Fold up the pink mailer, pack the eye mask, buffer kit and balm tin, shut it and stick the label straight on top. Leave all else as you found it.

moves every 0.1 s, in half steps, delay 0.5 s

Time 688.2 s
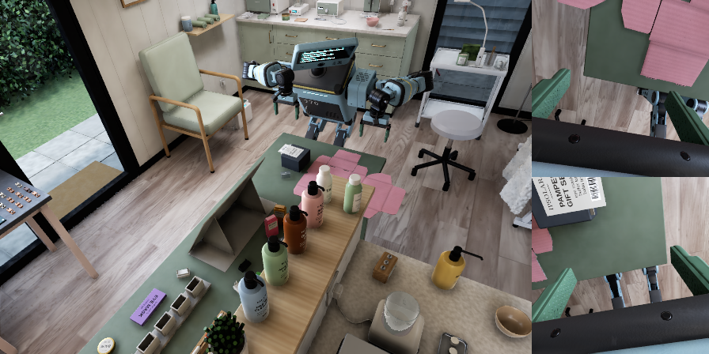C541 R511726631500600500415500552110e467687692 L615742590499600500414500551110e679693634

hold
B500501500
B501504501
B501508503
B501513505
B502517506
B503521507
B503524508
B503527510
B504530511
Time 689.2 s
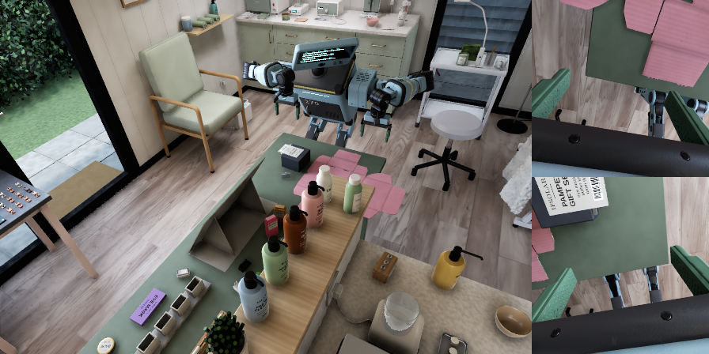C541 R514726628500600500414500551110e470687690 L619742588500600500413500550110e682693633

B504532511
B504534512
B504536513
B505537513
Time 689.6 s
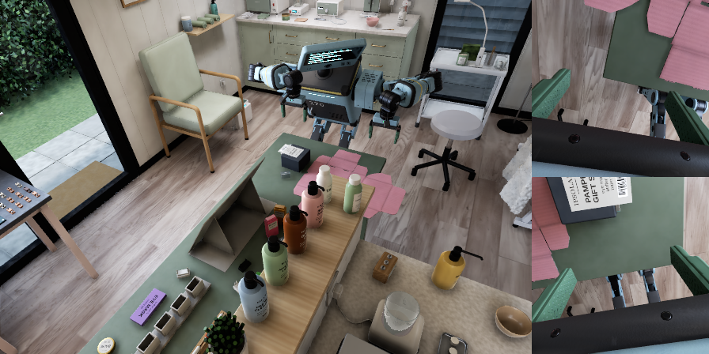C541 R523726622500600500413500549110e479687680 L629742584500600500412500548110e693693629

B505537513
B504538513
B504538513
B504536513
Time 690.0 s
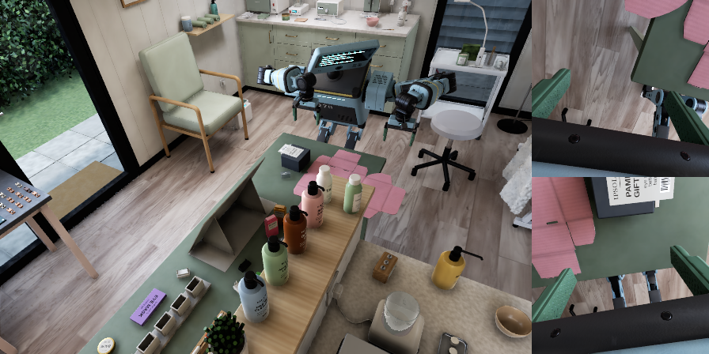C541 R542726609500600500411500546110e493687668 L649742576499600499410500545110e709693624

B504535512
B504534512
B504531511
B504528510
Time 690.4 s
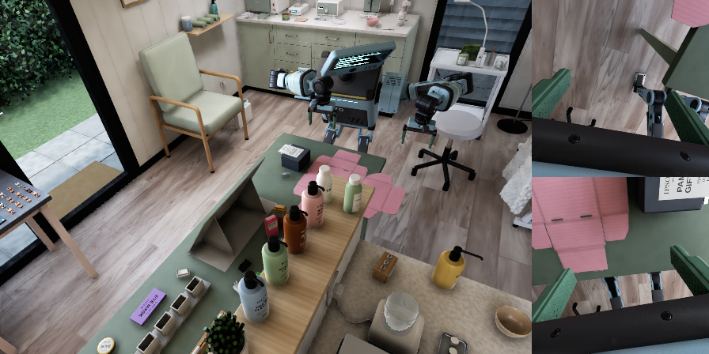C541 R558726599500600500410500543110e510687654 L666742569500600500409500541110e727693619

B504526509
B503523508
B502519507
B502515505
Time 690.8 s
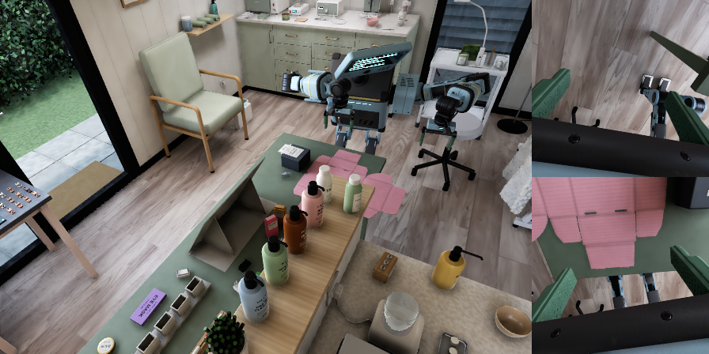C541 R575726589500600500408500539110e525687643 L685742564499600499407500538110e743693616

B501511504
B501507502
hold
hold
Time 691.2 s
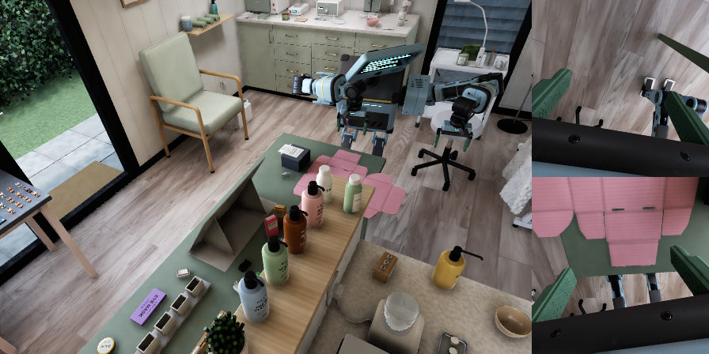C541 R589726582500600500407500536110e535687635 L699742559499600500406500535110e754693614

hold
hold
hold
R451524487500504498492
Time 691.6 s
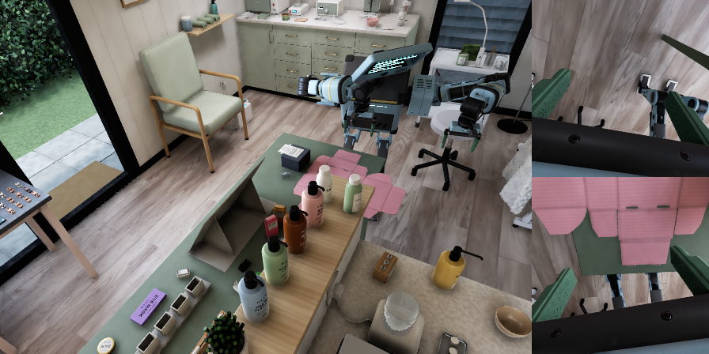C541 R593726580500600500407500536110e539687633 L703742558499600499406500535110e758693613

R401550474498508496484
R380562470498510496500
R384560470498510496492
R388556471498510496500e448538525
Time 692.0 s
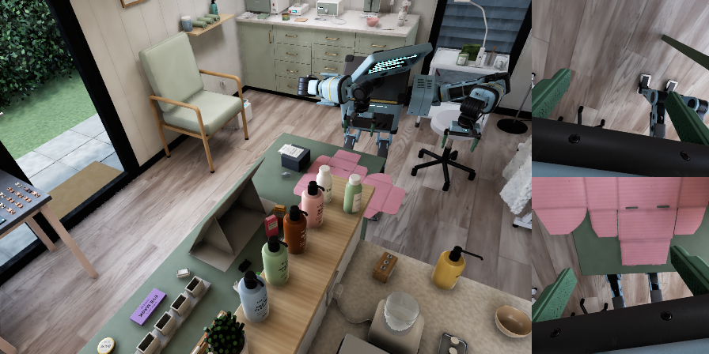C541 R593726580500600500407500536110e538687633 L703742558500600499406500535110e758693613

R386556471498510496492e456534523
R384558468496510496500e460536523
R384558468496510496492
R386558469498510498500
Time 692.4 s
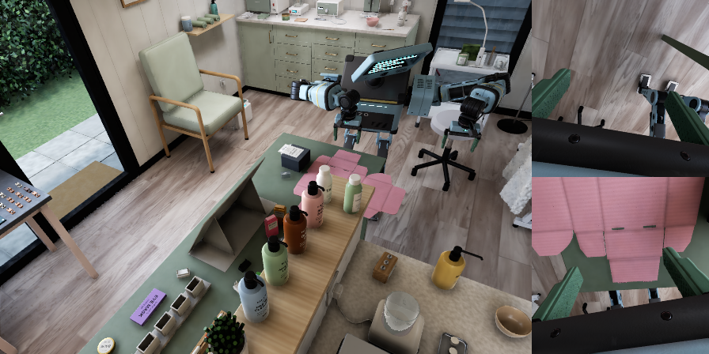C541 R573736575502600499409503541088e525697637 L703742558500600499406500535110e758693613

R394554471498510498500
R435532484
R478510495
hold
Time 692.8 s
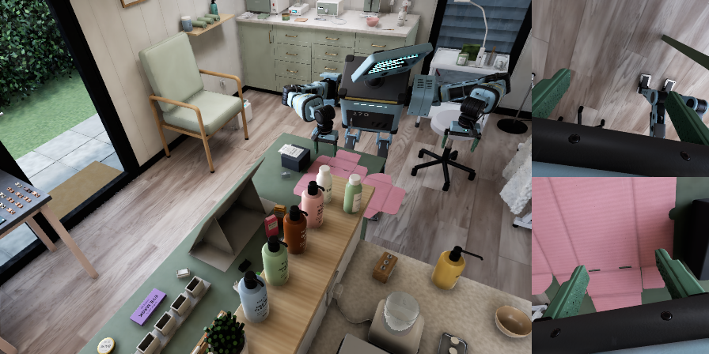C541 R547749568506600497412507548071e516705641 L703742558499600499406500535110e758693613

hold
hold
hold
hold
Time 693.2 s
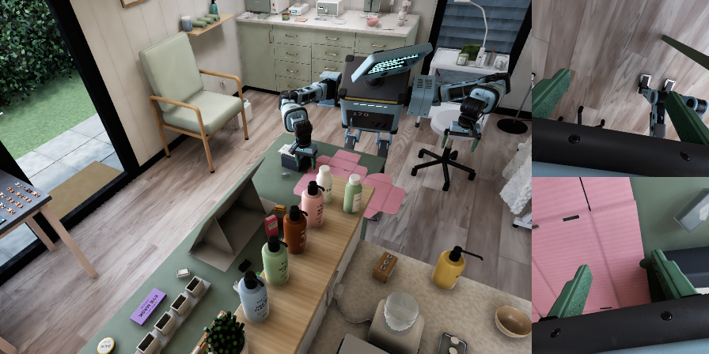C541 R529758563508600496415509552070e514710642 L703742558500600499406500535110e758693613

L500500500500498502500
L502500498500494504500
L504502496498490506500
L504504496497484508500
L506504494497480510500e513514511
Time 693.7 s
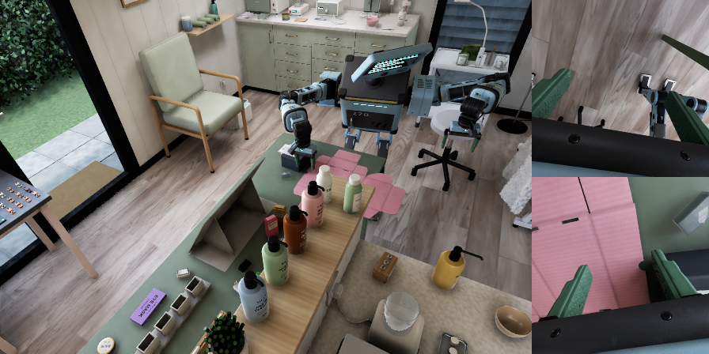C541 R529758563507600496415508552070e514710642 L703742558500600499406500535110e758693613

L507504492497478512500
L505504492497474516500
L503508490499470520500e519534513
L501510490499466522500e519534515
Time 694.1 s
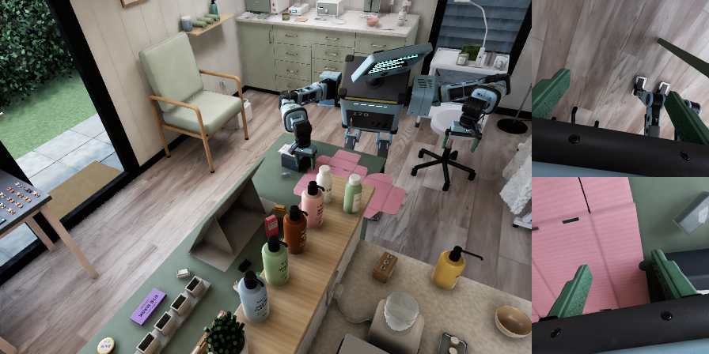C541 R529758563507600496415508552070e514710642 L704743558495600498404496527110e759695614

L497508488498464524500e517540511
L491510485502464526500e516550505
L485512485504462530500e514558503
L479512483506460532500e512560503
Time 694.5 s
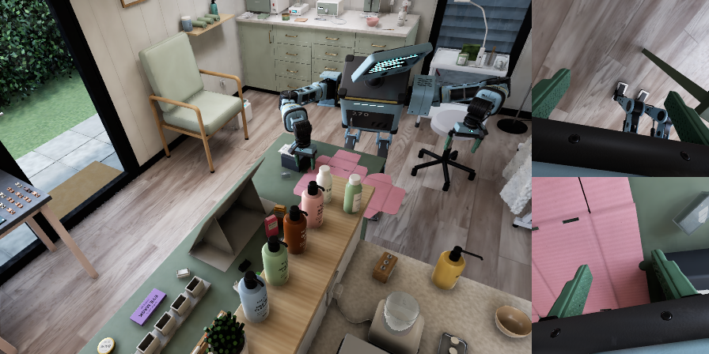C541 R529758563507600496415508552070e514710642 L705744556484599494402484508110e763701617

L473508482508462535500e506566496
L463508480510464535500
L453508479512466537500e495572486
L445510478516472537500e487580477
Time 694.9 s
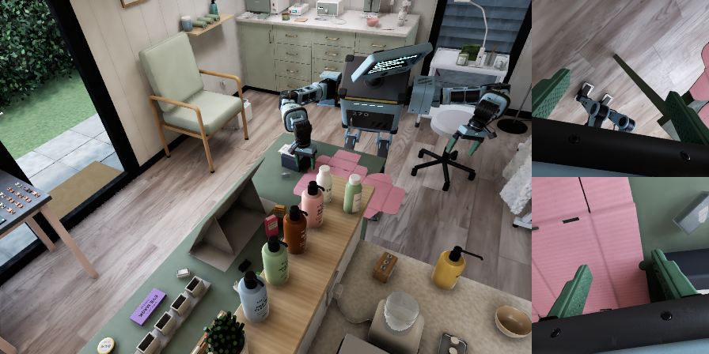C541 R529758563507600496415508552070e514710642 L702747552464593488410462477110e767712619

L435508478518478537500e478574469
L425504479516484533500e470564462
L417508483514492529500e461564455
L407508486512502525500e451560449
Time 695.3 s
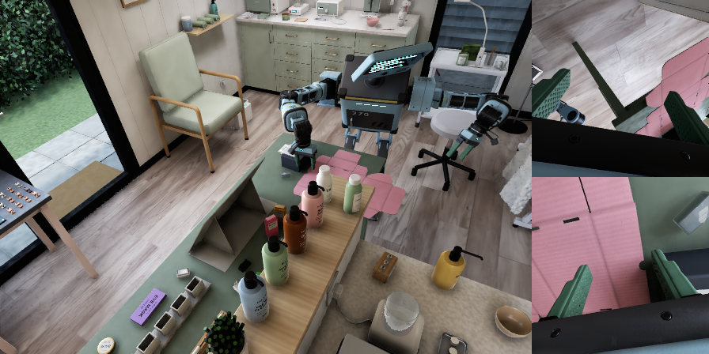C541 R529758563507600496415508552070e514710642 L695748549447583483430446454110e768726617

L398508491511510521500e441554444
L388508497505516514500e432540437
L379506504501522510500e424530435
L373504514498528506500e416520434
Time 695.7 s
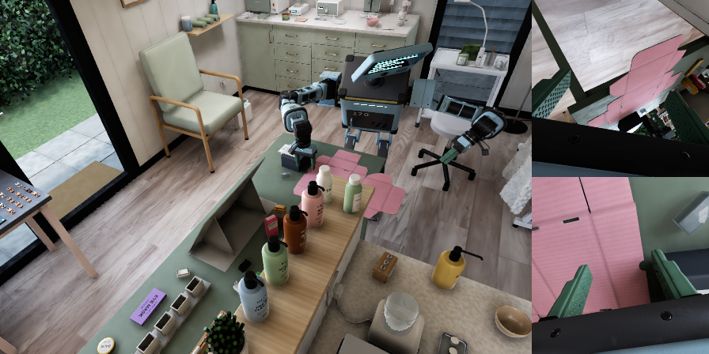C541 R529758563507600496415508552070e514710642 L678750544429569485452437439110e761741609

L370500524492532501500e412506436
L370496532488534497500e406492438
L369492540486534495500e402480442
L373490546483534491500e401468448
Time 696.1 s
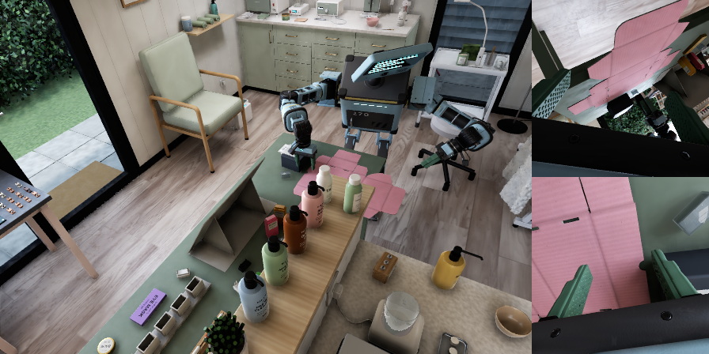C541 R529758563507600496415508552070e514710642 L654752543421561498452435441110e746751595

L380490552481534489500e401458454
L388492557477532486500e402450462
L398494558473530484500e404442470
L408494556471530482500e403432478
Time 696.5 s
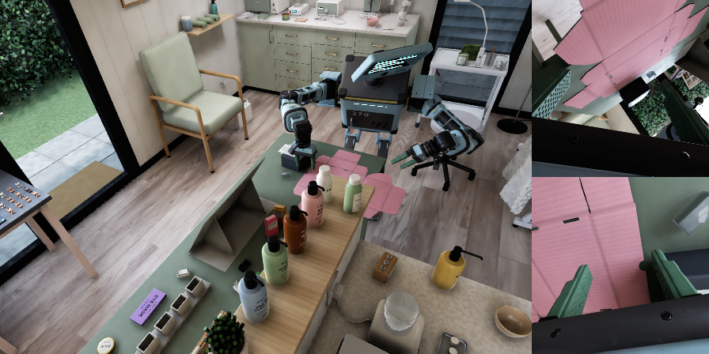C541 R529758563507600496415508552070e514710642 L621751551424564515436432464110e725750581

L418498555471528480500e409432488
L431502550469524480500e416430497
L441504542467522480500e424430503
L450504537467520480500e429434509
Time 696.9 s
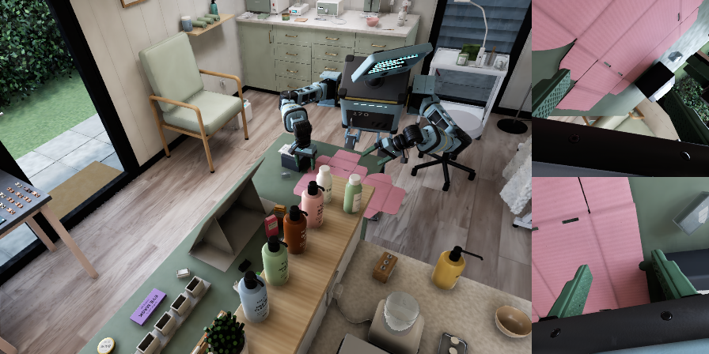C541 R529758563507600496415508552070e514710642 L599749562435574520424436490110e703739572

L456504529467518480500e435434516
L465504522469516482500e439434520
L471504516469514482500e446440525
L477504511469512484500e448448525
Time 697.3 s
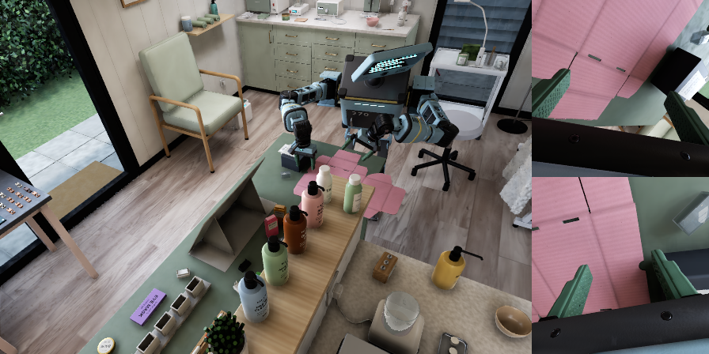C541 R529758563507600496415508552070e514710642 L582750574454588510415453522110e684723570

L482502507473510484500e456456525
L486500503475508486500e464456526
L488500499477506488500e470462524
L490498497481506491500e473468522
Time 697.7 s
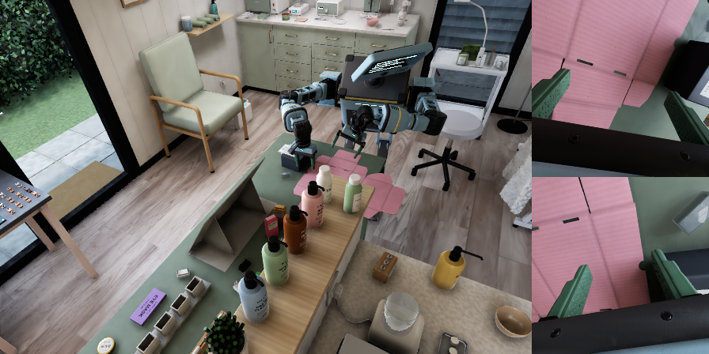C541 R529758563507600496415508552070e514710642 L575750578466594495413470540110e670709575

L492498497485504491500e479476519
L496498498486502493500e483482515
L496498498490502495500
L498498500494502498500
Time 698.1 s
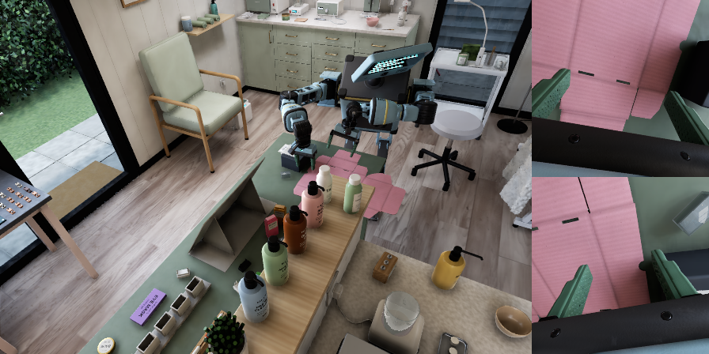C541 R529758563507600496415508552070e514710642 L571751578475594478414489550110e662700580

hold
L500500500
hold
hold
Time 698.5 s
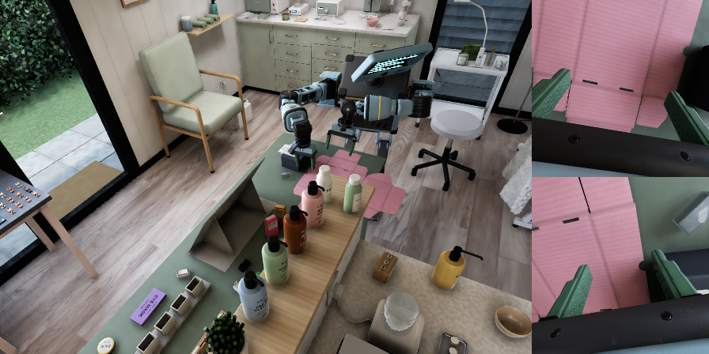C541 R529758563507600496415508552070e514710642 L570750578480593469415499552110e658696583

L493536488500500500484
R500504500 L488572473500500500469e484536493
R500532498 L486586469e484542493
R500560500500502500500 L484582469500502500476e484548493
R500574500 L486576475e482548495
R500572500 L487564477500500500500e486540497
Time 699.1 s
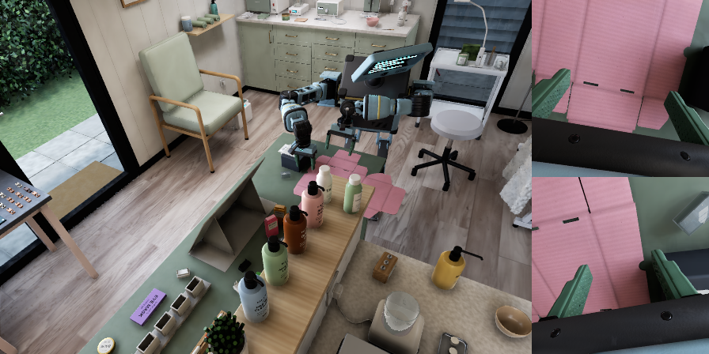C541 R529758563507600496415508552070e514710642 L569753577480593468415500553109e657697583

R502558498 L491550481e488528501
R502542498 L493538488
R504520496 L496518494
R506508496
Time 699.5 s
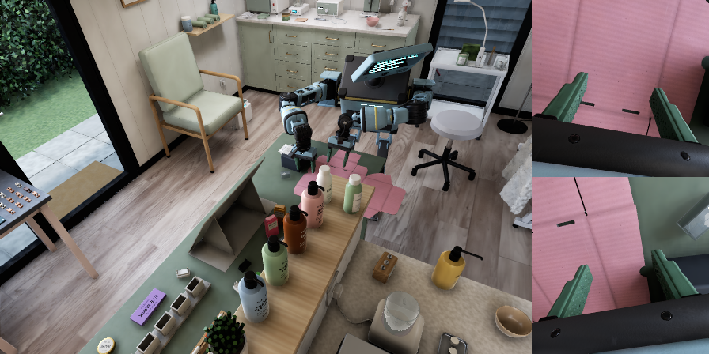C541 R529767563507600496416508553070e513715642 L567769571480593469416500554070e653708582

R513504491500500498500
R517502487
R515494489498500496500
R510484493495500492500 L498514498
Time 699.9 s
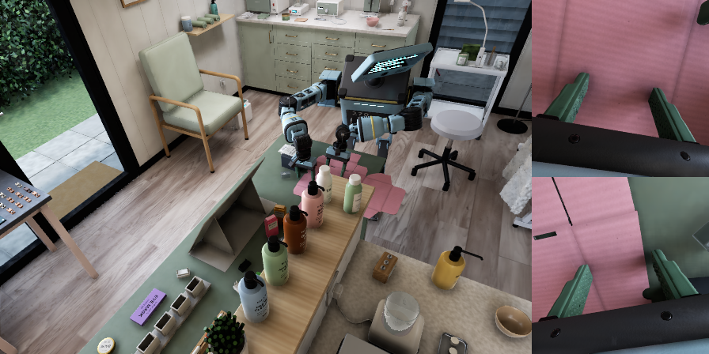C541 R530778563507600495416508553070e513719641 L565777568480593468415501553070e651712582

R510472493491500487500
R514464493489500483500
R519458491489498481500
R511462491489500483500
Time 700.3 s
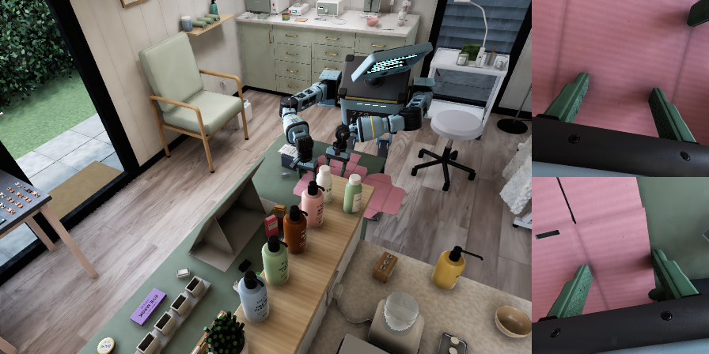C541 R531778561507600496416508553071e515719640 L565777567481593468415501553070e651711582

R492490499496500494500
R479518511506500506500
R483520509
hold
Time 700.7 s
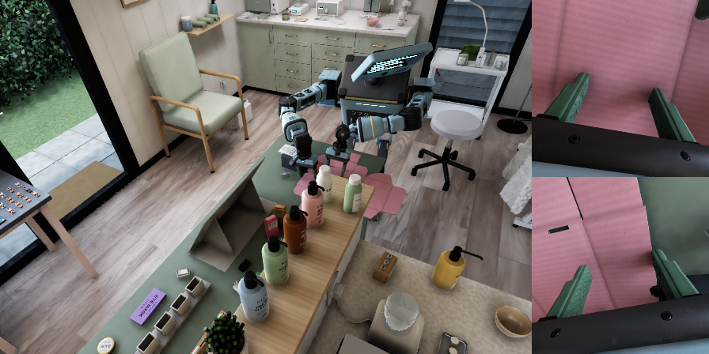C541 R534772560516598490417519552070e512718642 L565777567481593468415501553070e651712582

R498502500
hold
R496504498502500502496
R488520499507498512500 L498516500
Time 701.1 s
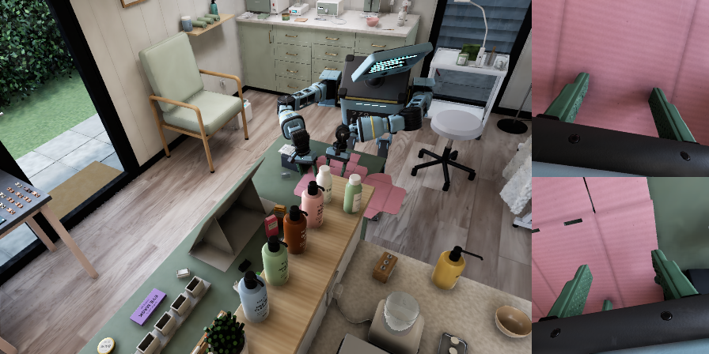C541 R532771561518598489417521552070e511718644 L565777567481593468415501553070e651711582

R484536501513496519500 L498518500
R488538499511498515500
R496532498
R500520496
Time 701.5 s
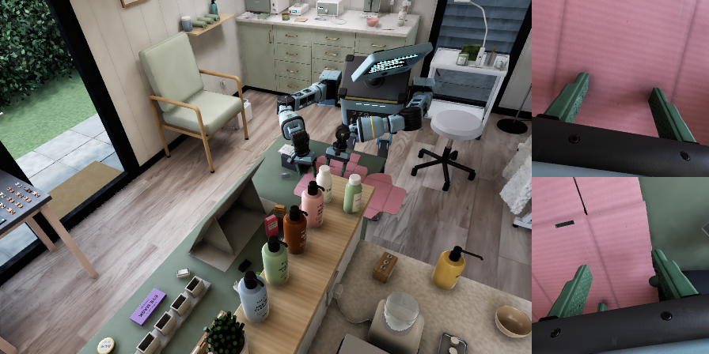C541 R531771561517598489417520552070e511718644 L565777567481593468415501553070e651712582

R506508494
R511508491
R517506487
R517500489496498494500
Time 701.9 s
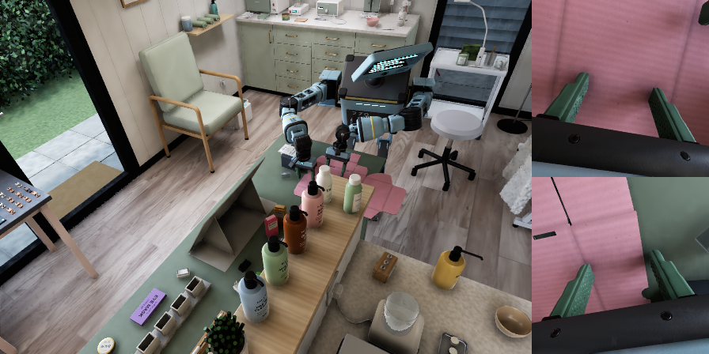C541 R530778562507600496415508552066e514720640 L565777567481593467415501553070e651712582

R508492495495498492500
R510478493493498486500
R513466491489500483500e487488513
R517462489487500481500
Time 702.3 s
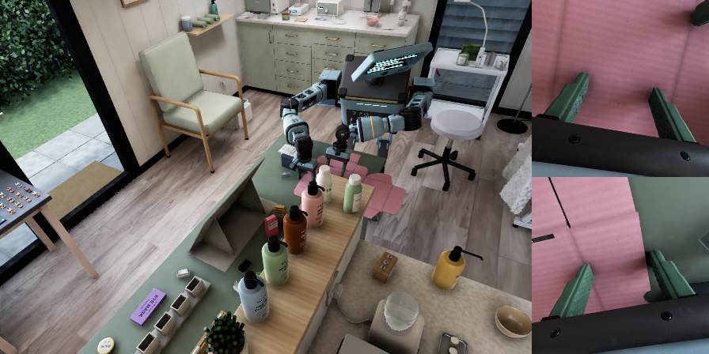C541 R531778561506600496415507552067e516720639 L565777567481592467415501553070e651712582

R521460489487500479500
R525460486487498477500
R517466487489500479500
R515472489489500481500
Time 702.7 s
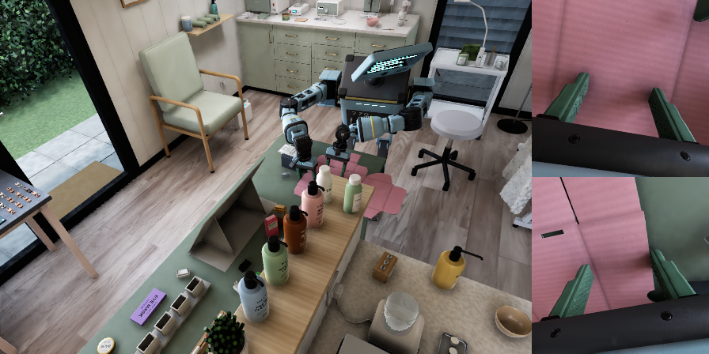C541 R531774560513599492416515551068e513719641 L565777567481593467415501553070e651712582

R517474487491500483500 L498518500
R511484491495500488500
R502494496
R488500505502500504500
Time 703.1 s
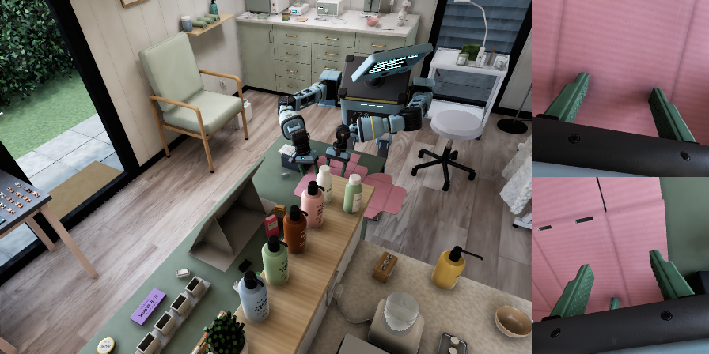C541 R536766558527595483419532549066e511718643 L565777567481592467415501553070e651712582

R475504512505500510500
R467526518511500517500
R467544518513500521500
R477534511509500515500
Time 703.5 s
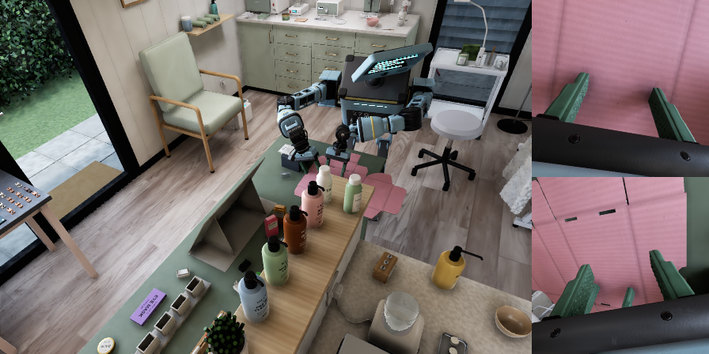C541 R538762556535591479422541547066e511719644 L565777567481593467415501553070e651712582

R490512501504500506500
R498502498
hold
hold
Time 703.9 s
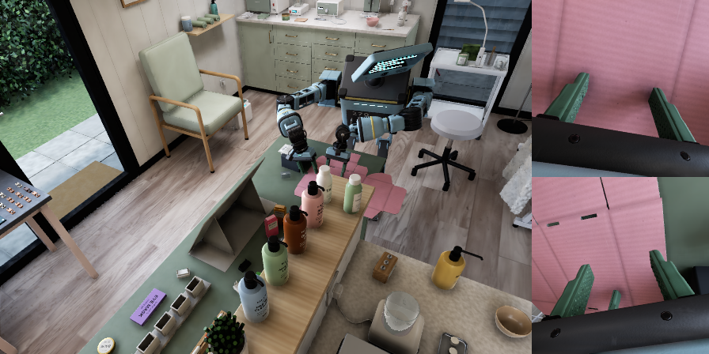C541 R532767560524596485418528549066e510718645 L565777567481593467415501553070e651712582

hold
R496504498
R496504496
hold
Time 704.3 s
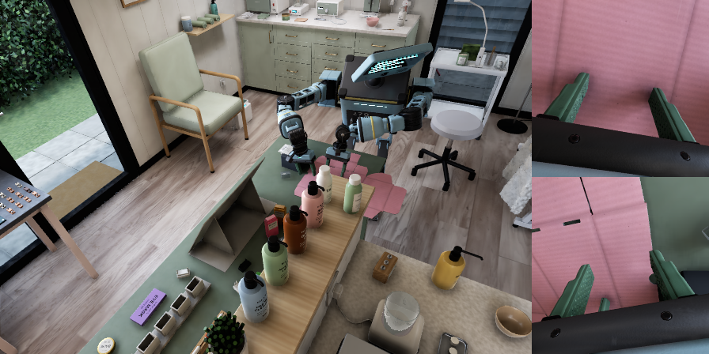C541 R531768561522597487417525550066e510718644 L565777567481593467415501553070e651712582

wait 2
R496530498511500517506
R494556498520498531500
R498556498516498525500
R496542498
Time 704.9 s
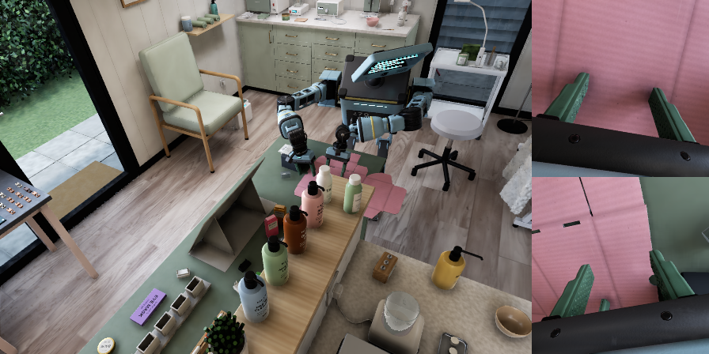C541 R531768560522597487417525550066e511719644 L565777567481593467415501553070e651712582

R496524500
R498512498
hold
hold
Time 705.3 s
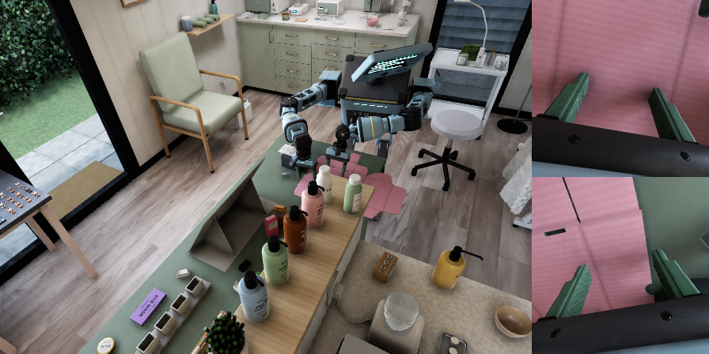C541 R531776560507600496414508551072e516719638 L565777567481593467415501553070e651712582

R502510496
R506506494e502496500
R510506493e504494496
R515506489
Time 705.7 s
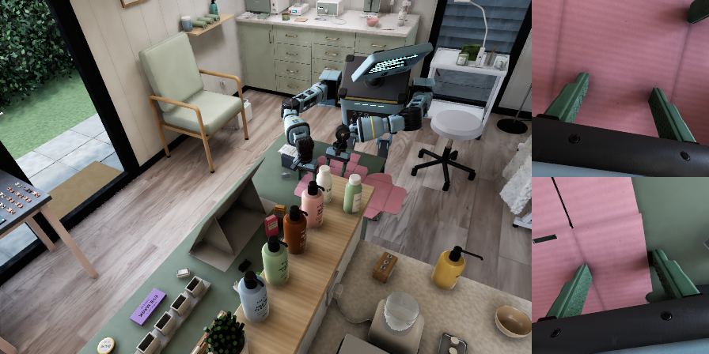C541 R531778560505600497414506551072e516720638 L565777567481592467415501553070e651712582

hold
hold
R506502494
R506500494496498494500
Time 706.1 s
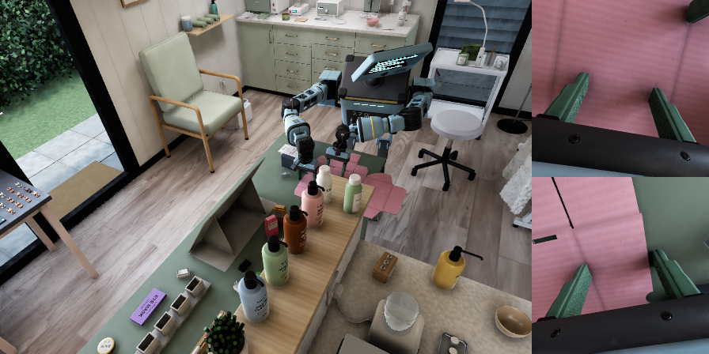C541 R531778560505600497414505551073e517719637 L565777567481592467415501553070e651712582

R506496494
R506492494496500494500
R508488495495500492500
R508486495495498492500
R508490495
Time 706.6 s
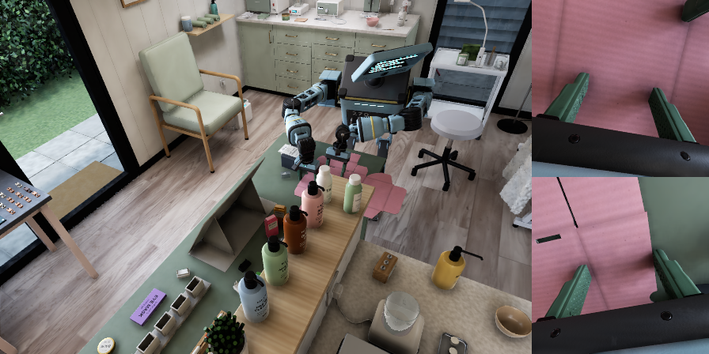C541 R532778559505600497414506551073e517719637 L565777567481593467415501553070e651712582

R508494495498500496500
hold
R506498494
R506498494498500496493
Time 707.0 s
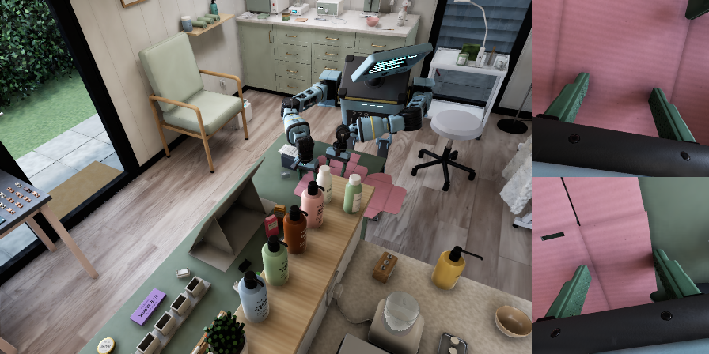C541 R532776559508600495414510551073e516719638 L565777567481593467415501553070e651712582

R506492494
R506486494496498494500
R508482495495498490500
R510480493493500490500
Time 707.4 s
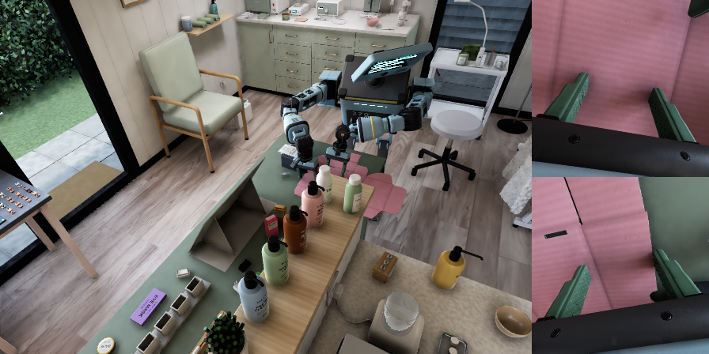C541 R532776559509599494415511551073e516719638 L565777567481593467415501552070e651712582

R513478491493500488500
R519474489493500486500
R513476491493500488500
R510478493493500488500
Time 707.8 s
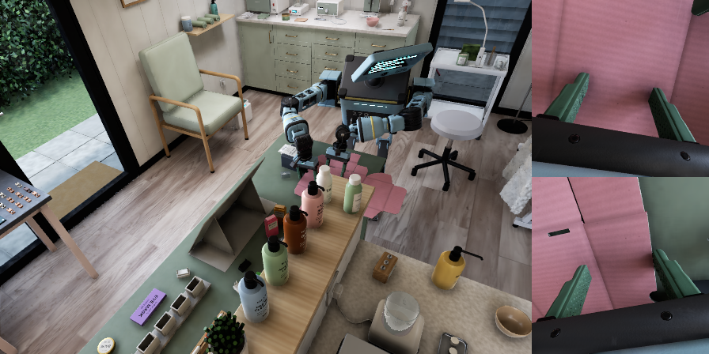C541 R532773559512599493415514550073e515718639 L565777567481593467415501552070e651712582

R513480491493500488500
R515480489493500488500
R511484489495500490500
R508490493497500492500
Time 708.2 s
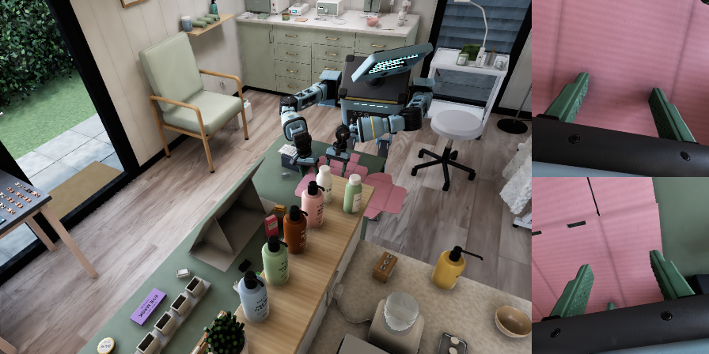C541 R535768557521597488416524549066e514718641 L565777567481592467415501552070e651712582

hold
R500500498498500498500
hold
hold
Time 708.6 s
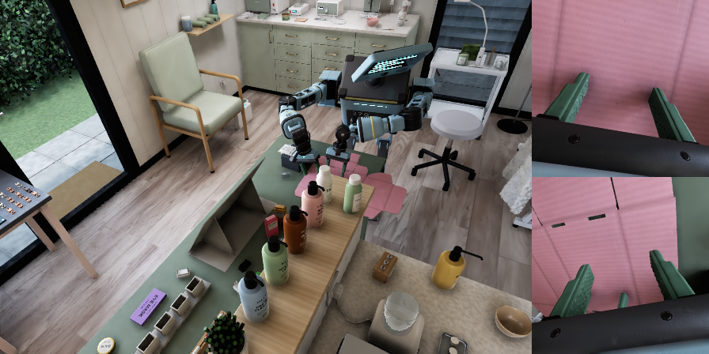C541 R538764556529594483419534548066e513718642 L565777567481592467415501552070e651712582

R477508509491500485500 L502484500
R457512517484498471504 L510454493
R450516523482498467500 L540450473
R463516520484498471500 L573472457e574474471
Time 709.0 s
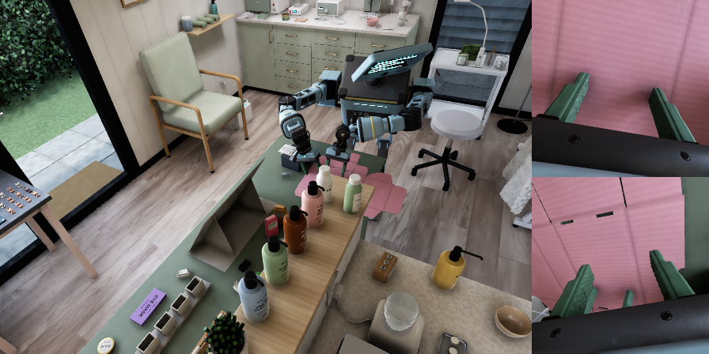C541 R539763555531593481420536547066e512718642 L565777567481592467415501552070e651712582

R479528511489500483500 L594492442500498500500
R492536503 L598500440
R496526502500500498500 L600504440e598502474
L600502438502498500500e597498482
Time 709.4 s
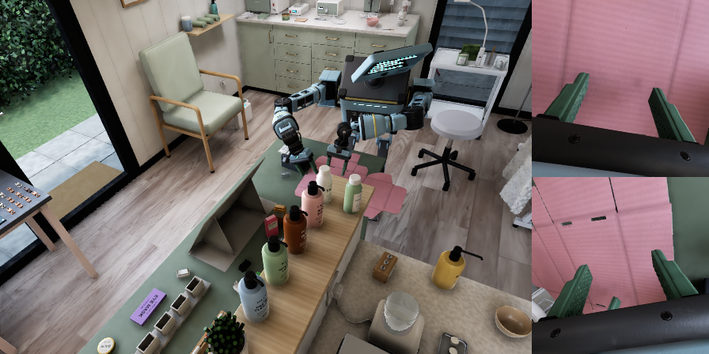C541 R531765559546585473427553542070e506725650 L569771565480593468415500553070e657708580

R500500500 L600502438e593502488
L598502440500498500500e591504494
L598504440e588504500
R500502500 L598502438500498500500
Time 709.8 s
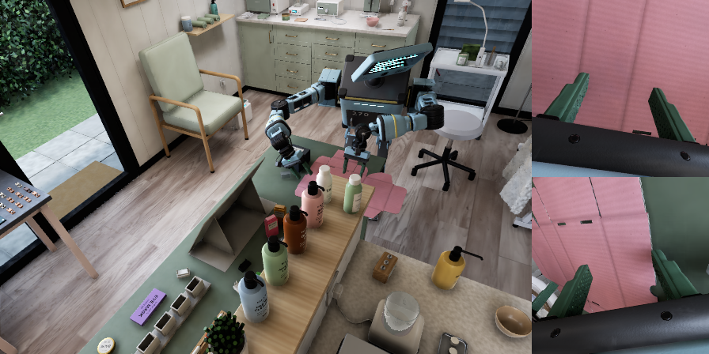C541 R528771560553579470431561539070e503730654 L590770552480593468415500553070e677706574

L594506442
L581514451500498500500
L552530469
L521542487e508518499
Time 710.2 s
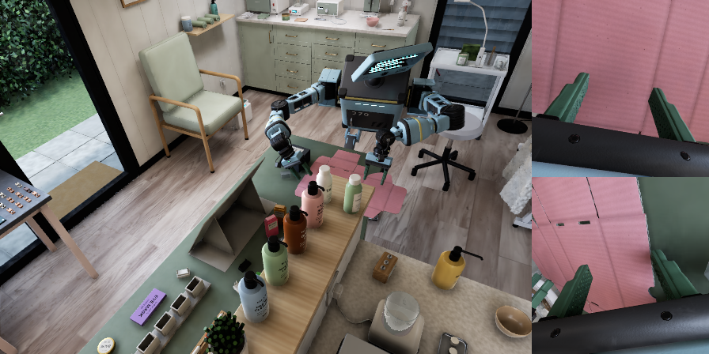C541 R528771560553579470431561539070e503730654 L612770538481593468414500552070e698707572

L504538496e496510498
L500524498
L500512500
hold
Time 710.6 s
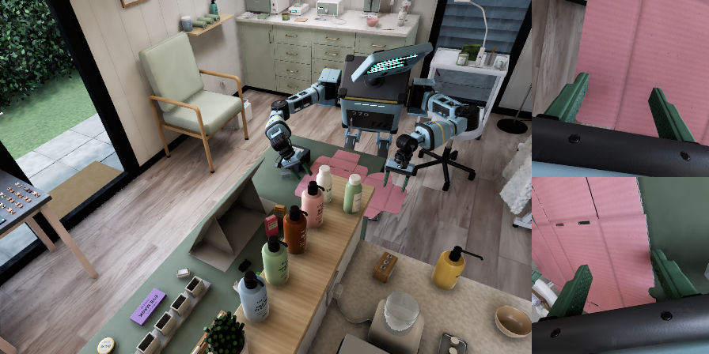C541 R529771560553579470431561539070e503730654 L629774528481593468414499551070e712711573

hold
hold
hold
hold
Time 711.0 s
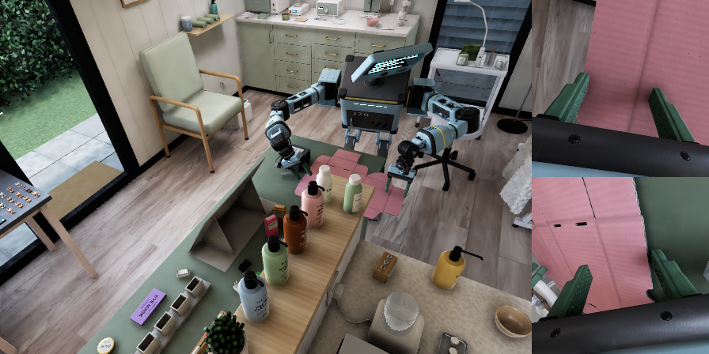C541 R528771560553579470431561539070e503730654 L630779528481593468414500551070e711713573

R502500502
hold
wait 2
L500504500
L500506500
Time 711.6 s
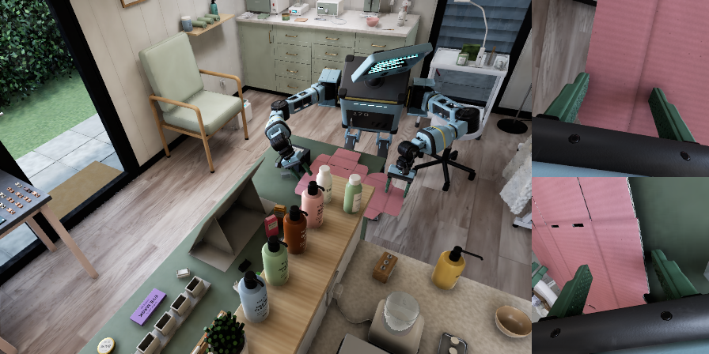C541 R528771560553579470431561539070e503730654 L630779528481593468414500551070e711713573

L500506500
hold
R506500496
R510500493
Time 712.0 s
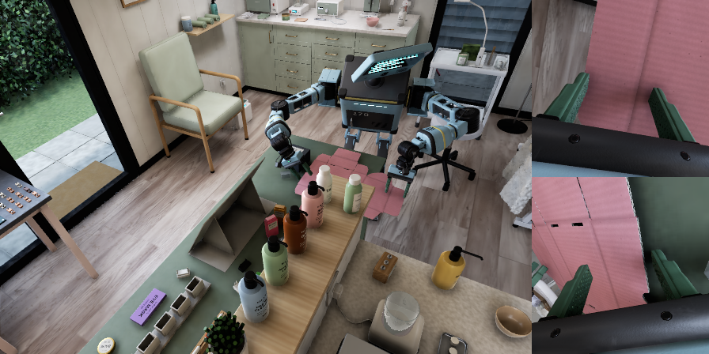C541 R529771560553579470431561540070e503730654 L630780528481593468414500551070e711713573

R512500493
R512500493 L500500500
L500492500
L500480500
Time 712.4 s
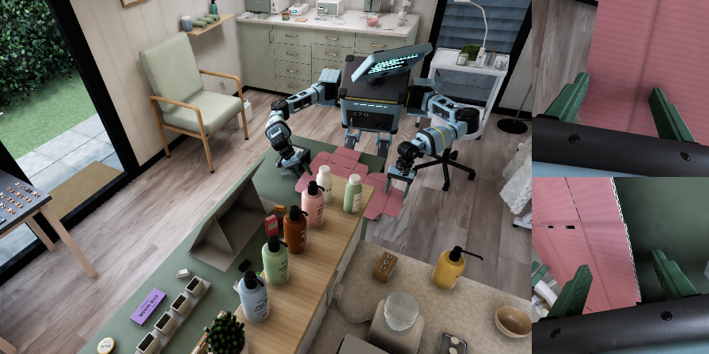C541 R529771560553579470431561540070e503730654 L630780528481593468414500550070e711714573

L498460502
L490444505
L460454523
L429474544e442476494
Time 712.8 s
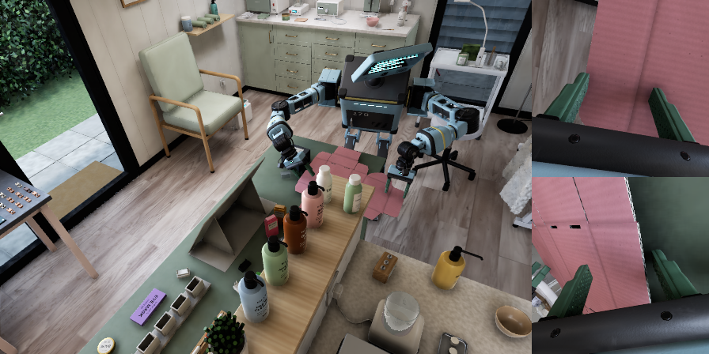C541 R532771558553579470431561540070e504730652 L630780528481593468414500551070e711713573

L408488556500500498500e422480493
L400494560e414484496
L398498562e406490500
L398498562e405492506
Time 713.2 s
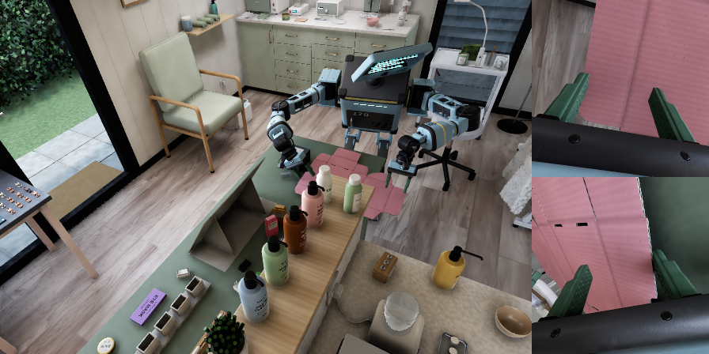C541 R532771559553579470431561539070e504730652 L626770530481593468414500550070e709709573

L396496561e399496512
L396498563e403500518
L396496563e398500525
L400498562e404500532
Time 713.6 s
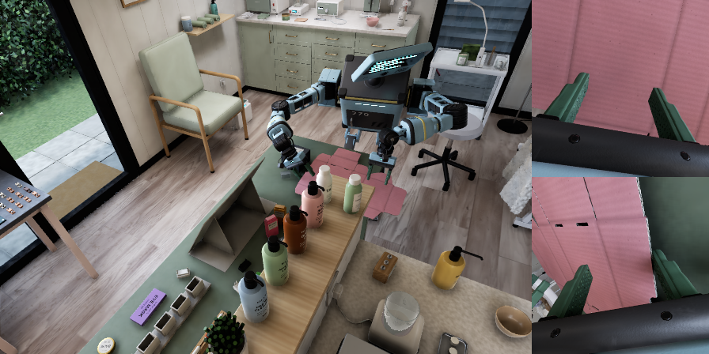C541 R531771559553579470431561540070e504730652 L605768543482593468414500550070e691706572

L408506556
L425516545
L456538527
L483552509
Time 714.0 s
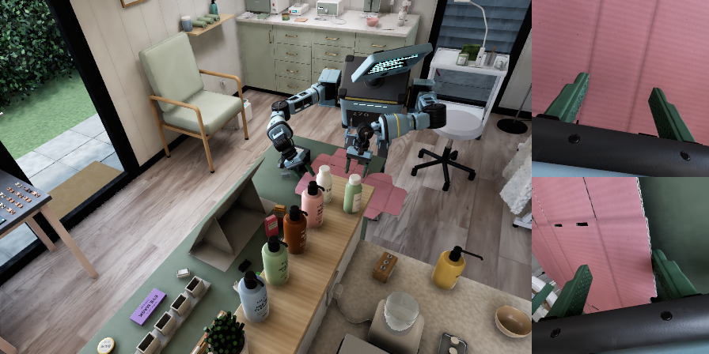C541 R531771559553579470431561540070e504730652 L581768556482593468414500550070e668705576

L496548500
L500534500
L500520500
L502518500
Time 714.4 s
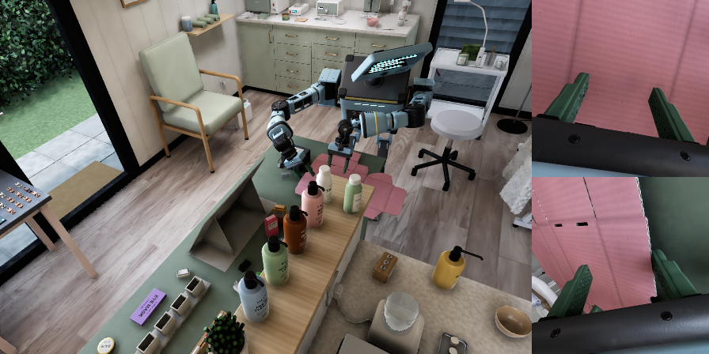C541 R531771559553579470431561540070e504730653 L565772566482593468414500550070e652709582

hold
hold
R508484497
R514470495
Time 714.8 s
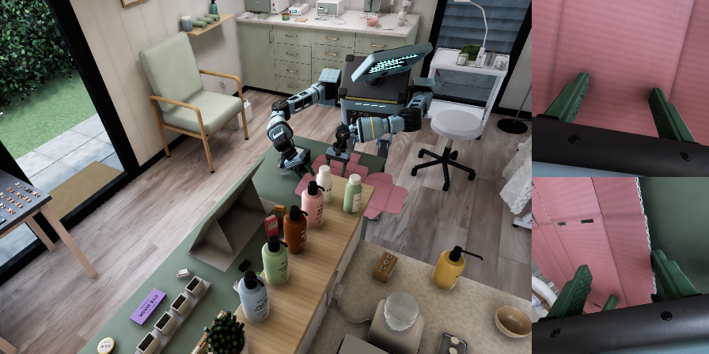C541 R531771559553579470431561539071e504730653 L565777566481592467414501550070e651712582

R521466491503498508500
R527470488511498517490
R529478484516500525500
R527488484520500529483e541452449
R527494484524498532500
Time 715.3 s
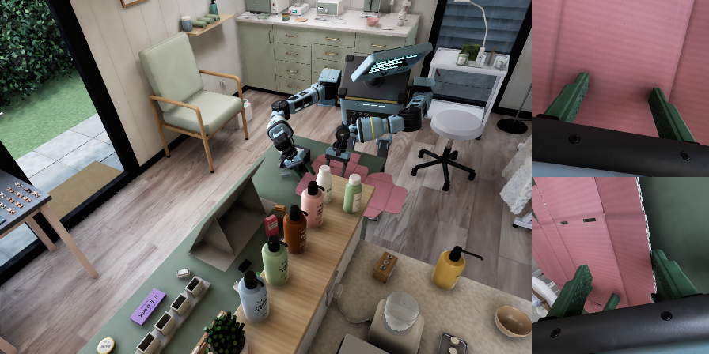C541 R532768558552579470431561540071e504729652 L565777566481592467414501550070e651712582

R527498484526498532488
R525504484528498530500
R521508485528496528487
R508520493527496520500
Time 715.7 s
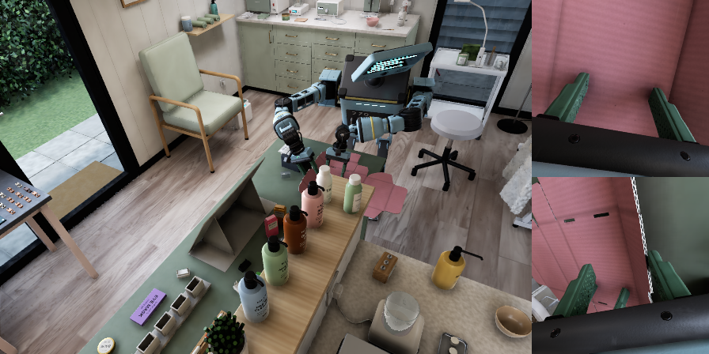C541 R537763556537591480421542545051e511720644 L565777566481592466413501550070e651712582

R496534500523498510488
R488550505524500504500
R488546505520500503500
R492530501512500503500
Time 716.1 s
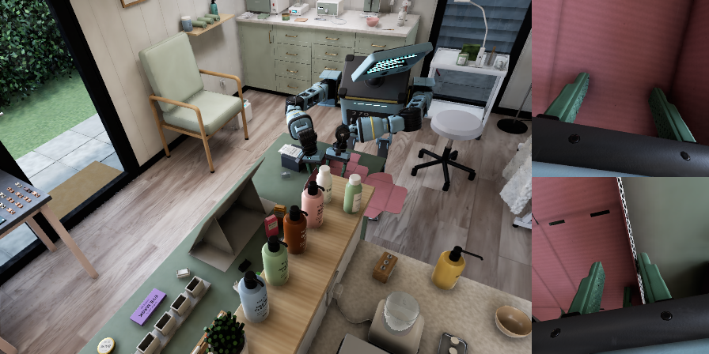C541 R542763554515599500414514549027e526714630 L565777566481592466413501550070e651712582

R496514500504500500485
hold
hold
hold
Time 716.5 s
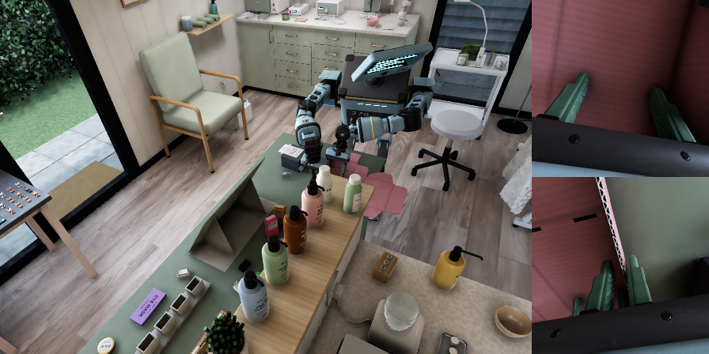C541 R540770555510598516413501550015e538718623 L565777566481592466413501550070e651712582

hold
hold
L506498506e506488498
R498506502 L513480513504502498500
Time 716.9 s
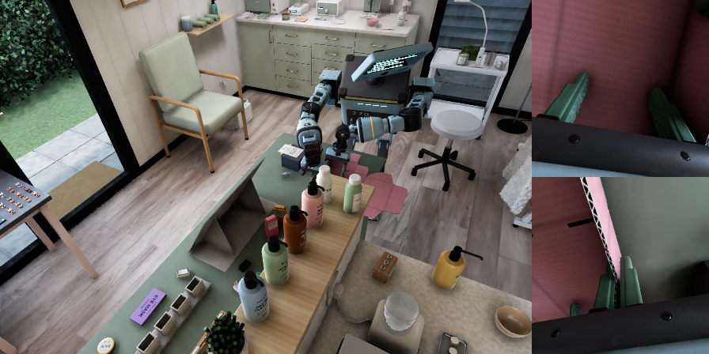C541 R540771554511598517413501550003e540719622 L565777566481592466414501550070e651712582

R507504512498508496500 L523464514502508500500
R519504523493516488500 L533458512502516500500
R528502532489520483500 L541460511502520500496
R536502536487524481500 L547458511502522498500
R540504539485526479500 L555456512502524498500
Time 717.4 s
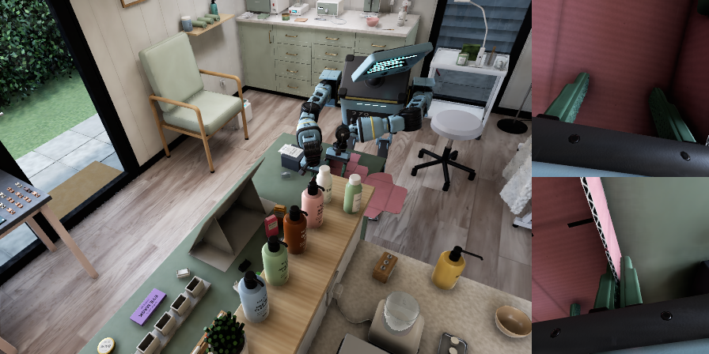C541 R540771554511598517413501549003e540719622 L566777567482593467414501551070e652710582

R541504541483526479500 L557456514502526498500e567472486
R543504543483526481500e437506568 L557464514502528498495e567474490
R547502545489528487500 L557474514502528498500e569488488
R553502546495528492500 L559486512502528498500e567500488
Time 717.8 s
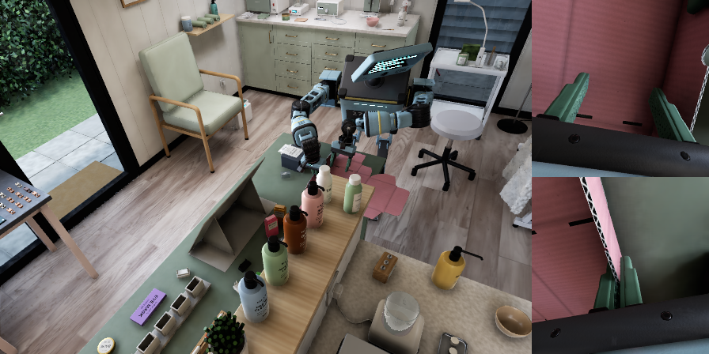C541 R545771559521597509420512559003e522719633 L573768570478593471420500561066e664705578

R555502544498530496500 L561496512502530496500e567504490
R555502546500530498500 L561498514502532496496e569506492
R555502546502530498500 L559500514502532496500e567510494
R557502546502530498500 L557502512502532496500e560508498
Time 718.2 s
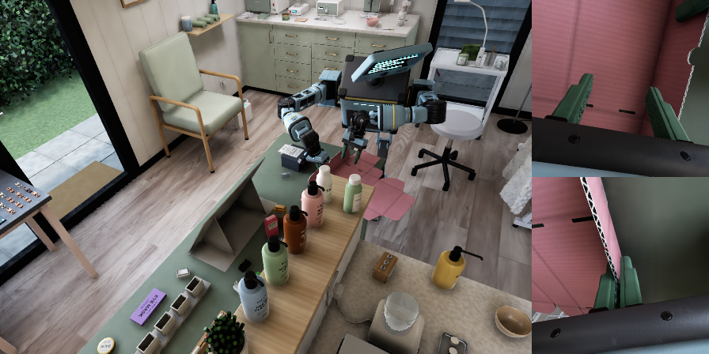C541 R554771568535593490437531571003e508720648 L586759573474594477434500575061e679700575

R557502546502530498500 L557502512502532496500
R555502544504532498500 L555500512500532498495
R557502544504532498500 L553500511500532498500
R559502542504532498500 L552500509502532496500
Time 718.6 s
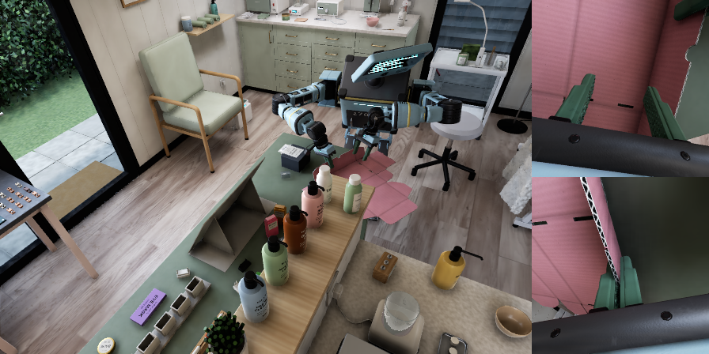C541 R566771578533592479456535583003e504718653 L599758576471594485454500589057e694701574

R559502542502532498500 L552502507502532496500
R558502540502532498500 L552502505500532496495
R560502538502532498500 L550500503500532496500
R558502536506532498500 L544500501500532496500e539504511
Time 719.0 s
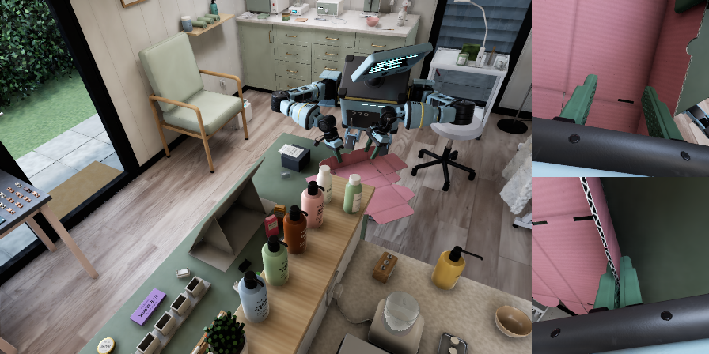C541 R578771587527592472477535591003e505714653 L612758579470595492477500597052e707704574

R552502531512532497500 L538500500500532498500
R544502527518530495500 L528500502500532498496
R536502526522530493500e538490468 L520500501500530498500
R528502526525530492500 L510500501500530498500
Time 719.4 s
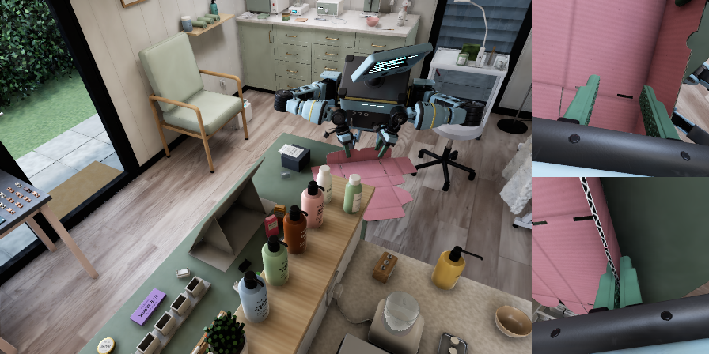C541 R591771596519592465501535594003e511711645 L623758581472596500501500600047e717707576

R518502525525530490500 L502500504498530498500
R506502528523530487500 L488500507498528498496
R486502531525528486500 L469500512500526498500
R474502528523522487500 L461500516500522498500
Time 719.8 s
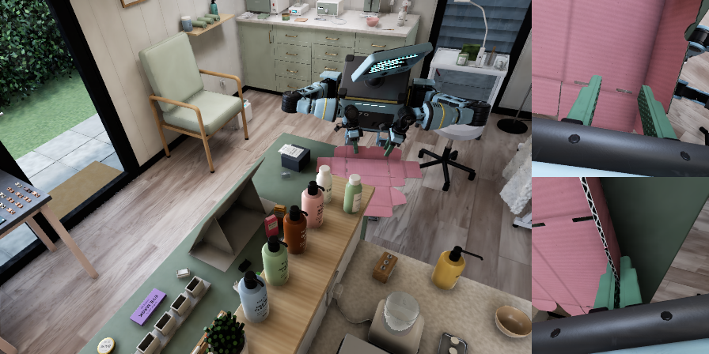C541 R602771603513594469524527593003e521708636 L631758581474596507526500597043e723709577

R481502517513512491500 L475500508
L494500502
hold
R502502498502500498500
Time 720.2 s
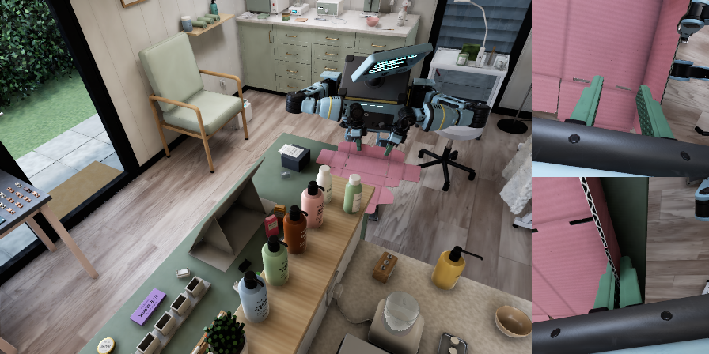C541 R605771609514597482545510589003e521709635 L630758582478597512546500589039e718710576

hold
hold
hold
L500502500e502490502
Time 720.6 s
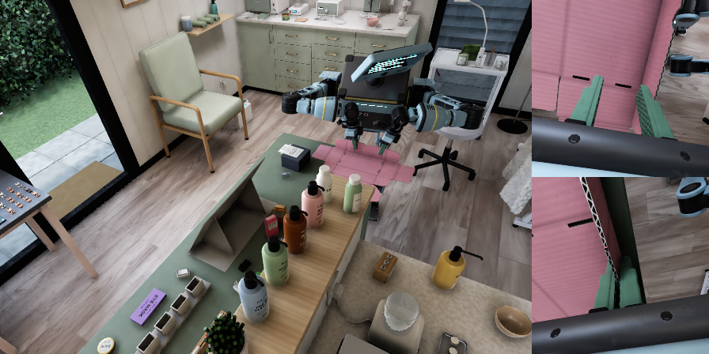C541 R602771612516598489552501585003e518710638 L625758584479597513553500585039e714709574

R500504500
hold
Re498492504 Le498492500
Re498488502 Le498486502
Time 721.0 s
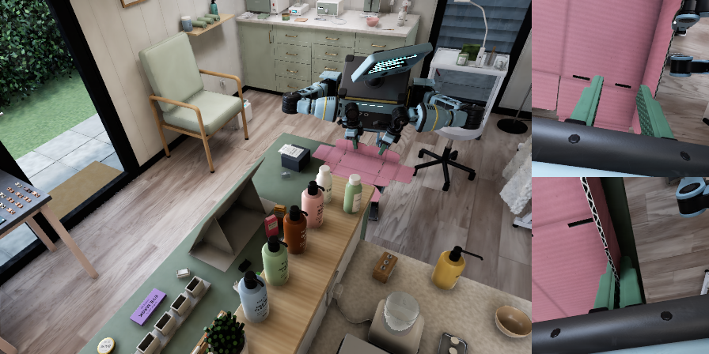C541 R602771612516598489552501585003e518710638 L625758584479597513552500585039e714709574

Re500490504 Le500484502
Re500494502 L500504500e500488500
Re498488504 Le500484502
Re500488502 Le498482502
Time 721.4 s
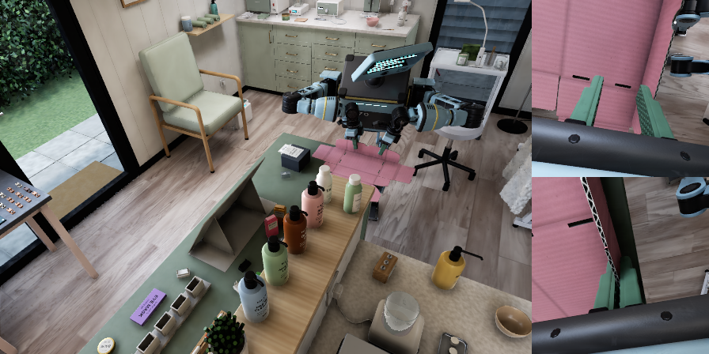C541 R602771612516598489552501585003e518709638 L626758584479597513552500585039e714708575

Re500490502 Le498482502
Re500488502 Le498480500
Re502486502 Le498480502
Re502486504 Le498480502
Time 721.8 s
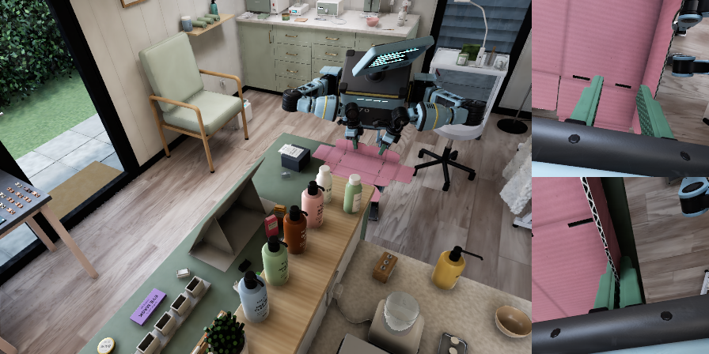C541 R602771612517598489552501585003e519706638 L625758584479597513553500585039e714704575

Re502484504 Le498478502
Re504482504 Le496476504
Re504482504 Le496474504
Re506482504 L500502500e496474504
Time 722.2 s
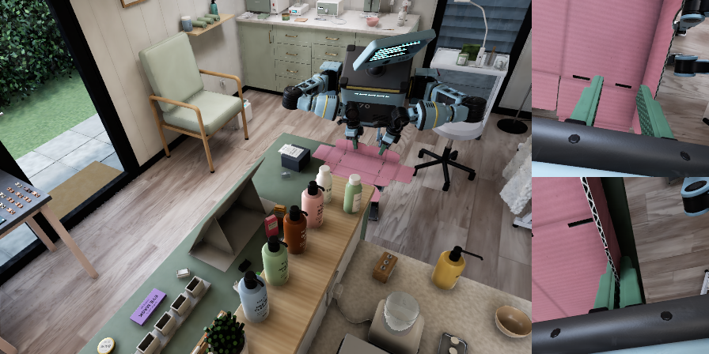C541 R602771612516598489552501585003e519702638 L625758584479597513553500585039e714700576

R500504500502500498500e506482504 Le496476506
Re506480506 Le496476506
Re508480507 Le493474508
R502504500e510478507 Le493472508
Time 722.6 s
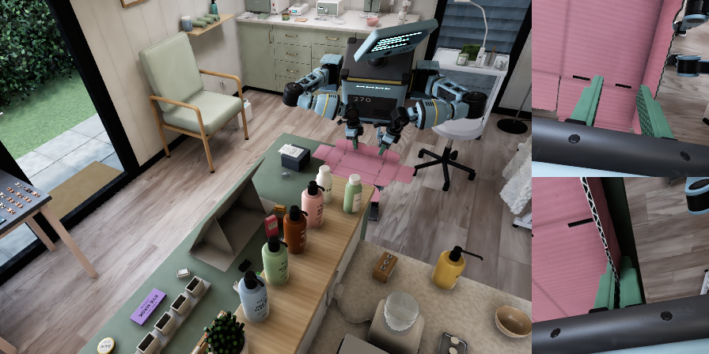C541 R602771612516598489552501585003e521698639 L626758584480597513553500585039e714694576

Re512478507 Le491472509
Re511478509 Le491472511
Re513476511 L500500500e491472513
Re515474513 Le489470515
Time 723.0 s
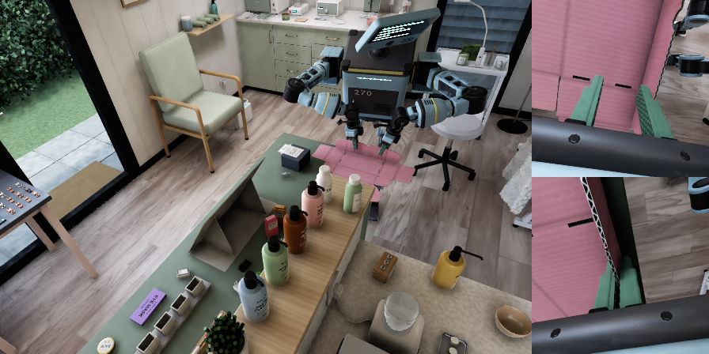C541 R601771612517598489552501585003e522693640 L626759584480597513553500585039e713689578

Re517474513 Le489470515
Re515478513 L500500498e491476515
R502502500e511482511 Le493482514
Re509486511 L500498498e495484512
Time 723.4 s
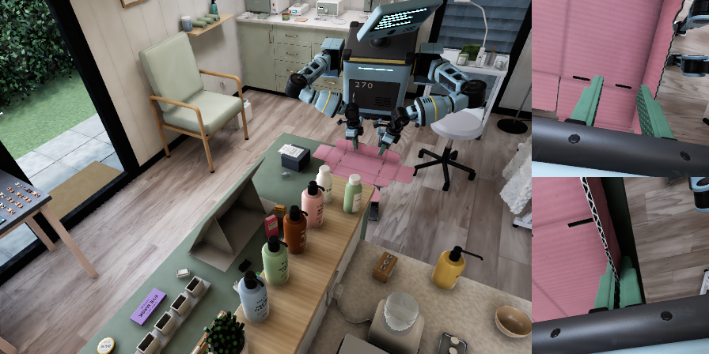C541 R602771612517598489552501585003e525687642 L626759584480597513553500585039e711682580

Re509488509 Le495488510
R500500500 L500494500
Re504492506 L500496500e497490508
Le498492506
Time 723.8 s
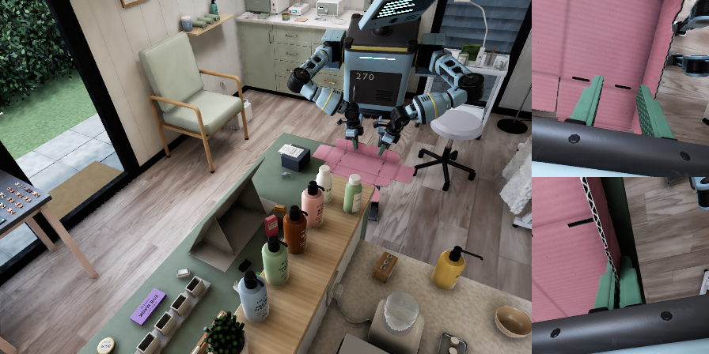C541 R602771612517598489552501586003e529682644 L626759584480597513553500585039e709677584

hold
R502500500500502498500
hold
hold
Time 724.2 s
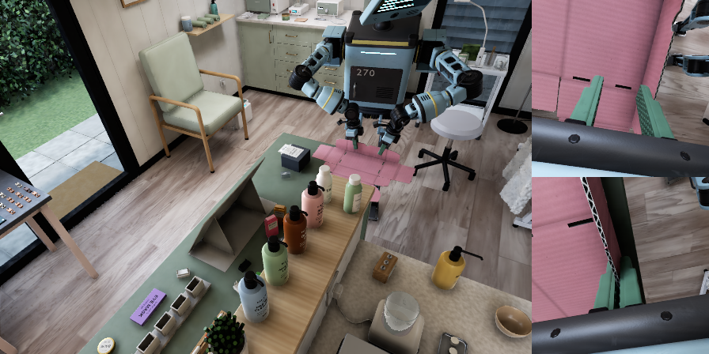C541 R602771612517598489552501586003e531680645 L626759584480597513553499585039e708675585

hold
R502502500 L546496499500498500500
R504504500500500496500 L588496498500496502500
L592510500
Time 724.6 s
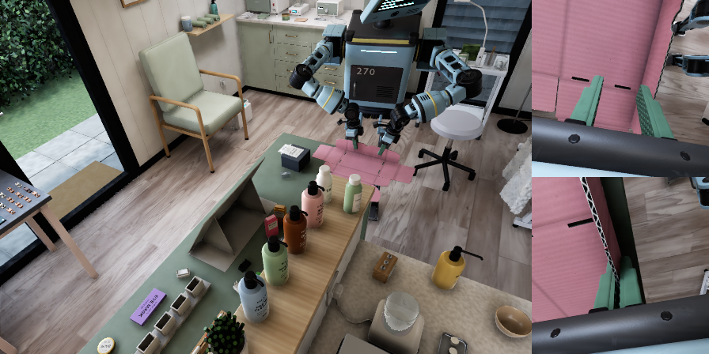C541 R602771612517598489552501585003e531679646 L626758584480597513553500585039e707675586

L568526500e555504516
L532546494
L503552484
L480536469
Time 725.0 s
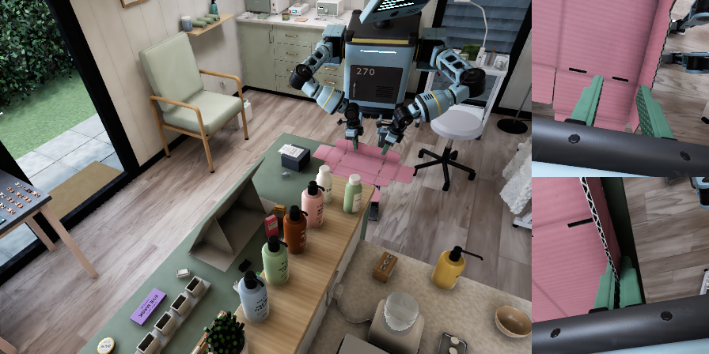C541 R602771612517598489552501585003e531679646 L638758584479597512551500586039e717674587

L463510454
R500504500500500496500 L447500458
L438500474
L432498500502500504500e446506493
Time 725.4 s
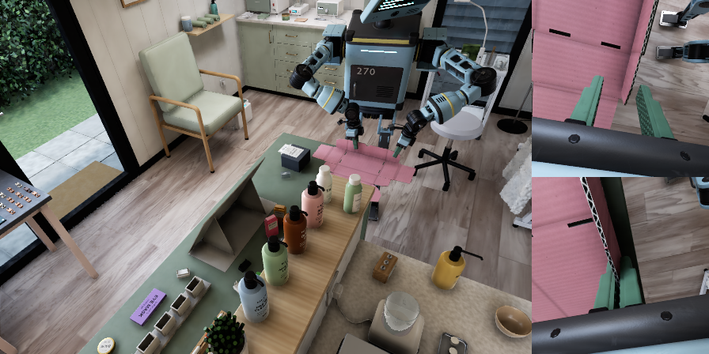C541 R602771612517598489552500585003e531679646 L644767583479597513552500586039e723678589

L433498520505498510500e460508495
L447498539507498512500e482510499
L465498552507500512500e498510502
L480498555505500510500
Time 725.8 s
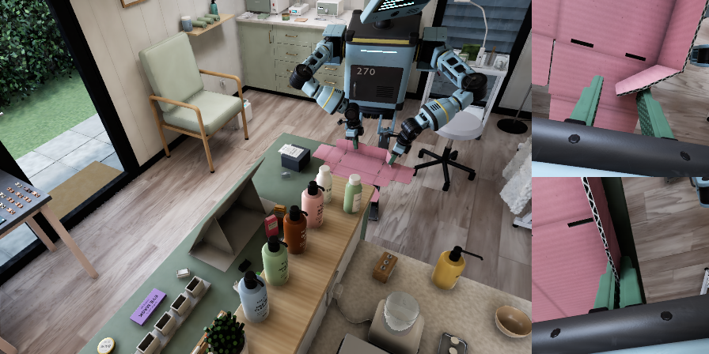C541 R602771612517598489553500585003e531680646 L632769575479597513552500586040e712681587

L495494542503500508500
L510474503500500502500
L517452461498498498510
L516450443504484494500
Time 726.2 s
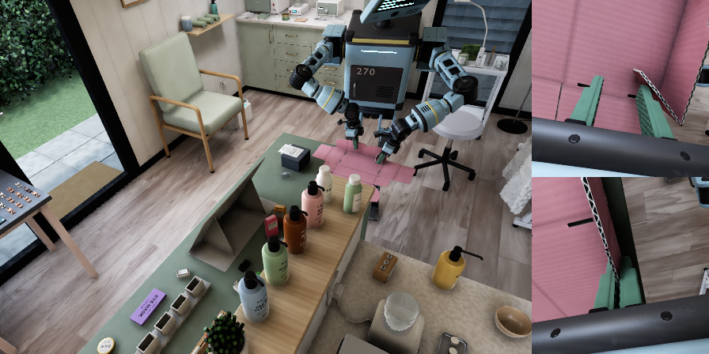C541 R602771612517598489552500585003e531680646 L622768582471594518551500586039e706683587

L514466445511468491518
L505478446517450487500e492484497
L501488448523438487519e484488497
R500502502498500494500 L499492448523432487500
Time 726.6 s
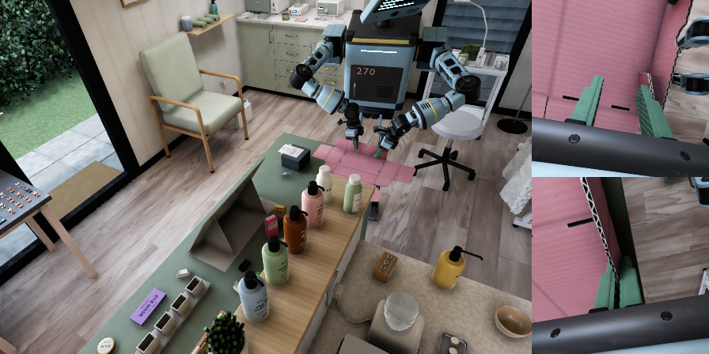C541 R602771612517598489552500585003e531680646 L623763584469593518551501586048e710681587

R500498502497500492500 L499494448523432485519
R498494502495500490500 L497494450523432485500
R498488504495502488500 L499494450523432487504
R496484502493502486500 L499494450523432487500e478496497
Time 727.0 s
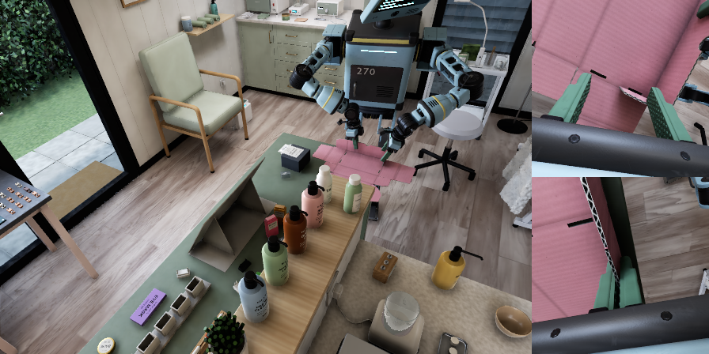C541 R602771612517598489552500585003e531679646 L625757572470594518517486598080e709677586

R496484500493502486500 L499494448525430488500e472494496
R496484502493500486500 L499492448523430487500
R496484502493500486500 L499498454521438487500
R498490500 L489532477512462493500
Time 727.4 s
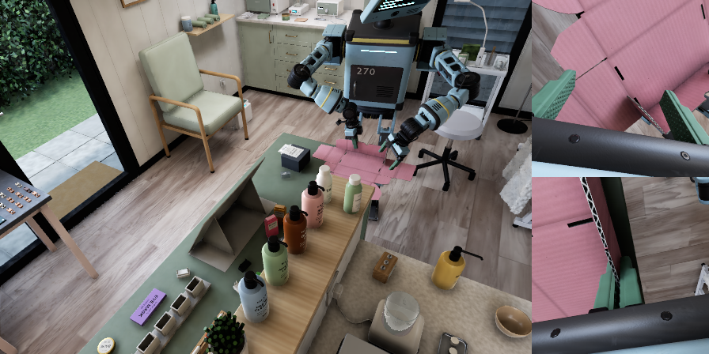C541 R602770613522597487552500585003e528680649 L625756560469593519465470589100e705678586

L478566503
L471580518500498500500
L467572520500500500500
L469542520e463520510
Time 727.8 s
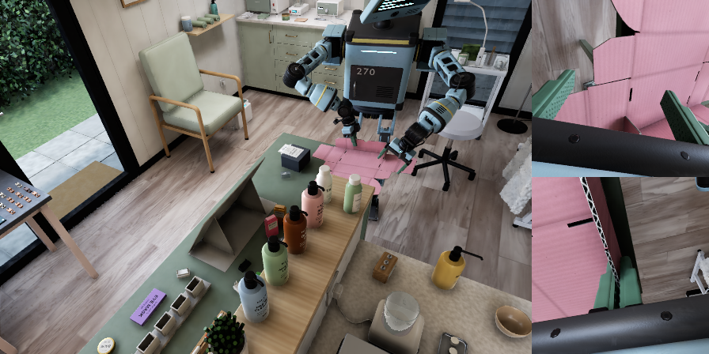C541 R600767613531593481552499585003e522680654 L625754549468593519424463553100e699677585

R502502500 L471512518e476500504
R502508500502500504500 L481494511
R504516500505500508500 L493496508
R506518496507500510500 L498488500
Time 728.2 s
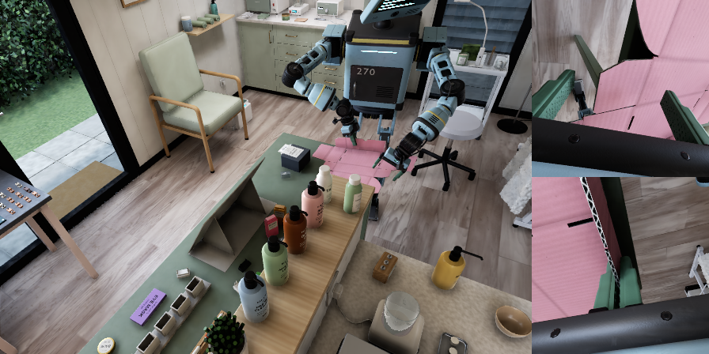C541 R600766613532593481552499585003e521680654 L619769552468593519420462547100e691688587

R506518496509500511500 L496486502
R504518498509500511500 L492482505
R504518498507498510500 L487474509
R504512498506498506500 L473470516
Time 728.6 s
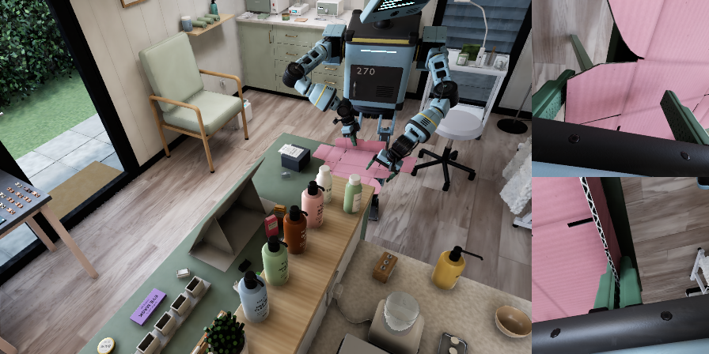C541 R601768613527595483553500585003e524680652 L615770554468593519420462548100e688687588

L458474525
L446484533
L444500534
L448520531e455508509
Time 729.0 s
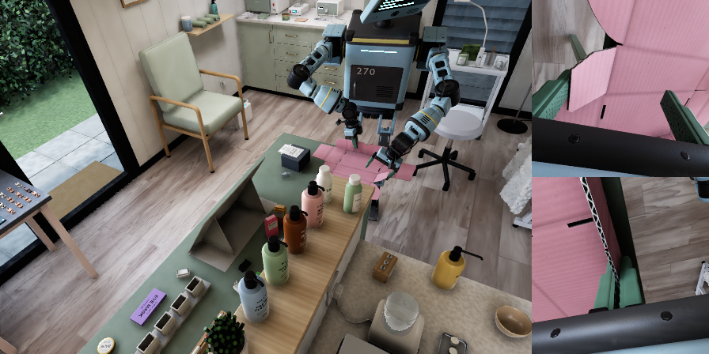C541 R602771612518598489552500585003e530680647 L612765556467593519420462547100e688684587

L456536525
L469542518500500500500
L481542511
L490528505
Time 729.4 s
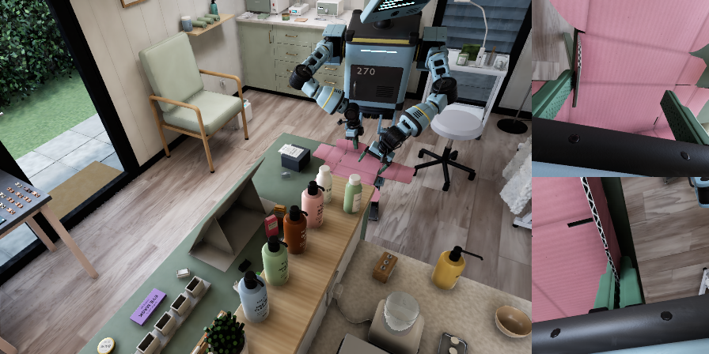C541 R602771612518598490552500585003e531680646 L601763563468593519421462548100e682683588

L496506502
L500466500
L504430498500502502495
L514418501496510504500e537440480
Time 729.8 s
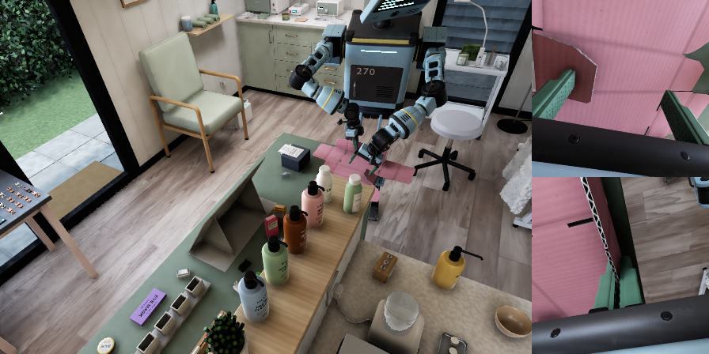C541 R602771612518598490552499585003e531680646 L595771566468593519420463548100e674688591

L525432514494522506488e545446483
L538462529485542511500e561466484
L549490541479560515488e573484487
L557500548477568517500e575492491
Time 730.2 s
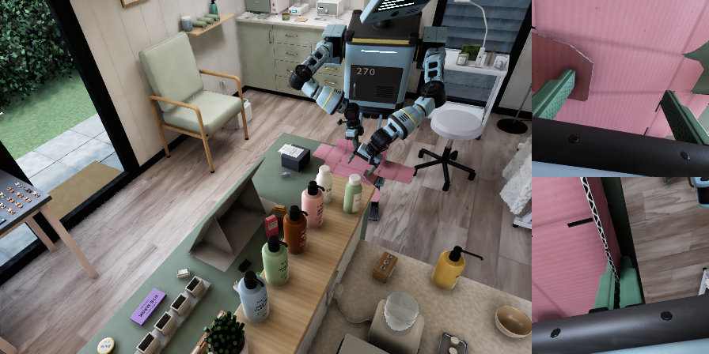C541 R602771612518598490552499585003e531680646 L595764566468593519421463548095e677684589

L557500548475572518488e574494495
L557502548475572518500e572498499
Re500498500 L559502550475570518487e570500503
L559500550475570518500e568500506
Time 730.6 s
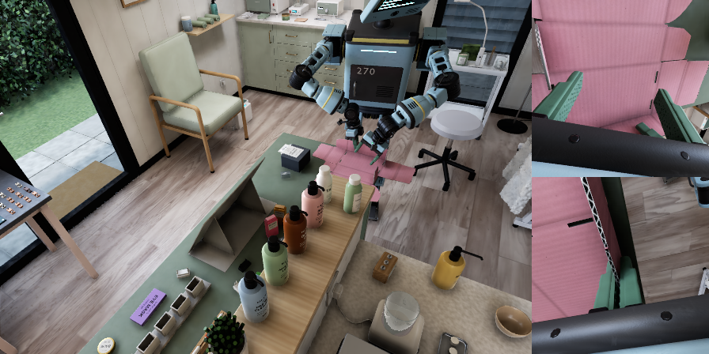C541 R602771612518598490552499585003e531680646 L603755572467592518442464573071e689676586

L557502548475570516488e562500508
L557506550477570517500e559502510
L553502546477566517500
L532500528485540511500
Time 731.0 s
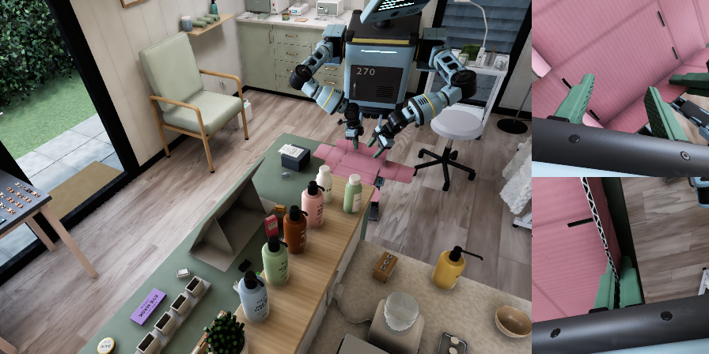C541 R602771612518598490552499585003e531680646 L616755583464591519494477597046e706675586

L511502509496514502500
L500502500
hold
hold
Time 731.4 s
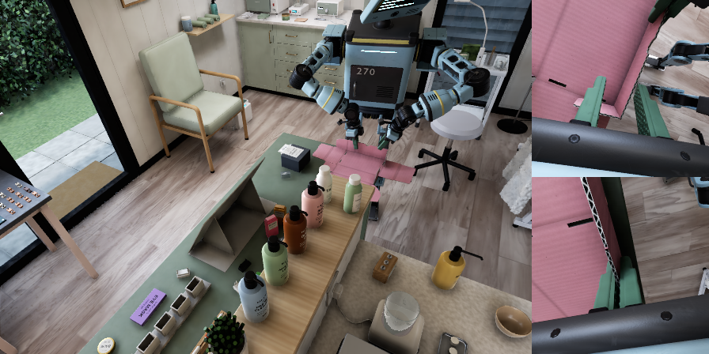C541 R602771612518598490552499585003e531679646 L628756594463591521546498589034e719675588

hold
R500504500 L488532507500500500496
R500502500500500498500 L475564514502502500492
L471578516
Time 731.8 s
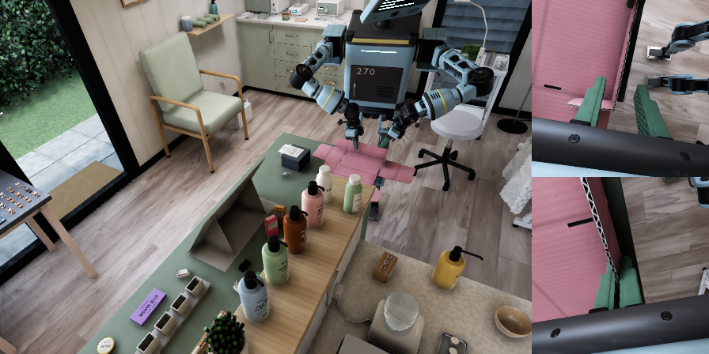C541 R602771612518598490552499585003e531679646 L630756595464591521552500586034e720675588

R500500500 L473570514500502502484e460538499
L485542511
L496512504
hold
L502502500500500500482
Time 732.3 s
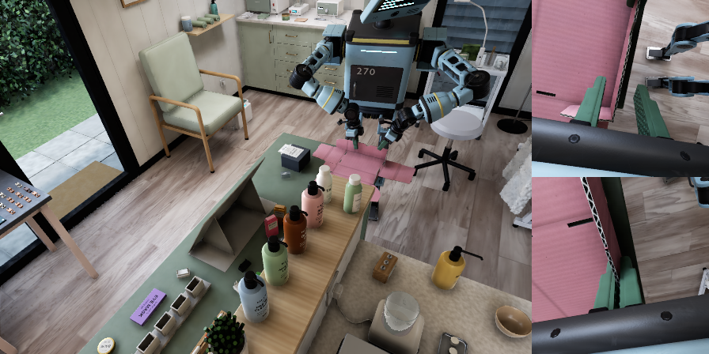C541 R602771612518598490552499585003e531679646 L626765597464591523552499585034e714682588

hold
hold
hold
R502500500502500498521
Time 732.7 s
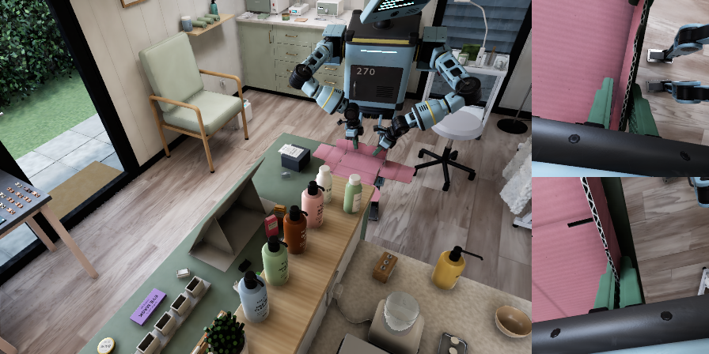C541 R602771612518598490552499585003e531679646 L623772599464590523553500585018e711685588

hold
hold
L500500500
R494500504500500500508
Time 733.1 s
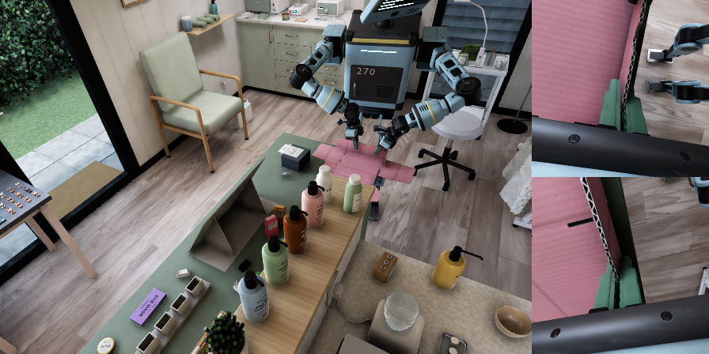C541 R602771612518598490553499585003e531679646 L623773599464590523553500585002e711685588

R463496518498500498500 L500504500
R430490534496500496508 L500506500
R415488543496500496500
R417490537496502498500e435478568
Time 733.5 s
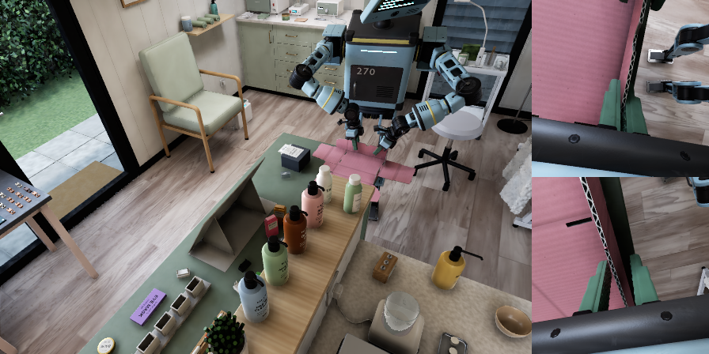C541 R602771612519598490553498585024e531679646 L623772599463590522553501585002e711685588

R432494504498502498500
R452498467
R476502442 L500504500
R499500430500500500500
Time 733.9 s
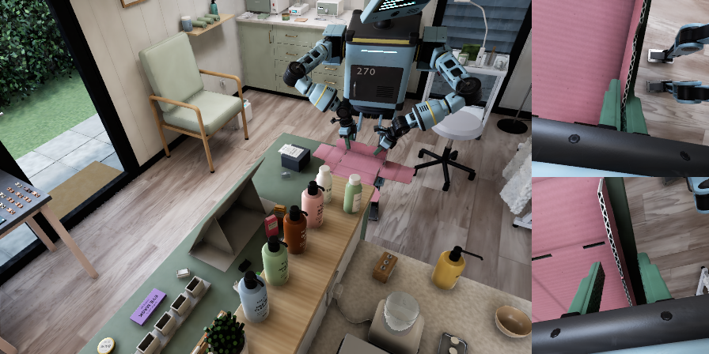C541 R589769618521597488553499585040e519677656 L623773599463590522553501585002e711685588

R524500431496500496500 L502504502500502498500
R546498441493500492500e532510464
R560500466493500490500 L502504502
R567498486491500487500
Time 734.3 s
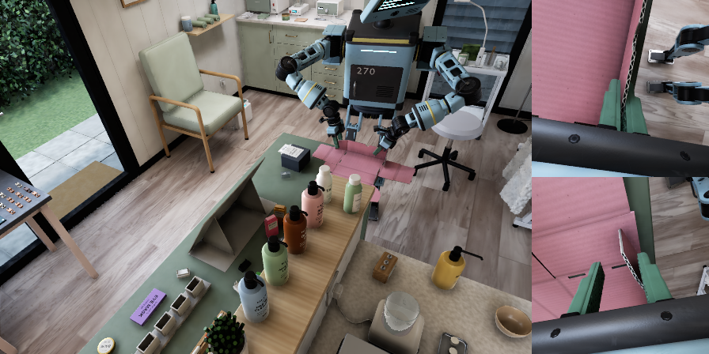C541 R579769614522597487553499585040e515675661 L623773599463590522552501585002e711685588

R560498504493500490500
R543494515494500494500
R501474510498500498500
R458454499502498502510
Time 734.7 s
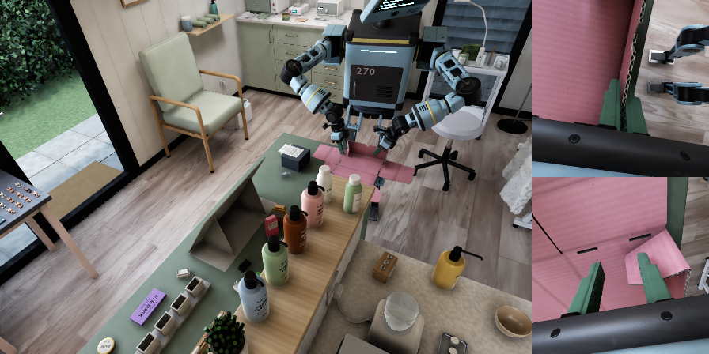C541 R587769602527595484553499585040e522677654 L623773599463590522552501585002e711685588

R441452488498486506500
R443466486492468507524e477466521
R449480481483450511500e483478517
R453490477477438513519e487492517
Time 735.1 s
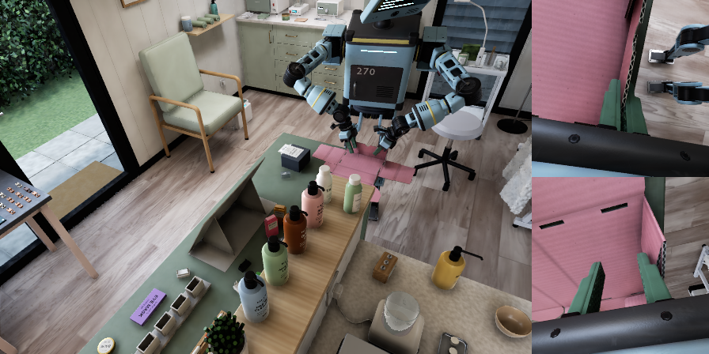C541 R595766603532593481553500585040e522678653 L623773599463590522553501585002e711685588

R454492475475432512500e487498517 L500502500502500500500
R453494477477430513519e487502515 L502500500504500504500
R453496477477430513500e489506513 L502496498507500508500
R455494477475430512504 L504494498509500511500
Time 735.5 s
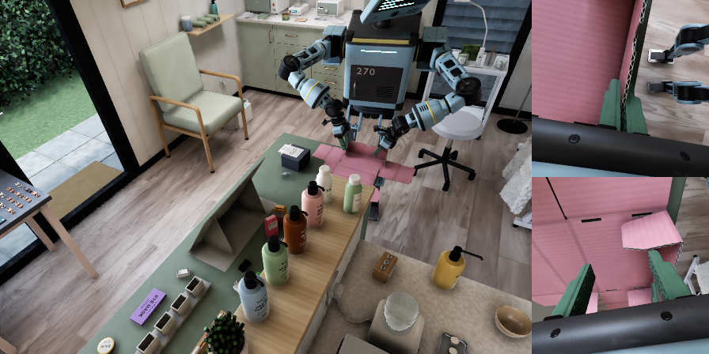C541 R583758600530594482532508594066e517671658 L623773599463590522553501585002e711685588

R455494477475430514500 L504492498507500510500
R453494477475432514500 L504492498507500510500
R454494475475432512500 L502490498509498513500
R459502477477436513500 L502492496507498510500
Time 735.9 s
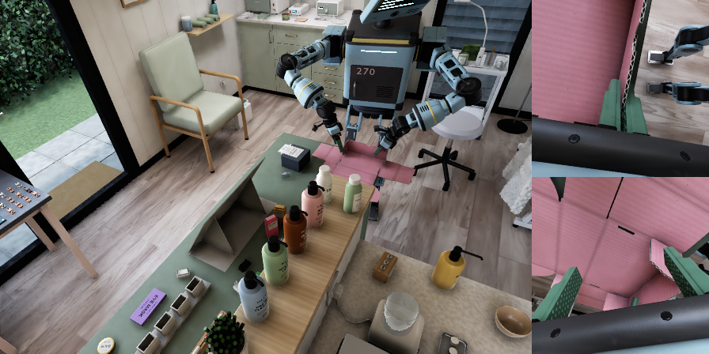C541 R573756595531593481480526594099e514671661 L624772599461589524553500585002e713686588

R485532481486460507500 L502496498506500506500
R513562483
R529578482e532538464
R533570478498500502500
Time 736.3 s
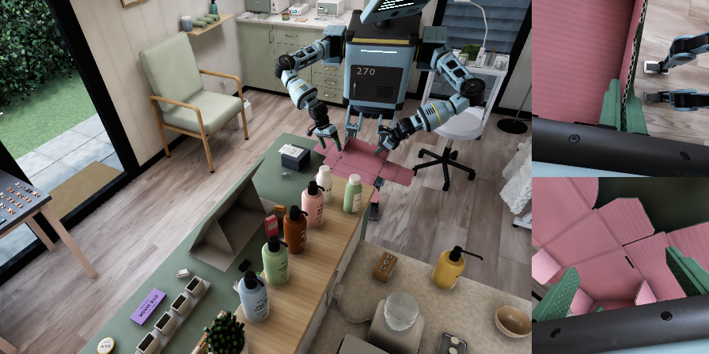C541 R563755590532593481433537565100e512674664 L624770598453584529553500585002e718688590

R533542480
R529510484500500500500 L500500502500500500500
R517494489 L498504502496500494500
R508492495 L496510504495500490500
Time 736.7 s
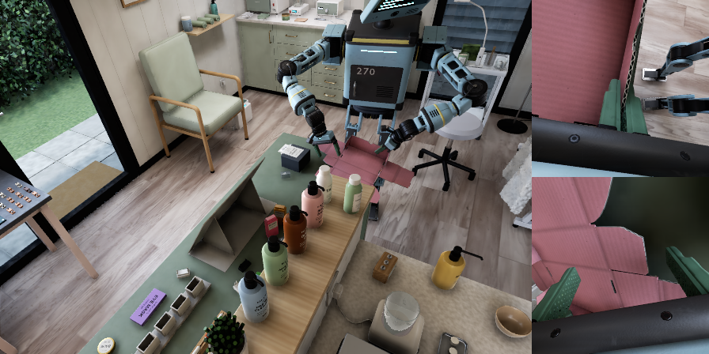C541 R563766586533592481422538550100e516681660 L625770598451582530553500585002e720689591

R504490496 L494512504495500488500
R504486496 L496512504493500488500e469484490
R508480495 L498512504493502486500
R513474491 L498512504493502488500
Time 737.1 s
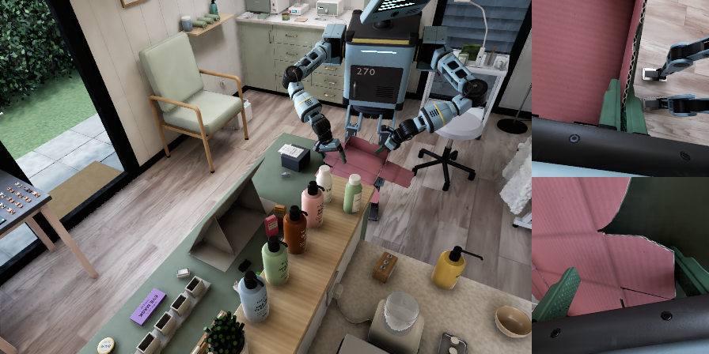C541 R569771582533593481422538549101e521685655 L625770598453583529553500585002e719689590

R527472484 L498510504497502492500
R542472475 L500506502
R552484465
R554500463
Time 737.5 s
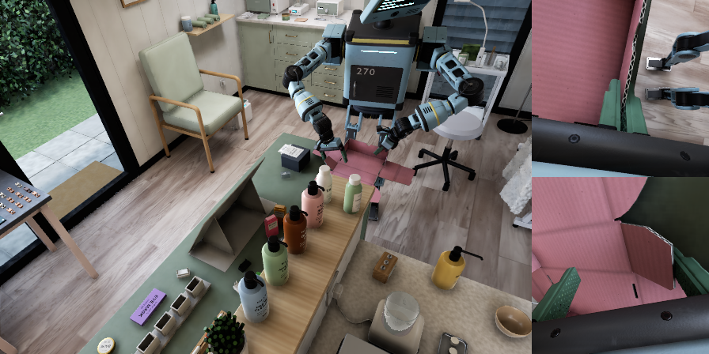C541 R570768582533592480422538549100e522683654 L624772598460589524552500585002e713685588

R550520467
R542534473
R531542480
R521540487
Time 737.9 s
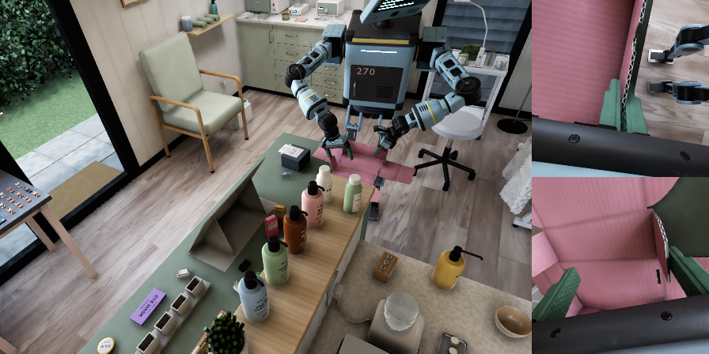C541 R579762576533593481422538549101e527681649 L623773599463590522552501585002e711685587

R510528493
R504506496
R500470500
R496432502498502498500e474450504
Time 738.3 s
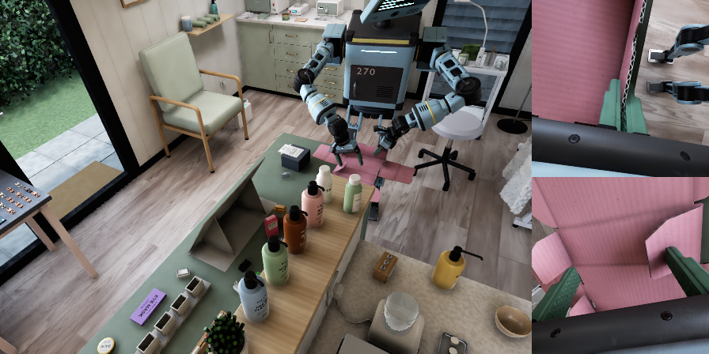C541 R588769571533593481422538549101e537687643 L623773599463590522552500585002e711685587

R486420503502514500500
R481438509508528501500
R475466514512546503500
R469484514516562503495
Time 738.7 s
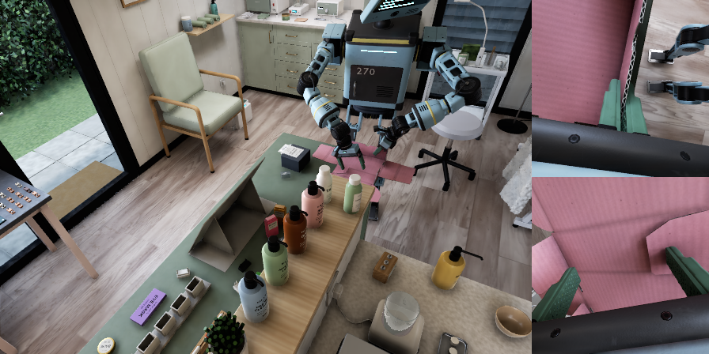C541 R590769570532593481422537550100e538687643 L623773599463590522552500585002e711685587

R467496516520572503500
R465502518520574505500
R467502520520576505500
R467502520520576505497e506474494
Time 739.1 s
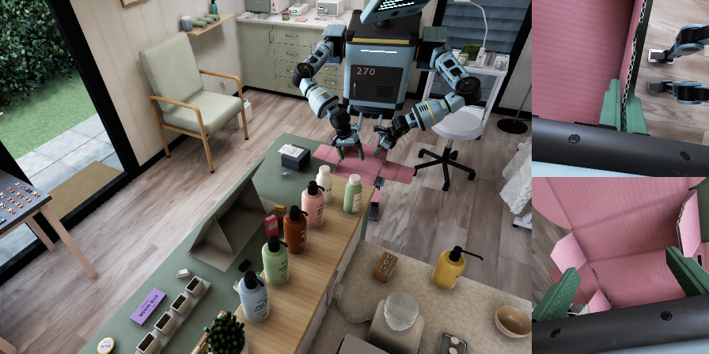C541 R585755572525594479438533571100e533675644 L623773599463590522553500585002e711685588

R467502520520576503500e508478495
R467502520520576503500
R467500520520576505500
R471504522520570505500
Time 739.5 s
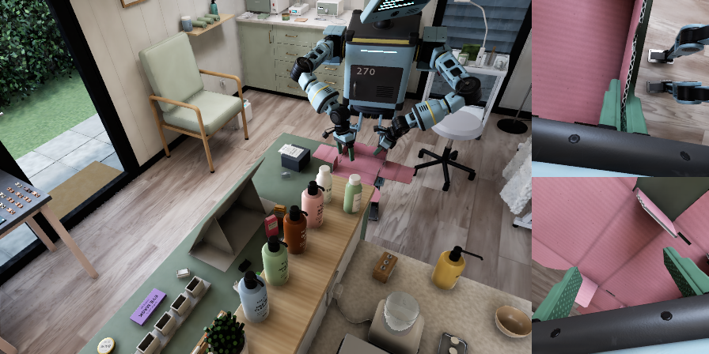C541 R578755576512597481480521596095e532669644 L623773599463590522553500585002e711685588

R483500513512544503500
R494500504504514502497
hold
hold
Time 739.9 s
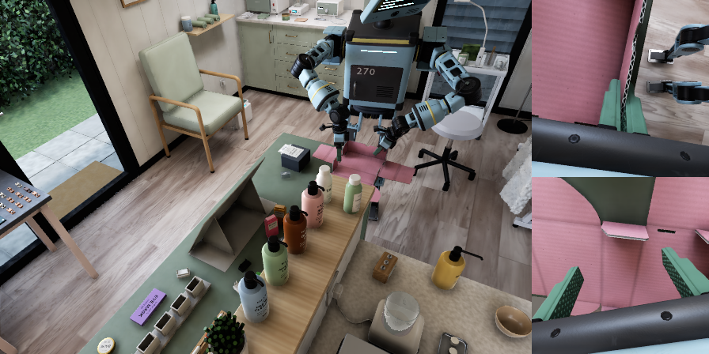C541 R571756580501600492536507593092e534665643 L623773599463590522553500585002e711684588

hold
hold
R498532498
R498564496500500500494
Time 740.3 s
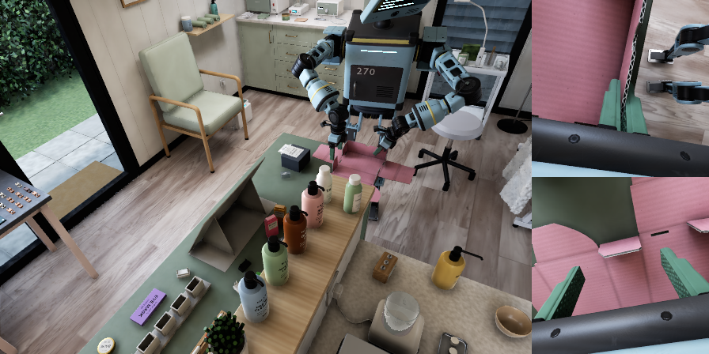C541 R569756582499600497553503585089e535665643 L623773599463590522553500585002e711685588

R498576496
R498566494500498500492
R498546498
R500524500498500500496
R500508498498500500500
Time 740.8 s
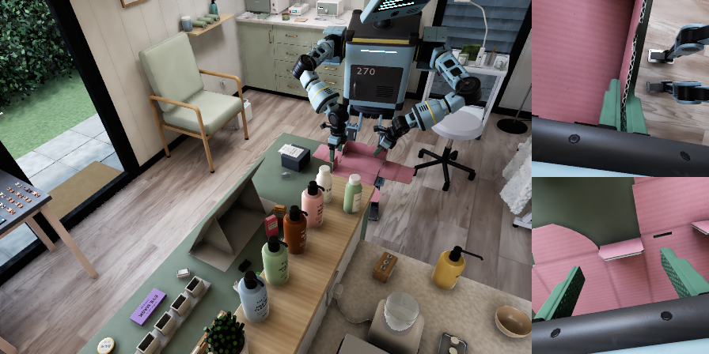C541 R568763582499600498553503585084e536670642 L623773599463590522553501585002e711685588

R500504500500500500488
hold
hold
hold
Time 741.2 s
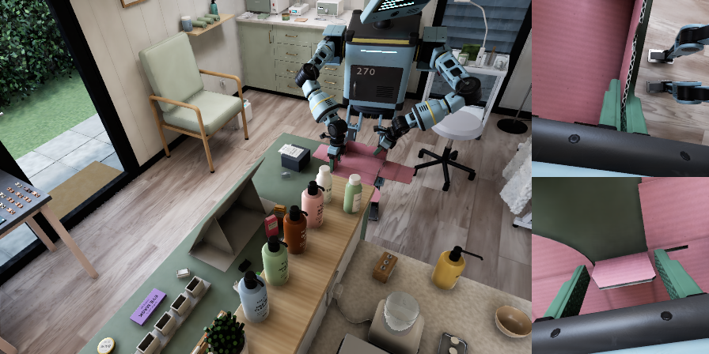C541 R568773581499600497552503585072e538677641 L623773599463590522553500585002e711684587

R500500500498500502500
R500496504481500513500e488480505
R501488508464500524500
R505484512456500527500e494458502
R507488512456500527500e500478498
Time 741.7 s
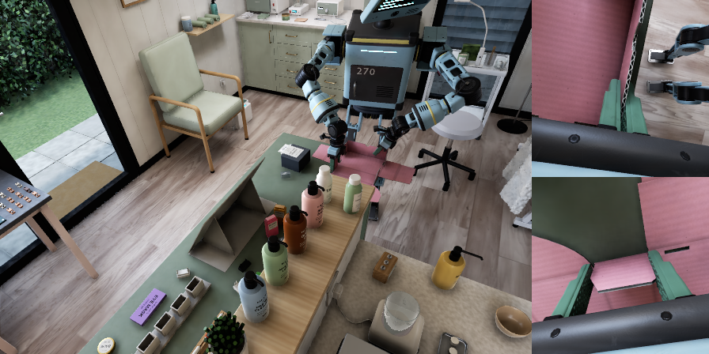C541 R568773581499600497552503585063e539677641 L623773599463590522552501585002e711684588

R509492513456498527500e496512502
R509492511458498525510e492540507
R508492507473498514509e493532508
hold
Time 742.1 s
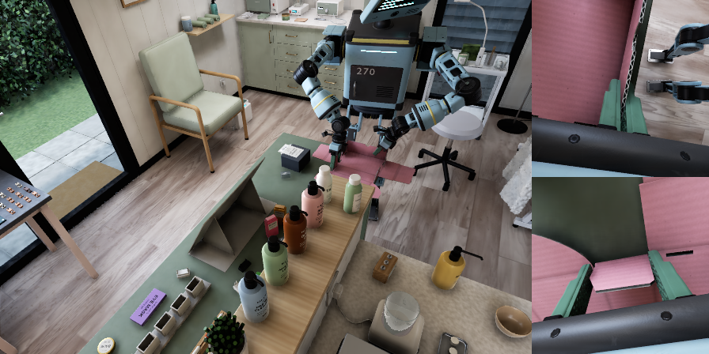C541 R568771582484595475550530581064e537671641 L623773599463590523553500585002e711685588

hold
R500502502504500498500
R507492514527500486500e481490511
R516480527550500471500e462496526
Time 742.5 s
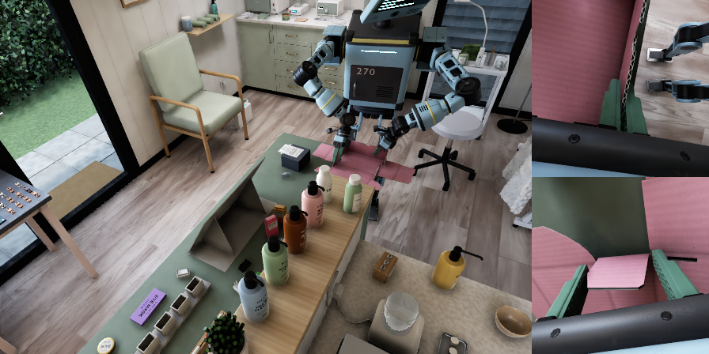C541 R570769585469581449542559568073e536675642 L623773599464590523554500584002e711685587

R520474531556500464500e462504528
R520476531552500465500e479504515
R522480533548498469500
R524486536542498473500
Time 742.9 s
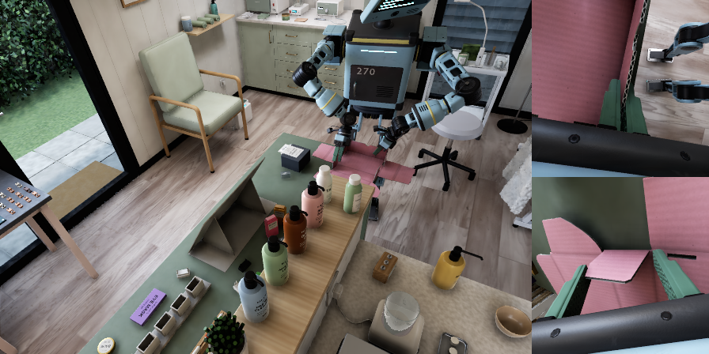C541 R571768586472585456545552573074e534674643 L623773599464590523554500584002e711685588

R526494538535500478500
R523504540527500484500
R522514539517498491500
R518522537
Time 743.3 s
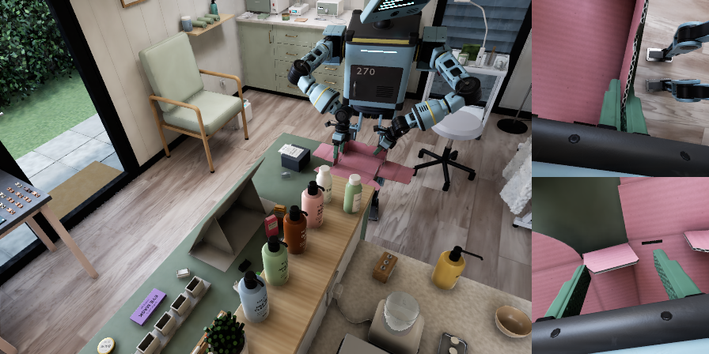C541 R574762591495600491552510585074e529674647 L624773599464590524554500584002e711685587

R516530533504500500500
R512534529500500502500
R507532522
R501530514506500498500
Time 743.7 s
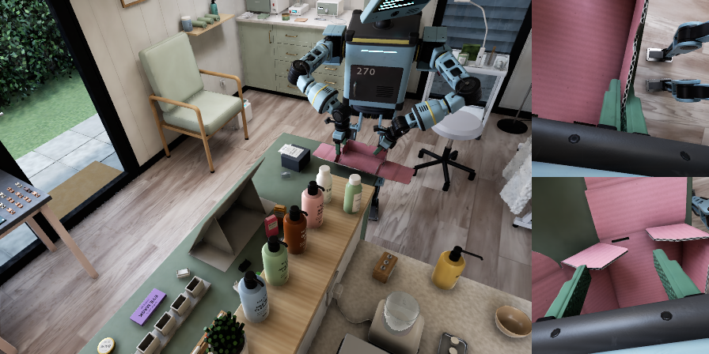C541 R579758598506600507552491585073e528675647 L624773599464590523554500584002e711685587

hold
hold
R498520506512500495495
R500514506516500493490
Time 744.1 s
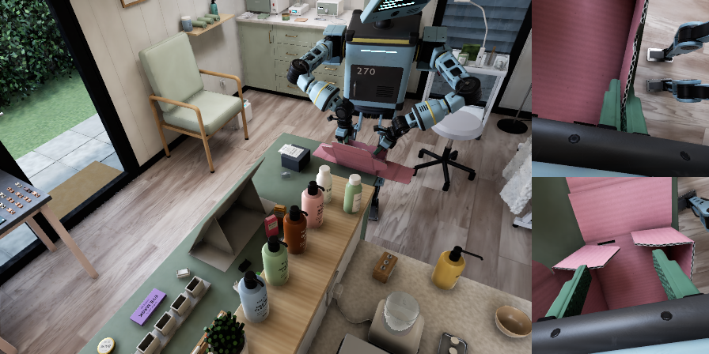C541 R582759602503600503552496585072e527674648 L624773599464590523554501584002e711685587

R501512508517498491500
R503512512513496491495
R505516514510494495500
R505516512506494498495
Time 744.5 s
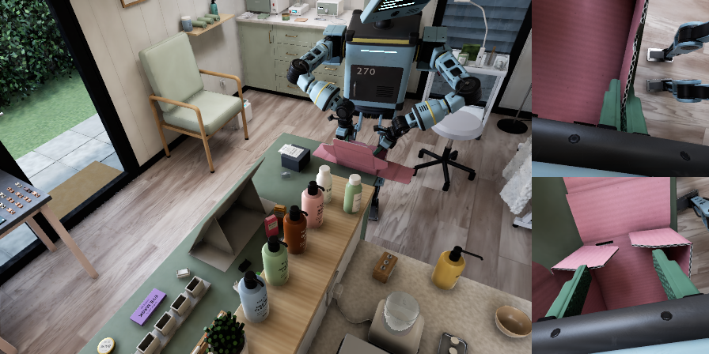C541 R582759602503600503552495585067e528674648 L624773599464590523554500584002e711685587

R505518512502494500500
R503518510500492500496
R501520508498494502500
R502518506496498504500
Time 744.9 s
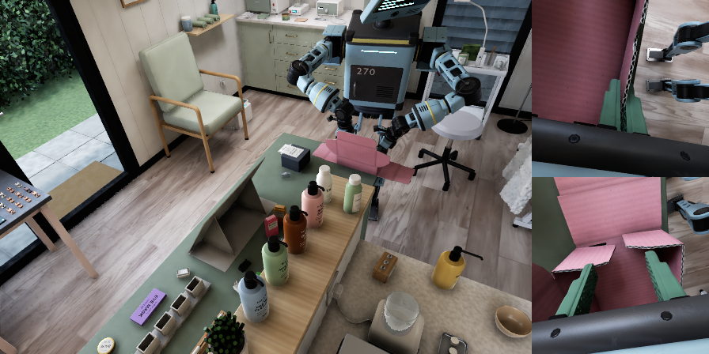C541 R583759603507599510550488586057e528675648 L624773599464590523554500584002e711685587

R504518504496504504500
R504516502494510504500
R500514502496508504500
R500512502
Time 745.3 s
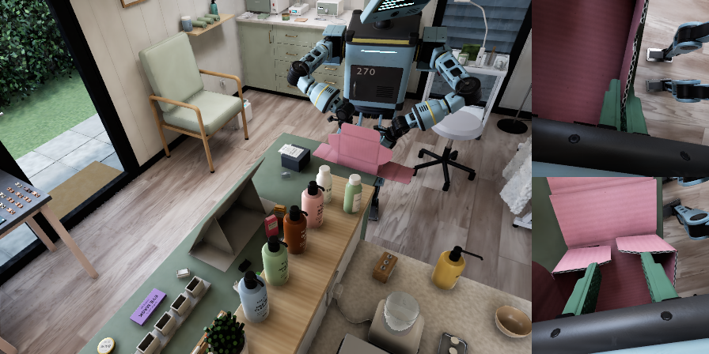C541 R584761605506599509546489588047e528676648 L623773599464590523554500584002e711685587

hold
hold
L500502498
L500500498500498500523
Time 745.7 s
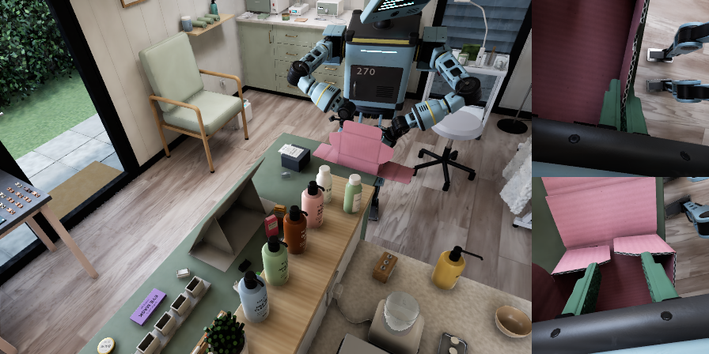C541 R585762606503600504550495586048e528676648 L623773599464590523554500584002e711685587

hold
L500500500
L500500500502500500500
L502496498
L515468491500500500500
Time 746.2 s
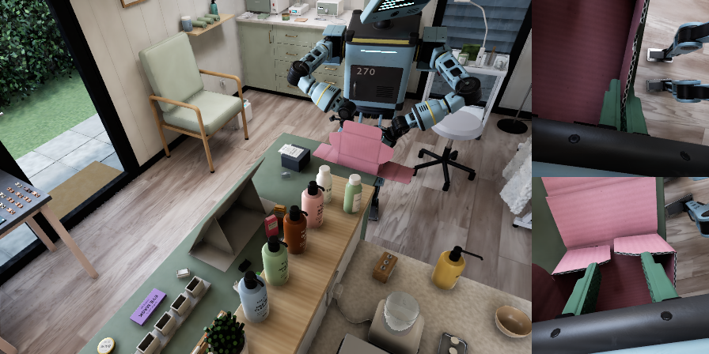C541 R585762606503600504550495586048e528676647 L623773599464590523554500584009e711685587

L525440482500498500500
L522442477500482502500e544460505
L513462479500462504506e540468507
L507480480500448506500
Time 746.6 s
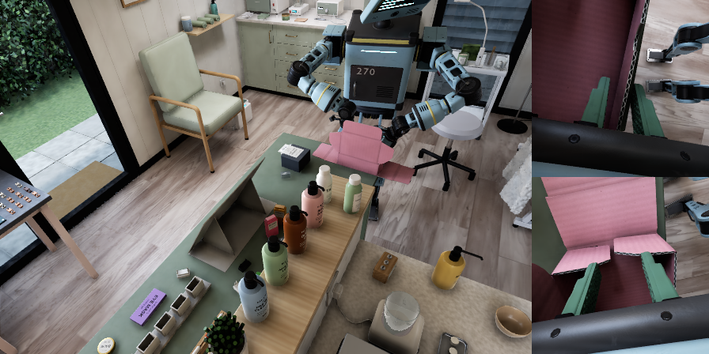C541 R585762606503600504550495586048e528676647 L624772599464590524554500584025e711685587

L505490480500440506503e537508510
L504494476500434506500e543542519
L504498474499428508504e539554523
L506498472497426508500e525550520
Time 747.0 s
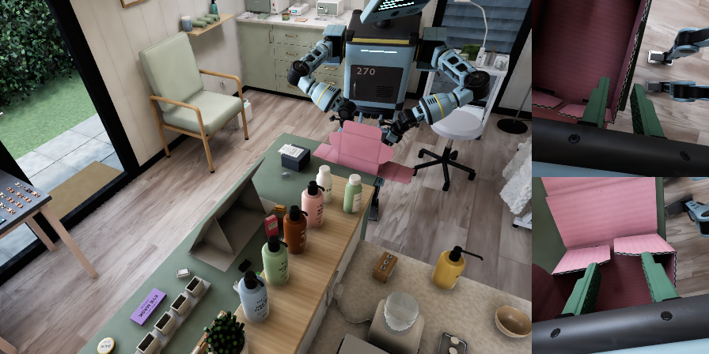C541 R585762606503600504550495586048e528675648 L628761595459590517541501591032e720677588

L506500474497426508504e511548515
L506500474497424508500
L506498474497424508503
L508500474497426510500
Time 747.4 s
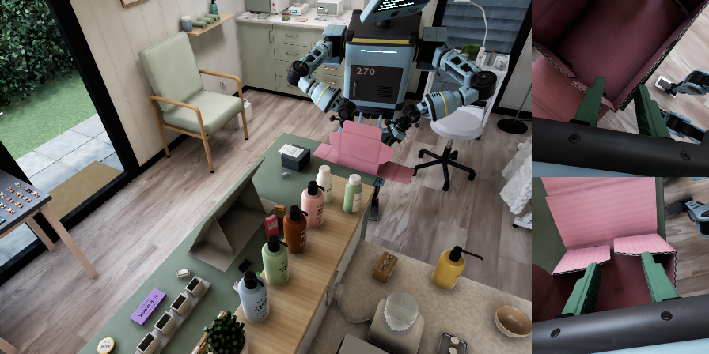C541 R585762606503600504550495586048e528676648 L629759590451587494493503600039e728683592

L509502479499428508500
L507500486500452506500
hold
hold
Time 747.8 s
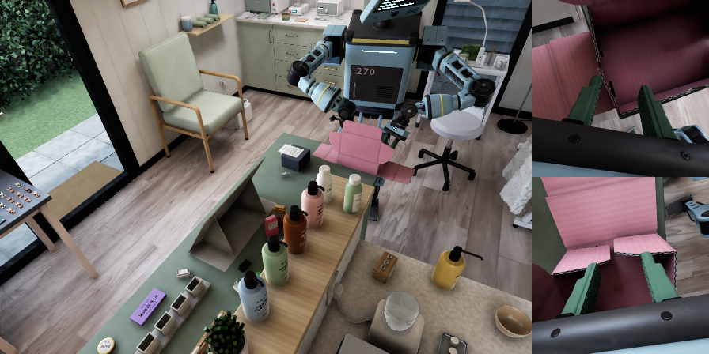C541 R585762606503600504550495586048e528676647 L631759585458584466440502580046e729694595

hold
hold
hold
L498504500
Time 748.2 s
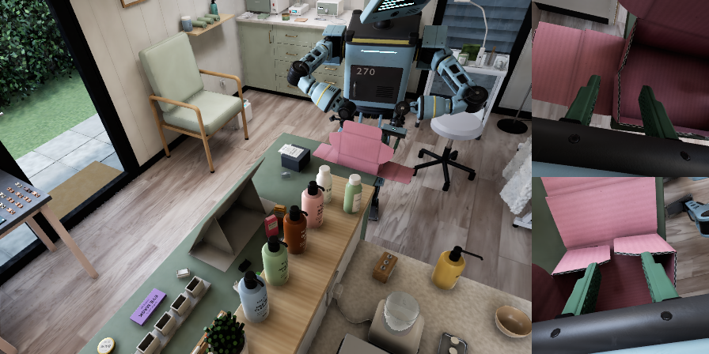C541 R585762606503600504550495586048e528676647 L632758582468582452416499555046e725701596

hold
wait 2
L491520489500500498497e488502497
L483540481e478510499
L477548476500502500497e478516501
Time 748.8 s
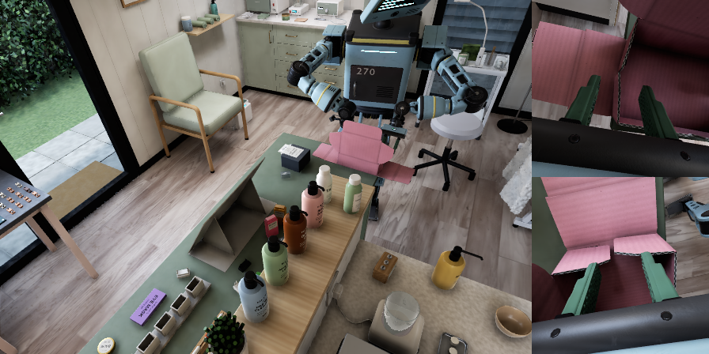C541 R585762606503600504550495586048e528676647 L632759582468582452416499555046e725701596

L479548479500502500493e478518503
L479546479e478520503
L481542479500502500486e478518503
L489528489
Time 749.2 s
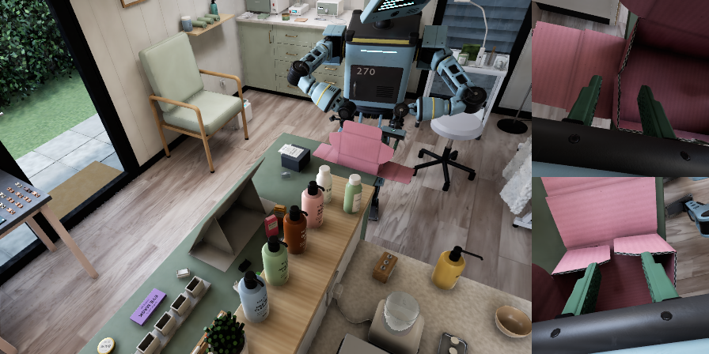C541 R585762606503600504550495586048e528676648 L630763580469582452416500555043e722702596

hold
hold
L500500498500500500478
L500500498
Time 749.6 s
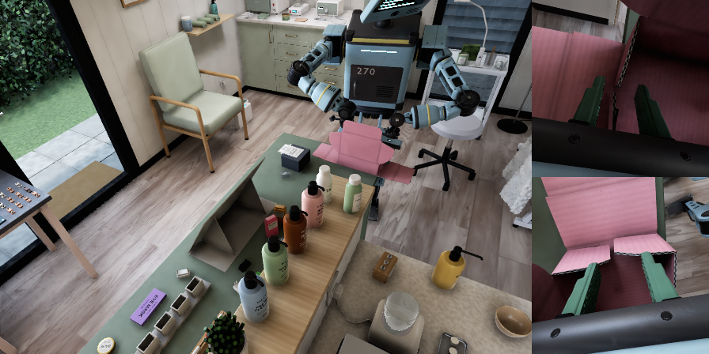C541 R585762606503600504550495586048e528676648 L626773575468582453417500556022e717706596

hold
hold
R498510502
R498498500
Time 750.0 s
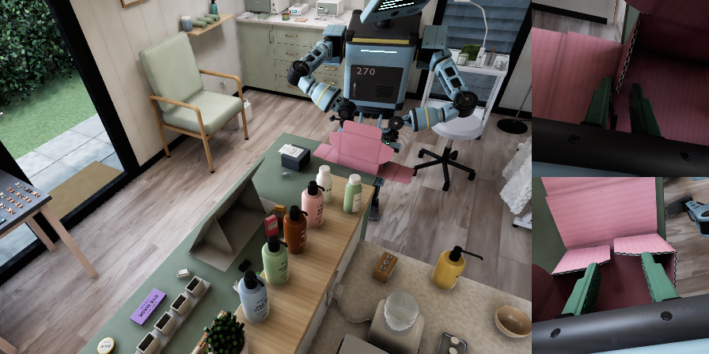C541 R585762606503600504550495586048e528676648 L625774575468582453417500556008e717706596

R498486502500498500500
R489470513498486500500
R478462531496472502494e471464522
R461470552492452501500e453464543
R446482567488434499500e438472566
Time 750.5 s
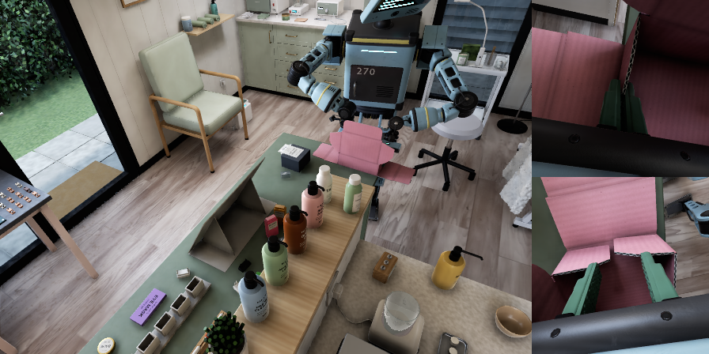C541 R585762606503600505550494586048e528676647 L625774575468582452417501556002e717706596

R436490556478428495500
R433498540471430490503
R432500526469434486500
R435498520467438484500
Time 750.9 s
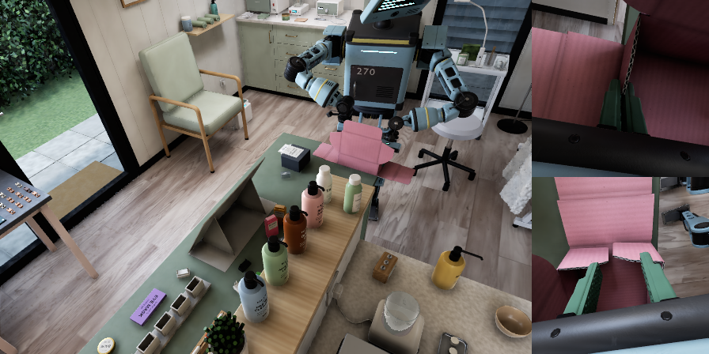C541 R580755613502600501530498595042e521669653 L625774575468582453417500556002e717706596

R441500518469444486500 L500500500502498504500
R449500515473452488500e472498592 L500500500505498508500
R455500513477456490505e483500575 L502500498505500508500
R457500511479458491500 L502502498505502508500
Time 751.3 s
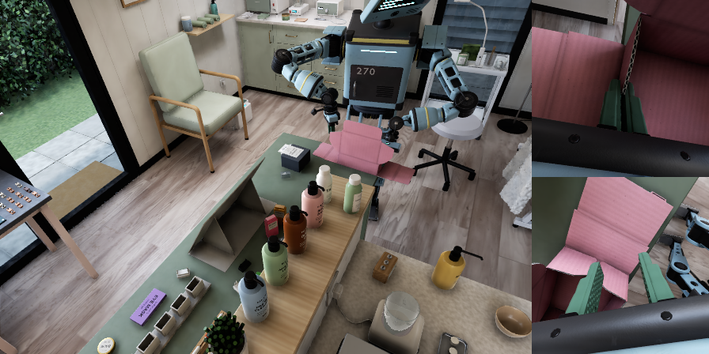C541 R565754622512598484479518596045e505668676 L625774575468582453417500556002e717706596

R459504513479460489500e492520566 L502500500505500508500
R459506513479462489500e496532560 L502502500505500508500
R463520514479468489500 L502500500507500508500
R471542512479476487500 L502500498509500511500
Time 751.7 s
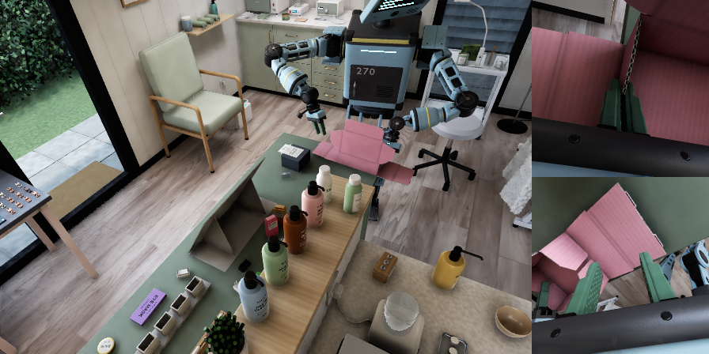C541 R553753625530591472448540575050e498668698 L625774574465582454417496556002e719706597

R482562507483486485500 L502502498509500513500
R488572505487496485500 L502502498507500512500
R504556496491500489500 L502502498505500508500
R521526487
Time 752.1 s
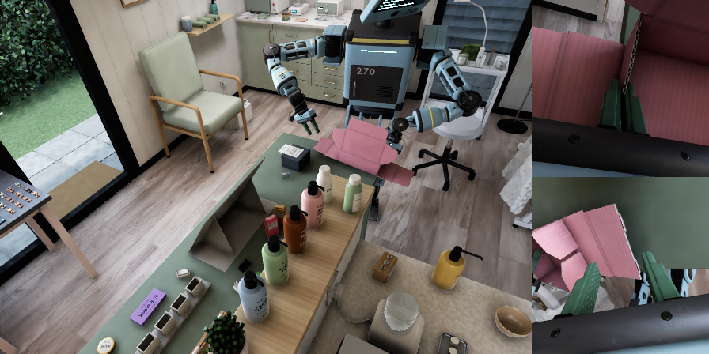C541 R545755629546583469434555551050e497674710 L626774574460581458418488556002e722706598

R531506480 L500500500
R533502478
R525502484 L500502500498500496500
R517500489 L498502502493500490500
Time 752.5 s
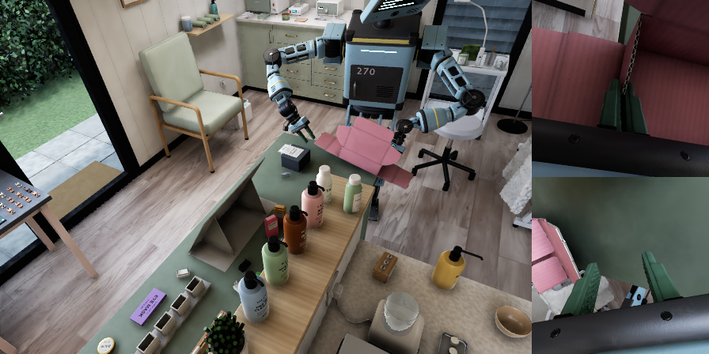C541 R543769629556574464438567542050e498682710 L626774574453580462419478555002e726706599

R510498493 L496502504489500483500
R510496495e501494486 L494502504489500483500
R514492493 L496504504491500483500
R519484487 L496504504491500483500
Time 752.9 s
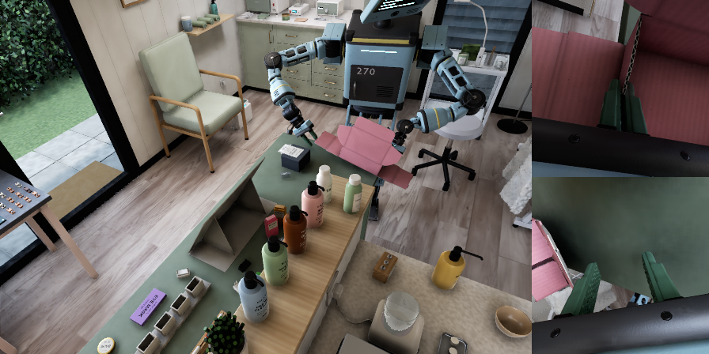C541 R549770625556574463438567541050e498683705 L626774574454580462419479555002e725706599

R523474485 L496504504493500488500
R529464482498498498500 Le484498493
R536460476498498496500
R542464473498500496500
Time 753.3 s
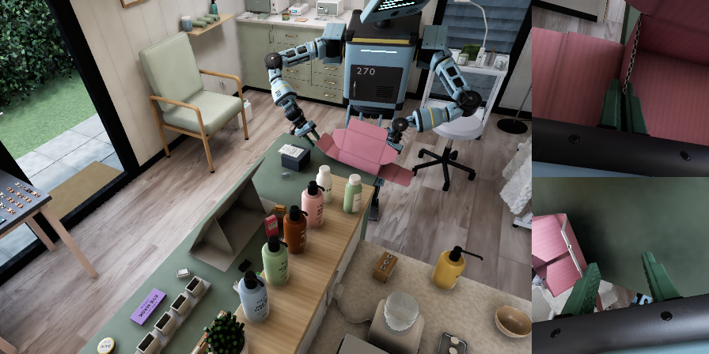C541 R552769624556574463438567541050e498682702 L625774574463581455417494556002e720707598

R544474469496500496500
R548488469496500496500
R548498467e513496447
R548506467500500498500e518494439
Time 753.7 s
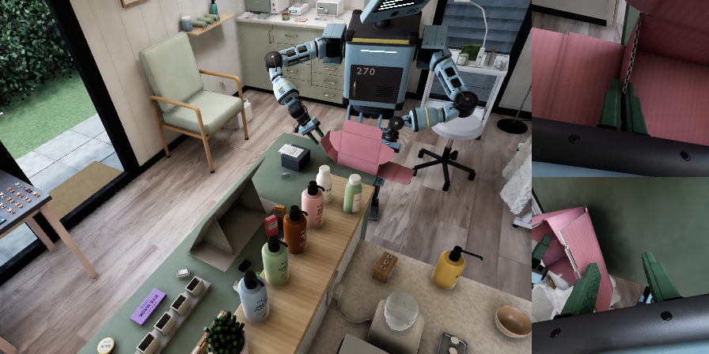C541 R558762620557573463439568540050e498679698 L625774574467581452417500556002e717706596

R548508467e520494437
R548510469e522494437
R544508469500500502500e526486436
R542506471502500504505e530480436
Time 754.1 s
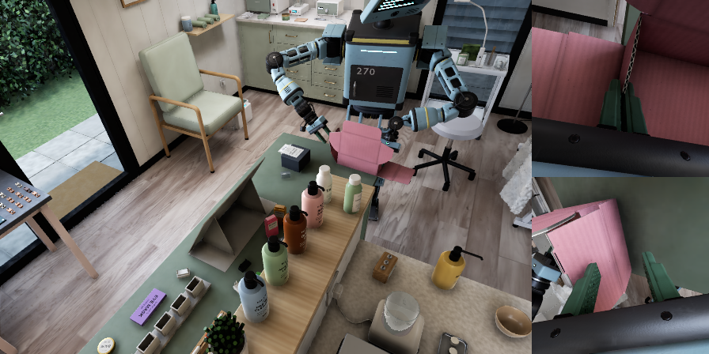C541 R568758613559571461441571539050e500678689 L625774574468581452417501556002e717706596

R538504474505500508500e539460426
R529504482507500514500e547438421
R521506487507502518500e546444433
R514508493510504527500e529486462
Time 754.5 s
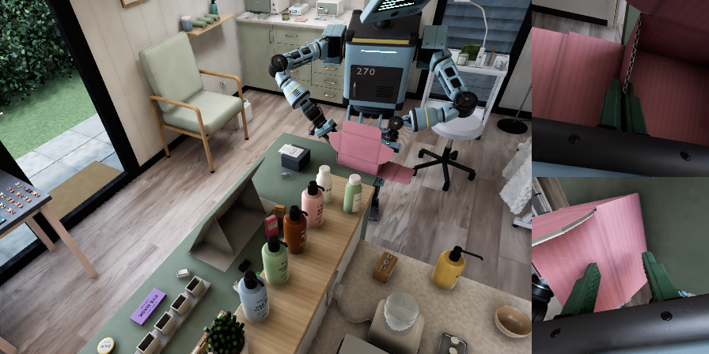C541 R578760606559571461441571539049e505677676 L625774574468581452417501556002e717706596

R506512494512506537500e515520481
R499516492509508541500e522520473
R497516492507508543497
R497518492505508544500
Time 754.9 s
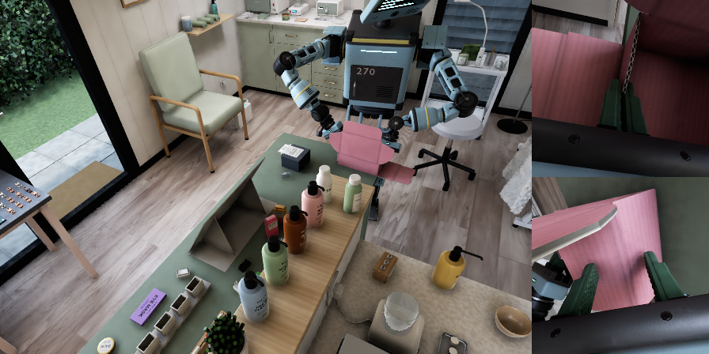C541 R585761602550579464434561543055e514666661 L625774574468581452417501556002e717706596

R495516492503508544496
R493518492501506544500
R491520491499504544491e555522459
R486524493495504542500e548532467
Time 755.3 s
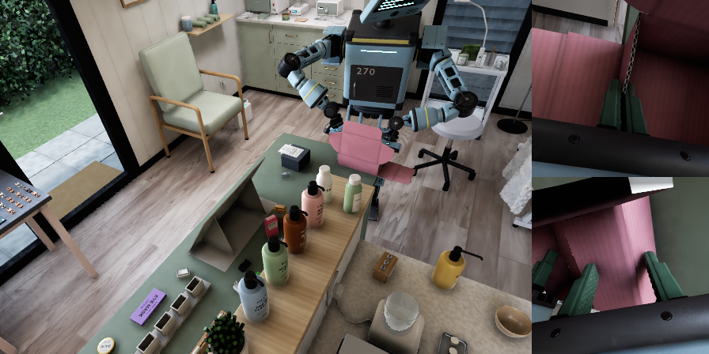C541 R586764600522592468422536551052e520669655 L625774574468581452417501556002e717707596

R485528491487504539490
R480532493478502533492
R483530491473500522500
R484520495481500513500
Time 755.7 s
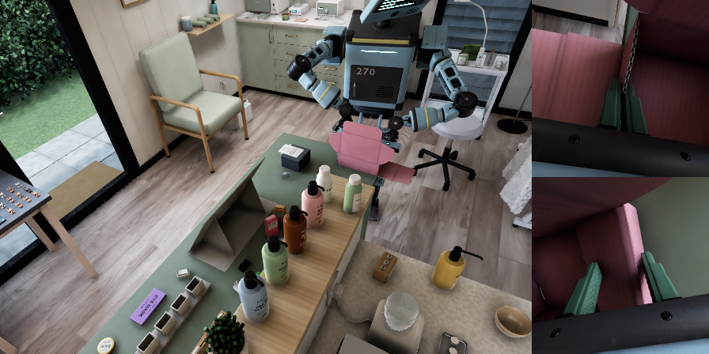C541 R584766599493594468417512554040e532670645 L625774574468581451417501556002e717706596

hold
R494500502
R492500503500502500485
R492500503
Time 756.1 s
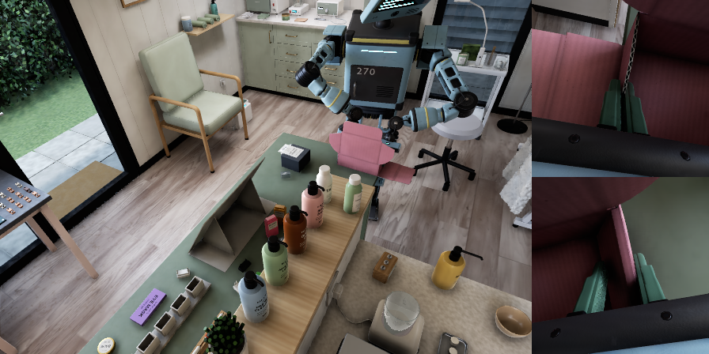C541 R581772597470583453416501554032e540676640 L625774574468581451417501556002e716707596

R492500503502500502470
R490500505502500502500
R492500505
R498500502
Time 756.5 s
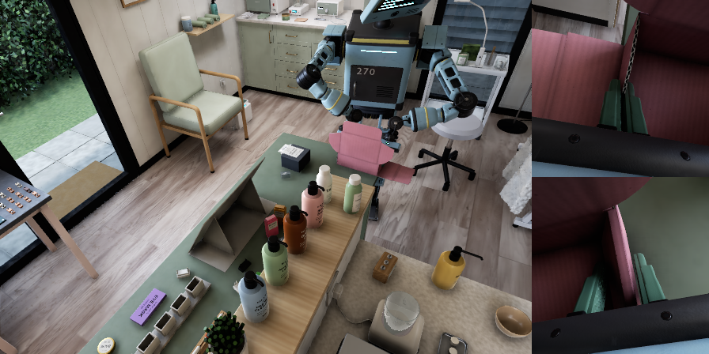C541 R580772598470582452416501555030e540677640 L625774574468581451417500556002e716707596

hold
R498500500
hold
hold
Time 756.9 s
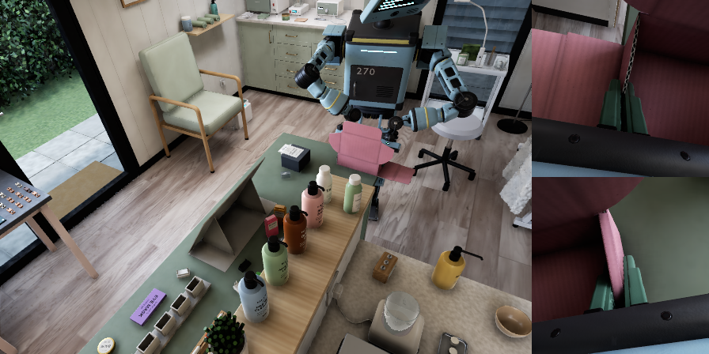C541 R579772599469582452416501555009e539677640 L625774574468581451417501556002e716707596

R498516500500500500508
R500530500
R498538500
R500534500
R498530500
R498532500
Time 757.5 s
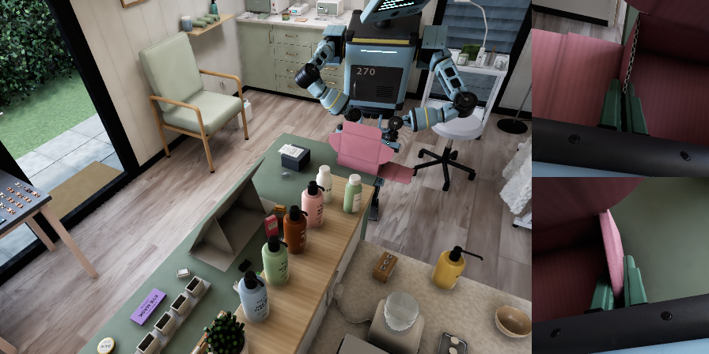C541 R579772599469582452416500555009e539677640 L625774574468581451417501556002e716707596

R498532500498500502508
R498530498496500502500
R496528498
hold
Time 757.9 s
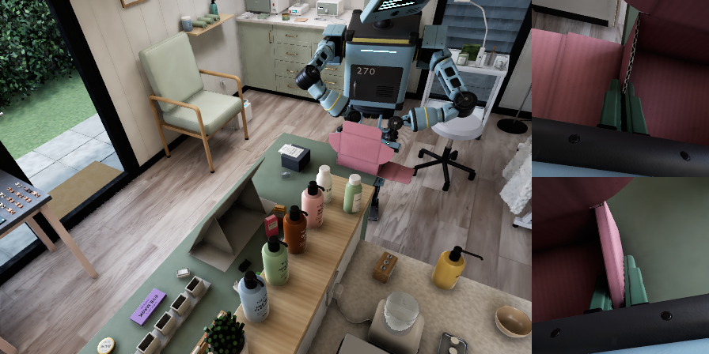C541 R579775599470583453416500555010e539679640 L625774574468581451417501556002e716706596

hold
hold
R496530498
R496534498
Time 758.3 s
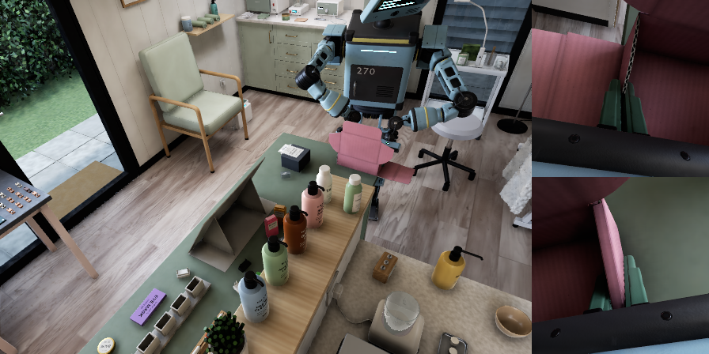C541 R579776599471584455416500555010e539679641 L625774575468581451417501556002e716707596

hold
R496534498
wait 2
R496516496492500505490
R496500496 L502504500504502500523
R496496496
L500502500
L498498500500500500500
L502496504
R500504500 L515470521
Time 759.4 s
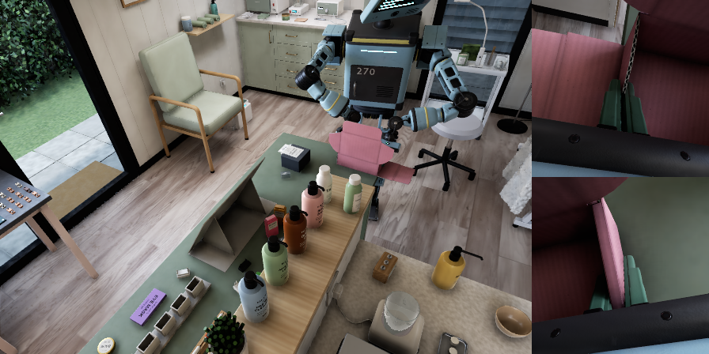C541 R579776599471584455416500555009e539679640 L625774575468582452417501556006e717707596

R498502500 L524438536502500500506
R488500499500498500500 L522430535512496499500
R476502498500494500500 L512438525524492498517e509460487
R454504495500488500500e456500529 L496450506538488498500e493456482
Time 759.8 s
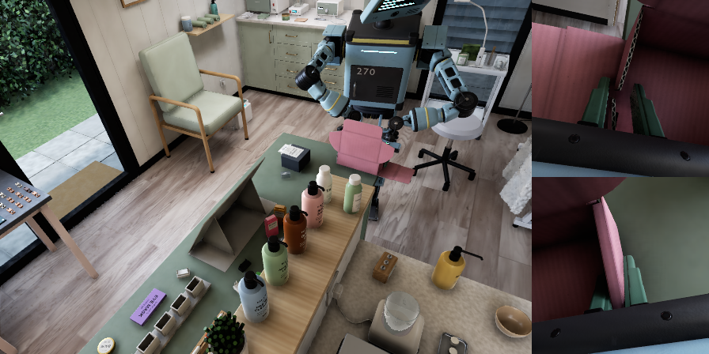C541 R579775598469582452416501555009e539679640 L625774575468582452417501556025e717706596

R436504494500484500500e431512552 L489462489552484499505
R426504493500484498500e422518565 L504476476554488503500
R428502491500484498500e430516566 L526486468547496511500
R450502495496488496500e446516555 L551498459541502519500
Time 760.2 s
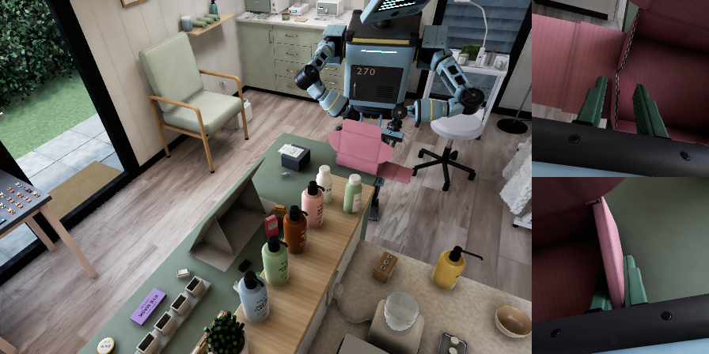C541 R576774598470582451415500553009e537678642 L629760581470586458415496553045e722700595

R472502498495492492500e463514544 L565502454537506524500
R486502499495496490500e474514536 L571506452535508524500
R494502500493500488500e478518535 L567508454533510524500
R498502502493500486500 L552530465527508524500
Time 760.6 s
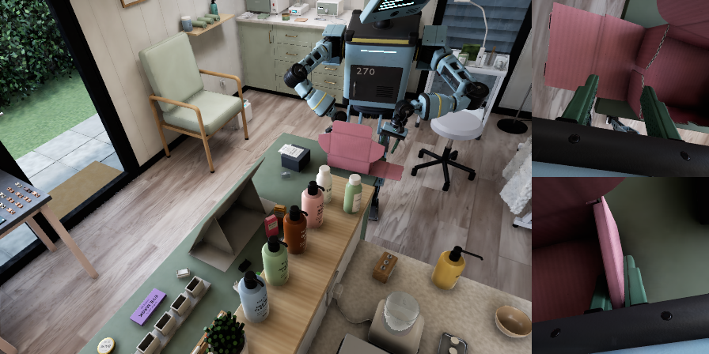C541 R560775596477583449409501542009e522680654 L631753577469594490412476541050e724693593

R498502502493500486500e480518533 L536552476521504523500
R498502500493500488500 L521570487515502521500
R498502500495500488500 L508576497509500519500
R500502500495500490500 L490552505503500510500
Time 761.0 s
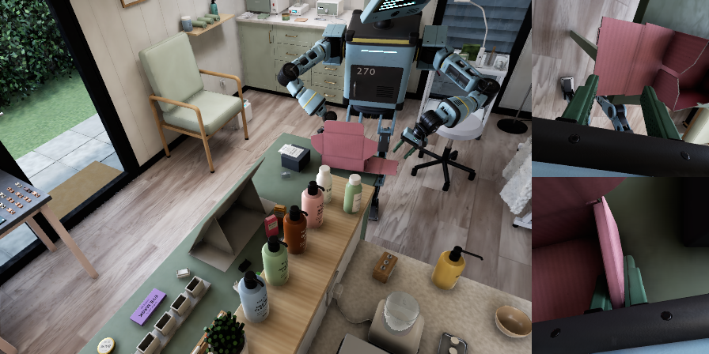C541 R556775596484582445408509539009e515683663 L646754566453587516421450536050e736693598

R500502500496500494500 L473522512
L463504516500500500500
L467504518
R500502500501500508500 L475502512
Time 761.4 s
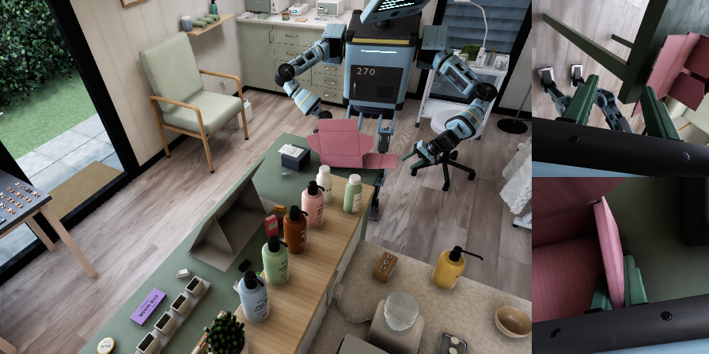C541 R556775596493581441410520538009e511686668 L651768563440575527431434530050e735702602

R502504500505500514500 L486500507
R502504498507500518500 L490500505
R504506498507500518500 L488498505
R504506498507500518500 L484490507
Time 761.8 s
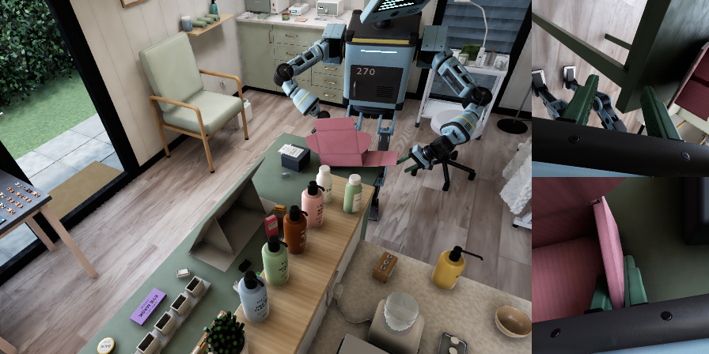C541 R556775596495580441410523538009e510686670 L644770566439574527432433530050e732705601

R504506498505500518500 L477482511
R502504498501500512500 L471472514
L465462516502500502500
L459460517502500504500
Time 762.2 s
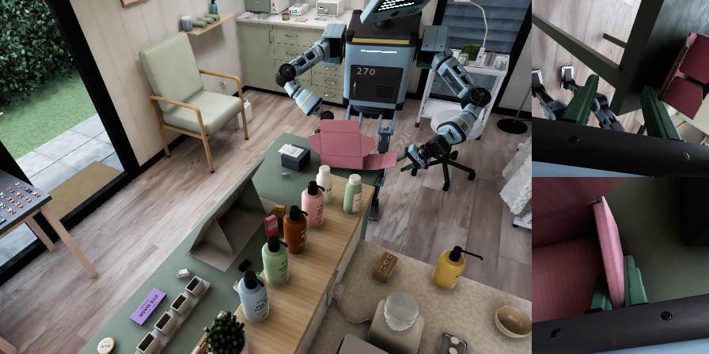C541 R556775596485582445408509539009e514685664 L642770567439574527432433530049e731705601

L455468519502500504500
L451480521502500504500e479496491
L446492523502500504500e473502490
L444502524502500504500e468508492
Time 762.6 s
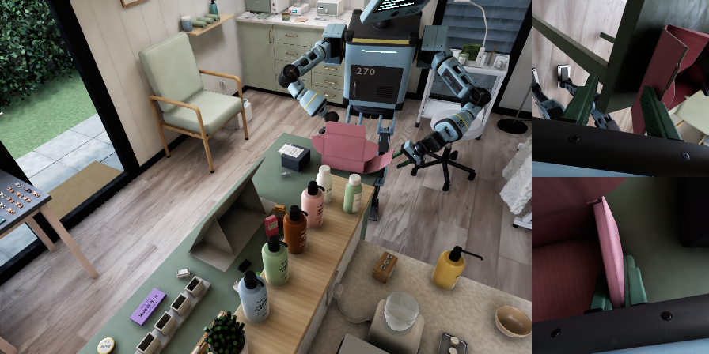C541 R556775596478583448408501540009e517684660 L636764570438574527432433530049e730704600

L446510527
R500504500 L448508523
L448510523
L451508521500500496500
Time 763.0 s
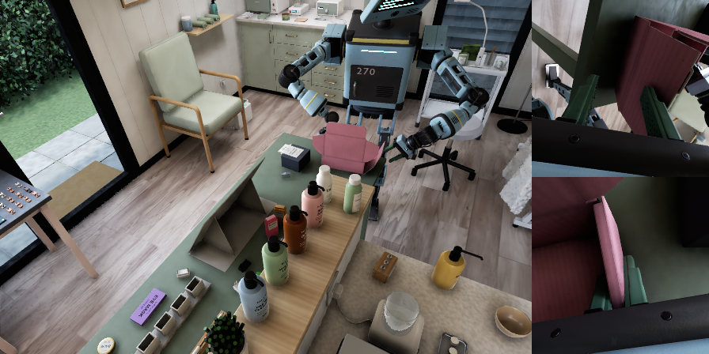C541 R557775596478583449408500539009e517684660 L623759575436571528435430529050e725703598

L455506521496500494505
L459506519491498487500
L463508520487498481500
R502504498 L477512511480496473500
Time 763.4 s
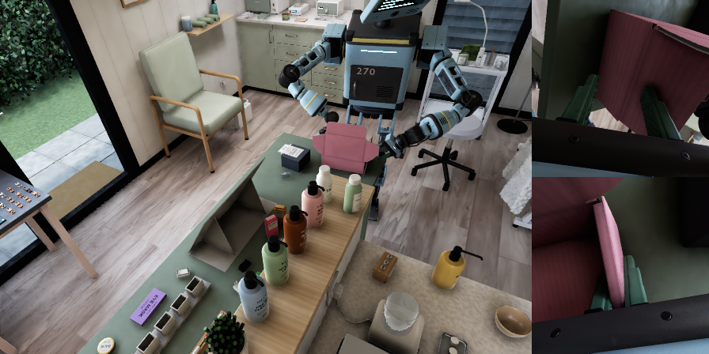C541 R557775596478583448408500539009e517684660 L613761580435571529436429529050e718706596

L490514503474492468500
L494514500472492470500
L494518498470492472496
L494520494468492472500e448478491
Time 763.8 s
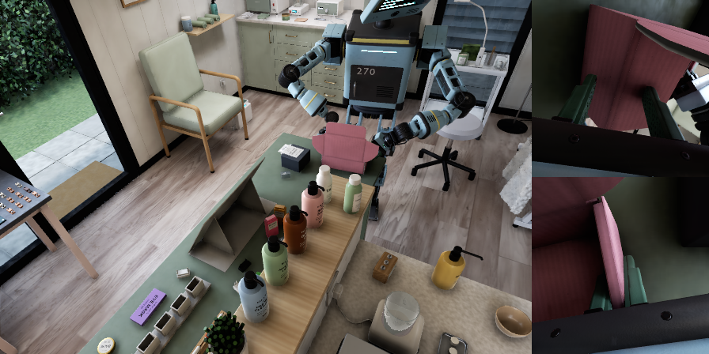C541 R556775596478583449408500539009e517684660 L605762584441578523429437532054e709704594

L494518494466494474495
L495520492463494478500
L495522490463496480491
L499528484461496485500
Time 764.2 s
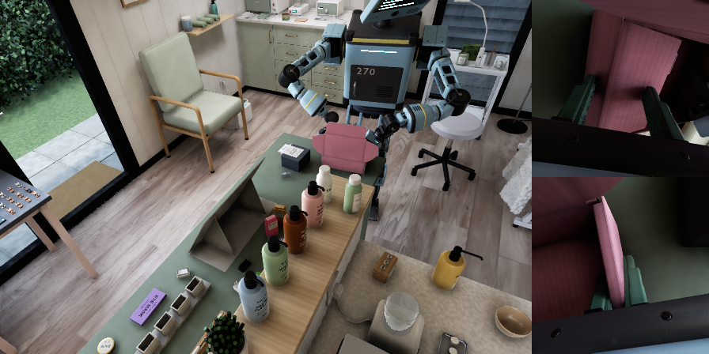C541 R556775596478583449408500540009e517684660 L603764584460592502415462538052e701698591

L497530482460498493490
R504502496494496502500 L501532480462498504491
L499532482467500512500e501524510
L501524488481500511500
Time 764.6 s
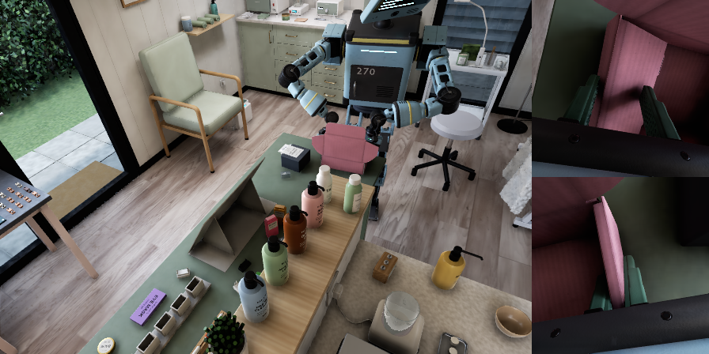C541 R556775596478584450409500541009e517684660 L603767582479595475409490540040e690695590

L500510494
L504502494
L506502494500500500490
L508500493500500500490
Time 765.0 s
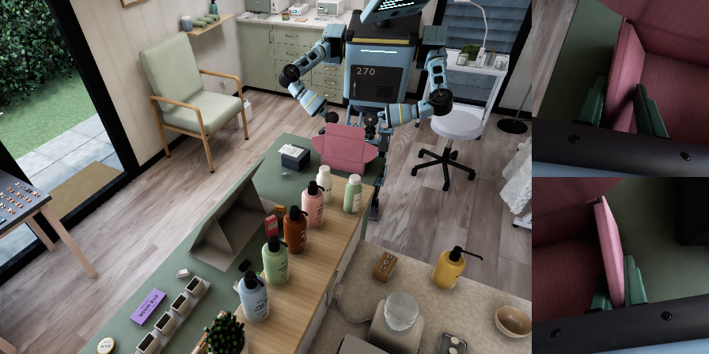C541 R556775596478583449408500540009e517684660 L603773578479584450409501541031e686699592

L508500495500500500490
L508500495498500498490
L508500495498500498490
L506500494500500496490
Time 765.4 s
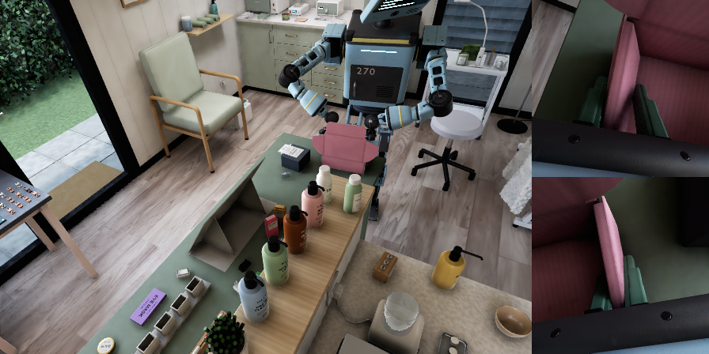C541 R557775596478583449408500539009e517684660 L603773578477582448409500541028e687700592

L504500496500500496491
R500504500 L502500498498500498493
L500500500498500498495
L498500500498500498495
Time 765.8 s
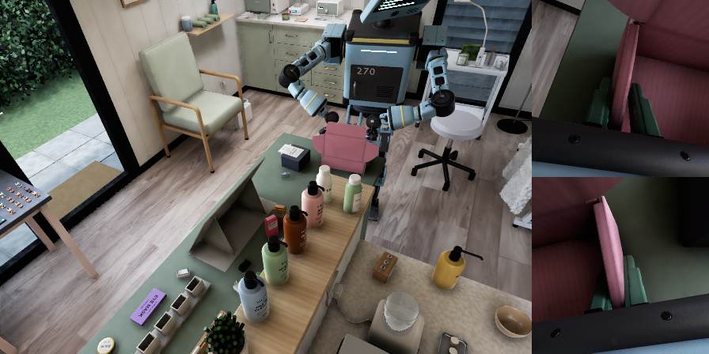C541 R557775596478583449408500539009e517684660 L605773577475582448409498541017e689700592

L498500500500500500495
L498500500500500500500
L498510500500500500508
L498524500
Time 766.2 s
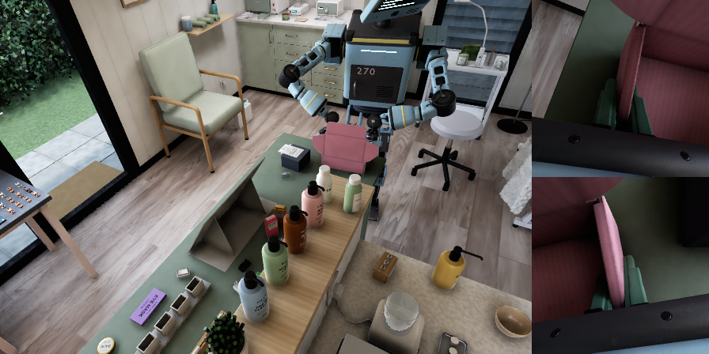C541 R557775596478583449408500540009e517684660 L605773577477582448409500541009e689700592

L498534500
L498536502
L500534502
L500536502
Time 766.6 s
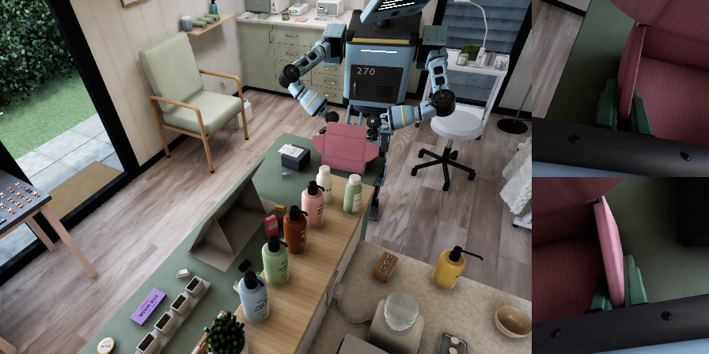C541 R557775596478583449408500540009e517684660 L605773577477582447409501541009e689700592

L500538502498500502508
Le496516506
hold
hold
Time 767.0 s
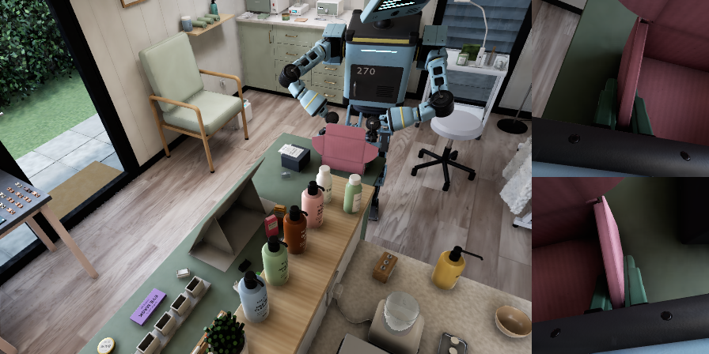C541 R557776597478584451409500541009e518684660 L605775576478583448409501541010e688701592

hold
hold
hold
L500534500
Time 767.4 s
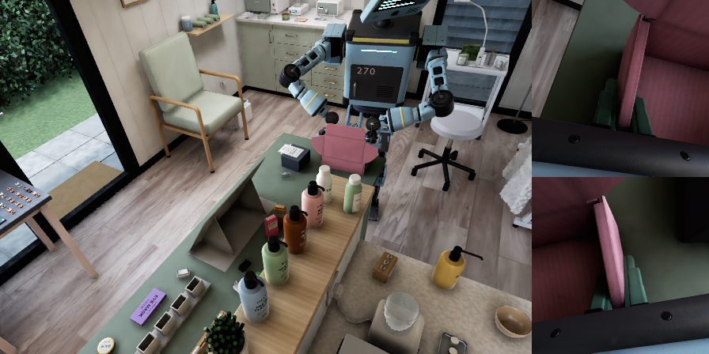C541 R556776597478585452409500541009e517684659 L605776577478584450409501541010e688700592

L500536500
L500536500494498504500
hold
hold
R500500496494498502500 L500518500496500502490
R500500498500500500519 L500504498500500500518
R500500500 L498500498
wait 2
R500498504 L502498504
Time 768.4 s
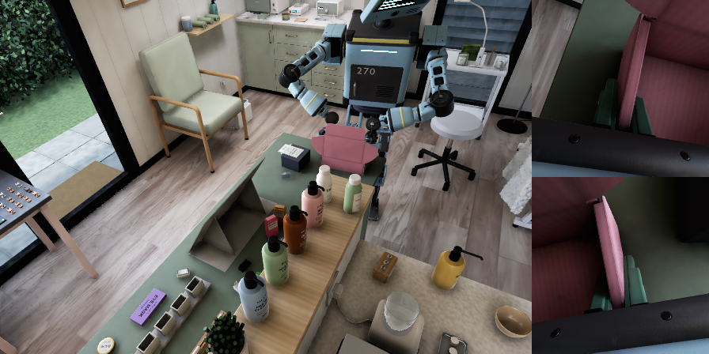C541 R556776597478585452409500541011e517684659 L605776577479585451409501541009e688701592

R509468521498498500500 L511470521498500502500
R518434535494498502500 L518440539496500502500e517472487
R523418544494498502500 L521426547496502500500e517464485
R521418545496502502500 L523432548498508496510e517464487
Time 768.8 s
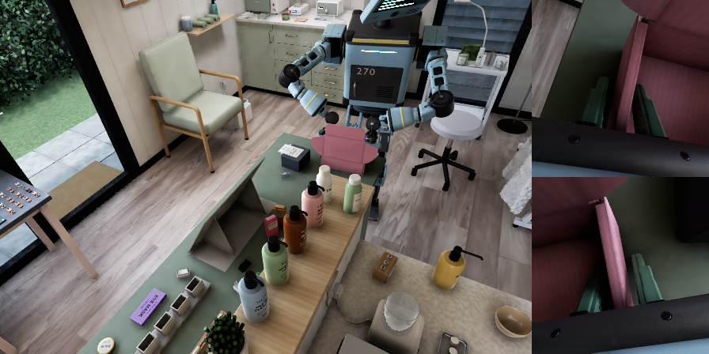C541 R557775597478585452409500541028e517684659 L605776577478584451409500541028e688701592

R516406535496512504500 L523444540505526488500e523456485
R512396527498520504500 L522460533511546481521e527448484
R509388523498528502500 L524472530514560475500e529442486
R507380522498532502500 L526476528516568469511e525438490
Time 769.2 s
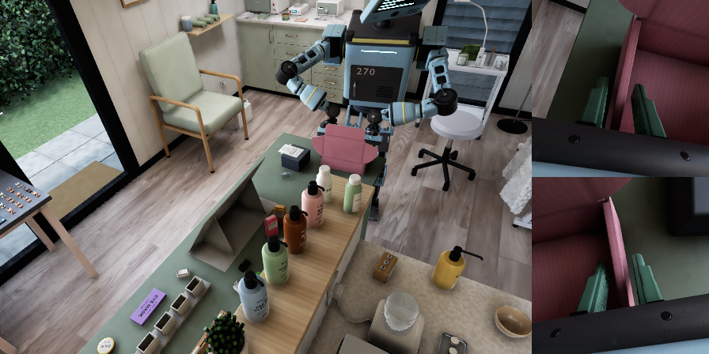C541 R560763604478583449408501540028e513678663 L608764584477583449409500542028e691696590

R507378522500534504500 L526478528518572467500e519438491
R507380522500534504500 L528480528518572467511e510444495
R507380520498532504500 L530478526518572467500e504450496
R507386520498530502500e526420494 L531476524518572469511e496456498
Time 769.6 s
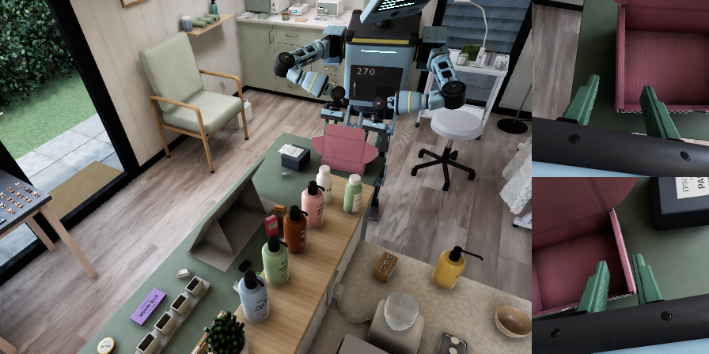C541 R563740610470581450415501552028e512667664 L613754591474588461426508567049e697685586

R505432514502520502500e520442495 L531478524518572469500
R502476504e510476497 L527478522516568471500
R498498498500502500500 L515484513509542481500
L506496506505514492500
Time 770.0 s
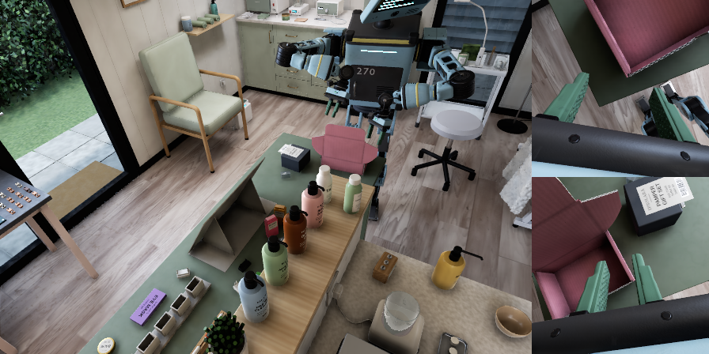C541 R564713615457579457430501571028e516652662 L619749597483597485475511596071e700672585

hold
hold
hold
hold
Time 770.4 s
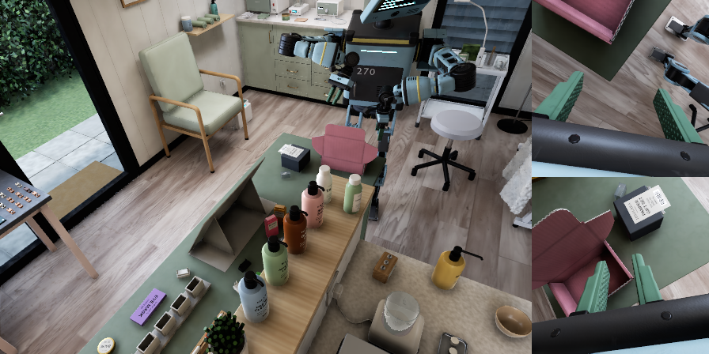C541 R565704617453579461436500577028e518645662 L625744601499600500520501598082e697666585

R500502500 B500499500
B499496500
B498493499
B498490499
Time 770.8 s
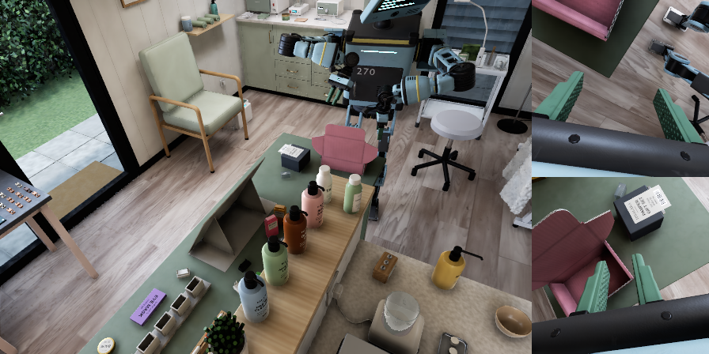C541 R565704617453579461436500577028e518645662 L625744601500600500521500598082e697666585

B497487499
L498502500 B496483498
B496480498
B495477498
B494474498
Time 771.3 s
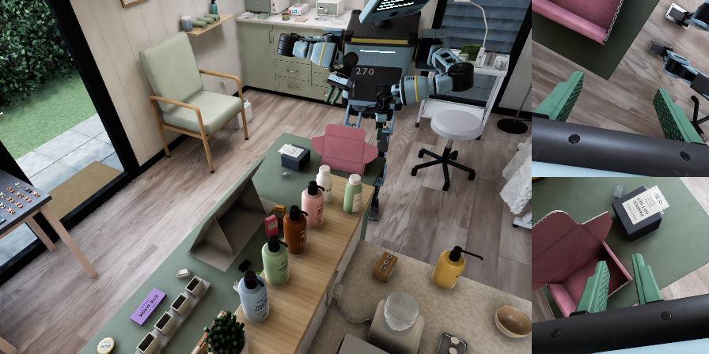C541 R562704619453579461436500577028e516645663 L622744603500600500521500598082e694666586

B494471497
B494469497
B493468497
B492466497
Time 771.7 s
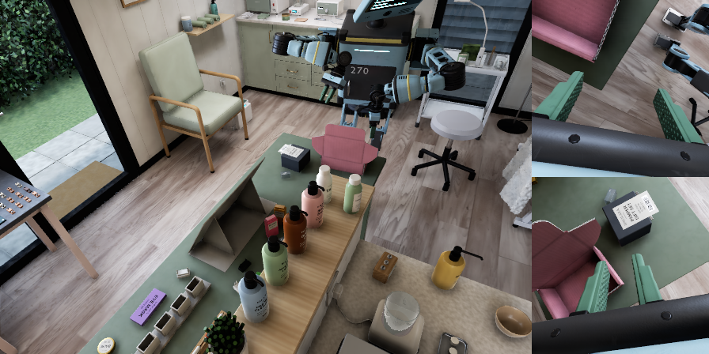C541 R555704624453579461437500578028e508645669 L614744608500600500522500598082e686666591

B492465496
B492463496
B492462496
B492462497
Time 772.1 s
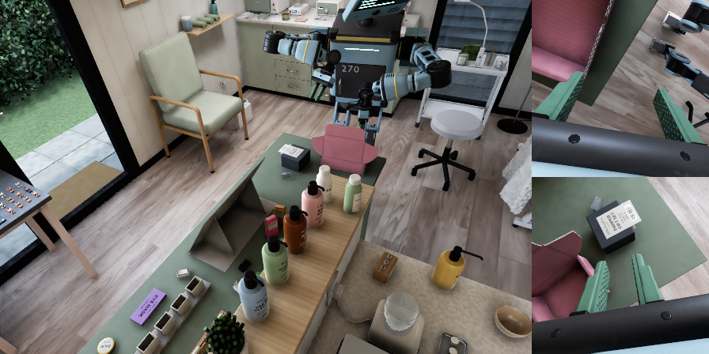C541 R542704632452579461438500578028e497645677 L602744615500600500523500597082e674666598

B491462496
B491462496
B492462496
B492463497
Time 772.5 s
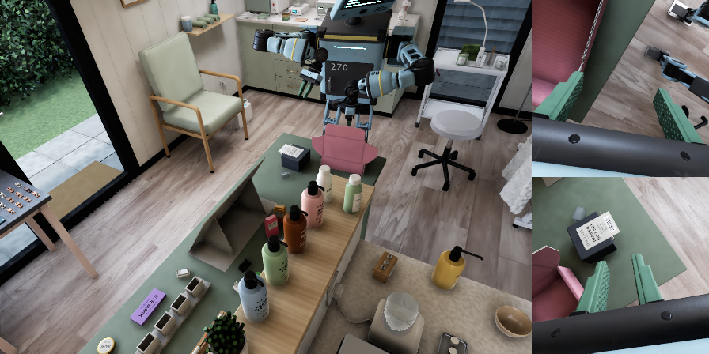C541 R526704643452579462439500579028e483645688 L585744626500600500524500597082e659666606

B492464497
B492465497
B493467497
B493469497
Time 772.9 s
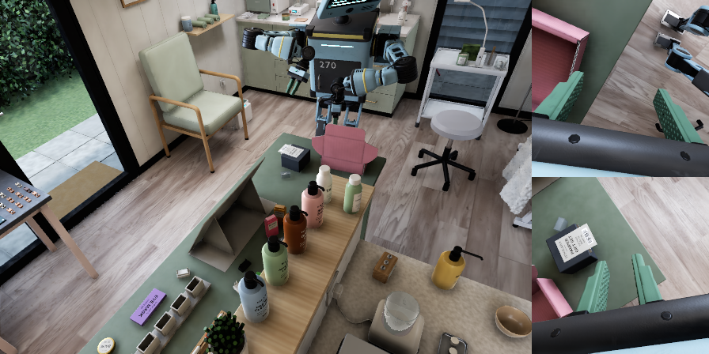C541 R513704653451579462439500579028e468645699 L572744635500600500525500597082e643666616

B494472497
B494474497
B495477498
B496480498
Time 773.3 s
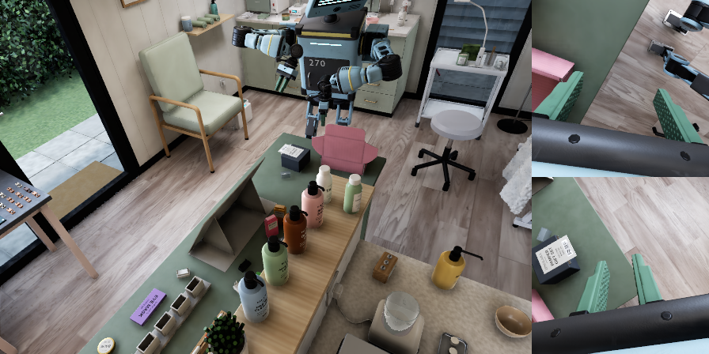C541 R497704664451579463440501580028e455645709 L557744646500600500526500597082e629666624

B496483498
B497486498
B498489499
B498492500
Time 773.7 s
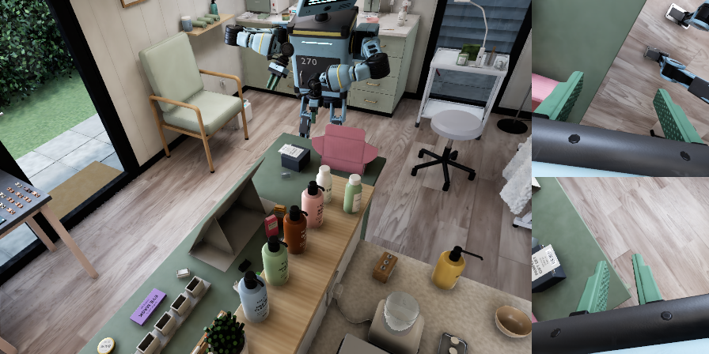C541 R489704670451579463441500581028e445645718 L548744652500600500526500596082e619666631

hold
B500499500
B500498502
B500496505
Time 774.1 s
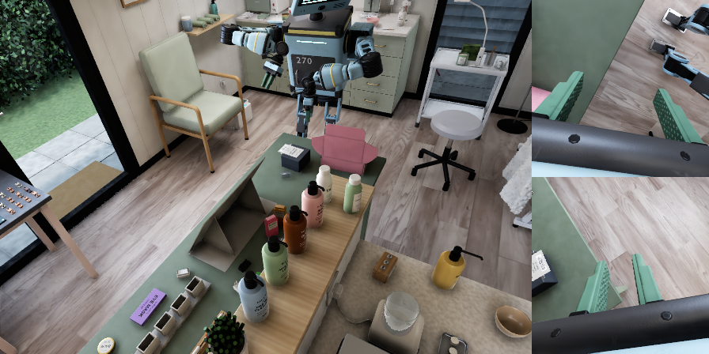C541 R483704675451579464441501581028e439645722 L542744656500600500527500596082e613666635

R498500502 B500493508
B500491510
B500489513
B500487515
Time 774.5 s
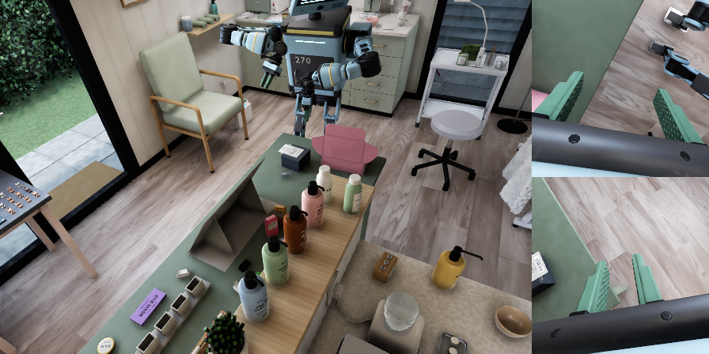C541 R482704675451579463441500581028e439645722 L541745656500600500526500596082e612666635

B500485518
B499483520
B499481522
B500479524
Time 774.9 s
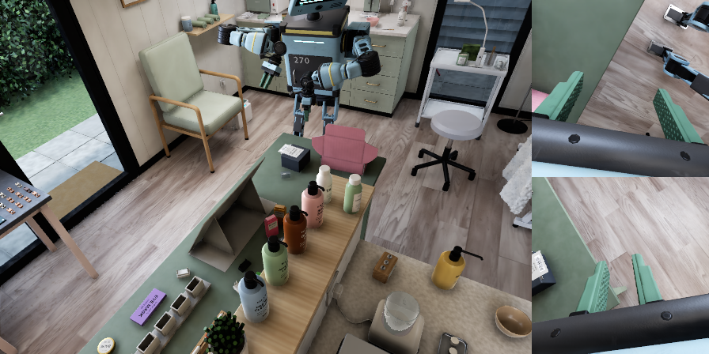C541 R481704674452579462439500579028e436645720 L541744657500600500524500597082e612666638

B500478527
B500476529
B500474531
B500472533
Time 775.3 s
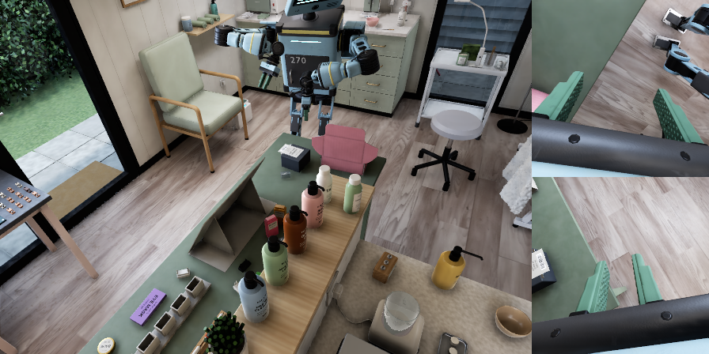C541 R479704673454579459434500575028e431645716 L540745659500600500518500598082e612666645

B500471535
B500469537
B500468539
B501467540
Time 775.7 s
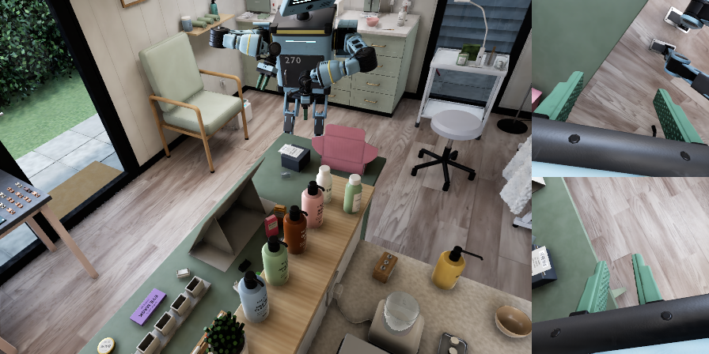C541 R477704670458579455428500569028e425645708 L538745661500600500509500600082e611666654

B501465541
B500464542
B500464544
B500463544
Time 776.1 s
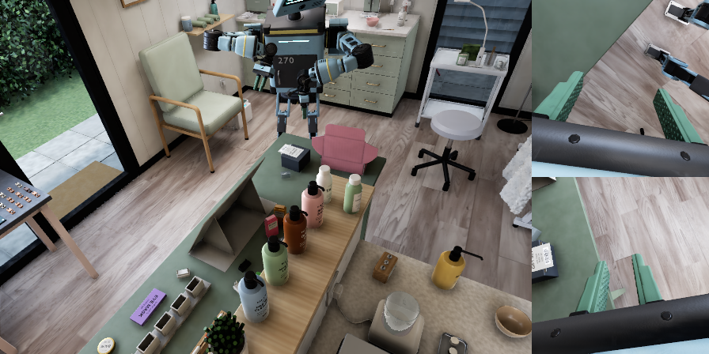C541 R474704666463579451420500560028e418645698 L535745664500600500498500600082e609666665

B501462545
B501461546
B501461547
B500460547
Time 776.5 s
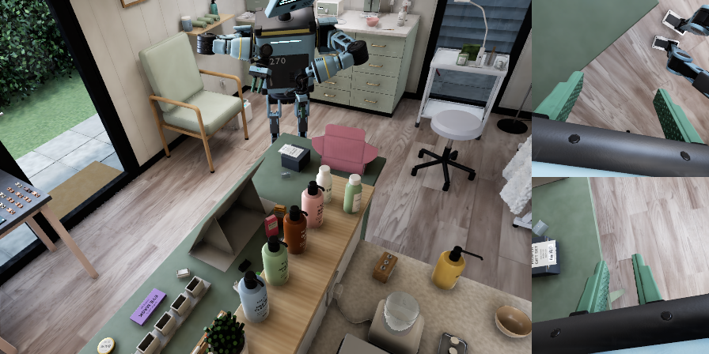C541 R470704661470579447413500549028e411645686 L532744667500600500485500599082e605666677

B500460548
B500460548
B501460548
B501460548
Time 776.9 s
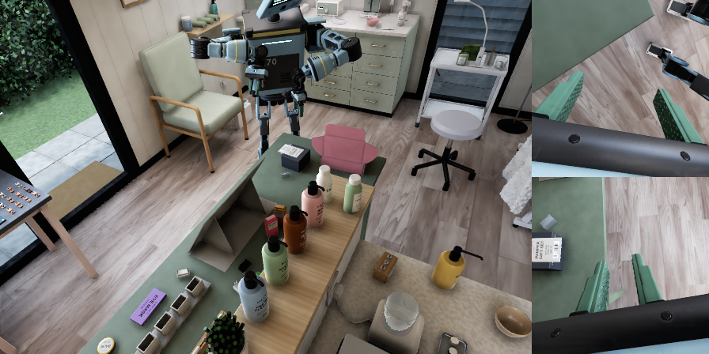C541 R468704654479579443406500535028e406645671 L528745670500600500469500595082e599666690

B501461547
B500461547
B500461546
B500461546
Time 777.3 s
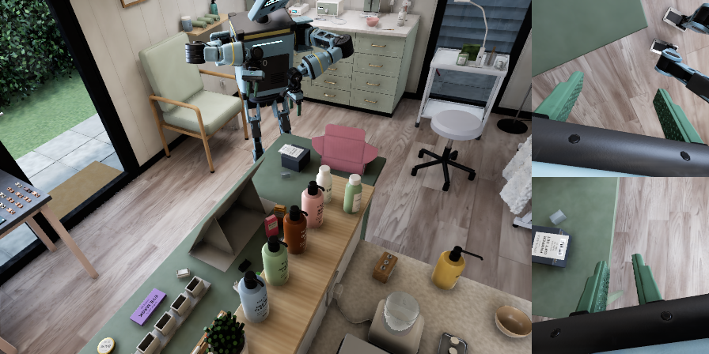C541 R466704648486579440403500523028e403645655 L524744672500600500457500590082e591666703

B501462545
B501463544
B501464543
B500465542
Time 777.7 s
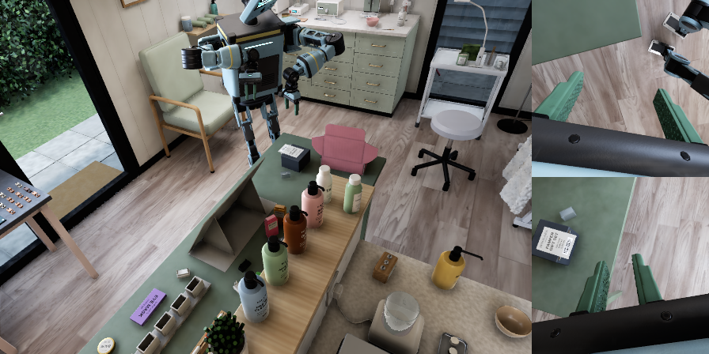C541 R466704642495579439400500508028e402645640 L519744674500600500445500583082e581666714

B500467540
B500468539
B500469538
B500470536
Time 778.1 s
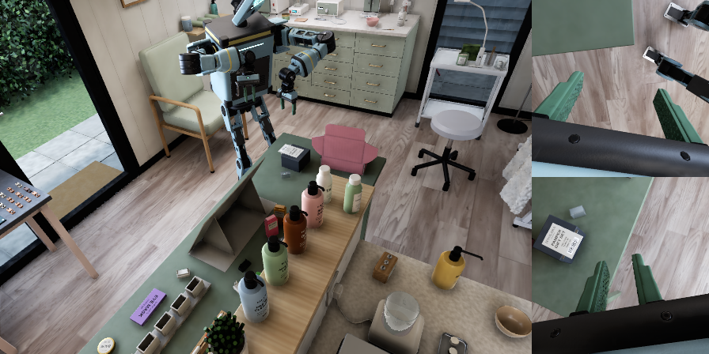C541 R466704635504579439400500495028e403645624 L514745674500600500434500575082e571666722

B500471533
B500473532
B500475530
B500477528
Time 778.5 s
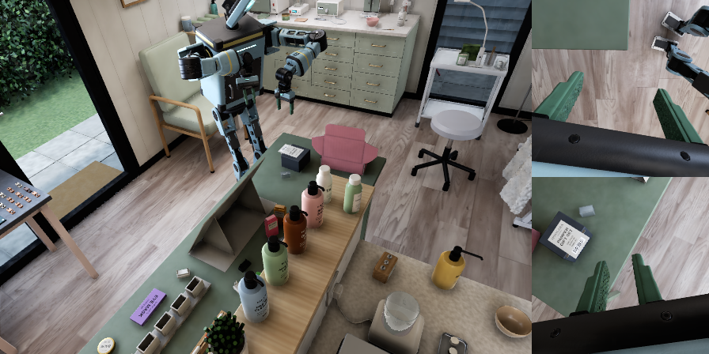C541 R467704630512579440402500481028e406645612 L510745675500600500424500565082e560666729

B500478526
B500480524
B500482521
B500484518
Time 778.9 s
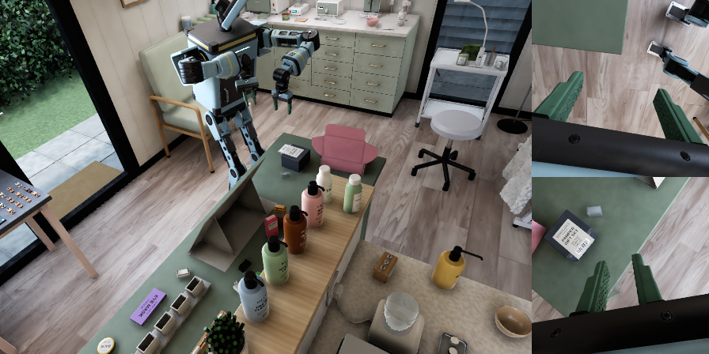C541 R468704626517579441404500473028e409645601 L507744674500600500419500559082e551666734

B499487516
B499489514
B500490512
B500492509
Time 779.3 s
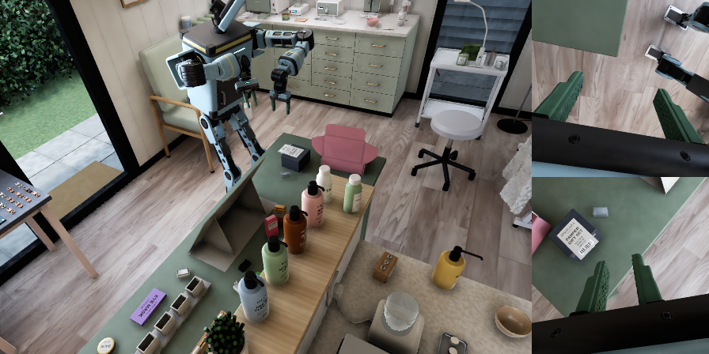C541 R470704622522579443406500465028e412645594 L504744674500600500415500552082e544666736

B500495506
B500497504
hold
B500499500
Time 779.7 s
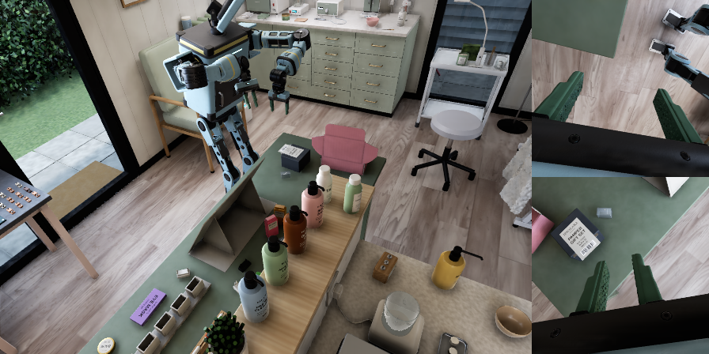C541 R470704621524579443408500462028e414645590 L503744674500600500413500549082e540666738

B500498499
B500496500
B501494500
B501493500
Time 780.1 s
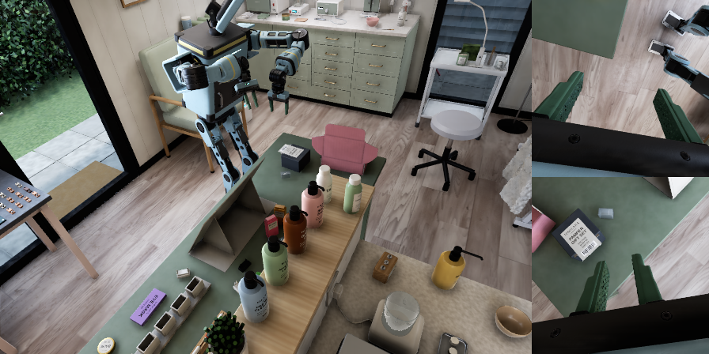C541 R471704620525579444408500460028e415645588 L503745674500600500412500547082e539666738

B501491500
B501490500
B501488500
B501487501
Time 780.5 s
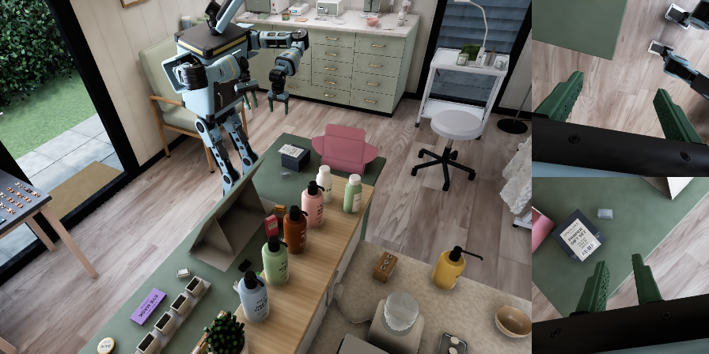C541 R470704619524579444408500461028e414645587 L502744672500600500412500548082e538666737

B501486501
B501484500
B502483500
B502482500
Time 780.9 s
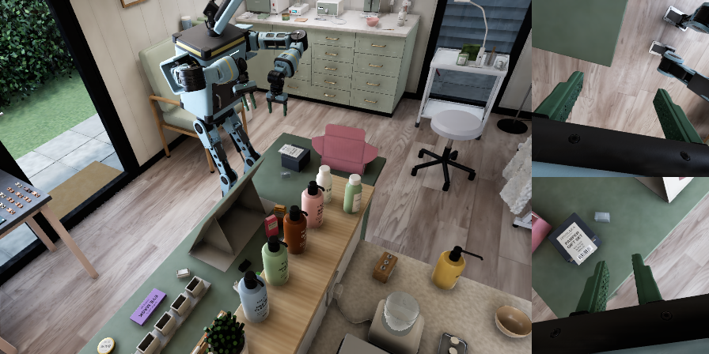C541 R468704615524579444408500461028e412645583 L500745669500600500412500548082e536666733

B502480500
B502478500
B502477501
B502476501
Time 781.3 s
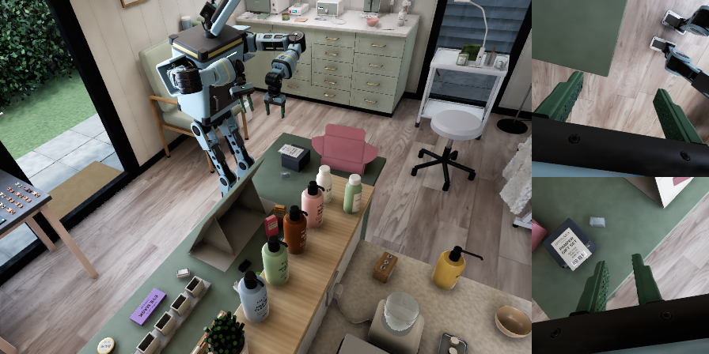C541 R464704609525579444408500460028e409645577 L495744662500600500412500547082e532666727

B502475500
B502474500
B502473500
B503471501
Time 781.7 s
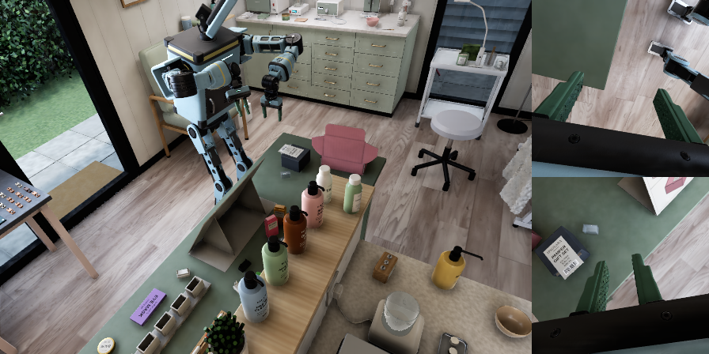C541 R459704601525579444408500460028e404645569 L491744655500600500412500547082e527666719

B503470501
B503469500
B503469500
B503468500
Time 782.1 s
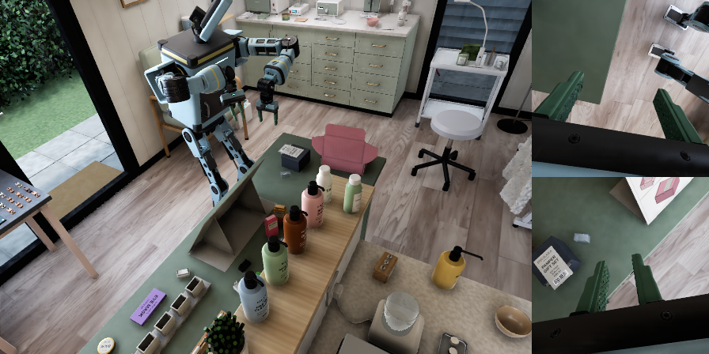C541 R453704592525579444408500460028e398645560 L485745645500600500412500547082e521666710

B503467501
B503466501
B503464501
B503464500
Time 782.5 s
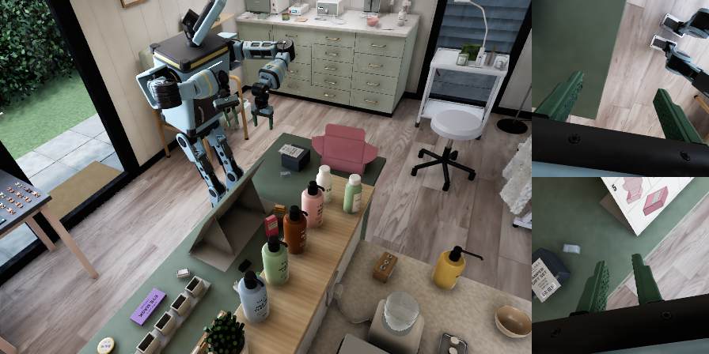C541 R446704580525579444408500460028e391645548 L478745633500600500412500547082e514666698

B503463500
B503463500
B503462501
B504462501
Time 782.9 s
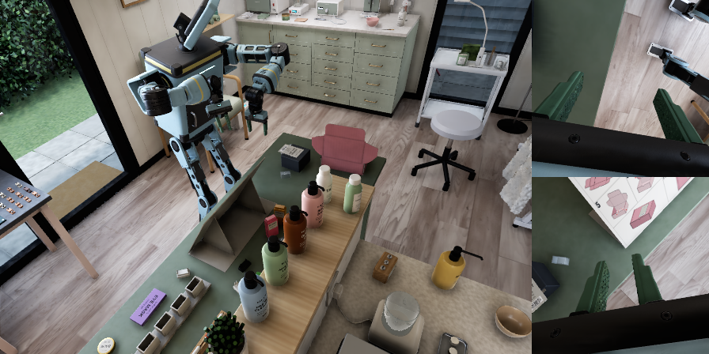C541 R439704567525579444408500460028e383645535 L470745621500600500412500547082e506666686

B504461501
B504461500
B503460500
B503460501
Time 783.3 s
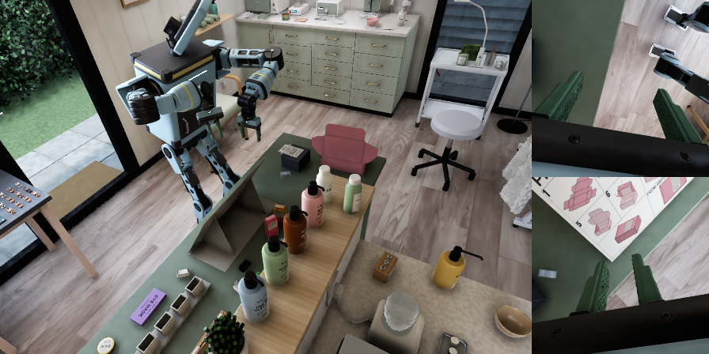C541 R430704553525579444408500460028e375645521 L462745607500600500412500547082e497666672

B504460501
B504460500
B504459500
B504459501
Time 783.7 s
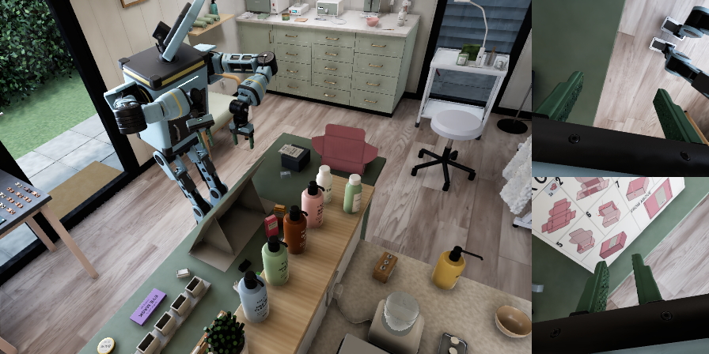C541 R421704538525579444408500460028e366645506 L453745592500600500412500547082e488666657

B503459501
B503460501
B504460500
B504460500
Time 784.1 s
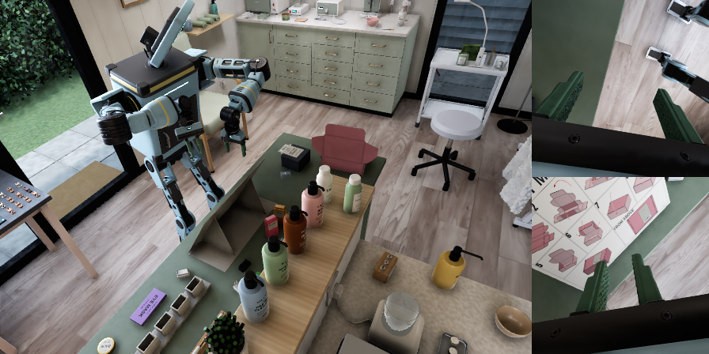C541 R412704523525579444409500460028e357645491 L444745577500600500412500547082e479666642

B504459501
B503460501
B503460500
B503460500
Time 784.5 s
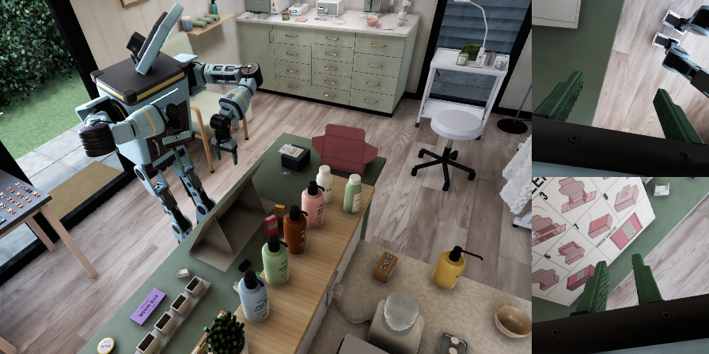C541 R403704508525579444409500459028e348645475 L434744562500600500411500546082e470666627

B504461501
B504462501
B504462501
B503463500
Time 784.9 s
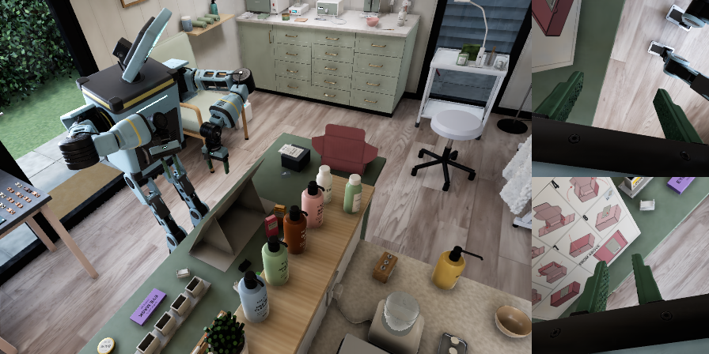C541 R394704493525579444409500459028e339645460 L425744546500600500411500546082e460666611

B503463500
B503464501
B503465501
B503466500
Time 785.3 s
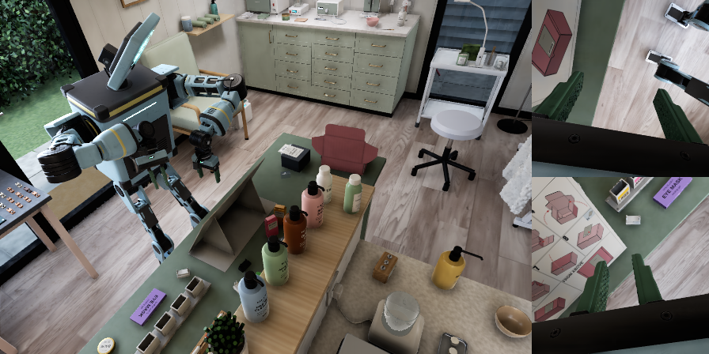C541 R386704478525579444409500459028e330645445 L417745532500600500411500546082e452666597

B503466500
B503467501
B503468501
B503469500
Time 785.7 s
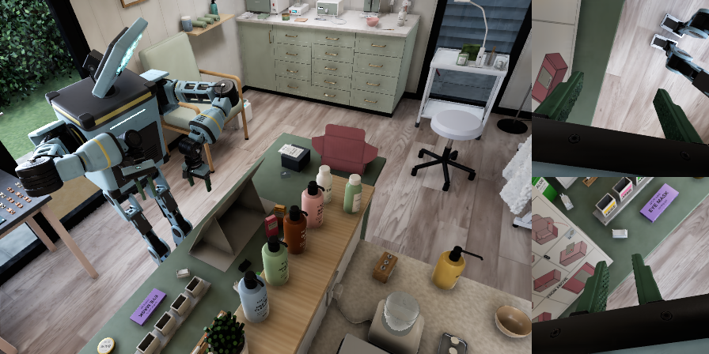C541 R377704463526579444409500459028e322645431 L407745516500600500411500546082e443666583

B503470500
B503472500
B502473501
B502473501
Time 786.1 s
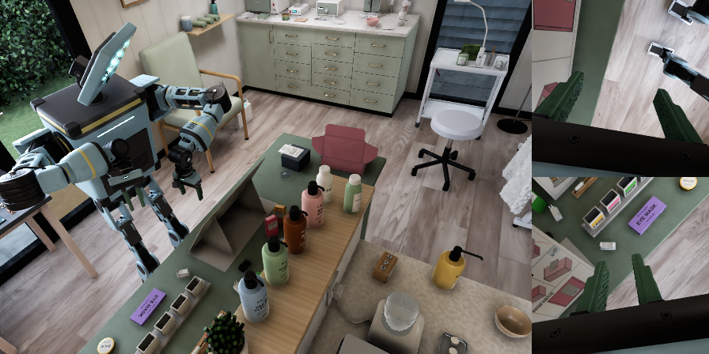C541 R370704452526579444409500459028e315645419 L401744506500600500411500546082e436666571

B502474500
B502476500
B502478500
B502479500
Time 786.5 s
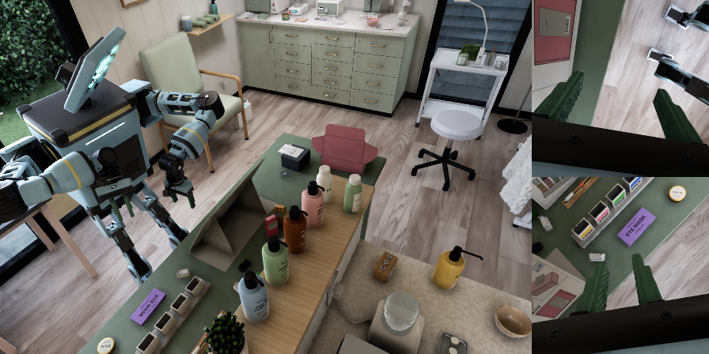C541 R364704441526579444409500459028e309645408 L395745495500600500411500546082e429666560

B502480500
B502481501
B502482501
B501484500
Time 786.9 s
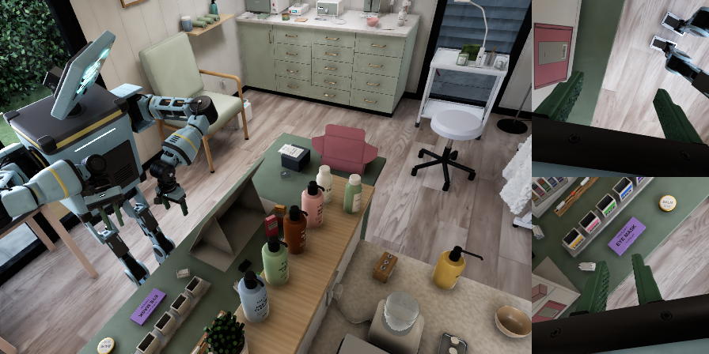C541 R358704431526579444409500459028e303645398 L389745485500600500411500546082e424666551

B501485500
B501487500
B501488500
B501490500
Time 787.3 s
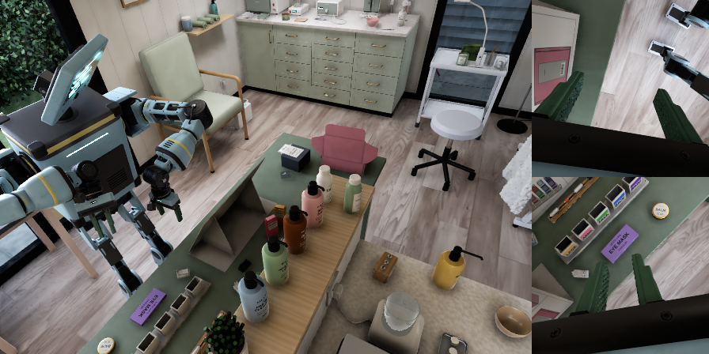C541 R354704424526579444409500458028e299645391 L385744478500600500411500546082e419666544

B501491500
B501493500
B501494500
B500496500
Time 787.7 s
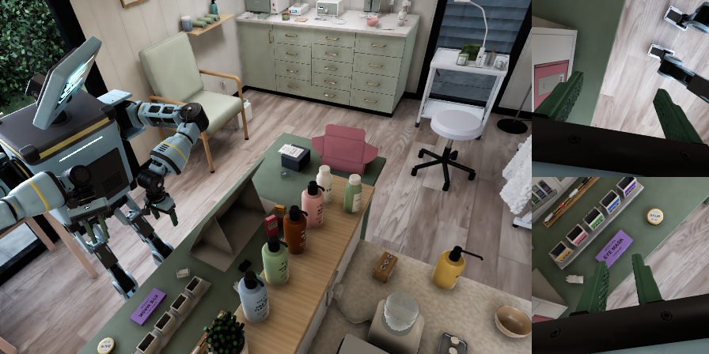C541 R351704419526579444409500458028e296645386 L382744473500600500411500546082e416666538

B500497500
hold
B501498500
B503494500
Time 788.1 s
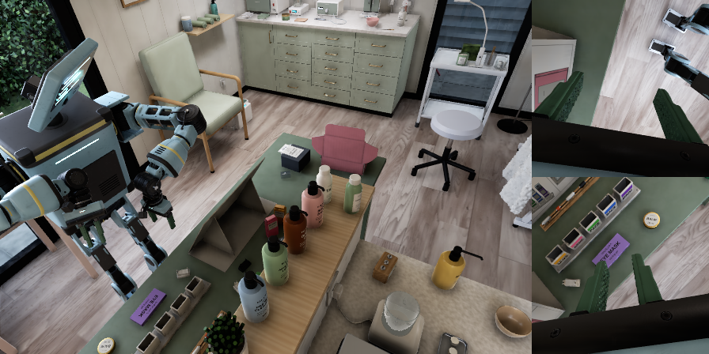C541 R350704416526579444409500458028e295645383 L380744470500600500411500546082e415666535

B506489499
B508483499
B510478498
B513475498
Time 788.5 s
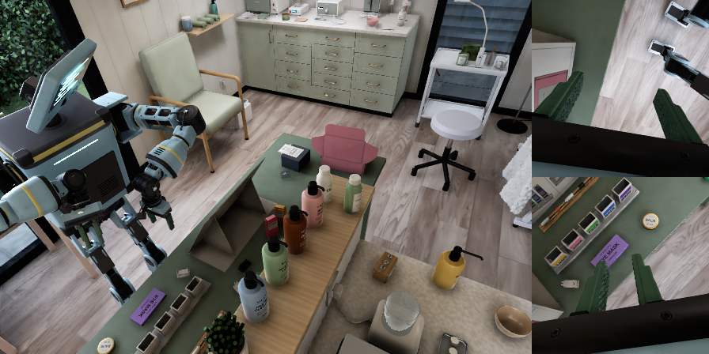C541 R349704416526579444409500458028e294645382 L380744469500600500411500546082e414666535

B515472497
B516468497
B516466497
B517465497
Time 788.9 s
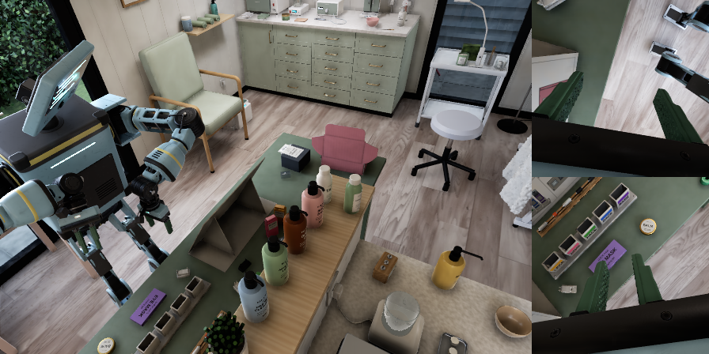C541 R348704408526579444409500459028e292645375 L378745462500600500411500546082e413666527

B518464497
B518464497
B518464497
B517466497
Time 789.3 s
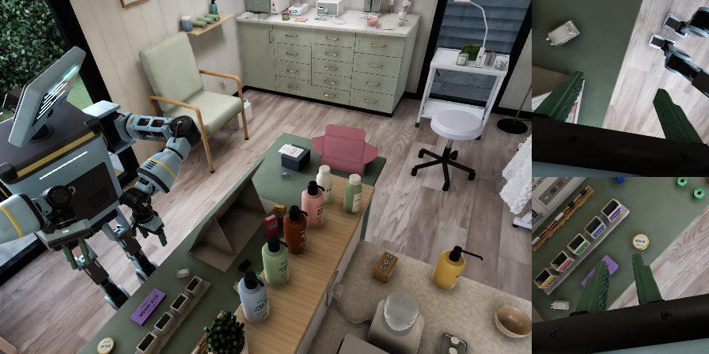C541 R344704392525579444409500460028e289645360 L376745446500600500412500547082e411666511

B516468497
B514471497
B513474498
B511478498
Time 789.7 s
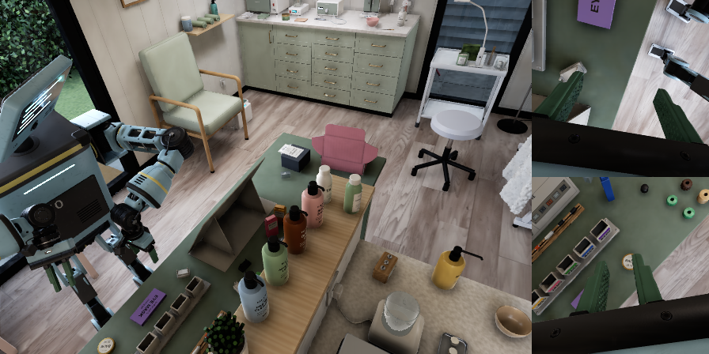C541 R340704372524579444408500460028e285645342 L372745425500600500412500548082e408666492

B509482498
B506487499
B503493500
hold
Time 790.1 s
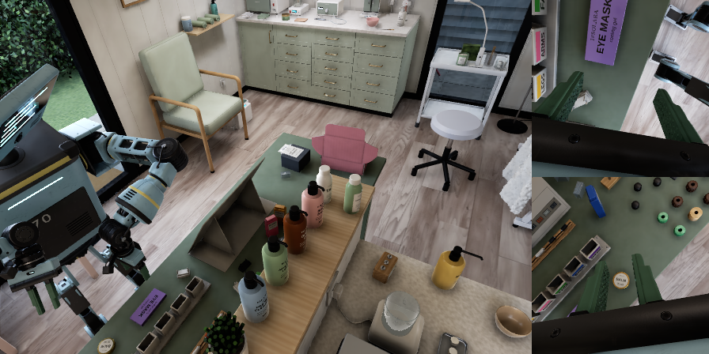C541 R337704359524579444408500461028e281645328 L369745412500600500412500548082e406666476

hold
hold
hold
hold
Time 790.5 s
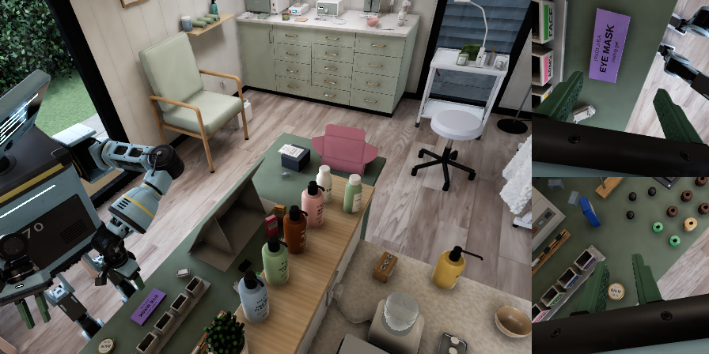C541 R335704352524579444408501461028e279645321 L367745405500600500413500548082e404666469

hold
hold
R502508504502500500513 L502504500
R509550521518500507500 L516522503
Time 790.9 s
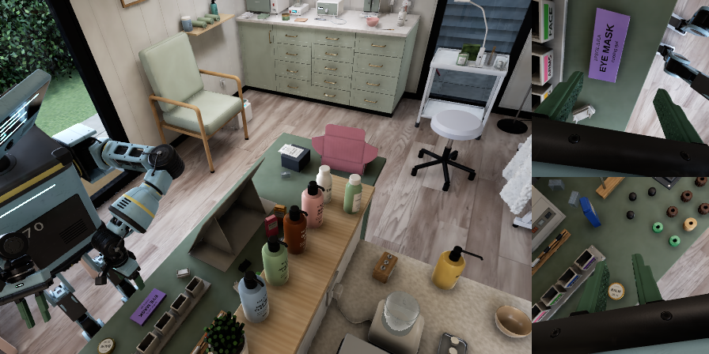C541 R335704353524579444408500461028e279645321 L368745406500600500413500548082e404666470

R518596537533502514526 L530540504
R521618545539502517500 L536550504
R523618550539500515512 L534548504
R521614549541500515500 L520528503
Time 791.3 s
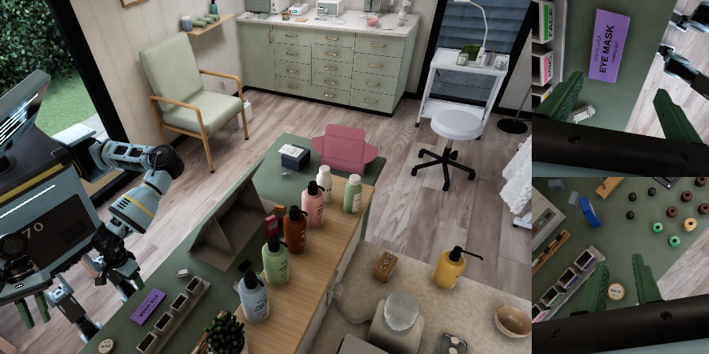C541 R335704353524579444408501461028e279645321 L368745406500600500413500548082e404666470

R519614549541502515513e518574505
R519614549541502515500 L500500502
R519606545537500514500
R514564527524500508500
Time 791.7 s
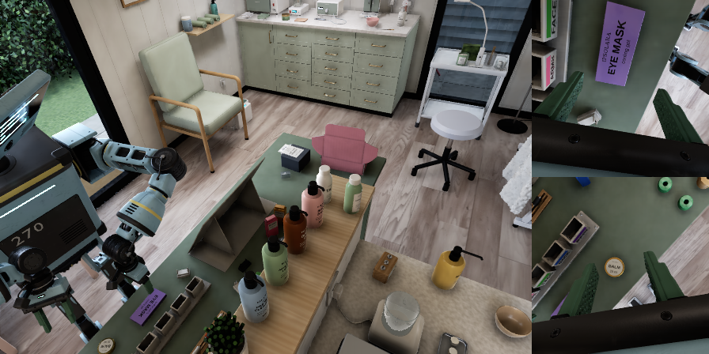C541 R340728362513594467407500463066e286661321 L375755407500600500413499549082e405672472

R505520508
hold
L500500500
R500508498 L500506498
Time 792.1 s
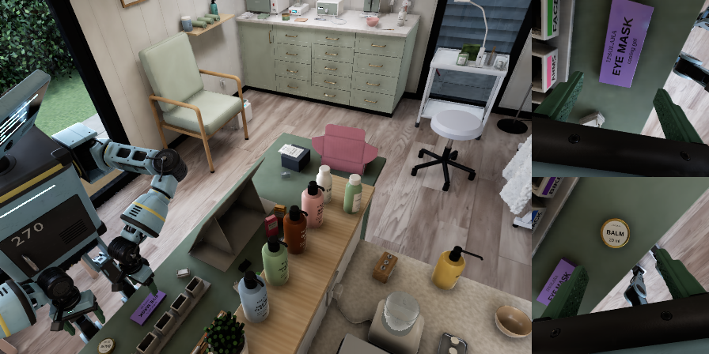C541 R343753373501600496407499464079e290678323 L375756407500600500413500549082e405673473

R505536484 L493536488
R508566470502498500500 L487570479e486538465
R506576468 L487580477e482544465
R504572476500500500500 L491572481e484544473
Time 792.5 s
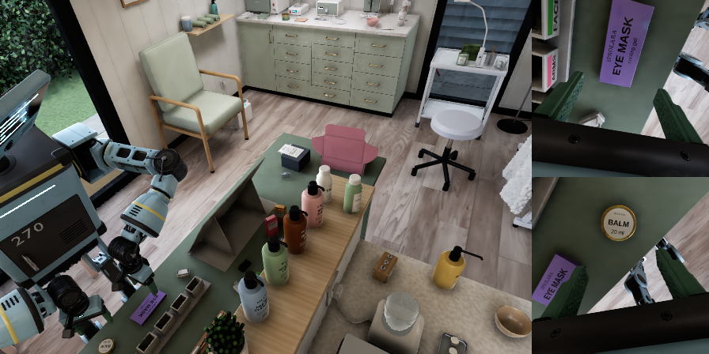C541 R344755374500600500407500464079e290680323 L375756407500600500413500549082e405673473

R505562488 L495564492e487538483
R500552498 L496552498
R502526500 L500526498
R500510500 L500510500
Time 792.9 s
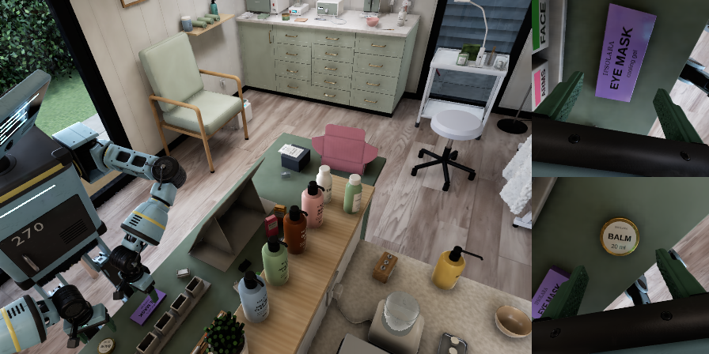C541 R345769368500600501407500463079e288686324 L373770403500600500413500549082e403680467

hold
R500500500500500500488 L500500502500498500488
hold
hold
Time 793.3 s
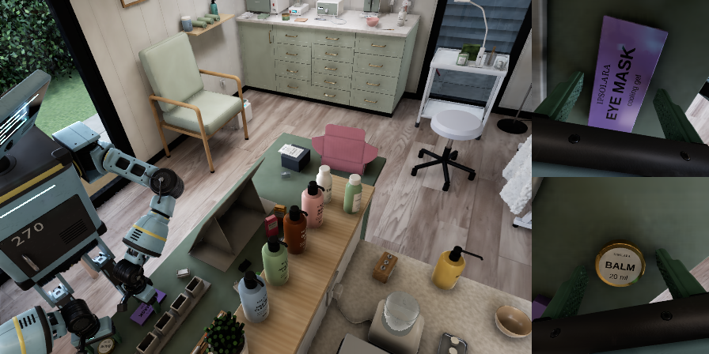C541 R346778367500600500407500463079e289692325 L373779402500600500413500549082e400686464

hold
R500500500500500500479 L500500500500502500479
hold
L500500500500500500500
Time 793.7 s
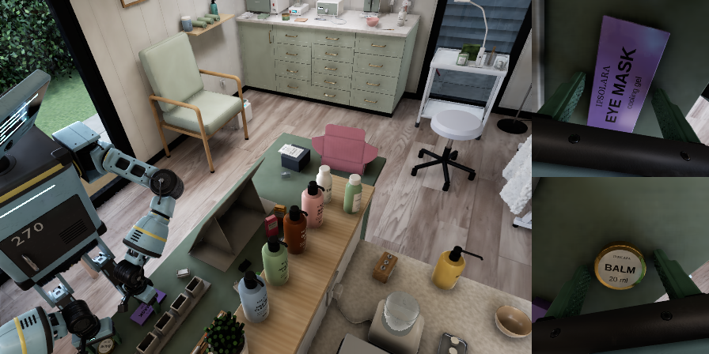C541 R346778367500600500407500463067e289692326 L373779402500600500412500548070e400686464

hold
hold
R500500500500500500492 L500500500500500500492
hold
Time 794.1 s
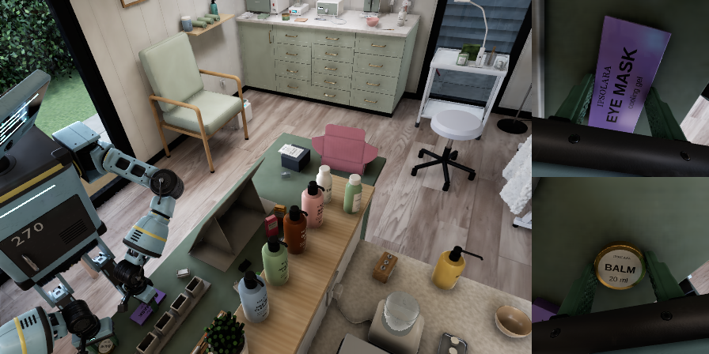C541 R346778367500600500407500463054e289692326 L373779402500600500413500549057e400686464

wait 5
R500464500 L500462502
R500428500 L502424506
R502414500 L503410522
R502420502 L501416542e521442545
R514420505 L505416554e520440555
R527424510 L506416561e518444563
R545430517 L504418562e516448567
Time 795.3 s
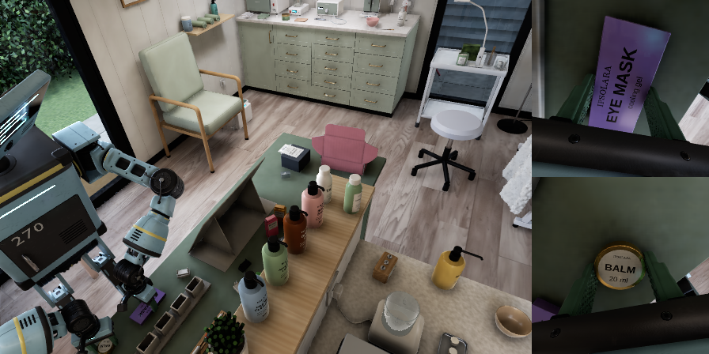C541 R346773367500600500407500463054e288687324 L373773402500600500413500549056e402682466

R561430522 L504416562
R569432524 L504416562
R571432525 L504416562
R571432525e551462541 L504416562
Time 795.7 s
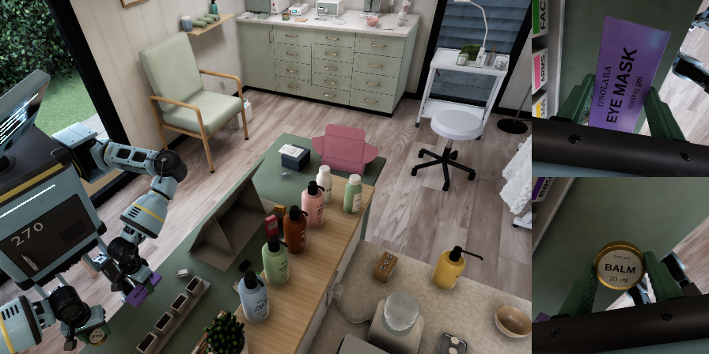C541 R348755368500600500407500463054e289678323 L373754412500600500413500548056e407669478

R569432524 L504422558
R569432524 L502452536
R565440522
R541462513
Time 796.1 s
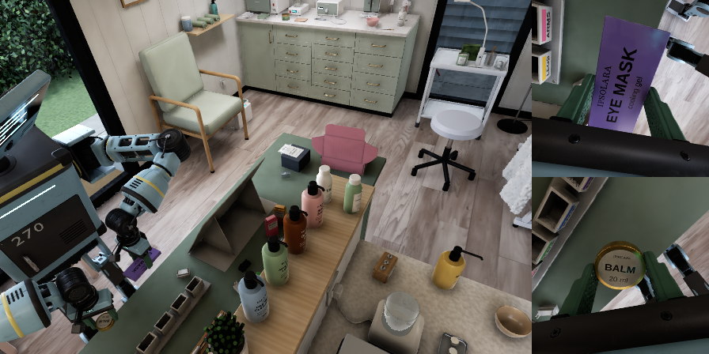C541 R363738373500600500407500463054e300671330 L374733427500600500412500548056e408659495

L502500498
hold
hold
hold
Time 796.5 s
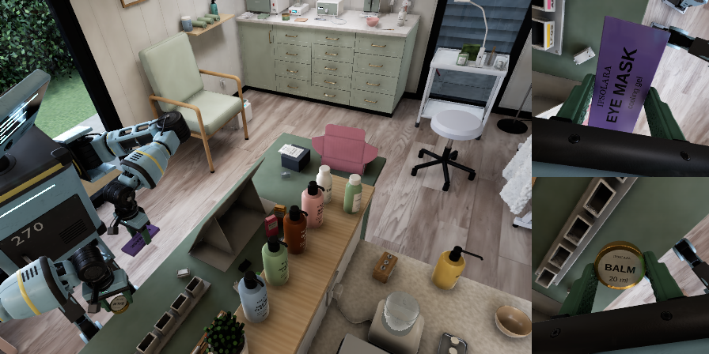C541 R376725379499600501407500463054e311664340 L375723436500600500412500548056e406654505

B499502499
B498505498
B497508496
B496512494
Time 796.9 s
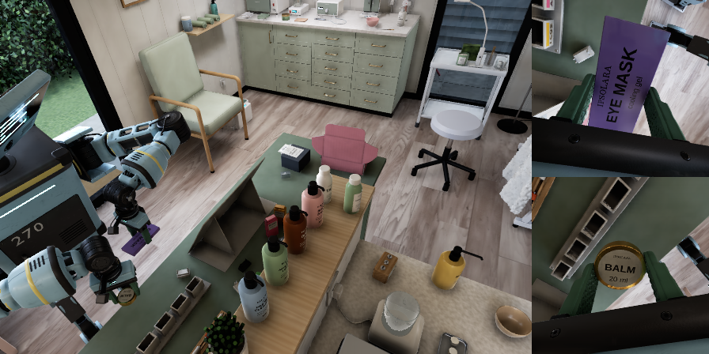C541 R379721380500600501407500463054e312663341 L375723435500600500412500548056e406654505

B494515492
R502500502 B493518491
B492521489
B491524488
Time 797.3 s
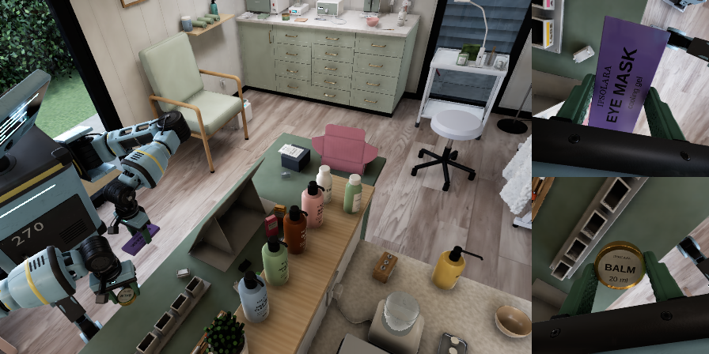C541 R379722380500600501407500464054e312663343 L375723436500600500413500549056e407654506

B490527487
B489529485
B488531484
B487533483
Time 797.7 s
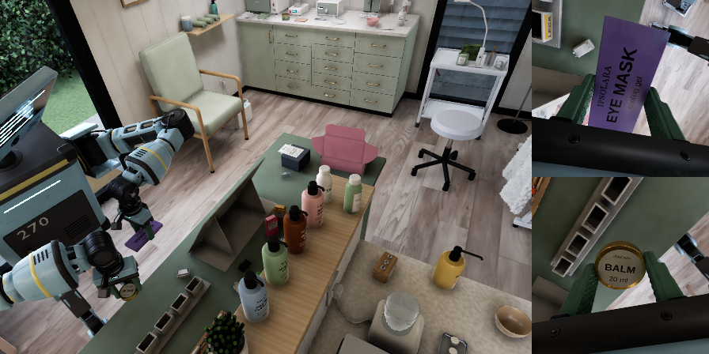C541 R380721385500600501406500466054e312663350 L377723441500600500414500551056e411654510

B487535483
B487536482
B486537481
B486538480
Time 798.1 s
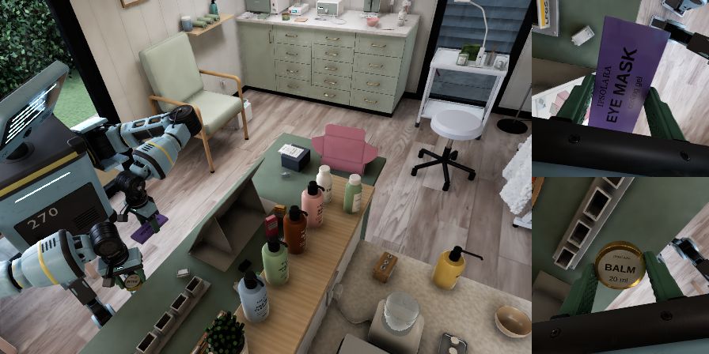C541 R381722395500600501404500471054e311663362 L381723451500600500416500555056e418654518

B486538481
B485539481
B485539480
B486538480
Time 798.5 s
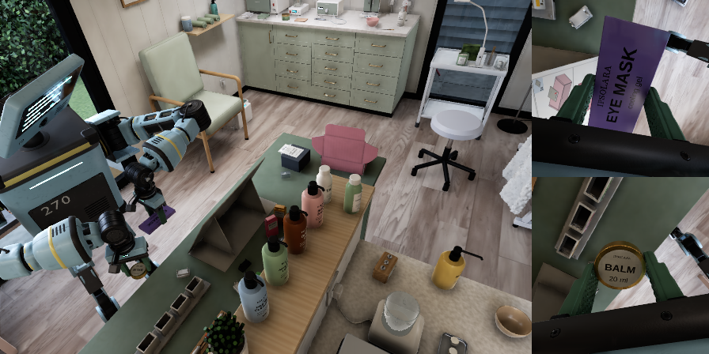C541 R383722406500600501403500476054e311663377 L386723461500600500420500559056e427654526

B486537481
B486537482
B487536482
B487534483
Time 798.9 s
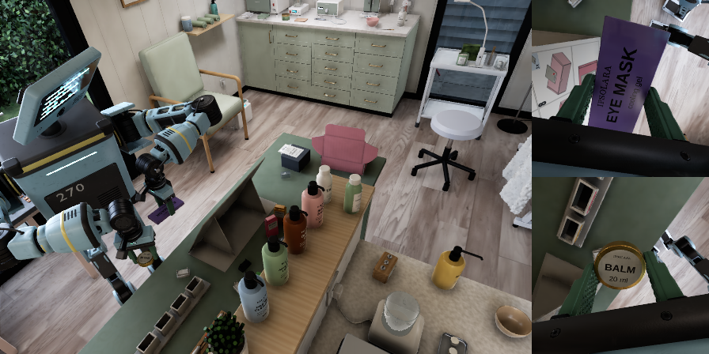C541 R386722416500600501402500481054e312663393 L391723471500600500423500564056e437654535

B488531484
B489529485
B490527486
B490525487
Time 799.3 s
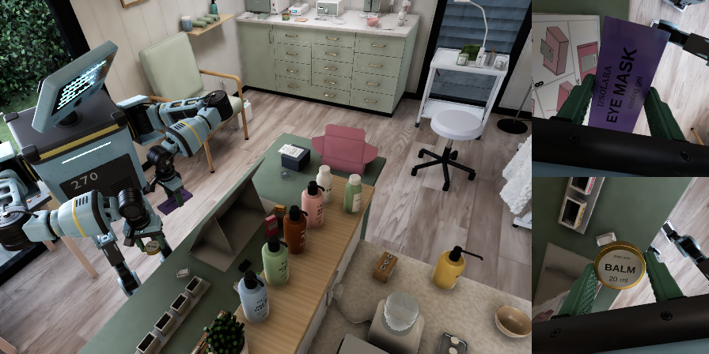C541 R389721426500600501401500487054e315663408 L398723482500600500427500568056e447654542

B491522489
B493519491
B494516492
B495513493
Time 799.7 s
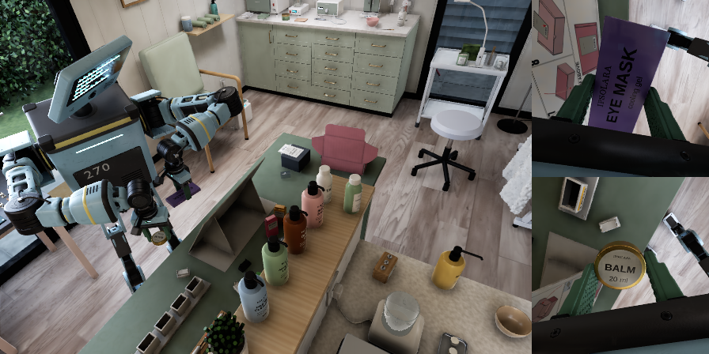C541 R392721436500600501400500492054e317663420 L404723491500600500430500572056e455654548

B496510495
B498506497
B499503499
B499502499
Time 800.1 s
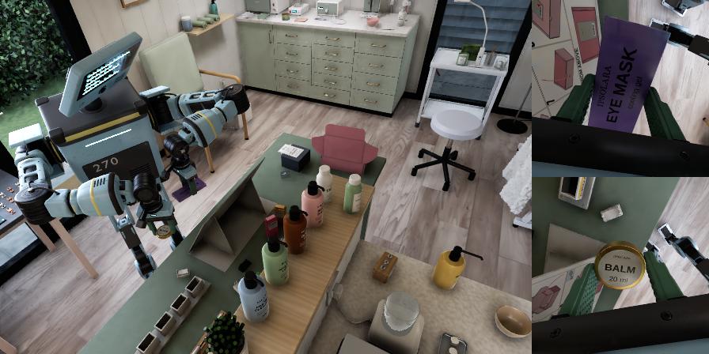C541 R394721442500600500400500495054e319663428 L408723496500600500432500574056e461654552

B498503499
B497506498
B496509497
B494512496
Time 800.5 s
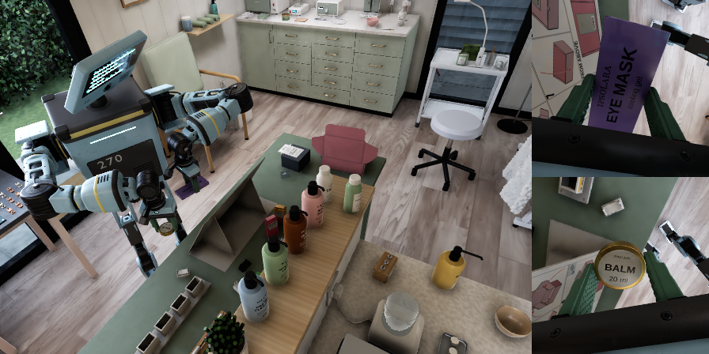C541 R396721444500600500400500496054e319663430 L410723498500600500433500575056e463654553

B493515495
B492518494
B491520493
B489522492
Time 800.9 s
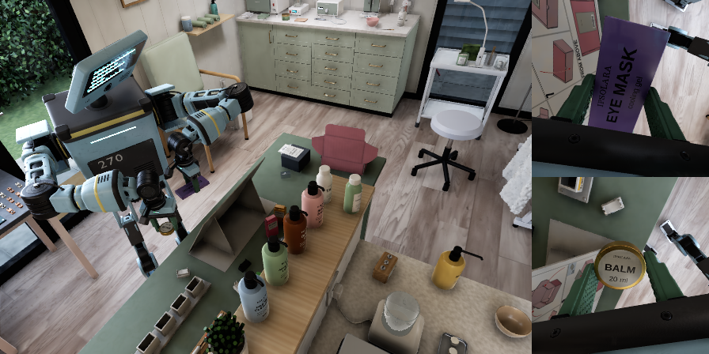C541 R396721445500600501400500497054e320663433 L410723499500600500434500575056e464654554

B488525491
B487527491
B487529490
B486530489
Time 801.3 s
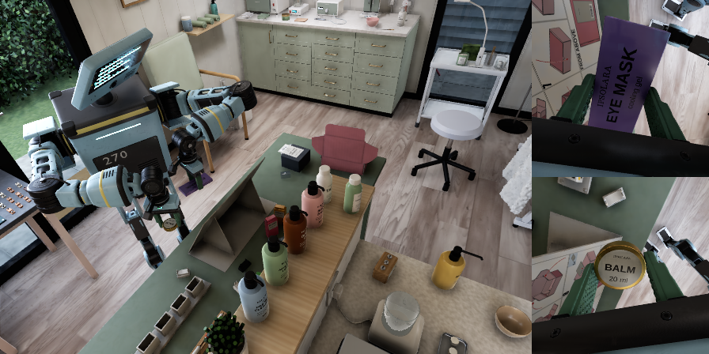C541 R398721450500600501400500498054e322663440 L414723504500600500435500576056e469654559

B485532489
B484534489
B483536488
B483537487
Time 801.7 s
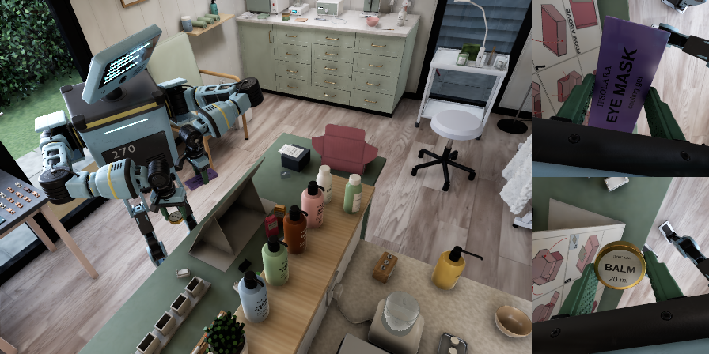C541 R402721459500600501400500501054e326663451 L419723512500600500437500578056e476654566

B482538487
B482538487
B482538487
B482539487
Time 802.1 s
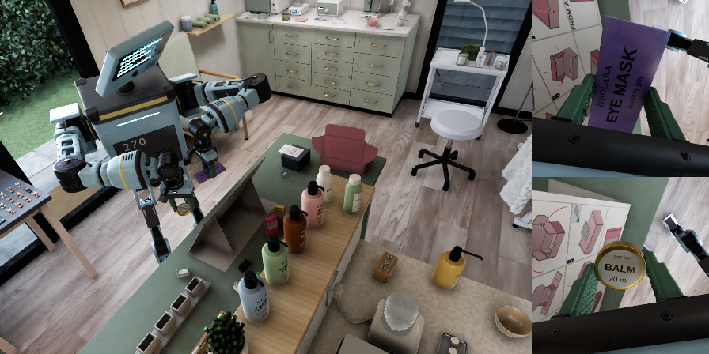C541 R408721470500600501400500505054e332663465 L427723523500600500440500580056e486654574

B482540486
B482540486
B481539487
B482538487
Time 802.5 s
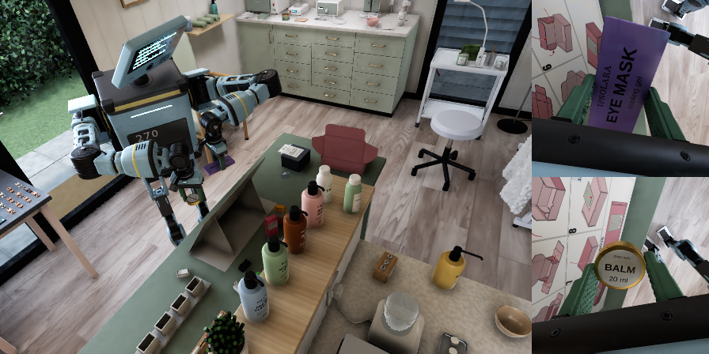C541 R415721483500600501400500509054e339663481 L436723534500600500443500582056e497654584

B482538487
B483537487
B483536488
B484535488
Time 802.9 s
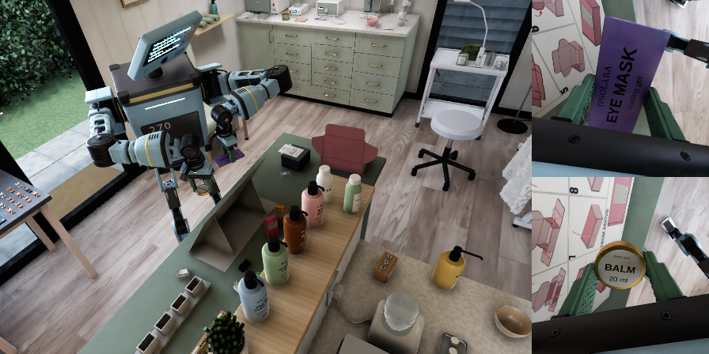C541 R423721495500600501401500513054e347663496 L446723546500600500447500585056e509654593

B484533488
B485531489
B486530490
B487528491
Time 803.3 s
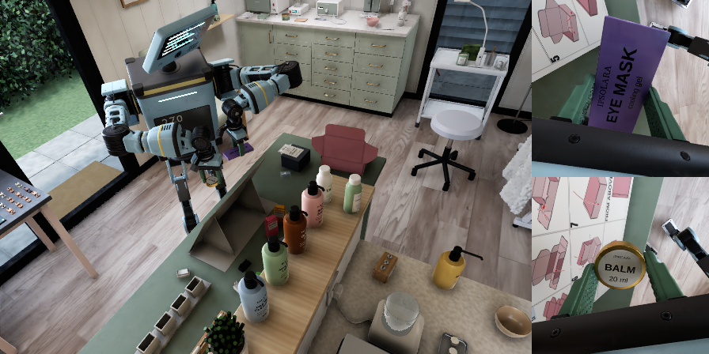C541 R432721508500600501401500517054e355663511 L457723558500600500450500587056e520654601

B488526491
B489523492
B490521493
B491518494
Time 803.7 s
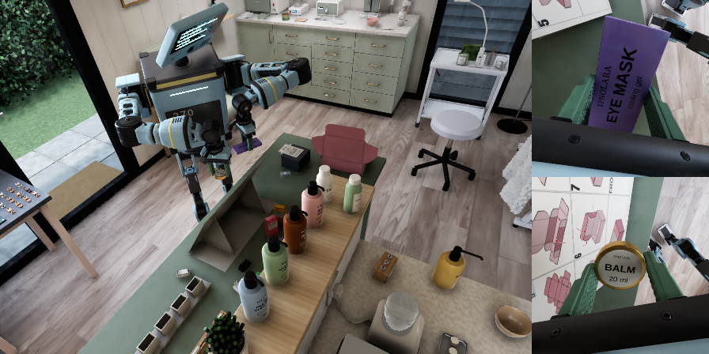C541 R438721517500600501402500520054e362663523 L465723566500600500453500588056e531654608

B493516494
B494513495
B495510496
B496508498
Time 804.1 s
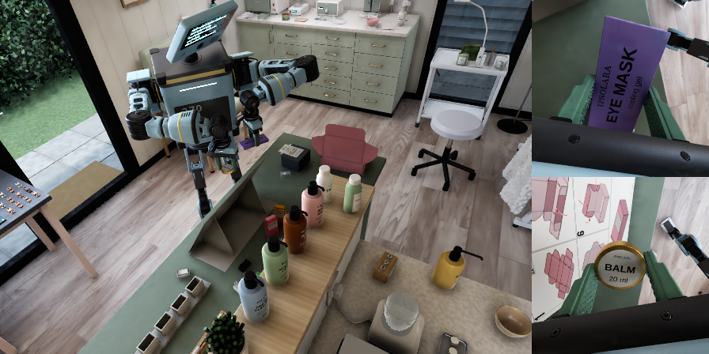C541 R444721524500600501403500523054e368663532 L472723573500600500455500590056e538654612

B498505499
hold
hold
hold
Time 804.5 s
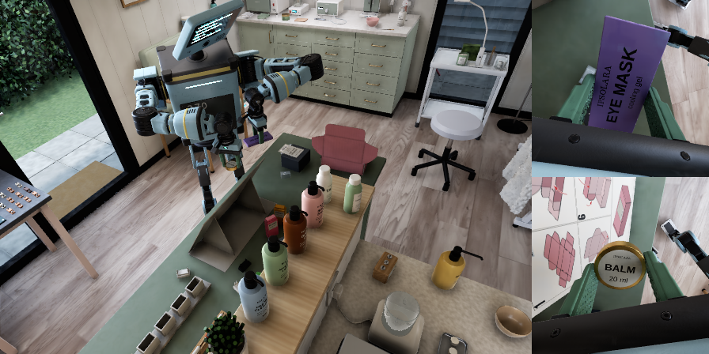C541 R448721529500600501403500524054e371663537 L476723577500600500457500590056e543654615

hold
hold
hold
hold
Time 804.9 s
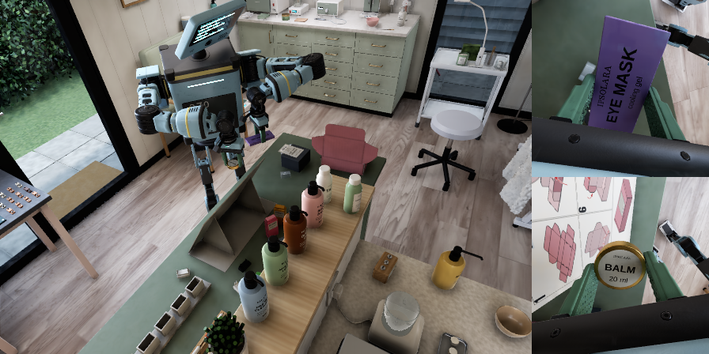C541 R449721530500600500403500525054e372663538 L478723578500600500457500590056e544654615

hold
L541510523500510500500
L583522547500520500500
L598528558500522500500
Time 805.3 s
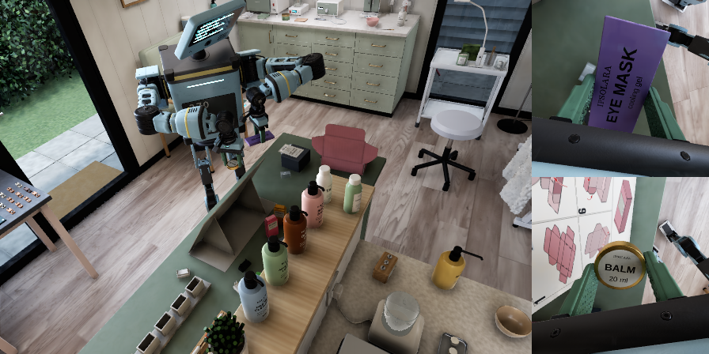C541 R449721530500600501403500525054e372663538 L477723578500600500457500590056e544654615

L596526558500522500500
L595524556500522500500
L595524554500522498500
L597526554500522498500
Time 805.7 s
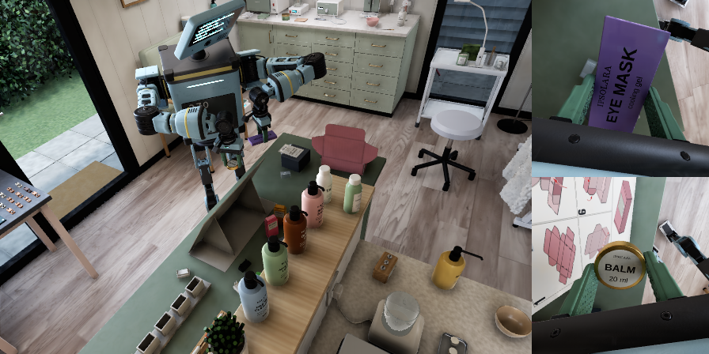C541 R448722529500600501403500525054e372663538 L486725582500600500464499593056e549658626

L597526552500522500500
L597524548500524500500
L599524544500524498500
Re500500500 L600524535500522498500e477522573
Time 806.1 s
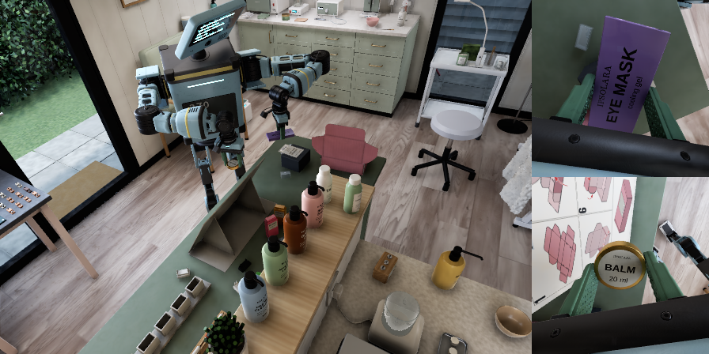C541 R448721530500600501403500525054e372663538 L507731595499600500480500598056e555666655

L603522525500522500500
L606520511498524500500
L608520499498524498500
L607522487500522498500
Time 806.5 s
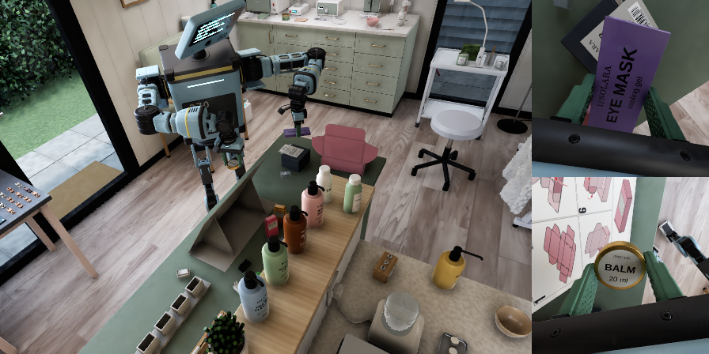C541 R449721530500600501403500525054e372663538 L529736606500600500498500600056e552671680

L604524475500522500500
L597532462498524500500
L589538450498524498500
L582544437498522498500
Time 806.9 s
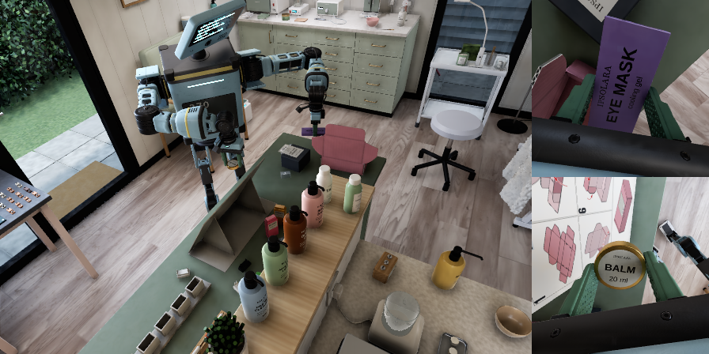C541 R449721530500600501403500525054e372663538 L553741610500600500515500599056e549674686

L572544435498520500500
L543528455500514498500
L513508481
hold
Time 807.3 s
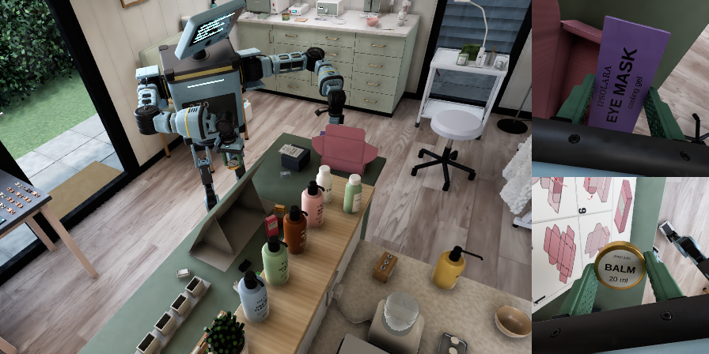C541 R449721530500600500403500525054e372663538 L574748603499600500532500595056e553671674

L498498498498500500500
hold
L498506498
L498538502e501500484
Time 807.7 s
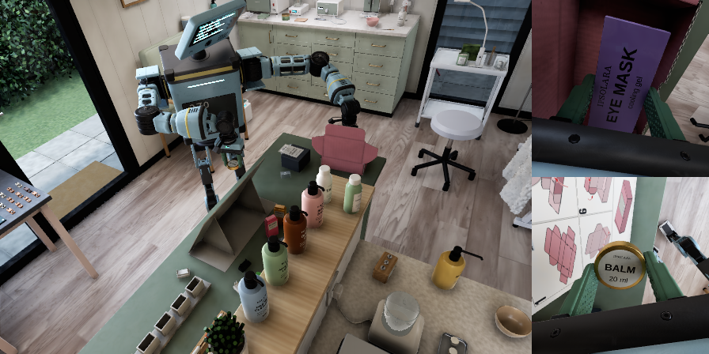C541 R449721529500600501403500525054e372663538 L585754595500600501541499591056e555671660

L498572504
L500584504
L500584504
L500564502
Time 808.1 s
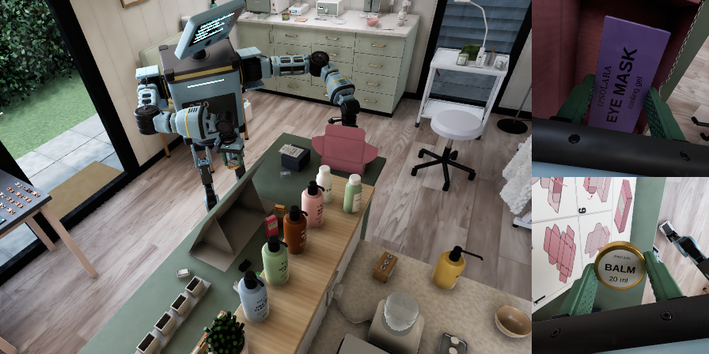C541 R449722530500600501403500525054e372663538 L585755594500600500541500591056e555671660

L500542502500500500514
L500518502
L500504500
hold
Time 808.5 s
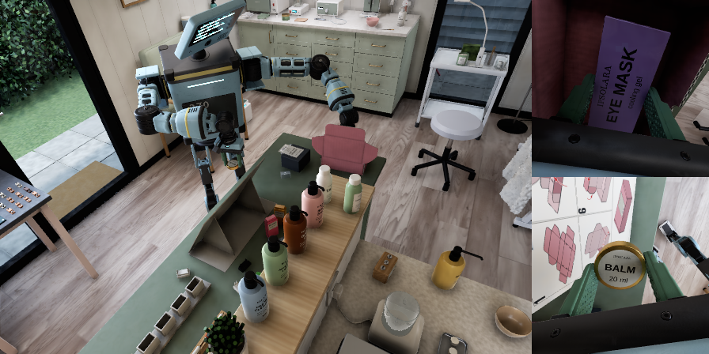C541 R449722530500600501403500525054e372663538 L584772595500600500541500591056e555674653

hold
hold
L500452500
L498404502
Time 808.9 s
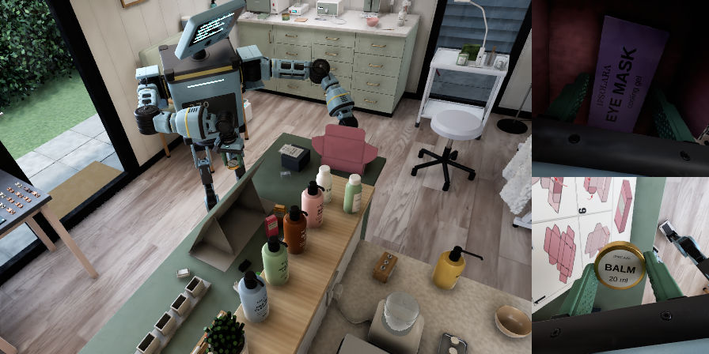C541 R449721530500600501403500525054e372663538 L584777596500600500542500591070e555676650

L493390508500502500500
L485402519500502500500
L459428545498502498500
L433452572498502496500
L420462583498504496500
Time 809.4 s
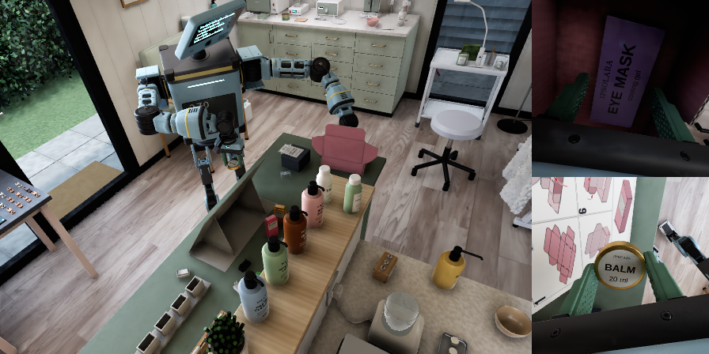C541 R449721529500600501403500525054e372663538 L584767595500600500541500591070e555673656

L415466577498504496500
L408472556498504496500e467512580
L404476534500504496500e474512554
L401480506498504496500e489506521
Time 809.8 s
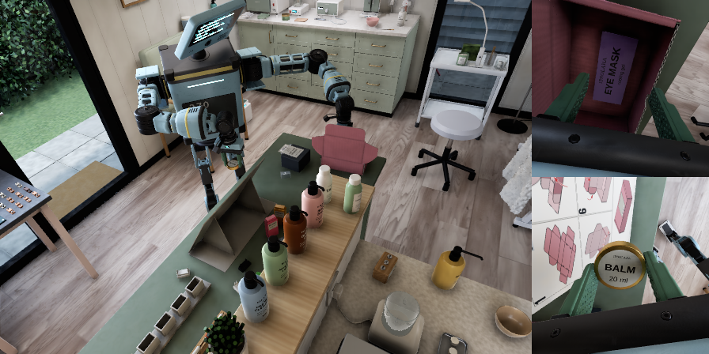C541 R449722529500600501403500525054e372663538 L576751605502600499543500590070e553672676

L399484483498504496500e505502488
L398486461498504498500
L404490442498504498500
L418496429498504496500
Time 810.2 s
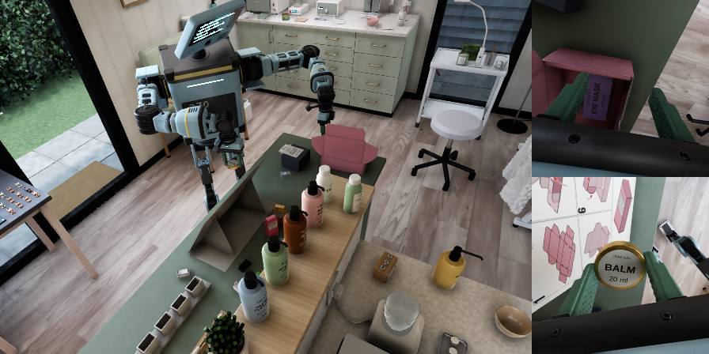C541 R449721530500600500403500525054e372663538 L556744617506600497546500589070e546674694

L437500418498504496500
L460506407498504498500
L480510399498504498500e512482379
L503516390496504496500e501484386
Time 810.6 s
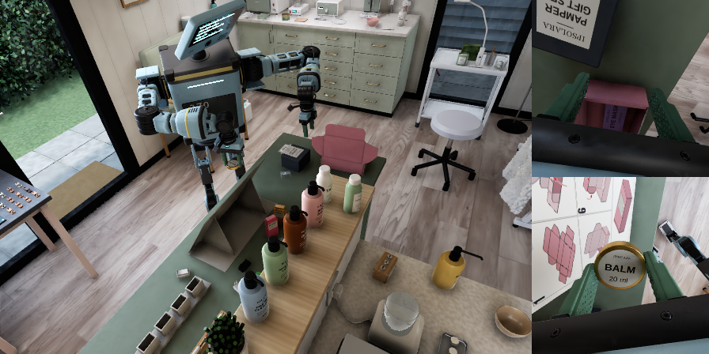C541 R448721530500600500403500525054e372664538 L534741609509599495548501588070e550673685

L522518383496504496500e493490393
L535524386498504496500e488498403
L547520389496504496500e485502417
L561518400494504496500e484504435
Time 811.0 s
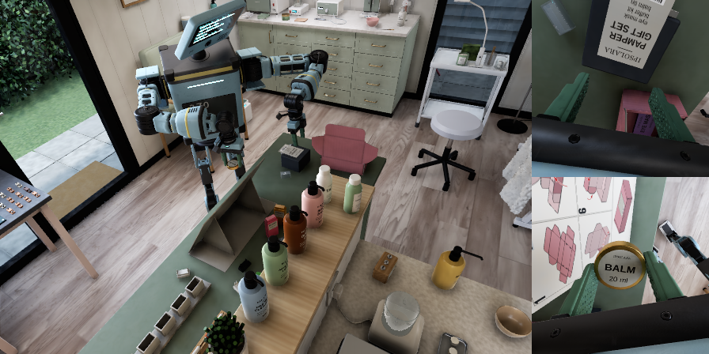C541 R448721530500600501403500525054e372663538 L525742588512599493551500586070e555669658

L574518411494504496500
L589516424496504496500
L604518437496504496500
L616516441496504496500
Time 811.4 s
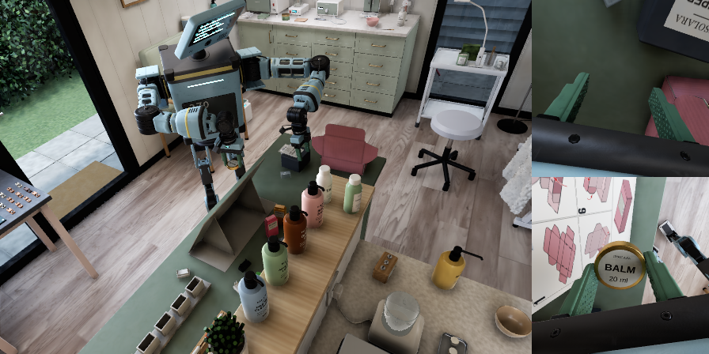C541 R449722530500600501403500525054e372664538 L532747563515598491553499585070e553668636

L612514449496504496500
L570508472496504496500
L526502494
hold
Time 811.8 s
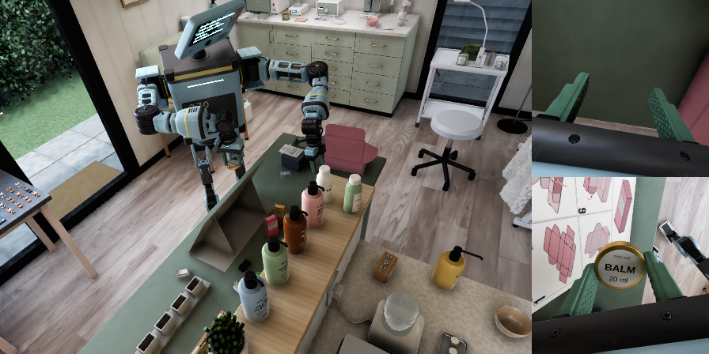C541 R448722530500600501403500525054e372663538 L550751546518598489556500583070e550671625

hold
hold
hold
L502502500
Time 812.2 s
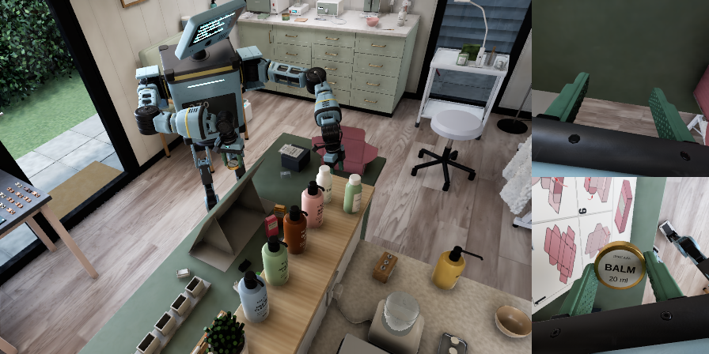C541 R449722530500600501403500525054e372663538 L565752539519597486558500582070e547674619

hold
L502500500
hold
hold
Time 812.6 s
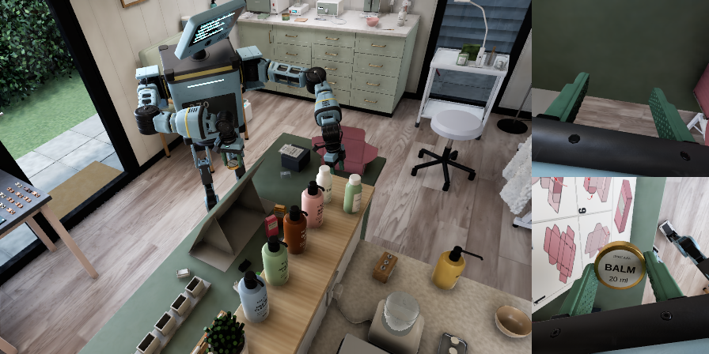C541 R449722530500600501403500525054e372663538 L566752539520597486558500582070e547674620

hold
B503498496
B511491485
B520482471
B529475460
B533471454
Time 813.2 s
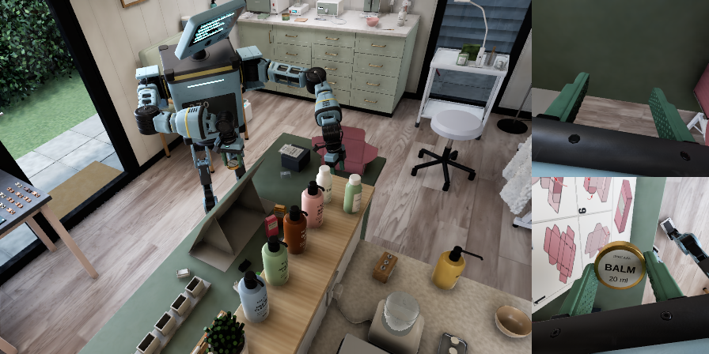C541 R449721530500600501403500525054e372663538 L566752539520597486558500582070e547674620

B533471454
B528476460
L502498506 B520484472
B509492486
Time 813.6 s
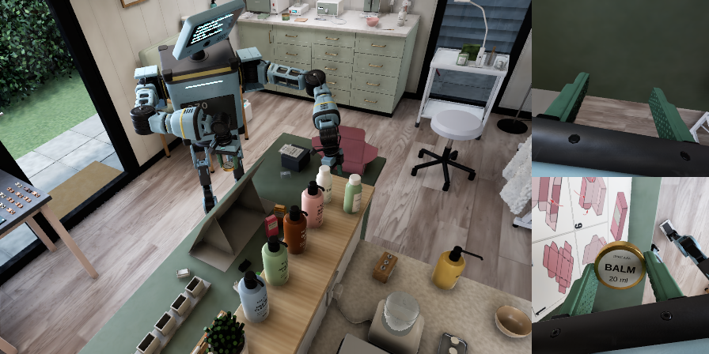C541 R439721521500600500405500530054e359663532 L557752523519597485562500578070e541674600

hold
hold
hold
hold
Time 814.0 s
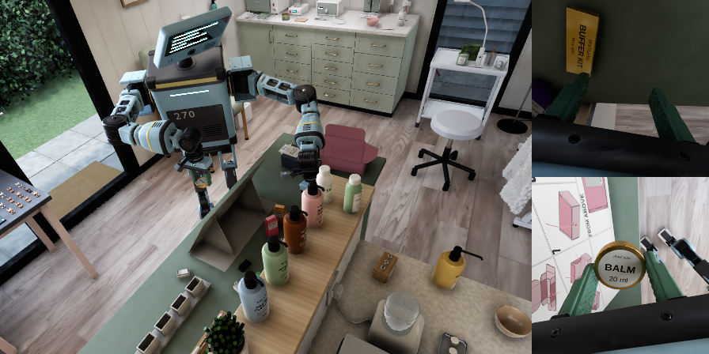C541 R414722501501600501410500543054e339663524 L531753488517597483572499569070e528674569

hold
hold
hold
L493538486
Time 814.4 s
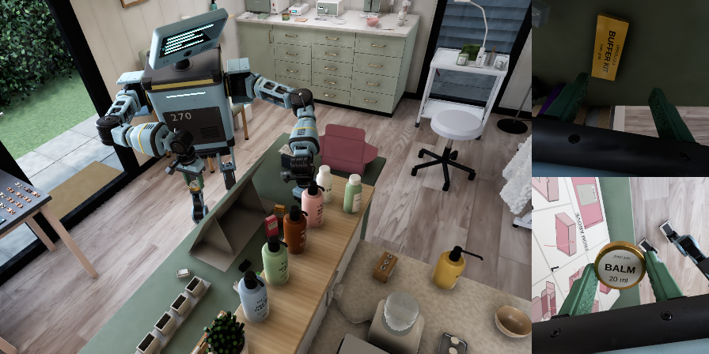C541 R413721501500600500410500544054e339663524 L529752486517597482573500568070e527674569

L484576471
L486592469
L498582474
L505570484
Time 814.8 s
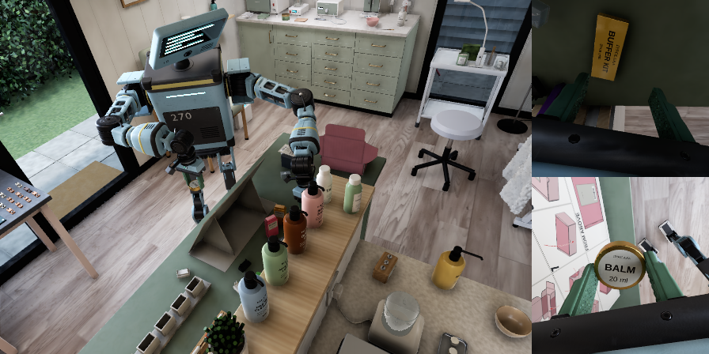C541 R412721500500600501410500544054e339663524 L529752486517597482573500568070e527674568

L509556491
L506532494
hold
L500500498
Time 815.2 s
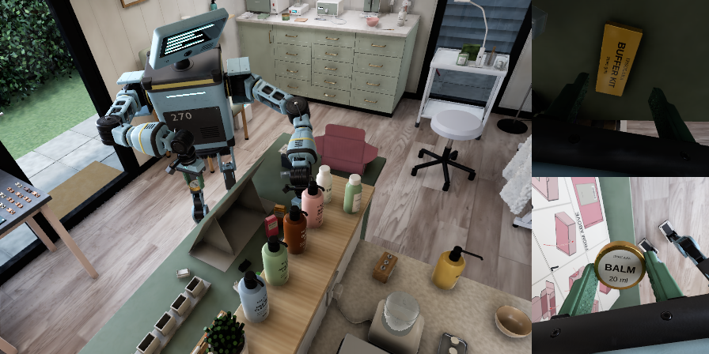C541 R412722500500600501410500544054e339663524 L527768480517597483573500568070e518685560

L500500500500502500487
hold
hold
hold
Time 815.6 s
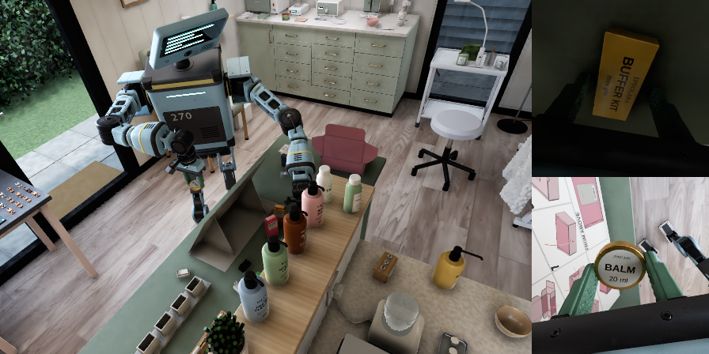C541 R412721500500600500410500544054e339663524 L528778479516597483573500568070e513690558

L500500500500498500479
hold
hold
hold
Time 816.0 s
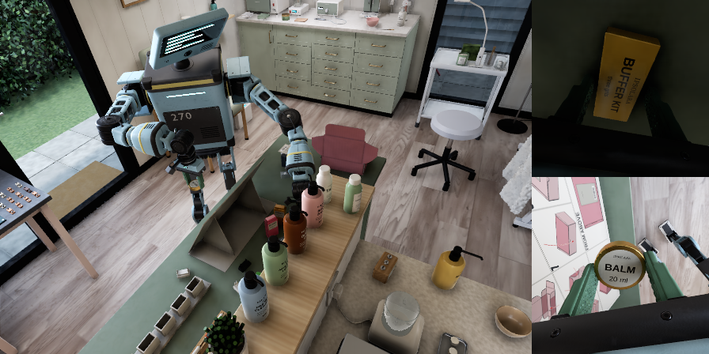C541 R412721500500600501410500544054e339663524 L528778478516597482574500568057e513690557

L500500500500502500492
hold
hold
hold
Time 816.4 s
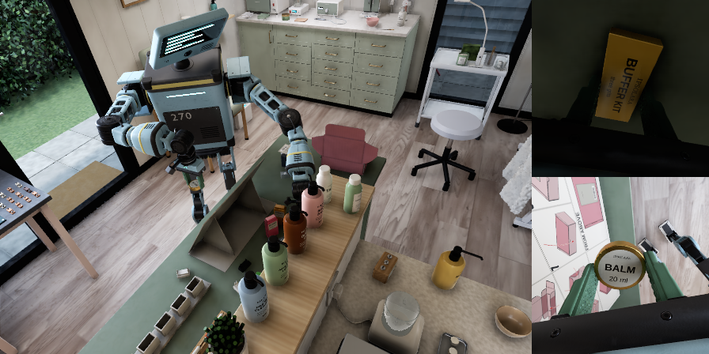C541 R412721500500600501410500544054e339663524 L528778478516597483573500568043e513690557

hold
L500498500
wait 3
L502466502e520470507
L503434508e537448518
L503420522
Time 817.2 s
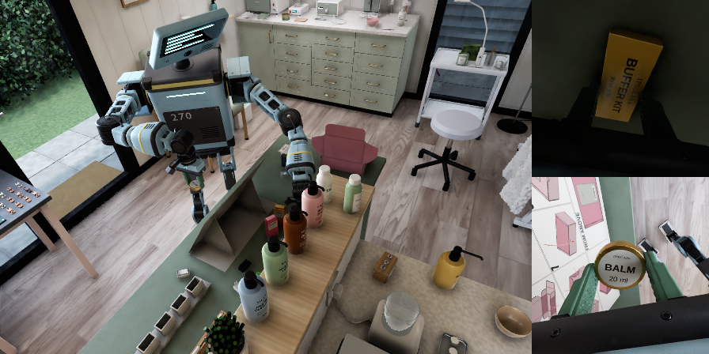C541 R412721500500600501410500544054e339663524 L528777478516597482574500568043e513690558

L500426536
L495430554
L488432567
L485432575
L487438571
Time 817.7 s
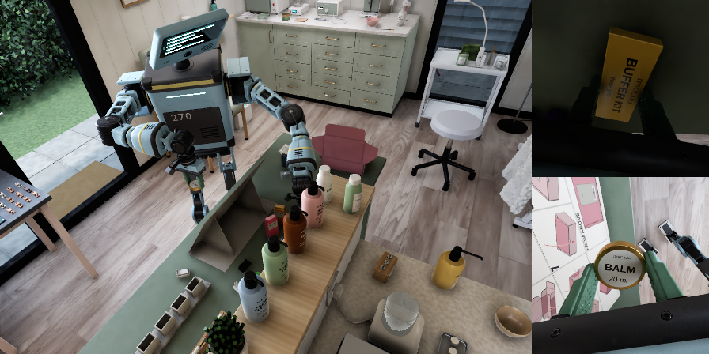C541 R412721500500600500410500544054e339663524 L528768480517597482574500568043e520682561

L493462544
L497488514
L498502500
hold
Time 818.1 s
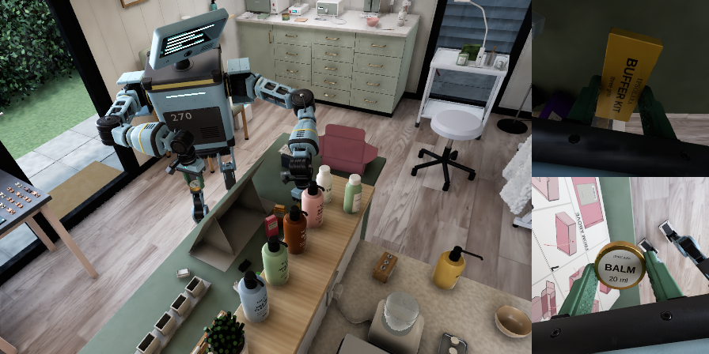C541 R412722500500600501410500544054e339664524 L526753492516597482574500568043e532672576

B499501501
B494505508
B484512521
L504500504498500500500 B474520535
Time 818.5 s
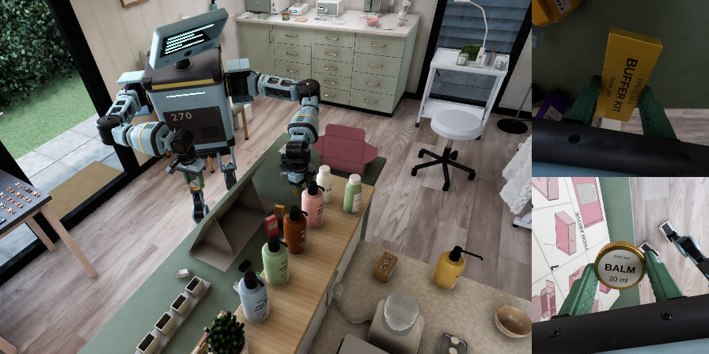C541 R412722500500600501410500544054e339664524 L525746500516597482574500568043e535670581

B467525545
B464527548
B465525545
B472521537
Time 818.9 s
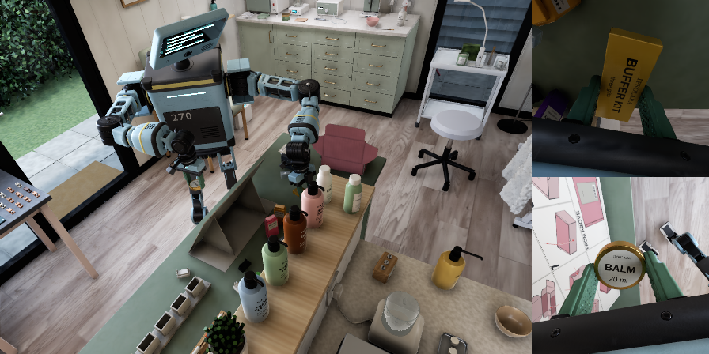C541 R415722501501600501409500542054e343664526 L528746503517597483572500569043e538670588

B482513525
B493505510
hold
hold
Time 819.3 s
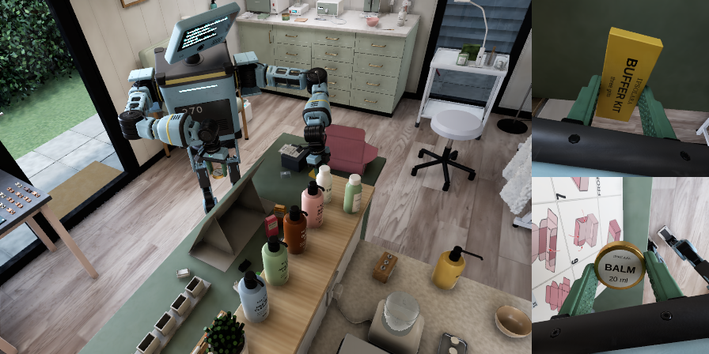C541 R441721522500600500404500530054e366663535 L552746539519597484562501578043e551670625

hold
hold
hold
hold
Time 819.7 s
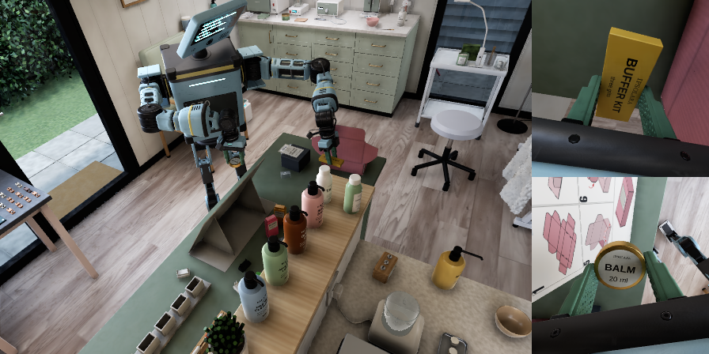C541 R450721532500600500403500524054e373663539 L560746555520597485558501582043e553670637

hold
hold
hold
L485456515500498500500
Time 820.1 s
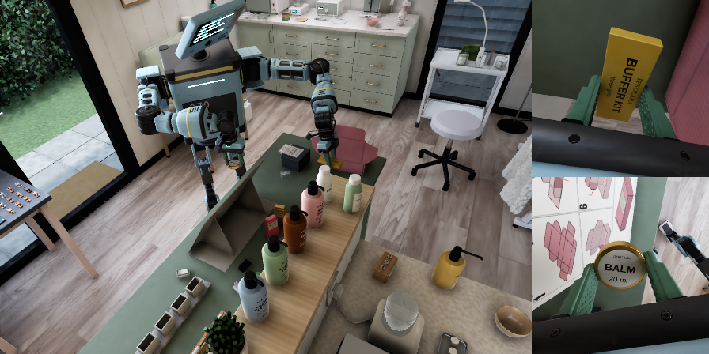C541 R450721531500600500403500524054e373663539 L560746555520597486558500582043e553670636

L468412530
L460392535500496500500
L461396538
L467400538502496500500
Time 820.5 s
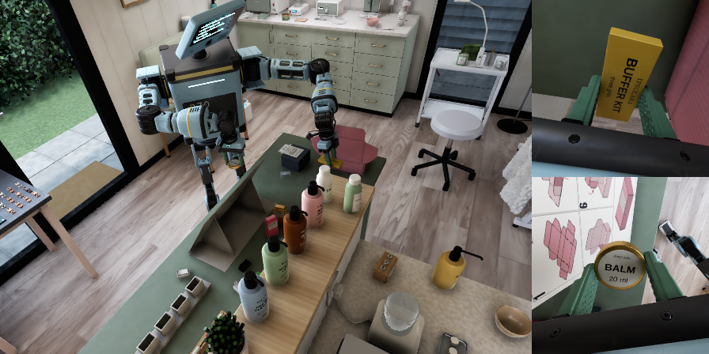C541 R450722531500600501403500524054e373663539 L560746554520597486558500582043e553670636

L473406542502496500500
L483416551502496500500e502478538
L496428560500496500500
L512442569500496500500
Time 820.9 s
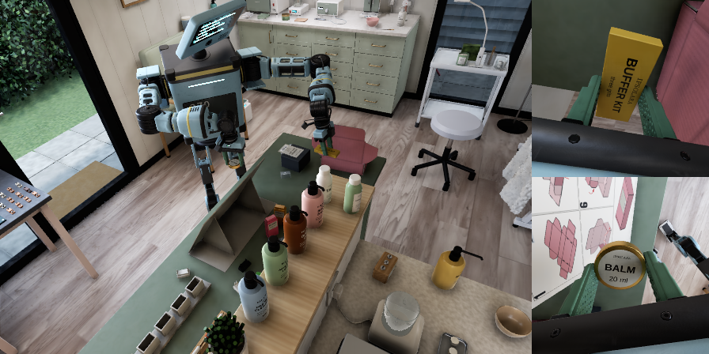C541 R450721531500600501403500524054e373663539 L553728560520597486556501583043e555665645

L527458580502496500500
L541478585502496500500
L546496587500496500500
L543518581500496500500
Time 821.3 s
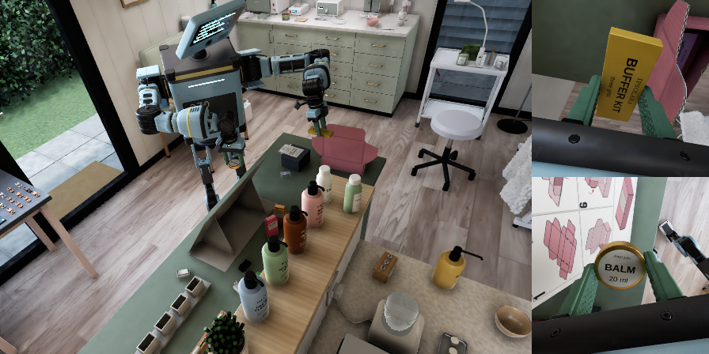C541 R450721531500600501403500524054e373663539 L549709570521597487553500585043e555661655

L537538573500496500500
L530564558502496500500
L523582546502496500500e482528555
L520592535500494500500e485526543
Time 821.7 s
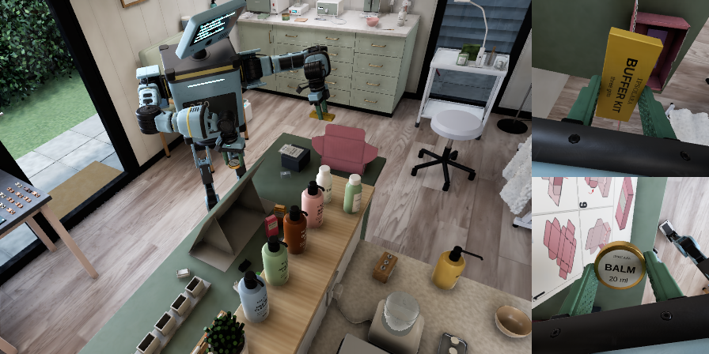C541 R450722531500600501403500524054e373663539 L555701588521597487551500586043e554666672

L523598524
L530594506498496500500
L538594494500496500500
L550584475500496500500
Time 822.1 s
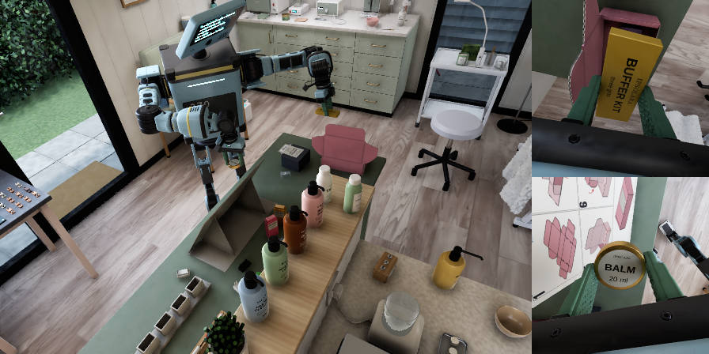C541 R450721531500600501403500524054e373664539 L563712603521597488548500588043e550672687

L561578460500496500500
L565574448500496500500
L563568448498496500500
L540540467
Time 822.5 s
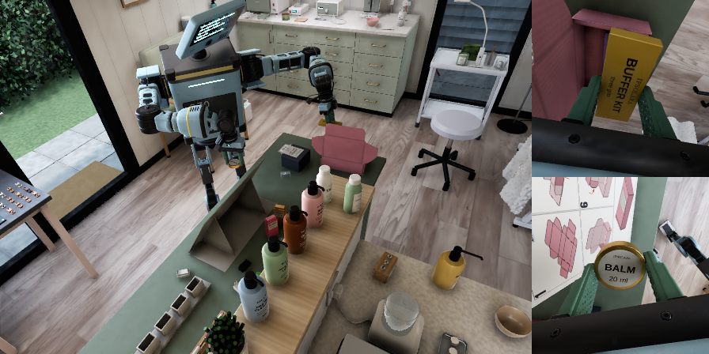C541 R450722531500600501403500524054e373664539 L570736606521597489545500589043e549673689

L515510487
hold
L498498500
hold
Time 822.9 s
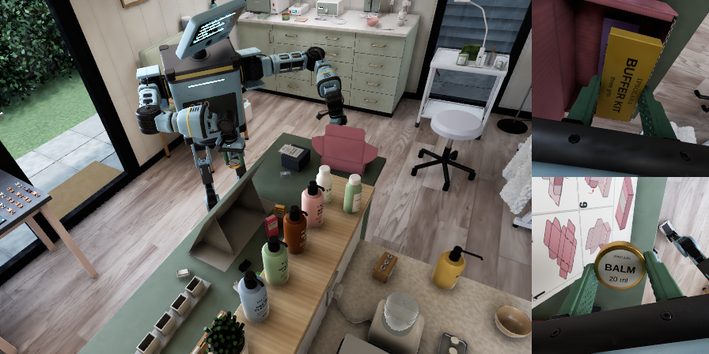C541 R450721531500600500403500524054e373663539 L582751598521597490543500590043e554671673

hold
L500500498
hold
hold
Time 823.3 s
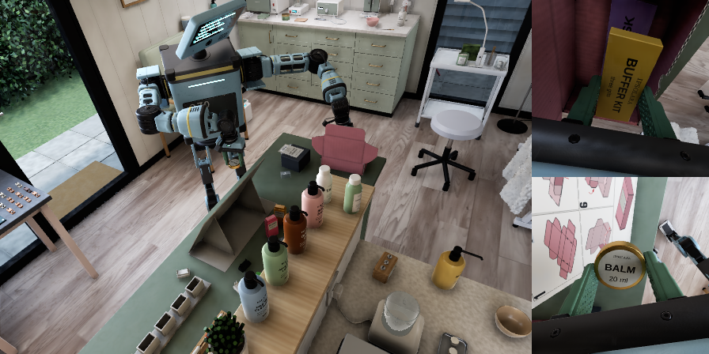C541 R450721531500600500403500524054e373663539 L585754595522597489542500591043e554671671

hold
L498534500
L498568500
L500578500500498500500
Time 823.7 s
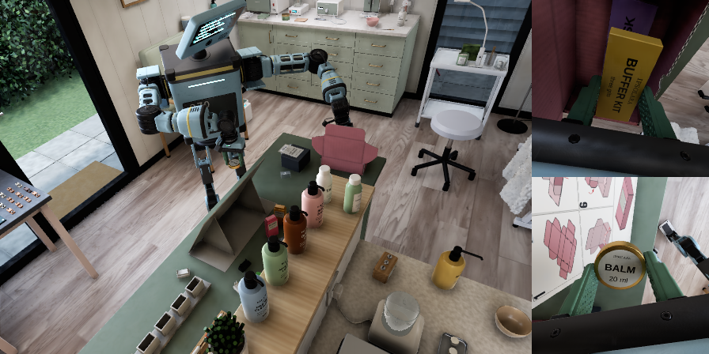C541 R450721531500600501403500524054e373664539 L585754595522597489542500591043e555671670

L502568498
L500552500
L500536500500500500514
L500518500
hold
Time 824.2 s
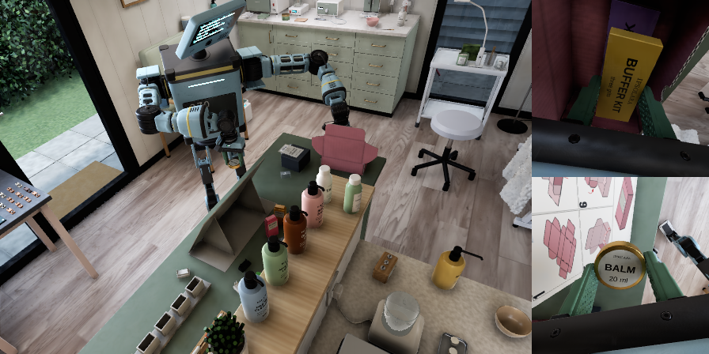C541 R450722531500600501403500524054e373664539 L585763595522597490542500591043e555673665

hold
hold
hold
L500458500
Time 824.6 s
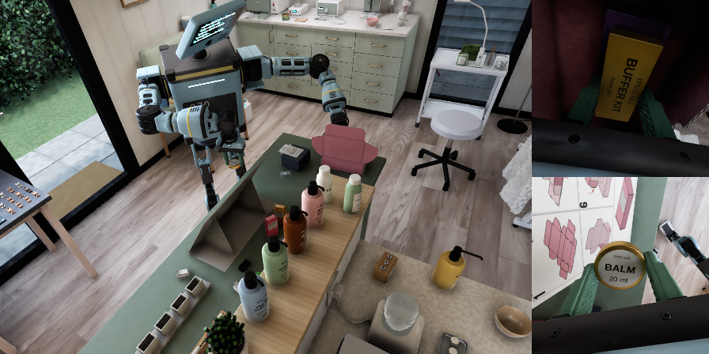C541 R450721531500600501403500524054e373663539 L585774595521597490542500591054e555675661

L500416500
L500400500
L500410502
L500446500
L500482500
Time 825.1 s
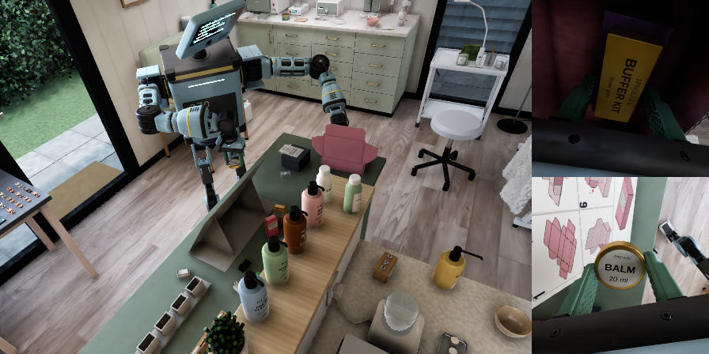C541 R450722531500600501403500524054e373664539 L585771595522597490542500591057e555674663

hold
hold
hold
hold
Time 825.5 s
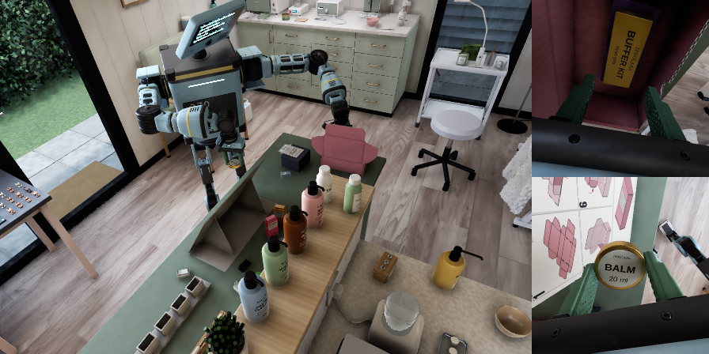C541 R450721531500600501403500524054e373663539 L585753595522597490541501591057e554671671

B498501500
B490504499
B478509497
B467514496
B458518495
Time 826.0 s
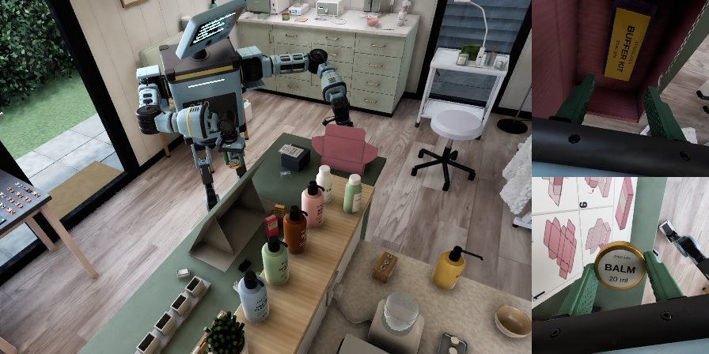C541 R450721531500600501403500524054e373664539 L585752595522597490541500591057e554671671

B450521494
B445524493
B442525493
B441525493
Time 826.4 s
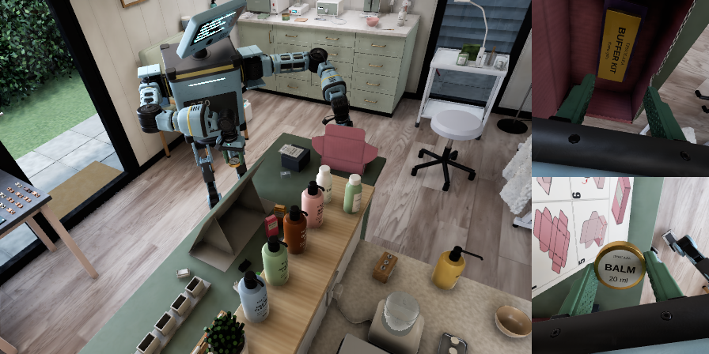C541 R450722539500600501403500525054e373664548 L586752602521597490542500591057e556672679

B443524493
B447523493
B453520494
B461517495
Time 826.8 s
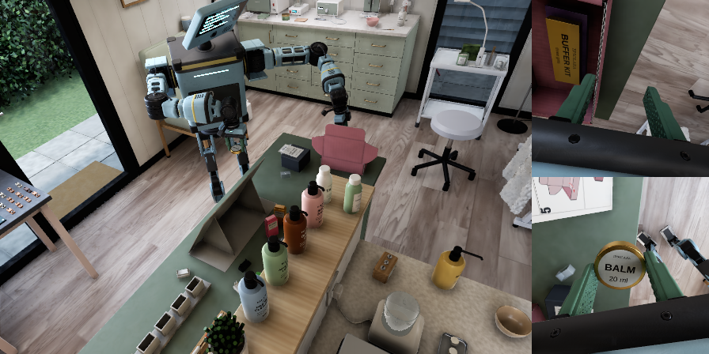C541 R451722564500600501404500526054e374664575 L588752625521597490544500590057e559671701

B471512496
B481508498
B492504499
B498502499
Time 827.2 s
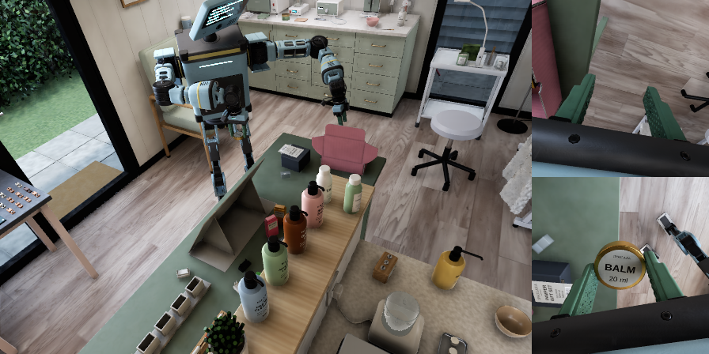C541 R452721590500600500404500528054e375663601 L590752647521597489546500589057e563671724

B498505497
B495510495
B492514493
B490518492
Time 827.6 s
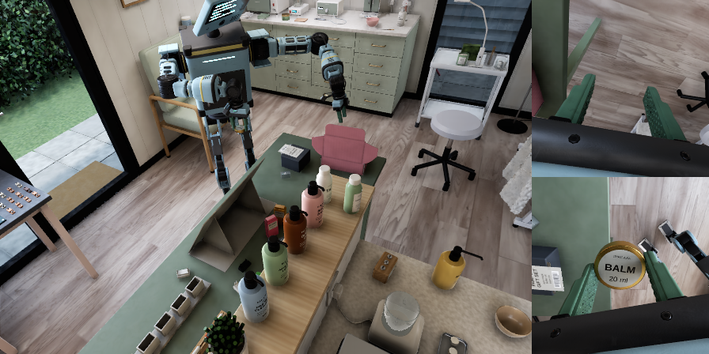C541 R452721600500600500404500529054e376663611 L591752656521597488546501589057e565671733

B488522490
B487525488
L500502500500502500500 B485528486
B484531485
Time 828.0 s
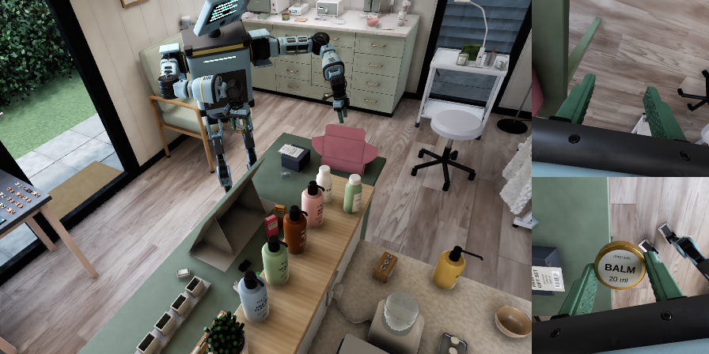C541 R454722601500600501405500531054e378664614 L593752655521597489548500588057e568671733

B483533484
B482535484
B481537483
B481538482
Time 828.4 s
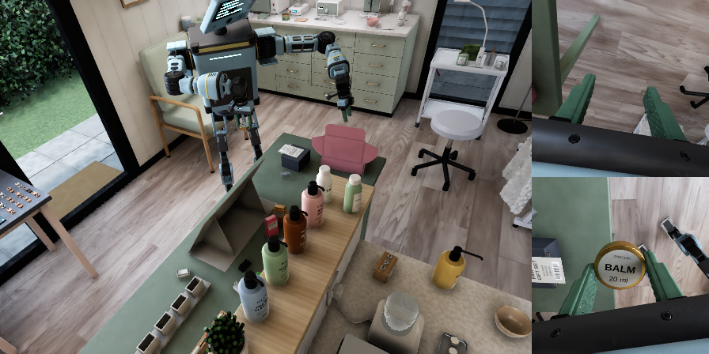C541 R459722608500600501406500534054e383664624 L600752657520597488551500586057e578672736

B480538482
B480537482
B481537482
B482536483
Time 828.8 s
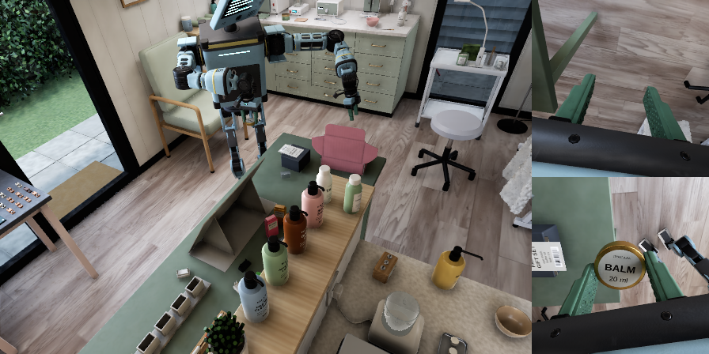C541 R468721619500600501408500539054e392664637 L612752660520597487556500583057e592672739

B482534484
B483532484
B485530485
B486528487
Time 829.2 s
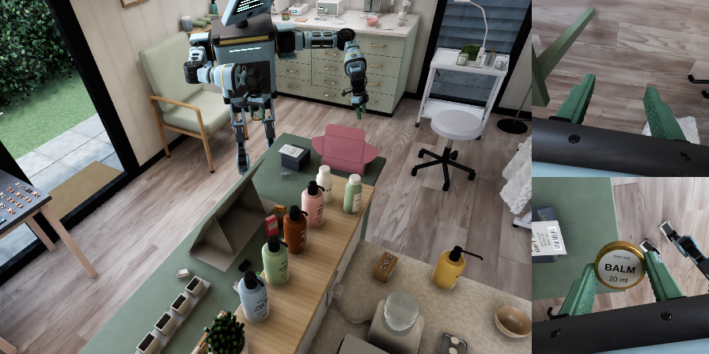C541 R476721627500600500410500544054e402664651 L621752662519597486560500580057e607672742

L500500498 B487524489
B489521490
B491517492
B493513494
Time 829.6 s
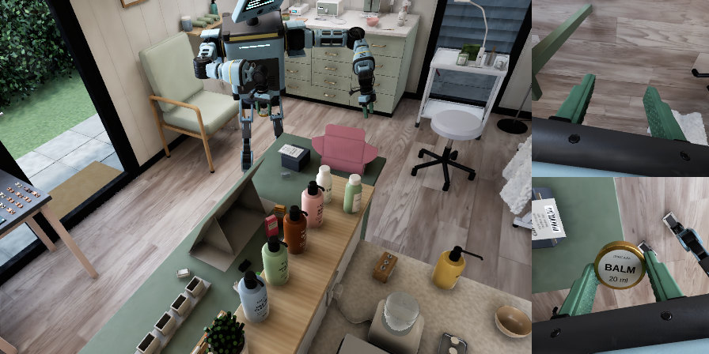C541 R484721635500600500412500548054e411664663 L631752662518597485564500577057e621672743

B496509496
B498504497
B499502499
B500503498
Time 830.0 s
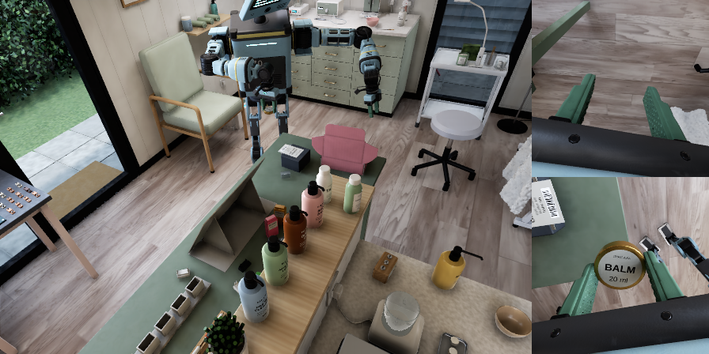C541 R490721640500600500414500551054e418663670 L638752663518597484566500575057e630671744

B500507497
B500512495
B501516493
B501519491
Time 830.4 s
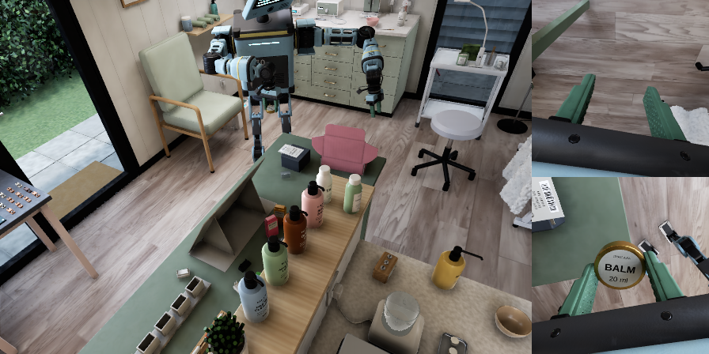C541 R491722641500600501414500551054e420664672 L639752663518597484567500574057e632672744

B501522489
B501525488
B501528487
B501531486
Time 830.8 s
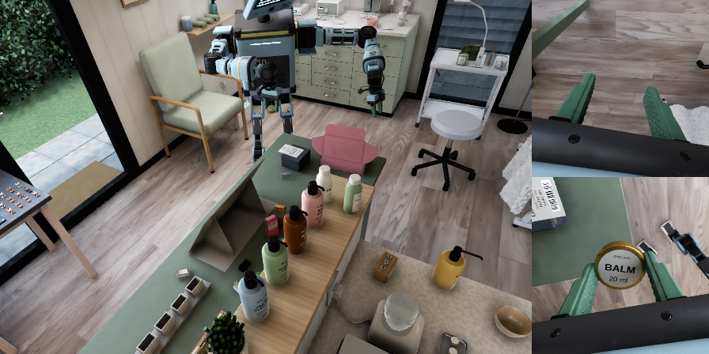C541 R494721641500600500415500553054e423664673 L642752660517597484568500573057e636672742

B501533484
B501534483
B501536483
B502537483
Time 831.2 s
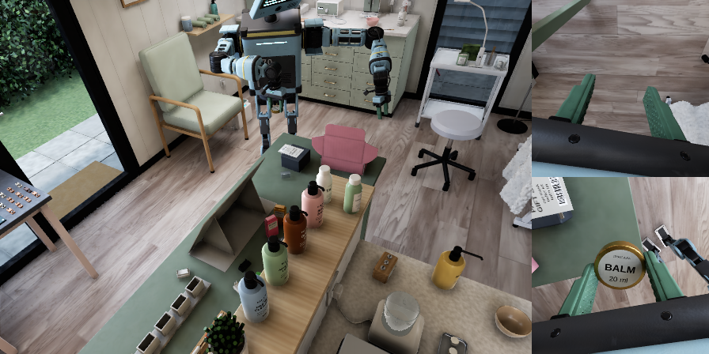C541 R500721641500600500417500556054e431664674 L649752654517597483571500571057e646671736

B502538483
B502538482
B501537482
B501537482
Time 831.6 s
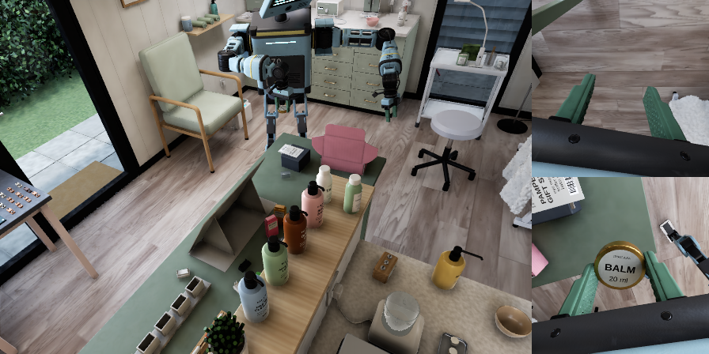C541 R509721639500600500420500560054e441664677 L659752645516597482574500567057e660672727

B502536483
B502535484
B501533485
B501531485
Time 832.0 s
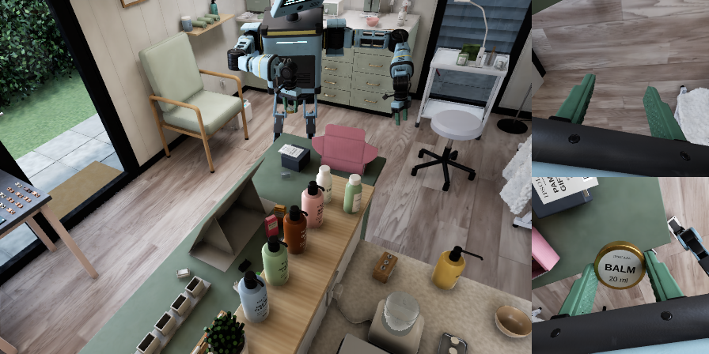C541 R519722637500600500423500564054e454664678 L669753635515597481578500563057e675672717

B501528486
B501525488
B501522490
B501519491
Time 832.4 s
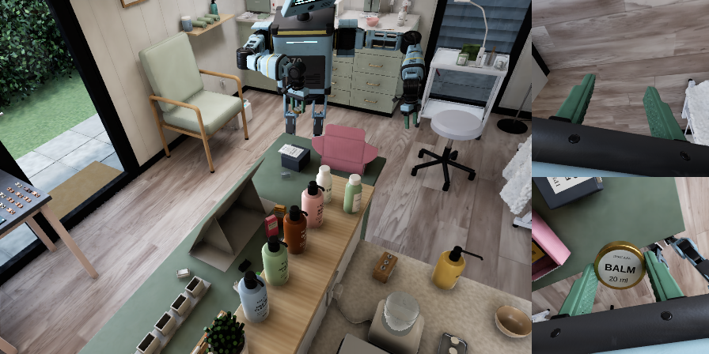C541 R530722635500600500427500568054e465664679 L679753624514597481581500558057e688672706

B500516492
B500512494
B500508496
B500504498
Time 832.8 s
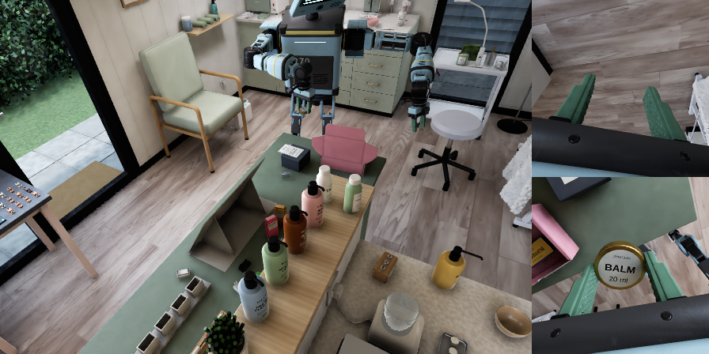C541 R535721633500600500429500571054e473664680 L684753618513597480583500556057e697672698

B501503499
B502505498
B503510496
B505515494
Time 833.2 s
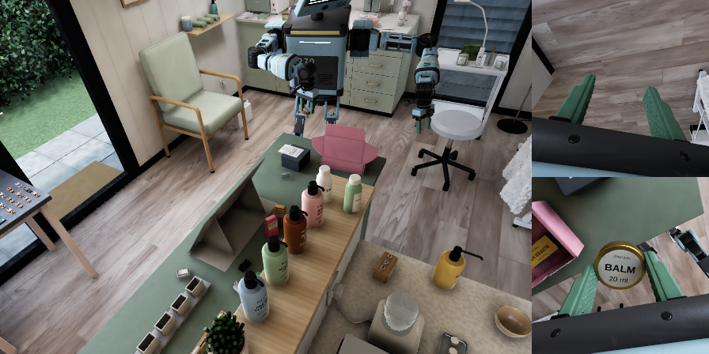C541 R539721632500600500431500572054e477663680 L687753614513597480584500554057e701671694

B507520492
B509524490
B511528489
B512531488
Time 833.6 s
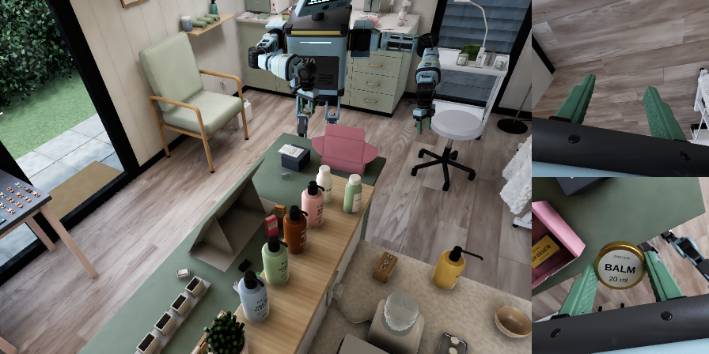C541 R539721631501600500431500573054e479664679 L688752612513597480585500553057e703671692

B512533487
B513535485
B513536485
B513536485
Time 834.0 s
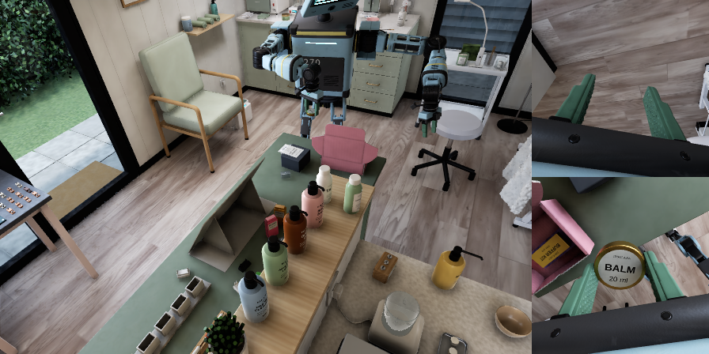C541 R545721625501600500433500574054e486664675 L693752602512597479586500551057e710672682

B513535486
B513534486
B512532487
B510529488
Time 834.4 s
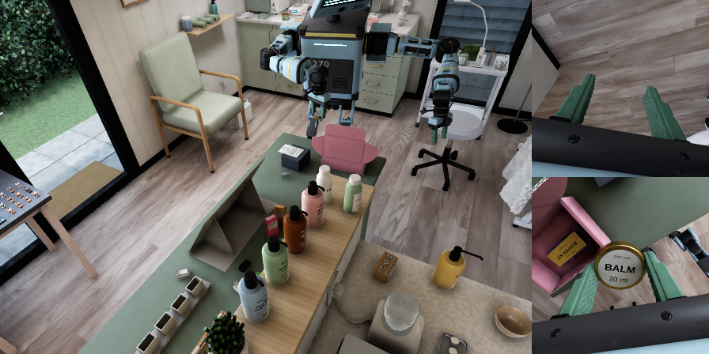C541 R553721617500600500437500577054e496663669 L700752587511597479588500547057e720671666

B509525490
B508521491
B506517493
B504513495
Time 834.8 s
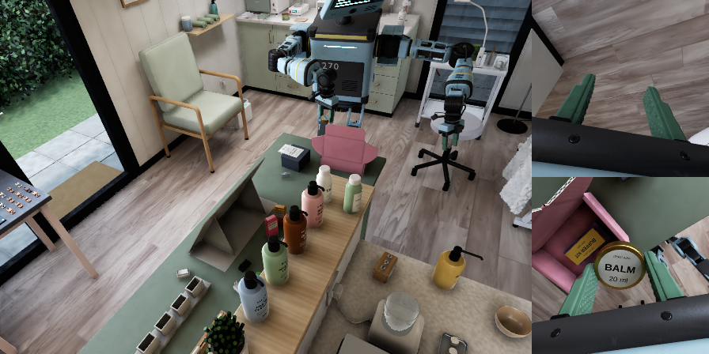C541 R560721608500600500440500580054e506663663 L706753572510597479590500543057e730671650

B503507497
hold
hold
hold
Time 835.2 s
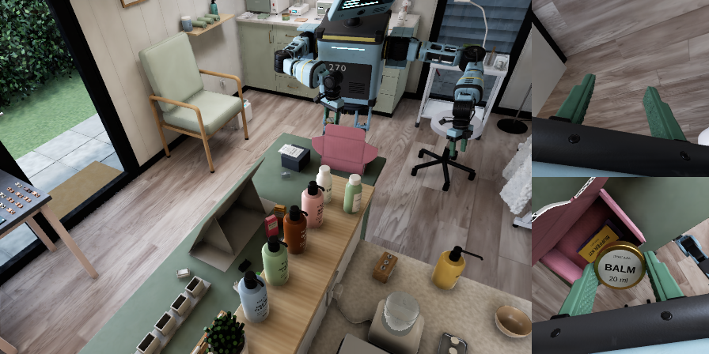C541 R565722602500600500442500582054e512663659 L709753562510597478591500541057e735671639

hold
hold
hold
hold
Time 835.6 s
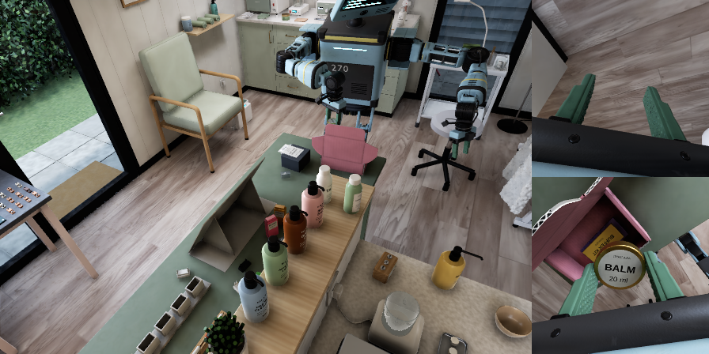C541 R566722601500600500443500582054e513664658 L710752560509597478591500540057e736672637

R523542491500480500500
R547584481500460500500
R560602478500454500500
R560598478498452500500
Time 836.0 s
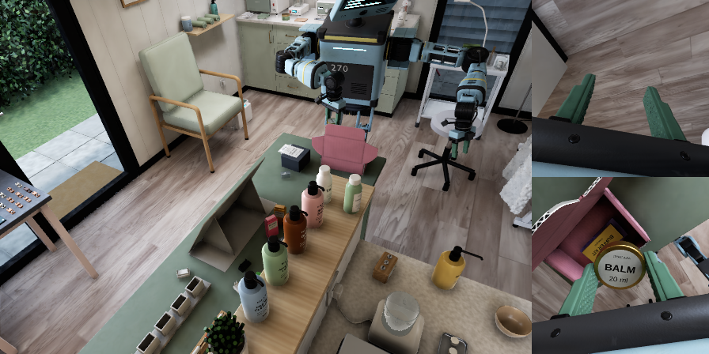C541 R566721601500600500443500582054e513664658 L710753560509597478591500540057e736672637

R557598480498452500500
R551592481498456500500
R533556488498474500500
R512520495498490500500
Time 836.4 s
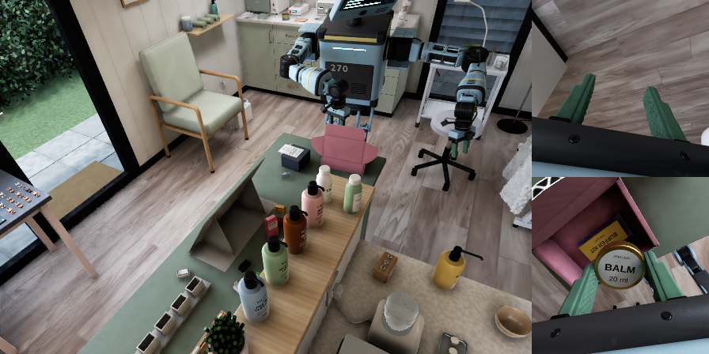C541 R574736598500600501425499566054e521672654 L710753560510597478591500540057e736672637

R500502498498498500500
hold
R500504502
R498528502
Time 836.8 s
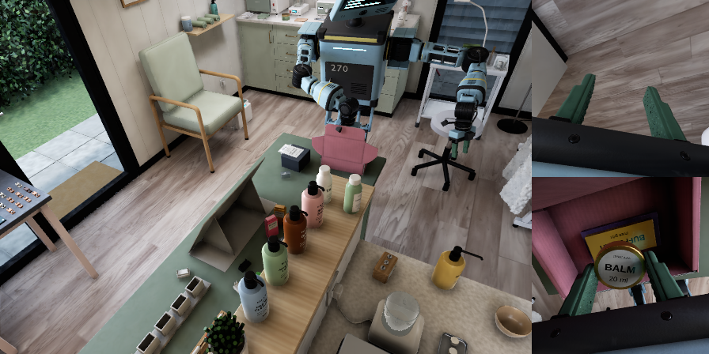C541 R584754594500600501409500541054e535683651 L710753560509597478591500540057e736672637

R496554504
R496562504
R496554502
R498542502
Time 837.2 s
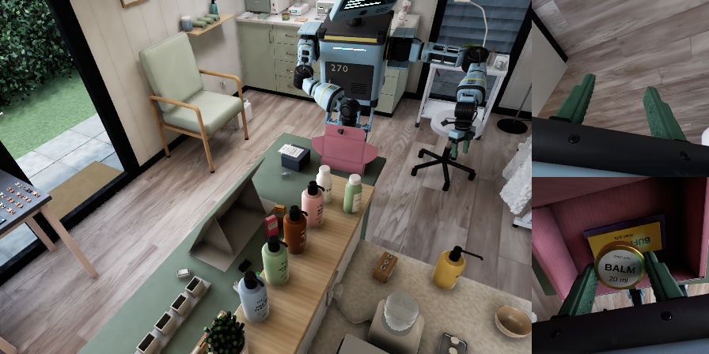C541 R584755594500600500409500541054e535683651 L710752560509597478591500540057e736671637

R500530500500500500513
R500516500
hold
hold
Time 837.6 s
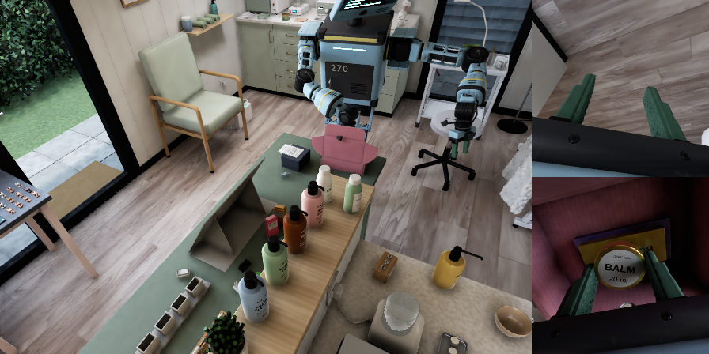C541 R583767595500600500409500541054e537690652 L710752560510597478591500540057e736672637

hold
hold
R500452500 L448488501508490507500
R496410502500504498497 L394474503513478513494
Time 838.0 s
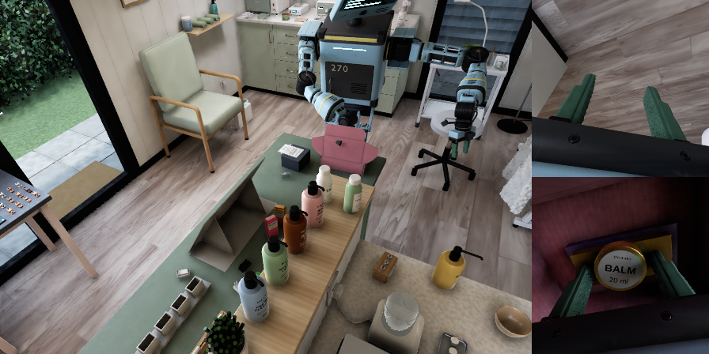C541 R583771595500600500409500541067e538692653 L710752560509597478591500540057e736671637

R475408518502518494500 L370466502515474513500
R449434539507536488495 L371468504517474513500
R426450555507552480500 L373468504515474515500
R414460563510562477495 L373468504515474515495e443486444
R406466554512568475500 L373468504515474515500e437484444
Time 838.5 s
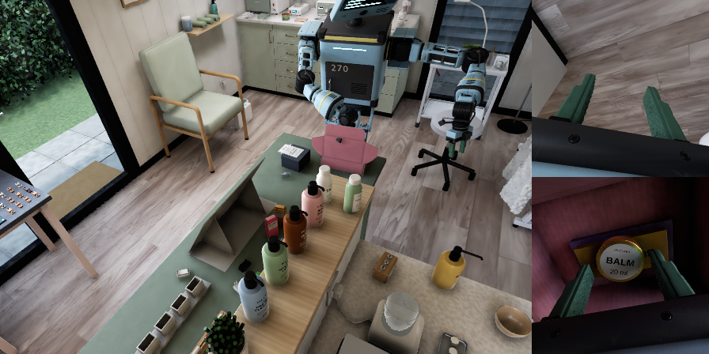C541 R583761595500600500409500542064e534686652 L699750560506598483588503548055e733671632

R403468538512570475495 L374466502515474515500e435488448
R399470512512572475500 L376470502517474515500e433494452
R399468487510572475495 L376466500517474515495e431494455
R400468469510574473500 L376466502515474515500e430494461
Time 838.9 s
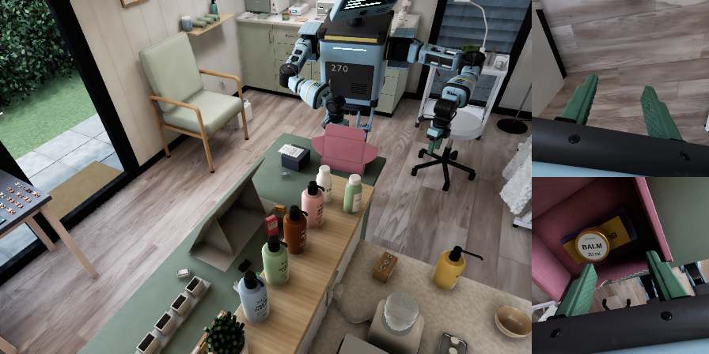C541 R568749606514599502430508571054e509681660 L670743561497600495576505565046e722669620

R411470456512574473494 L376468502515476515497e426496465
R454470437510574475500 L374466500515476515500e422496469
R497478428510568477500 L384472501515476513500e426498473
R511488451507540484500 L428482499509484509500
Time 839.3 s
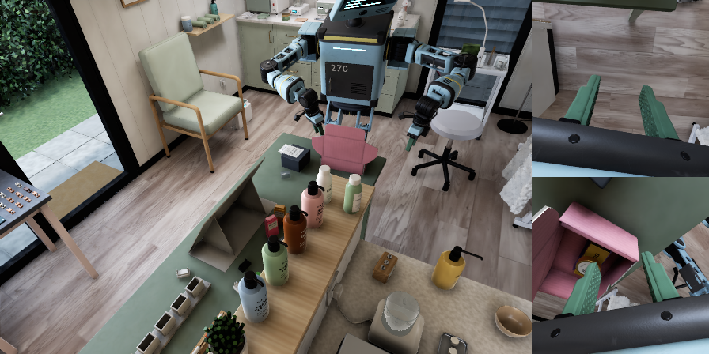C541 R547742609532595496480511597044e489681676 L642735561486599506560504580041e707667609

R505496484502514496500 L478494499
R504498498498502500500
R502500502
hold
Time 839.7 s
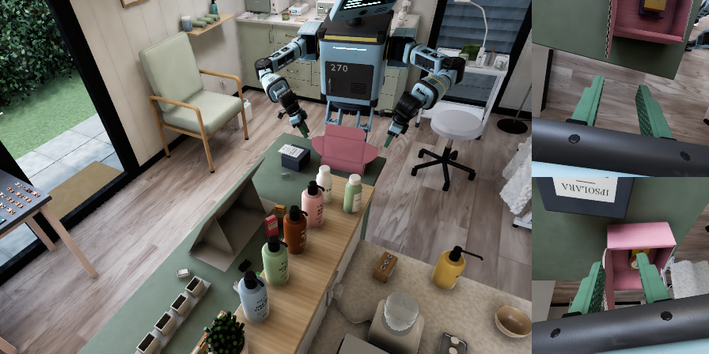C541 R535736596545587482535501593038e487682679 L615728561474596513544500590038e690666601

hold
hold
hold
L502500502
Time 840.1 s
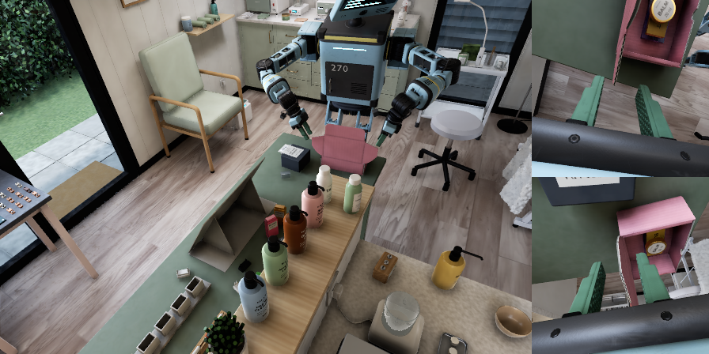C541 R536735594546586480541500591038e487682679 L612728561472595513542500591038e688666601

hold
hold
hold
R510522495500500500494 L494528500500500500494
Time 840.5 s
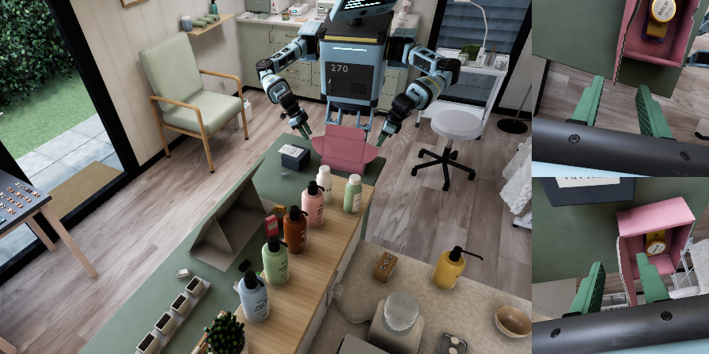C541 R536735594546586480541500591038e487682679 L612728561472595513542500591038e688666601

R521542489500500500487 L490556497500500502488
R525550488 L488568497
R521540487500502502490 L488560495498500500488
R512526495 L492538499
R504508498498500500486 L498514502500500500486
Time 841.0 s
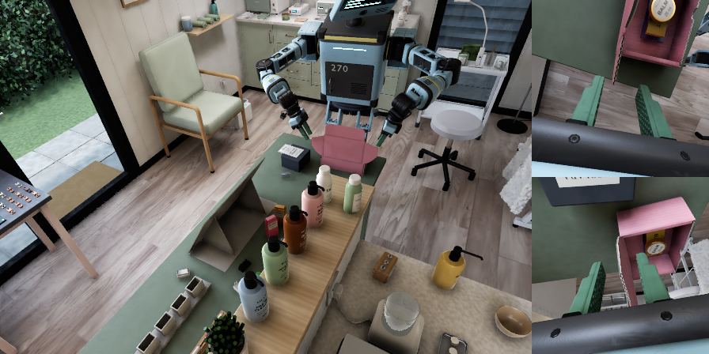C541 R536735594546586479541500591038e488683678 L612728561472595513542500591038e688667601

L500502500
R500500502500500500500
hold
R500500502500504500500 L502502502500494500500
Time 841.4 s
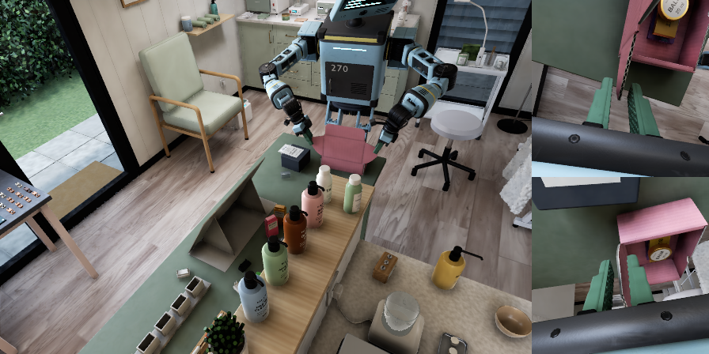C541 R541745592545587480541500591015e492687675 L610742560472595513542500591014e685674600

R505500510500526500500 L503502508500474500500e520488505
R513500519500550500500 L507502516500454500500e534484508
R519500523500560502500 L507502522500444500500e539486511
R521500523500558500500 L505502522500444500500e533488510
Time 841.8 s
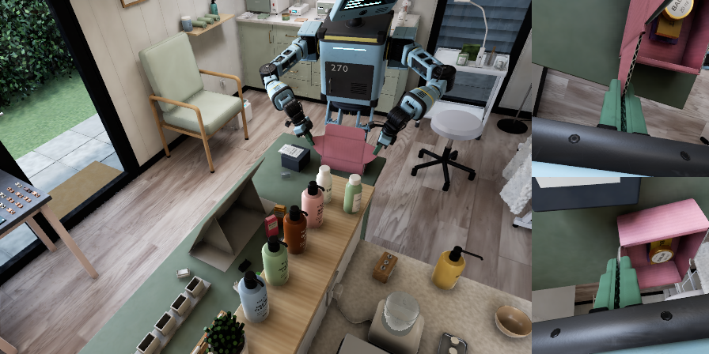C541 R542746592545587479541500591002e492687675 L610742561472595513542500591002e685674600

R521502519500558500500 L503502520500446500500e524486508
R523502514500558502500e502506498 L501504520500446500500
R525504514498558502500e513518489 L499504522500444500500
R527504512498562500500 L497504522500442502500
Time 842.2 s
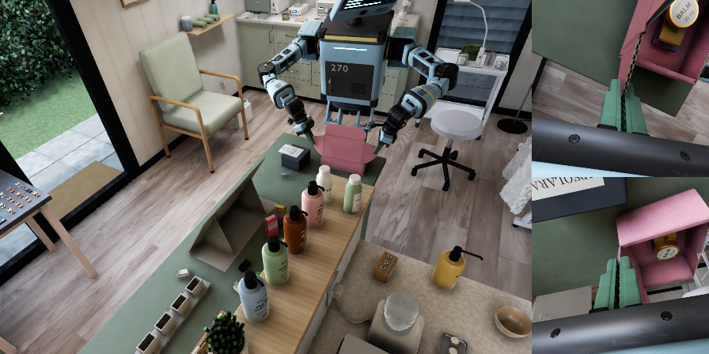C541 R543746594539587468563501578002e487685680 L610742563469595505520501598002e692671602

R530504508498566500500 L495506522500440502500
R532506504496566500500 L493506522500438502500
R532506500496566500500 L491506521498438504500
R530508496494566500500 L489506521498436506500
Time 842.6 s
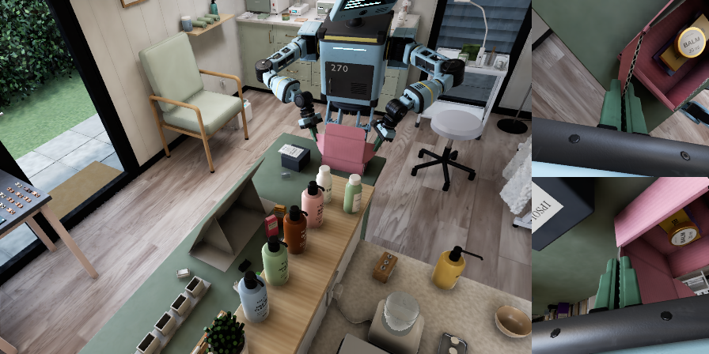C541 R548746598521586453590502543002e486685681 L610742568468594491479503598002e696668603

R528508494494566498500e573528453 L487508517500436506500
R527508492492568497500e577524455 L485508515499438508500
R522510493488556499500e569510460 L489510513493448510500
R514518503480530505500e538496474 L501516514483470513500
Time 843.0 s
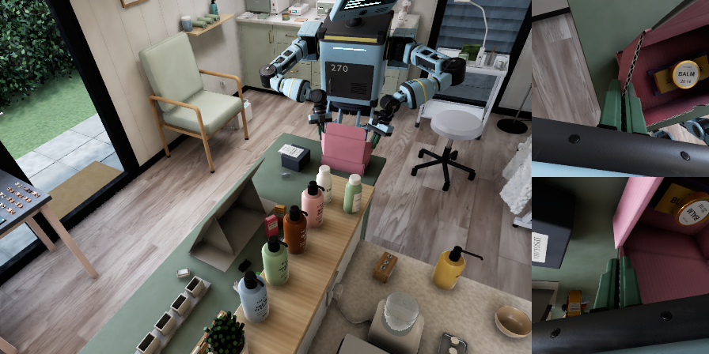C541 R555746600496583445600502496002e496692673 L608743573473593475438503578002e695668603

R505522512473510510500e517490487 L509520515475488514500
R503526516471502512500e515492491 L511522515471496514500
R501526514471502512500e521494487 L511522513471498514500
R501528512471502514500e529492482 L511524511471498514500
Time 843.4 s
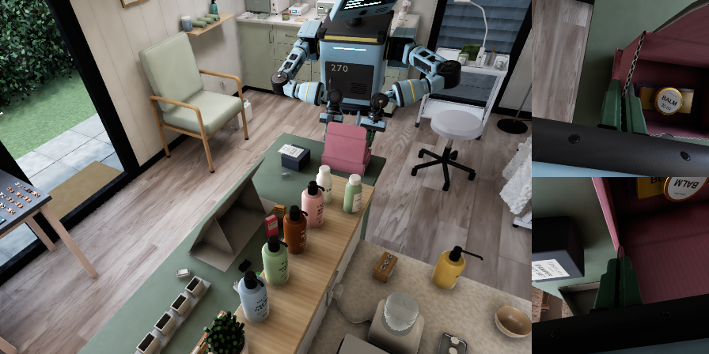C541 R562747599468578447584498446003e512697664 L605744577482589459408500540002e689671601

R499526510475502510500e533484480 L509520509475496510518
R498516506488502503500e519488487 L506510502490496505500
Re504496496 L504502498500498500500
hold
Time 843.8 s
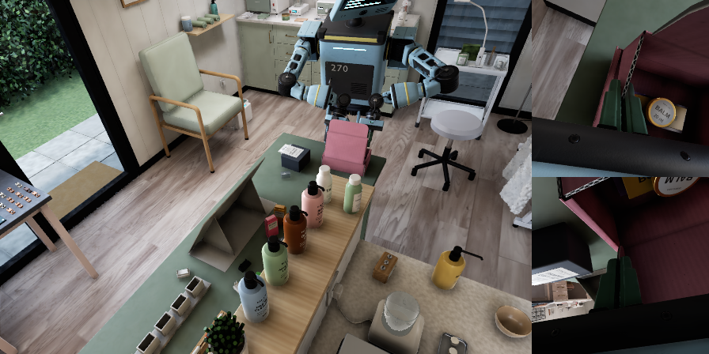C541 R564750601460563434583494444003e516695661 L606747581475578442407497537002e692679602

L505490508
L518468533500502498500
R498506502 L529448544502512494507e538464508
L534450530507532482500e559440518
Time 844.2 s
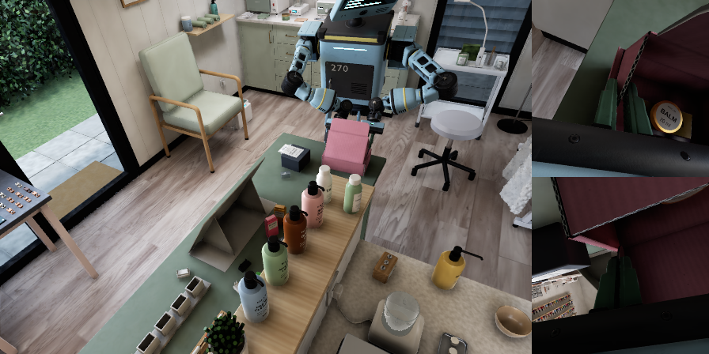C541 R564753602456549425583491445002e521692658 L607751582470566431407496536020e693684603

L535460510510550471509e570430529
L534466500512558467500e566430532
L532470496512560465507e552434529
L527472492512558467500
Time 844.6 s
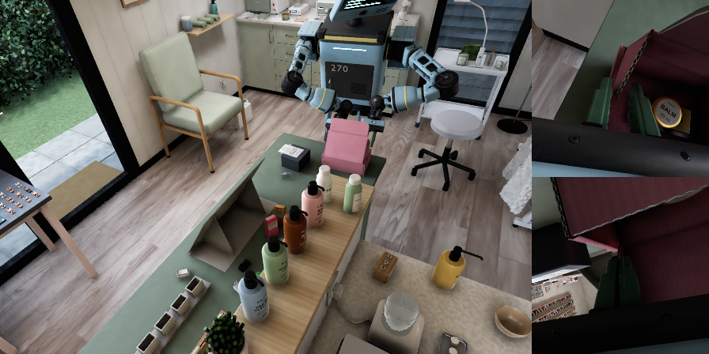C541 R564753602456549425583490445002e521692658 L610746587470567432408497538026e697680605

L519470487512556469500
L509470481512556469506e486440501
L496470470512558467500
L486466461512560467506
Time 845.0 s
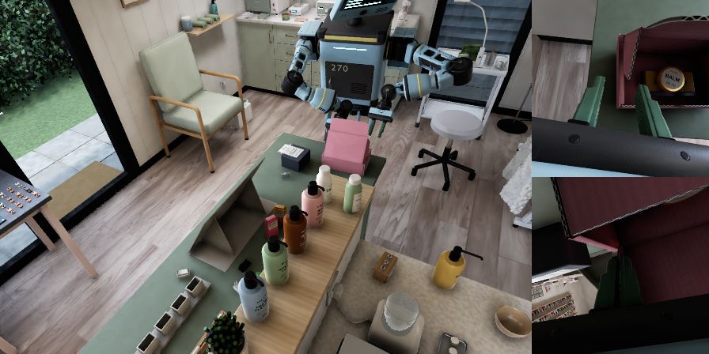C541 R564753602456549425583490445002e521692658 L618737590464579450429511569042e711666611

L477466452512562465500e428476467
L468462444512562463505e412486462
L462462439514566463500e390486461
L460460439514566465500e380484468
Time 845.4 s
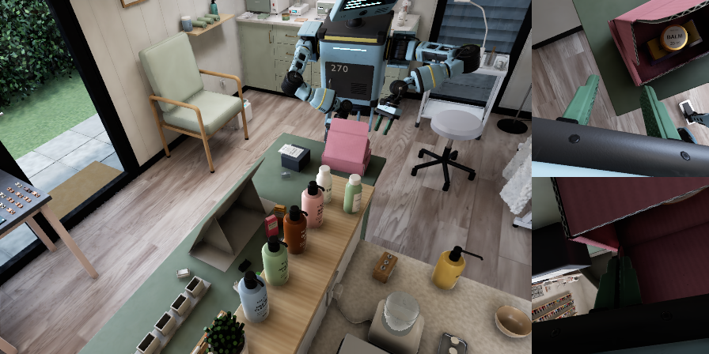C541 R564753602456549425583491445002e521692658 L621730586468591472467517593049e709653612

L475476460508542476500
L491488485501516492500
hold
hold
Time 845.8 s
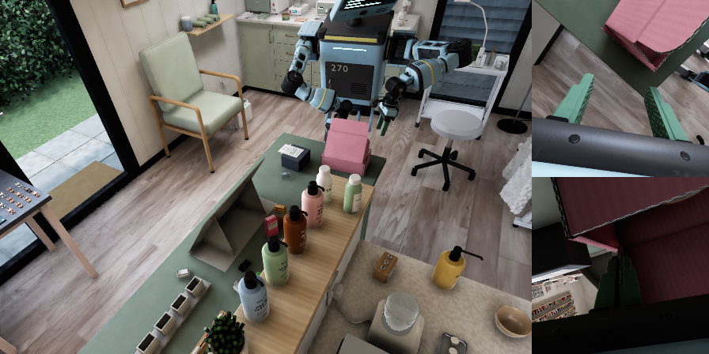C541 R564753602456549425583491445002e521692658 L615721572489599495523508597060e690648604

L457502515500500500500
L412504534500502498500
L397506543500504498500e414498494
L411508546e428496499
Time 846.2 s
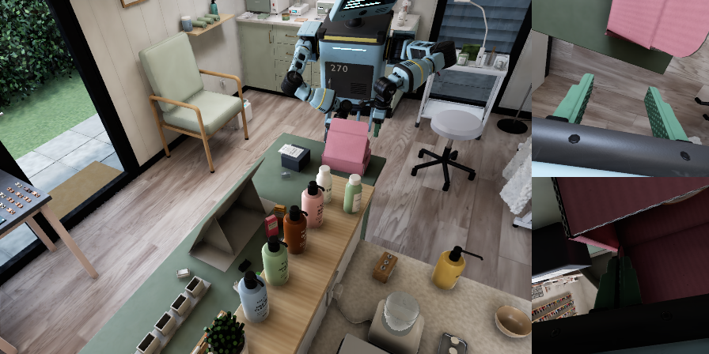C541 R564753602456549425583490445002e521692658 L611718567500600500542500591060e679647602

L445518549e456500501
L477530549e484504499
L497538542
L510548537
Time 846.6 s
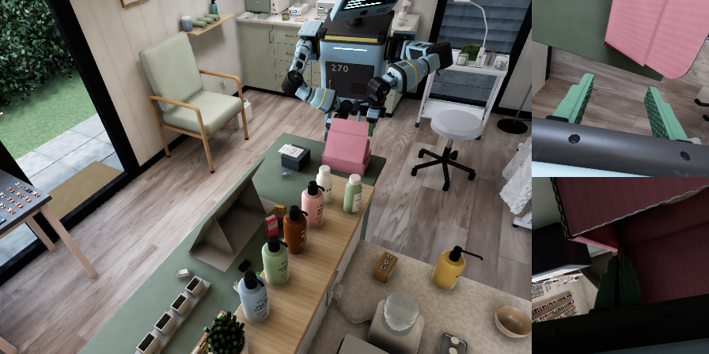C541 R564753602456549425583491445002e521692658 L599718572500600500543500590060e667647600

L514550531
L514556525
L507556510508502497500
L500554496514502493484e474536496
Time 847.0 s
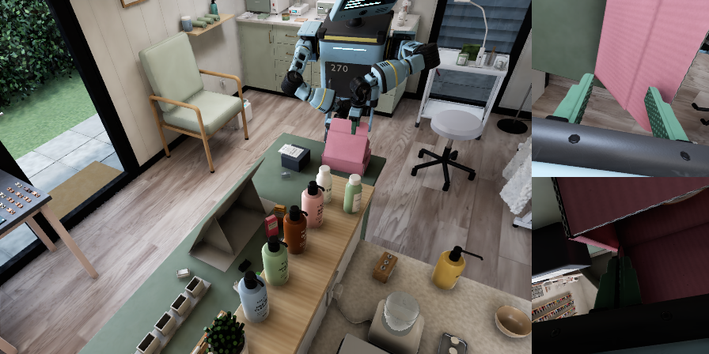C541 R564754602456549425583490445002e521693657 L589724584500600500544500590060e662648600

L497548488512500493500e472532498
L495544484e480528497
L497526490e490516497
R502500500500500498516
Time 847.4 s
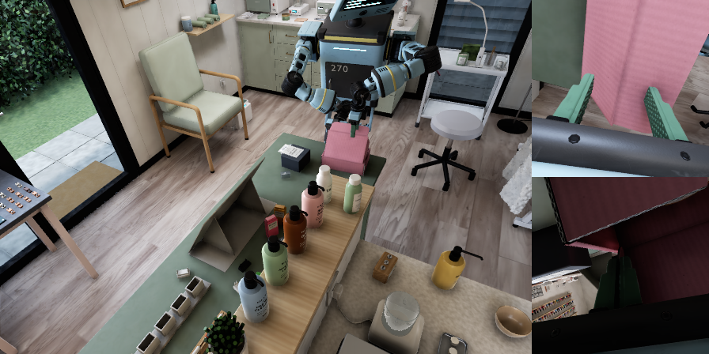C541 R564754602456549425583490445002e521693658 L591733588500600501544499590059e662653599

hold
hold
L500508496500500500500
hold
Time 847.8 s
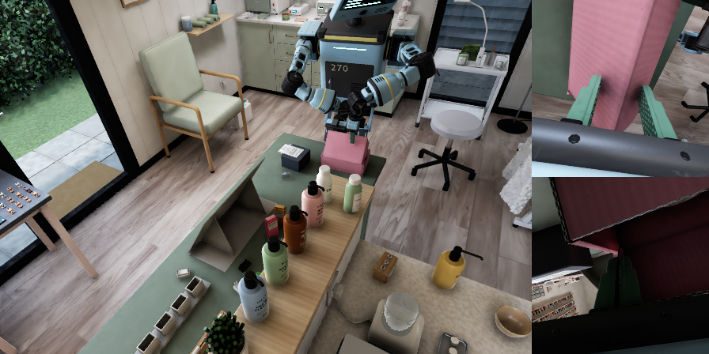C541 R564754602455550426583491444002e521693658 L590741587504600509544490589044e658658599

hold
R500500500
hold
R500498502 L500506494
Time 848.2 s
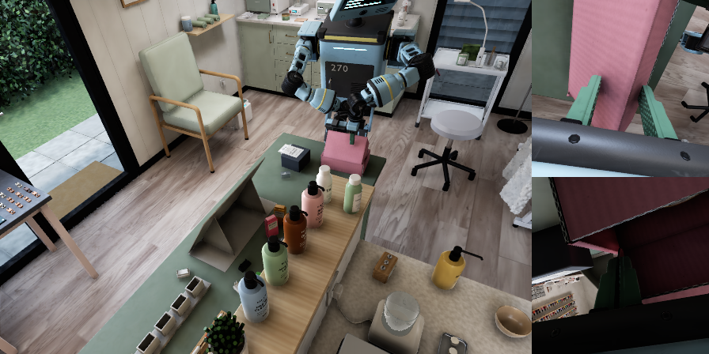C541 R564754602455550426582491444002e521693658 L590741587504599509544490589044e658658599

R509486521500502500500e509478491
R511476543502504500500e519458481
R495480550508506505500e513446481
R471492548513502509503e499444488 L502506498496500502500
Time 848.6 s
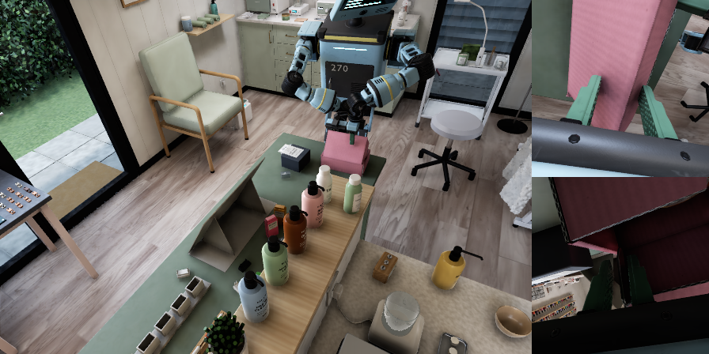C541 R564754603456550426583491444018e521693658 L590741587505599509544490589045e658658599

R469496540521480513500e478438499 L506514506484500507500
R480496533531456518500e463434508 L511524513471500514500
R488498531535444518500e457428513 L513530517463498518500
R490500531537440518504e457426519 L515534519461498520500
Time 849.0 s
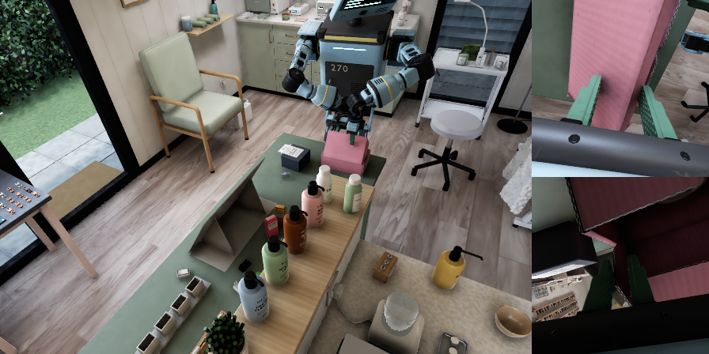C541 R565751610453551428581493442018e523685655 L590741586504600509544490589044e658658598

R490496527537440518500e458420523 L513536517461500520500e526518498
R488494527537438516500e450432535 L511536515461500518500e524542494
R486494527537438516500e429460550 L509538513463500520500
R480492525537438518500e424474557 L507536510469500518517
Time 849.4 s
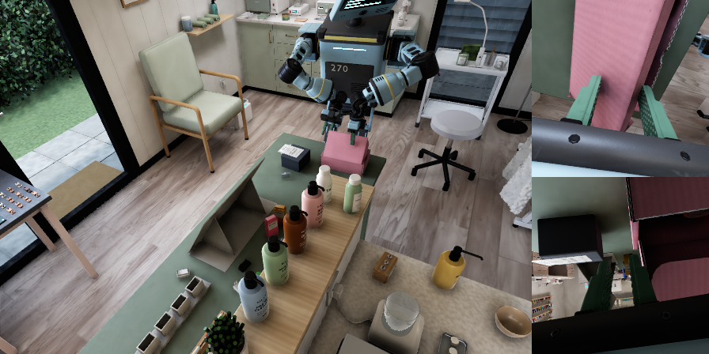C541 R560750618466561428594513467021e516671656 L591745589496599490544511589044e663655599

R476490523537436518500e451448549 L509528515498498502500e510540497
R475488520537436516500e490414533 L511522519529498484515e506518498
R471486518537442514500 L513524523541500479500
R463486514536452508503 L513528523539502480500
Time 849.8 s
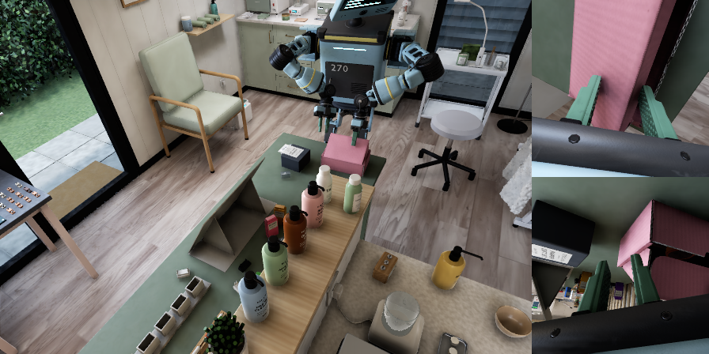C541 R557749624488577437594529518025e504657664 L594752593481590461540543581044e667661598

R455490507530470500500e517434521 L509530519529500486500
R454490501525486492500e484474529 L503526510516500493500
R444494496523506481500e441520544 L502518504510500497500
R429496489524530469500e399572568
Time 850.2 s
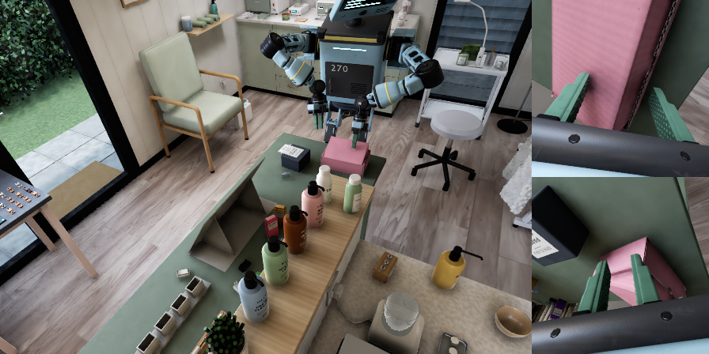C541 R551746629502591458570529566025e499641672 L596758597487595472542531585070e668666598

R417498483525548462506e386608587 L495492492502516498493
R411498480523560457500e406618588 L485474477500544498500
R407496478523564455503e437594574 L476458464500562498487
R407498476525564454500 L478456463500568498500
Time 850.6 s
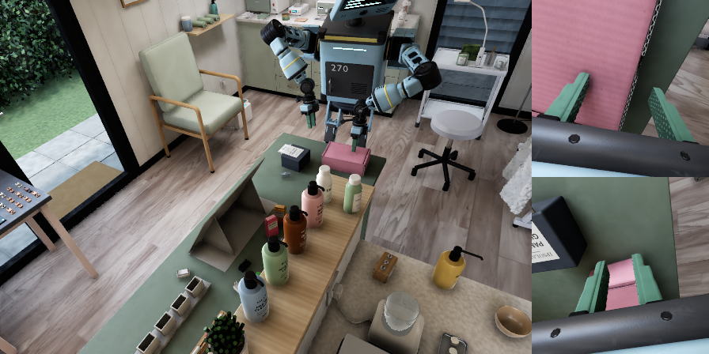C541 R541744629511597478563510577028e496635679 L597763600493599487544515589070e666668597

R410496468523566455504 L478454463500570498493
R412496464523566455500 L478454461500568498500e496480504
R414500460523566455503 L478456463502570498494e492484503
R417502453523564455500 L476454462502570498500e490490501
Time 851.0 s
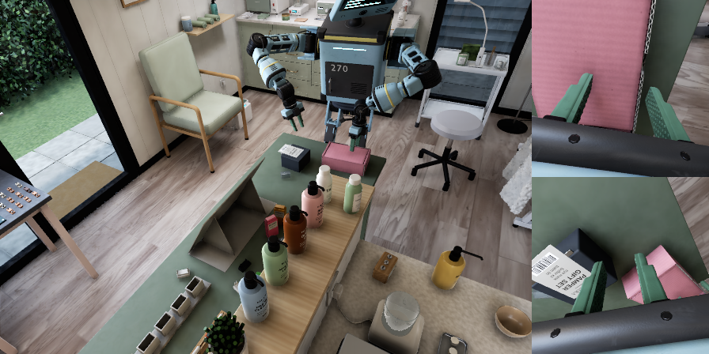C541 R521743625535593486587474543037e475657697 L594758595492599490567513573056e666664598

R436502460518550465500 L478458465500568498493e486496499
R469500480507524484500 L478456463500568500500e484498501
L480452463500570500493e478500501
L482454465500570498500e472498502
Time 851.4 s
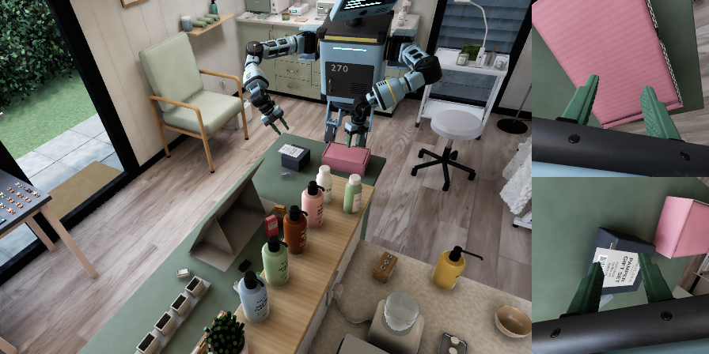C541 R501742618556580478580441492044e473668701 L589747587489599495595511530043e665660598

L486470473500554498500e474500500
R498500498500500500500 L491484485500526500500
hold
R502498500
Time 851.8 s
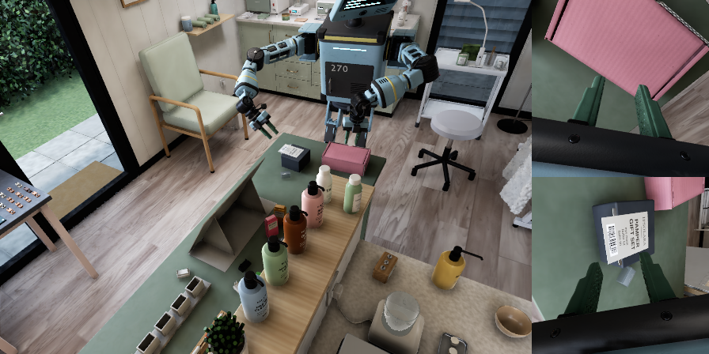C541 R493742612563572470565431470044e474673698 L585737579490600501597510479029e661660598

hold
hold
R506526494495502478500
R513550489489504455500
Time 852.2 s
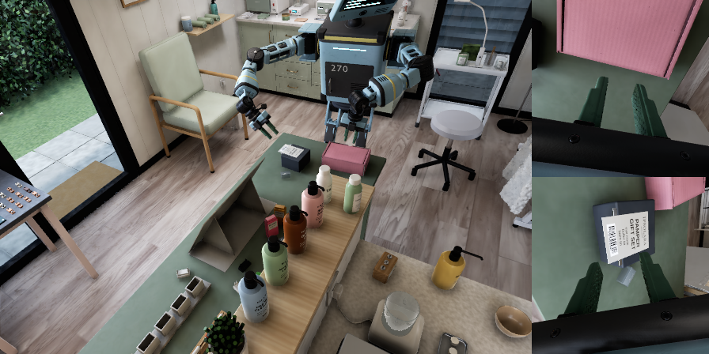C541 R493743612563572471565431470044e474673698 L583733575492600504589509456029e658660598

R515560487487504451500
R517546485489504459503
R525532488494502476500
R529522488
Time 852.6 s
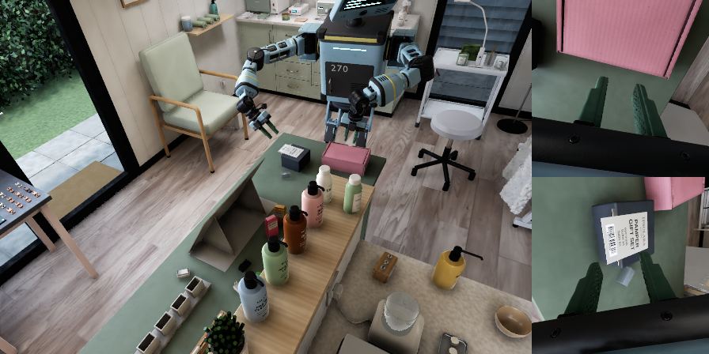C541 R494744612567567469561426471044e474676697 L583733575492600504589509456029e658660598

R529514486500502498500
R529514488
R518510493500500500500
R506504498500500500460
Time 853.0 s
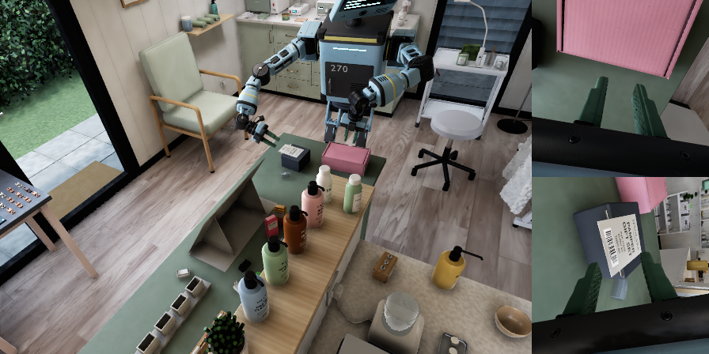C541 R498754609583543464536410475047e482695691 L583733575492600504589509456029e658660598

R500500500500500500460
R500500500500500500460
R500500500500500500470
hold
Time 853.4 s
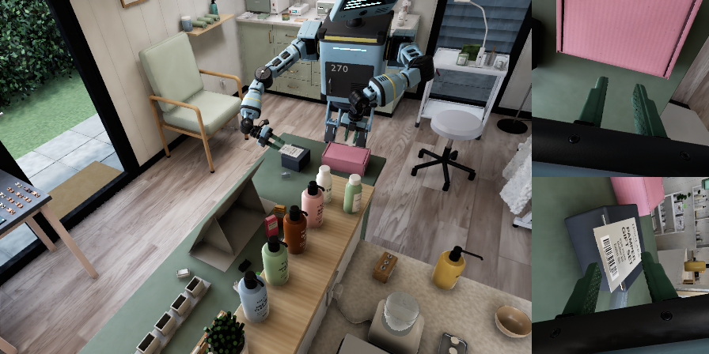C541 R504757607583542463535410475047e484697689 L583733575492600504589509456029e658660598

hold
hold
hold
hold
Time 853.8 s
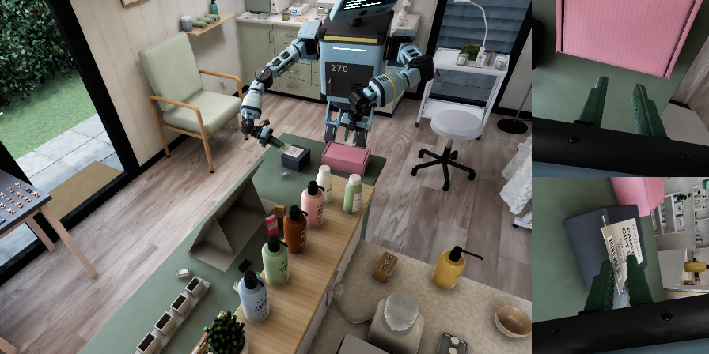C541 R504757607583542463535410475002e484697689 L583733575492600504589509456029e658660598

hold
Re504512504
Re505520508
R500500498
R500494500498500498500e502514506
R496470502489500487500e499516512
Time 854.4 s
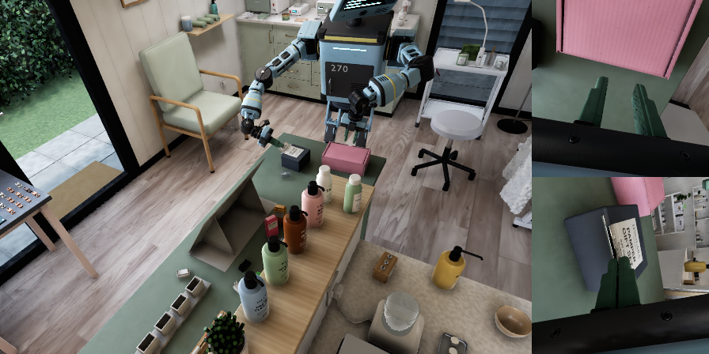C541 R504757607583542463535410475000e484697690 L583733575492600504589509456029e658660598

R494450504484500475500e497512514
R494444506482504473500e491508521
R506450504481508477500
R526466500489514487500
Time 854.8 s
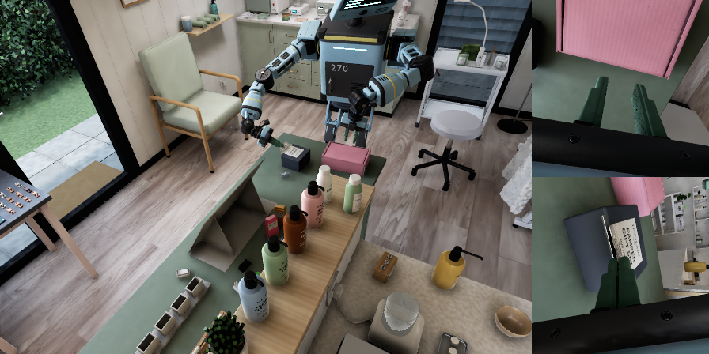C541 R504757607583542463535410475000e484700691 L583733575492600504589509456029e658660598

R544490497496522494500
R553496493498526498500
R563496492500530498500
R575496491500536500500
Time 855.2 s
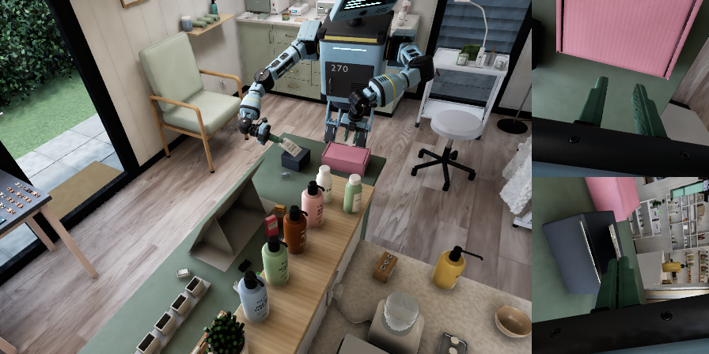C541 R503747607588523458519403486000e482702696 L583733575492600504589509456029e658660598

R585498491500542500500
R589496492500544500500
R591498492500546500500
R591498492500546500500
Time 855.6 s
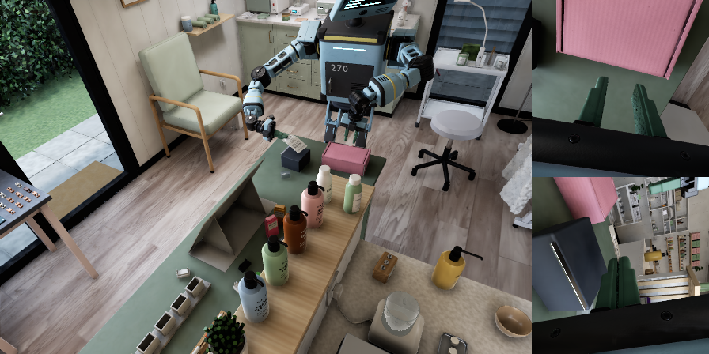C541 R513744606580518443513402487000e477703709 L583733575492600504589509456029e658660598

R593498494500546500500
R591496492500546500500
R589498494500546500500
R587498494498548500500
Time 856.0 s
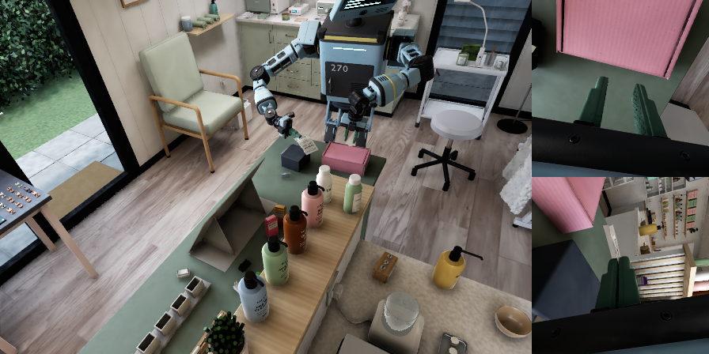C541 R534743604555517418507402484000e479711719 L583733575492600504589509456029e658660598

R587498494498548500500
R587500494500548500500
R589504494500548500500
R591510494500546500500
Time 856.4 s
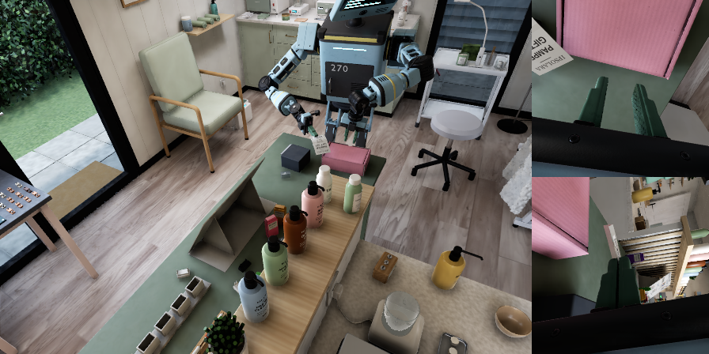C541 R554742603525518405502402482000e497732719 L583733575492600504589509456029e658660598

R572508497500536500500
R536504498
R508502499500504502500
hold
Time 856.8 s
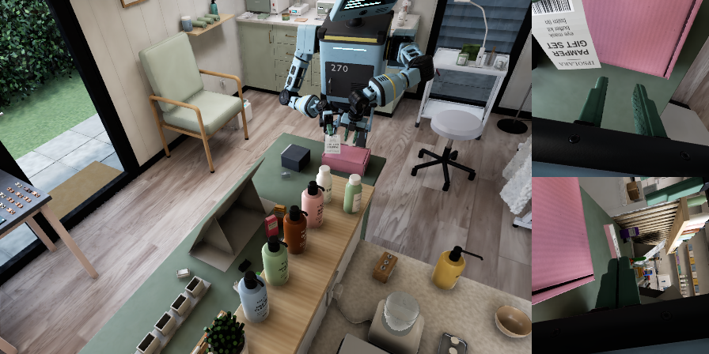C541 R570742602494517402496402483000e533749716 L583733575492600504589509456029e658660598

hold
R502526500
R502552500502500498500
R500560500521500489500
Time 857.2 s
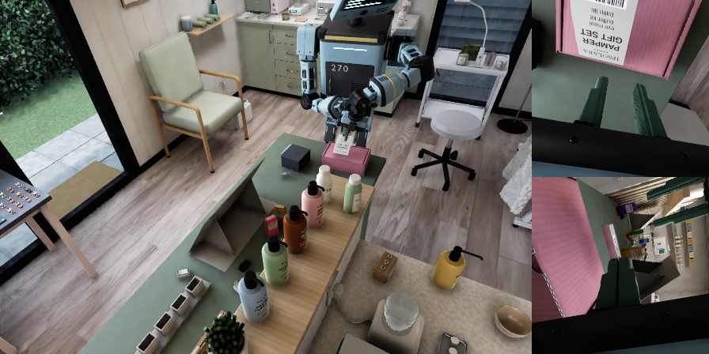C541 R582744602474518405492402484000e551751714 L583733575492600504589509456029e658660598

R500550498537500482500e509498491
R502528500527498486500
R502510500510498495500
hold
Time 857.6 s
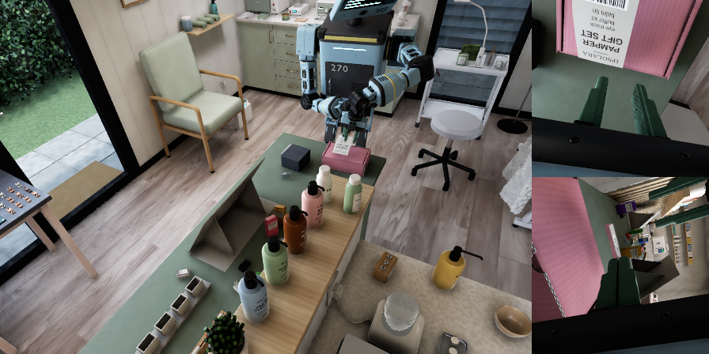C541 R582748602474518405493402484000e551751715 L583733575492600504589509456029e658660598

hold
R498478498479502511500
R498456500461502518500
R502450502471500514500
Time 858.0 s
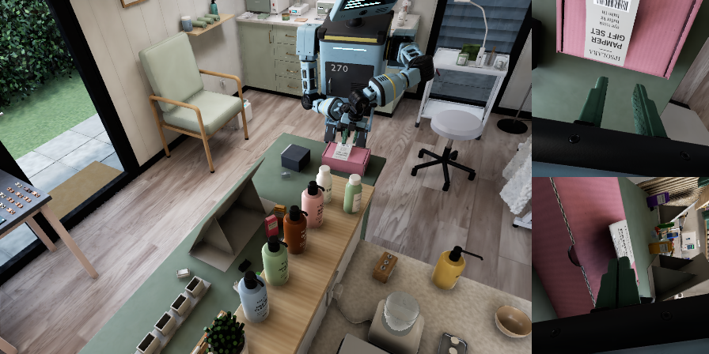C541 R582756601477537410484407466000e552750714 L583733575492600504589509456029e658660598

R502450504
R503468508
R503494510
R501524508
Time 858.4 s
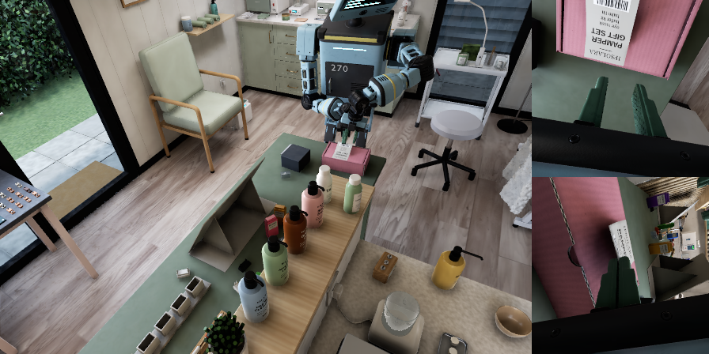C541 R582753601474526407489404476000e551751715 L583733575492600504589509456029e658660598

R500544502502500498500
R500552500521500489500e497498492
R500546500537500482500e503496482
R502526500527500488500
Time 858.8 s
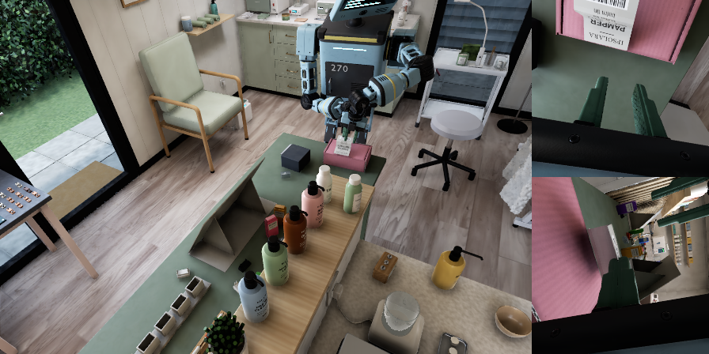C541 R582745602474517405493402484000e551751716 L583733575492600504589509456029e658660598

R502510500510500495500
hold
hold
hold
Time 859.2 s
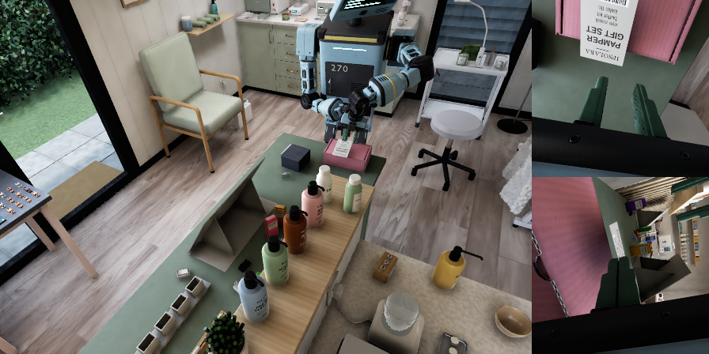C541 R582754603475528407488404474000e551751715 L583733575492600504589509456029e658660598

hold
L529532510498500496500
L557564520496500494500
L571576523496500494500
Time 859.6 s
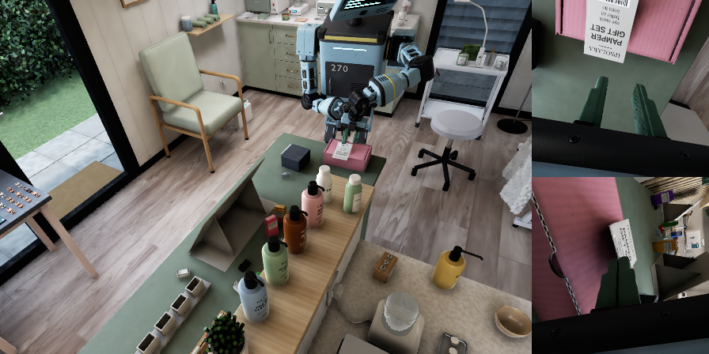C541 R583756603476537410484407466000e552751714 L583733575492600504589509456029e658660598

L569574522496500494500e542518499
L563572520496498494500e534516500
L553566517496498494500
L533558512
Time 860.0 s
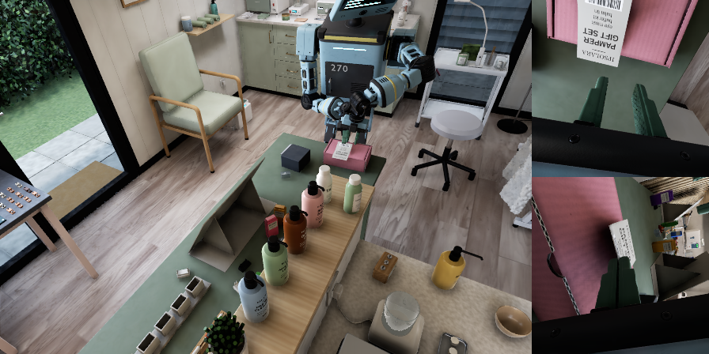C541 R582756603476537410484407466000e552751714 L589740577495600503590506456029e663662598

L512544505500500498500
R500496500498500502500 L500524500
R500490500494500504500
R500478500483500509500
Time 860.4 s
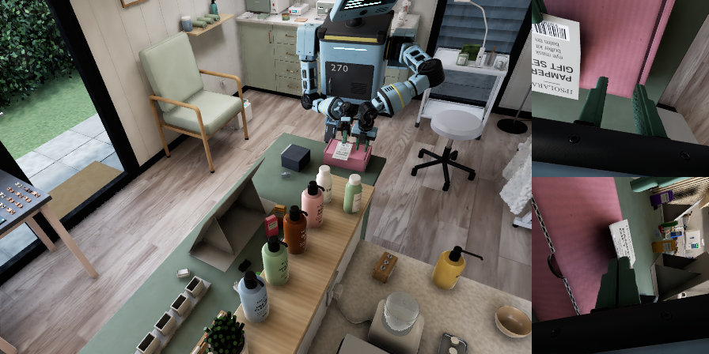C541 R583756603476537410484407466000e552750714 L603756582499600500590501456029e671666598

R500464500475500512500
R503462510477500511500
R509464521484500507500
R514468529e492502507
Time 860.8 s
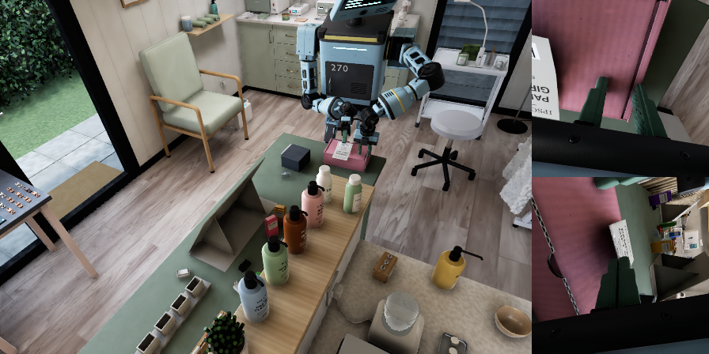C541 R583755603476535409485406468000e552750715 L604761583500600500590499456030e670669598

R516474533e494502506
R509486521
hold
R500498498
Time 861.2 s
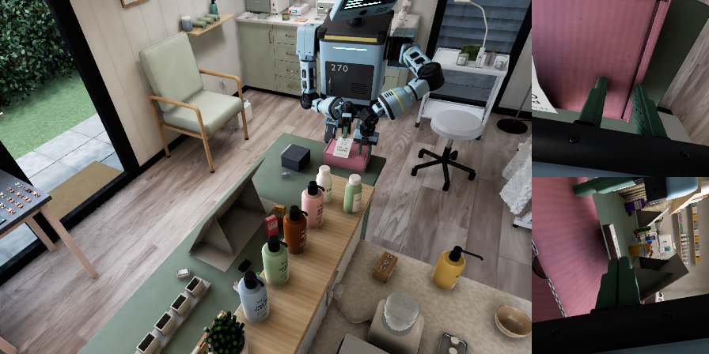C541 R584747606474518405492402483000e550751717 L604761583501600500590499456030e670669598

hold
hold
hold
R500500496
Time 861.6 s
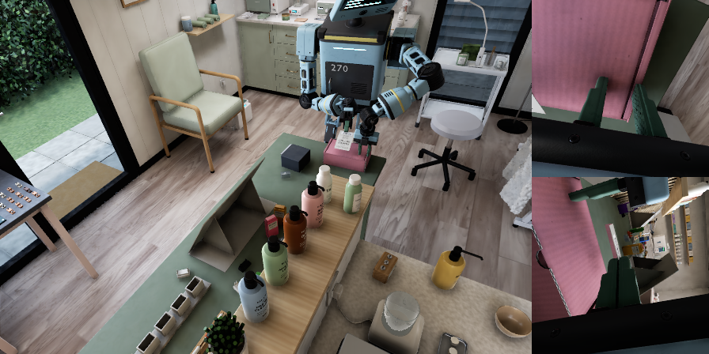C541 R586744611474517405492402484000e549751718 L604761583501600499590499456030e670669598

hold
hold
hold
R500528500
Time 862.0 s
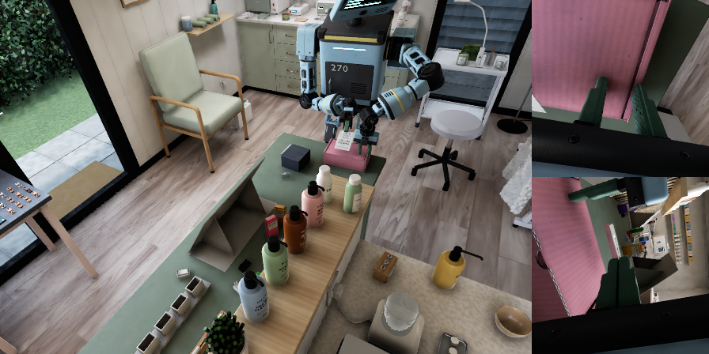C541 R586744611474517405492402484000e550751718 L604761583501600500590499456030e670669598

R498552500504500498500
R498558500521500489500e494500496
R500550498535500482500e503498486
R500530498527500488500
R500510500
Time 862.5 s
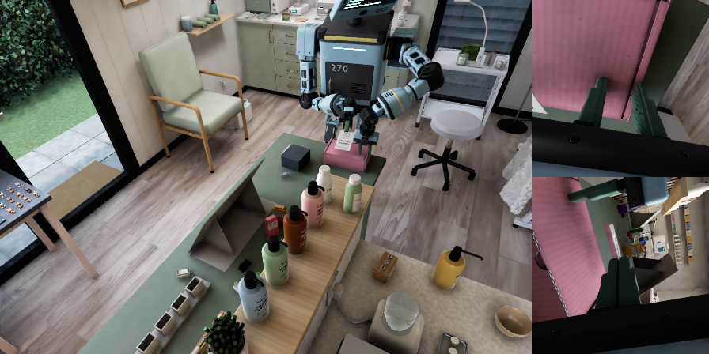C541 R586744610474517405492402484000e550751719 L604761583501600500590499456030e670669598

hold
hold
L490490499
L476472502
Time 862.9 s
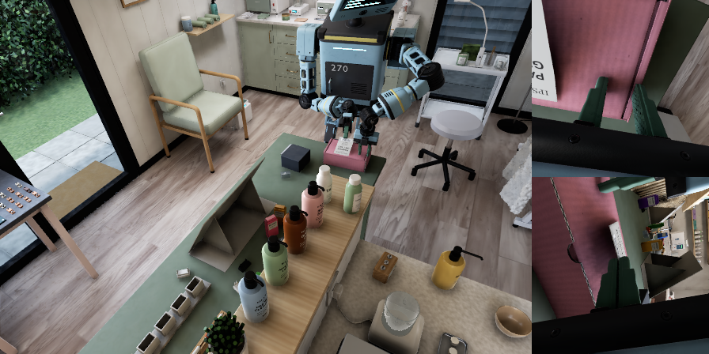C541 R586756610476536410484407467000e550751717 L604761583501600500590499456029e670669598

L449474511e462486500
L427488517e434496502
L416498523e424508505
L416500521e425510507
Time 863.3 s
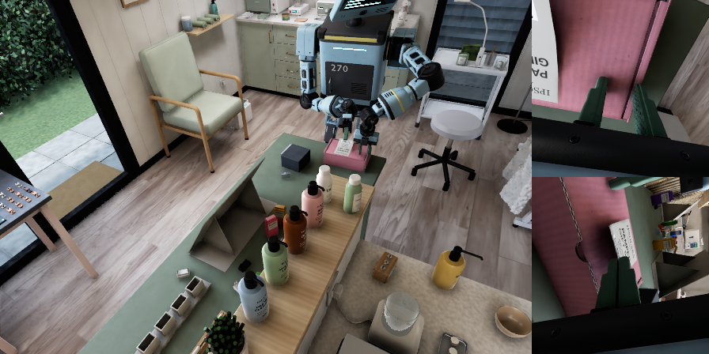C541 R586756610476537410484407466000e550751717 L604761583501600500590499456029e670669598

L435508518
L455518513
L476524504
R500500500502500500512 L492530501
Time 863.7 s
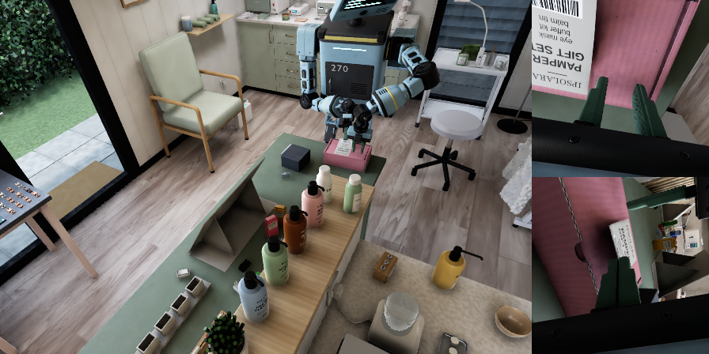C541 R586756610476537410484407467000e550751717 L591757585500600500590500456029e658668598

R502498502 L500522500
R502496502500500500513
R502496502
R500494502
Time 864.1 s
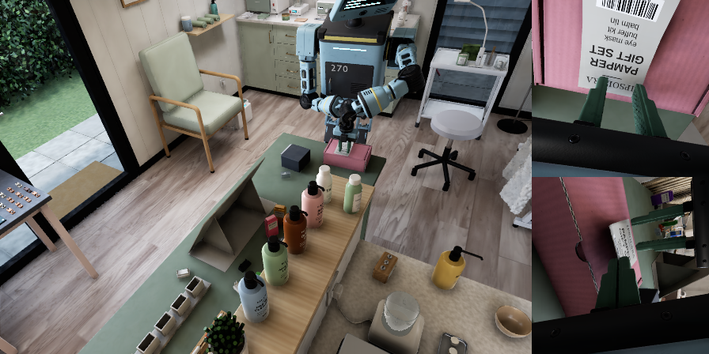C541 R586756610476537410484407467000e550751717 L579759588500600500590500456029e648672599

R505486518e492500503
R508474537e489502511
R499458552e487504521 L502512502
R486448561500500500507e476504525 L504508504
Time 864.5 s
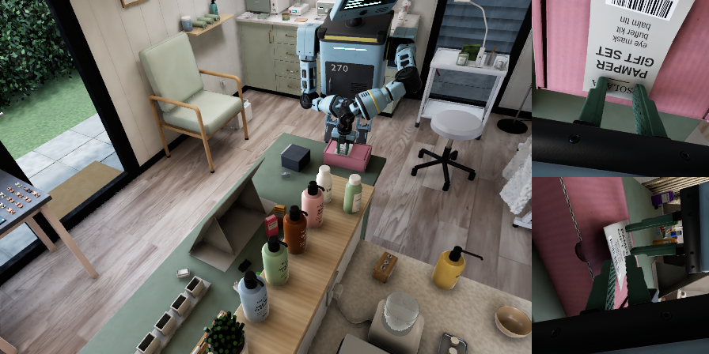C541 R586755611476537410484407466014e550751718 L578761588500600499590500456030e647673600

R462440560e462500528 L507498512
R442436554500500500511e443494516 L514488525
R432432554e424488501 L520486537
R435438552e417482487 L523498546
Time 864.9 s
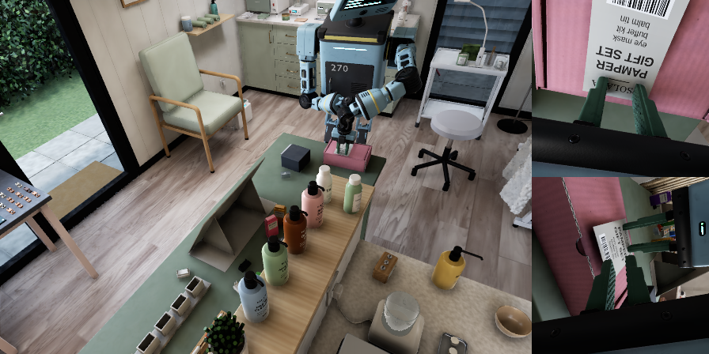C541 R587751617476537410484407466014e548752720 L578761588500600499590500456030e647673599

R460462531e445486486 L516516531
R485488509 L505526510
L502520500
L502510500
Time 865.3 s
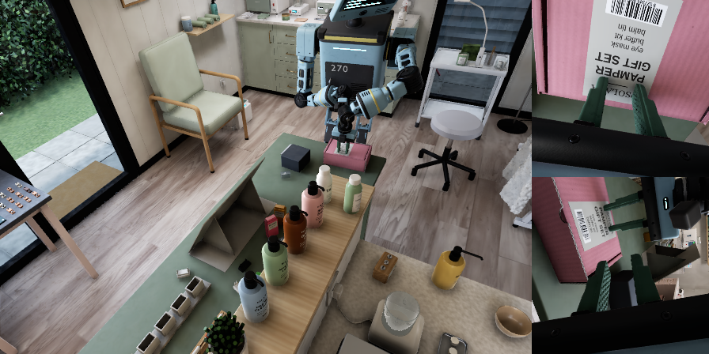C541 R576735631476537410484407466026e536751724 L581759593500600499590500456029e650670599

L506498506
L509484517
L518482535e514478497
L525492548e514482499
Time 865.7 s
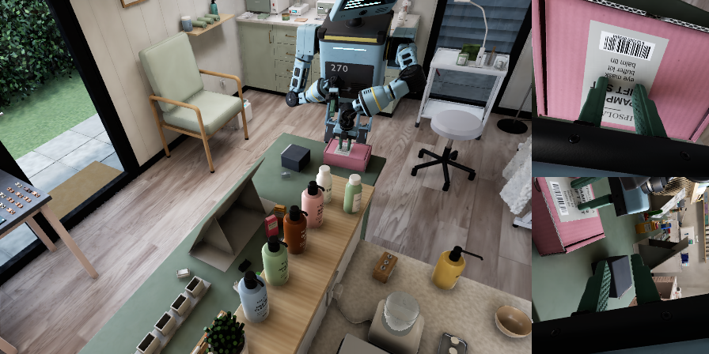C541 R571730636476537410484407466026e528749722 L583761597500600499590500456029e651670599

L518516535e506502500
L505528510
L500526502
hold
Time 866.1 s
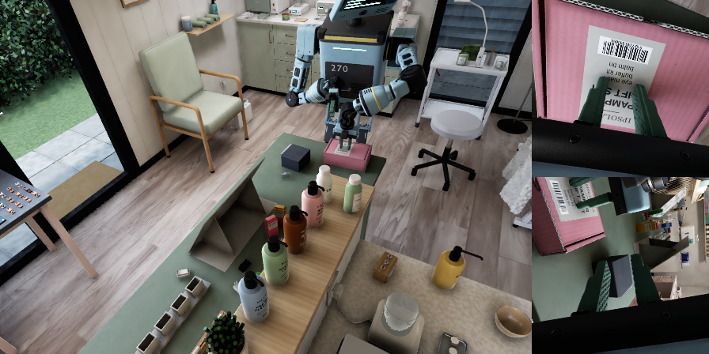C541 R571731635476537410484407466026e529749722 L584759600500600499590500456029e653668598

hold
hold
L497478492
L493444480
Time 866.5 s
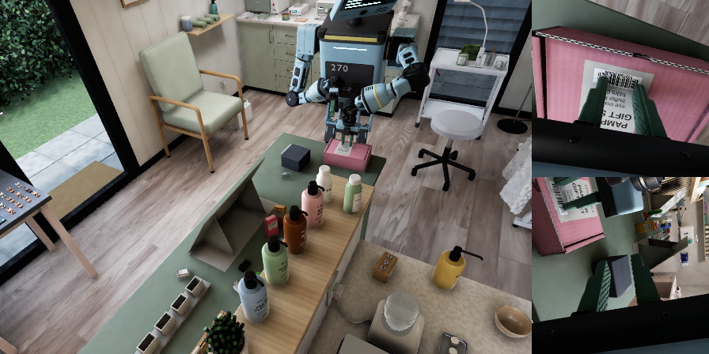C541 R571730636476537410484407466026e529749722 L587761606500600499590500456030e654669598

L490424463502500502500
L493430453504500504500e520464499
L496434440504502506500
L497438430503502508500
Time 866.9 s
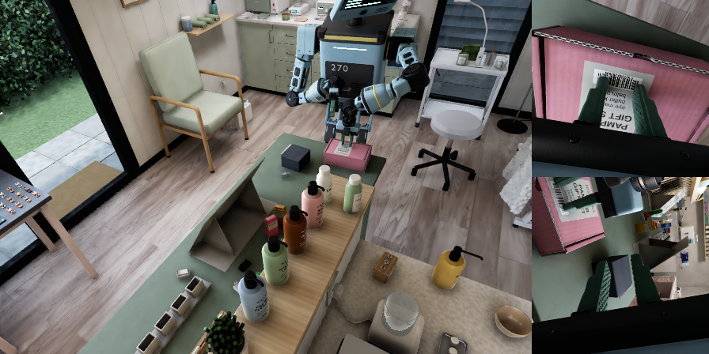C541 R571731636476537410484407466026e529749722 L587760605500600500590500456029e654668598

L497440428503500508500
L498446434504500506500
L499466460502500504500
hold
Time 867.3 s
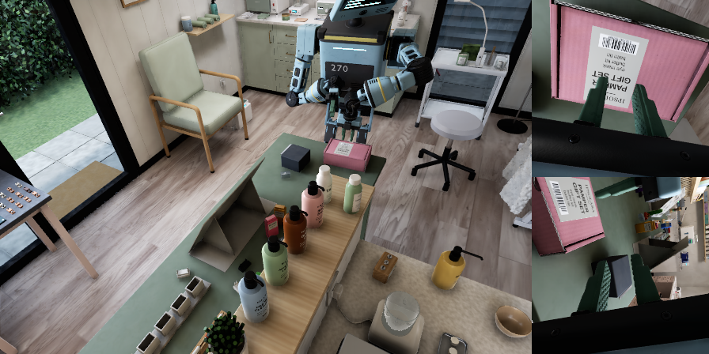C541 R571731636476537410484407466026e529749722 L585744595497600501590503456029e659661598

hold
hold
hold
L500500500
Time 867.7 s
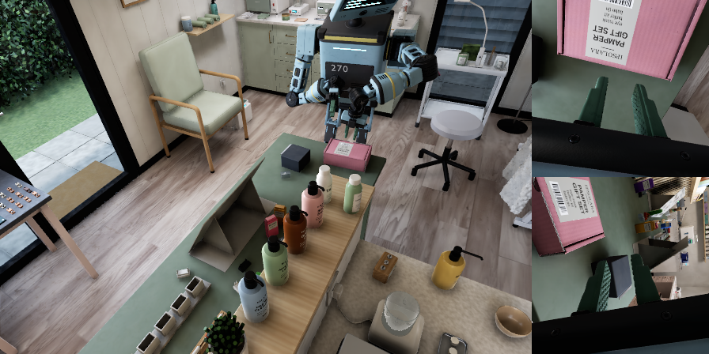C541 R571731635476537410484407466026e529749722 L585733582492600504589509456029e662659598

hold
hold
hold
hold
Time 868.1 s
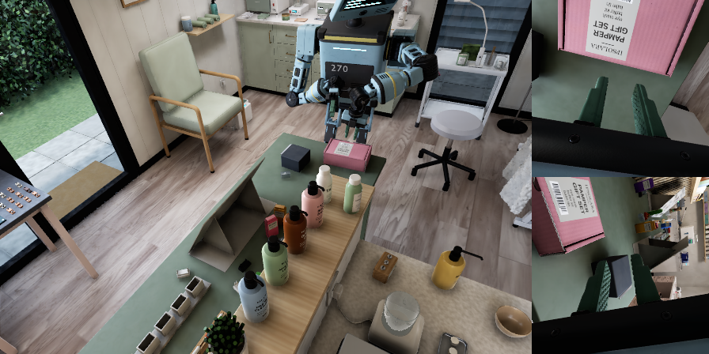C541 R571731635476537410484407466026e529749722 L585733582492600503589509456029e662659598

hold
hold
hold
hold
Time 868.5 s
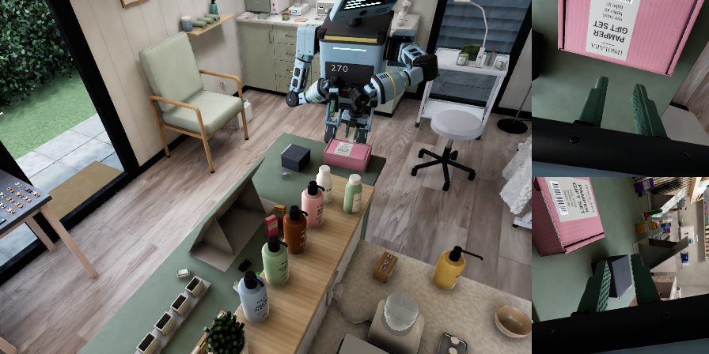C541 R571731635476537410484407466026e529749722 L585733582492600503589509456029e662659598

done
